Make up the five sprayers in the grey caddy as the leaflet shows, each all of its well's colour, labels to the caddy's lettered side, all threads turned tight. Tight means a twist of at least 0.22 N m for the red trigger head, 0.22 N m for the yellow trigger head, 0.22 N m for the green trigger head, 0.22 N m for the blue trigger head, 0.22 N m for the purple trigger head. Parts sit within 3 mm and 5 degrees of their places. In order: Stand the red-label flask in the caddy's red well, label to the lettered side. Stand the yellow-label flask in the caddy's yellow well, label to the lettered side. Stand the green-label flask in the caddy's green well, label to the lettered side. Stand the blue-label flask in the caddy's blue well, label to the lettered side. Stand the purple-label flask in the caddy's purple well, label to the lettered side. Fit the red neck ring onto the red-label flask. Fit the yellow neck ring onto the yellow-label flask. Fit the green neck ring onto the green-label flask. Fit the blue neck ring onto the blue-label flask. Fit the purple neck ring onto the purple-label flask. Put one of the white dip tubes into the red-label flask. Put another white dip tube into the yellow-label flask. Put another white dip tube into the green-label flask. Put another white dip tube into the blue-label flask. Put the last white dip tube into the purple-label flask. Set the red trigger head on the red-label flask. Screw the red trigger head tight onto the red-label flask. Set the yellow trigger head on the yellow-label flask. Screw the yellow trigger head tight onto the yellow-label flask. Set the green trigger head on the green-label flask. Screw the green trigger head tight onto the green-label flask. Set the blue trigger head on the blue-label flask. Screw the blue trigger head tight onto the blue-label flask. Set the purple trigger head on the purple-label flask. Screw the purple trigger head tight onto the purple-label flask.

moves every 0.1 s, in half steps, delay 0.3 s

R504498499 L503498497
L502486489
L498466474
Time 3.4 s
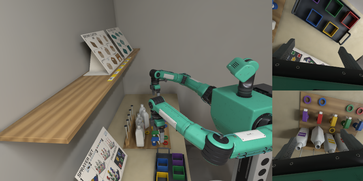C523 R530664589500600499524499403110e604643634 L519664458500600500525500403110e570623381

L496444458
L496432448
L495422442e522448480
L491416436e528436481
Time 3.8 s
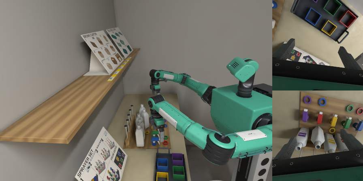C523 R530665589501600499524499403110e604643634 L519661456500600500525500403110e570622380

L491412434e533428484
L492412432e536428488
R501496498 L492410432e537426493
L492412432e531438501
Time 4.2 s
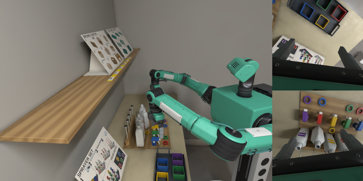C523 R530665589500600499524499403110e604642634 L517644443500600501525501403110e576612374

L494420438e530444505
L495428444e523454509
L496440456e515464511
L497458468e511470514
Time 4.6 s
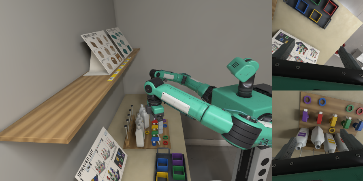C523 R530664589500600499524499403110e604642634 L515625429500600501524501403110e583598372

L500476482e509478512
L502490491
hold
hold
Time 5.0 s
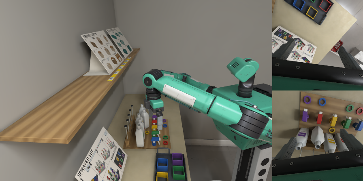C523 R530664589500600499524499403110e604642634 L514615422500600501524501403110e588589373

hold
hold
L507498496
L507496496
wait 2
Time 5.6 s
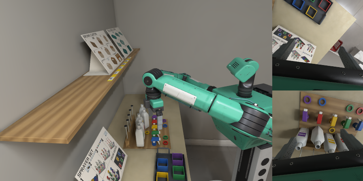C523 R530664589500600499524499403110e604642634 L513614421500600501524501403110e589588373

hold
hold
R504492499e498492499 L504492499e495494505
R504480499e498480499 L504482499e495484505
R503468497e498466499 L506468499e495472505
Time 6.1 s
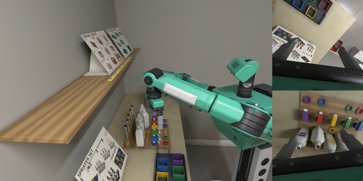C523 R530664589500600499524499403110e604643634 L514614420500600501524501403110e589588373

R503458497e496460499 L505458497e495464505
R503448497e493456497 L503448497e496458509
R502446500e493454497 L503450497e494458510
R502454500e496456499 L504456499e496460507
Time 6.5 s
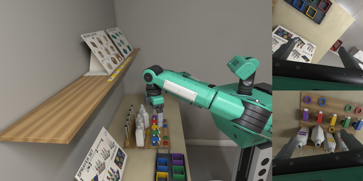C523 R530661589500600499524499403110e604639634 L514610421500600501524501403110e590584373

R502460500e498458499 L504460499e495462505
R503458497e496460499 L504460499e495462505
R503458497e496460499 L503460497e495464505
R503458497e498460499 L503460497e495464505
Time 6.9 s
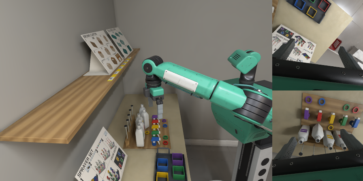C523 R530650589501600499524499403110e604630634 L514599421500600501524501403110e590575374

R504462499e498460499 L503460497e495464503
R504458499e498458499 L504458499e495462505
R502456500e498458499 L504460499e495462505
R503460497e496458499 L503462497e495464505
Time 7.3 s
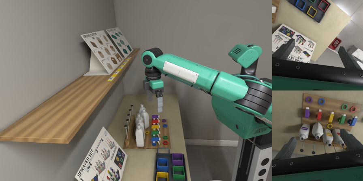C523 R530642589500600499524499403110e604622634 L514591421500600501524501403110e590567374

R503462497e498460499 L503462497e495466503
R503462497e498460499 L503460497e495464503
R502456500e496458499 L503458497e495460505
R504456499e498456499 L506458499e495460505
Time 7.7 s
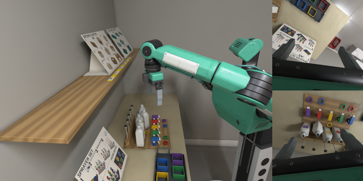C523 R530634589501600499524499403110e604614634 L514583421500600501524501403110e590559374

R504456499e498456499 L506458499e495462505
R503460497e496458499 L503460497e495464505
R503460497e496460499 L503462497e495464505
R503466497e498462500 L504466499e495466503
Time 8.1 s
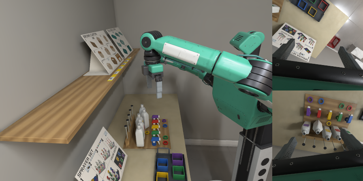C523 R530626589500600499524499403110e604606634 L514576421500600501524501403110e590550374

R504476499e500466500 L504476499e494472499
hold
hold
hold
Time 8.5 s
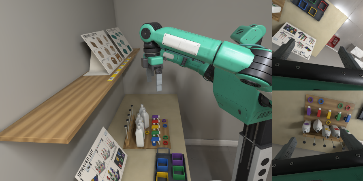C523 R530619589500600499524499403110e604598634 L514568421500600501524501403110e590543374

L503496497
hold
R503496497 B501501499
B506505489
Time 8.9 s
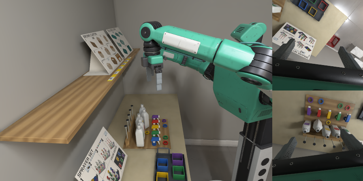C523 R530618589501600499524499403110e605596634 L514567421500600501524501403110e589541373

B515512472
B525519455
B530524446
B530524446
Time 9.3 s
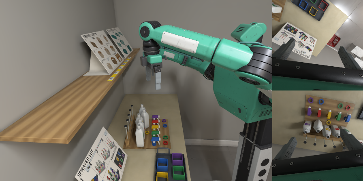C523 R532618591500600499522499403110e605596633 L512567422500600501522501403110e588541373

B524519456
B514511473
hold
hold
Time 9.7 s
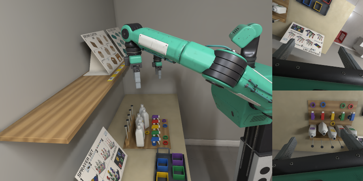C523 R538618596501600500508500400110e618595629 L493568432501600501508501400110e564541374

hold
hold
hold
hold
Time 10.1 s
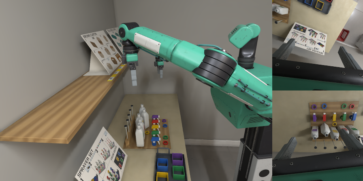C523 R543618599500600499504499400110e624596627 L493566437500600500504500400110e557540374

hold
hold
hold
hold
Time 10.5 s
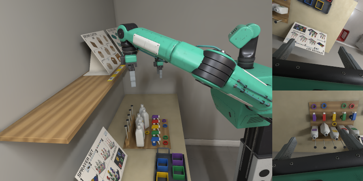C523 R541618598501600499505499400110e623595627 L491567436500600501505501400110e557541375

R502482481
R500466462
R504450450
R507444444
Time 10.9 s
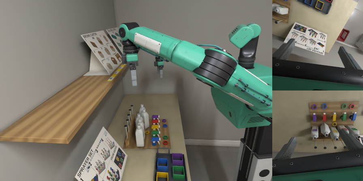C523 R542618598500600499504499400110e623596627 L492567437500600501505501400110e557541375

R509442443
R509442443
R507448448e470458492
R505458458
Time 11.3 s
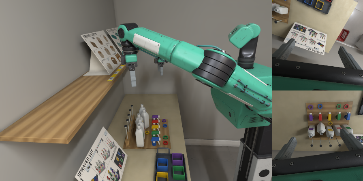C523 R542608588500600499505499400110e618592627 L492567436500600501505501400110e557541375

R504474474
hold
hold
hold
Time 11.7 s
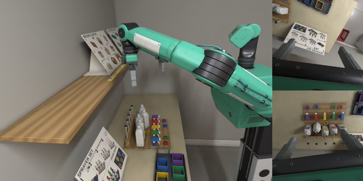C523 R542598579500600499505499400110e612584625 L492567436500600501505501400110e557541375

hold
hold
R504496494
hold
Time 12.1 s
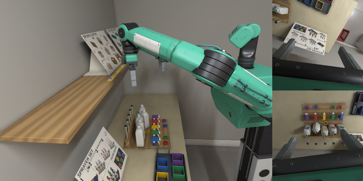C523 R542598579500600499505499400110e612583625 L492567437500600501505501400110e557541375

R504496494
hold
hold
hold
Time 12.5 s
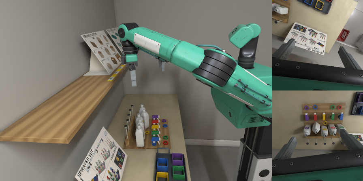C523 R543598578500600499505499400110e611583625 L492567436500600501505501400110e557541375

hold
R502498499
R499498498501502502500
R497498499500502504500
R497498497501502506500
R496500500501502508500
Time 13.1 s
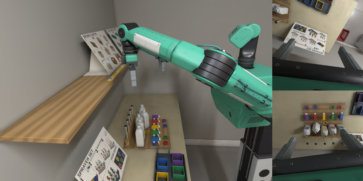C523 R542598578500600499505499400110e611583625 L492567436500600501505501400110e557541375

R493500499500502509500
R491500500498502510500
R487498501499504512500e506494499
R486500502500504513500e509496500
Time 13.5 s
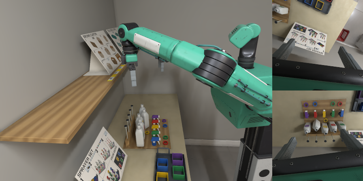C523 R541598578496600500503500400110e612583625 L492567436500600501505501400110e557541375

R483498501500504515500e507500501
R482500499500504515500e508504503
R480498500499504518500e510502502
R477498502498502521500e512502501
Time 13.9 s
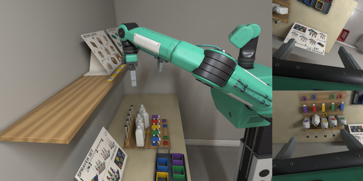C523 R537598579487599499501499400110e614584626 L492567436500600501505501400110e557541375

R475496503498502521500
R475494503499504522500
R472494502499504522500
R470492501500502524500
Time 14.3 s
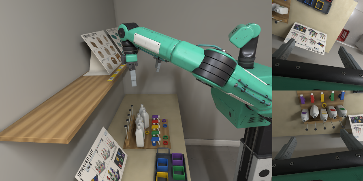C523 R532598580474597499499498400110e616585626 L492567436500600501505501400110e557541375

R470490501498500525500
R469488499499500527500
R468486497498500529500
R467484495498498529500
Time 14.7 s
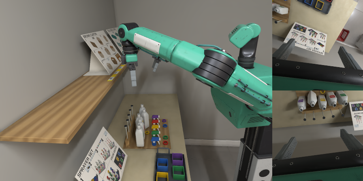C523 R526598581461592499497498400110e618587627 L492567436500600501505501400110e557541375

R466482493499498531500
R465478490499496531500
R465474485500496533500
R465470481500494533500e503510501
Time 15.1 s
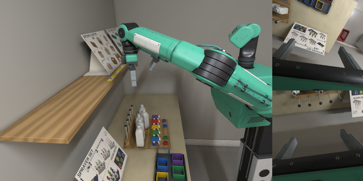C523 R518595581442581498498496400110e620591627 L492567436500600501505501400110e557541375

R466466478501492535500e500508500
R466464474502490534500e488526499 Le496502506
R468462468503488536500
R462452456507482543500e477530497
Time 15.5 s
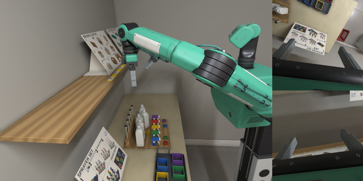C523 R510590578424565495502496400110e621594627 L492567436500600501505501400110e557541375

R456444441511476552500e474530496
R451434430518470560500e469522494
R453432425529468564500e475512498
R459438433546468567500e487496500
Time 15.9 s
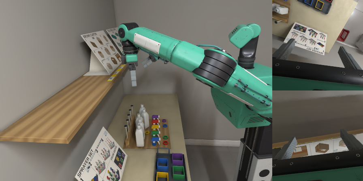C523 R505585575415552492508498400110e620597627 L492567436500600501505501400110e557541375

R471456452562472564500e502482504
R486476465572476557500e516474501
R498490468578476555500e521468503
R511502462579472552500e521470502
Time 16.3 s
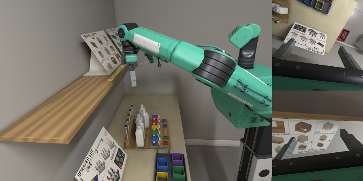C523 R495574563403517481523530407110e617599627 L492567436500600501505501400110e557541375

R524504452575468549500e521478502
R539498441566462549500e514490502
R548488436552456542500e508502503
R551482439536456532500e496510502
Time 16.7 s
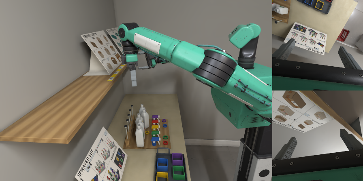C523 R494572557405496469517576437110e621591627 L492567436500600501505501400110e557541375

R551480444525460526500
R552488445523462522500
R554490449523464521500
R552498454525464517500
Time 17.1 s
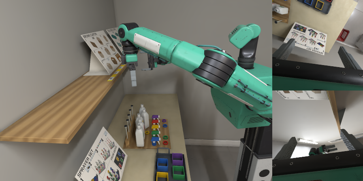C523 R504570543424487436502597477110e624590627 L492567436500600501505501400110e557541375

R552508459528466514500
R552518465530466513500
R550524470532468512500
R548528476533470509500e479512498
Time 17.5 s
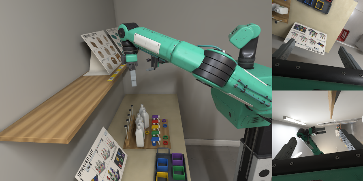C523 R514569533445491417493600494110e623592627 L492567436500600501505501400110e557541375

R545534482534472507500e477512497
R541538488536474506500e475512498
R538542496537476505500e479498498 Le496502506
R533542505539478504500e481496498
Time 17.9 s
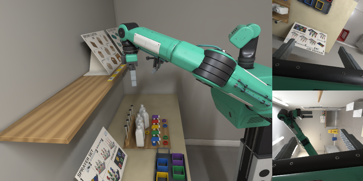C523 R523575528465508407485598514110e620594627 L492567436500600501505501400110e557541375

R536548512546478503500e481490498 Le497504508
R536556521553478500500e478490495
R536560530557478500500e479484497 Le497502508
R529556540558482498500e480482496
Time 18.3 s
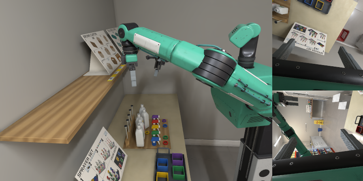C523 R529582527477527406479593531110e618594627 L492567436500600501505501400110e557540375

R525552546556484498500e480484496
R520540548549490497500e487486495
R514530544540494497500e489484494
R510522546538496496500e488484497
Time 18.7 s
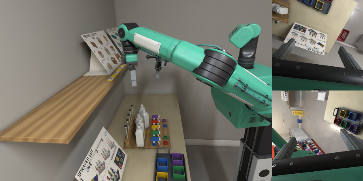C523 R534592533488556418474578557110e615592626 L492567436500600501505501400110e557540375

R511518548538498496500e488484497
R509516549535500495500e490488498
R509512549533502496500e492486497
R510508550533502496500e495486498
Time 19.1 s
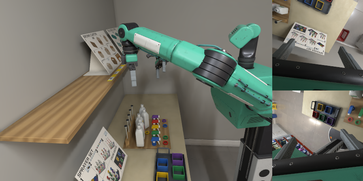C523 R536599544493578438473559576110e614590626 L492567436500600501505501400110e557541375

R509502549531504497500e497480497
R508500547529504496500
R510496546527506496500
R511496543527506496500
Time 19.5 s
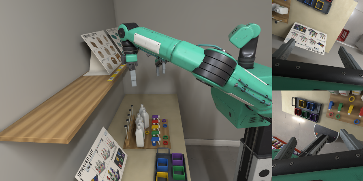C523 R538601555495591458475540588110e613587626 L492567436500600501505501400110e557540375

R510494542524506496500e497484497
R508492538523506496500e497482497
R509490533519506498500e499486498
R511492530518506496500e497492499
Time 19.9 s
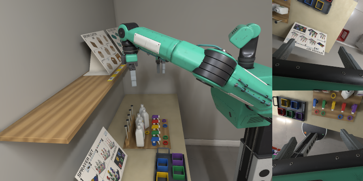C523 R539601565497597476480523595110e613585626 L492567436500600501505501400110e557540375

R511490528516506497500e497488497
R509490524514504498500
R509490520513504499500
R507494516510504498500
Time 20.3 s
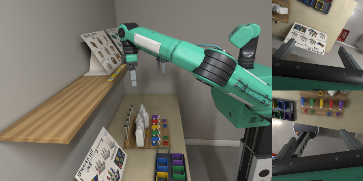C523 R541600572499599490485510598110e613583625 L492567436500600501505501400110e557540375

R508494512508504499500
R506494508506502499500
R504494505
R504496500502500499500
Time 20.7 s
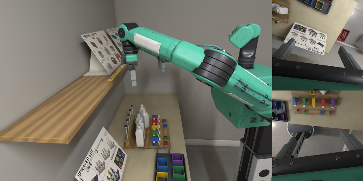C523 R542598577500600497488503599110e613582625 L492567436500600501505501400110e557541375

hold
R503498497
hold
hold
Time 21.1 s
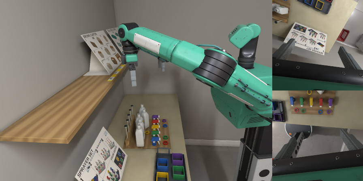C523 R542598578500600500489500599110e613582625 L492567436500600501505501400110e557541375

E506499
E525496
E547492
E557491
E546493
hold
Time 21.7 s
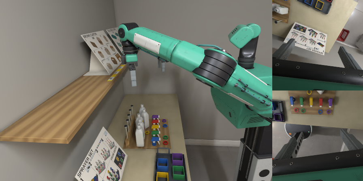C523 R542598578500600500489500599110e613582625 L492567436500600501505501400110e557541375

hold
hold
hold
hold
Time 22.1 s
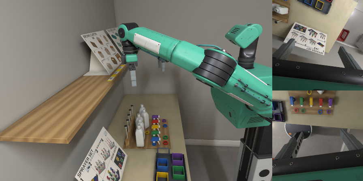C523 R542598578500600500489500599110e613582625 L492567436500600501505501400110e557541375

hold
R490518490500500500460
R476542480500500500460
R460568471500500500460e480480494
R448584463500502502478e469476490
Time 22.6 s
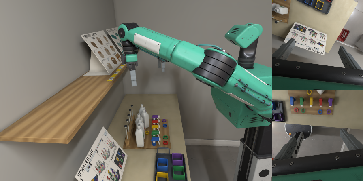C523 R542598578500600500489500599109e613582625 L492567436500600501505501400110e557541375

R443592460
R441598458
R441598458e437488479
R441598458e430490475
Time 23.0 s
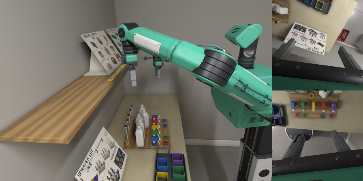C523 R532614572500600500490500599070e609579624 L492567436500600501505501400110e557540375

R439598459e425492472
R439598459
R439598459e418510463
R439598459e415524459
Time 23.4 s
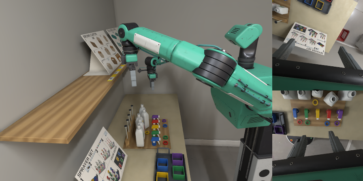C523 R521632565501600500490500599054e597576620 L492567436500600501505501400110e557541375

R439598459
R439598459
R441594460
R446588462
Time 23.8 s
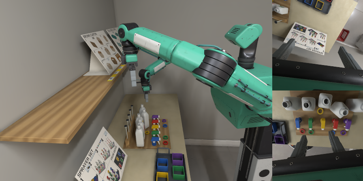C523 R506656556501600500489500599054e581578613 L492567436500600501505501400110e557541375

R457568469
R472546479
R486520489
Re488502488
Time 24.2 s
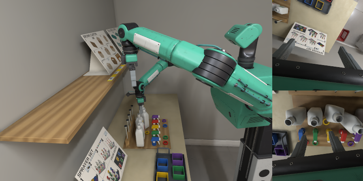C523 R495676549500600500489500599054e565584603 L492567436500600501505501400110e557540375

hold
R504496497500500500500
hold
R502500498
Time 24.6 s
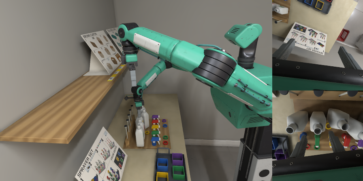C523 R492680547500600500489500599054e560586599 L492567436500600501505501400110e557540375

R502518498
R504538499
R506550499
R504552497
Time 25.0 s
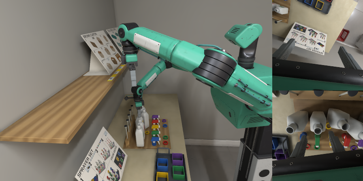C523 R492681547500600500489500599054e560586599 L492567436500600501505501400110e557540375

R504550497
R504540497
R504522499e487506486
Re490500490
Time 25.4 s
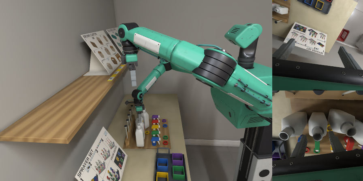C523 R492692547500600500489500599054e558591597 L492567436500600501505501400110e557540375

hold
R502496498500500500460
R504498497500500500460
R502498498500500500469
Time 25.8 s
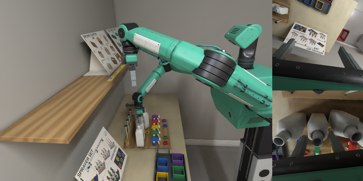C523 R492696547500600500489500599054e557593596 L492567436500600501505501400110e557541375

hold
hold
hold
hold
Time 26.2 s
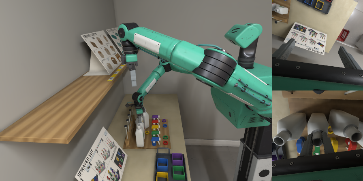C523 R492696547500600500489500599024e557593596 L492567436500600501505501400110e557540375

hold
R506470497
R511442496
R533416494
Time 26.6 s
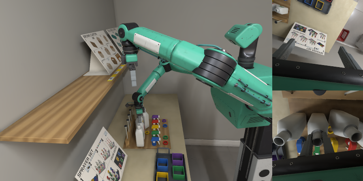C523 R492696547500600500489500599024e557593596 L492567436500600501505501400110e557540375

R565410488
R592422472500502500500
R605444455e533474524
R594466427e502478498
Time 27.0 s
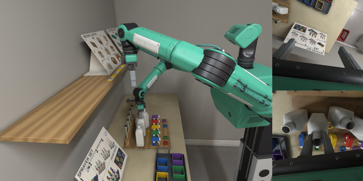C523 R494686546500600500489500599024e560588599 L492567436500600501505501400110e557540375

R573480401500502498500e467480468
R545492382
R525498373
R520500368500502498500
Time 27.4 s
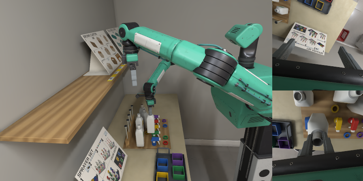C523 R513674538499600500490500600024e568582605 L493567437500600501505501400110e557540375

R524502369500502500500e423498405
R533500374500502500500e430494401
R539500376
R543502376
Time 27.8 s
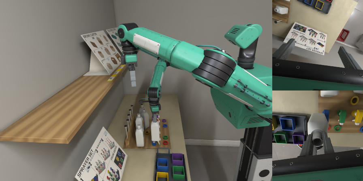C523 R520673509500600500492500600024e554580591 L492567436500600501505501400110e557541375

R543506376500502500500
R539508376e455510380
R535514377
R533514376498502500500
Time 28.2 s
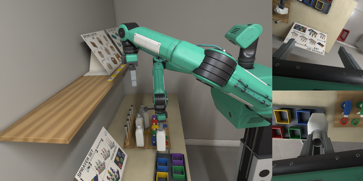C523 R528674483500600501493499600024e540580570 L492567436500600501505501400110e557540375

R533514376
R534514377
R534514379500502500500e494522375
R534516381e502522382
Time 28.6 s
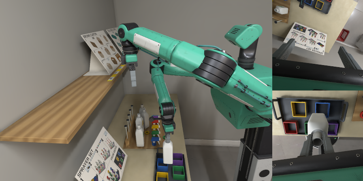C523 R535677456500600501494499600024e532583545 L492567436500600501505501400110e557541375

R533514388
R528512413
R517508442
R507504474
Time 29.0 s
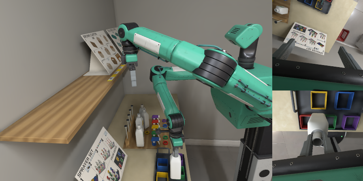C523 R541681431500600501495499600024e530588519 L492567436500600501505501400110e557540375

R503500495
hold
hold
hold
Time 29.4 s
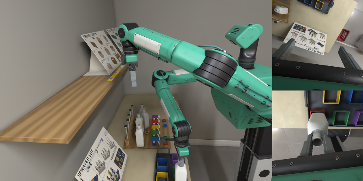C523 R544682420500600501495499600024e532592505 L492567435500600501505501400110e557540375

hold
R503498504
R503498506
R501498506
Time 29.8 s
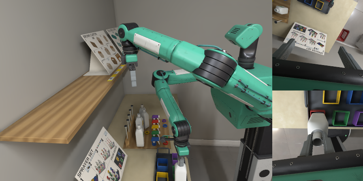C523 R544682420500600500495500600024e532592505 L492567436500600501505501400110e557540375

hold
hold
hold
R502516500
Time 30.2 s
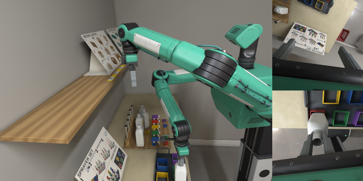C523 R544682420500600500495500600024e532592506 L492567436500600501505501400110e557540375

R499534496
R499548496
R500550500
R502546502
R503538504498498500524
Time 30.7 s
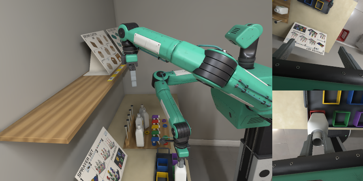C523 R544686420500600501495499600024e532594505 L492567436500600501505501400110e557540375

R502520502
R503506504
hold
hold
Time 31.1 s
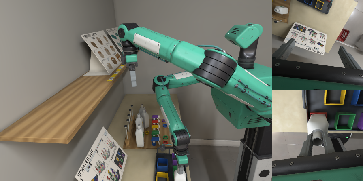C523 R544696419500600500495500600036e533600503 L492567436500600501505501400110e557540375

hold
R499470506500500502506
R495442515
R481428540
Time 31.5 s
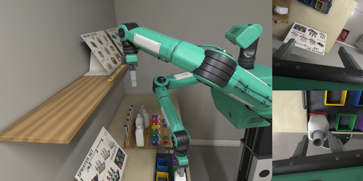C523 R544697419500600500494500600048e533601503 L492567436500600501505501400110e557540375

R467436570
R454458598
R451480617
R453496627e498484618
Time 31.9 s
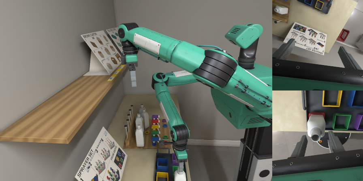C523 R543690421499600500494500600054e531595508 L492567435500600501505501400110e557540375

R457500628e506482617
R459500628
R462500630
R462500630
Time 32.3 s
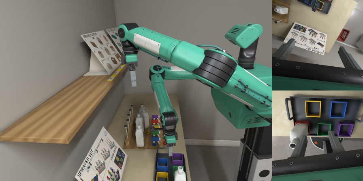C523 R533682442499600500494500600054e530589531 L492567436500600501505501400110e557540375

R459500628
R457500628e538496601
R457500626e543494596
R457502626e545500587
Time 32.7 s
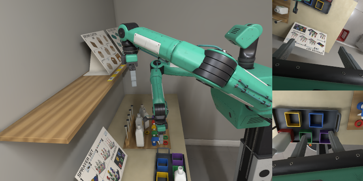C523 R523683473499600500494500600054e534586556 L492567436500600501505501400110e557540375

R457502626e548506582
R457500626e549502574
R459500626e550502568
R459500626e549508562
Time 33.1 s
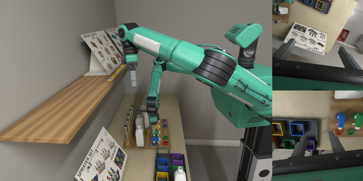C523 R515683496500600500494500600054e543585578 L492567436500600501505501400110e557540375

R457500626e545510553
R457500626e541510545
R459500624e535510536
R458500622
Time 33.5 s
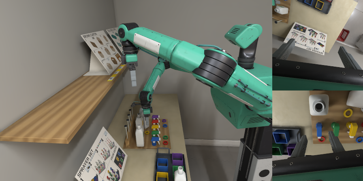C523 R506684523500600500494500600054e555586593 L492567436500600501505501400110e557540375

R461500615
R469498592
R481498563
R492498530
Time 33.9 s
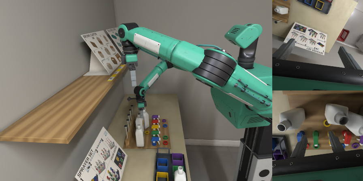C523 R495684553500600500494500600054e564588603 L492567436500600501505501400110e557540375

hold
hold
hold
hold
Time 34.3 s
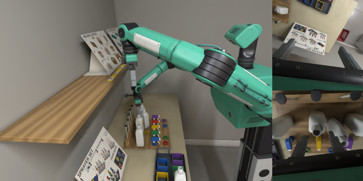C523 R490685568500600500494500600054e567590606 L492567437500600501505501400110e557540375

hold
hold
R503496495
hold
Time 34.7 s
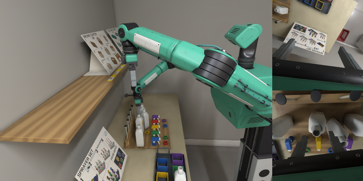C523 R490685568500600500494500600054e567589605 L492567436500600501505501400110e557540375

hold
hold
hold
R502522498
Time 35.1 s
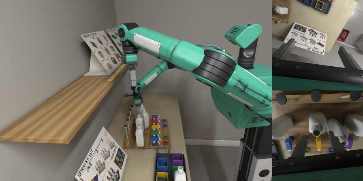C523 R490684567500600500494500600054e567589605 L492567436500600501505501400110e557540375

R503546495
R503556495e481518483
R502546498
R502526498
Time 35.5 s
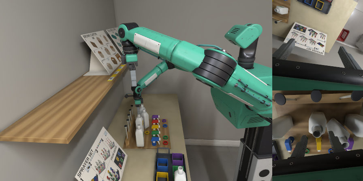C523 R490688567500600500494500600054e567590605 L492567436500600501505501400110e557540375

R504508497
hold
R504496497500500502460
R502496500500500502460
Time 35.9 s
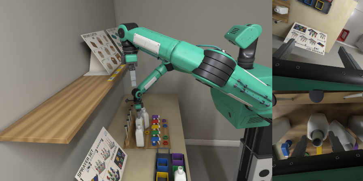C523 R490696567501600500494500600054e564593603 L492567436500600501505501400110e557541375

R502498500500500500469
hold
hold
hold
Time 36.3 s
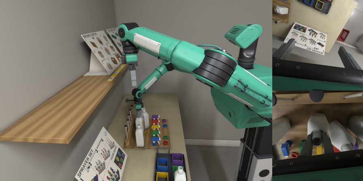C523 R490696567500600500494500600024e564593603 L492567436500600501505501400110e557541375

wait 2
R505474495
R512448488
R532428463
R555426436
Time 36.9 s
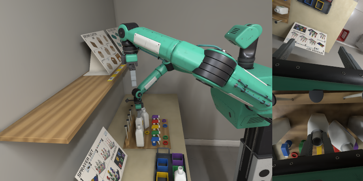C523 R490696567500600500494500600024e564593603 L492567436500600501505501400110e557541375

R569432415
R571442405500498500500e499470496
R567456393e482474483
R562468386500498498500e465478468
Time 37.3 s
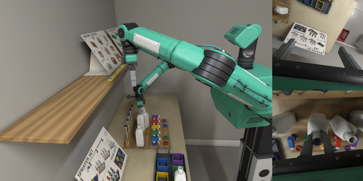C523 R494686562500600500494500600024e568588606 L492567437500600501505501400110e557541375

R554482380e451486454
R543486376500498498500e440486442
R530490370e429488426
R522490370500498500500
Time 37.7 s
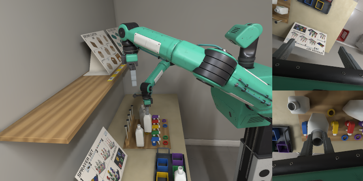C523 R509674539499600501493499600024e567582604 L492567436500600501505501400110e557540375

R516494369500498500500
R511496368498498500500
R509502368498498500500e435504392
R512506369e439508385
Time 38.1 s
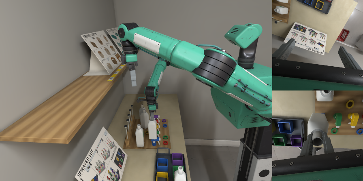C523 R516673513500600501492499600024e553579590 L492567436500600501505501400110e557540375

R514510371500498500500e447512384
R514516371e455518382
R514520373498498500500e463526383
R512518373e471528381
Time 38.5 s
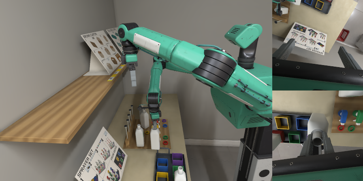C523 R517673486500600501491499600024e539580568 L492567436500600501505501400110e557540375

R513522377500498500500
R510520384
R509516409
R507510440
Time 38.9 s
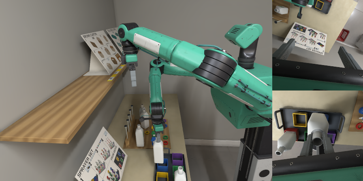C523 R520677459500600500490500599024e531584544 L492567436500600501505501400110e557540375

R505504473
hold
hold
hold
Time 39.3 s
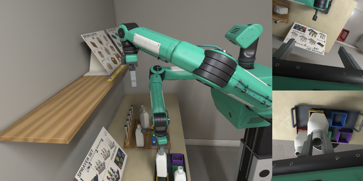C523 R522681439501600501489499599024e530589525 L492567435500600501505501400110e557540375

hold
R502498500
hold
R500498502
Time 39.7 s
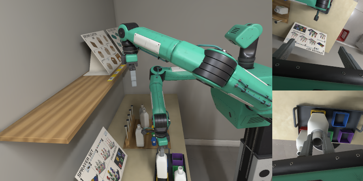C523 R522681438500600500489500599024e530590524 L492567436500600501505501400110e557540375

hold
hold
hold
hold
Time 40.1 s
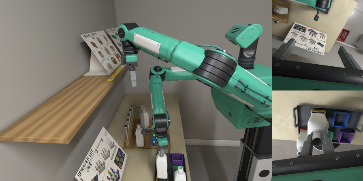C523 R521681438500600501489499599024e530590524 L492567436500600501505501400110e557540375

R504520501
R504542501
R504554501500498500500
R502554502
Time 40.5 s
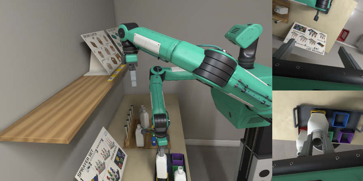C523 R521682438500600500489500599024e530590524 L492567436500600501505501400110e557540375

R502550502
R502542502498500502524
R502524502
hold
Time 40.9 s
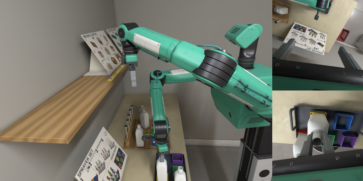C523 R522692438500600501488499599024e530596522 L492567436500600501505501400110e557540375

R502498502500500500500
hold
hold
R498472502500500500506
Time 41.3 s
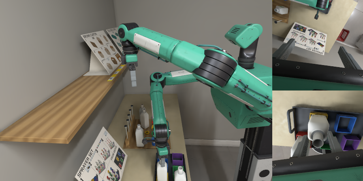C523 R522698438500600500488500599048e530600521 L492567436500600501505501400110e557540375

R496446509
R483430528e498454531 Le495504507
R471436552
R461456585
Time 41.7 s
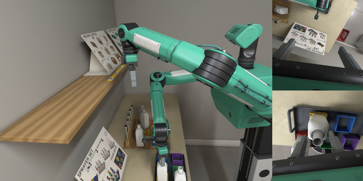C523 R521694438500600500488500599054e530599521 L492567436500600501505501400110e557540375

R460480611
R461494624
R463498625
R463500625e523494597
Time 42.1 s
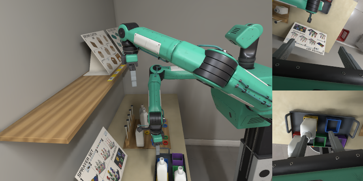C523 R515684451500600500488500599054e530590532 L492567435500600501505501400110e557540375

R463500623e525496589
R462498621e528498584
R462500621e532504581
R462500621e535506577
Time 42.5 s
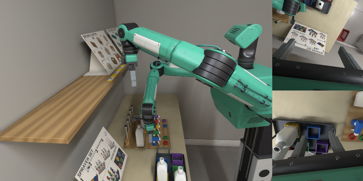C523 R506683477500600500488500599054e533588555 L492567436500600501505501400110e557540375

R462500621e539504574
R464500619e537502564
R466500610
R473498585
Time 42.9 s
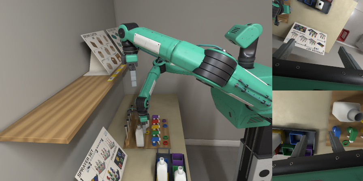C523 R498684503500600500488500599054e541588573 L492567436500600501505501400110e557540374

R483498558
R493498528
hold
R502498498
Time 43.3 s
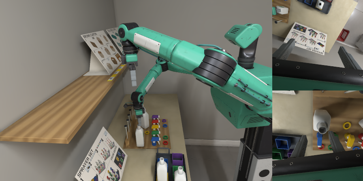C523 R491684524500600500488500599054e548588585 L492567437500600501505501400110e557540375

hold
R502502498
R502522498
R500546498
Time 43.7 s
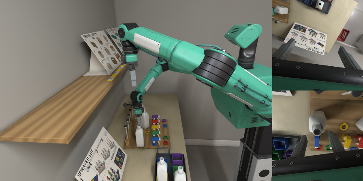C523 R490684526500600500488500599054e549589587 L492567436500600501505501400110e557540375

R500556498
R502550498
R504530499
hold
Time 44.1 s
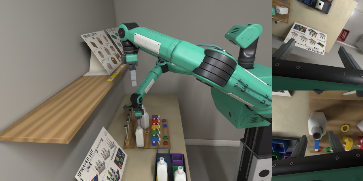C523 R490689526500600500488500599054e548591586 L492567436500600501505501400110e557540375

R504498499
R502496500500500502460
R502498498500500502460
R502498498500500500460
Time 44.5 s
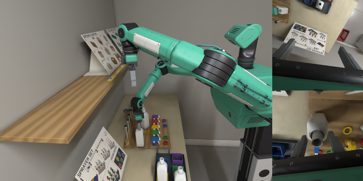C523 R490696526500600500488500599054e547595585 L492567436500600501505501400110e557540375

hold
hold
hold
hold
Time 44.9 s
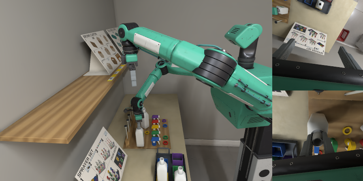C523 R490696526500600500488500599024e547595585 L492567436500600501505501400110e557540375

hold
R505476495
R512452488e502472502
R529436462500502500500
R550436433
R564436410500502500500
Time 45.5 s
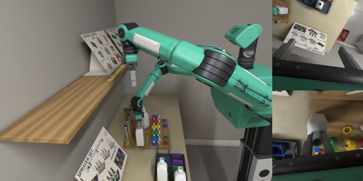C523 R490694525500600500488500599024e548594585 L492567436500600501505501400110e557540375

R569438403500502500500
R574446398e475470454
R578458397500502498500e471472446
R582476397e468482437
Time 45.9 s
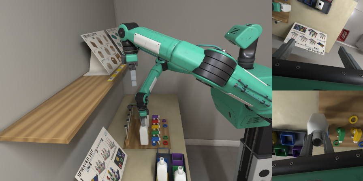C523 R498682514500600500489500599024e547586584 L492567436500600501505501400110e557540375

R584494396500502498500
R584506396500502500500
R584514396500502500500
R584518396500502500500
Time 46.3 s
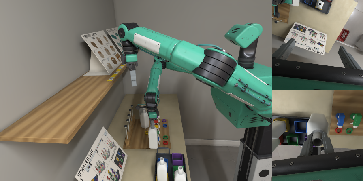C523 R516674490500600500491500600024e542580574 L492567436500600501505501400110e557540375

R584520398e469514394
R583522401500502500500
R578522408
R561518427498502498500
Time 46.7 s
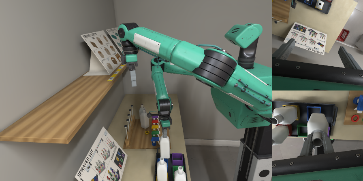C523 R533677468499600501492499600024e534582556 L492567436500600501505501400110e557540375

R542514451
R522506477
R509500494
hold
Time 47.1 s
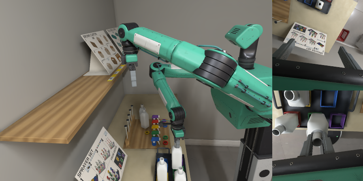C523 R547682451500600500494500600024e530586535 L492567435500600501505501400110e557540375

hold
hold
hold
R500518500
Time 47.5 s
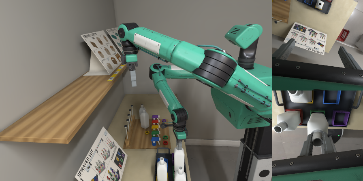C523 R549682449500600500494500600024e530587531 L492567436500600501505501400110e557541375

R498538498
R498550500
R500552500
R502548500e497528486
R502540502500498502524
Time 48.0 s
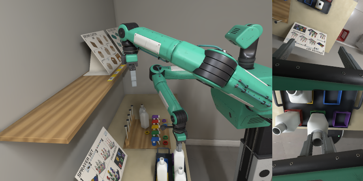C523 R549685449500600500494500600024e530590530 L492567436500600501505501400110e557541375

R502522502
R502508502500500500500
R502498502
hold
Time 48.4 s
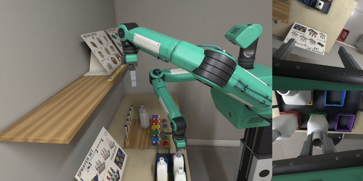C523 R548696448500600500493500600030e529596528 L492567436500600501505501400110e557540375

hold
hold
R501470504500498500506
R496442513500492500500
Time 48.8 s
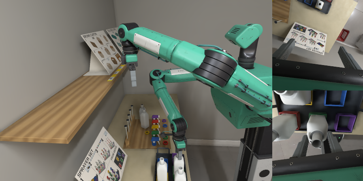C523 R548697449500600500493500600048e529597528 L492567436500600501505501400110e557540375

R484428542500484500500
R471436573500474500500
R461458603500468500500e517456611
R458482622500464500500e525470621
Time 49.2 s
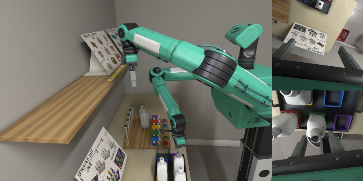C523 R548692449500600500491500600054e529593530 L492567436500600501505501400110e557540375

R458494630500464500500e534480626
R460498630500466502500e542486622
R464500629500466502500e551490617
R464498629500466502500e558492613
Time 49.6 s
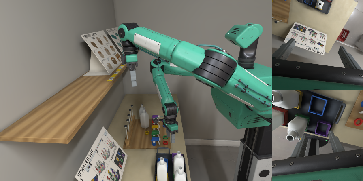C523 R539683472500600500466500594054e533584551 L492567436500600501505501400110e557540375

R461498628500466500500e564506610
R459498628502466500500e570522609
R460502630502464500500
R460502630502464502500e576528587
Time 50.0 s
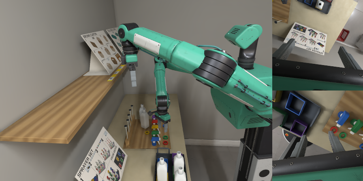C523 R531683496499600499447500585054e544581577 L492567436500600501505501400110e557541375

R459500628500464502500e576526577
R461500628500466502500e574522567
R461498628500466502500e562510549
R461500628502464502500
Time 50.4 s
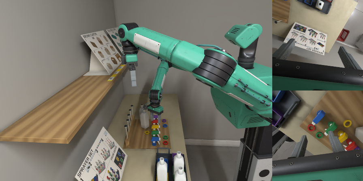C523 R522683524500600500427500569054e560585599 L492567436500600501505501400110e557540375

R459498626502464502500
R459500626502466502500
R461500626502470500500e528506517
R464500619502474500500e516500509
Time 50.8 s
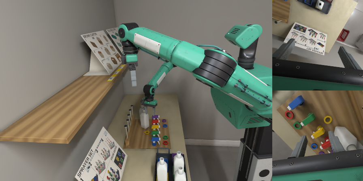C523 R513683554500600499411500545054e575588611 L492567436500600501505501400110e557541375

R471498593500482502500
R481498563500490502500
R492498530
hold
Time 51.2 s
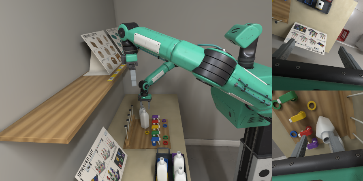C523 R505684580500600499404501527054e582590616 L492567437500600501505501400110e557540375

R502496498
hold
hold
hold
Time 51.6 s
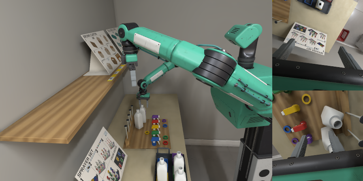C523 R503684586500600499403500524054e584590616 L492567436500600501505501400110e557540375

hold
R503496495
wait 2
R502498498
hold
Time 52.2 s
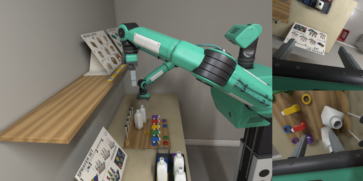C523 R503684586500600499403500524054e584590616 L492567436500600501505501400110e557540375

R485496499
R457494500
R436496498
R434500496
R451504499
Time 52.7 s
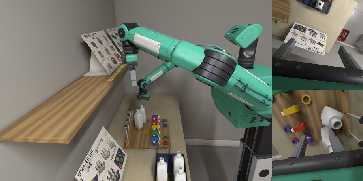C523 R503684586500600499403500524054e583590616 L492567436500600501505501400110e557540375

R478500500
hold
hold
hold
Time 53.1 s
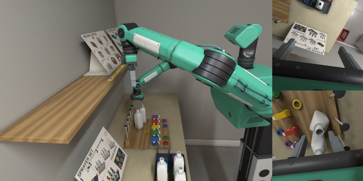C523 R489684586500600499403500524054e573591610 L491567436500600501505501400110e557540375

hold
R501522496
R502546498
R504556499
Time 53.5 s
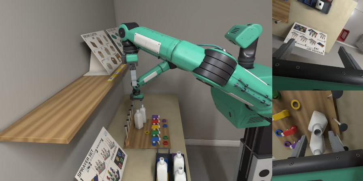C523 R489684587500600499403500524054e572591609 L492567437500600501505501400110e557540375

R504548499e479516486
R504528497
hold
R504496497
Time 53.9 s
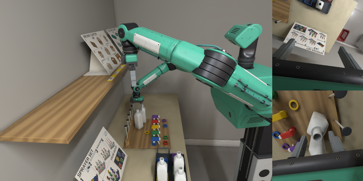C523 R488691586500600499403500524054e570595608 L492567436500600501505501400110e557540375

R504496497502500500460
R504496497502500500460
R502496498500500500471
hold
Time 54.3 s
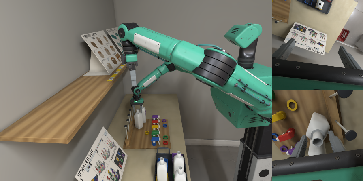C523 R488696586500600499403500524054e569595607 L492567436500600501505501400110e557540375

hold
hold
hold
hold
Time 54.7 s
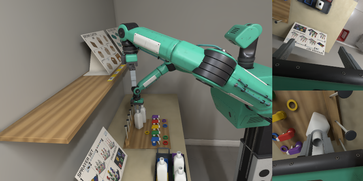C523 R488696586500600500403500524025e569595607 L492567436500600501505501400110e557540375

R503478495500504502500
R507460484500512500500
R516454454500530500500
R525458420500550500500
R532460392500564500500
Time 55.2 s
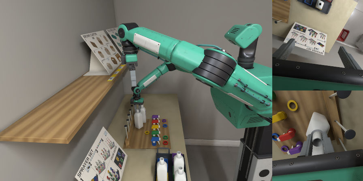C523 R488695586500600500403500525024e569595607 L492567436500600501505501400110e557540375

R538460379500572498500e478476482
R539462372498576498500e471474475
R539462372498578498500e463472466
R539462372498580498500
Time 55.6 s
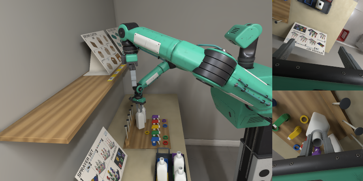C523 R493685569499600500420499560024e570590608 L492567436500600501505501400110e557540375

R539464372500580498500
R539470372500578498500
R540474370500578498500e446480441
R540478370500578498500e442478430
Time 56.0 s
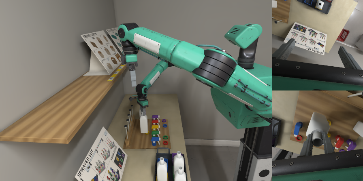C523 R501678542499600500464500593024e564584602 L492567436500600501505501400110e557541375

R542480370500578500500e443478425
R545486371500578500500e444484419
R545492371498580498500e444492411
R545504371498580498500e445498403
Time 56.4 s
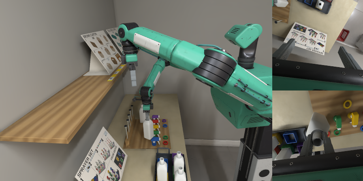C523 R507674519500600501512499599024e554579591 L492567436500600501505501400110e557540375

R547516375500578498500
R546530381500572500500
R544538390500562500500
R537536416500544500500
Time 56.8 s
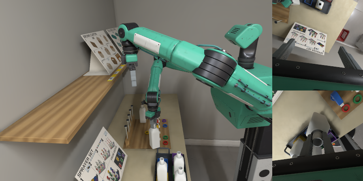C523 R517673489500600500569500572024e542577573 L492567436500600501505501400110e557540375

R526526444498524500500
R513514473498510500500
hold
hold
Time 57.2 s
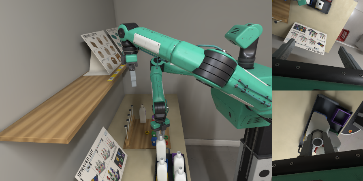C523 R525681468500600501591499541024e533581552 L492567436500600501505501400110e557540375

hold
hold
hold
R502498502
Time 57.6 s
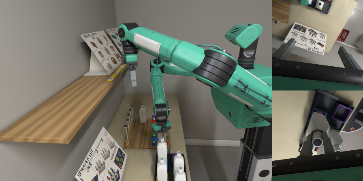C523 R526682466500600500592500539024e532583548 L492567436500600501505501400110e557540375

R503498504
hold
hold
hold
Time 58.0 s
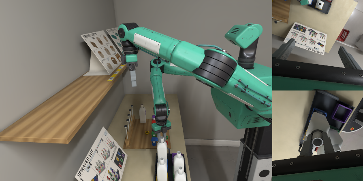C523 R526682466500600500592500539024e532583549 L492567436500600501505501400110e557540375

hold
R502520502500502500500e497512494
R503540504e496520489
R503552504e494532491
R503552504e495540493
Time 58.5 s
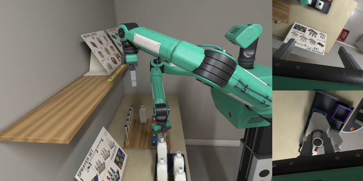C523 R526682467500600500592500539024e533583549 L492567436500600501505501400110e557540375

R502550502e495536487
R504544501500500500524
R502522500
hold
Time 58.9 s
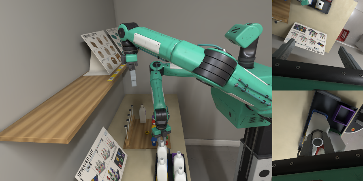C523 R526690467500600500593500538024e532588547 L492567436500600501505501400110e557540374

hold
hold
hold
R494492522500496500506
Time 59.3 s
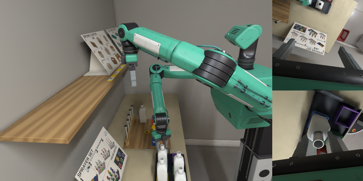C523 R526698467500600500593499538048e531592546 L492567436500600501505501400110e557541375

R483484548500492500500
R473480581500488502500
R465484604500486502500
R464488621500484500500e535482599
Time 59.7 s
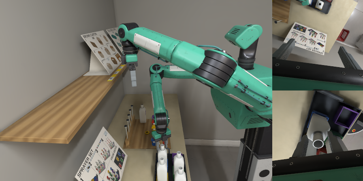C523 R525697468501600500592499539055e531591547 L492567436500600501505501400110e557541375

R467488624500482500500e542488600
R475488625500480500500e551508608
R481490626500480500500e559514607
R486490627500478500500e564506598
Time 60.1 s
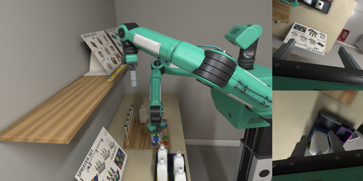C523 R518694489500600500588500548054e537588565 L492567436500600501505501400110e557541375

R486486627500478502500e571516594
R484486627502478502500e574520588
R484490627502478502500e569510572
R479488626500478502500e562498557
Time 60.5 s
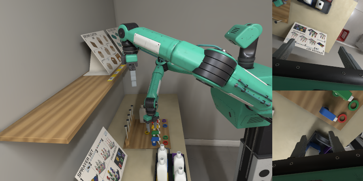C523 R514692512500600500581500559054e549588587 L492567436500600501505501400110e557540375

R479488624500480500500
R479488624502480500500
R479488624502480502500
R481488626502478502500
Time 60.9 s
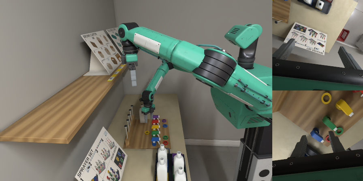C523 R510690542500600500569500572054e565590604 L492567437500600501505501400110e557540375

R482486628502478500500e537502523
R481486626500478500500e532498518
R481488624500480502500e521504512
R481490622502482502500e518504509
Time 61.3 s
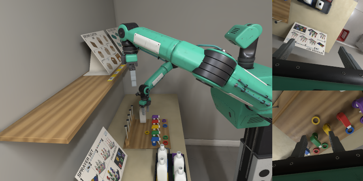C523 R505688569500600500557500582054e578591613 L492567436500600501505501400110e557540375

R481488614502484502500
R487490590502490500500
R493492560502494500500
R497494529
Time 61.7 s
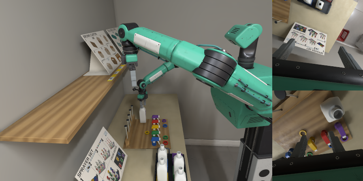C523 R501686592500600500546500589054e584591617 L492567436500600501505501400110e557540375

hold
hold
hold
hold
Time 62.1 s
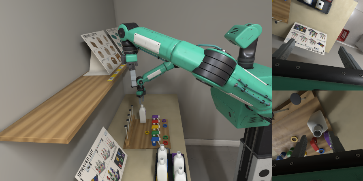C523 R498685610500600500540500592054e585592617 L492567437500600501505501400110e557540375

hold
hold
hold
R503496495
hold
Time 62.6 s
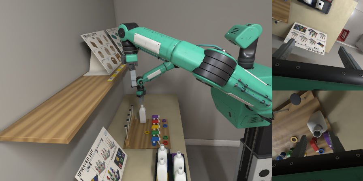C523 R498685610500600500540499592054e585592617 L492567436500600501505501400110e557540375

hold
hold
R506522497
R505546495
R505556495
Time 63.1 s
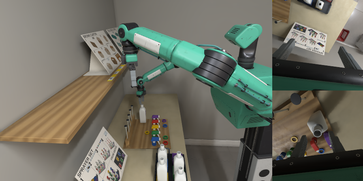C523 R498685610500600501540499592054e585592617 L492567436500600501505501400110e557540375

R501548496
R504528497
R504508497
hold
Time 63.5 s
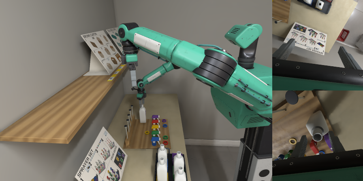C523 R499693609500600500540499592054e583595616 L492567436500600501505501400110e557540375

R504496499500500502460
R502496500500500500460
R502496498500500500464
hold
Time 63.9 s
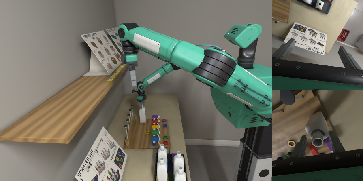C523 R499697609500600500540499592054e582596615 L492567436500600501505501400110e557540375

hold
hold
R505474495500500500490
R508450486
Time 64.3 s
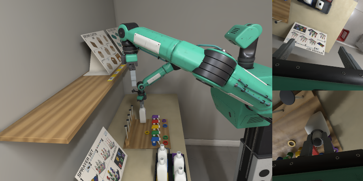C523 R499697609500600500540500592024e582596615 L492567436500600501505501400110e557540375

R518434456e516474507
R530434425500502500500e518474509
R538436399e520478508
R542444388e511482504
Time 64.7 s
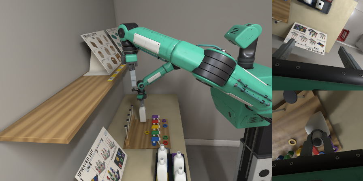C523 R499692608500600500540500592024e584595616 L492567436500600501505501400110e557540375

R545454383e504486501
R547460383498502498500e495486497
R546468379e482488491
R548476377e468484484
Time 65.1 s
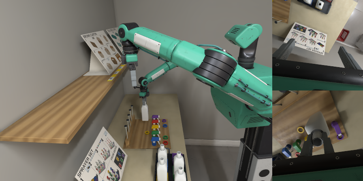C523 R506679590499600501541499591024e589590619 L492567436500600501505501400110e557541375

R549484374
R547490375500502500500
R548494377
R548498377
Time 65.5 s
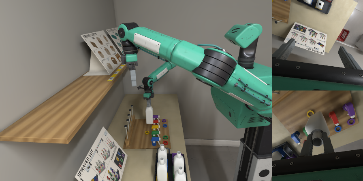C523 R514673569500600500542500591024e587587618 L492567436500600501505501400110e557540375

R548498377498502498500e427486451
R550500376e419484436
R550498376
R548498377500500500500
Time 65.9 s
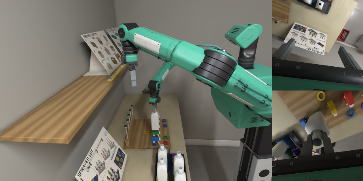C523 R524672540499600501543500590024e576585611 L492567436500600501505501400110e557540375

R548498379500502500500
R548498379e418498402
R548500379e422498391
R548504381e428502388
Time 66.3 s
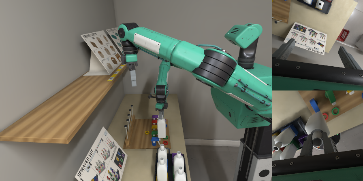C523 R533672515500600501544500590024e559583598 L492567436500600501505501400110e557540375

R555520394500502498500
R555534414
R547544450
R535540481
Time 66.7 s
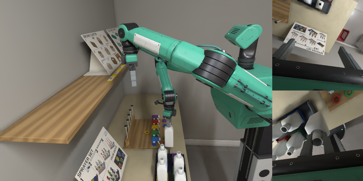C523 R543673489500600501544500590024e543583576 L492567436500600501505501400110e557541375

R520524500
R509508504
hold
hold
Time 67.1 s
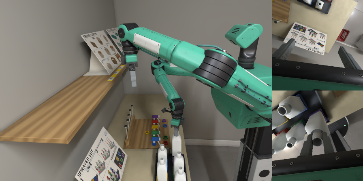C523 R552680477500600501545499589024e535589561 L492567436500600501505501400110e557540375

hold
hold
hold
R502500502
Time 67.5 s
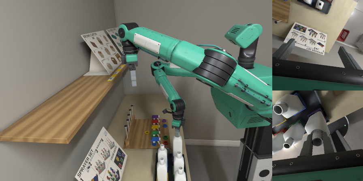C523 R553682477500600500545500589024e535591561 L492567436500600501505501400110e557540375

hold
hold
R502498500
hold
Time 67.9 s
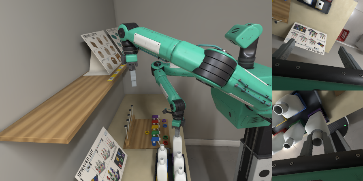C523 R553682478500600500545500589024e535591561 L492567436500600501505501400110e557540375

R502508498
R501526496500498500500
R503544495e495528483
R504552497e493528485
R502550500
R502544500
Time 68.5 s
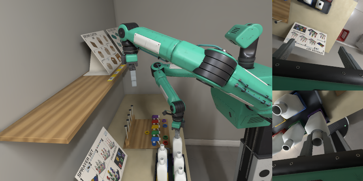C523 R553686477501600500544499590024e535592561 L492567436500600501505501400110e557540375

R502530500500500502524
hold
hold
hold
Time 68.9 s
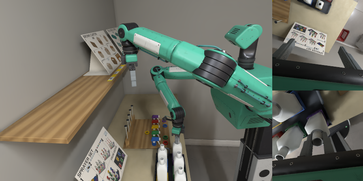C523 R553696477500600500544500590024e534599558 L492567436500600501505501400110e557541375

hold
R502500500
hold
hold
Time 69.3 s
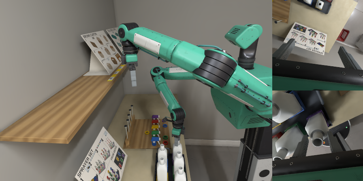C523 R553697477500600501544500590048e534600557 L492567436500600501505501400110e557541375

hold
R483486509500490500512
R463478521500480500500
R449488542498466500500
R449508563500456500500e520478553
R464532586500444500500e527490566
R482550599500436500500e541522586
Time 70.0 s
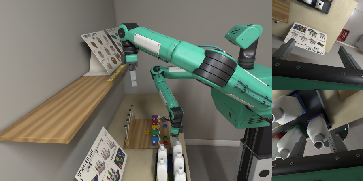C523 R549695479500600501538500593060e535597560 L492567436500600501505501400110e557541375

R496562607498434502500e558556601
R498564606498436502500e566562597
R498562604500438502500e565550583
R498560596500444502500e565546573
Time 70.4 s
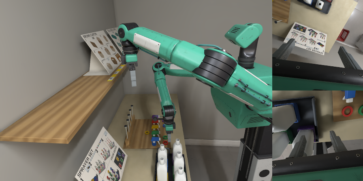C523 R541699492500600500506500600060e541596574 L492567436500600501505501400110e557540375

R500546573500460502500e551532551
R501532549500476502500
R500514522
hold
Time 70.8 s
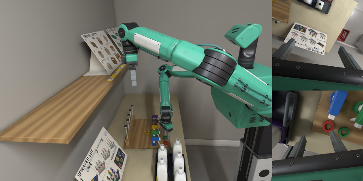C523 R540714517500600500458500591060e555607593 L492567437500600501505501400110e557540375

R502498500502500500500
hold
hold
R502520500
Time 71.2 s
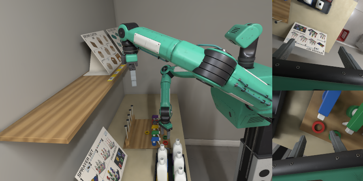C523 R540719524500600499448500585060e560609598 L492567436500600501505501400110e557540375

R500542502
R501556504
R500558500
R502554500e504548489
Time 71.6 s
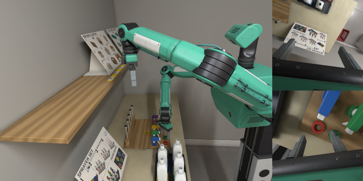C523 R540720524500600500448500585060e559610597 L492567436500600501505501400110e557540375

R502544500e507542493
R502524500
R502506498
hold
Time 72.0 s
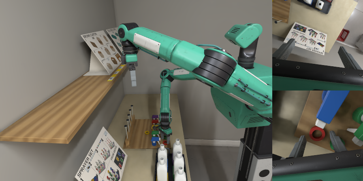C523 R540733524500600500448500585060e559618594 L492567436500600501505501400110e557540375

R504498499500500500470
hold
hold
hold
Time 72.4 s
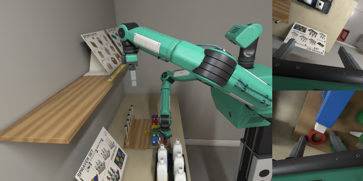C523 R540736525500600500448500585060e559621594 L492567436500600501505501400110e557540375

hold
R502498498
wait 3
R503470495
R508440486
R514416457
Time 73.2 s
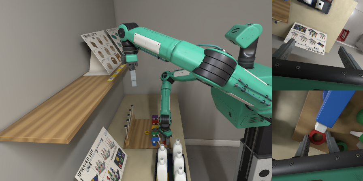C523 R540736525500600500448500585040e559621594 L492567436500600501505501400110e557540375

R519408427e469472475
R511406406e453474456
R499408398e444472441
R488414394e439472428
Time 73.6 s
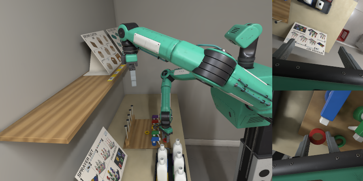C523 R541726521500600500448500586040e560617596 L492567436500600501505501400110e557540375

R481418392
R486426387
R496432383
R505440379e449484394
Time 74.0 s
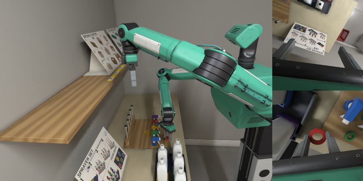C523 R541707501500600500448500586040e549611584 L492567436500600501505501400110e557540375

R508446374
R512456371
R514462369
R513472367
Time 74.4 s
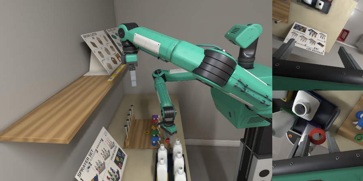C523 R539693477500600500448500586040e537608565 L492567436500600501505501400110e557540375

R515480367e487502370
R518494370
R515506379
R512516406
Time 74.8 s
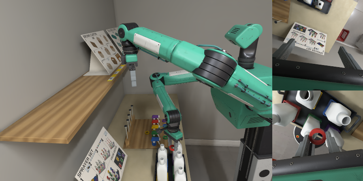C523 R541685449500600500448500586040e531607539 L492567436500600501505501400110e557540375

R508518437
R505512471
hold
hold
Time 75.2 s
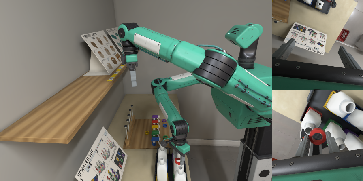C523 R544685426500600501448499586040e531610514 L492567436500600501505501400110e557540375

hold
hold
hold
hold
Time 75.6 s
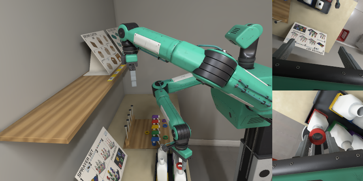C523 R544687420500600500448500586040e532611510 L492567436500600501505501400110e557540375

R503498504
hold
hold
hold
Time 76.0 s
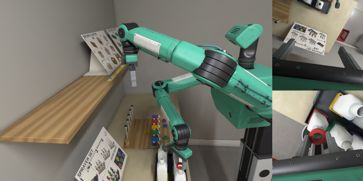C523 R544687420500600500448500586040e532611510 L492567436500600501505501400110e557540375

hold
R502506502
R504514501
R504518501
R504516501
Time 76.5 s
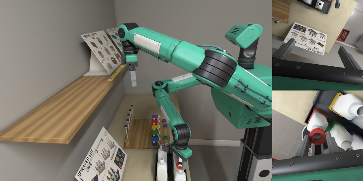C523 R544687420500600500448500586040e532611510 L492567436500600501505501400110e557540375

hold
R502502502
hold
hold
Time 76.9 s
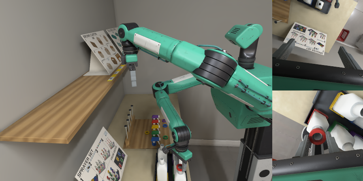C523 R545690420500600500448500586040e533613510 L492567436500600501505501400110e557540375

R502510502
R502524502
R502530502
R502524502500500500518
R503514504
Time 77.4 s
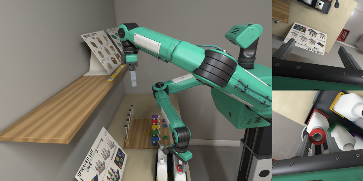C523 R545691420500600500448500586040e533614510 L492567436500600501505501400110e557540375

hold
hold
hold
hold
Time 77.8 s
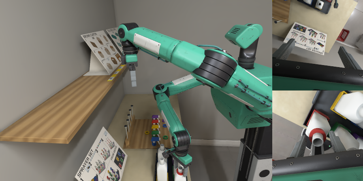C523 R545697420500600500448500586058e533617509 L492567436500600501505501400110e557540375

R501470504
R500442512500502500503
R501430538500504500500
R501438569500506500500
R495462601500508500500
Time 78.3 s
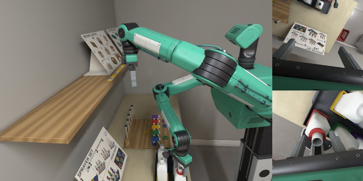C523 R545697420500600500448500586058e533616510 L492567436500600501505501400110e557540375

R487488623500510500500
R481508632500510500500e503488630
R474514631500508500500
R470520628502508500500
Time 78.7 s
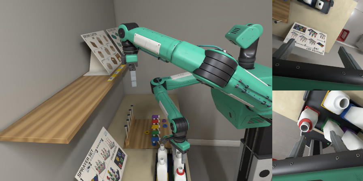C523 R544684429500600500451500587061e530608523 L492567435500600501505501400110e557540375

R469524626502508500500
R469528624500510500500
R466530623500510500500e541498608
R466534621500508500500
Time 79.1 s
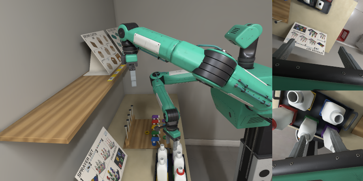C523 R538687460499600500457500590061e533607550 L492567436500600501505501400110e557540375

R464536619500508500500
R464540619502508500500
R464540619502510500500e551502576
R461538617500510500500e549498566
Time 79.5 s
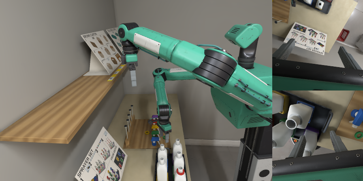C523 R531693486500600499463500593061e541607573 L492567436500600501505501400110e557540375

R459536618500508502500
R459536618500508502500
R459536618500508502500
R459538616500510500500
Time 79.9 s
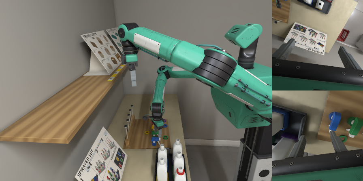C523 R524701508500600500469500595061e553607591 L492567436500600501505501400110e557540375

R461538615502510500500e532504528
R463538613502508502500e524504520
R465536606500506502500e519508515
R475530584
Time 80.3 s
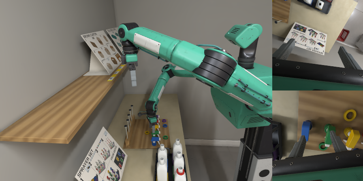C523 R514710536500600499475501597061e563609601 L492567436500600501505501400110e557540375

R485520558
R493508528
hold
hold
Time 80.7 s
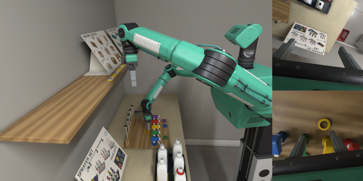C523 R507718558500600499480501598061e569610606 L492567436500600501505501400110e557540375

hold
hold
hold
R502496498
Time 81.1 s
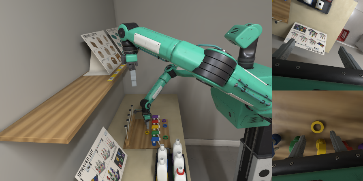C523 R506719562500600500480500598061e569610606 L492567436500600501505501400110e557540375

R501496496
hold
hold
hold
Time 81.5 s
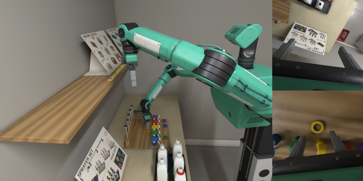C523 R506719562500600500480500598061e569610606 L492567436500600501505501400110e557540375

hold
R504520497
R502542500
R502556500
R502556498
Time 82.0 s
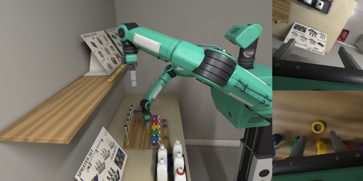C523 R506719561500600500480500598061e569610606 L492567436500600501505501400110e557540375

R502552498
R502542498
R504524499
hold
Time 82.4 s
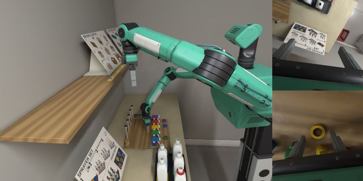C523 R506728561500600500480500598061e567616603 L492567436500600501505501400110e557540375

R502496498
R502496498500502500469
hold
hold
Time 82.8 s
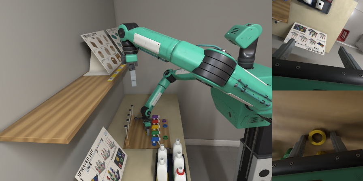C523 R506736561500600500480500598061e566620601 L492567436500600501505501400110e557540375

hold
hold
hold
R500472492
R498448478e492474502
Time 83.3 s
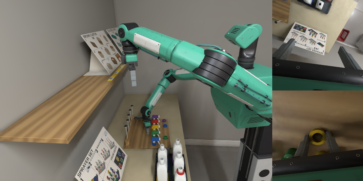C523 R506736561500600500481500598041e566619601 L492567436500600501505501400110e557540375

R493434444
R491434408
R492436383
R499440376
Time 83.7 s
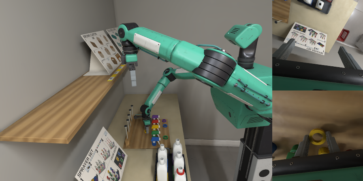C523 R505730558500600500481500598041e566617601 L492567437500600501505501400110e557540375

R508444374e449486449
R517444375
R521444374
R523444373
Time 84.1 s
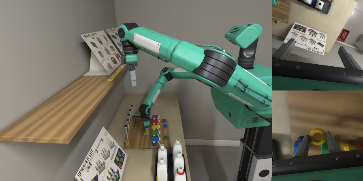C523 R504717535500600500481500598041e558613596 L492567436500600501505501400110e557540375

R523444373e450488430
R520446372e448486420
R518446372e451490416
R521446374e454490409
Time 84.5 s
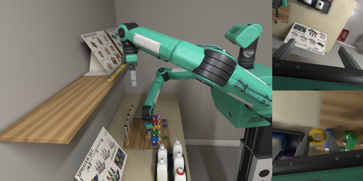C523 R507707512500600500481500598041e549610585 L492567436500600501505501400110e557540375

R523448373500498500500e457486402
R525450373
R527452375
R531456376
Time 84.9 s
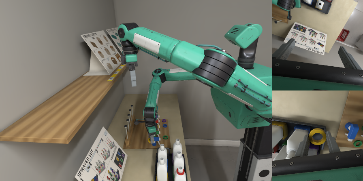C523 R511695482500600500481500598041e539607568 L492567436500600501505501400110e557540375

R537470375
R538486381
R533504406
R525512438
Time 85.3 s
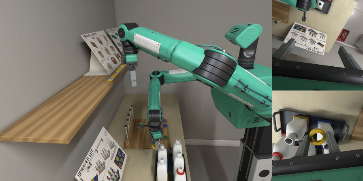C523 R515687459500600500480500598041e532604547 L492567436500600501505501400110e557540375

R513510471
R505502493
hold
hold
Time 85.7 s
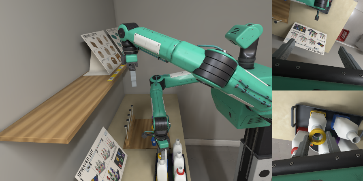C523 R522686439500600501480499598041e530607529 L492567435500600501505501400110e557540375

hold
hold
R502500502
R503500504
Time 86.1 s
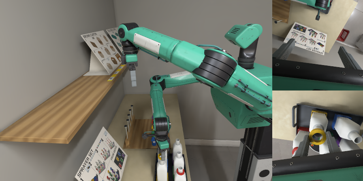C523 R522687438499600500480500598041e530607528 L492567436500600501505501400110e557540375

hold
R503498504
hold
hold
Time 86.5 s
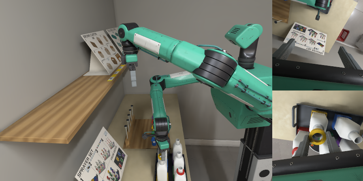C523 R522687438499600500480500598041e530607528 L492567436500600501505501400110e557540375

R502506502
R503514504
R503520504
R502518502
hold
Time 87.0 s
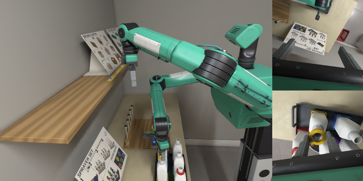C523 R522687438499600500480500598041e530608528 L492567436500600501505501400110e557540375

R502502502500500500500
hold
hold
R502512502
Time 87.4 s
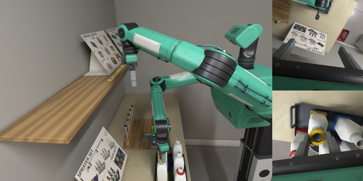C523 R522691438500600500480500598041e530610528 L492567436500600501505501400110e557540375

R502524500
R502530500
R502524502500500500517
R502514502
hold
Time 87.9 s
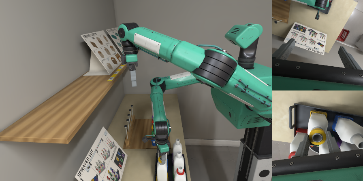C523 R522693438500600500480500598041e531611527 L492567436500600501505501400110e557540375

hold
hold
R502498502
hold
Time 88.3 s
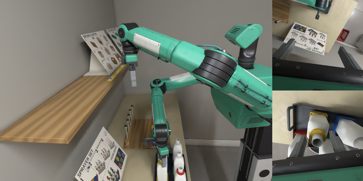C523 R522697438500600500480500598058e531613527 L492567436500600501505501400110e557540375

hold
R507470505500500500503e496480503
R514444511e494464511
R531432533
R546444560
R549468595
R543494618
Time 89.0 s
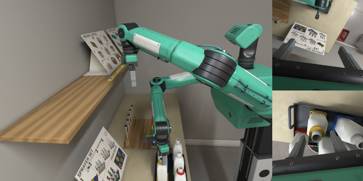C523 R523692439500600500480500598061e530609528 L492567436500600501505501400110e557540375

R533516630
R527530631e532504616
R523542628e540510613
R520548624e545510607
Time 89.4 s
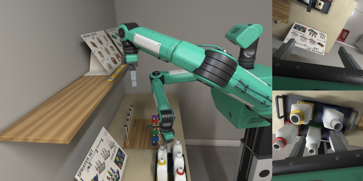C523 R531685453499600500480500598061e532604546 L492567436500600501505501400110e557540375

R521554620e550514602
R519554619e558516601
R517554619e563514594
R515554621e566506589
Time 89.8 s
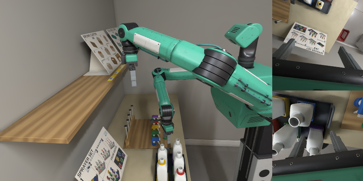C523 R536693483500600500480500598061e540605570 L492567436500600501505501400110e557540375

R515552621e571506584
R513552620e572504576
R514552615e572506568
R513548610e568502558
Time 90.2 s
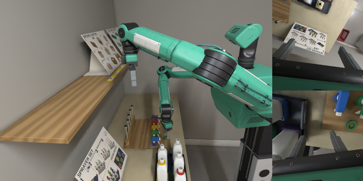C523 R539705508500600500480500598061e553608591 L492567436500600501505501400110e557540375

R513538587e553502541
R507526560e533500524
R505512527e514502510
Re503498504
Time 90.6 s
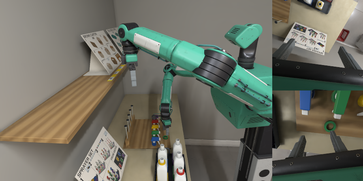C523 R542716533500600500480500598061e569608606 L492567436500600501505501400110e557540375

hold
hold
hold
hold
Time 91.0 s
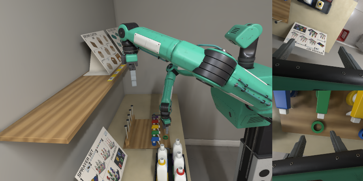C523 R543720541500600500480500598061e574608609 L492567436500600501505501400110e557540375

hold
R503498495
hold
hold
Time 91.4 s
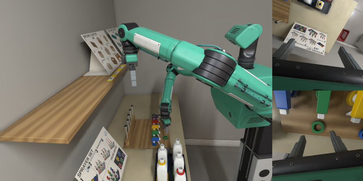C523 R543719541500600500480500598061e574608610 L492567436500600501505501400110e557540375

hold
hold
R502520502
R500542502
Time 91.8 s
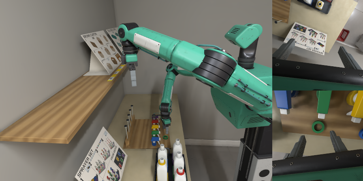C523 R543719541500600500480500598061e573608609 L492567436500600501505501400110e557540375

R500556500
R500556498e480528479
R502552500e482528479
R504542497e484522483
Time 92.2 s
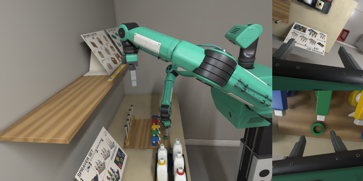C523 R543725541500600500480500598061e572611608 L492567436500600501505501400110e557540375

R504524499e490514488
hold
hold
R504498497500502502469
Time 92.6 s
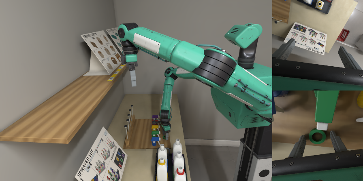C523 R543736541500600500480500598061e569616605 L492567436500600501505501400110e557540375

hold
R502498500500500500500
R502498500
hold
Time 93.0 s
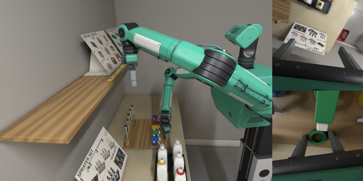C523 R543736541500600500481500598043e569617604 L492567436500600501505501400110e557540375

hold
R500474492
R500448480
R498430445
R497428411e455482468
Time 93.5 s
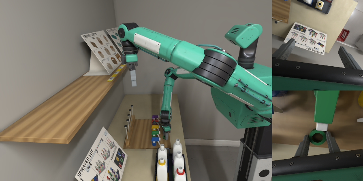C523 R543736541500600500480500598041e569617604 L492567436500600501505501400110e557540375

R495428387e437488449
R494430381e431490436
R493430379e432492432
R494430381e432490423
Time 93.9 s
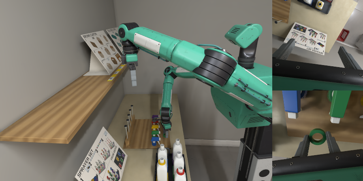C523 R542724531500600500481500598041e566613603 L492567437500600501505501400110e557540375

R494430381e433488415
R495432381e436486408
R499432380e441484405
R505434379e446484400
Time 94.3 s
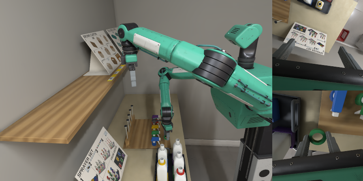C523 R540709506500600500481500598041e552611589 L492567436500600501505501400110e557540375

R513436379e452484397
R524442379e459488390
R534454381e466496386
R541468386e474504387
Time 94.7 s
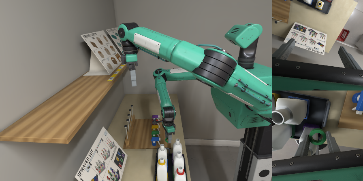C523 R539697485500600500481500598041e539608569 L492567436500600501505501400110e557540375

R540492411e485512409
R529508439
R515510471
hold
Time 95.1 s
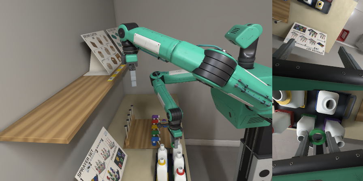C523 R545686457500600501481499598041e532606545 L492567436500600501505501400110e557540375

hold
hold
hold
hold
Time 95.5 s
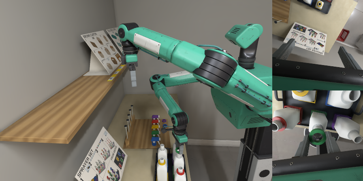C523 R549687448499600500481500598041e531608536 L492567436500600501505501400110e557540375

R502500502
hold
hold
hold
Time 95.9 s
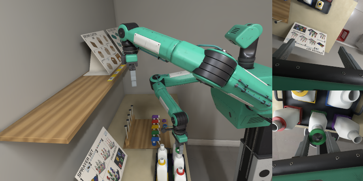C523 R549687448499600500481500598041e531608537 L492567436500600501505501400110e557540375

R502506500
R502514500
R502518500
R502516500
R502510500
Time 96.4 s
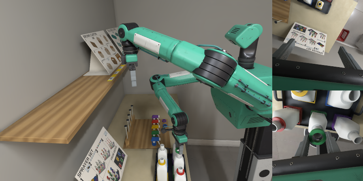C523 R549688448499600500481500598041e531609537 L492567436500600501505501400110e557540375

hold
R502498502
hold
R502498502
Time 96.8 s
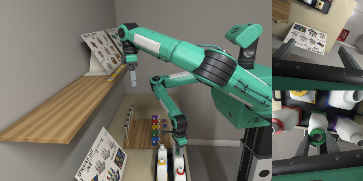C523 R549691448500600500481500598041e531611536 L492567436500600501505501400110e557540375

hold
R502506502
R502518502
R502526500
R502528500
R502520502500500500517
R502510502
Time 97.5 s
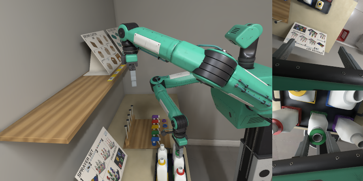C523 R549693448499600500481500598041e531612536 L492567436500600501505501400110e557540375

hold
hold
hold
hold
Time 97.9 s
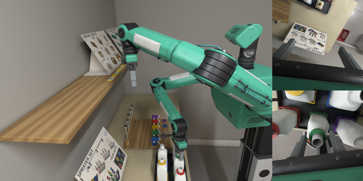C523 R549697448500600500481500598057e532615536 L492567436500600501505501400110e557540375

R503470504
R504442511500500500503
R507428537
R511436567e503452569
R509460600e513460601
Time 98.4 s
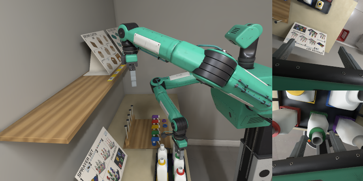C523 R549694448500600500481500598058e532614536 L492567436500600501505501400110e557540375

R507488623e528480623
R504506636e542490633
R500512636e554492634
R499520633e564494630
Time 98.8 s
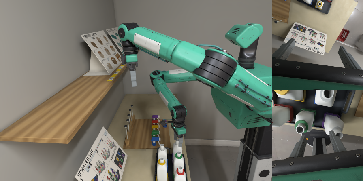C523 R550683461499600500481500598058e532605549 L492567436500600501505501400110e557540375

R500528628e573496625
R500534628e581498617
R500540626e588500607
R499546624e592502598
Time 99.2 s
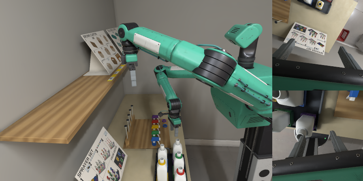C523 R550687492500600500481500598061e543603578 L492567436500600501505501400110e557540375

R499546624e596502587
R499546624e596498577
R501544624e596496567
R499544622500500502500e594496557
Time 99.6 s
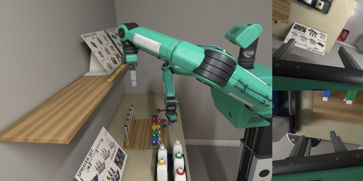C523 R549696519500600500480500598061e562603601 L492567436500600501505501400110e557540375

R499544622
R497544625
R497544625
R499544620
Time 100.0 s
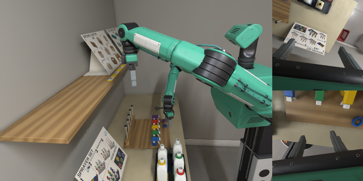C523 R549706546500600500480500598061e583602616 L492567436500600501505501400110e557540375

R499540614
R501530589
R500520563
R500510531
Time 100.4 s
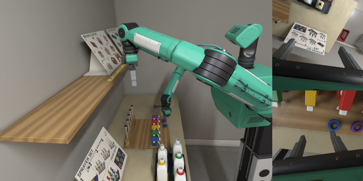C523 R549716572500600500480500598061e600602623 L492567436500600501505501400110e557540375

hold
hold
hold
hold
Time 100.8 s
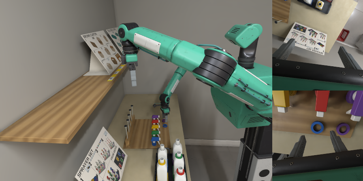C523 R549720583500600500480500598061e605602624 L492567436500600501505501400110e557540375

hold
hold
R503496495
hold
hold
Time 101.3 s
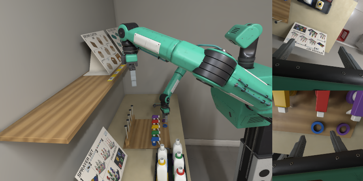C523 R548720583500600500480500598061e605602624 L492567436500600501505501400110e557540375

hold
R502518498
R502540500
R502554500
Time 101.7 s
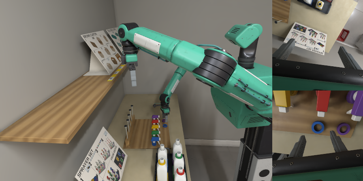C523 R549720583500600500480500598061e605602624 L492567436500600501505501400110e557540375

R502556500e467532486
R502552498
R504542497
R502522498
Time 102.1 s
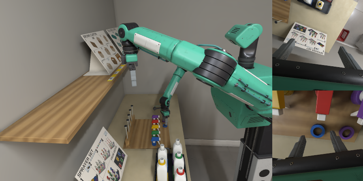C523 R548728583500600500480500598061e601604623 L492567436500600501505501400110e557540375

hold
hold
R504498499500500500469
hold
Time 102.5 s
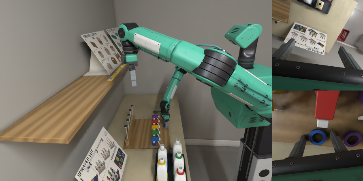C523 R548736583500600500480500598061e596609621 L492567436500600501505501400110e557540375

hold
R502496498
hold
hold
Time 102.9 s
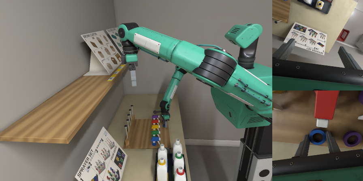C523 R549736583500600500480500598041e596609621 L492567436500600501505501400110e557540375

hold
R501476494
R499454482
R494442448
R490440414
R483442391
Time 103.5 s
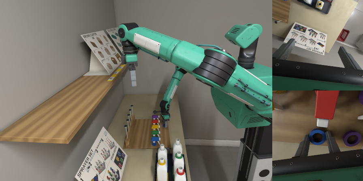C523 R549735583500600500480500598041e597609621 L492567436500600501505501400110e557540375

R479444382e438504475
R479446380e429504469
R481444381e428506465
R483444381e423506458
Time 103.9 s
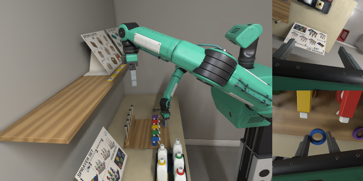C523 R547724571500600500480500598041e595607621 L492567436500600501505501400110e557540375

R481444379e415504449
R481444379e411502440
R481444379
R481446379
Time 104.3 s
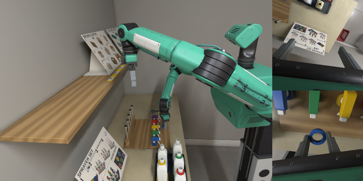C523 R542713546500600500480500598041e580608614 L492567436500600501505501400110e557540375

R481446379
R481446381e418494412
R481446381e420488403
R479448380
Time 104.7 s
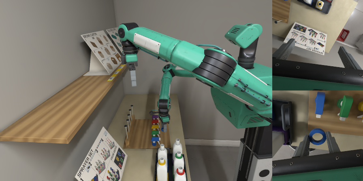C523 R536700518500600500480500598041e562609600 L492567436500600501505501400110e557540375

R479452378
R479466380
R480482386
R485500409e465504411
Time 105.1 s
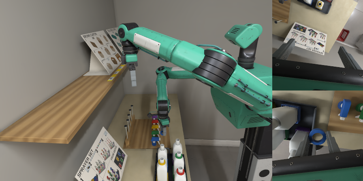C523 R532689493500600500481500598041e546607581 L492567436500600501505501400110e557540375

R490510439e480510437
R496508470e492510467
hold
R502500502
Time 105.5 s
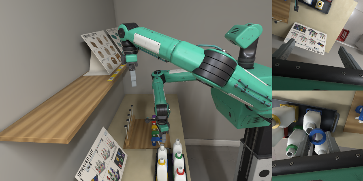C523 R527685470500600500481500598041e536608560 L492567436500600501505501400110e557540375

hold
hold
hold
R500498502
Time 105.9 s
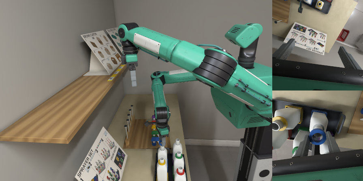C523 R527687466500600500480500598041e535609556 L492567436500600501505501400110e557540374

R501498504
hold
hold
hold
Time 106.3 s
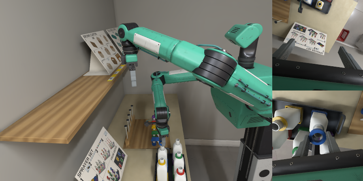C523 R526687466500600500480500598041e535609557 L492567436500600501505501400110e557540375

hold
R504508499
R504516501
R502520502
R502518502
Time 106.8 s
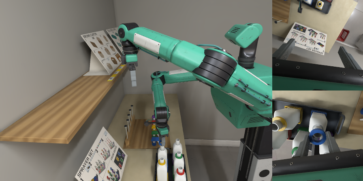C523 R526687466500600500480500598041e535609557 L492567436500600501505501400110e557540375

R502512500
hold
hold
hold
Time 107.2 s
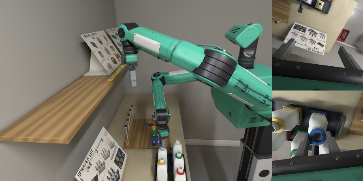C523 R526691467500600500480500598041e535611557 L492567436500600501505501400110e557540375

R502510502
R502522502
R502528500
R502526500500500500517
R504516499
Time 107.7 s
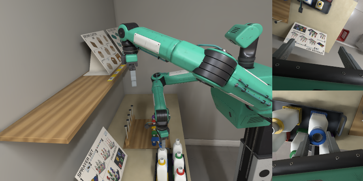C523 R526691466500600500480500598041e535612556 L492567436500600501505501400110e557540375

hold
hold
hold
hold
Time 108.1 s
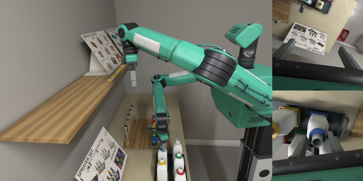C523 R526697467500600500480500598051e536615556 L492567436500600501505501400110e557540375

R503470504
R509442513500500500503
R519436535
R532454563e518470562
R537486595e533480587
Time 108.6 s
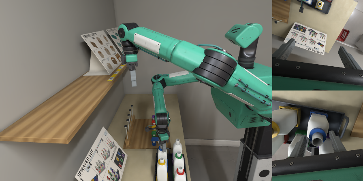C523 R527696467500600500480500598058e536614556 L492567436500600501505501400110e557540375

R535514618e549490607
R527530631
R521532632
R517534631
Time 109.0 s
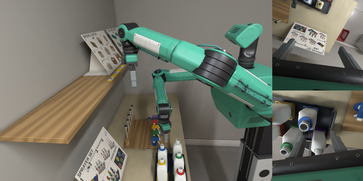C523 R532686479499600500480500598061e539608569 L492567436500600501505501400110e557540375

R517534631e586494598
R519534631e591490591
R519532629e595492582
R521534628e597492573
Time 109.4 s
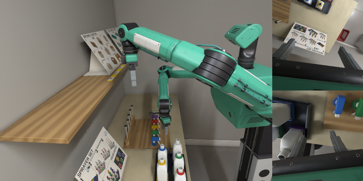C523 R536693506500600500480500598061e555608593 L492567436500600501505501400110e557540375

R521534630e600492564
R521534628e594488553
R521534628
R519532629
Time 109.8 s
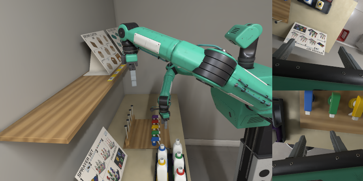C523 R540701534500600500480500598061e575606611 L492567436500600501505501400110e557540375

R519532631
R519532631
R519534629500500502500
R518532627
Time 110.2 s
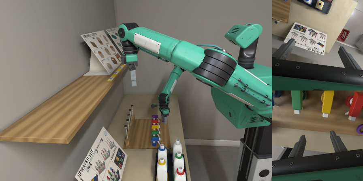C523 R544708562500600500480501598061e596603621 L492567436500600501505501400110e557540375

R517530621
R514522595
R510516565
R506506531
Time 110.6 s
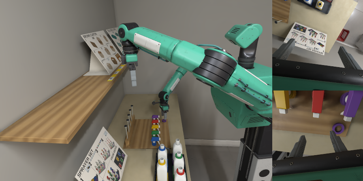C523 R548716589500600499480501598061e611601626 L492567436500600501505501400110e557540375

R504500509
hold
hold
hold
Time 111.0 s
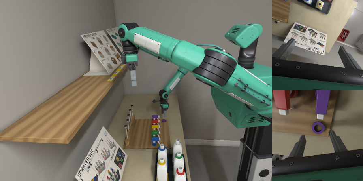C523 R550720604500600499480501598061e615601626 L492567436500600501505501400110e557540375

hold
R501498496
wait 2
R504496497
hold
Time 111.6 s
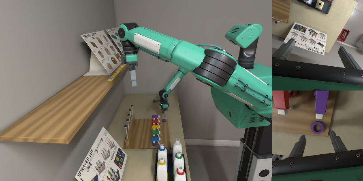C523 R550720605500600499480501598061e615601626 L492567436500600501505501400110e557540375

hold
R504520497
R504542499
R504554499502500500500e453518491
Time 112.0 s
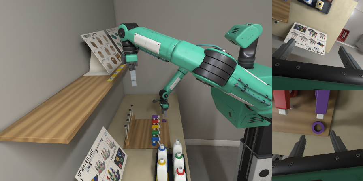C523 R550720604500600500480500598061e615601626 L492567436500600501505501400110e557540375

R502554500e453520489
R500548498e455518488
R504542497
R502522498
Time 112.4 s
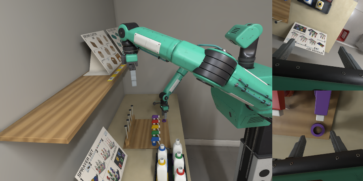C523 R550727604500600500480500598061e610603625 L492567436500600501505501400110e557540375

hold
hold
R502496498500500500469
R502498498
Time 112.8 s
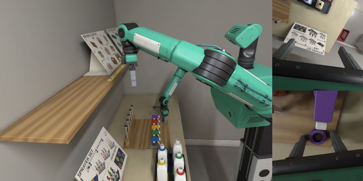C523 R550736604500600500480500598061e603606624 L492567436500600501505501400110e557540375

hold
hold
hold
hold
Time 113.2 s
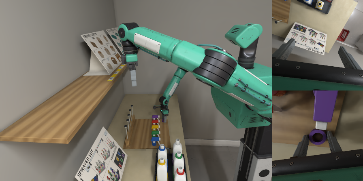C523 R550736604500600500480500598041e603606624 L492567436500600501505501400110e557540375

R503478493
R503456483
R503444453
R507446419
R506448393
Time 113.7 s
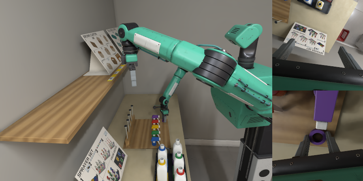C523 R550735604500600500480500598040e604605624 L492567436500600501505501400110e557540375

R506452383
R503452379
R506452381e455502488
R506450381
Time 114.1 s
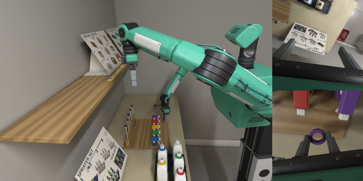C523 R551724590500600501480499598040e608603625 L492567436500600501505501400110e557540375

R506448381
R508450380
R508450380
R506452381e413508460
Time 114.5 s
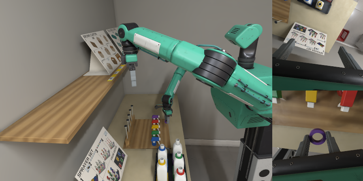C523 R551714565500600501480499598040e600604623 L492567436500600501505501400110e557541375

R506452381e405508449
R506452381e401508440
R506452381e401512429
R505452379e399508420
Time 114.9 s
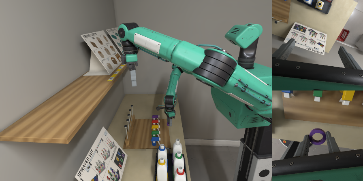C523 R552704540499600501480499598040e585606616 L492567436500600501505501400110e557540375

R507452378e401506411
R508454380e406502402
R506458381
R506472381
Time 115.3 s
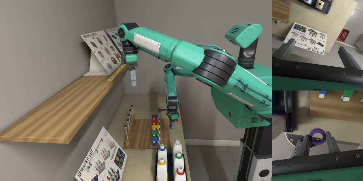C523 R552694515499600501481499598040e564608602 L492567436500600501505501400110e557540375

R505486387
R505502411
R505510440e472512440
R503510471
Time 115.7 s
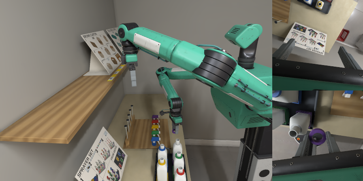C523 R553686494499600501481499598040e546610580 L492567436500600501505501400110e557540375

hold
hold
R502498502
hold
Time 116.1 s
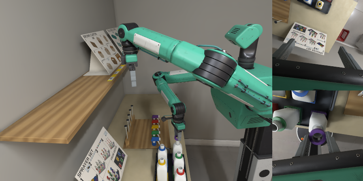C523 R553687476499600501480499598040e539612566 L492567436500600501505501400110e557540375

hold
hold
R502500502
hold
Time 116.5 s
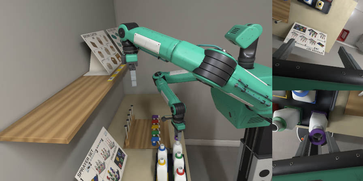C523 R553687476499600500481500598040e539613566 L492567436500600501505501400110e557540375

hold
hold
R502498500
R502502500
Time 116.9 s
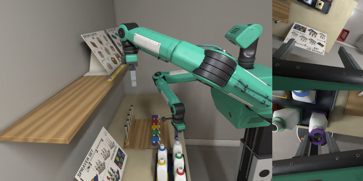C523 R553687477499600500481500598040e539613566 L492567436500600501505501400110e557540375

R504510499
R504516501
R502516502
R502512500
hold
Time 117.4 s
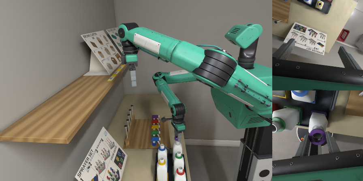C523 R553688477499600500480500598040e539613566 L492567436500600501505501400110e557540375

hold
hold
R502510500
R502524500
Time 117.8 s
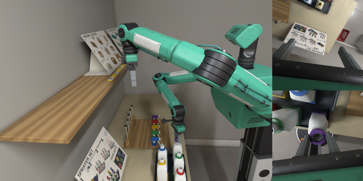C523 R553691477499600500481500598040e539615566 L492567436500600501505501400110e557540375

R502530502
R502526502500500500518
R502514500
hold
hold
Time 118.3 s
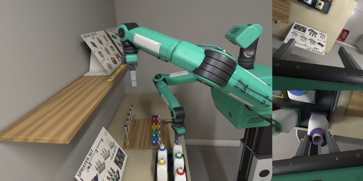C523 R553695477499600500480500598040e540618566 L492567436500600501505501400110e557540375

hold
hold
R492472500500500500488
R478446500
R442438505e497452515
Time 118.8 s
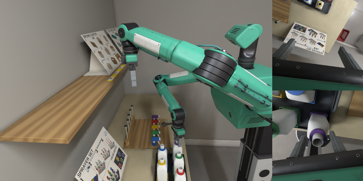C523 R553697477499600500480500598058e540619566 L492567436500600501505501400110e557540375

R407448516e501448524
R387466540
R386486563
R390496576
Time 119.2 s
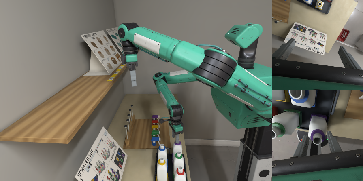C523 R550690477500600500480500598046e539613567 L492567436500600501505501400110e557540375

R393500580
R391502578
R388502574e512490522
R388500574
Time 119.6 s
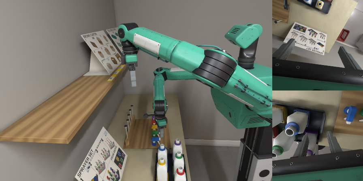C523 R523685488500600500480500598046e543607577 L492567436500600501505501400110e557540375

R388500574500500502500
R390502574
R390502576
R392502574
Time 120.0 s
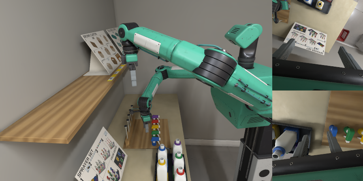C523 R500686505501600500480500598046e546605582 L492567436500600501505501400110e557540375

R399500568
R420500552
R446500537
R475498517
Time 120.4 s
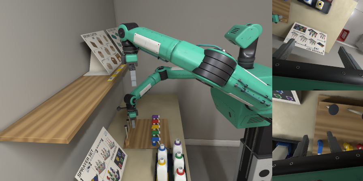C523 R477686521501600500480500598046e545606580 L492567436500600501505501400110e557540375

hold
hold
R504498497
R502500498
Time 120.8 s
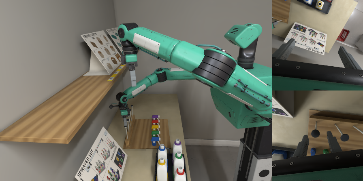C523 R464687530501600500480500598046e543608576 L492567436500600501505501400110e557540375

R504512491
R508522486
R508526490
R505522495
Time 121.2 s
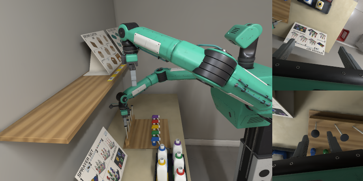C523 R464687530500600500480500598046e543608576 L492567436500600501505501400110e557540375

R504514499
hold
hold
R504496497500500500474
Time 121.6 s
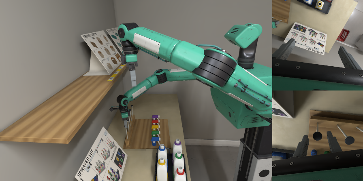C523 R465692528500600500480500598046e542610574 L492567436500600501505501400110e557540375

hold
hold
R502498500
hold
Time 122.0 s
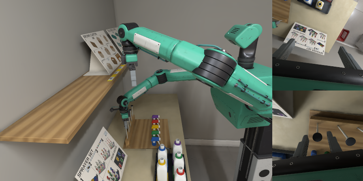C523 R465693528500600500480500598045e542611574 L492567436500600501505501400110e557540375

R502498500500500502497
hold
hold
hold
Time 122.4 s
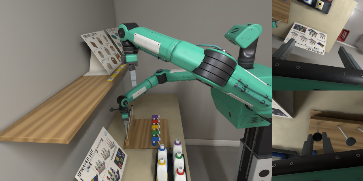C523 R465693528500600500480500598023e542611574 L492567436500600501505501400110e557540375

R504468499
R504438499
R502414498500500500500e499456506
R507414495
R519426480
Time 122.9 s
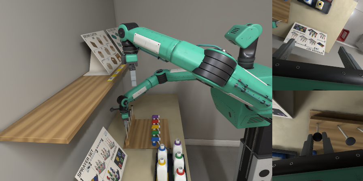C523 R465691528500600500480500598023e543610575 L492567436500600501505501400110e557540375

R535448459
R554462429
R570462407
R582464397
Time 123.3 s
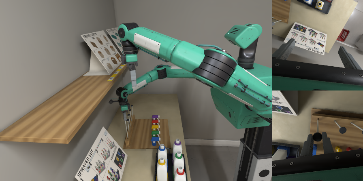C523 R466675527499600500480500598023e543601578 L492567436500600501505501400110e557540375

R586464394
R584462394
R582462395500500498500e477480455
R582464395e476482452
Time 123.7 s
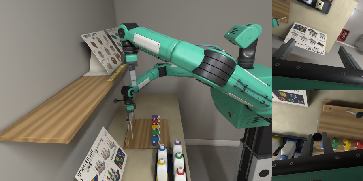C523 R476668512499600500480500598023e543597578 L492567436500600501505501400110e557540375

R584464394e475482444
R584466394e473486436
R582464395e474480428
R582464395e475484423
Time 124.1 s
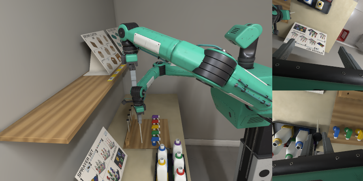C523 R495659488499600500481500598023e539593570 L492567436500600501505501400110e557540375

R584466396e478484415
R582464397
R582466395
R579466393
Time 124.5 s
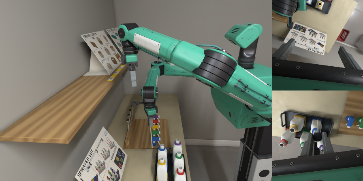C523 R512653466499600501481499598023e534589556 L492567436500600501505501400110e557540375

R577470394
R575476394
R570486399
R556498420
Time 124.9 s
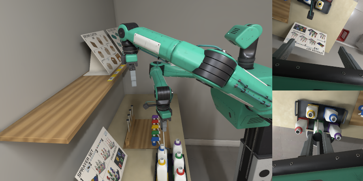C523 R526646447499600500480500598023e530584537 L492567436500600501505501400110e557540375

R540504445
R522504475
R507500495
R501498504
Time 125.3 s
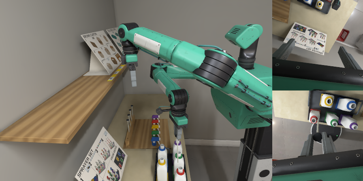C523 R542643423499600501481499598023e531582515 L492567435500600501505501400110e557540375

hold
hold
hold
hold
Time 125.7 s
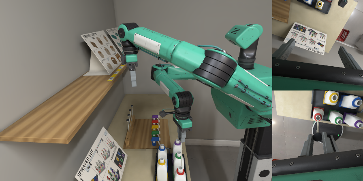C523 R544643419499600500481500598023e532583512 L492567436500600501505501400110e557541375

R503498504
R503498506
hold
hold
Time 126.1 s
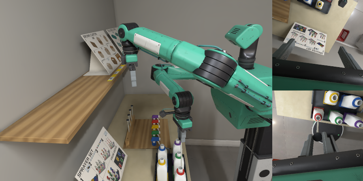C523 R544643419499600500480500598023e531583512 L492567436500600501505501400110e557541375

hold
R496510501
R492522502
R494536501
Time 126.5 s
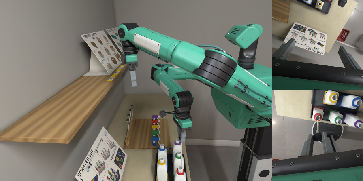C523 R545643420499600500480500598023e531583512 L492567436500600501505501400110e557541375

R500548502
R507570503
R507592503
R507602503
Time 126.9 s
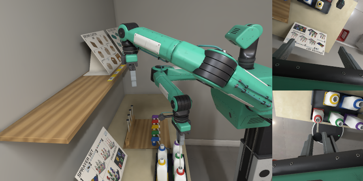C523 R543649420500600500481500598023e531585512 L492567436500600501505501400110e557541375

R507604503
R507604503
R506600501
R504582501
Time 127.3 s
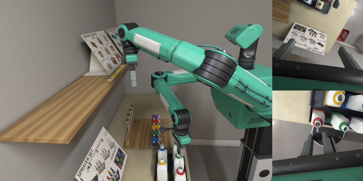C523 R544668420500600500480500598023e531595511 L492567436500600501505501400110e557541375

R505558503500500500520
R503530504
hold
hold
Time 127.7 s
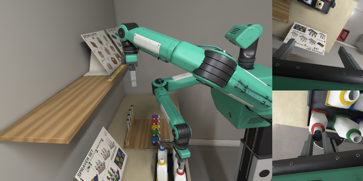C523 R545688420500600500480500598026e532607509 L492567436500600501505501400110e557541375

hold
hold
hold
hold
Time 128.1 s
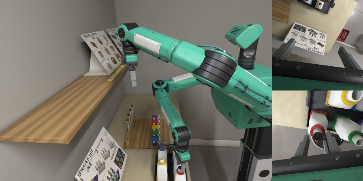C523 R545690420500600501480499598043e532609508 L492567436500600501505501400110e557540375

hold
hold
hold
hold
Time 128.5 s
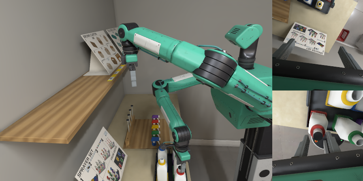C523 R545690420500600500480499598043e532609508 L492567436500600501505501400110e557541375

R493478518500500500504
R480460536
R461458571
R445472598
R433484617e494480617
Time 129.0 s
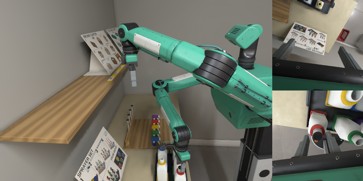C523 R545690420500600500480499598043e532608510 L492567436500600501505501400110e557541375

R431492619e501482612
R433500617500500500500e509488608
R434502614e514492605 Le495506505
R433502617e520494602
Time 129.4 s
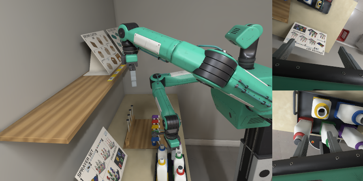C523 R533683439500600500480500598047e530603529 L492567436500600501505501400110e557540375

R433504617e522496595
R433502617e527494587 Le495504507
R433502617e530500582
R430498615e530492574
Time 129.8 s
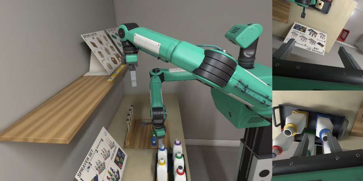C523 R519683463500600500480500598047e532600552 L492567436500600501505501400110e557540374

R434506614
R432502615
R430500615
R432502615
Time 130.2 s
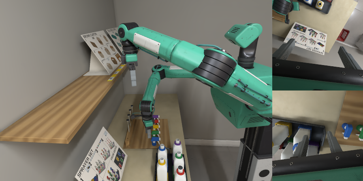C523 R504684488500600500480500598047e539599570 L492567436500600501505501400110e557540374

R432502615500500502500
R432502615
R432502615e511504516
R434502612
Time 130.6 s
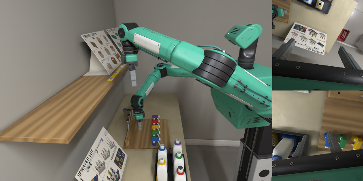C523 R489685512500600500480500598047e545599581 L492567436500600501505501400110e557541375

R438500603
R453500582
R468498557
R485498527
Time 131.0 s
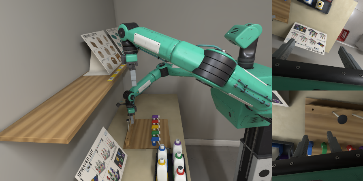C523 R475686536500600500480500598047e549600587 L492567436500600501505501400110e557540375

hold
hold
R504496497
hold
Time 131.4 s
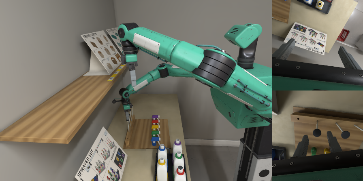C523 R467687550500600500480500598047e549602587 L492567436500600501505501400110e557541375

hold
hold
R501496496
hold
hold
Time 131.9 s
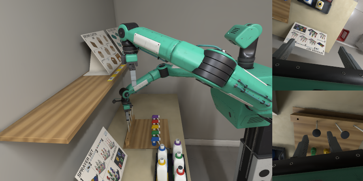C523 R467686550500600500480500598047e549602587 L492567436500600501505501400110e557541375

hold
R505512495
R507526495
R507530495
R504524497
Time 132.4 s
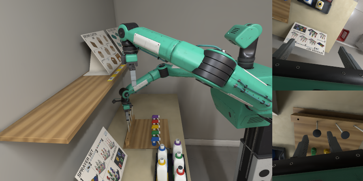C523 R467686550500600500480500598047e549602587 L492567436500600501505501400110e557541375

R504514497
hold
hold
R502496498500500500473
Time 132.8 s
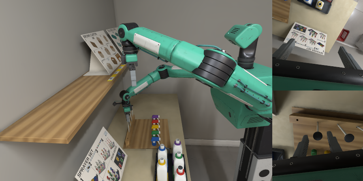C523 R467691549500600500480500598047e549605586 L492567436500600501505501400110e557541375

hold
hold
hold
R504498499
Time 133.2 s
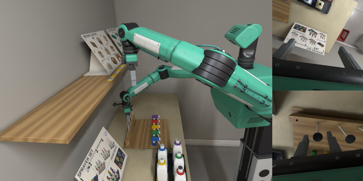C523 R468693549500600500480500598045e548605585 L492567436500600501505501400110e557541375

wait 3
R502468498
R502438498
R502412498
R507412495
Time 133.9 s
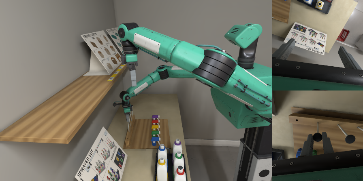C523 R467693549500600500480500598023e548605585 L492567436500600501505501400110e557541375

R517426474e498462502
R529446448
R543458416
R555460392
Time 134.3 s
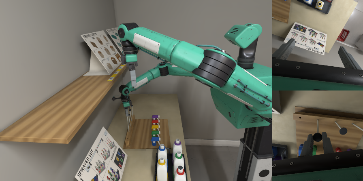C523 R467678549500600500480500598023e550598588 L492567436500600501505501400110e557541375

R560462378
R562460378
R565460380
R563460380e470474451
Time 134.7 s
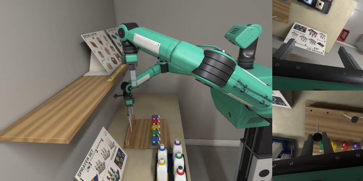C523 R475668533500600500480500598023e550592588 L492567436500600501505501400110e557541375

R563460380
R560460378
R562462378
R562462378
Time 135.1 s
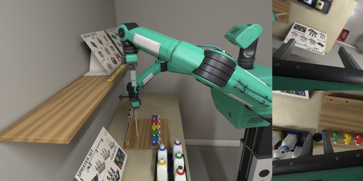C523 R488660508499600500480500598023e545588581 L492567436500600501505501400110e557541375

R563462380
R561462382
R561464380e474476405
R561464380
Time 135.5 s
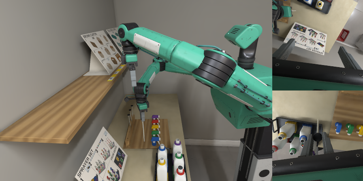C523 R500653483499600500480500598023e539583567 L492567436500600501505501400110e557541375

R561468382
R560478389
R546490412
R533500439
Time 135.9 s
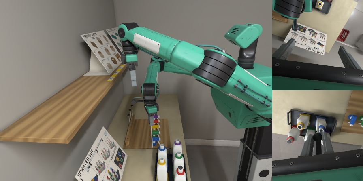C523 R512645458499600500480499598023e533577548 L492567436500600501505501400110e557540375

R517502470
R507500493
hold
hold
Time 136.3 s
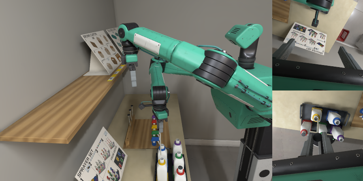C523 R521643439499600501480499598023e531576531 L492567435500600501505501400110e557541375

hold
hold
R502500502
R503500504
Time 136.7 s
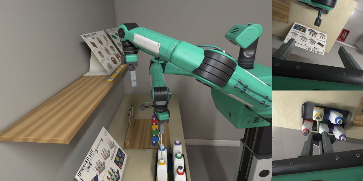C523 R522643438500600500480500598023e531576530 L492567436500600501505501400110e557541375

hold
hold
hold
hold
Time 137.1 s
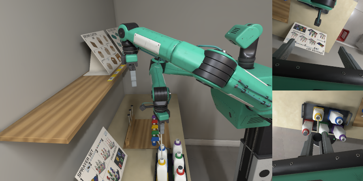C523 R522643438500600500480500598023e531576530 L492567436500600501505501400110e557541375

R500510502
R500526500
R500542500
R502552500
R502572502
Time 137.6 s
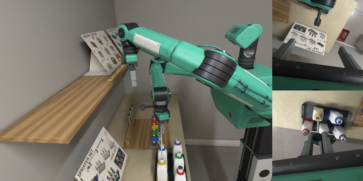C523 R522643438499600500480500598023e531577530 L492567436500600501505501400110e557541375

R503592504
R502602502
R504602501e497554484
R504602501500500500500 Le495504505
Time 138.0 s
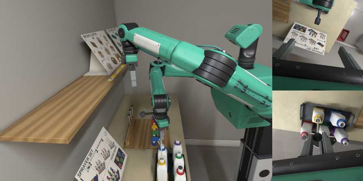C523 R522655438500600500480500598023e530583529 L492567436500600501505501400110e557541375

R502598502
R502578502
R503560504500500500520
R502528502
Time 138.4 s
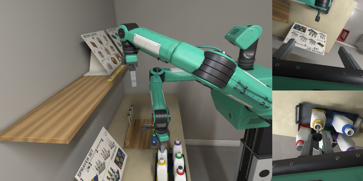C523 R522675438500600500480500598023e529594527 L492567436500600501505501400110e557541375

hold
hold
hold
hold
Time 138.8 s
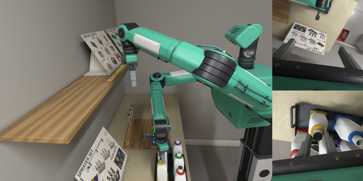C523 R522691438500600501480499598042e530602525 L492567436500600501505501400110e557541375

hold
R495478515500500500504
R488460535
R475458570
R464470599
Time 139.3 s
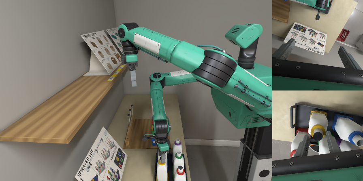C523 R522690438500600500480500598043e530602525 L492567436500600501505501400110e557541375

R455482617
R456492620
R454500621
R454502619
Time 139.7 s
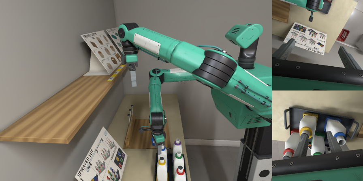C523 R517683450500600501480499598047e530596538 L492567435500600501505501400110e557541375

R454502619
R456502618500500502500
R456502618e533498575
R456502618e533498567
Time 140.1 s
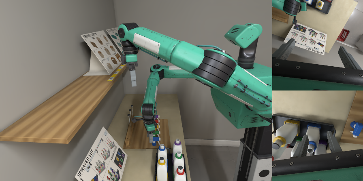C523 R506683476500600500480500598047e535595559 L492567436500600501505501400110e557541375

R453500617e532500561
R453502617e533504555
R453502617e532504549
R454502619e528504541
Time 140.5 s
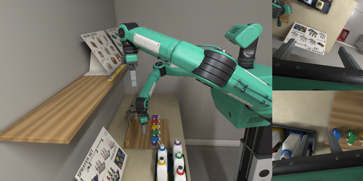C523 R497684501500600500480500598047e542595576 L492567436500600501505501400110e557540374

R454502619
R455502617
R455502617
R453500617
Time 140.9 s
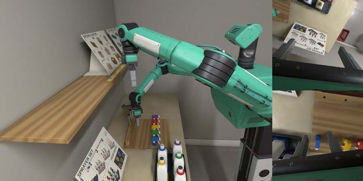C523 R486685526500600500480500598047e549595587 L492567436500600501505501400110e557541375

R455502615
R459502606
R469500581
R480498555
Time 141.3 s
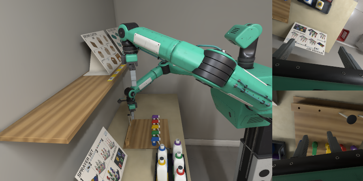C523 R476685551500600500480500598047e554597593 L492567436500600501505501400110e557541375

R491498526
hold
R502496498
hold
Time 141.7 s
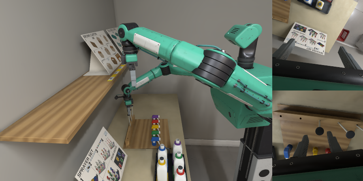C523 R469686569500600500480501598047e555600594 L492567437500600501505501400110e557541375

hold
hold
R504496497
R503496495
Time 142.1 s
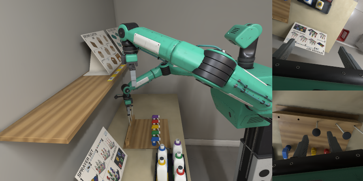C523 R469686570500600500480500598047e555600594 L492567436500600501505501400110e557541374

hold
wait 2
R503510495e490504488
R502524491e489508484
R501530494
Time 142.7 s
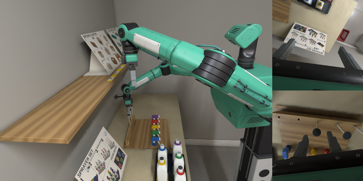C523 R469686570500600500480500598047e555600594 L492567436500600501505501400110e557541375

R501526496
R504514497
hold
R504496499
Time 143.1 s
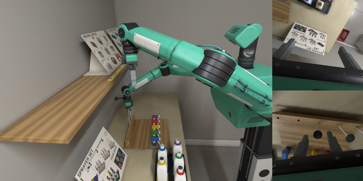C523 R468690569500600500480500598047e554601592 L492567436500600501505501400110e557540374

R504496499500500502473
hold
hold
hold
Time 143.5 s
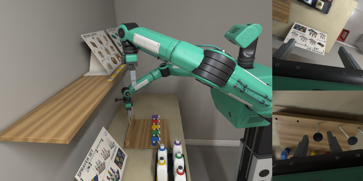C523 R469693569500600500480500598047e553602592 L492567436500600501505501400110e557540374

hold
hold
R502470498
R504440497
R504416497
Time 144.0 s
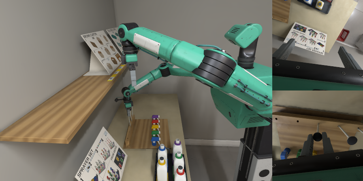C523 R469693569500600500480500598023e554602592 L492567436500600501505501400110e557540374

R507412495
R515426481
R529448460
R548464430500500498500
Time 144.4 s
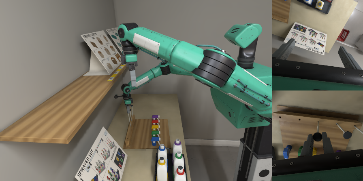C523 R469685569499600500480500598023e555598594 L492567436500600501505501400110e557540374

R564466406e505474503
R573466392
R575466390
R577466390
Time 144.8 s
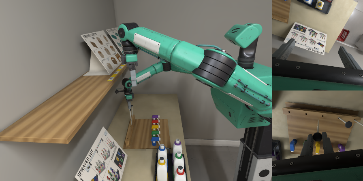C523 R472672564499600500480500598023e558592598 L492567436500600501505501400110e557541374

R577466390
R575466390
R574466388e471476465
R574466388
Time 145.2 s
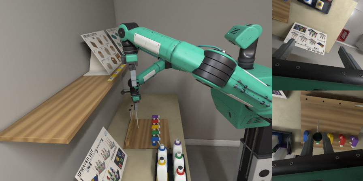C523 R488664540499600500480499598023e559587598 L492567436500600501505501400110e557541375

R574466388
R575468390
R575468390e460474440
R575470392500500498500
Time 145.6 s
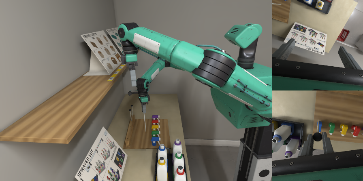C523 R503658517499600500480499598023e555582593 L492567436500600501505501400110e557541375

R575468390
R575468390
R575468392
R575468392e465472403
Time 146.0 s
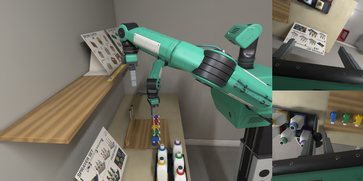C523 R518651494499600500480499598023e547577581 L492567436500600501505501400110e557541375

R573470392e469470394
R573478394
R568488399
R554498420
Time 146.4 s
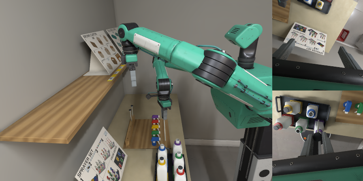C523 R533645472499600500480499598023e539571563 L492567436500600501505501400110e557541375

R538504446
R522504475
hold
hold
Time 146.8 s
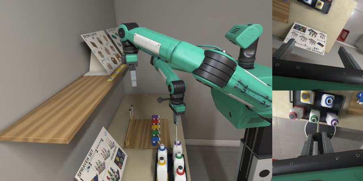C523 R546642451499600501480499598023e534567541 L492567436500600501505501400110e557541375

hold
R502500500
hold
R502506498
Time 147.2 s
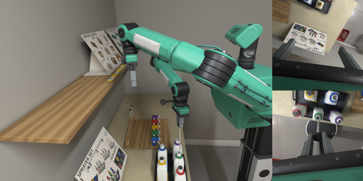C523 R549643448500600500480500598023e534568537 L492567436500600501505501400110e557541375

R502516498
R504530497
R504540499
R502558502
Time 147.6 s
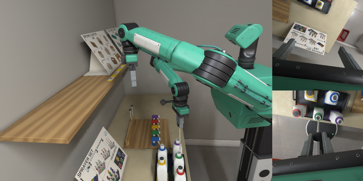C523 R549643447500600500480500598023e534568537 L492567436500600501505501400110e557541375

R502582502
R502600502
R503604504e490558488
R503604504e491560487
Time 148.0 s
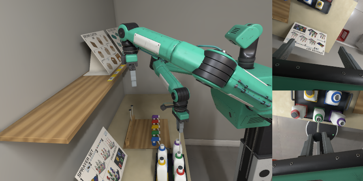C523 R549652447500600500480500598023e532573535 L492567436500600501505501400110e557541375

R503604504e493562485
R503592504
R503572504
R504544501500500500520
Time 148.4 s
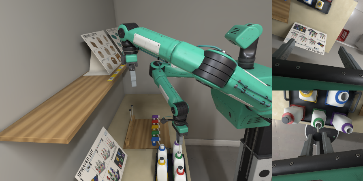C523 R549671447500600500480500598023e530585532 L492567436500600501505501400110e557541375

R502518502
hold
hold
hold
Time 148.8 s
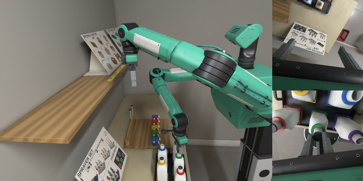C523 R549690448500600500480500598026e529595530 L492567436500600501505501400110e557541375

hold
hold
hold
R501498504
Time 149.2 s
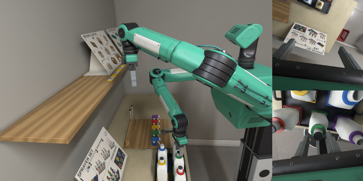C523 R549690448500600500480500598043e529595530 L492567436500600501505501400110e557541375

hold
R502500502
hold
hold
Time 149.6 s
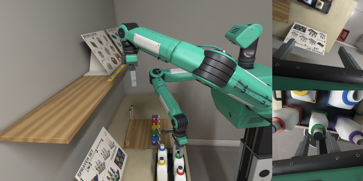C523 R549690448500600500480500598043e529595530 L492567436500600501505501400110e557541375

R493478518500500500504
R483460538
R465460570
R450474599e516472603
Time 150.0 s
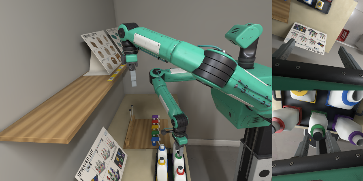C523 R549690448500600500480500598043e529595530 L492567436500600501505501400110e557541375

R439484616e525478617
R437492618e531484620
R439498618e536488611
R439500618e540490602
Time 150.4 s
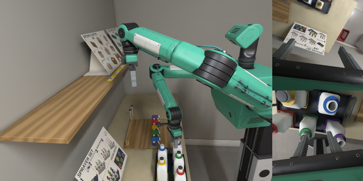C523 R542684461500600500480500598047e531589545 L492567436500600501505501400110e557541375

R439504616e545498597
R439502616e547502587
R439500616e548500578
R437500616500500502500e546500569
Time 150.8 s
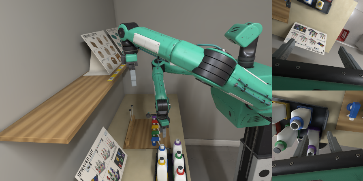C523 R528683486500600500480500598047e539586569 L492567436500600501505501400110e557540374

R439502616e544506561
R437502616e543506555
R439502616e537510544
R437500616e534512538
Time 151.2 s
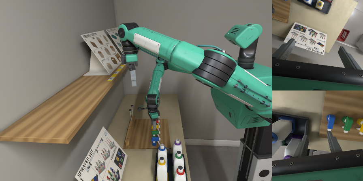C523 R517684507500600500480500598047e549586587 L492567436500600501505501400110e557541375

R439500616e526510528
R439502616e520508521
R436500614
R436500614
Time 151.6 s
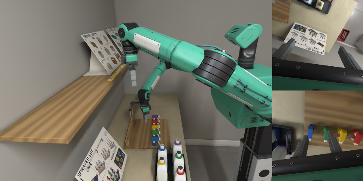C523 R503684532500600500480500598047e558588597 L492567436500600501505501400110e557541375

R436500614
R439500616
R440500613
R443500605
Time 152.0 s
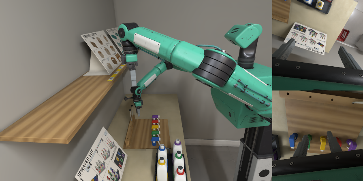C523 R488685560501600500480500598047e562590602 L492567436500600501505501400110e557541375

R457500582
R470498555
R487498527
hold
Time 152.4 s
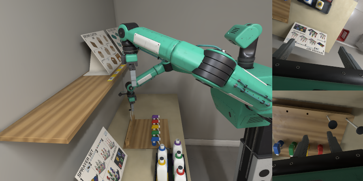C523 R477686581501600500480501598047e561595600 L492567436500600501505501400110e557541375

hold
hold
hold
hold
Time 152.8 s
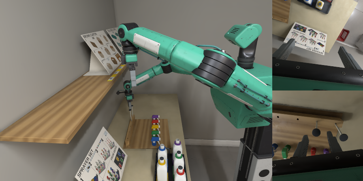C523 R471686592501600500480500598047e559597598 L492567436500600501505501400110e557541374

R501496496
R501496494
hold
hold
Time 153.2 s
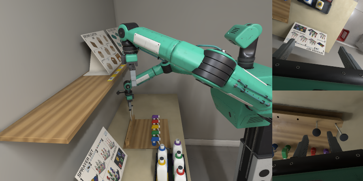C523 R471686592500600500480500598047e559597598 L492567436500600501505501400110e557541374

hold
R503512495e490506488
R505526495e489510486
R503530495
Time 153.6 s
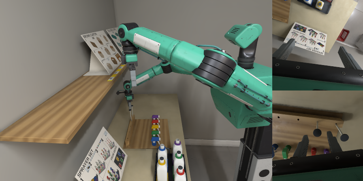C523 R471686591500600500480500598047e559597598 L492567436500600501505501400110e557541374

R504524497
R504514497
hold
hold
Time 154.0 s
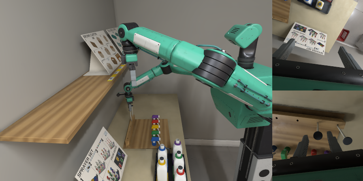C523 R471691591500600500480500598047e557598597 L492567436500600501505501400110e557541374

R504496499500500502473
hold
hold
hold
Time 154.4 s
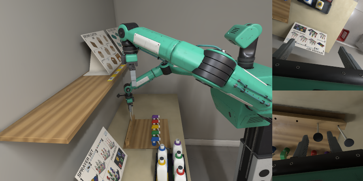C523 R471693591500600500480500598047e557599596 L492567436500600501505501400110e557541374

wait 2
R504468497
R504436497
R502412498
R505412493
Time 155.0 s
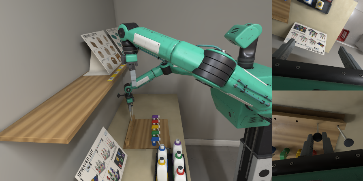C523 R471693591500600500480500598022e557599597 L492567436500600501505501400110e557541374

R516428475
R525450450
R539462417
R551464393e507468503
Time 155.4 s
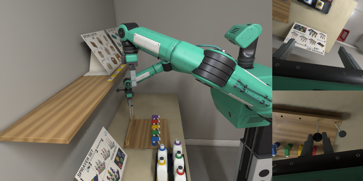C523 R471678591499600500480500598022e560592600 L492567436500600501505501400110e557541374

R558464379
R559462375
R559462375
R558462377
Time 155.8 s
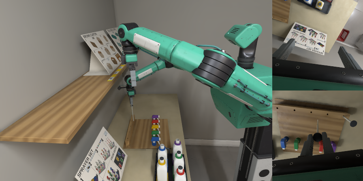C523 R476670579499600500480500598022e564586603 L492567436500600501505501400110e557541374

R556464377e476470472
R556464375
R557464375
R559466375
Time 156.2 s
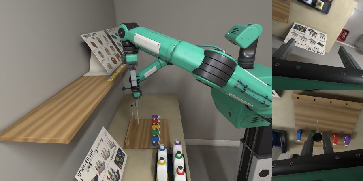C523 R489662550499600501480499598022e564580602 L492567436500600501505501400110e557541375

R558466377500500498500e459472447
R558466377e455470437
R558466377e454472429
R556466377e455472425
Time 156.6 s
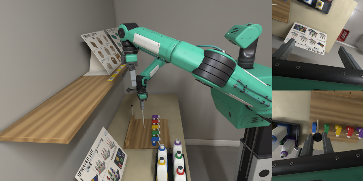C523 R500655525499600501480499598022e559574595 L492567436500600501505501400110e557541375

R556466377498500498500e458470418
R556466377
R558472379
R553482386
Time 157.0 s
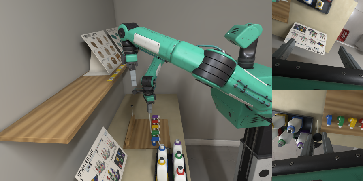C523 R512648500499600501480499598022e550567581 L492567436500600501505501400110e557541375

R544494410
R531502437
R517504470
hold
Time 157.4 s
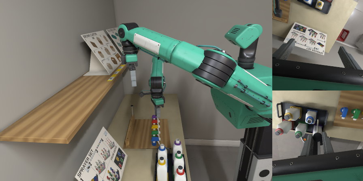C523 R523643474500600500480500598022e542562562 L492567436500600501505501400110e557541375

hold
R502498502
hold
hold
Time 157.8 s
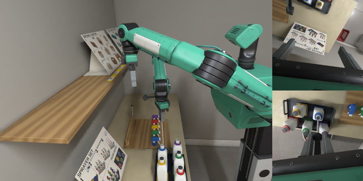C523 R527643466500600500480500598022e539562555 L492567436500600501505501400110e557541375

R496510501
R490522502
R494534503
R500544502e490520490
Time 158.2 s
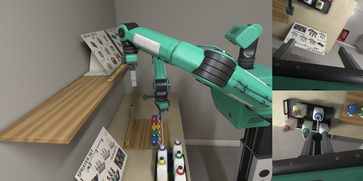C523 R527643466500600500480500598022e539562555 L492567436500600501505501400110e557541375

R504568501e487528484
R506590499e482544481
R506604499e479562484
R506606499e479564477
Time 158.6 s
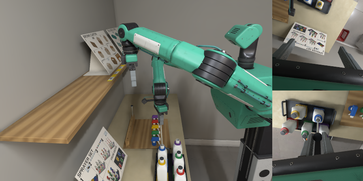C523 R525650466500600500480500598022e538565554 L492567436500600501505501400110e557541375

R506606501
R506602501
R506584501
R504560499500500500520
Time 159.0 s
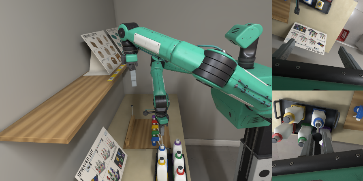C523 R526671466500600500480500598022e534576550 L492567436500600501505501400110e557541375

R502530500
hold
hold
hold
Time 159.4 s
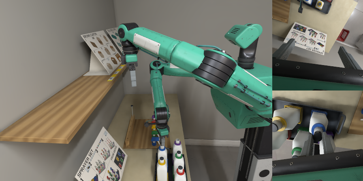C523 R526689466500600500480500598028e532587547 L492567436500600501505501400110e557541375

hold
hold
hold
R503500504
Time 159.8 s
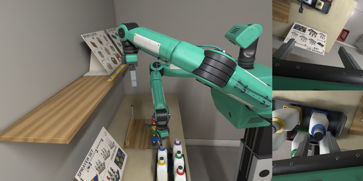C523 R526690466500600500480500598042e532588547 L492567436500600501505501400110e557541375

hold
hold
hold
R497476517500500502504
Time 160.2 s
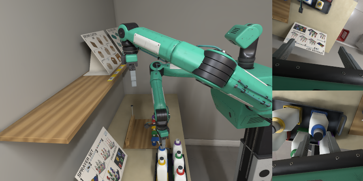C523 R526690466500600500480500598042e532588547 L492567436500600501505501400110e557541375

R489456539
R474456576e523470575
R464472609e533478596
R457484628e540488604
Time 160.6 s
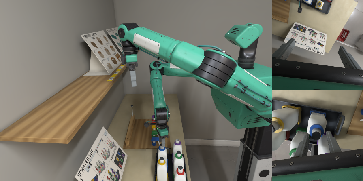C523 R526689467500600500480500598044e532587548 L492567436500600501505501400110e557541375

R456492631e546494603
R455500629e549500596
R455502627e549506586
R455502627
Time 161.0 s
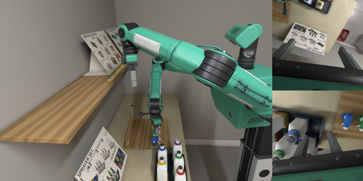C523 R518682491499600500480500598046e539581567 L492567436500600501505501400110e557541375

R455502627e554530579
R457504628e555536573
R456502631e547524556
R453500629e541512543
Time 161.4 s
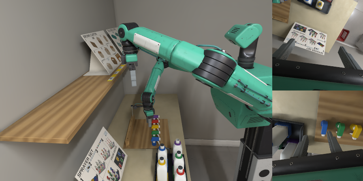C523 R509683515500600500480500598046e550582586 L492567436500600501505501400110e557540375

R455500627e535510534
R455500627e530514529
R455500627e525512522
R455502627
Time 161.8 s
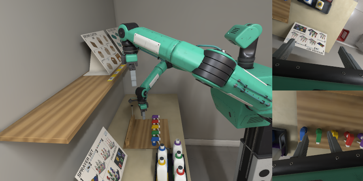C523 R499684542500600500480500598046e561587600 L492567437500600501505501400110e557541375

R457504626
R455502627
R455502629
R457500624
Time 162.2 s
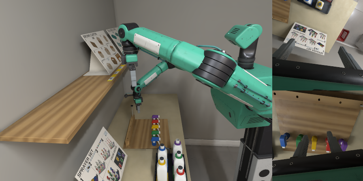C523 R488685573500600500480500598046e567589605 L492567436500600501505501400110e557541375

R459500618e471522475
R467500592
R477498561
R491498528
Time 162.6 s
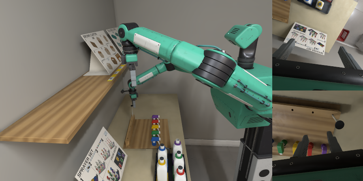C523 R479686600501600499480501598046e567594605 L492567436500600501505501400110e557541375

R500496508
hold
hold
hold
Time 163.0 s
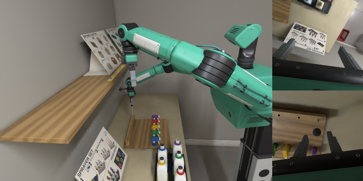C523 R475686611501600499480501598046e563597602 L492567436500600501505501400110e557541374

R502496498500500502500
R501506496
R501520496
R503530495
R503528495
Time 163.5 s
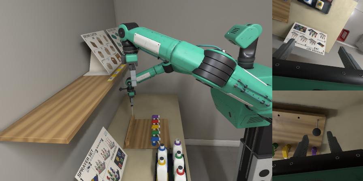C523 R475686611500600500480500598046e563597602 L492567436500600501505501400110e557541374

R504520497
hold
hold
hold
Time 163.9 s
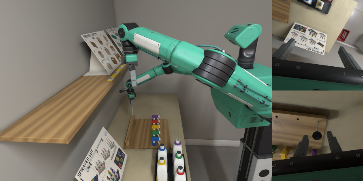C523 R475692611500600500480500598046e562600601 L492567436500600501505501400110e557541374

R504496497500500500473
hold
hold
hold
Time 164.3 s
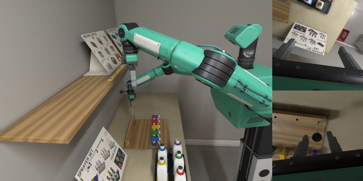C523 R475693611500600500480500598046e561601601 L492567436500600501505501400110e557541374

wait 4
R503496495
hold
R503496495
hold
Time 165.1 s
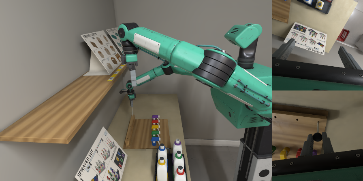C523 R475693611500600500480500598022e561601601 L492567436500600501505501400110e557541374

hold
R504468497
R504440497
R504416497
R507414495
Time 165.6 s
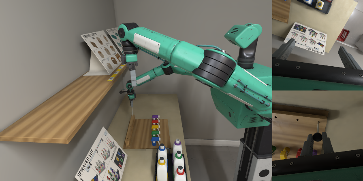C523 R475693611500600500480500598022e561601601 L492567436500600501505501400110e557541374

R514428479
R525450463
R540464433e526466517
R556466408e533468522
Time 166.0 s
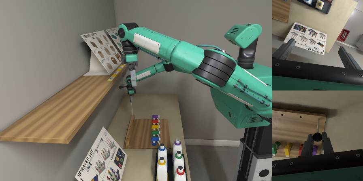C523 R475679610499600500480500598023e565594604 L492567436500600501505501400110e557541374

R566468390e535474522
R570468387
R568470387
R566470388
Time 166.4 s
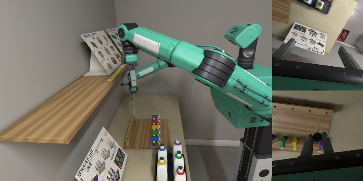C523 R480671601499600500480500598022e572587609 L492567436500600501505501400110e557541374

R566470386
R568468387e497478494
R568468387
R568468385
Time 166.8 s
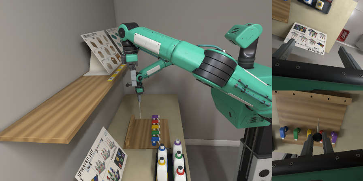C523 R494665578499600501480499598022e579583613 L492567436500600501505501400110e557541375

R570468385
R568470387
R568472387e459472465
R568472385e451468456
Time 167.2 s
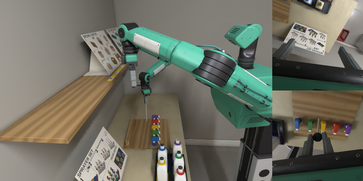C523 R509658552499600501480499598022e578579612 L492567436500600501505501400110e557541375

R568470385500500498500e445470449
R568472387e445468445
R568470387e441464434
R568470387e439462424
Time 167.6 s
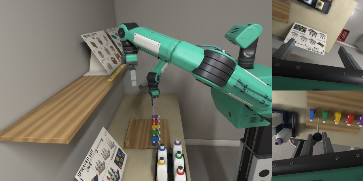C523 R522652529499600501480499598022e571574606 L492567436500600501505501400110e557541375

R568470387e439462416
R568472389e442464407
R566480390e442468399
R562490397e447476396
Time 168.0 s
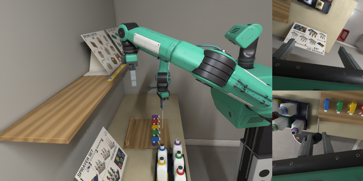C523 R536646506499600501480499598022e559566593 L492567436500600501505501400110e557541375

R549500417e459486412
R536504442
R519504472498500498500
R509502492
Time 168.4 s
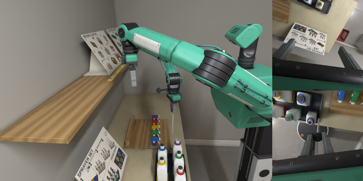C523 R549642484499600501480499598022e548559572 L492567436500600501505501400110e557541375

hold
hold
hold
hold
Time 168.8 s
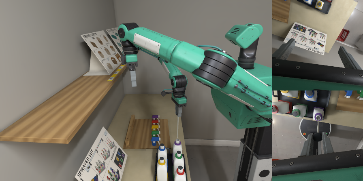C523 R553643476500600500480500598022e544558564 L492567436500600501505501400110e557541375

hold
R502500500
hold
hold
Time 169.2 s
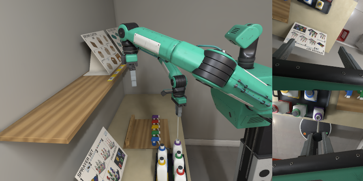C523 R553643476500600500480500598022e544558564 L492567436500600501505501400110e557541375

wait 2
R502512498
R501526496
R501540496
R502550498
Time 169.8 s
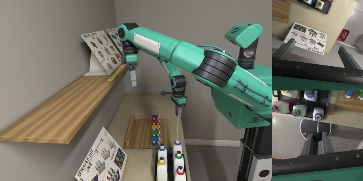C523 R553643476500600500480500598022e544558564 L492567436500600501505501400110e557541375

R502574502
R502592502500500500500e476552480
R505600503e475558476
R502600502e477564476
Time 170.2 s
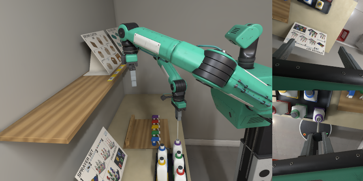C523 R553651476500600500480500598022e541563562 L492567436500600501505501400110e557541375

R502602502e479568477
R502598502
R504578501
R504556501500500500520
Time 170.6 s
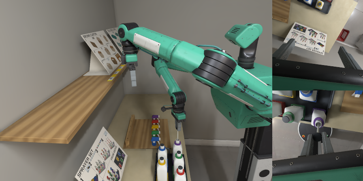C523 R553672476500600500480500598022e536574557 L492567436500600501505501400110e557541375

R502530502
hold
hold
hold
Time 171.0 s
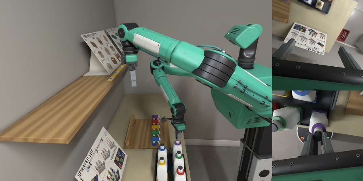C523 R553689476500600500480500598026e533586554 L492567436500600501505501400110e557541375

hold
hold
hold
R502498502
hold
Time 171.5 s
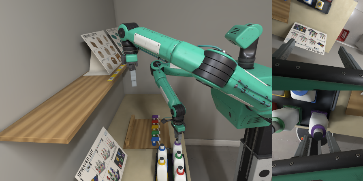C523 R553690476500600500480500598042e533588554 L492567436500600501505501400110e557541375

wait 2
R499478515500502500506
R494462534500504500500e516466542
R485466568500508502500e530464580
R476486600500510500500e546484611
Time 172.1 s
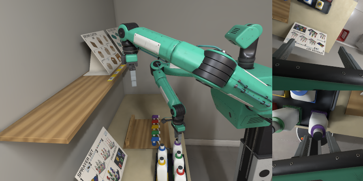C523 R553690477500600500480500598042e533587554 L492567436500600501505501400110e557541375

R472508619500510500500e563522637
R470526622500510500500e576554640
R470540622500510500500e583560627
R468542620500510502500e591556615
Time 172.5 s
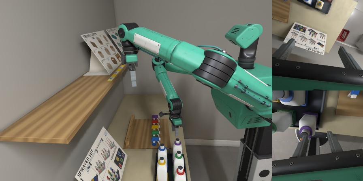C523 R551685486500600500484500599048e539582569 L492567436500600501505501400110e557541375

R470540618500510502500e589542595
R470540618502510502500e589534581
R470540618502510502500e581530564
R470540618500512500500
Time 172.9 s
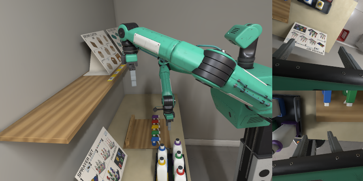C523 R543692515500600499492501600048e557593597 L492567437500600501505501400110e557541375

R468538618500512500500
R468538618500510502500
R470540618500510502500e543506522
R471538615502510502500
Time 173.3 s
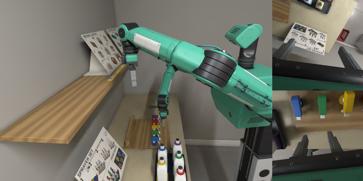C523 R537700537500600500498500600048e576599612 L492567436500600501505501400110e557541375

R471536614502510502500e527516511
R472536609500508500500e527520511
R478526586500506500500e511514504
R485516560
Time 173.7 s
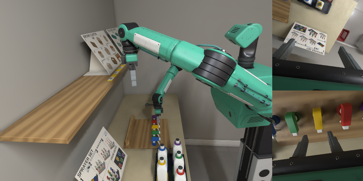C523 R531708563500600500506500600048e586600618 L492567436500600501505501400110e557540374

R493506526
R499500506
hold
hold
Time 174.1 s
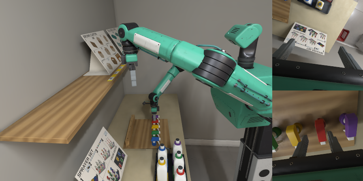C523 R525715583501600500511500599048e590603619 L492567437500600501505501400110e557541375

hold
hold
hold
R503498495
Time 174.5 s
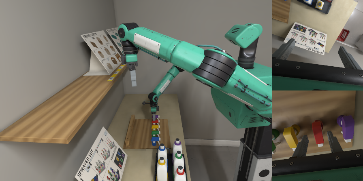C523 R525716586500600500511500599048e591603619 L492567436500600501505501400110e557541374

hold
hold
hold
hold
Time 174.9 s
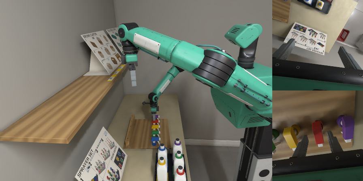C523 R525716586500600500511500599048e590603619 L492567436500600501505501400110e557541375

R500518500
R496538503500498502500
R498546500
R500540500
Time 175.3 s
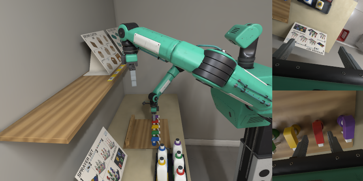C523 R525717585500600500511500599048e590603619 L492567436500600501505501400110e557541375

R502522498
R504506499
hold
R504496497500500500464
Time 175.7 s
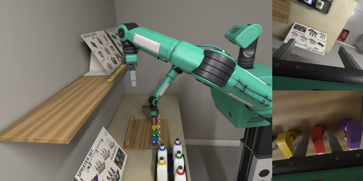C523 R524726586500600500511500599048e586607617 L492567436500600501505501400110e557541375

hold
R500498498
hold
hold
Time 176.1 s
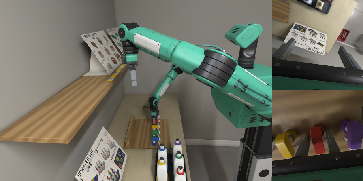C523 R524726586500600500511500599030e586607617 L492567436500600501505501400110e557541375

hold
R502472498
R503442495
R505416475500498500500
R510408447e512470508
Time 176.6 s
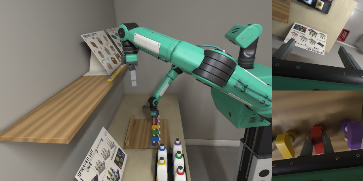C523 R524726586500600500511500599023e586607617 L492567436500600501505501400110e557541375

R513414418502498500500
R515428397500496500500
R516442383500496498500
R515452379500496498500e446490476
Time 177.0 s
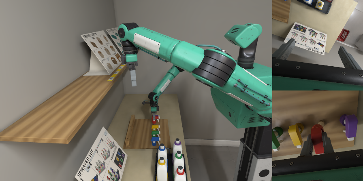C523 R524714583500600500510500600023e591602620 L492567437500600501505501400110e557541375

R515458377500496498500e432494464
R515460375500496500500e427494459
R516464373500496500500e422496452
R514464373500496500500e415496441
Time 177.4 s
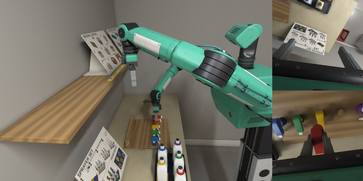C523 R527700561500600500508500600023e585599617 L492567436500600501505501400110e557541375

R512464373500496498500e414494435
R513462375498494498500
R513462375
R515462375500496500500
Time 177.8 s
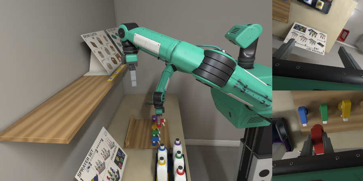C523 R530691532500600501504499600023e569598608 L492567436500600501505501400110e557541375

R517462375500496500500e420488403
R517464375500496500500
R517468375500496500500
R519472374500496500500
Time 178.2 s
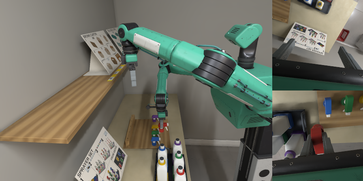C523 R532684506500600500501500600023e553597592 L492567436500600501505501400110e557541375

R521476374500496500500
R521480374498496500500e456498378
R523484373498494500500
R523484373
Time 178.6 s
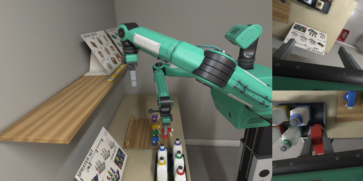C523 R535677480500600501498499600023e538596569 L492567436500600501505501400110e557541375

R525486373500496500500
R525490373500496500500
R523500377
R521510388498498502500
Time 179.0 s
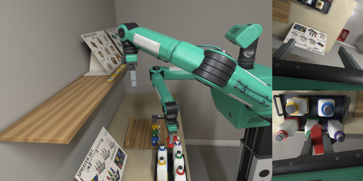C523 R539674453500600500495500600023e531596543 L492567436500600501505501400110e557541375

R516514413498498502500
R511514441
R505508473
hold
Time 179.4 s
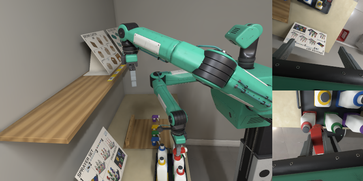C523 R543673430501600501493499600023e530599517 L492567436500600501505501400110e557541375

R501498504498500500500
hold
R503500504
R503508504
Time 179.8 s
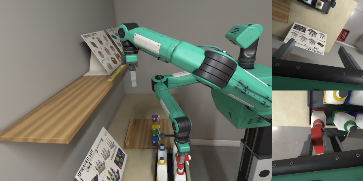C523 R544676419500600501492499600023e531601509 L492567435500600501505501400110e557541375

R503518506
R501524506
R501524506
R503516504
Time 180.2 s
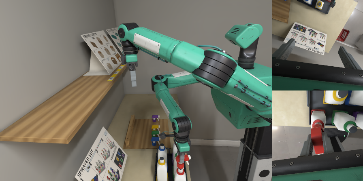C523 R544677419500600500492500600023e531601510 L492567436500600501505501400110e557541375

R503510504
hold
hold
R503498504
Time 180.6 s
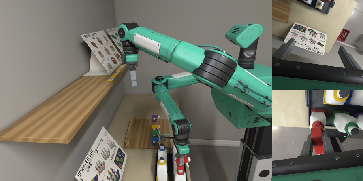C523 R544680420500600500492500600023e531603510 L492567436500600501505501400110e557541375

R503486504
R502476502e498482502
R502474502
R504482501
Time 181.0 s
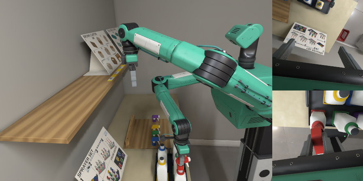C523 R544680420500600500492500600023e531603510 L492567436500600501505501400110e557541375

hold
hold
hold
hold
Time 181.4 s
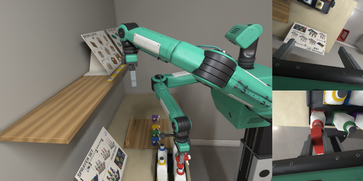C523 R544676420500600500492500600023e531600510 L492567436500600501505501400110e557541375

hold
R503498506
R503498507
hold
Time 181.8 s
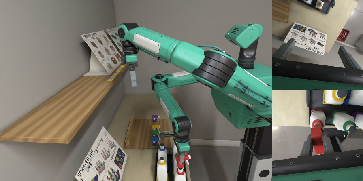C523 R544676420500600500492500600023e531600510 L492567436500600501505501400110e557541375

hold
hold
R502510502
R502522502
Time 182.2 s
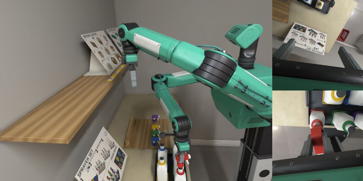C523 R544676421500600500492500600023e531600510 L492567436500600501505501400110e557541375

R502528502
R500522502
R503520504
hold
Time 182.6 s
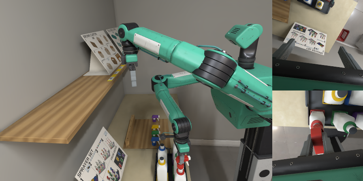C523 R545679420500600500492500600023e531601510 L492567436500600501505501400110e557541375

hold
hold
hold
R501506504
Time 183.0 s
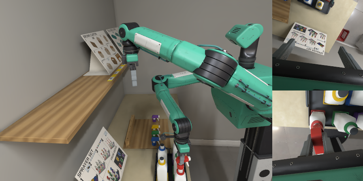C523 R545679420499600499492501600023e531602510 L493567436500600501505501400110e557541375

R501494504
R502478502
R504474501
R505482503
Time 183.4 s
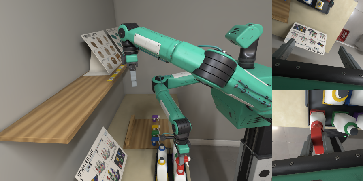C523 R544680421499600500492500600023e531602510 L492567436500600501505501400110e557541375

hold
R502496502
hold
hold
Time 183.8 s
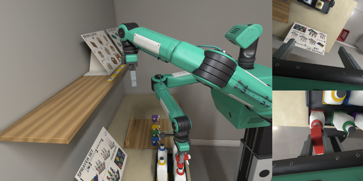C523 R545676421500600500492500600023e531600510 L492567436500600501505501400110e557541375

hold
hold
hold
hold
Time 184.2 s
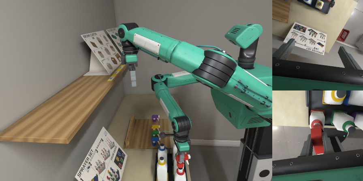C523 R544676420500600500492500600023e531600510 L492567436500600501505501400110e557541375

R502510502
R502522502
R503526504
R500522502
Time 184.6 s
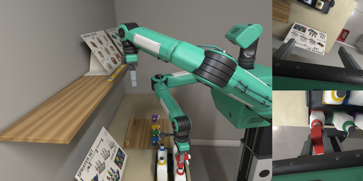C523 R544676420500600500492500600023e531600510 L492567436500600501505501400110e557541375

R500512502
R503512504
hold
hold
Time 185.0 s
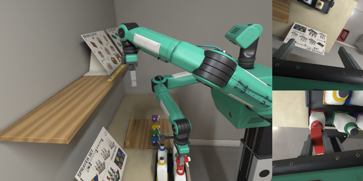C523 R544680420500600500492500600023e531602510 L492567436500600501505501400110e557541375

R500500502
R501488504
R502478502
R504472501
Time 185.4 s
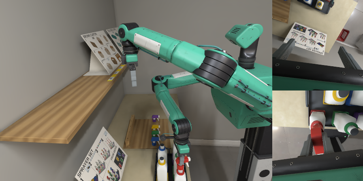C523 R544680420499600500492500600023e531602510 L492567436500600501505501400110e557541375

hold
R503492504
hold
hold
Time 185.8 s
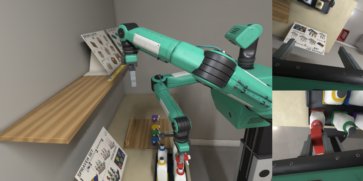C523 R544676420500600500492500600023e531601510 L492567436500600501505501400110e557541375

hold
hold
R504510501
R506520501
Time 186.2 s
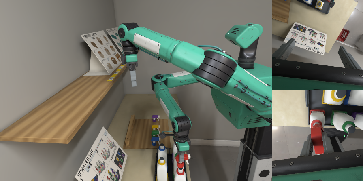C523 R544676421500600500492500600023e531600511 L492567436500600501505501400110e557541375

R505526503
R503522504
R501518504
R501518504
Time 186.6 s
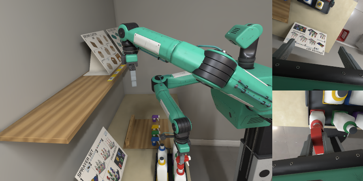C523 R545679420500600500492500600023e531601510 L492567436500600501505501400110e557541375

hold
hold
R501506504
R503494504
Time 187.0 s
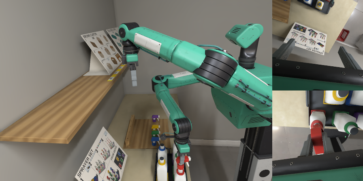C523 R545679420499600499492501600023e531602510 L493567436500600501505501400110e557541375

R503484504
R502478502
R503482504
R505492503
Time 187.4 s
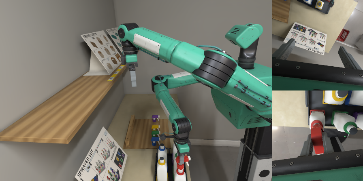C523 R545679420500600500492500600023e531602510 L492567436500600501505501400110e557541375

hold
hold
R500510500
R500520500
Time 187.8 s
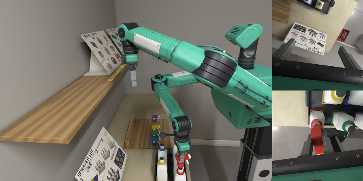C523 R545676421500600500492500600023e531600511 L492567436500600501505501400110e557541375

R500524502
R501522504
R503514504
hold
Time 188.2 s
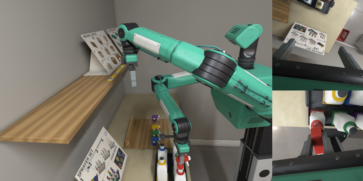C523 R544679420500600500492500600023e531602510 L492567436500600501505501400110e557541375

hold
hold
R503498504
R503488504
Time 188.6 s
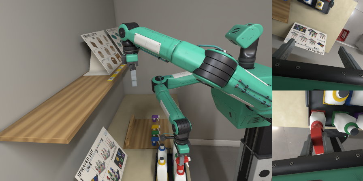C523 R544680420499600499492501600023e531603510 L492567436500600501505501400110e557541375

R502478502
R502474502
R503482504
hold
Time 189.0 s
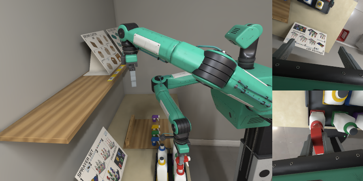C523 R544679420500600500492500600023e531602510 L492567436500600501505501400110e557541375

hold
R502498502
hold
R504502501
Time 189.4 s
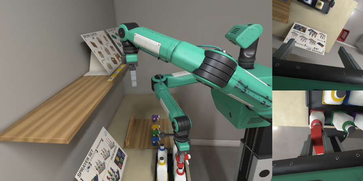C523 R544676421500600500492500600023e531600511 L492567436500600501505501400110e557541375

R504512501
R504522501
R502524502
R502520502
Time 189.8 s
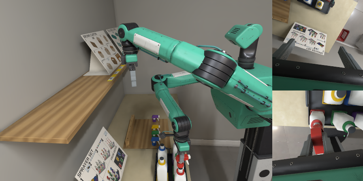C523 R544676421500600500492500600023e531601511 L492567436500600501505501400110e557541375

R503512504
hold
hold
hold
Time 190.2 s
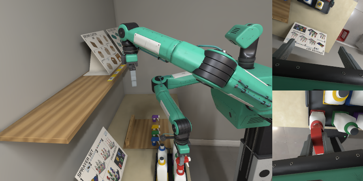C523 R545680420499600500492500600023e531603510 L492567436500600501505501400110e557541375

R502498502
R503486504
R502478502
R502474502
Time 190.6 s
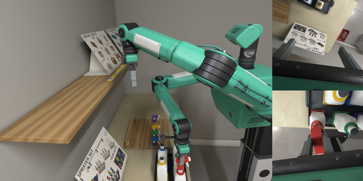C523 R545680420499600500492500600023e531603510 L492567436500600501505501400110e557541375

R505482503
hold
hold
hold
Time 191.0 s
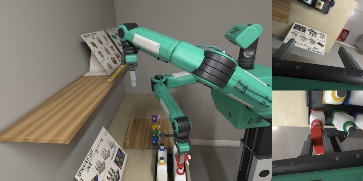C523 R545677420500600500492500600023e531601510 L492567436500600501505501400110e557541375

R498510500
R498520502
R500526502
R500524502
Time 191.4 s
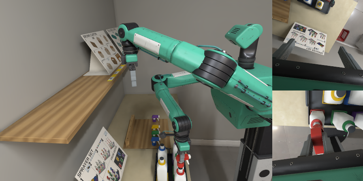C523 R545676421500600500492500600023e531601511 L492567436500600501505501400110e557541375

R502516502
hold
R501512504
hold
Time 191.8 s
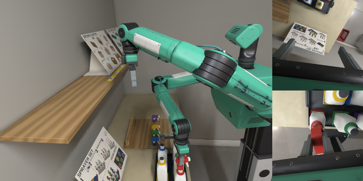C523 R544680420500600500492500600023e531603510 L492567436500600501505501400110e557541375

hold
R501500504
R503488504
R502478502
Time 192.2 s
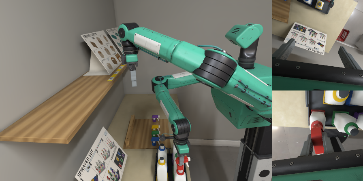C523 R544680420500600499492501600023e531603510 L492567436500600501505501400110e557541375

R504474501
R503482504
hold
hold
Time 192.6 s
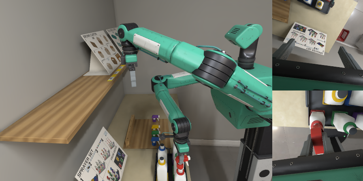C523 R544678420500600500492500600023e531602510 L492567436500600501505501400110e557541375

hold
hold
hold
R504498501
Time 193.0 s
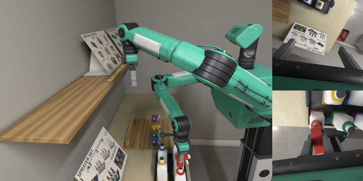C523 R544676421500600500492500600023e531601511 L492567436500600501505501400110e557541375

R506504499
R506508497
R504508497
hold
hold
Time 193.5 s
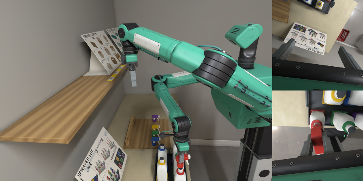C523 R544676420500600500492500600023e531601510 L492567436500600501505501400110e557541375

hold
R503506504e500500500
R503514504
R502516502
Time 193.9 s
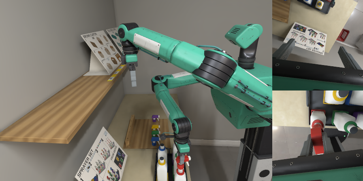C523 R545678420500600500492500600023e531602510 L492567436500600501505501400110e557541375

R502514502
R502508502
hold
R502500502
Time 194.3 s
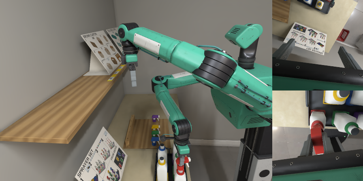C523 R545681420500600500492500600023e531602509 L492567436500600501505501400110e557541375

hold
hold
hold
hold
R502502502
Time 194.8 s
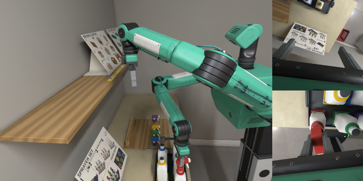C523 R545682420500600500492499600023e531603509 L492567436500600501505501400110e557541375

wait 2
R502502502500542498500
R502502502500584498500
R502502502498604498500
R502500502498606498500
R502500502498606498500
R500500502500598498500
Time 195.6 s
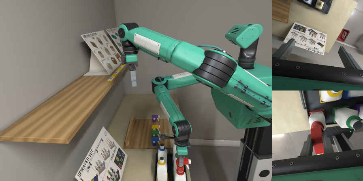C523 R545682420500600501520499598023e531604509 L492567436500600501505501400110e557541375

R502500502500564500500
hold
R502500502498504500500
hold
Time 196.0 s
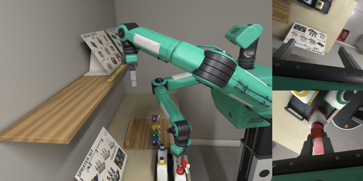C523 R544682420500600501581499559023e532606510 L492567436500600501505501400110e557541375

hold
R502500502500500500533
hold
hold
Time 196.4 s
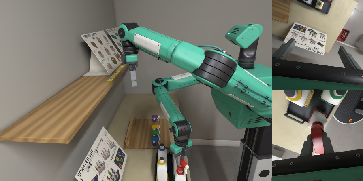C523 R545682420500600501587500549023e532607510 L492567436500600501505501400110e557541375

hold
R502492502498492500500
R500472502498450500500
R501454504500406500500
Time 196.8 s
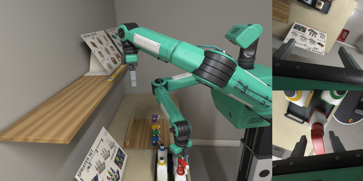C523 R545682420500600501587499549056e532607510 L492567436500600501505501400110e557541375

R503460504500382502500
R502476502500378502500
R502490502500378500500
R502496502500378500500e500486498
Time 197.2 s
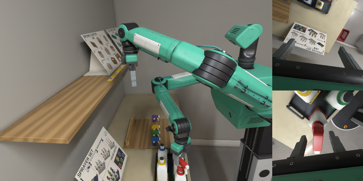C523 R544677420500600500566500575056e531603510 L492567436500600501505501400110e557541375

R502500502500376500500
R502498502500376500500
R502498502498378500500
R502498502498378500500
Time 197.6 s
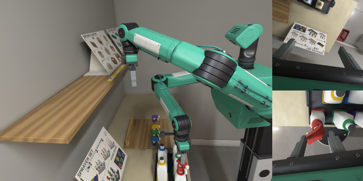C523 R544674420500600500484500599056e531600510 L492567436500600501505501400110e557541375

R502498502498378502500
R502498502500378502500
R503498504500378502500
R503498504500376500500
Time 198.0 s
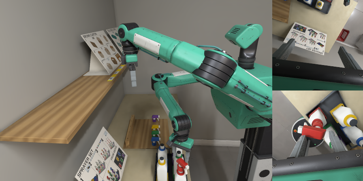C523 R544674420500600500413500550056e531599510 L492567436500600501505501400110e557541375

R500498502500376500500
R500498502500378500500
R502498502500378500500
R503498504500378500500
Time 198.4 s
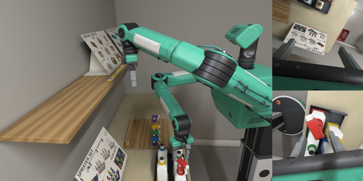C523 R545674420500600500407500464056e531598510 L492567436500600501505501400110e557541375

R502500502498378500500
R502500502498378500500
R502498502500376502500
R503498504500376502500e501490494
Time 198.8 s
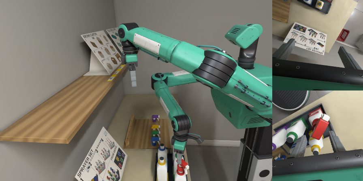C523 R544674420500600500469500405056e531597510 L492567436500600501505501400110e557541375

R502498502500378502500
R502498502500378500500
R502502502500378500500
R502510502500386500500
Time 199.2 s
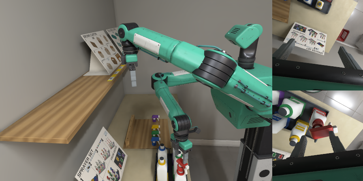C523 R544674420500600500554500416056e531596509 L492567436500600501505501400110e557541375

R502530502500426500500
R503544504
R503534504
R502512502498500502500
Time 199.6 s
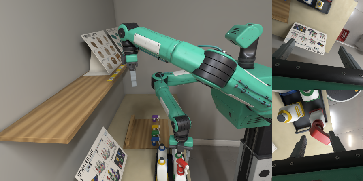C523 R544675420501600500599499486056e531597509 L492567436500600501505501400110e557541375

hold
hold
R503498504500500500460
R502498502500500500460
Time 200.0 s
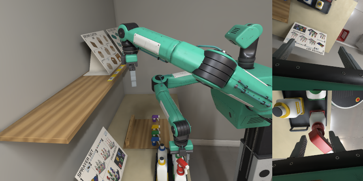C523 R544682420500600500600500499056e531600508 L492567436500600501505501400110e557541375

R502498502500500500464
hold
hold
hold
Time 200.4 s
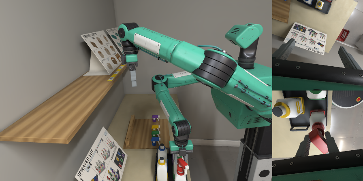C523 R544682420500600500600500499028e531600509 L492567436500600501505501400110e557541375

R502498502500508500490
R502498502500550498500
R502498502500596498500
R502498502500620500500
R504498501500624498500
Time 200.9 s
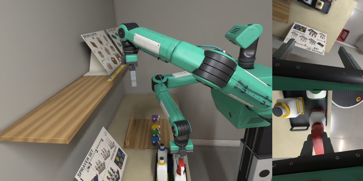C523 R544682420500600500600500497023e531600508 L492567436500600501505501400110e557541375

R504500501500624498500
R502500502500624498500
R502498502498624498500
R502498502498624498500
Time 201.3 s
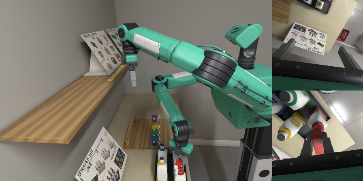C523 R544682420500600500570500428023e531602509 L492567436500600501505501400110e557541375

R502500502498624498500
R502500502498624498500
R504498501498624498500
R504498501498626500500
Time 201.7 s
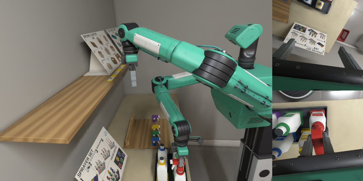C523 R544682420500600501488501401023e531604509 L492567436500600501505501400110e557541375

R502500502498626500500
R502500500498624498500
R502498502498624500500
R502498502498624500500e501512504
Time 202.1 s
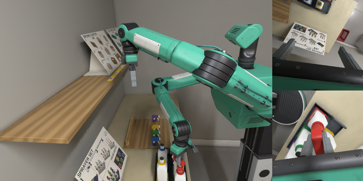C523 R544682420500600501415500448023e532606510 L492567436500600501505501400110e557541375

R500500502498624500500
R500500500498624500500
R502498502498624500500
R502498502498626500500
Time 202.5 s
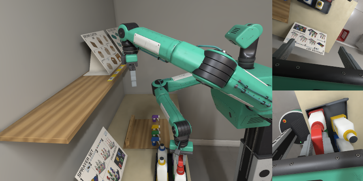C523 R545682420500600501403500523023e532609510 L492567436500600501505501400110e557541375

R502500502500626500500
R502500500500624500500
R502498502500624500500
R502498502500624500500
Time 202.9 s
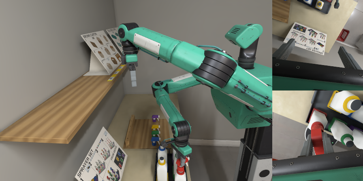C523 R544683420500600500468500595023e532613511 L492567436500600501505501400110e557541375

R502498502500624500500
R502500502500616500500
R502500502500574500500
R502498502500530500500
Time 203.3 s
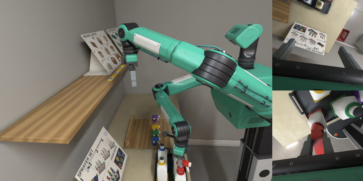C523 R544683420500600500554499584023e533617512 L492567436500600501505501400110e557541375

hold
hold
R502498502500500500533
hold
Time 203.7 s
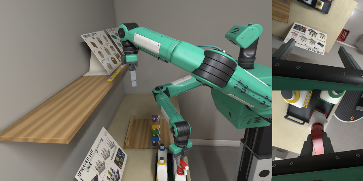C523 R544683420500600500590500543023e534621512 L492567436500600501505501400110e557541375

hold
hold
R502494502500492500500
R502474502500450500500
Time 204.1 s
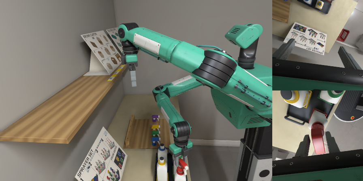C523 R544683420500600501591499542051e534621512 L492567436500600501505501400110e557541375

R502456502498404502500
R502460502498380502500
R503476504500378500500
R503490504500378500500
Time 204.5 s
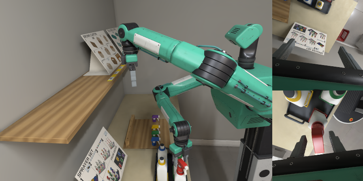C523 R544681420501600501584499554056e533619512 L492567436500600501505501400110e557541375

R502496502500376502500
R500498502500376502500
R502498502500376500500
R502498502500376500500
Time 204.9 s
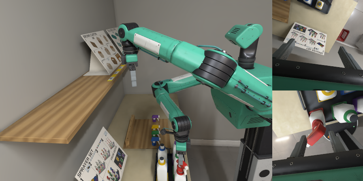C523 R544675420500600500513500599056e532612512 L492567436500600501505501400110e557541375

R502498502500376500500
R502498502498376500500
R502498502498378500500
R503498504500378502500
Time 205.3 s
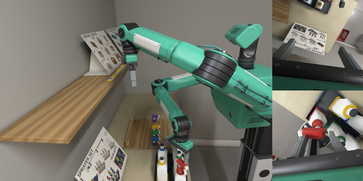C523 R544675420500600500430500572056e532608511 L492567436500600501505501400110e557541375

R502498502500376502500
R502498502500376500500
R502498502500376500500
R503498504500376500500
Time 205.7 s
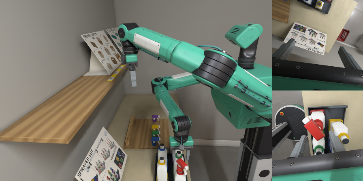C523 R544675420500600500400500491056e531605511 L492567436500600501505501400110e557541375

R503498504498376500500
R502498502498378500500
R502498502500378502500
R502498502500376502500
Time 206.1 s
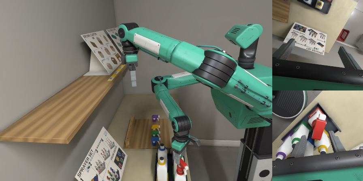C523 R544675420500600500445500417056e531603511 L492567436500600501505501400110e557541375

R502498502500376500500
R502498502500376500500
R502500502500376502500
R503502504500376502500
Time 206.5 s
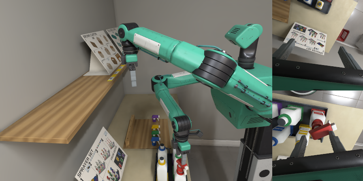C523 R544675420500600500519500402056e531601510 L492567436500600501505501400110e557541375

R503508504500386500500
R502528502500426500500
R502546502
R503534504
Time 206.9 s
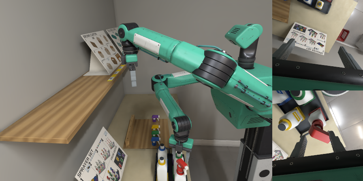C523 R544676420500600500593500464056e531600510 L492567436500600501505501400110e557541375

R502512502
hold
hold
R503498504500500500460
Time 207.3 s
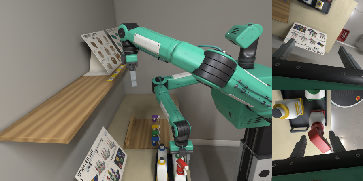C523 R545683420501600500600499496056e531604509 L492567436500600501505501400110e557541375

R500498502500500500460
R500498502500500500464
hold
R502498502500508500490
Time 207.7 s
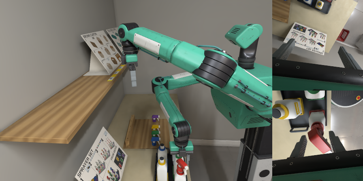C523 R545683420500600500600500496048e531604509 L492567436500600501505501400110e557541375

R502498502500550500490
R503498504500594500490
R503498504500618500500
R502498502500624500500
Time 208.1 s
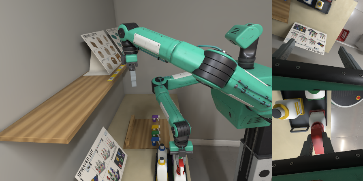C523 R544683420500600500600500494023e531604509 L492567436500600501505501400110e557541375

R502498502500624500500
R502500502500624500500
R502500502498624498500
R502498502498624498500
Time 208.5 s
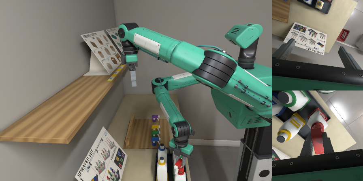C523 R544683420500600500568500426023e532606510 L492567436500600501505501400110e557541375

R502498502498624498500
R502498502500624500500
R502498502500624500500
R502500502498622500500
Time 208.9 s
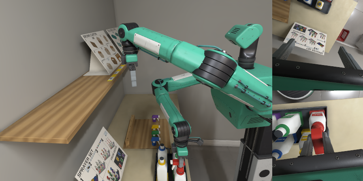C523 R544683420500600500485500401023e532609510 L492567436500600501505501400110e557541375

R502500502498622500500
R502498502498624500500
R502498500498624500500
R502500500498624500500
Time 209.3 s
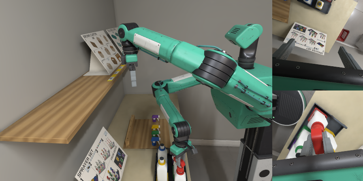C523 R544683420500600500414500449023e532612511 L492567436500600501505501400110e557541375

R502500500498624500500
R502498502498624500500
R502498502498624500500
R500498502498624500500
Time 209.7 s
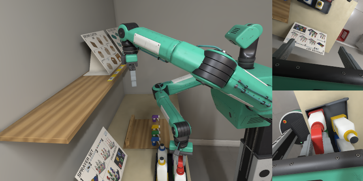C523 R544683420500600501406500535023e533616511 L492567436500600501505501400110e557541375

R500500502500624500500
R502500502500624500500
R502500502500624500500
R502498502498624500500
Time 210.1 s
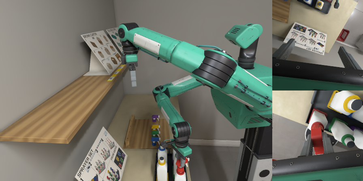C523 R544684420500600500469500595023e534622512 L492567436500600501505501400110e557541375

R502498502498624500500
R502498502500614500500
R502500502500574500500
hold
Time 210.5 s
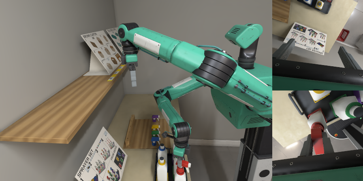C523 R544684420500600501555499584023e536628513 L492567436500600501505501400110e557541375

hold
R502498502498500500500
hold
hold
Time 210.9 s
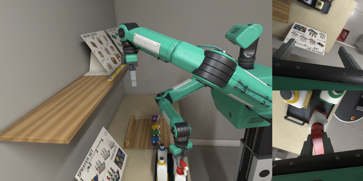C523 R545684420500600501590500543023e538633513 L492567436500600501505501400110e557541375

R500498500500500500533
hold
R502498502
hold
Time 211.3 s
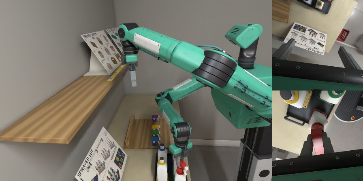C523 R545684420500600501591500543023e538633513 L492567436500600501505501400110e557541375

R503494504498492500500
R502474502498452500500
R502456502500406500500
R502460502500382502500
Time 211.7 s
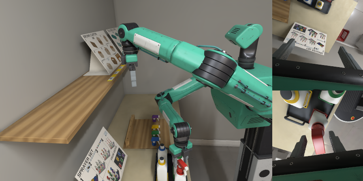C523 R544684420500600501591499543056e538633513 L492567436500600501505501400110e557541375

R504476501500378502500
R505490503500378500500
R502494502500378500500
R501498504500378502500
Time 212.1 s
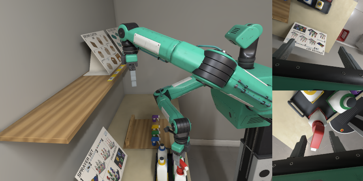C523 R544678420500600500563500577056e535625513 L492567436500600501505501400110e557541375

R502498502500378502500
R502498502500378500500
R502498502500378500500
R502498502500376500500
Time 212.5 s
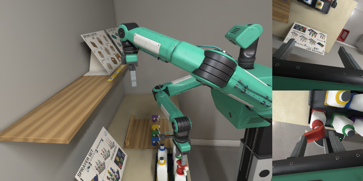C523 R544676420500600500470500595056e533618512 L492567436500600501505501400110e557541375

R502498502500376500500
R502498502500378500500
R502498502498378500500
R502498502498378500500
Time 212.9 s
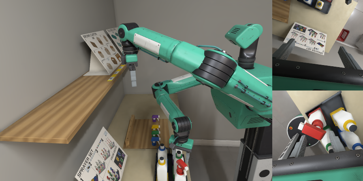C523 R544676420500600500412499547056e532613512 L492567436500600501505501400110e557541375

R503498504500378500500
R502498502500378502500
R502498502500378502500
R502498502500376500500
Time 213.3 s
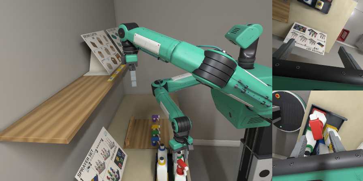C523 R544676420500600500413500451056e532609512 L492567436500600501505501400110e557541375

R502498502500376500500
R502498502500378500500
R503498504500378500500
R503498504500378500500
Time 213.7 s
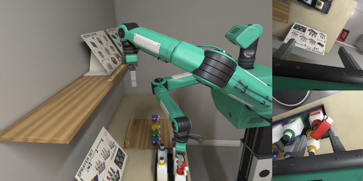C523 R544676420500600500483500402056e531606511 L492567436500600501505501400110e557541375

R502498502500378500500
R502502502500378502500
R502510502498386502500
R502530502500426500500
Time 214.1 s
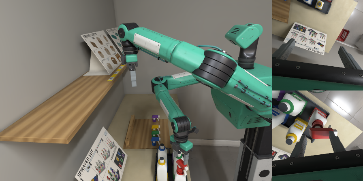C523 R544676420501600500565500424056e531604511 L492567436500600501505501400110e557541375

R502544502500472500500
R502534502
hold
hold
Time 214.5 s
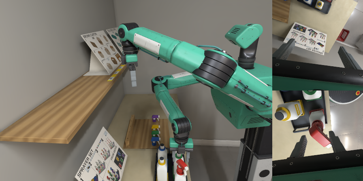C523 R544679420500600500599500489056e531604510 L492567436500600501505501400110e557541375

R503498504500500500500
hold
R502498502500500500460
R502498502500500500460
R502498502500500500464
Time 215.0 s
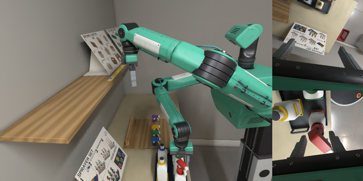C523 R544684420500600500600500491056e532606509 L492567436500600501505501400110e557541375

hold
hold
hold
R502498502500508500490
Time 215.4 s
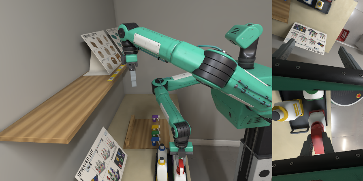C523 R544684420501600501600500491024e532606509 L492567436500600501505501400110e557541375

R502498502500546500500
R502498502500586500500
R503498504500608500500
R503498504500614500500
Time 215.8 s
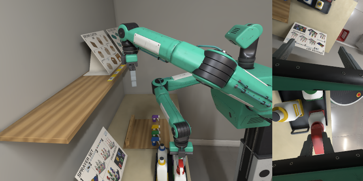C523 R544684420500600501599500489023e532606509 L492567436500600501505501400110e557541375

R502498502500614500500
R502498502500614498500
R502498502498614498500
R502498502498614500500
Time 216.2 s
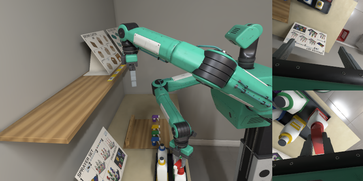C523 R544684420500600500561500421023e532608510 L492567436500600501505501400110e557541375

R502498502498614500500
R502500502498614498500
R502500502498614498500e504528509
R502498502498614500500
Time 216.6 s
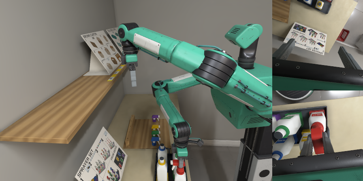C523 R544684420500600500483500401023e532611511 L492567436500600501505501400110e557541375

R502498500498614500500
R502498500498612500500
R502498500498612500500
R502500502498614500500
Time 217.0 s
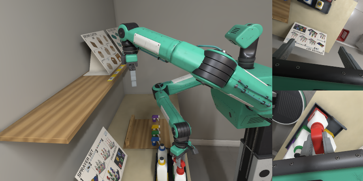C523 R544684420500600500416500445023e533616511 L492567436500600501505501400110e557541375

R502500502498614500500
R502500502498614500500e509536506
R500498502498614500500
R500498502498614500500
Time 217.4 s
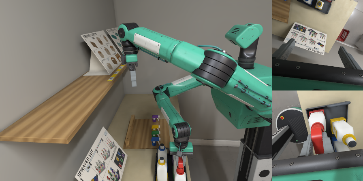C523 R544684420500600501403500524023e534620512 L492567436500600501505501400110e557541375

R500498502498614500500
R502500502498610500500
R502500500500594500500
R502498500500572502500
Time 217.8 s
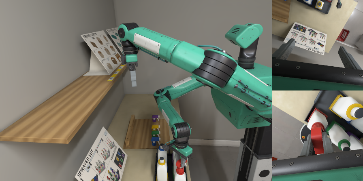C523 R544684420500600501451500587023e536627513 L492567436500600501505501400110e557541375

R502498502500550500500
R500498502498534500500
R500498502498518500500
hold
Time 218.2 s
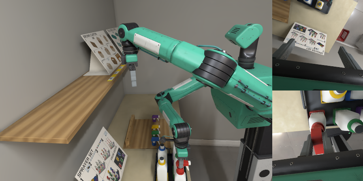C523 R545685420500600501510499599023e538632512 L492567436500600501505501400110e557541375

hold
hold
R502498502500496500500
R502498502500490500500
hold
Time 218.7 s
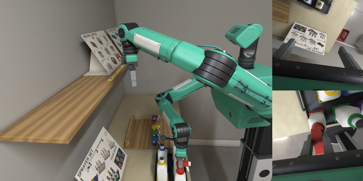C523 R544685420500600500520499598023e538633513 L492567436500600501505501400110e557541375

R502498502498496500525
hold
hold
hold
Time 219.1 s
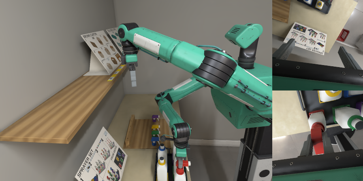C523 R544685420500600501516499599023e538633513 L492567436500600501505501400110e557541375

hold
hold
R501472506
R501446516
R494440542
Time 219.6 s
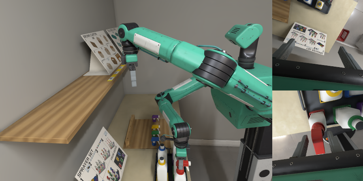C523 R544685420500600500516500599048e538633513 L492567436500600501505501400110e557541375

R489456571
R482484599500498500500
R480512620
R482528628
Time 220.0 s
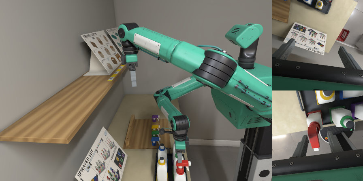C523 R544677423500600500516500599048e536629516 L492567435500600501505501400110e557541375

R486532627
R487536625502498500500
R487538625
R485538623
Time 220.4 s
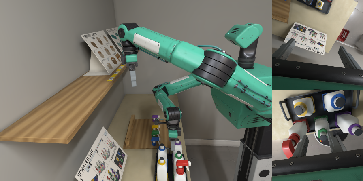C523 R539677446500600500515500599048e536629539 L492567436500600501505501400110e557541375

R483536623
R485538623500498500500
R485538623
R483538623
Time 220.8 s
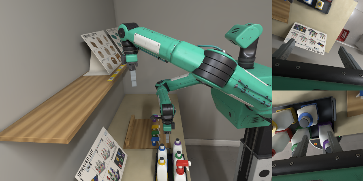C523 R536685472500600500514500599048e544631565 L492567436500600501505501400110e557541375

R483538621
R483538621e566478581
R485538621500498502500e565474571
R483536621
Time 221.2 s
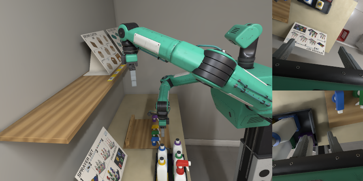C523 R532695502500600500513500599048e557629588 L492567436500600501505501400110e557541375

R483536621
R483538621
R483538621
R484536617502498502500
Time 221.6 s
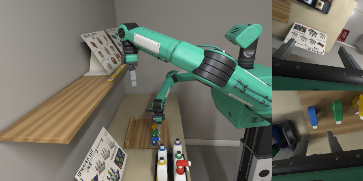C523 R528702524500600500512500599048e572624604 L492567436500600501505501400110e557541375

R485534611
R488526586e523486516
R493516558
R495506527
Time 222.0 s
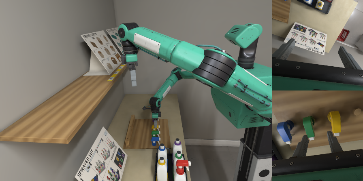C523 R524711553500600500511500599048e584620613 L492567436500600501505501400110e557541375

hold
R504498499
hold
R502502500
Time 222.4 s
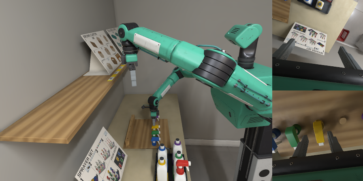C523 R522715564500600500511500599048e589618616 L492567436500600501505501400110e557541375

R500522502500498500500
R499542504
R498552502500498500500
R500546498
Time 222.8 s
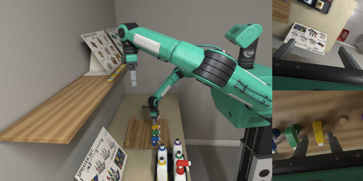C523 R522715564500600500511500599048e589618616 L492567436500600501505501400110e557541375

R502528498
hold
hold
R504496497500500500465
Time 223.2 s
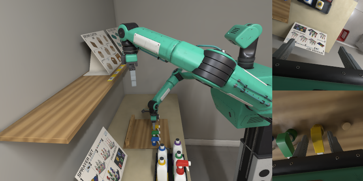C523 R522726565500600500510500600048e587622614 L492567436500600501505501400110e557541375

hold
hold
hold
hold
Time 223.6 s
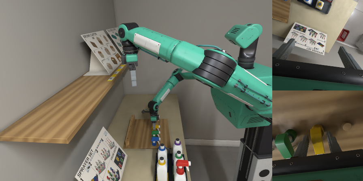C523 R522726565500600500510500600034e587623614 L492567436500600501505501400110e557541375

hold
hold
hold
R501498496
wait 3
R502470498
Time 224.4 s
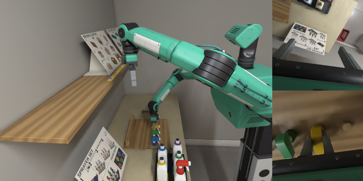C523 R522726565500600500510500600023e586623613 L492567436500600501505501400110e557541375

R503442493
R503420471
R504414444500498500500
R504418416500496500500e467488486
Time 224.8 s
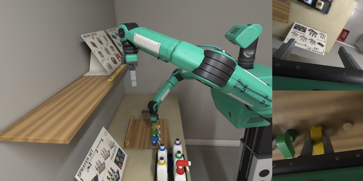C523 R522725564500600500510500600023e587622614 L492567436500600501505501400110e557541375

R502428396500494500500
R502438384500494500500
R501444380500494498500
R501446378500494498500
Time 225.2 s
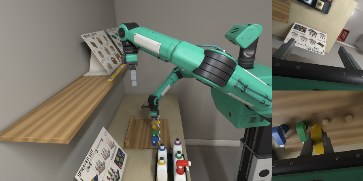C523 R522708554499600500508500600023e585618614 L492567436500600501505501400110e557541375

R503448377500494500500e423512437
R503450377500496500500e422508432
R503450377500496500500e420506422
R503450375500494500500
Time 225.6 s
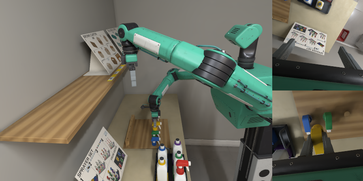C523 R522696530500600500504500600023e573621606 L492567436500600501505501400110e557541375

R501450378500494500500
R503452377500494500500
R503452377
R503458375498494500500
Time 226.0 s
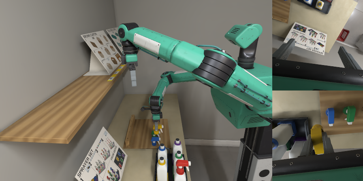C523 R522687508500600500501500600023e556622591 L492567436500600501505501400110e557541375

R502462373498494500500
R504474371500494500500
R504484371500496500500e460492375
R505498375500496500500
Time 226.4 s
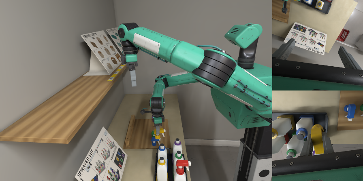C523 R521676479500600500497500600023e543622570 L492567436500600501505501400110e557541375

R504508383498496502500
R505516409
R502514438
R501508471
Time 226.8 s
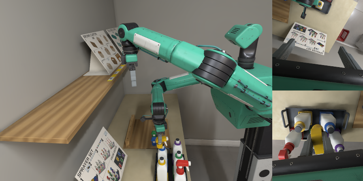C523 R522673452500600501493499600023e534621544 L492567436500600501505501400110e557541375

R503502493
hold
hold
hold
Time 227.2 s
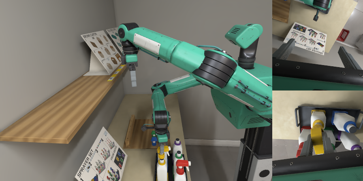C523 R522676437500600500492499600023e533622530 L492567435500600501505501400110e557541375

hold
R502500502
R501500504
hold
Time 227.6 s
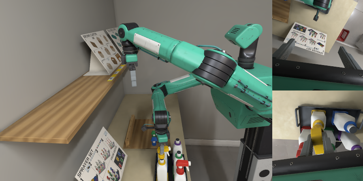C523 R522676437499600500492500600023e533623530 L492567436500600501505501400110e557541375

hold
hold
hold
R504508501
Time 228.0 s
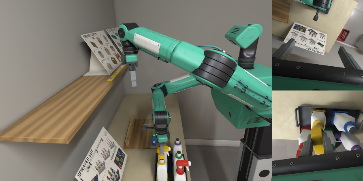C523 R522676438499600500492500600023e533623531 L492567436500600501505501400110e557541375

R507520503500498500500
R505526503
R503524504500500500500
R502514502
hold
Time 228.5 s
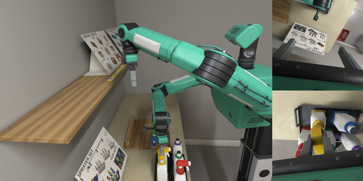C523 R522678438500600500492500600023e534624531 L492567436500600501505501400110e557541375

hold
R502500502500540500500
R502500502500580500500
R502500500498596500500
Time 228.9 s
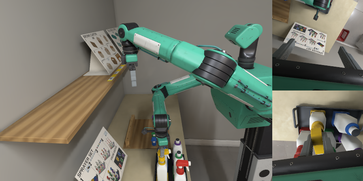C523 R522682438500600500492500600023e534625531 L492567436500600501505501400110e557541375

R502500500498598500500
R502500500498600498500
R502498500498598500500
R502498500498598500500
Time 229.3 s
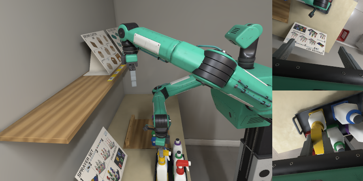C523 R522682438500600501535499594023e535628530 L492567436500600501505501400110e557541375

R502498500498592500500
R502498500498560500500
hold
R502498502498504500500
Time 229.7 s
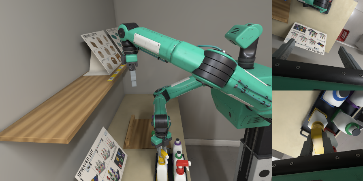C523 R522682438500600501588500548023e537634529 L492567436500600501505501400110e557541375

hold
R502498500498500500533
R502498500
hold
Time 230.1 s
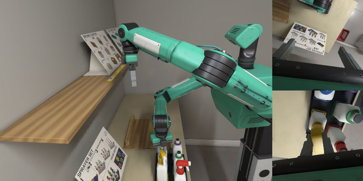C523 R522682438500600501597500523023e538636529 L492567436500600501505501400110e557541375

hold
R502494502500492500500
R502474502500450500500
R502454502500406500500
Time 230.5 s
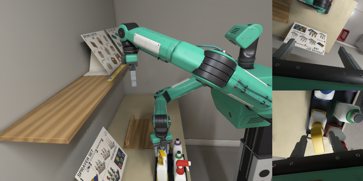C523 R522682438500600500597500523056e538636529 L492567436500600501505501400110e557541375

R500458502500384500500
R502476502500380502500
R502490502500378502500
R502496502500378500500
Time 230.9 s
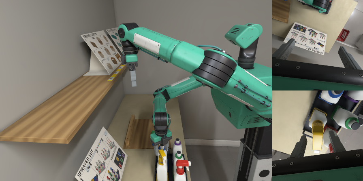C523 R522677438500600500584500554056e536631530 L492567436500600501505501400110e557541375

R502498502500378500500
R502498502500378500500
R504498501500378500500
R502496502500378502500
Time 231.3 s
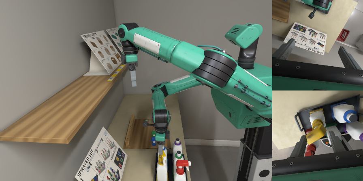C523 R522674438500600501512499599056e533623530 L492567436500600501505501400110e557541375

R502498502500378502500
R502498502500378500500
R502498502500380500500
R502498500498380500500
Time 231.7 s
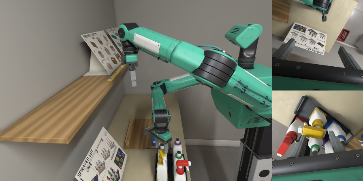C523 R522674438500600500431499573056e532618531 L492567436500600501505501400110e557541375

R502498502500378500500
R502498502500378500500
R502498502500378500500
R502498502500378502500
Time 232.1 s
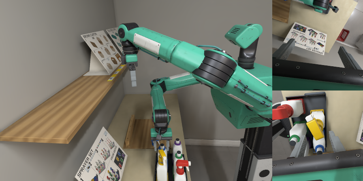C523 R522674438500600500400500494056e531614531 L492567436500600501505501400110e557541375

R504498501500378502500
R504498501500378500500
R502498502500378500500
R500498500500378500500
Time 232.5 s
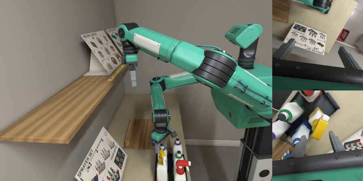C523 R522674438500600500441500419056e531610531 L492567436500600501505501400110e557541375

R502498500500378500500
R504500501500380502500
R504502501500378502500
R502508502500386502500
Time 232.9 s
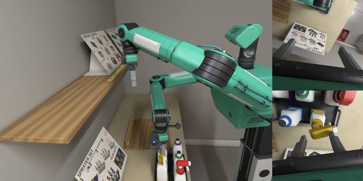C523 R522674438500600500525500403056e530607530 L492567436500600501505501400110e557541375

R500528502500428500500
R502546502500472500500
R502534502
R502512502
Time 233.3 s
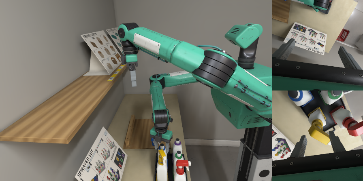C523 R522675438500600500590500456056e530606530 L492567436500600501505501400110e557541375

hold
hold
R502498502500500500460
R502498502500500500460
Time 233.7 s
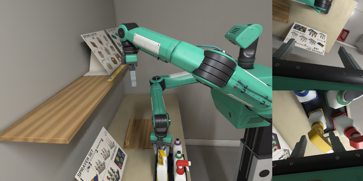C523 R522682438500600500595500468056e530609529 L492567436500600501505501400110e557541375

R502498500500500500460
R502498500500500500479
R502498502
hold
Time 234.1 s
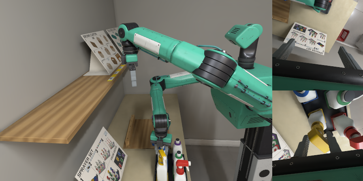C523 R522682438500600500595500468044e530609529 L492567436500600501505501400110e557541375

R502498502500508500490
R502498502500550500500
R502498502500594500500
R502498502500616500500
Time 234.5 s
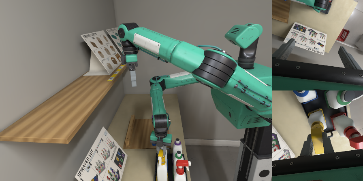C523 R522682438501600500595500468023e530609529 L492567436500600501505501400110e557541375

R502498502500622500500
R502498502498624500500
R504498501498622500500
R502498500500622498500
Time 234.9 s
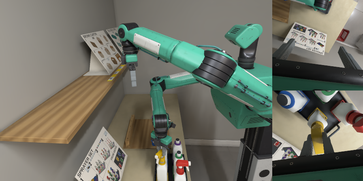C523 R522682438500600500563500423023e531611530 L492567436500600501505501400110e557541375

R502498500500622498500e506530499
R504500499498622498500
R504500501498624500500
R502498502498624500500
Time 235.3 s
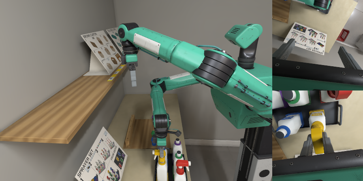C523 R522682438500600500491500400023e531614530 L492567436500600501505501400110e557541375

R502498500498622500500
R502498500498622498500
R502500500498622500500
R502500502498622500500
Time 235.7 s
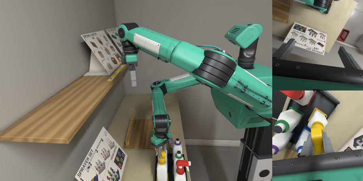C523 R522682438500600500411500454023e532619530 L492567436500600501505501400110e557541375

R502498502498624500500
R502498500498624500500
R502498500498622500500
R502500500498622500500
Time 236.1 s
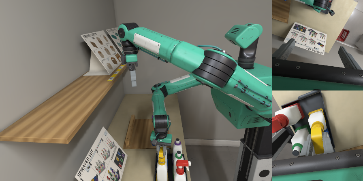C523 R522682438500600501404500528023e534624531 L492567436500600501505501400110e557541375

R502498500498622500500
R502498500498622500500
R502500502498624500500
R502500502498624500500
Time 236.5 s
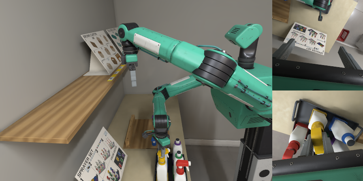C523 R522682438500600500472500596023e536630530 L492567436500600501505501400110e557541375

R502500500498622500500e519542490
R500498500498622500500
R500498500498614500500
R502498502498574500500
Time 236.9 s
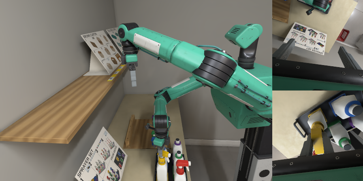C523 R522683438500600501557500582023e538637529 L492567436500600501505501400110e557541375

hold
hold
hold
R502498500500500500533
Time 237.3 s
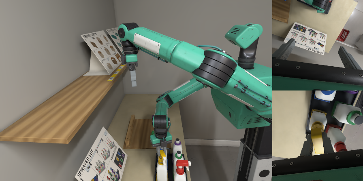C523 R522683438500600501598499522023e542644527 L492567436500600501505501400110e557541375

hold
hold
hold
R502486502498474500500
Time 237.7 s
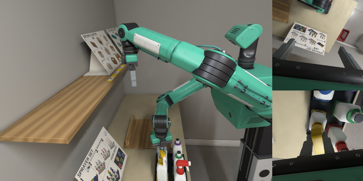C523 R522683438500600501598499520035e542644527 L492567436500600501505501400110e557541375

R502462502498428500500
R502454502500394502500
R502468502500380502500
R502484502500378500500
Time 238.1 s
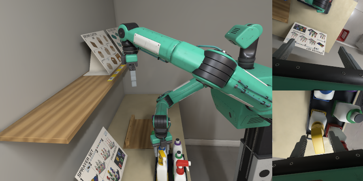C523 R522682438501600500596499526056e541643528 L492567436500600501505501400110e557541375

R502494502500378500500
R502498502500380502500
R502498502500380502500
R502496502500378500500
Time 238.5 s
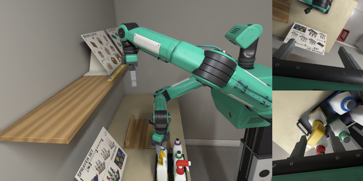C523 R522675438500600500547500588056e537633529 L492567436500600501505501400110e557541375

R504498501500378500500
R502498502500380502500
R502498500500380502500
R502498502500378500500
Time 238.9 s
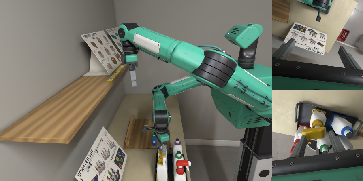C523 R522675438500600500462500593056e534626530 L492567436500600501505501400110e557541375

R502498502500378500500e496484501
R502498502500378500500
R502498502500380500500
R502498502500380500500
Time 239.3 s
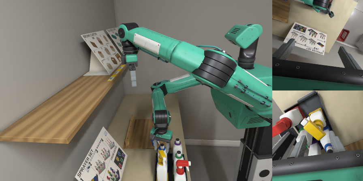C523 R522675438500600500405500530056e533620531 L492567436500600501505501400110e557541375

R502498502500378500500
R504498499500378502500
R502498502500378502500
R502498502500378500500
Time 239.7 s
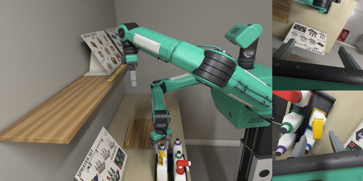C523 R522675438500600500416500446056e532616531 L492567436500600501505501400110e557541375

R502498502500380500500
R502498502500380500500
R504498501500378500500
R502500502500378500500
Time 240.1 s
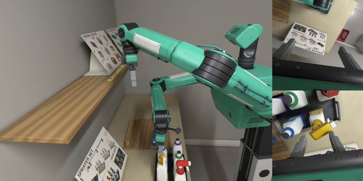C523 R522675438500600500477500403056e531612531 L492567436500600501505501400110e557541375

R502502500500380502500
R502518502500406502500
R502540502500452500500
R502542502500486500500
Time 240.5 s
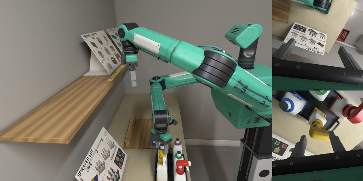C523 R522675438501600500569500427056e530609531 L492567436500600501505501400110e557541375

R502522502
R502504502
hold
hold
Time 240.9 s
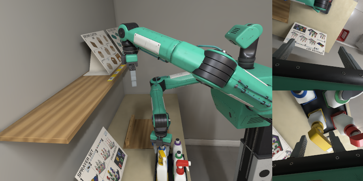C523 R522682438501600500593500463056e531611530 L492567436500600501505501400110e557541375

R502498502500500500460
R502498502500500500460
R502498502500500500460
R502498500500500500490
R502498502500500500490
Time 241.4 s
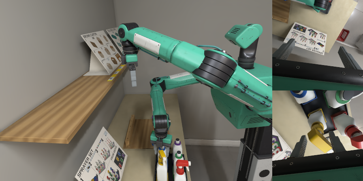C523 R522683438500600500593500463046e531611530 L492567436500600501505501400110e557541375

R502498502500500500487
hold
hold
R502500502500526500490
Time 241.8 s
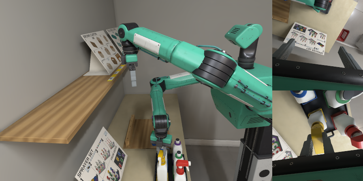C523 R522683438500600500593500463024e531611530 L492567436500600501505501400110e557541375

R502500502500574500500
R502500502500608500500
R502500502500620500500
R502500502500622500500e507530503
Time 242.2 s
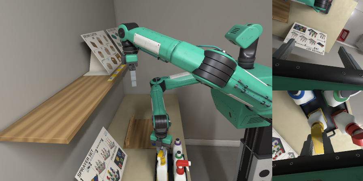C523 R522683438500600500590500457023e531612530 L492567436500600501505501400110e557541375

R502500502500622498500
R502500502498620498500
R504500501498620500500
R504500499500622500500
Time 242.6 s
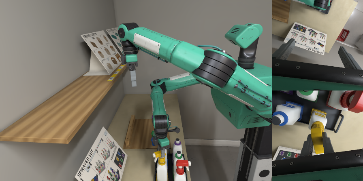C523 R522683438500600500519500402023e531615530 L492567436500600501505501400110e557541375

R502500500498622498500
R502500500498622498500
R502500500498622498500
R502500500498622500500
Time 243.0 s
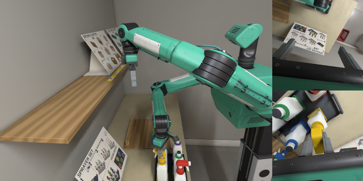C523 R522683438500600500446500416023e533620530 L492567436500600501505501400110e557540375

R502500500498622500500
R502500500498622500500
R502500500498622500500
R502500500498620500500
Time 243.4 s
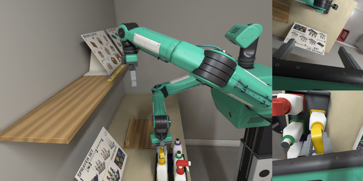C523 R522683438500600501400500499023e534625530 L492567436500600501505501400110e557540375

R502500500498620500500e514538499
R502500500498622500500
R502500500498622502500
R502500502498622502500
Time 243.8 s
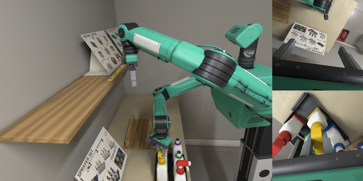C523 R522683438500600501435499576023e536630530 L492567436500600501505501400110e557540375

R500500502498622500500
R500500502498622500500
R502500500498622502500e511522494
R502500500500620502500
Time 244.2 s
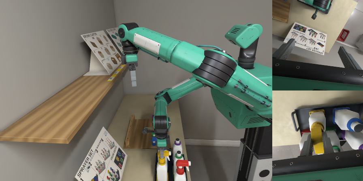C523 R522683438500600501506499600023e539638529 L492567436500600501505501400110e557541375

R500500500500620500500
R500500502498596500500
R502500502498550502500
hold
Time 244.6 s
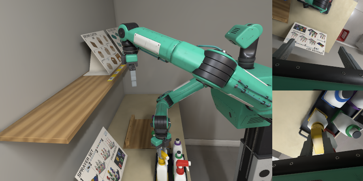C523 R522684438501600501587499550023e542644527 L492567436500600501505501400110e557541375

hold
hold
R500498502500500500533
hold
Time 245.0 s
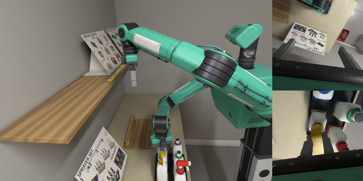C523 R522684438501600500598499519023e544648526 L492567436500600501505501400110e557541375

hold
hold
R504486501498474502500
R504464501498426502500e473452509
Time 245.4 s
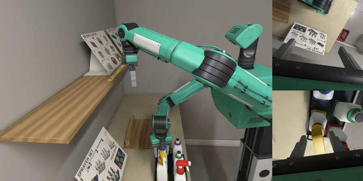C523 R522684438501600501598499519056e544648526 L492567436500600501505501400110e557541375

R502454500500392502500e456416515
R500466500500380500500e460418512
R502484502502380500500
R502494502500380500500
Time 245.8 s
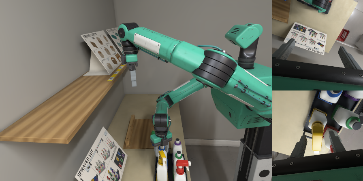C523 R522681438500600500591500541056e542644527 L492567436500600501505501400110e557541375

R504496501500380500500
R504498501500380500500
R502498502500378502500
R502498502500378500500
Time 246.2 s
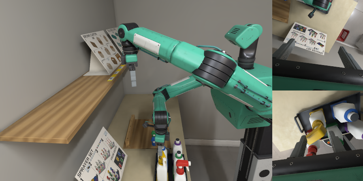C523 R522676438500600501528500596056e536631530 L492567436500600501505501400110e557541375

R502498502500380500500
R502498502500380500500
R502498500498378500500
R502498502500378500500
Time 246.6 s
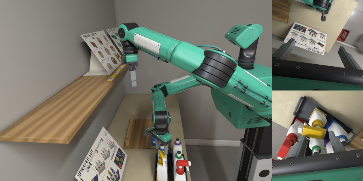C523 R522676438500600501435500576056e534624530 L492567436500600501505501400110e557541375

R502498502500380500500
R502498502500380502500
R502496500498380500500
R504498501500380500500
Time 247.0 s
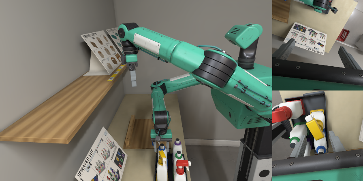C523 R522676438500600500400500499056e532619531 L492567436500600501505501400110e557541375

R502498502500380500500
R502498502500378502500
R502498502500378502500
R502498502500380500500
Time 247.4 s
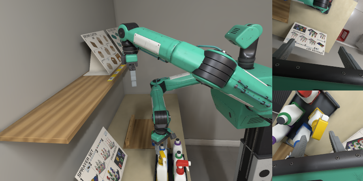C523 R522676438500600500436500423056e531614531 L492567436500600501505501400110e557541375

R502498502500380500500
R502498502500378500500
R502500502500378502500
R502504500500380502500
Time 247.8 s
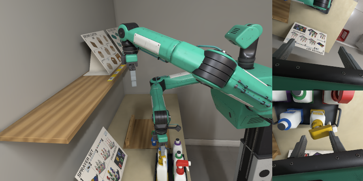C523 R522676438500600500507500400056e531611531 L492567436500600501505501400110e557541375

R504518499500406500500
R502540502500452500500
R502542502
R502522502
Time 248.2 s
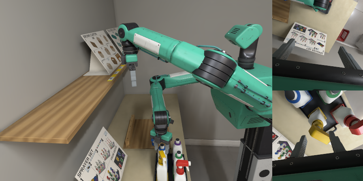C523 R522677438500600500586500449056e530608530 L492567436500600501505501400110e557541375

R502504502
R504500501500500500500
R502498502
hold
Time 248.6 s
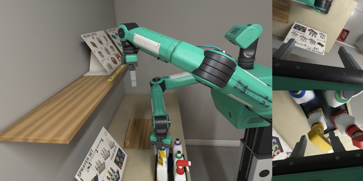C523 R522684438500600500592500460056e531611529 L492567436500600501505501400110e557541375

R502498502500500500460
R502498502500500500460
R502498502500500500462
hold
hold
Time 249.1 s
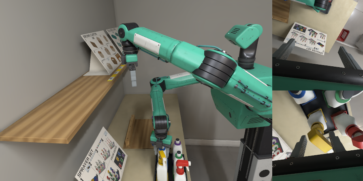C523 R522684438501600500592500460051e531611529 L492567436500600501505501400110e557541375

hold
R502498502500526500490
R502498502500570500500
R502498502500602500500
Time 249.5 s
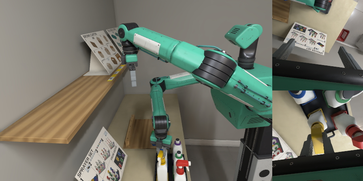C523 R522684438500600500592500460023e531611529 L492567436500600501505501400110e557541375

R504498501500614500500
R502498502498616498500e505524503
R502498502498616498500
R502500500498616498500
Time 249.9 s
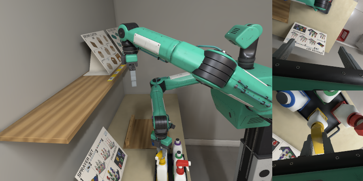C523 R522684438500600500574500433023e531613530 L492567436500600501505501400110e557541375

R504500499498616498500
R502498500498618498500
R504498499498618498500
R502498500498616498500e508532500
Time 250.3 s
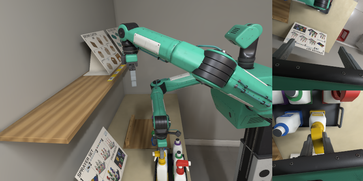C523 R522684438500600500490500400023e532617530 L492567436500600501505501400110e557541375

R502498500498616500500
R502500500498616500500
R502498500498616500500
R502498500498616500500
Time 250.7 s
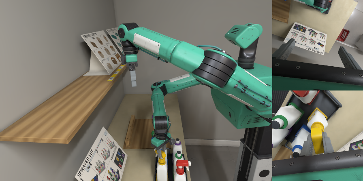C523 R522684438500600501419500441023e533621530 L492567436500600501505501400110e557541375

R502498500498618500500
R502500502498618500500
R502500502498616500500
R502500500498616500500
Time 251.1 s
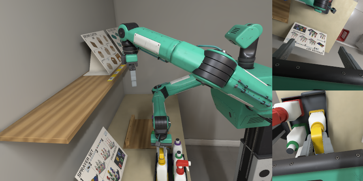C523 R522684438500600501402500521023e534626530 L492567436500600501505501400110e557541375

R502498500498616500500e515538495
R502498500498604502500
R502498502498584500500
R500498502498562500500
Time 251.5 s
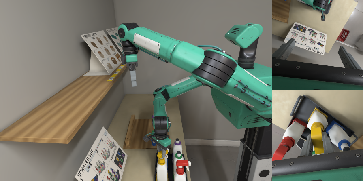C523 R522684438500600501442500581023e536632530 L492567436500600501505501400110e557541375

R502498502498542500500
R502498500500526500500
hold
hold
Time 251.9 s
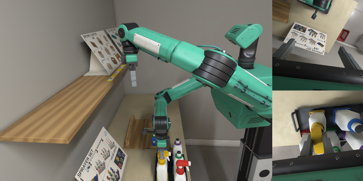C523 R522684438500600501507499600023e539638529 L492567436500600501505501400110e557541375

hold
R500498502498496500500
R502498502498492500500
R502498502500492500500
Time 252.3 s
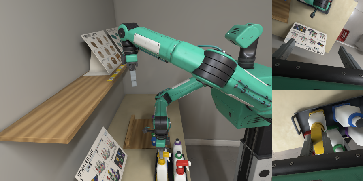C523 R522684438500600501521499598023e539639529 L492567436500600501505501400110e557541375

R502498500500496500525
hold
R502498502
hold
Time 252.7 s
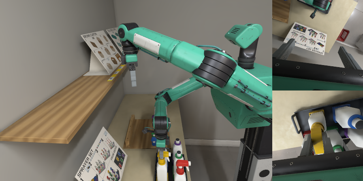C523 R522685438500600501517499599023e539639529 L492567436500600501505501400110e557541375

hold
hold
R503470506
R501444516
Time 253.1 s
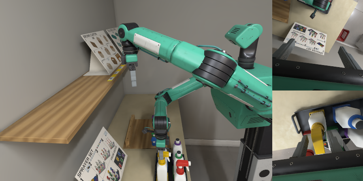C523 R522684438500600500517500599048e539639529 L492567436500600501505501400110e557541375

R498440543500498502500
R498462576e493470571
R498494606500498500500e502472604
R499524622e517488619
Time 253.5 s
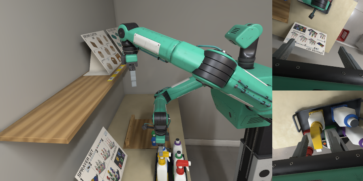C523 R522679439500600500517500599048e538636530 L492567436500600501505501400110e557541375

R500546628
R500552626500498500500
R501556624
R501556622500498500500
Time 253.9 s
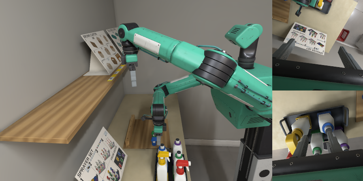C523 R521677459499600500516500599048e539632550 L492567436500600501505501400110e557541375

R499556622
R499556622502498500500e566510589
R499558622502498500500
R499558620
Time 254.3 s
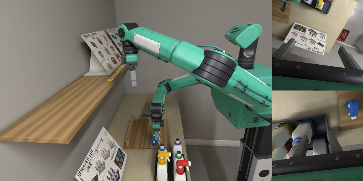C523 R521689485500600500514500599048e550634574 L492567436500600501505501400110e557541375

R497556621500498500500
R499556620
R500554618500498502500
R499550612
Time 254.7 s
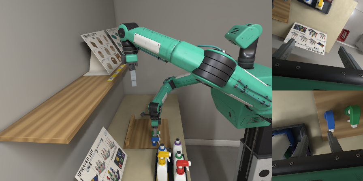C523 R520703514500600500513500599048e564635592 L492567436500600501505501400110e557541375

R499540588
R500528561
R501512528
R502502508
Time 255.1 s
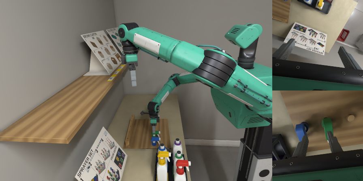C523 R520714538500600500512500599048e578632605 L492567436500600501505501400110e557541375

hold
hold
hold
hold
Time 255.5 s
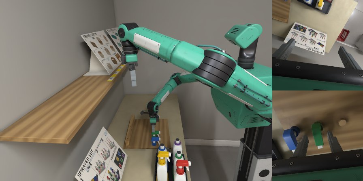C523 R519717544500600500512500599048e581631608 L492567436500600501505501400110e557541375

hold
R503496495
hold
hold
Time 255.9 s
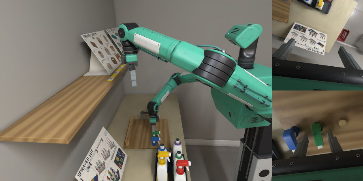C523 R519717544500600500512500599048e581631608 L492567436500600501505501400110e557541375

hold
hold
R504518497500498500500
R506538497
R506546497
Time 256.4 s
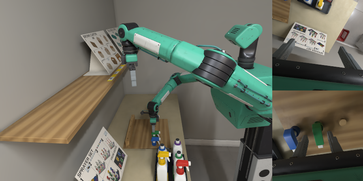C523 R519717544500600500512500599048e581631608 L492567436500600501505501400110e557541375

R502538498e489514486
R504524497
hold
hold
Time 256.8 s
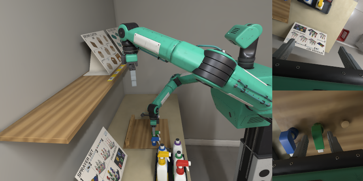C523 R520723544500600500511500599048e581634606 L492567436500600501505501400110e557541375

R502496500500498500465
hold
hold
hold
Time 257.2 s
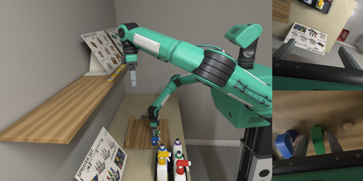C523 R520727543500600500511500599048e580634605 L492567436500600501505501400110e557541375

hold
hold
R504470497
R505440493
R507416472
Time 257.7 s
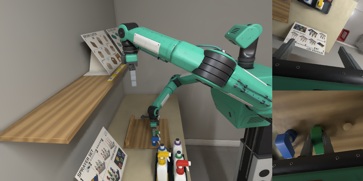C523 R520726544500600500510500600023e580634605 L492567436500600501505501400110e557541375

R514410444500496500500
R521412417502494500500
R523420398502494500500
R525430387500494498500e440506452
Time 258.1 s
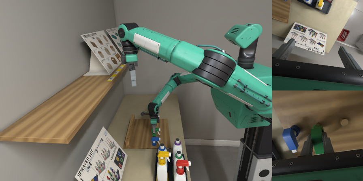C523 R520716542500600500510500599023e581631607 L492567436500600501505501400110e557541375

R525434385500494498500
R524438383500494500500
R524440381500494500500
R526440381500494500500
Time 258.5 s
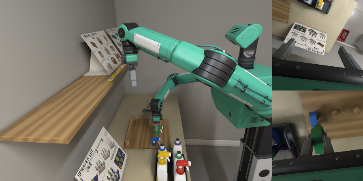C523 R524700522500600500506500600023e572631601 L492567436500600501505501400110e557541375

R526442381500494500500
R530446380500492500500
R536448379500492498500
R544456380500494500500e444500389
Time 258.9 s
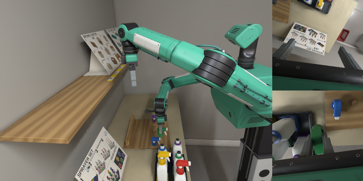C523 R529687498500600500502500600023e558633586 L492567436500600501505501400110e557541375

R553464382500494500500e446484388
R560480387500494500500e451472391
R559494395498494500500
R549508417
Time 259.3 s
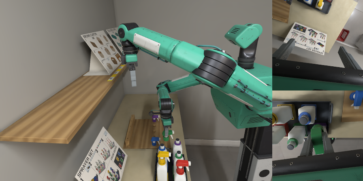C523 R536677473500600501497499600023e545634564 L492567436500600501505501400110e557541375

R534512445
R517508474
hold
hold
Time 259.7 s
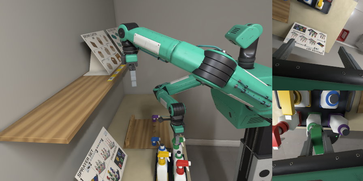C523 R547675451499600500493499600023e538632543 L492567436500600501505501400110e557541375

hold
hold
hold
hold
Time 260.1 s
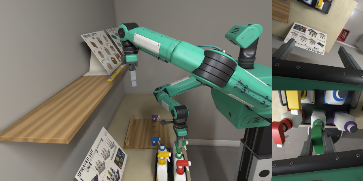C523 R549676448499600500493500600023e538633539 L492567436500600501505501400110e557541375

R502500502
hold
hold
R502498502
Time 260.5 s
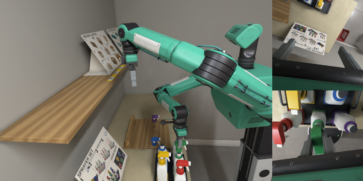C523 R549676448499600500493500600023e538633539 L492567436500600501505501400110e557541375

hold
R502504502
R504514501
R505524503
R504526501
R502520502500498500500
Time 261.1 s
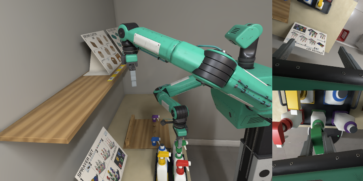C523 R549677448499600500493500600023e538634540 L492567436500600501505501400110e557541375

hold
R502500502500500500500
hold
hold
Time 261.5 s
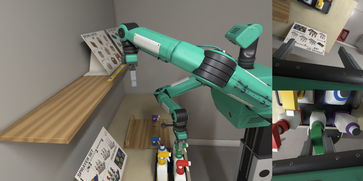C523 R549682448500600500492500600023e539636540 L492567436500600501505501400110e557541375

R502500500500544500500
R502500500500588498500
R502500500500608498500e506512499
R502500500500608498500e502504502
R502498500500608498500
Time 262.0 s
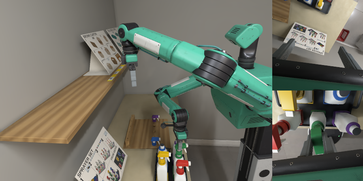C523 R549682448500600500503500600023e539637540 L492567436500600501505501400110e557541375

R504498499498602500500
R504498499498566500500
R504498499498526500500
R502498500
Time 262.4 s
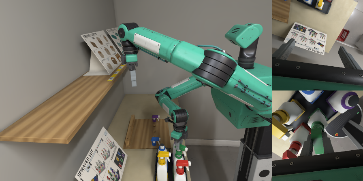C523 R549682448500600501572499569023e541640539 L492567436500600501505501400110e557541375

hold
R502498500498500498533
hold
hold
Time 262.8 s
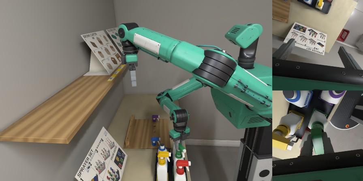C523 R549682448500600501589500545023e543644539 L492567436500600501505501400110e557541375

hold
R502494502500492500500
R502474502500452500500
R502454502500406502500e468436502
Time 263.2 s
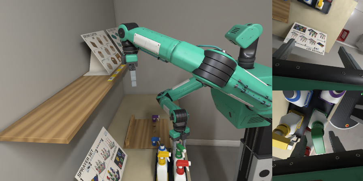C523 R549682448500600500589500545056e543644539 L492567436500600501505501400110e557541375

R502458502500382502500e458406506
R502476502500378500500e467418506
R502490502500378500500e481444506
R502496502500378500500
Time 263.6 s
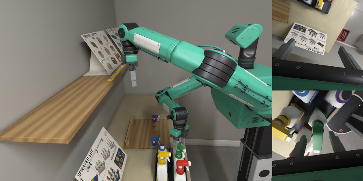C523 R549677448500600500569500572056e540638539 L492567436500600501505501400110e557541375

R502498502500378500500
R502500502500378500500
R504498499500378500500
R502498500498380500500
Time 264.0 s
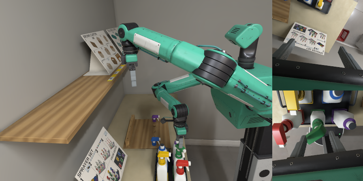C523 R549674448500600500488500599056e534624540 L492567436500600501505501400110e557540375

R502498500498380500500
R502498502500378502500
R504498501500378502500
R504498499500378500500
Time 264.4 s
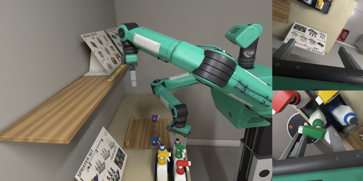C523 R549674448500600500416500555056e533618540 L492567436500600501505501400110e557541375

R502498500500378500500
R502498502500378500500
R502498502500378500500
R502498502500378500500
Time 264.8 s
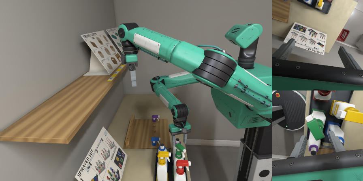C523 R549674448500600500402500481056e532612539 L492567436500600501505501400110e557541375

R502498502500378500500
R502498502500378500500
R502498500498378500500
R502498502500378502500
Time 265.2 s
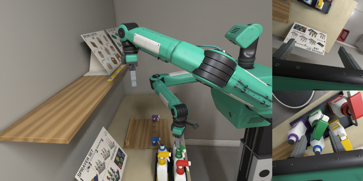C523 R549674448500600500462500407056e531608539 L492567436500600501505501400110e557541375

R502500502500378502500
R502498500500378500500
R502502502500378500500e499482494
R502510502500386500500
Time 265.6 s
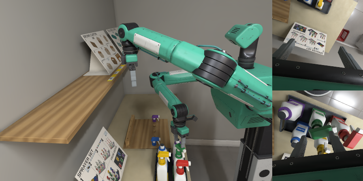C523 R549674448500600500548500412056e530604538 L492567436500600501505501400110e557541375

R502530502500428500500
R502544500500472500500
R502534500
hold
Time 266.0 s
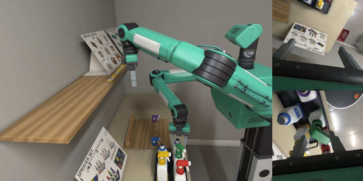C523 R549675448500600500595500470056e530600537 L492567436500600501505501400110e557541375

hold
R504498501
hold
hold
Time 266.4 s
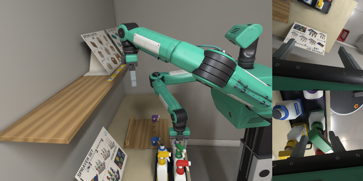C523 R549682448501600501600499492056e530604536 L492567436500600501505501400110e557541375

R502498502500500502460
R502498502500500502460
R502498500500500500464
hold
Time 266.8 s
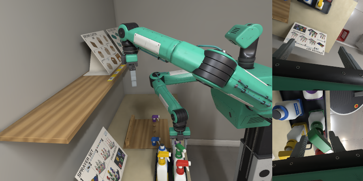C523 R549682448501600500600499491056e530604536 L492567436500600501505501400110e557541375

hold
R502498502
R502498502498526500490
R502498502498572500500
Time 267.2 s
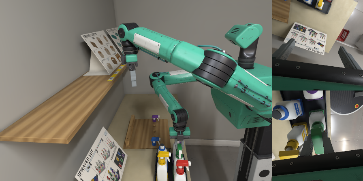C523 R549682448500600501600500491023e530604536 L492567436500600501505501400110e557541375

R502498500500608500500
R502500500500620498500
R502500500498622498500
R504500501498622500500
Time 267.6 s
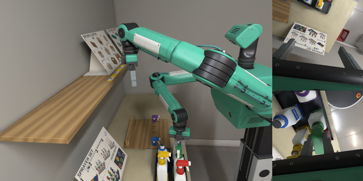C523 R549682448500600501591500459023e530605537 L492567436500600501505501400110e557541375

R504500501498622500500
R502500500498622498500
R502500500498622498500
R502498500498620498500
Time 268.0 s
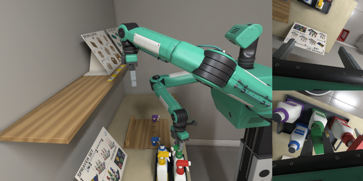C523 R549682448500600500527501404023e531610538 L492567436500600501505501400110e557541375

R504498499498620498500
R502500500498622498500
R504500499498622498500
R504498499498622498500
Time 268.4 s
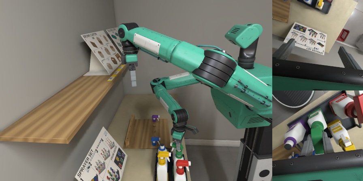C523 R549682448500600500453500412023e532616539 L492567436500600501505501400110e557541375

R504500499498620500500
R502500500498622500500
R502498500498622500500
R502500500498622500500
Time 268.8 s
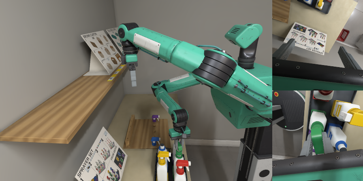C523 R549682448500600501400500491023e534623540 L492567436500600501505501400110e557541375

R502500500498620500500
R502500500498622500500
R502500500498622500500
R502500500498622500500
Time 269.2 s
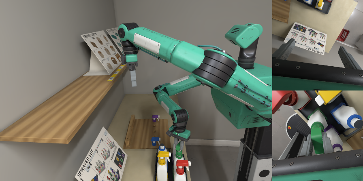C523 R549682448500600501429499571023e537631540 L492567436500600501505501400110e557541375

R502500500498620500500e506514501
R502500500498620500500e502504502
R502500500498622500500
R502498500498622500500
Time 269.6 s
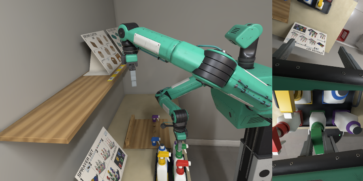C523 R549682448500600501510499600023e541640540 L492567436500600501505501400110e557541375

R502498500498596500500
R502500500498548500500
hold
R502498500498502500500
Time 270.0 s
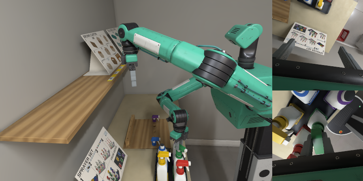C523 R549683448500600501582499558023e543644539 L492567436500600501505501400110e557541375

hold
hold
R502498500498500500533
hold
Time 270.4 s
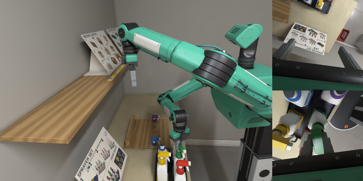C523 R549683448500600501588499547023e544647539 L492567436500600501505501400110e557541375

hold
hold
R502486502500474500500
R502464502500426502500
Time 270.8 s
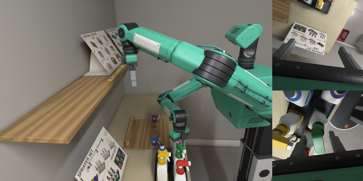C523 R549683448500600500588499547056e544647539 L492567436500600501505501400110e557541375

R502456500500392502500e456412504
R504468499500380500500e458408506
R502482502500380500500e473432505
R504494501500380500500e483456505
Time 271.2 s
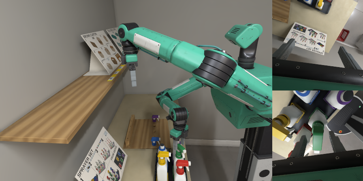C523 R549678448500600500567500574056e542643539 L492567436500600501505501400110e557541375

R502498502500380500500
R502498502500380500500
R502496502500380500500
R504498499500378502500
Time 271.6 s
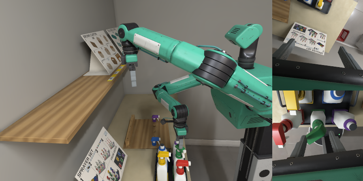C523 R549675448500600500487500599056e536628540 L492567436500600501505501400110e557541375

R502498500498378502500
R502498500498380500500
R502498502500380500500
R502498502500380500500
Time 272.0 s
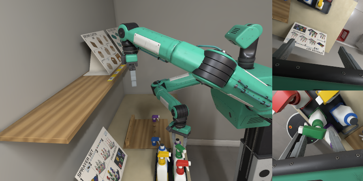C523 R549675448500600500422499563056e533621540 L492567436500600501505501400110e557541375

R502498502500378500500
R502498502500378502500
R504498499500380502500
R504498499500380500500
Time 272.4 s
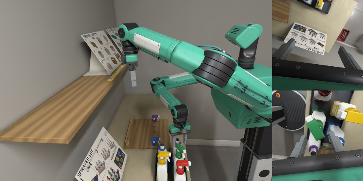C523 R549675448500600500405500470056e532615540 L492567436500600501505501400110e557541375

R502498500500380500500
R502500502500380500500
R502500502500378500500
R502498502500378500500
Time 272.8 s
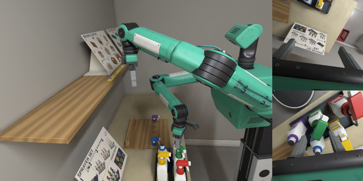C523 R549675448500600500452500412056e531610539 L492567436500600501505501400110e557541375

R502498502500380502500
R502498502500380502500
R502500502500380500500
R502504502500380500500e499482494
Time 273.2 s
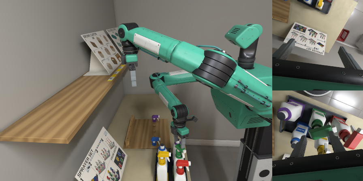C523 R549675448501600500547500411056e531606538 L492567436500600501505501400110e557541375

R502518500500404500500
R502540500500450502500
R502544502
R502522502
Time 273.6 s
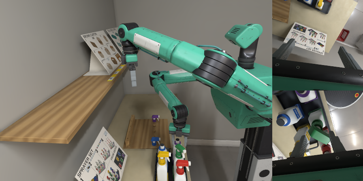C523 R549676448501600500597499477056e530602537 L492567436500600501505501400110e557541375

hold
hold
hold
hold
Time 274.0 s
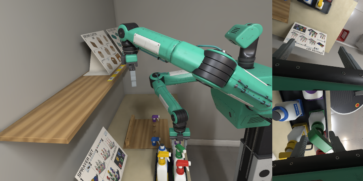C523 R549683448500600501599500489056e530605536 L492567436500600501505501400110e557541375

R502500502500500500460
R502500502500500500460
R502498502500500500462
hold
R502498500500508500490
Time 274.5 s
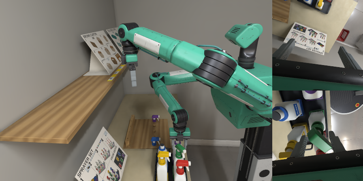C523 R549683448500600501599500489051e530605536 L492567436500600501505501400110e557540375

R502498500500548500490
R502498500500592500490
R504500501498616498500
R502500502498620498500
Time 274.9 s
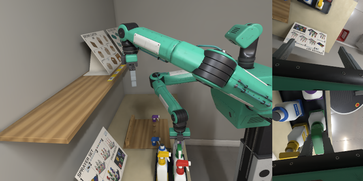C523 R549683448500600501599500487023e530605536 L492567436500600501505501400110e557540375

R502498502500622498500
R504498499500622498500
R504500499500620498500
R504500501498620498500
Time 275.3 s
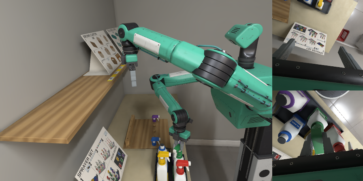C523 R549683448500600500564500423023e531609538 L492567436500600501505501400110e557540375

R502498502498622498500
R504500499498622498500
R504500499498620498500
R504500499498620498500
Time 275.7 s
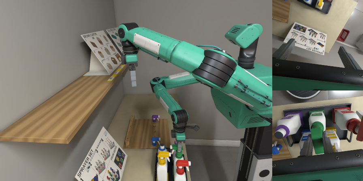C523 R549683448500600500482500402023e532615539 L492567436500600501505501400110e557540375

R502498500498620498500
R502498500498622498500
R502500500498622500500
R502500500498620500500
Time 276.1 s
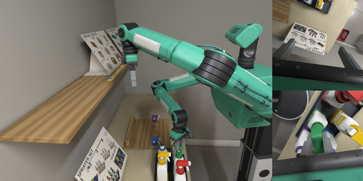C523 R549683448500600500413500450023e534622540 L492567436500600501505501400110e557540375

R502498500498620500500
R502498500498620500500
R502500500498622500500
R502500500498622500500
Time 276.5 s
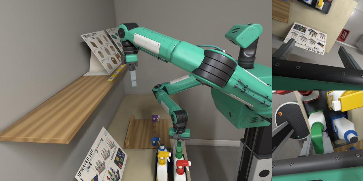C523 R549683448500600501406500535023e536630540 L492567436500600501505501400110e557540375

R502500500498620500500
R502498500498620500500e508516498
R502498500498620500500e502504500
R502500500500620500500e496494501
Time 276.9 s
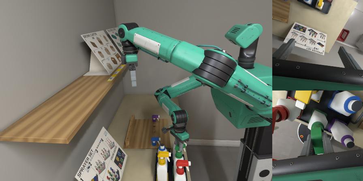C523 R549683448500600501456500590023e540638540 L492567436500600501505501400110e557541375

R502500500500622500500
R502498500498614500500
R502498500498572500500
R502498500498528500500e502504502
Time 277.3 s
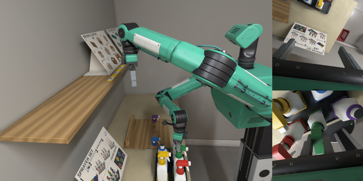C523 R549684448500600501550499587023e541641540 L492567436500600501505501400110e557541375

hold
hold
R502498500498500500533
hold
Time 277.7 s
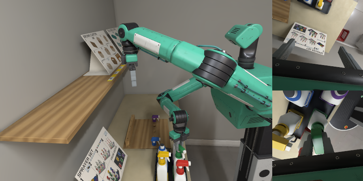C523 R549684448500600501588499548023e543645539 L492567436500600501505501400110e557541375

hold
hold
R502496502500492500500
R502476502500452502500
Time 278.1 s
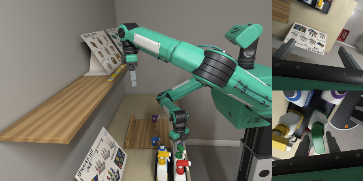C523 R549683448500600500588500548053e543645539 L492567436500600501505501400110e557541375

R504456501500408502500
R504458499500384502500
R502476500500378500500
R502490502500378500500
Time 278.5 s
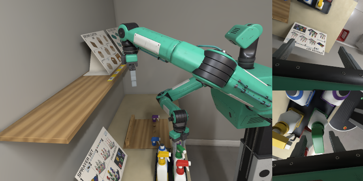C523 R549682448500600500581500559056e542643539 L492567436500600501505501400110e557541375

R502496502500380500500
R502498502500380500500
R502498502500378502500
R502498502500378502500
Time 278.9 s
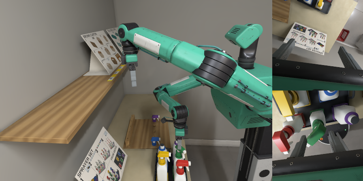C523 R549676448500600500508500600056e537631540 L492567436500600501505501400110e557541375

R502498500500380500500
R502498500500380500500
R504498501500378500500
R502498502500378500500
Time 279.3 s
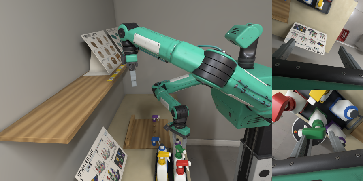C523 R549676448499600500428500570056e534624540 L492567436500600501505501400110e557541375

R502498502500380500500
R502498500498380500500
R502498500498380500500
R502498500500378502500
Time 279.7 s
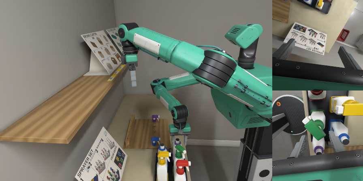C523 R549676448500600500401500490056e533617540 L492567436500600501505501400110e557541375

R504498501500378502500
R504498501500380500500
R502500502500380500500
R502498500500378500500
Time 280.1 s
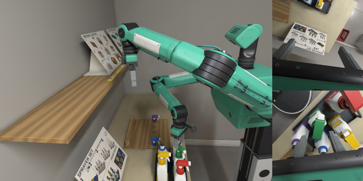C523 R549676448500600500435500424056e531612539 L492567436500600501505501400110e557541375

R502498502500378502500
R502498502500380502500
R502498502500380500500
R502502502500380500500
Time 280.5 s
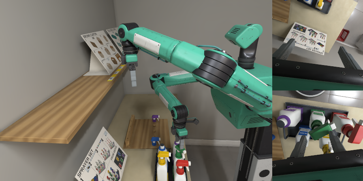C523 R549676448501600500527500404056e531607538 L492567436500600501505501400110e557541375

R502510502500386500500
R502530500500428502500
R502544500500472502500
R502534502
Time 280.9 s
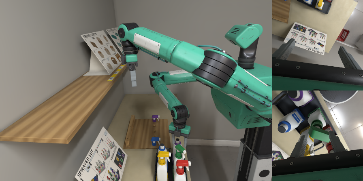C523 R549677448501600500591499459056e530603538 L492567436500600501505501400110e557541375

R502512502
hold
hold
R502498502500500500460
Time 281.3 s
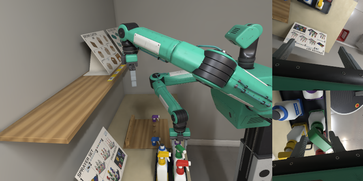C523 R549683448500600500600500491056e530606536 L492567436500600501505501400110e557541375

R502498502500500500460
R502498500500500500460
R502498500500500500490
R502500502500500500490
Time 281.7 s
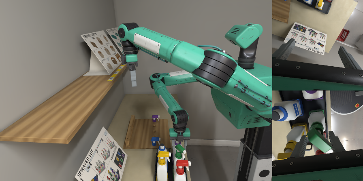C523 R549684448500600500600500490055e530606536 L492567436500600501505501400110e557541375

R502498502500500500487
hold
hold
R502498502500508500490
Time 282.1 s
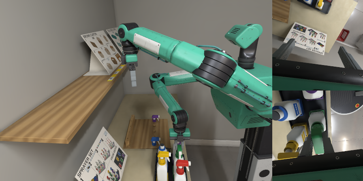C523 R549684448500600500600500491023e530606536 L492567436500600501505501400110e557541375

R502498502500546500500
R502500502500588500500
R502500500500608500500
R502500500500612498500
R502500502500614498500
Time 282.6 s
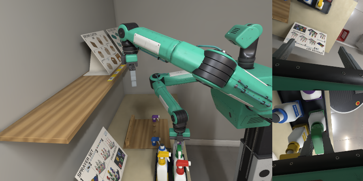C523 R549684448500600500597500478023e530607537 L492567436500600501505501400110e557541375

R504500501498614498500
R504500501498614498500
R504500499500614498500
R504500499500614498500
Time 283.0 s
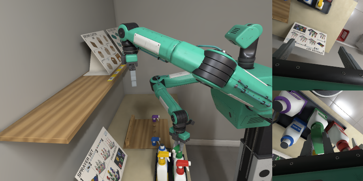C523 R549684448500600500552500415023e531612538 L492567436500600501505501400110e557541375

R504500499498614498500
R502500502498614498500
R502500500498612498500
R502500500498612498500
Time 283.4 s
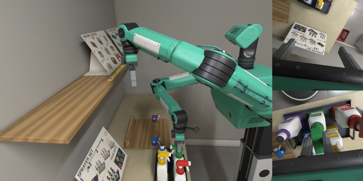C523 R549684448499600501473500404023e532617539 L492567436500600501505501400110e557541375

R504500499498614498500
R504500499498614498500
R504500499498614498500
R502500500498614500500
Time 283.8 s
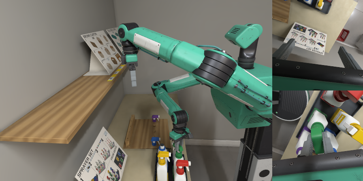C523 R549684448500600501411500454023e534624540 L492567436500600501505501400110e557541375

R502500500498614500500
R502500500498614500500
R502500500498614500500
R502500500498614500500
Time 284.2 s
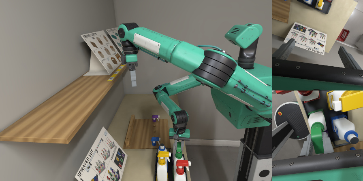C523 R549684448500600501403500524023e537632540 L492567436500600501505501400110e557541375

R502500500498610500500
R502500500498592500500e506512501
R502498500498572500500e494488503
R502498500498550500500
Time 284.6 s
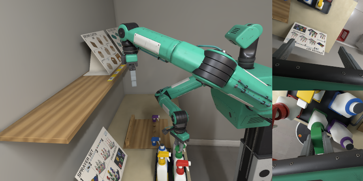C523 R549684448500600501461499592023e541640540 L492567436500600501505501400110e557541375

R502498500498534500500
R502498500498518500500
hold
hold
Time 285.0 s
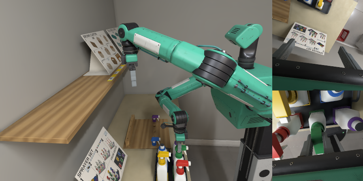C523 R549684448500600501514499599023e541641540 L492567436500600501505501400110e557541375

R502498500500496500500
R502498500500492500500
R502498500498492500500
R502498502498496502525
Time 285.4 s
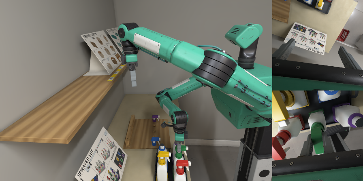C523 R549684448500600501521499598023e542642540 L492567436500600501505501400110e557541375

hold
R502498500500500500500
hold
hold
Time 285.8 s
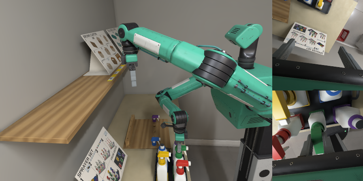C523 R549684448500600500516500599023e541641540 L492567436500600501505501400110e557541375

R502500502
hold
hold
hold
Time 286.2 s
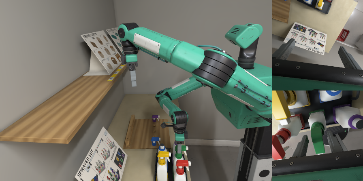C523 R549684448500600500516500599048e541641540 L492567436500600501505501400110e557541375

R497472505
R490448510e481458508
R474442525e475434527
R460458546500498500500e484440552
R454490576
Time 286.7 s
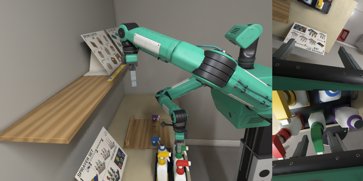C523 R549683448500600500516500599048e541641540 L492567436500600501505501400110e557541375

R456522598500498500500
R461546607
R466558608500498500500
R469562606
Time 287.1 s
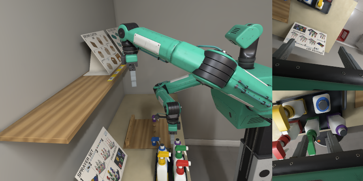C523 R540676460500600500515500599048e538630550 L492567436500600501505501400110e557541375

R469564602500498502500
R466564600500498502500e555514577
R466566600
R466566600500498500500
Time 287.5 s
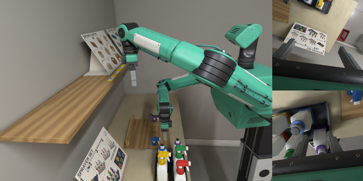C523 R533686480500600500514500599048e547632572 L492567436500600501505501400110e557541375

R466566598
R465564596500498502500
R470560589
R477546570
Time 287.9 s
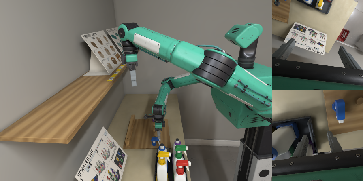C523 R526701501500600500513500599048e559633588 L492567436500600501505501400110e557541375

R485532548
R492514524
hold
hold
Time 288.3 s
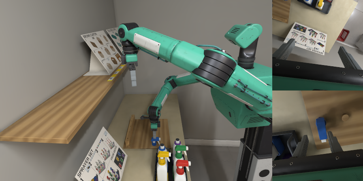C523 R519714521500600500512500599048e567633596 L492567436500600501505501400110e557541375

hold
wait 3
R503498495
hold
hold
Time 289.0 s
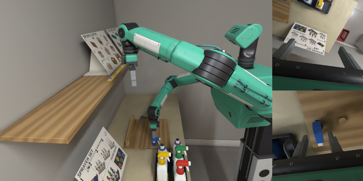C523 R518715523500600500512500599048e569633597 L492567436500600501505501400110e557541375

hold
R500520500500498500500
R498544500
R500554500500498500500
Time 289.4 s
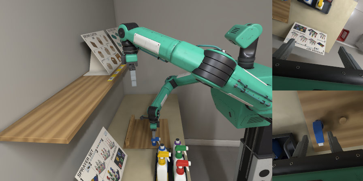C523 R518715522500600500512500599048e569633597 L492567436500600501505501400110e557541375

R500546500
R502526500
hold
R502498498
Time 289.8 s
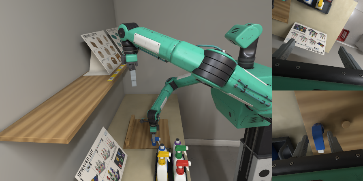C523 R518723522500600500511500599048e568637595 L492567436500600501505501400110e557541375

R502498498500500500465
hold
hold
hold
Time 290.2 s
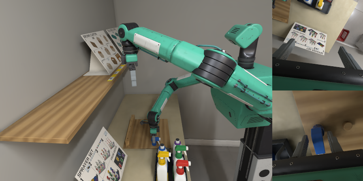C523 R518726523500600500510500599048e569638594 L492567436500600501505501400110e557541375

hold
hold
R502468500500500502490e493484503
R503438495e492472510
R507410472500496500500e482468501
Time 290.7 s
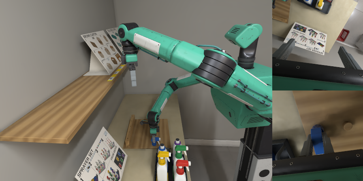C523 R518726523500600500510500599023e569638594 L492567436500600501505501400110e557541375

R512400447502492498500
R516396422502490500500
R517400409500490500500
R518404403500490500500
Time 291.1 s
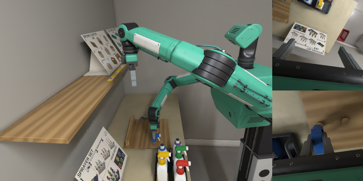C523 R518713519499600500509500600023e567634596 L492567437500600501505501400110e557541375

R518404401500490498500
R519408399500490498500
R519412395500490500500
R519430388500490500500e437482406
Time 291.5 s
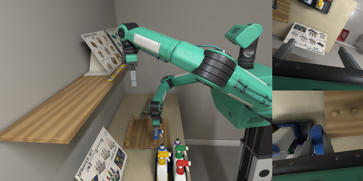C523 R521693501499600500502500600023e558630589 L492567436500600501505501400110e557541375

R521454388500490500500
R517482407
R512502435500496500500
R508508468
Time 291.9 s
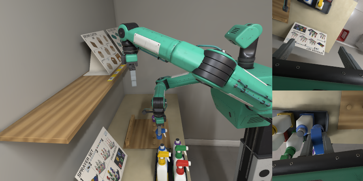C523 R524677481500600500495500600023e545626572 L492567436500600501505501400110e557541375

hold
R502498502
hold
R502498500
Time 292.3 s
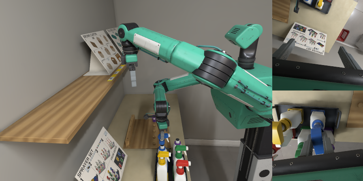C523 R526676466500600501492499600023e540627559 L492567436500600501505501400110e557541375

hold
R504504497
R506516497
R506524499
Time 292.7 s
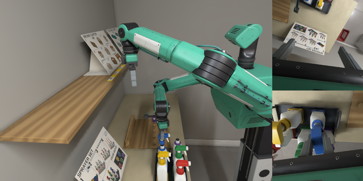C523 R526676467500600500492500600023e540627559 L492567436500600501505501400110e557541375

R502526500
R502518500
R502512502500502500500
hold
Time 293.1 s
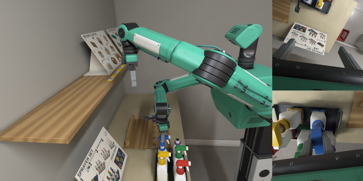C523 R527680466500600500492500600023e540629558 L492567436500600501505501400110e557541375

hold
hold
R502500500
R502488500
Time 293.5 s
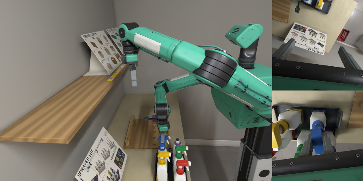C523 R527680466500600500492500600023e540629558 L492567436500600501505501400110e557541375

R504478499
R504474501
R504482501
hold
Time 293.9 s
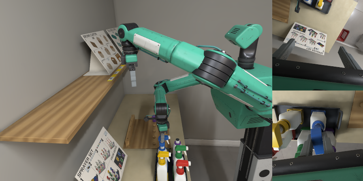C523 R526679466500600500492500600023e540629558 L492567436500600501505501400110e557541375

hold
hold
R502498500
hold
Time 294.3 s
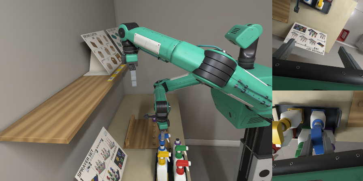C523 R527676466500600500492500600023e540627558 L492567436500600501505501400110e557541375

hold
R504498501
hold
R502498502
hold
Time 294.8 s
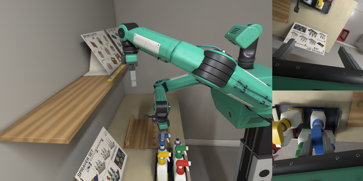C523 R527676466500600500492500600023e540627558 L492567436500600501505501400110e557541375

hold
R502510500
R502520500500502500500
R502526502
R502522502
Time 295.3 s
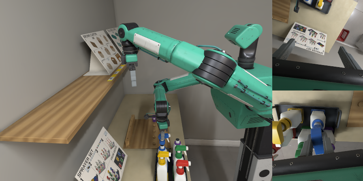C523 R527677466500600500492500600023e540627559 L492567436500600501505501400110e557541375

R504514499
hold
R502500500
hold
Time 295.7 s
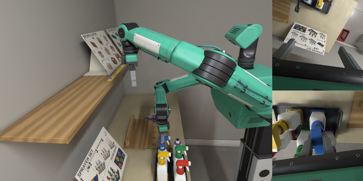C523 R527681467500600500493500600023e541630559 L492567436500600501505501400110e557541375

R502500500500506500500
R502500500500540500500
R502498500500576500500
R502498500500596500500
R502498502500598500500
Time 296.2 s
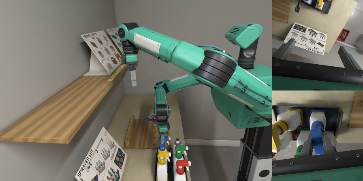C523 R527682466500600500495500600023e541630558 L492567436500600501505501400110e557541375

R502498502500598498500
R502498502500598498500
R504498499500600500500
R502498500500594500500
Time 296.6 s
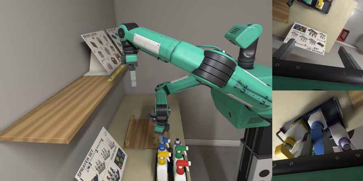C523 R527682466500600500553500585023e543635558 L492567436500600501505501400110e557541375

R502498500500560498500
hold
hold
hold
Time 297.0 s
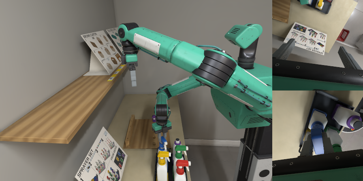C523 R527682466500600501595500530023e545641556 L492567436500600501505501400110e557541375

R504498499500500500533
hold
hold
hold
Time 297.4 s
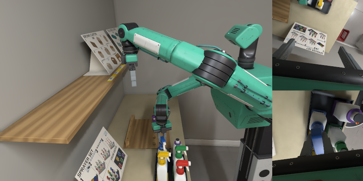C523 R527682466500600501598500521023e546642556 L492567436500600501505501400110e557541375

hold
hold
R502486502500474500500
R502462502500428500500
R502452502500392502500
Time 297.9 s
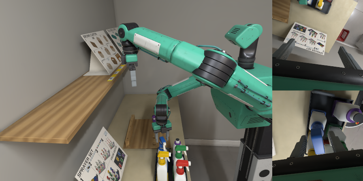C523 R527682466500600501598499521056e546642556 L492567436500600501505501400110e557541375

R502466500500380502500
R504484499500380500500
R504494501500380500500
R502496502500378500500
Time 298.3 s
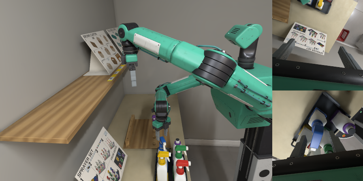C523 R527675467500600501572500569056e543636557 L492567436500600501505501400110e557541375

R502498500500378500500
R502498500500378500500
R502498500500378502500e491466504
R502498500500378502500
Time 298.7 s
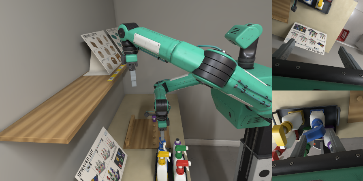C523 R527674467500600500493500600056e540629558 L492567436500600501505501400110e557541375

R502498500500380500500
R502500502500380500500
R502498500500378500500
R504498499500378500500
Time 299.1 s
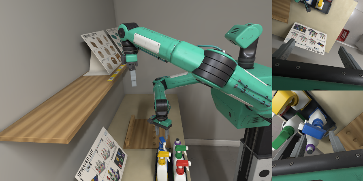C523 R527674466500600500419500558056e538622559 L492567436500600501505501400110e557541375

R504498499500380500500
R502498502500380502500
R502498500500378502500
R504498499500378500500
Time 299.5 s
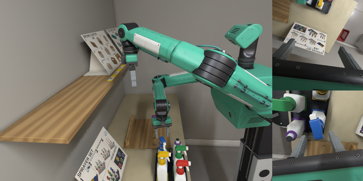C523 R527674466500600500403500475056e537617559 L492567436500600501505501400110e557541375

R502498502500378500500
R502498502500378500500
R502500500500378500500
R502498500500380500500
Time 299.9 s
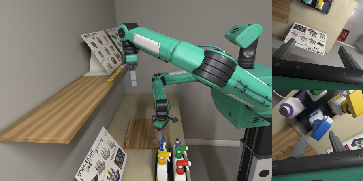C523 R527674466500600500457500410056e536613559 L492567436500600501505501400110e557541375

R502498500500380502500
R504500499500378502500
R504502499500378502500
R502518500500406500500
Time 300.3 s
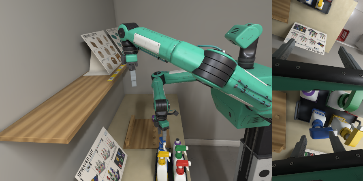C523 R527674467501600500542500409056e536610559 L492567436500600501505501400110e557541375

R502540502500452500500
R502542502
R502522500
R502504500
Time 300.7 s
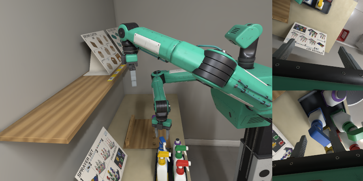C523 R527676466500600500591500458056e535608559 L492567436500600501505501400110e557541375

hold
hold
R502498500500500500460
R502498500500500500460
R502498500500500500460
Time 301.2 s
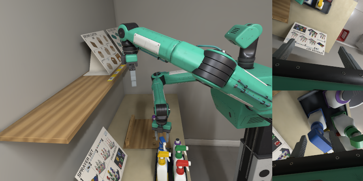C523 R527682467500600500593500463056e535610558 L492567436500600501505501400110e557541375

R504500499500500500477
hold
hold
R502500502500526500490
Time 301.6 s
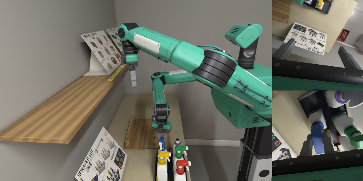C523 R527682466501600500593499463024e535610558 L492567436500600501505501400110e557541375

R502500502500572500500e502508500
R502500500500608498500
R502500500500620498500
R502500502500622498500
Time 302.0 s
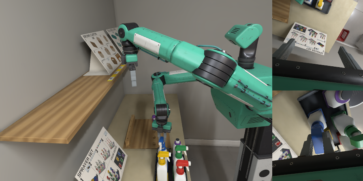C523 R527682466500600500593500462023e535611558 L492567436500600501505501400110e557541375

R504500501500622498500
R504500501500622498500
R504500499500622498500
R504500499500622498500
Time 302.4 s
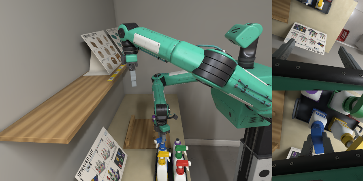C523 R527682466500600500531500405023e536614559 L492567436500600501505501400110e557540374

R502500500498622498500
R502500500498622498500
R502500500498622498500
R504500499498622500500
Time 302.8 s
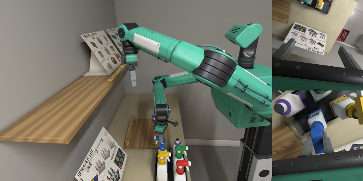C523 R527682466500600500447500415023e538619559 L492567436500600501505501400110e557540374

R504500499498622500500
R502500500498622500500
R502500500498622498500
R502500500498622498500
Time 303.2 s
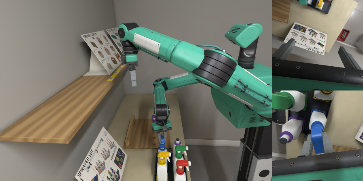C523 R527682467500600500401500487023e539625559 L492567436500600501505501400110e557540374

R502500500500622500500
R502500500500622500500
R502500500500622500500
R502500500500622500500
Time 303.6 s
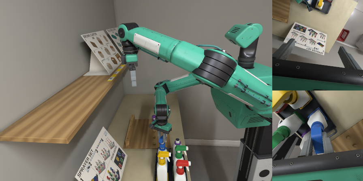C523 R527682467500600500420500560023e542631559 L492567436500600501505501400110e557540374

R502500500500622500500
R502500500498622500500e509526494
R502500500498620500500e500504500
R502500500500620500500
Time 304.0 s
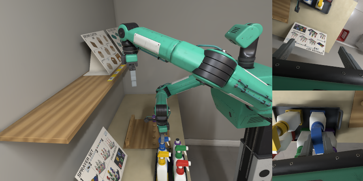C523 R527682467500600500495500600023e545639557 L492567436500600501505501400110e557540374

R502500500500622500500
R502500502500596500500
R502500502498550500500
hold
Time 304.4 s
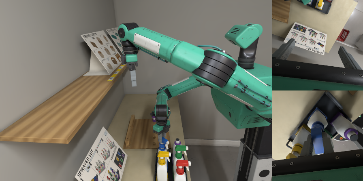C523 R527683466500600501581499559023e546642556 L492567436500600501505501400110e557541375

hold
hold
R502500500500500500533
hold
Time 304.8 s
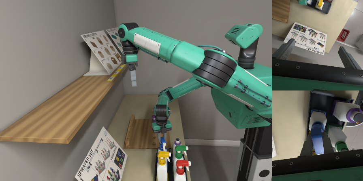C523 R527683467500600500598500519023e548647555 L492567436500600501505501400110e557541375

hold
hold
hold
hold
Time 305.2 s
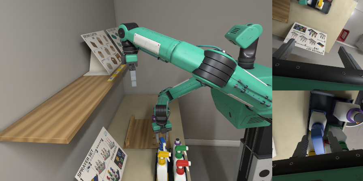C523 R527683467501600500598499519056e548647555 L492567436500600501505501400110e557541375

R502484500500472502500
R502462500500426502500e471446508
R502454500500392500500e460414514
R502466500500382500500e468424512
R504484501500380500500
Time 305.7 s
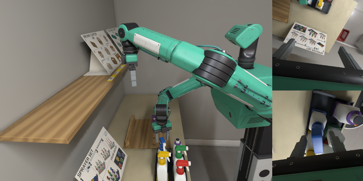C523 R527681466500600500595500533056e548646555 L492567436500600501505501400110e557541375

R504494501500378500500
R502496500500378502500
R502498500500380502500
R502498500500380500500
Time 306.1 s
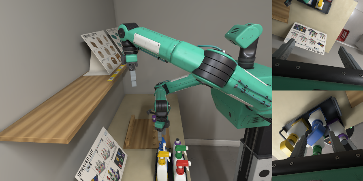C523 R527675467500600500538500593056e541632558 L492567436500600501505501400110e557541375

R502498500500378500500
R502498500500378502500
R504498499500380502500
R504498501500380500500
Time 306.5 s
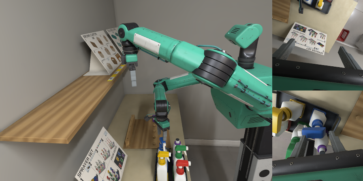C523 R527675466500600500453500588056e539625559 L492567436500600501505501400110e557541375

R502498500500378500500
R502500500500378500500
R502498500500380500500
R502498502500380502500
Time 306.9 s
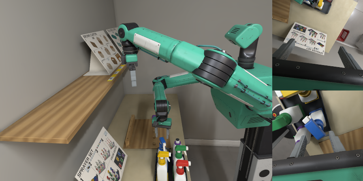C523 R527675466500600500405500531056e538620559 L492567436500600501505501400110e557541375

R502498500500378502500
R504498499500378500500
R502498500500380500500
R502498502500380500500
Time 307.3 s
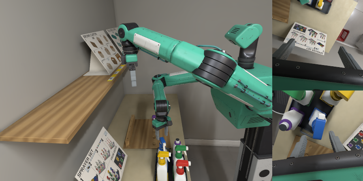C523 R527675466500600500422499438056e537616559 L492567436500600501505501400110e557541375

R502498502500378502500
R502498500500378502500
R502498500500380502500
R504500499500380500500
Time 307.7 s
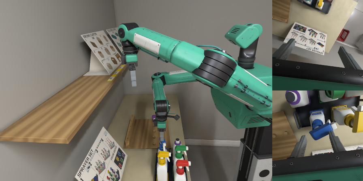C523 R527675467500600500497500400056e536612559 L492567436500600501505501400110e557541375

R504504499500378500500e495480495
R502518500500404502500
R502540502500452502500
R502542502
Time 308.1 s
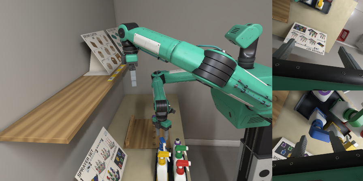C523 R527675466501600500575499434056e535608559 L492567436500600501505501400110e557541375

R502524500
R502504500500500500500
hold
hold
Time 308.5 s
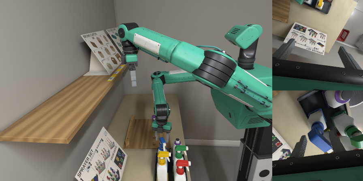C523 R527683467500600500592500461056e535609558 L492567436500600501505501400110e557541375

R502498500500500500460
R502498500500500500460
R502498500500500500460
R504498499500500500479
hold
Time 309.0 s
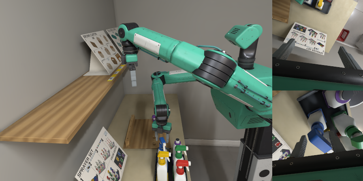C523 R527683467500600500592500462056e535610558 L492567436500600501505501400110e557541375

hold
R502498500500526500490
R502498500500574500500
R502500500500608500500
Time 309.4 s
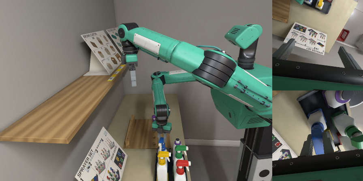C523 R527683466500600500592500462023e535610558 L492567436500600501505501400110e557541375

R502500502500620498500
R502498502500620498500
R502500502500622498500
R504500499500622498500
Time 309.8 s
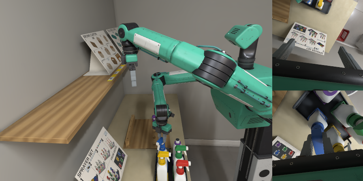C523 R527683466500600500574500433023e535612558 L492567436500600501505501400110e557541375

R504498499500622498500
R504500499500620498500
R502500500498620498500
R502500502498622498500
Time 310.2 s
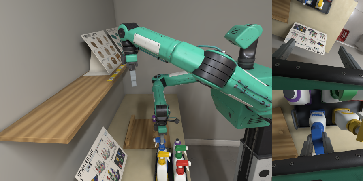C523 R527683467500600500496500400023e537616559 L492567436500600501505501400110e557541375

R502500502498622498500
R502500500498622500500
R502500500500620500500
R502500500500620500500
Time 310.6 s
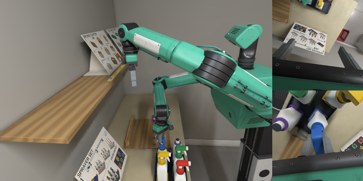C523 R527683466500600500421500438023e538622559 L492567436500600501505501400110e557541375

R502500500498622500500
R502500500498622500500
R502500500498622500500
R502500500500620500500
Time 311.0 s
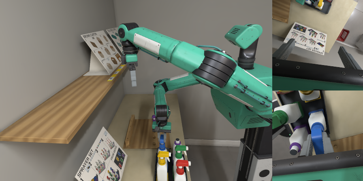C523 R527683467500600500405500531023e540627559 L492567436500600501505501400110e557541375

R502500500500620500500
R502500500500622500500
R502500500500622500500
R502500500500622500500
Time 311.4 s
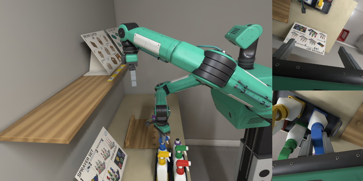C523 R527683467500600500464500593023e542634558 L492567436500600501505501400110e557541375

R502500500498622500500e509516496
R502498500500620500500
R502498500500620500500
R504500499500596500500
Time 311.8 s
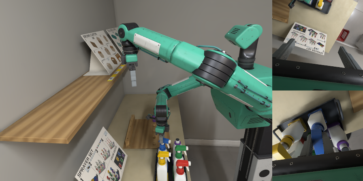C523 R527684467501600501548499588023e546642557 L492567436500600501505501400110e557541375

R504498499500550502500
R502498500
hold
hold
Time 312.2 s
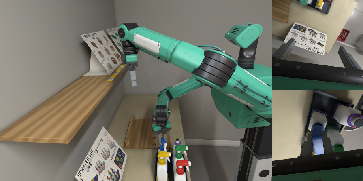C523 R527684467501600500597499525023e548647555 L492567436500600501505501400110e557541375

hold
hold
R500498502
hold
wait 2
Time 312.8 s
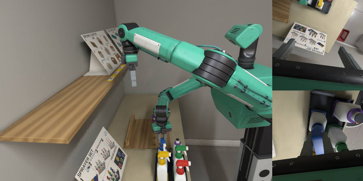C523 R527684466501600501598499519023e548647555 L492567436500600501505501400110e557541375

R502498500500500502533
hold
hold
hold
hold
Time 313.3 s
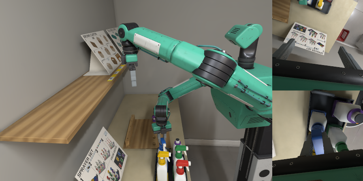C523 R527684467501600500598499519026e548647555 L492567436500600501505501400110e557541375

hold
R502486502500474500500
R502464502500428500500e471446510
R502456500500392500500e458414516
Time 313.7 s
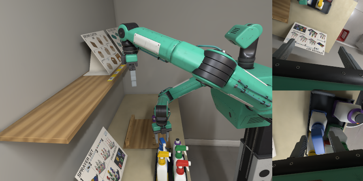C523 R527684467500600501598500519056e548647555 L492567436500600501505501400110e557541375

R502466500500380500500e466422513
R504484501500380500500
R504494499500380500500
R502496500500380500500
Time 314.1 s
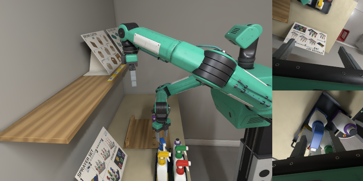C523 R526677467500600500573500568056e544638557 L492567436500600501505501400110e557541375

R502498500500380500500
R502498500500378502500
R504498499500378502500
R504498499500380500500
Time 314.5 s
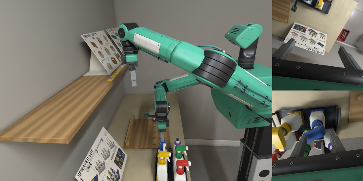C523 R526676467500600500495500600056e540629558 L492567436500600501505501400110e557541375

R502498502500380500500
R502498502500380500500
R502498500500378500500
R502498500500378500500
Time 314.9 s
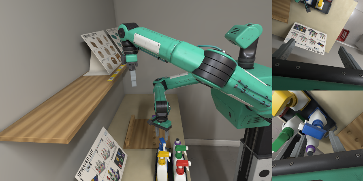C523 R527676467500600500420500560056e539623559 L492567436500600501505501400110e557541375

R502498500500380502500
R502498502500380502500
R502498500500380500500
R502498500500380500500
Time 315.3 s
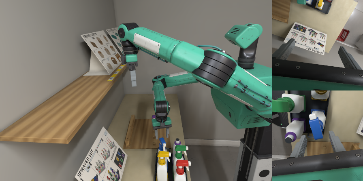C523 R526676467500600500403500477056e537618559 L492567436500600501505501400110e557541375

R504498499500378500500
R504498501500378500500
R502498500500380500500e495478497
R502498500500380502500
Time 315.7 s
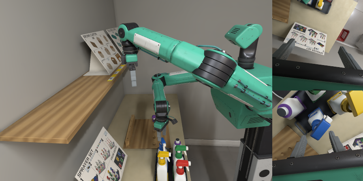C523 R526676467500600500445500417056e536614559 L492567436500600501505501400110e557541375

R502498500500380502500
R504502501500378500500
R502504502500378500500
R502518500500406502500
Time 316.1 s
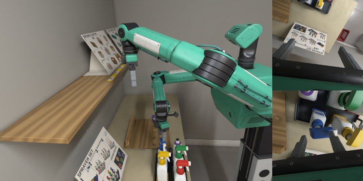C523 R526676467500600500529500404056e536609559 L492567436500600501505501400110e557541375

R502540500500452502500
R502542500
R502522500
hold
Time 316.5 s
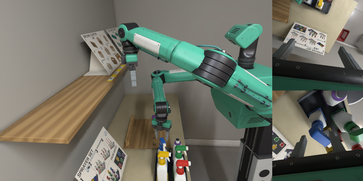C523 R527679467500600500591500459056e535607559 L492567436500600501505501400110e557541375

hold
R504498501
hold
R502498500500500500460
R502498500500500500460
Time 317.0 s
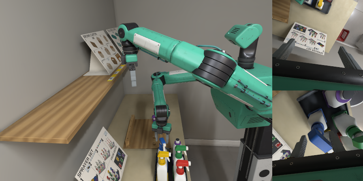C523 R526684467500600500592500460056e535610558 L492567436500600501505501400110e557541375

R502498500500500500469
hold
hold
hold
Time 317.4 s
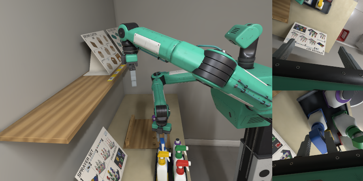C523 R526684467500600500592500460024e535610558 L492567436500600501505501400110e557541375

R502498500500526500500
R502498500500570500500
R502500500500602498500
R502500502500614498500
R502500502500618498500
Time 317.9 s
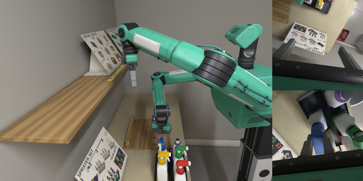C523 R526684467500600500589500455023e535611558 L492567436500600501505501400110e557541375

R504500501500618500500
R504500499500616500500
R502500500498616498500
R502500500498618498500
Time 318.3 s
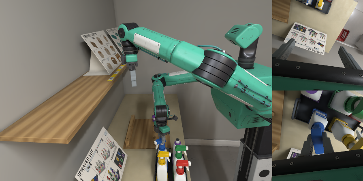C523 R526684467500600500531500405023e536615558 L492567436500600501505501400110e557541375

R502500500498618498500
R502500500498616500500e506520501
R502500500498616500500
R502500500498618500500
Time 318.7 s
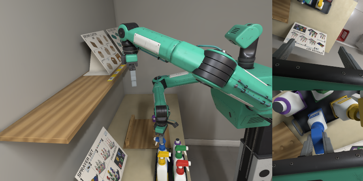C523 R526684467500600500459500409023e538620559 L492567436500600501505501400110e557541375

R502500500498618500500
R502500500498616500500
R502500500498616500500
R502500500498616500500
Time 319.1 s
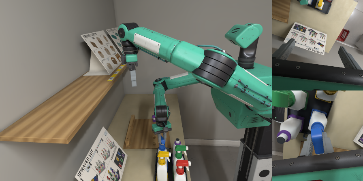C523 R527684467500600500402500480023e539624559 L492567436500600501505501400110e557541375

R502500500498616500500
R502500500500618500500
R502500500500618500500
R502500500500604500500
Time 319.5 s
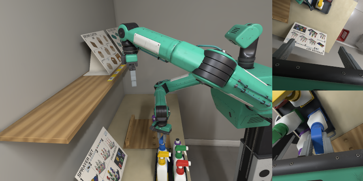C523 R527684467500600500420500560023e541631559 L492567436500600501505501400110e557541375

R502498500500584502500
R502498500500562502500
R500498502500542502500
R500498502500526502500
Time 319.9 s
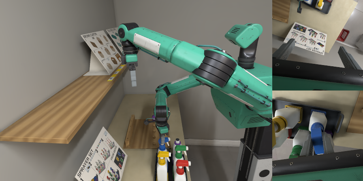C523 R527684467501600500489500599023e544637558 L492567436500600501505501400110e557541375

hold
hold
hold
R502498502500496500500
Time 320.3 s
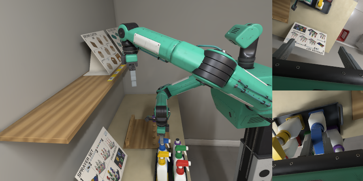C523 R527684467500600500521500598023e545640557 L492567436500600501505501400110e557541375

R502498502500490500500
hold
R502498500500496502525
hold
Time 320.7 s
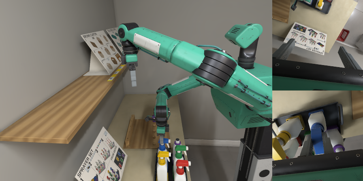C523 R526684467500600500521500598023e545640557 L492567436500600501505501400110e557541375

hold
hold
hold
hold
hold
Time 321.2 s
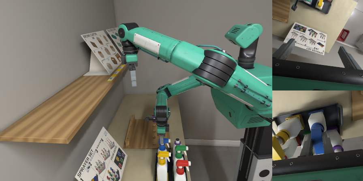C523 R526684467500600500518500598023e545640557 L492567436500600501505501400110e557541375

hold
hold
hold
R503470506
R503444516
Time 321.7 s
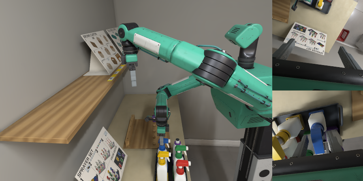C523 R526684467500600500518500598048e545640557 L492567436500600501505501400110e557541375

R501442547
R501460579
R501490610500498500500
R500518626
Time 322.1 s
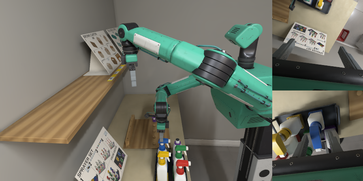C523 R526677469499600500518500598048e544637559 L492567436500600501505501400110e557541375

R501536634
R503540632500498500500
R504542629
R502542628502498500500
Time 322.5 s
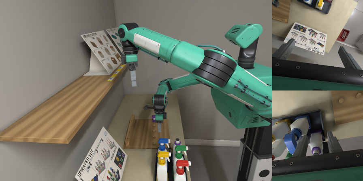C523 R526677492499600500517500599048e552634578 L492567436500600501505501400110e557541375

R502542628502498500500
R500542628500498500500
R500542628500498500500
R502542628e572460555
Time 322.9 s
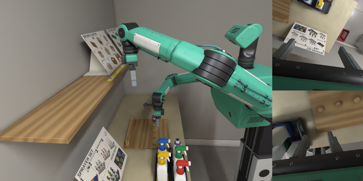C523 R526686520500600500515500599048e569630599 L492567436500600501505501400110e557541375

R502542628
R502540628500498502500
R502542628
R502542628
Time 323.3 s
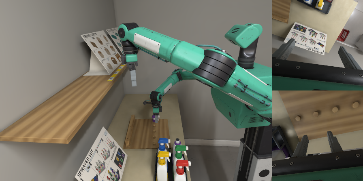C523 R526695544500600500514500599048e587623613 L492567436500600501505501400110e557541375

R502540628502498500500
R500540628
R502540626
R502538618500498502500
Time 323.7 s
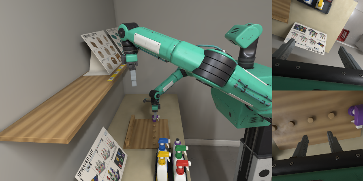C523 R526704571500600500513500599048e599616621 L492567436500600501505501400110e557541375

R502530595
R502520565
R502508532
hold
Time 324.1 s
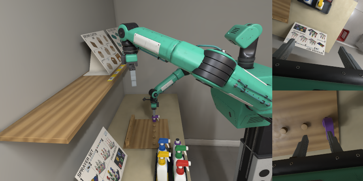C523 R526714600500600500511500599048e605613623 L492567436500600501505501400110e557541375

hold
R502496498
hold
hold
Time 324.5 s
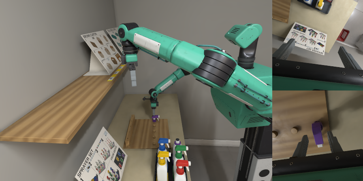C523 R526716607500600500511500599048e606613623 L492567436500600501505501400110e557541375

hold
R501496496
hold
hold
hold
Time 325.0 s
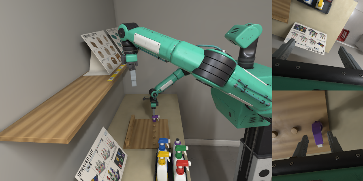C523 R526716607500600500511500599048e606613623 L492567436500600501505501400110e557541375

R504520497
R504542497500498500500
R504552497
R502542498
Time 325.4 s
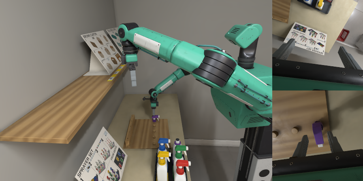C523 R526716606500600500511500599048e606613623 L492567436500600501505501400110e557541375

R502524498
hold
hold
R504496497500500500465
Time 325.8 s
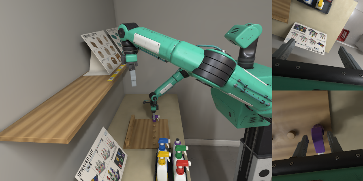C523 R526726606500600500510500599048e604618621 L492567436500600501505501400110e557541375

hold
hold
hold
hold
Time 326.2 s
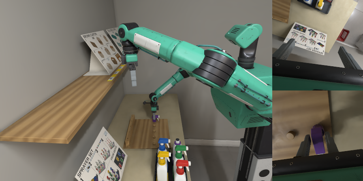C523 R527726606500600500510500599026e603619621 L492567436500600501505501400110e557541375

hold
R502472498
R503446493
R507436474
R514444446500498500500
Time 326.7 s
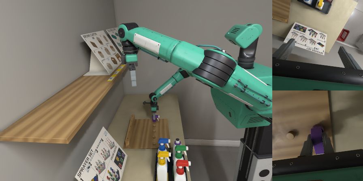C523 R527726606500600500510500599023e603619621 L492567436500600501505501400110e557541375

R520448413500496500500
R525450387500494500500e492490500
R527452375500494500500
R529452374500494498500
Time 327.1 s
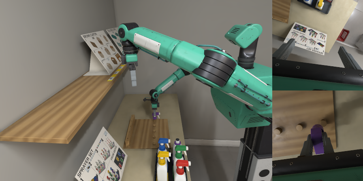C523 R528716601500600500510500599023e606614623 L492567436500600501505501400110e557541375

R531454374500494498500
R529452374500494500500
R528450372500494500500
R528450372500494498500
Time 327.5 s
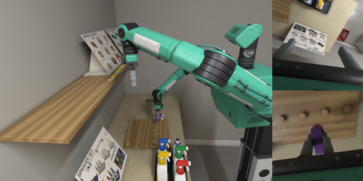C523 R533705574500600500505500600023e605612623 L492567436500600501505501400110e557541375

R529452374500494498500e437536467
R527452375500494500500e427536459
R527454373500494500500
R528454372500494498500
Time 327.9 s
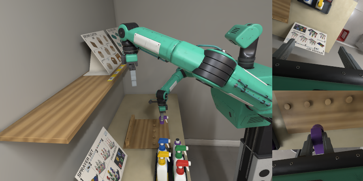C523 R539695547500600501501499600023e597618619 L492567436500600501505501400110e557541375

R529452374498494498500
R529452374498494500500
R529454374500494500500e402534401
R528458372e401530389
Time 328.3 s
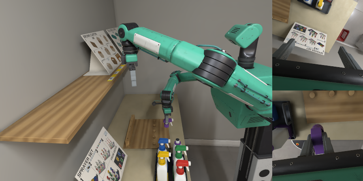C523 R544685521500600501497499600023e581627609 L492567436500600501505501400110e557541375

R528468372500496500500e406518382
R528482379500494500500e413498384
R522498404e438496408
R516508434e467510435
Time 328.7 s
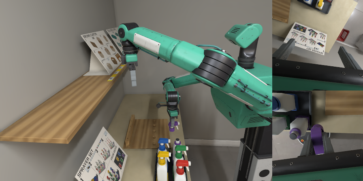C523 R549676495500600500494500600023e561634589 L492567436500600501505501400110e557541375

R510508468
hold
hold
R502498502
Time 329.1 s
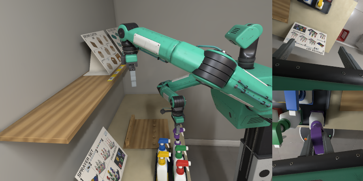C523 R553676477500600501491499600023e548635569 L492567436500600501505501400110e557541375

hold
hold
R506506499
R508514498500502500500
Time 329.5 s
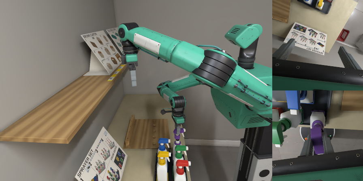C523 R553676477500600500491500600023e547636568 L492567436500600501505501400110e557541375

R506518499
R502518500
R502518500
R502516500
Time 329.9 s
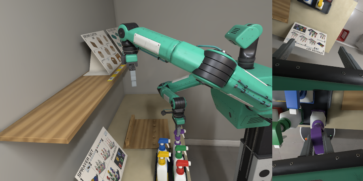C523 R553678476500600500491500600023e548637568 L492567436500600501505501400110e557541375

hold
R502502500
hold
hold
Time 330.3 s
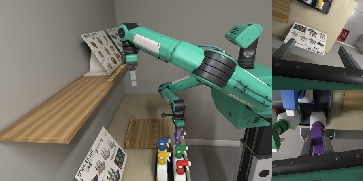C523 R553682476500600500492500600023e549639568 L492567436500600501505501400110e557541375

R502500500500546500500
R502500500500592498500e504506499
R502500500500614500500e504506499
R502500498498616498500
R502500498498616500500
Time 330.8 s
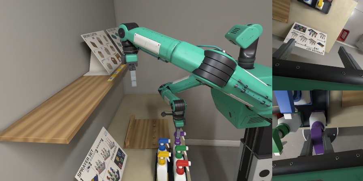C523 R553682476500600500503500600023e550640568 L492567436500600501505501400110e557541375

R502498498498608500500
R502498500498570500500
hold
R502498498498504500500
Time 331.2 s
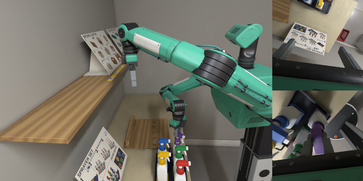C523 R553682476500600501582499557023e552644567 L492567436500600501505501400110e557541375

hold
R502498498498500500533
hold
hold
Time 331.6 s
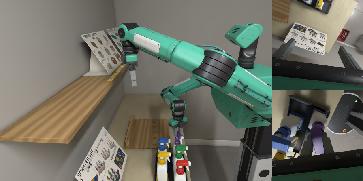C523 R553682476500600501592499539023e554648566 L492567436500600501505501400110e557541375

hold
R504496501500492500500
R504474501500450500500
R502454502500406502500e460434506
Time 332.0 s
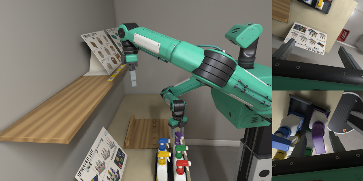C523 R553682476500600500592500539056e554648566 L492567436500600501505501400110e557541375

R502458500500384502500e451406509
R502476500500380500500e465420507
R502490500500378500500e480444510
R504496501500378500500
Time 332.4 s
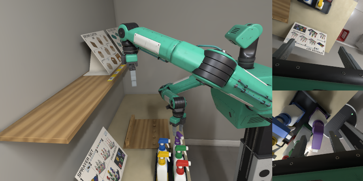C523 R553676477499600500566500575056e550642567 L492567436500600501505501400110e557541375

R504498501500378500500
R502498500500380500500
R502500500500380502500
R502498500500378502500
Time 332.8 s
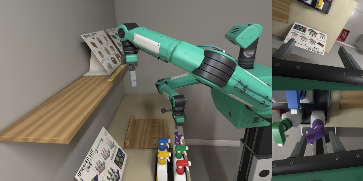C523 R553674477500600500495500600056e544628569 L492567436500600501505501400110e557541375

R502498500500378500500
R502498500500378500500
R502498500500378500500e492468500
R504498499500378500500
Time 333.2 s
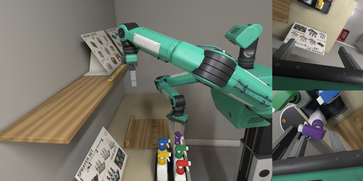C523 R553674477500600500414500551056e542622569 L492567436500600501505501400110e557541375

R504498497500378500500
R504498499500378502500
R502498500500380502500e492466500
R502498500500380500500
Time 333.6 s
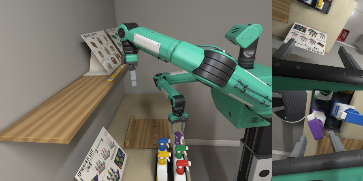C523 R553674477500600500406500466056e541616569 L492567436500600501505501400110e557541375

R502498500500378500500
R502498500500378500500
R502498500500378500500
R502498500500378500500
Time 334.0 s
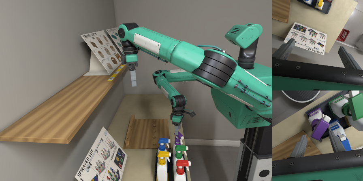C523 R553674476500600500455500410056e539610568 L492567436500600501505501400110e557541375

R504500499500378500500e495476497
R504500499500380502500
R504502499500380502500
R502508500500386502500
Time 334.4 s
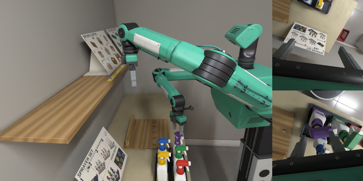C523 R553674476501600500541500409056e538606567 L492567436500600501505501400110e557541375

R502528500500426500500
R502544500
R502536502500496500500
hold
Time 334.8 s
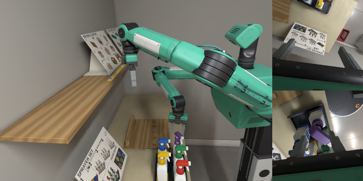C523 R553675476500600500596500471056e537601566 L492567436500600501505501400110e557541375

hold
hold
hold
hold
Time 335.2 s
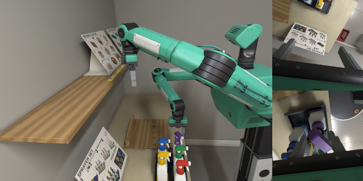C523 R553682477500600500599500483056e537605566 L492567436500600501505501400110e557541375

R502500502
hold
hold
R504498499
hold
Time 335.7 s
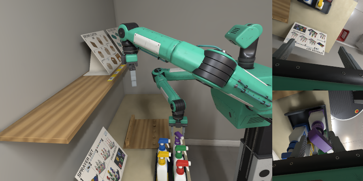C523 R553682477500600500599500483056e538605566 L492567436500600501505501400110e557541375

R502498500500500500460
R502498500500500500460
R502498500500500500462
hold
hold
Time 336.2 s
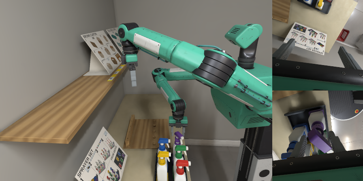C523 R553682477500600500599500483051e538605566 L492567436500600501505501400110e557541375

hold
R502500500500508500490
R502500500500548500500e502508500
R502500500500592500500
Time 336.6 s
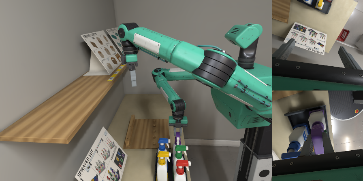C523 R553682477500600500599500483023e538605566 L492567436500600501505501400110e557541375

R502500500500616500500
R502500500500620500500
R502500500500620498500
R502500500500620498500
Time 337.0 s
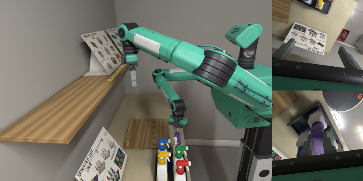C523 R553682477500600500588500452023e538607566 L492567436500600501505501400110e557541375

R504500499500620498500
R504500499500620500500e509530504
R504500499498620500500
R502500500498620498500
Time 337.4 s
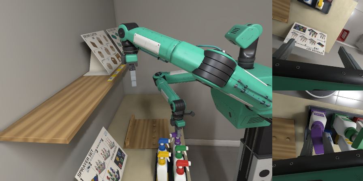C523 R553682477500600500510500400023e540614568 L492567436500600501505501400110e557541375

R502500500498620498500
R502500500498622498500
R504500499498622500500
R502500500498620500500e513530504
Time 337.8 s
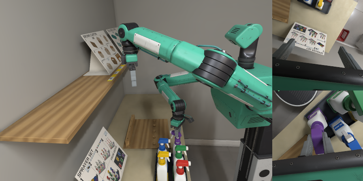C523 R553682477500600500430500428023e542620569 L492567436500600501505501400110e557541375

R502500498498620500500
R502500498498620500500
R502500498498620500500
R502500500498620500500
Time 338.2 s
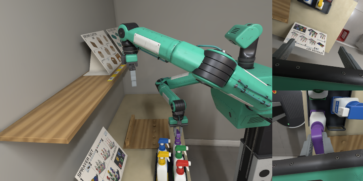C523 R553682477500600500400500496023e544628569 L492567436500600501505501400110e557541375

R502500500498620500500
R502500500500620500500
R502500498500620500500e511524496
R502500500500620500500e504508499
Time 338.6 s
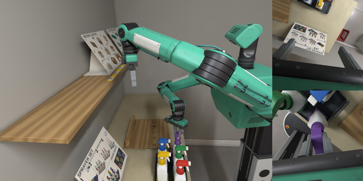C523 R553682477500600500441500581023e548636569 L492567436500600501505501400110e557541375

R502500500500620500500e500500502
R502500500500622500500e500500502
R502500500500622500500
R502500500500612500500
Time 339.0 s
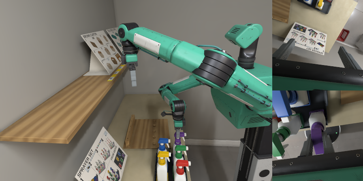C523 R553682477500600500513499599023e550641568 L492567436500600501505501400110e557541375

R504500499500572502500
R504500499500528502500
hold
hold
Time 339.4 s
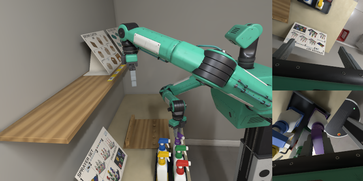C523 R553683477501600500583499556023e552645568 L492567436500600501505501400110e557541375

R502500500500500500533
hold
hold
R502498500
R502494500500492500500
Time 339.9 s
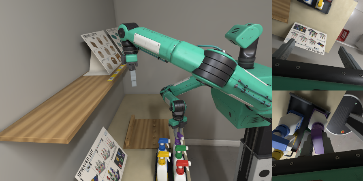C523 R553683477500600500589500545023e553646568 L492567436500600501505501400110e557541375

R502474500500452500500
R502456500500406502500e468444502
R502460500500384502500e466438502
R504476499500380500500e474448505
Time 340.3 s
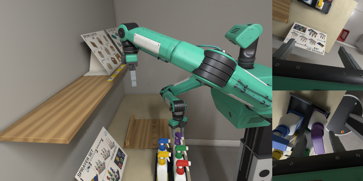C523 R553682477501600500589499546056e553646568 L492567436500600501505501400110e557541375

R504490499500380500500
R502496500500380500500
R502498500500380500500
R502498500500380502500
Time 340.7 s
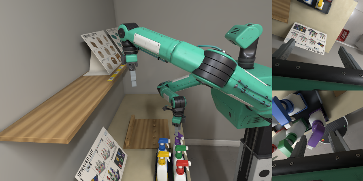C523 R553676477500600500533500594056e547635568 L492567436500600501505501400110e557541375

R504498499500380502500
R504498499500380500500
R502498500500380500500e490464502
R502498500500380500500
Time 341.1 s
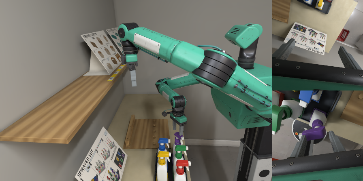C523 R553675477500600500459500591056e544628569 L492567436500600501505501400110e557541375

R502498502500380500500
R502500500500378500500
R502498500500378500500
R504498499500380502500e492468500
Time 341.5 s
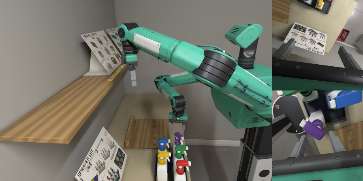C523 R553675477500600500401500517056e542621569 L492567436500600501505501400110e557541375

R504498499500380500500
R502498500500380500500
R502498500500380500500
R502498500500380500500
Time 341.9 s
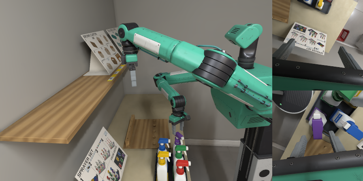C523 R553675477500600500424500435056e540615569 L492567436500600501505501400110e557541375

R504498499500380500500e493472497
R502498500500380502500
R502498500500380502500
R504500499500378500500
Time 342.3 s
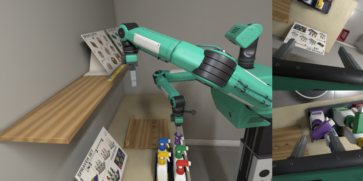C523 R553675477500600500500500400056e539610568 L492567436500600501505501400110e557541375

R504502499500378500500
R502510500500388500500e495478495
R502530500500428500500e497500494
R502544500e499518496
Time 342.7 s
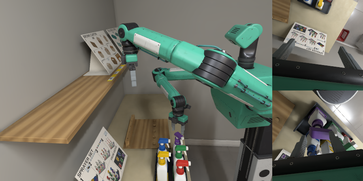C523 R553675477500600500569500428056e538604567 L492567436500600501505501400110e557541375

R502534502e502522500
hold
R502500500500500502500
R504498499
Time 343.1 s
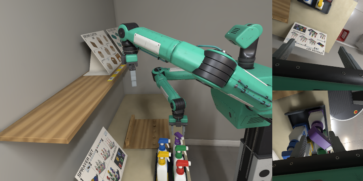C523 R554681477501600500599499485056e537604566 L492567436500600501505501400110e557541375

hold
R502498500500500500460
R502498500500500500460
R502498500500500500467
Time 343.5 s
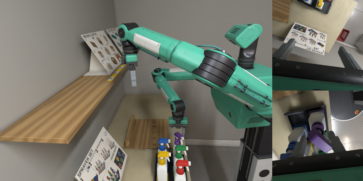C523 R553683477500600500599500485056e537605565 L492567436500600501505501400110e557541375

hold
R502500500500508500490
R502500500500548500490
R502500500500594500490
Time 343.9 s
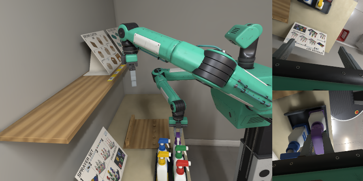C523 R553683477500600500599500485023e537605565 L492567436500600501505501400110e557541375

R504500499500616500500
R502500500500620498500
R502500500498620498500
R504500499498620498500
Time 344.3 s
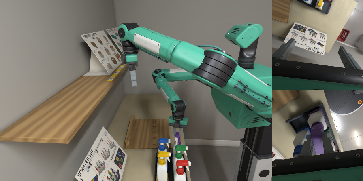C523 R553683477500600500588500453023e538608566 L492567436500600501505501400110e557541375

R504500499500620498500
R502500500500622498500
R502500500498622498500
R504500499498620498500e513532506
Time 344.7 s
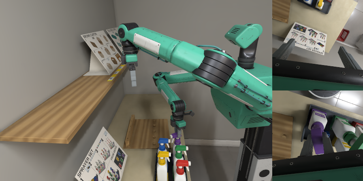C523 R553683477500600500532500405023e540615568 L492567436500600501505501400110e557541375

R504500499498620500500
R504500497498620500500
R502500498498620498500
R502500498498620498500
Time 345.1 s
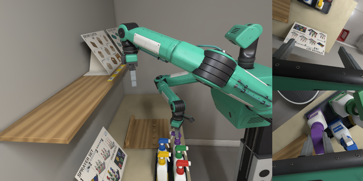C523 R553683477500600500448500415023e542622569 L492567436500600501505501400110e557541375

R502500500498622500500
R502500500498622500500
R502500500498620500500e516534501
R502500498498620500500
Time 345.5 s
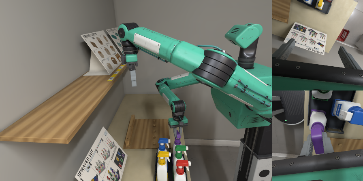C523 R553683477500600501400500495023e545630569 L492567436500600501505501400110e557541375

R502500498498620500500
R502500500498620500500
R502500500498620502500e512520500
R502500500500620502500e504508499
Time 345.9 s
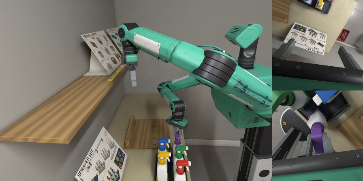C523 R553683477500600500432500574023e549637569 L492567436500600501505501400110e557541375

R502500498500622500500e496494501
R502500500500622500500e502504500
R502500500500620500500
R502500500500612502500
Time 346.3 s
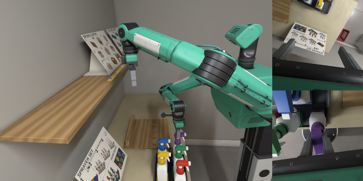C523 R553683477500600500512500599023e551643568 L492567436500600501505501400110e557541375

R502500500500572502500
R502500500500528502500
hold
hold
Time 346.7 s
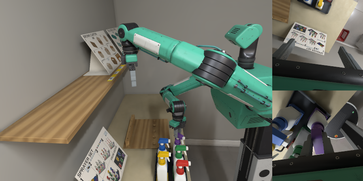C523 R553684477501600500583499556023e553647568 L492567436500600501505501400110e557541375

R502500500500500500533
hold
R502498500
R502498500500500502500
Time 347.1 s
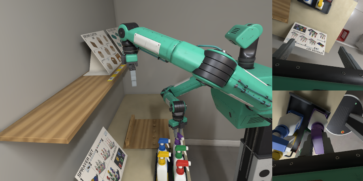C523 R553684477500600500589499545023e554648567 L492567436500600501505501400110e557541375

R502494500500492502500
R502474500500452502500
R502456500500408500500e464438503
R502460500500384500500e455410509
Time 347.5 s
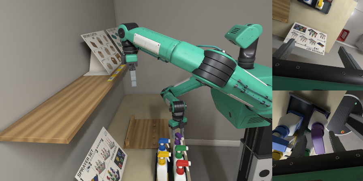C523 R553684477501600500589499545056e554648567 L492567436500600501505501400110e557541375

R502476500500380500500e463420509
R504490499500380500500e477446506
R504496499500380500500e485460505
R502498500500380502500
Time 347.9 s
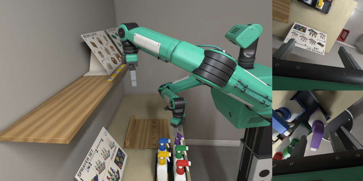C523 R553677477500600500553500585056e548637568 L492567436500600501505501400110e557541375

R502498502500380502500
R504498501500380500500
R502498500500380500500
R502498500500380500500
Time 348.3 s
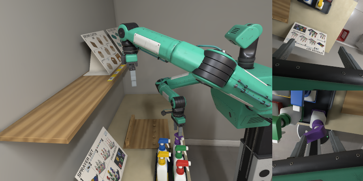C523 R553676477499600500469500595056e544627569 L492567436500600501505501400110e557541375

R502498498500382500500
R504498499500382500500e490464500
R504498499500380500500
R502498500500380502500
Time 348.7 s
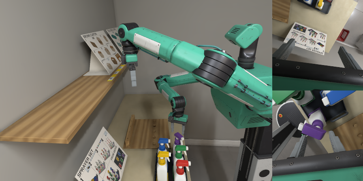C523 R553676477500600500412500548056e542621569 L492567436500600501505501400110e557541375

R502498500500380502500
R504498499500380500500
R502498500500380500500
R502500500500380500500
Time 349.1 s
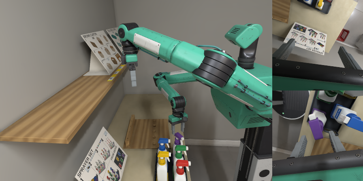C523 R553676477500600500407500464056e540614568 L492567436500600501505501400110e557541375

R502498500500380500500e493468497
R504498499500380500500
R502498500500380502500
R502498500500380502500
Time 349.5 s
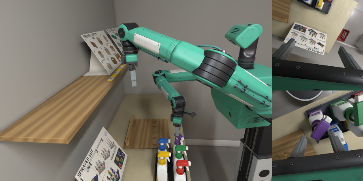C523 R553676477500600500477500403056e539609568 L492567436500600501505501400110e557541375

R502498500500380500500
R504502499500380500500
R504510499500388502500e495480493
R502530500500428502500
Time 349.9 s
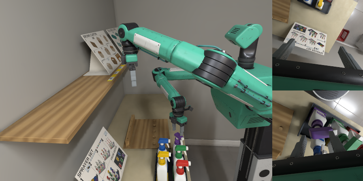C523 R553676477500600500551500414056e538604567 L492567436500600501505501400110e557541375

R502544500500472500500
R502534502
hold
R502500500
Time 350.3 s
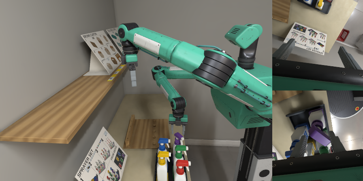C523 R553678477500600500597500478056e537601565 L492567436500600501505501400110e557541375

hold
hold
hold
R502498500500500500460
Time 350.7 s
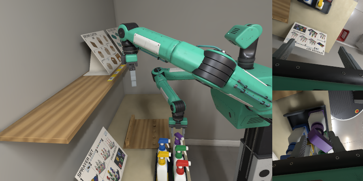C523 R553684477500600500598500483056e537604565 L492567436500600501505501400110e557541375

R502498502500500500460
R502498502500500500468
hold
hold
hold
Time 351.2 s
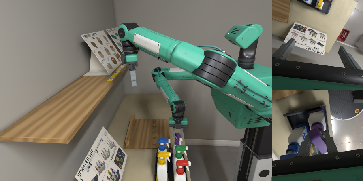C523 R553684477500600500598500483026e537604565 L492567436500600501505501400110e557541375

R502500500500526500490
R502500500500574500500
R502500500500608500500
R504500499500622500500
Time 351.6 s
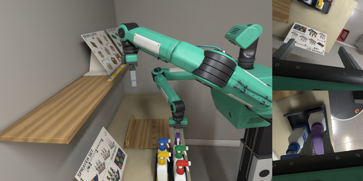C523 R553684477500600500598500481023e537604565 L492567436500600501505501400110e557541375

R502500500500622498500
R502500500500622498500
R502500500500624498500
R504500499500624498500e509528506
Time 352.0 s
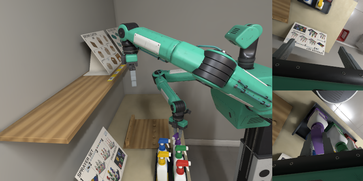C523 R553684477500600500558500418023e538609566 L492567436500600501505501400110e557541375

R504500499500624498500
R504500499498622498500
R504500499498622498500
R502500500498624498500
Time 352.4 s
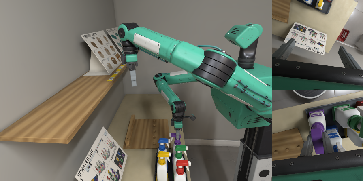C523 R553684477500600500473500404023e540616568 L492567436500600501505501400110e557541375

R502500500498624498500
R502500500498624498500
R504500497498622500500
R502500498498622500500
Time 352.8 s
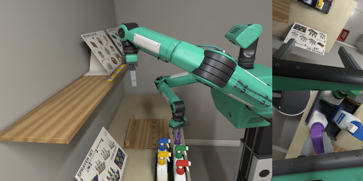C523 R553684477500600500408500460023e543623569 L492567436500600501505501400110e557541375

R502500498498622500500
R502500500498624500500e519536503
R502500500498624500500
R502500500498624500500
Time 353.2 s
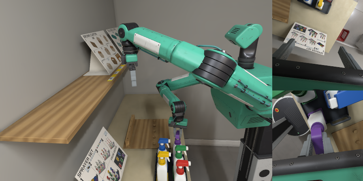C523 R553684477500600501411500546023e546632569 L492567436500600501505501400110e557541375

R502500498498610502500
R502500498498586502500
R502500498498562502500
R500500500498542502500e502502502
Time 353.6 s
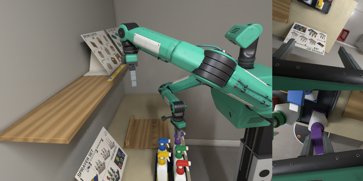C523 R553684477501600501479500598023e550640569 L492567436500600501505501400110e557541375

R500500500498524502500
R500498500500512500500e494490503
R502498500500506502500
hold
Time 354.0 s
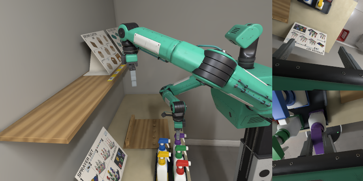C523 R554684477500600500517499599023e552644568 L492567436500600501505501400110e557541375

hold
R502498500500496502500
R502498500500490502500
hold
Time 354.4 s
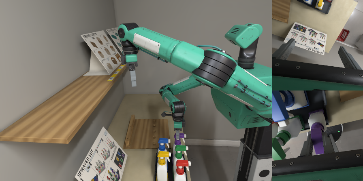C523 R553684477500600500521499598023e552643568 L492567436500600501505501400110e557541375

R502498500500496500525
hold
hold
hold
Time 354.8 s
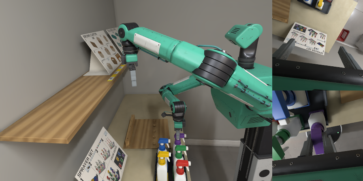C523 R553684477500600500517500599023e551643568 L492567436500600501505501400110e557541375

hold
hold
R502474500e488480500
R502448502500500500540e474452501
R501434516500500500540e476440515
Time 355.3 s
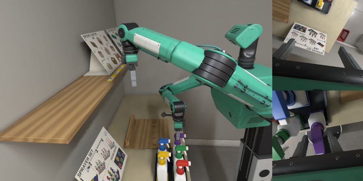C523 R553684477500600500517500599048e551643568 L492567436500600501505501400110e557541375

R501434536500500500540e487430537
R497436568500498500528e506418572
R494436595e531424598
R494442607e553438606
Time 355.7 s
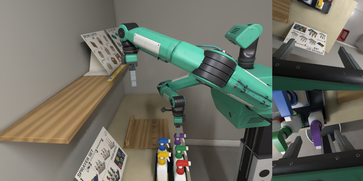C523 R553674479500600500517500599093e548635569 L492567436500600501505501400110e557541375

R495448603500498500500e564452598
R497460578
R498472551
R501486524
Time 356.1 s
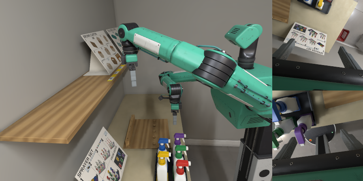C523 R552663495500600500516500599110e553620588 L492567436500600501505501400110e557541375

hold
R502498498
hold
hold
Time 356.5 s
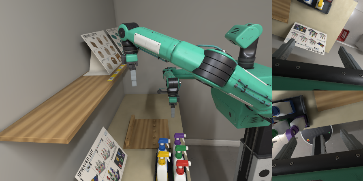C523 R551657508500600500515500599110e562614599 L492567436500600501505501400110e557541375

hold
hold
hold
hold
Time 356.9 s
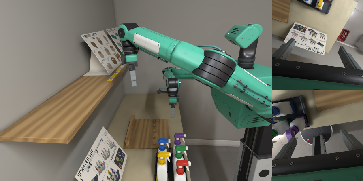C523 R551657508500600500515500599110e562614599 L492567436500600501505501400110e557541375

hold
hold
hold
hold
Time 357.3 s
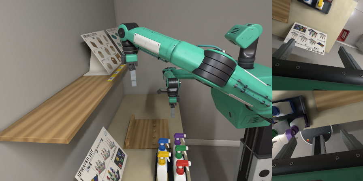C523 R551657508500600500515500599110e562614599 L492567436500600501505501400110e557541375

hold
hold
hold
hold
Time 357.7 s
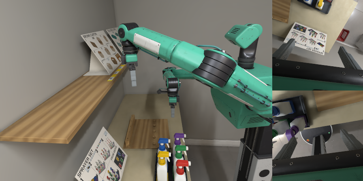C523 R551657508500600500515500599110e562614599 L492567436500600501505501400110e557541375

done
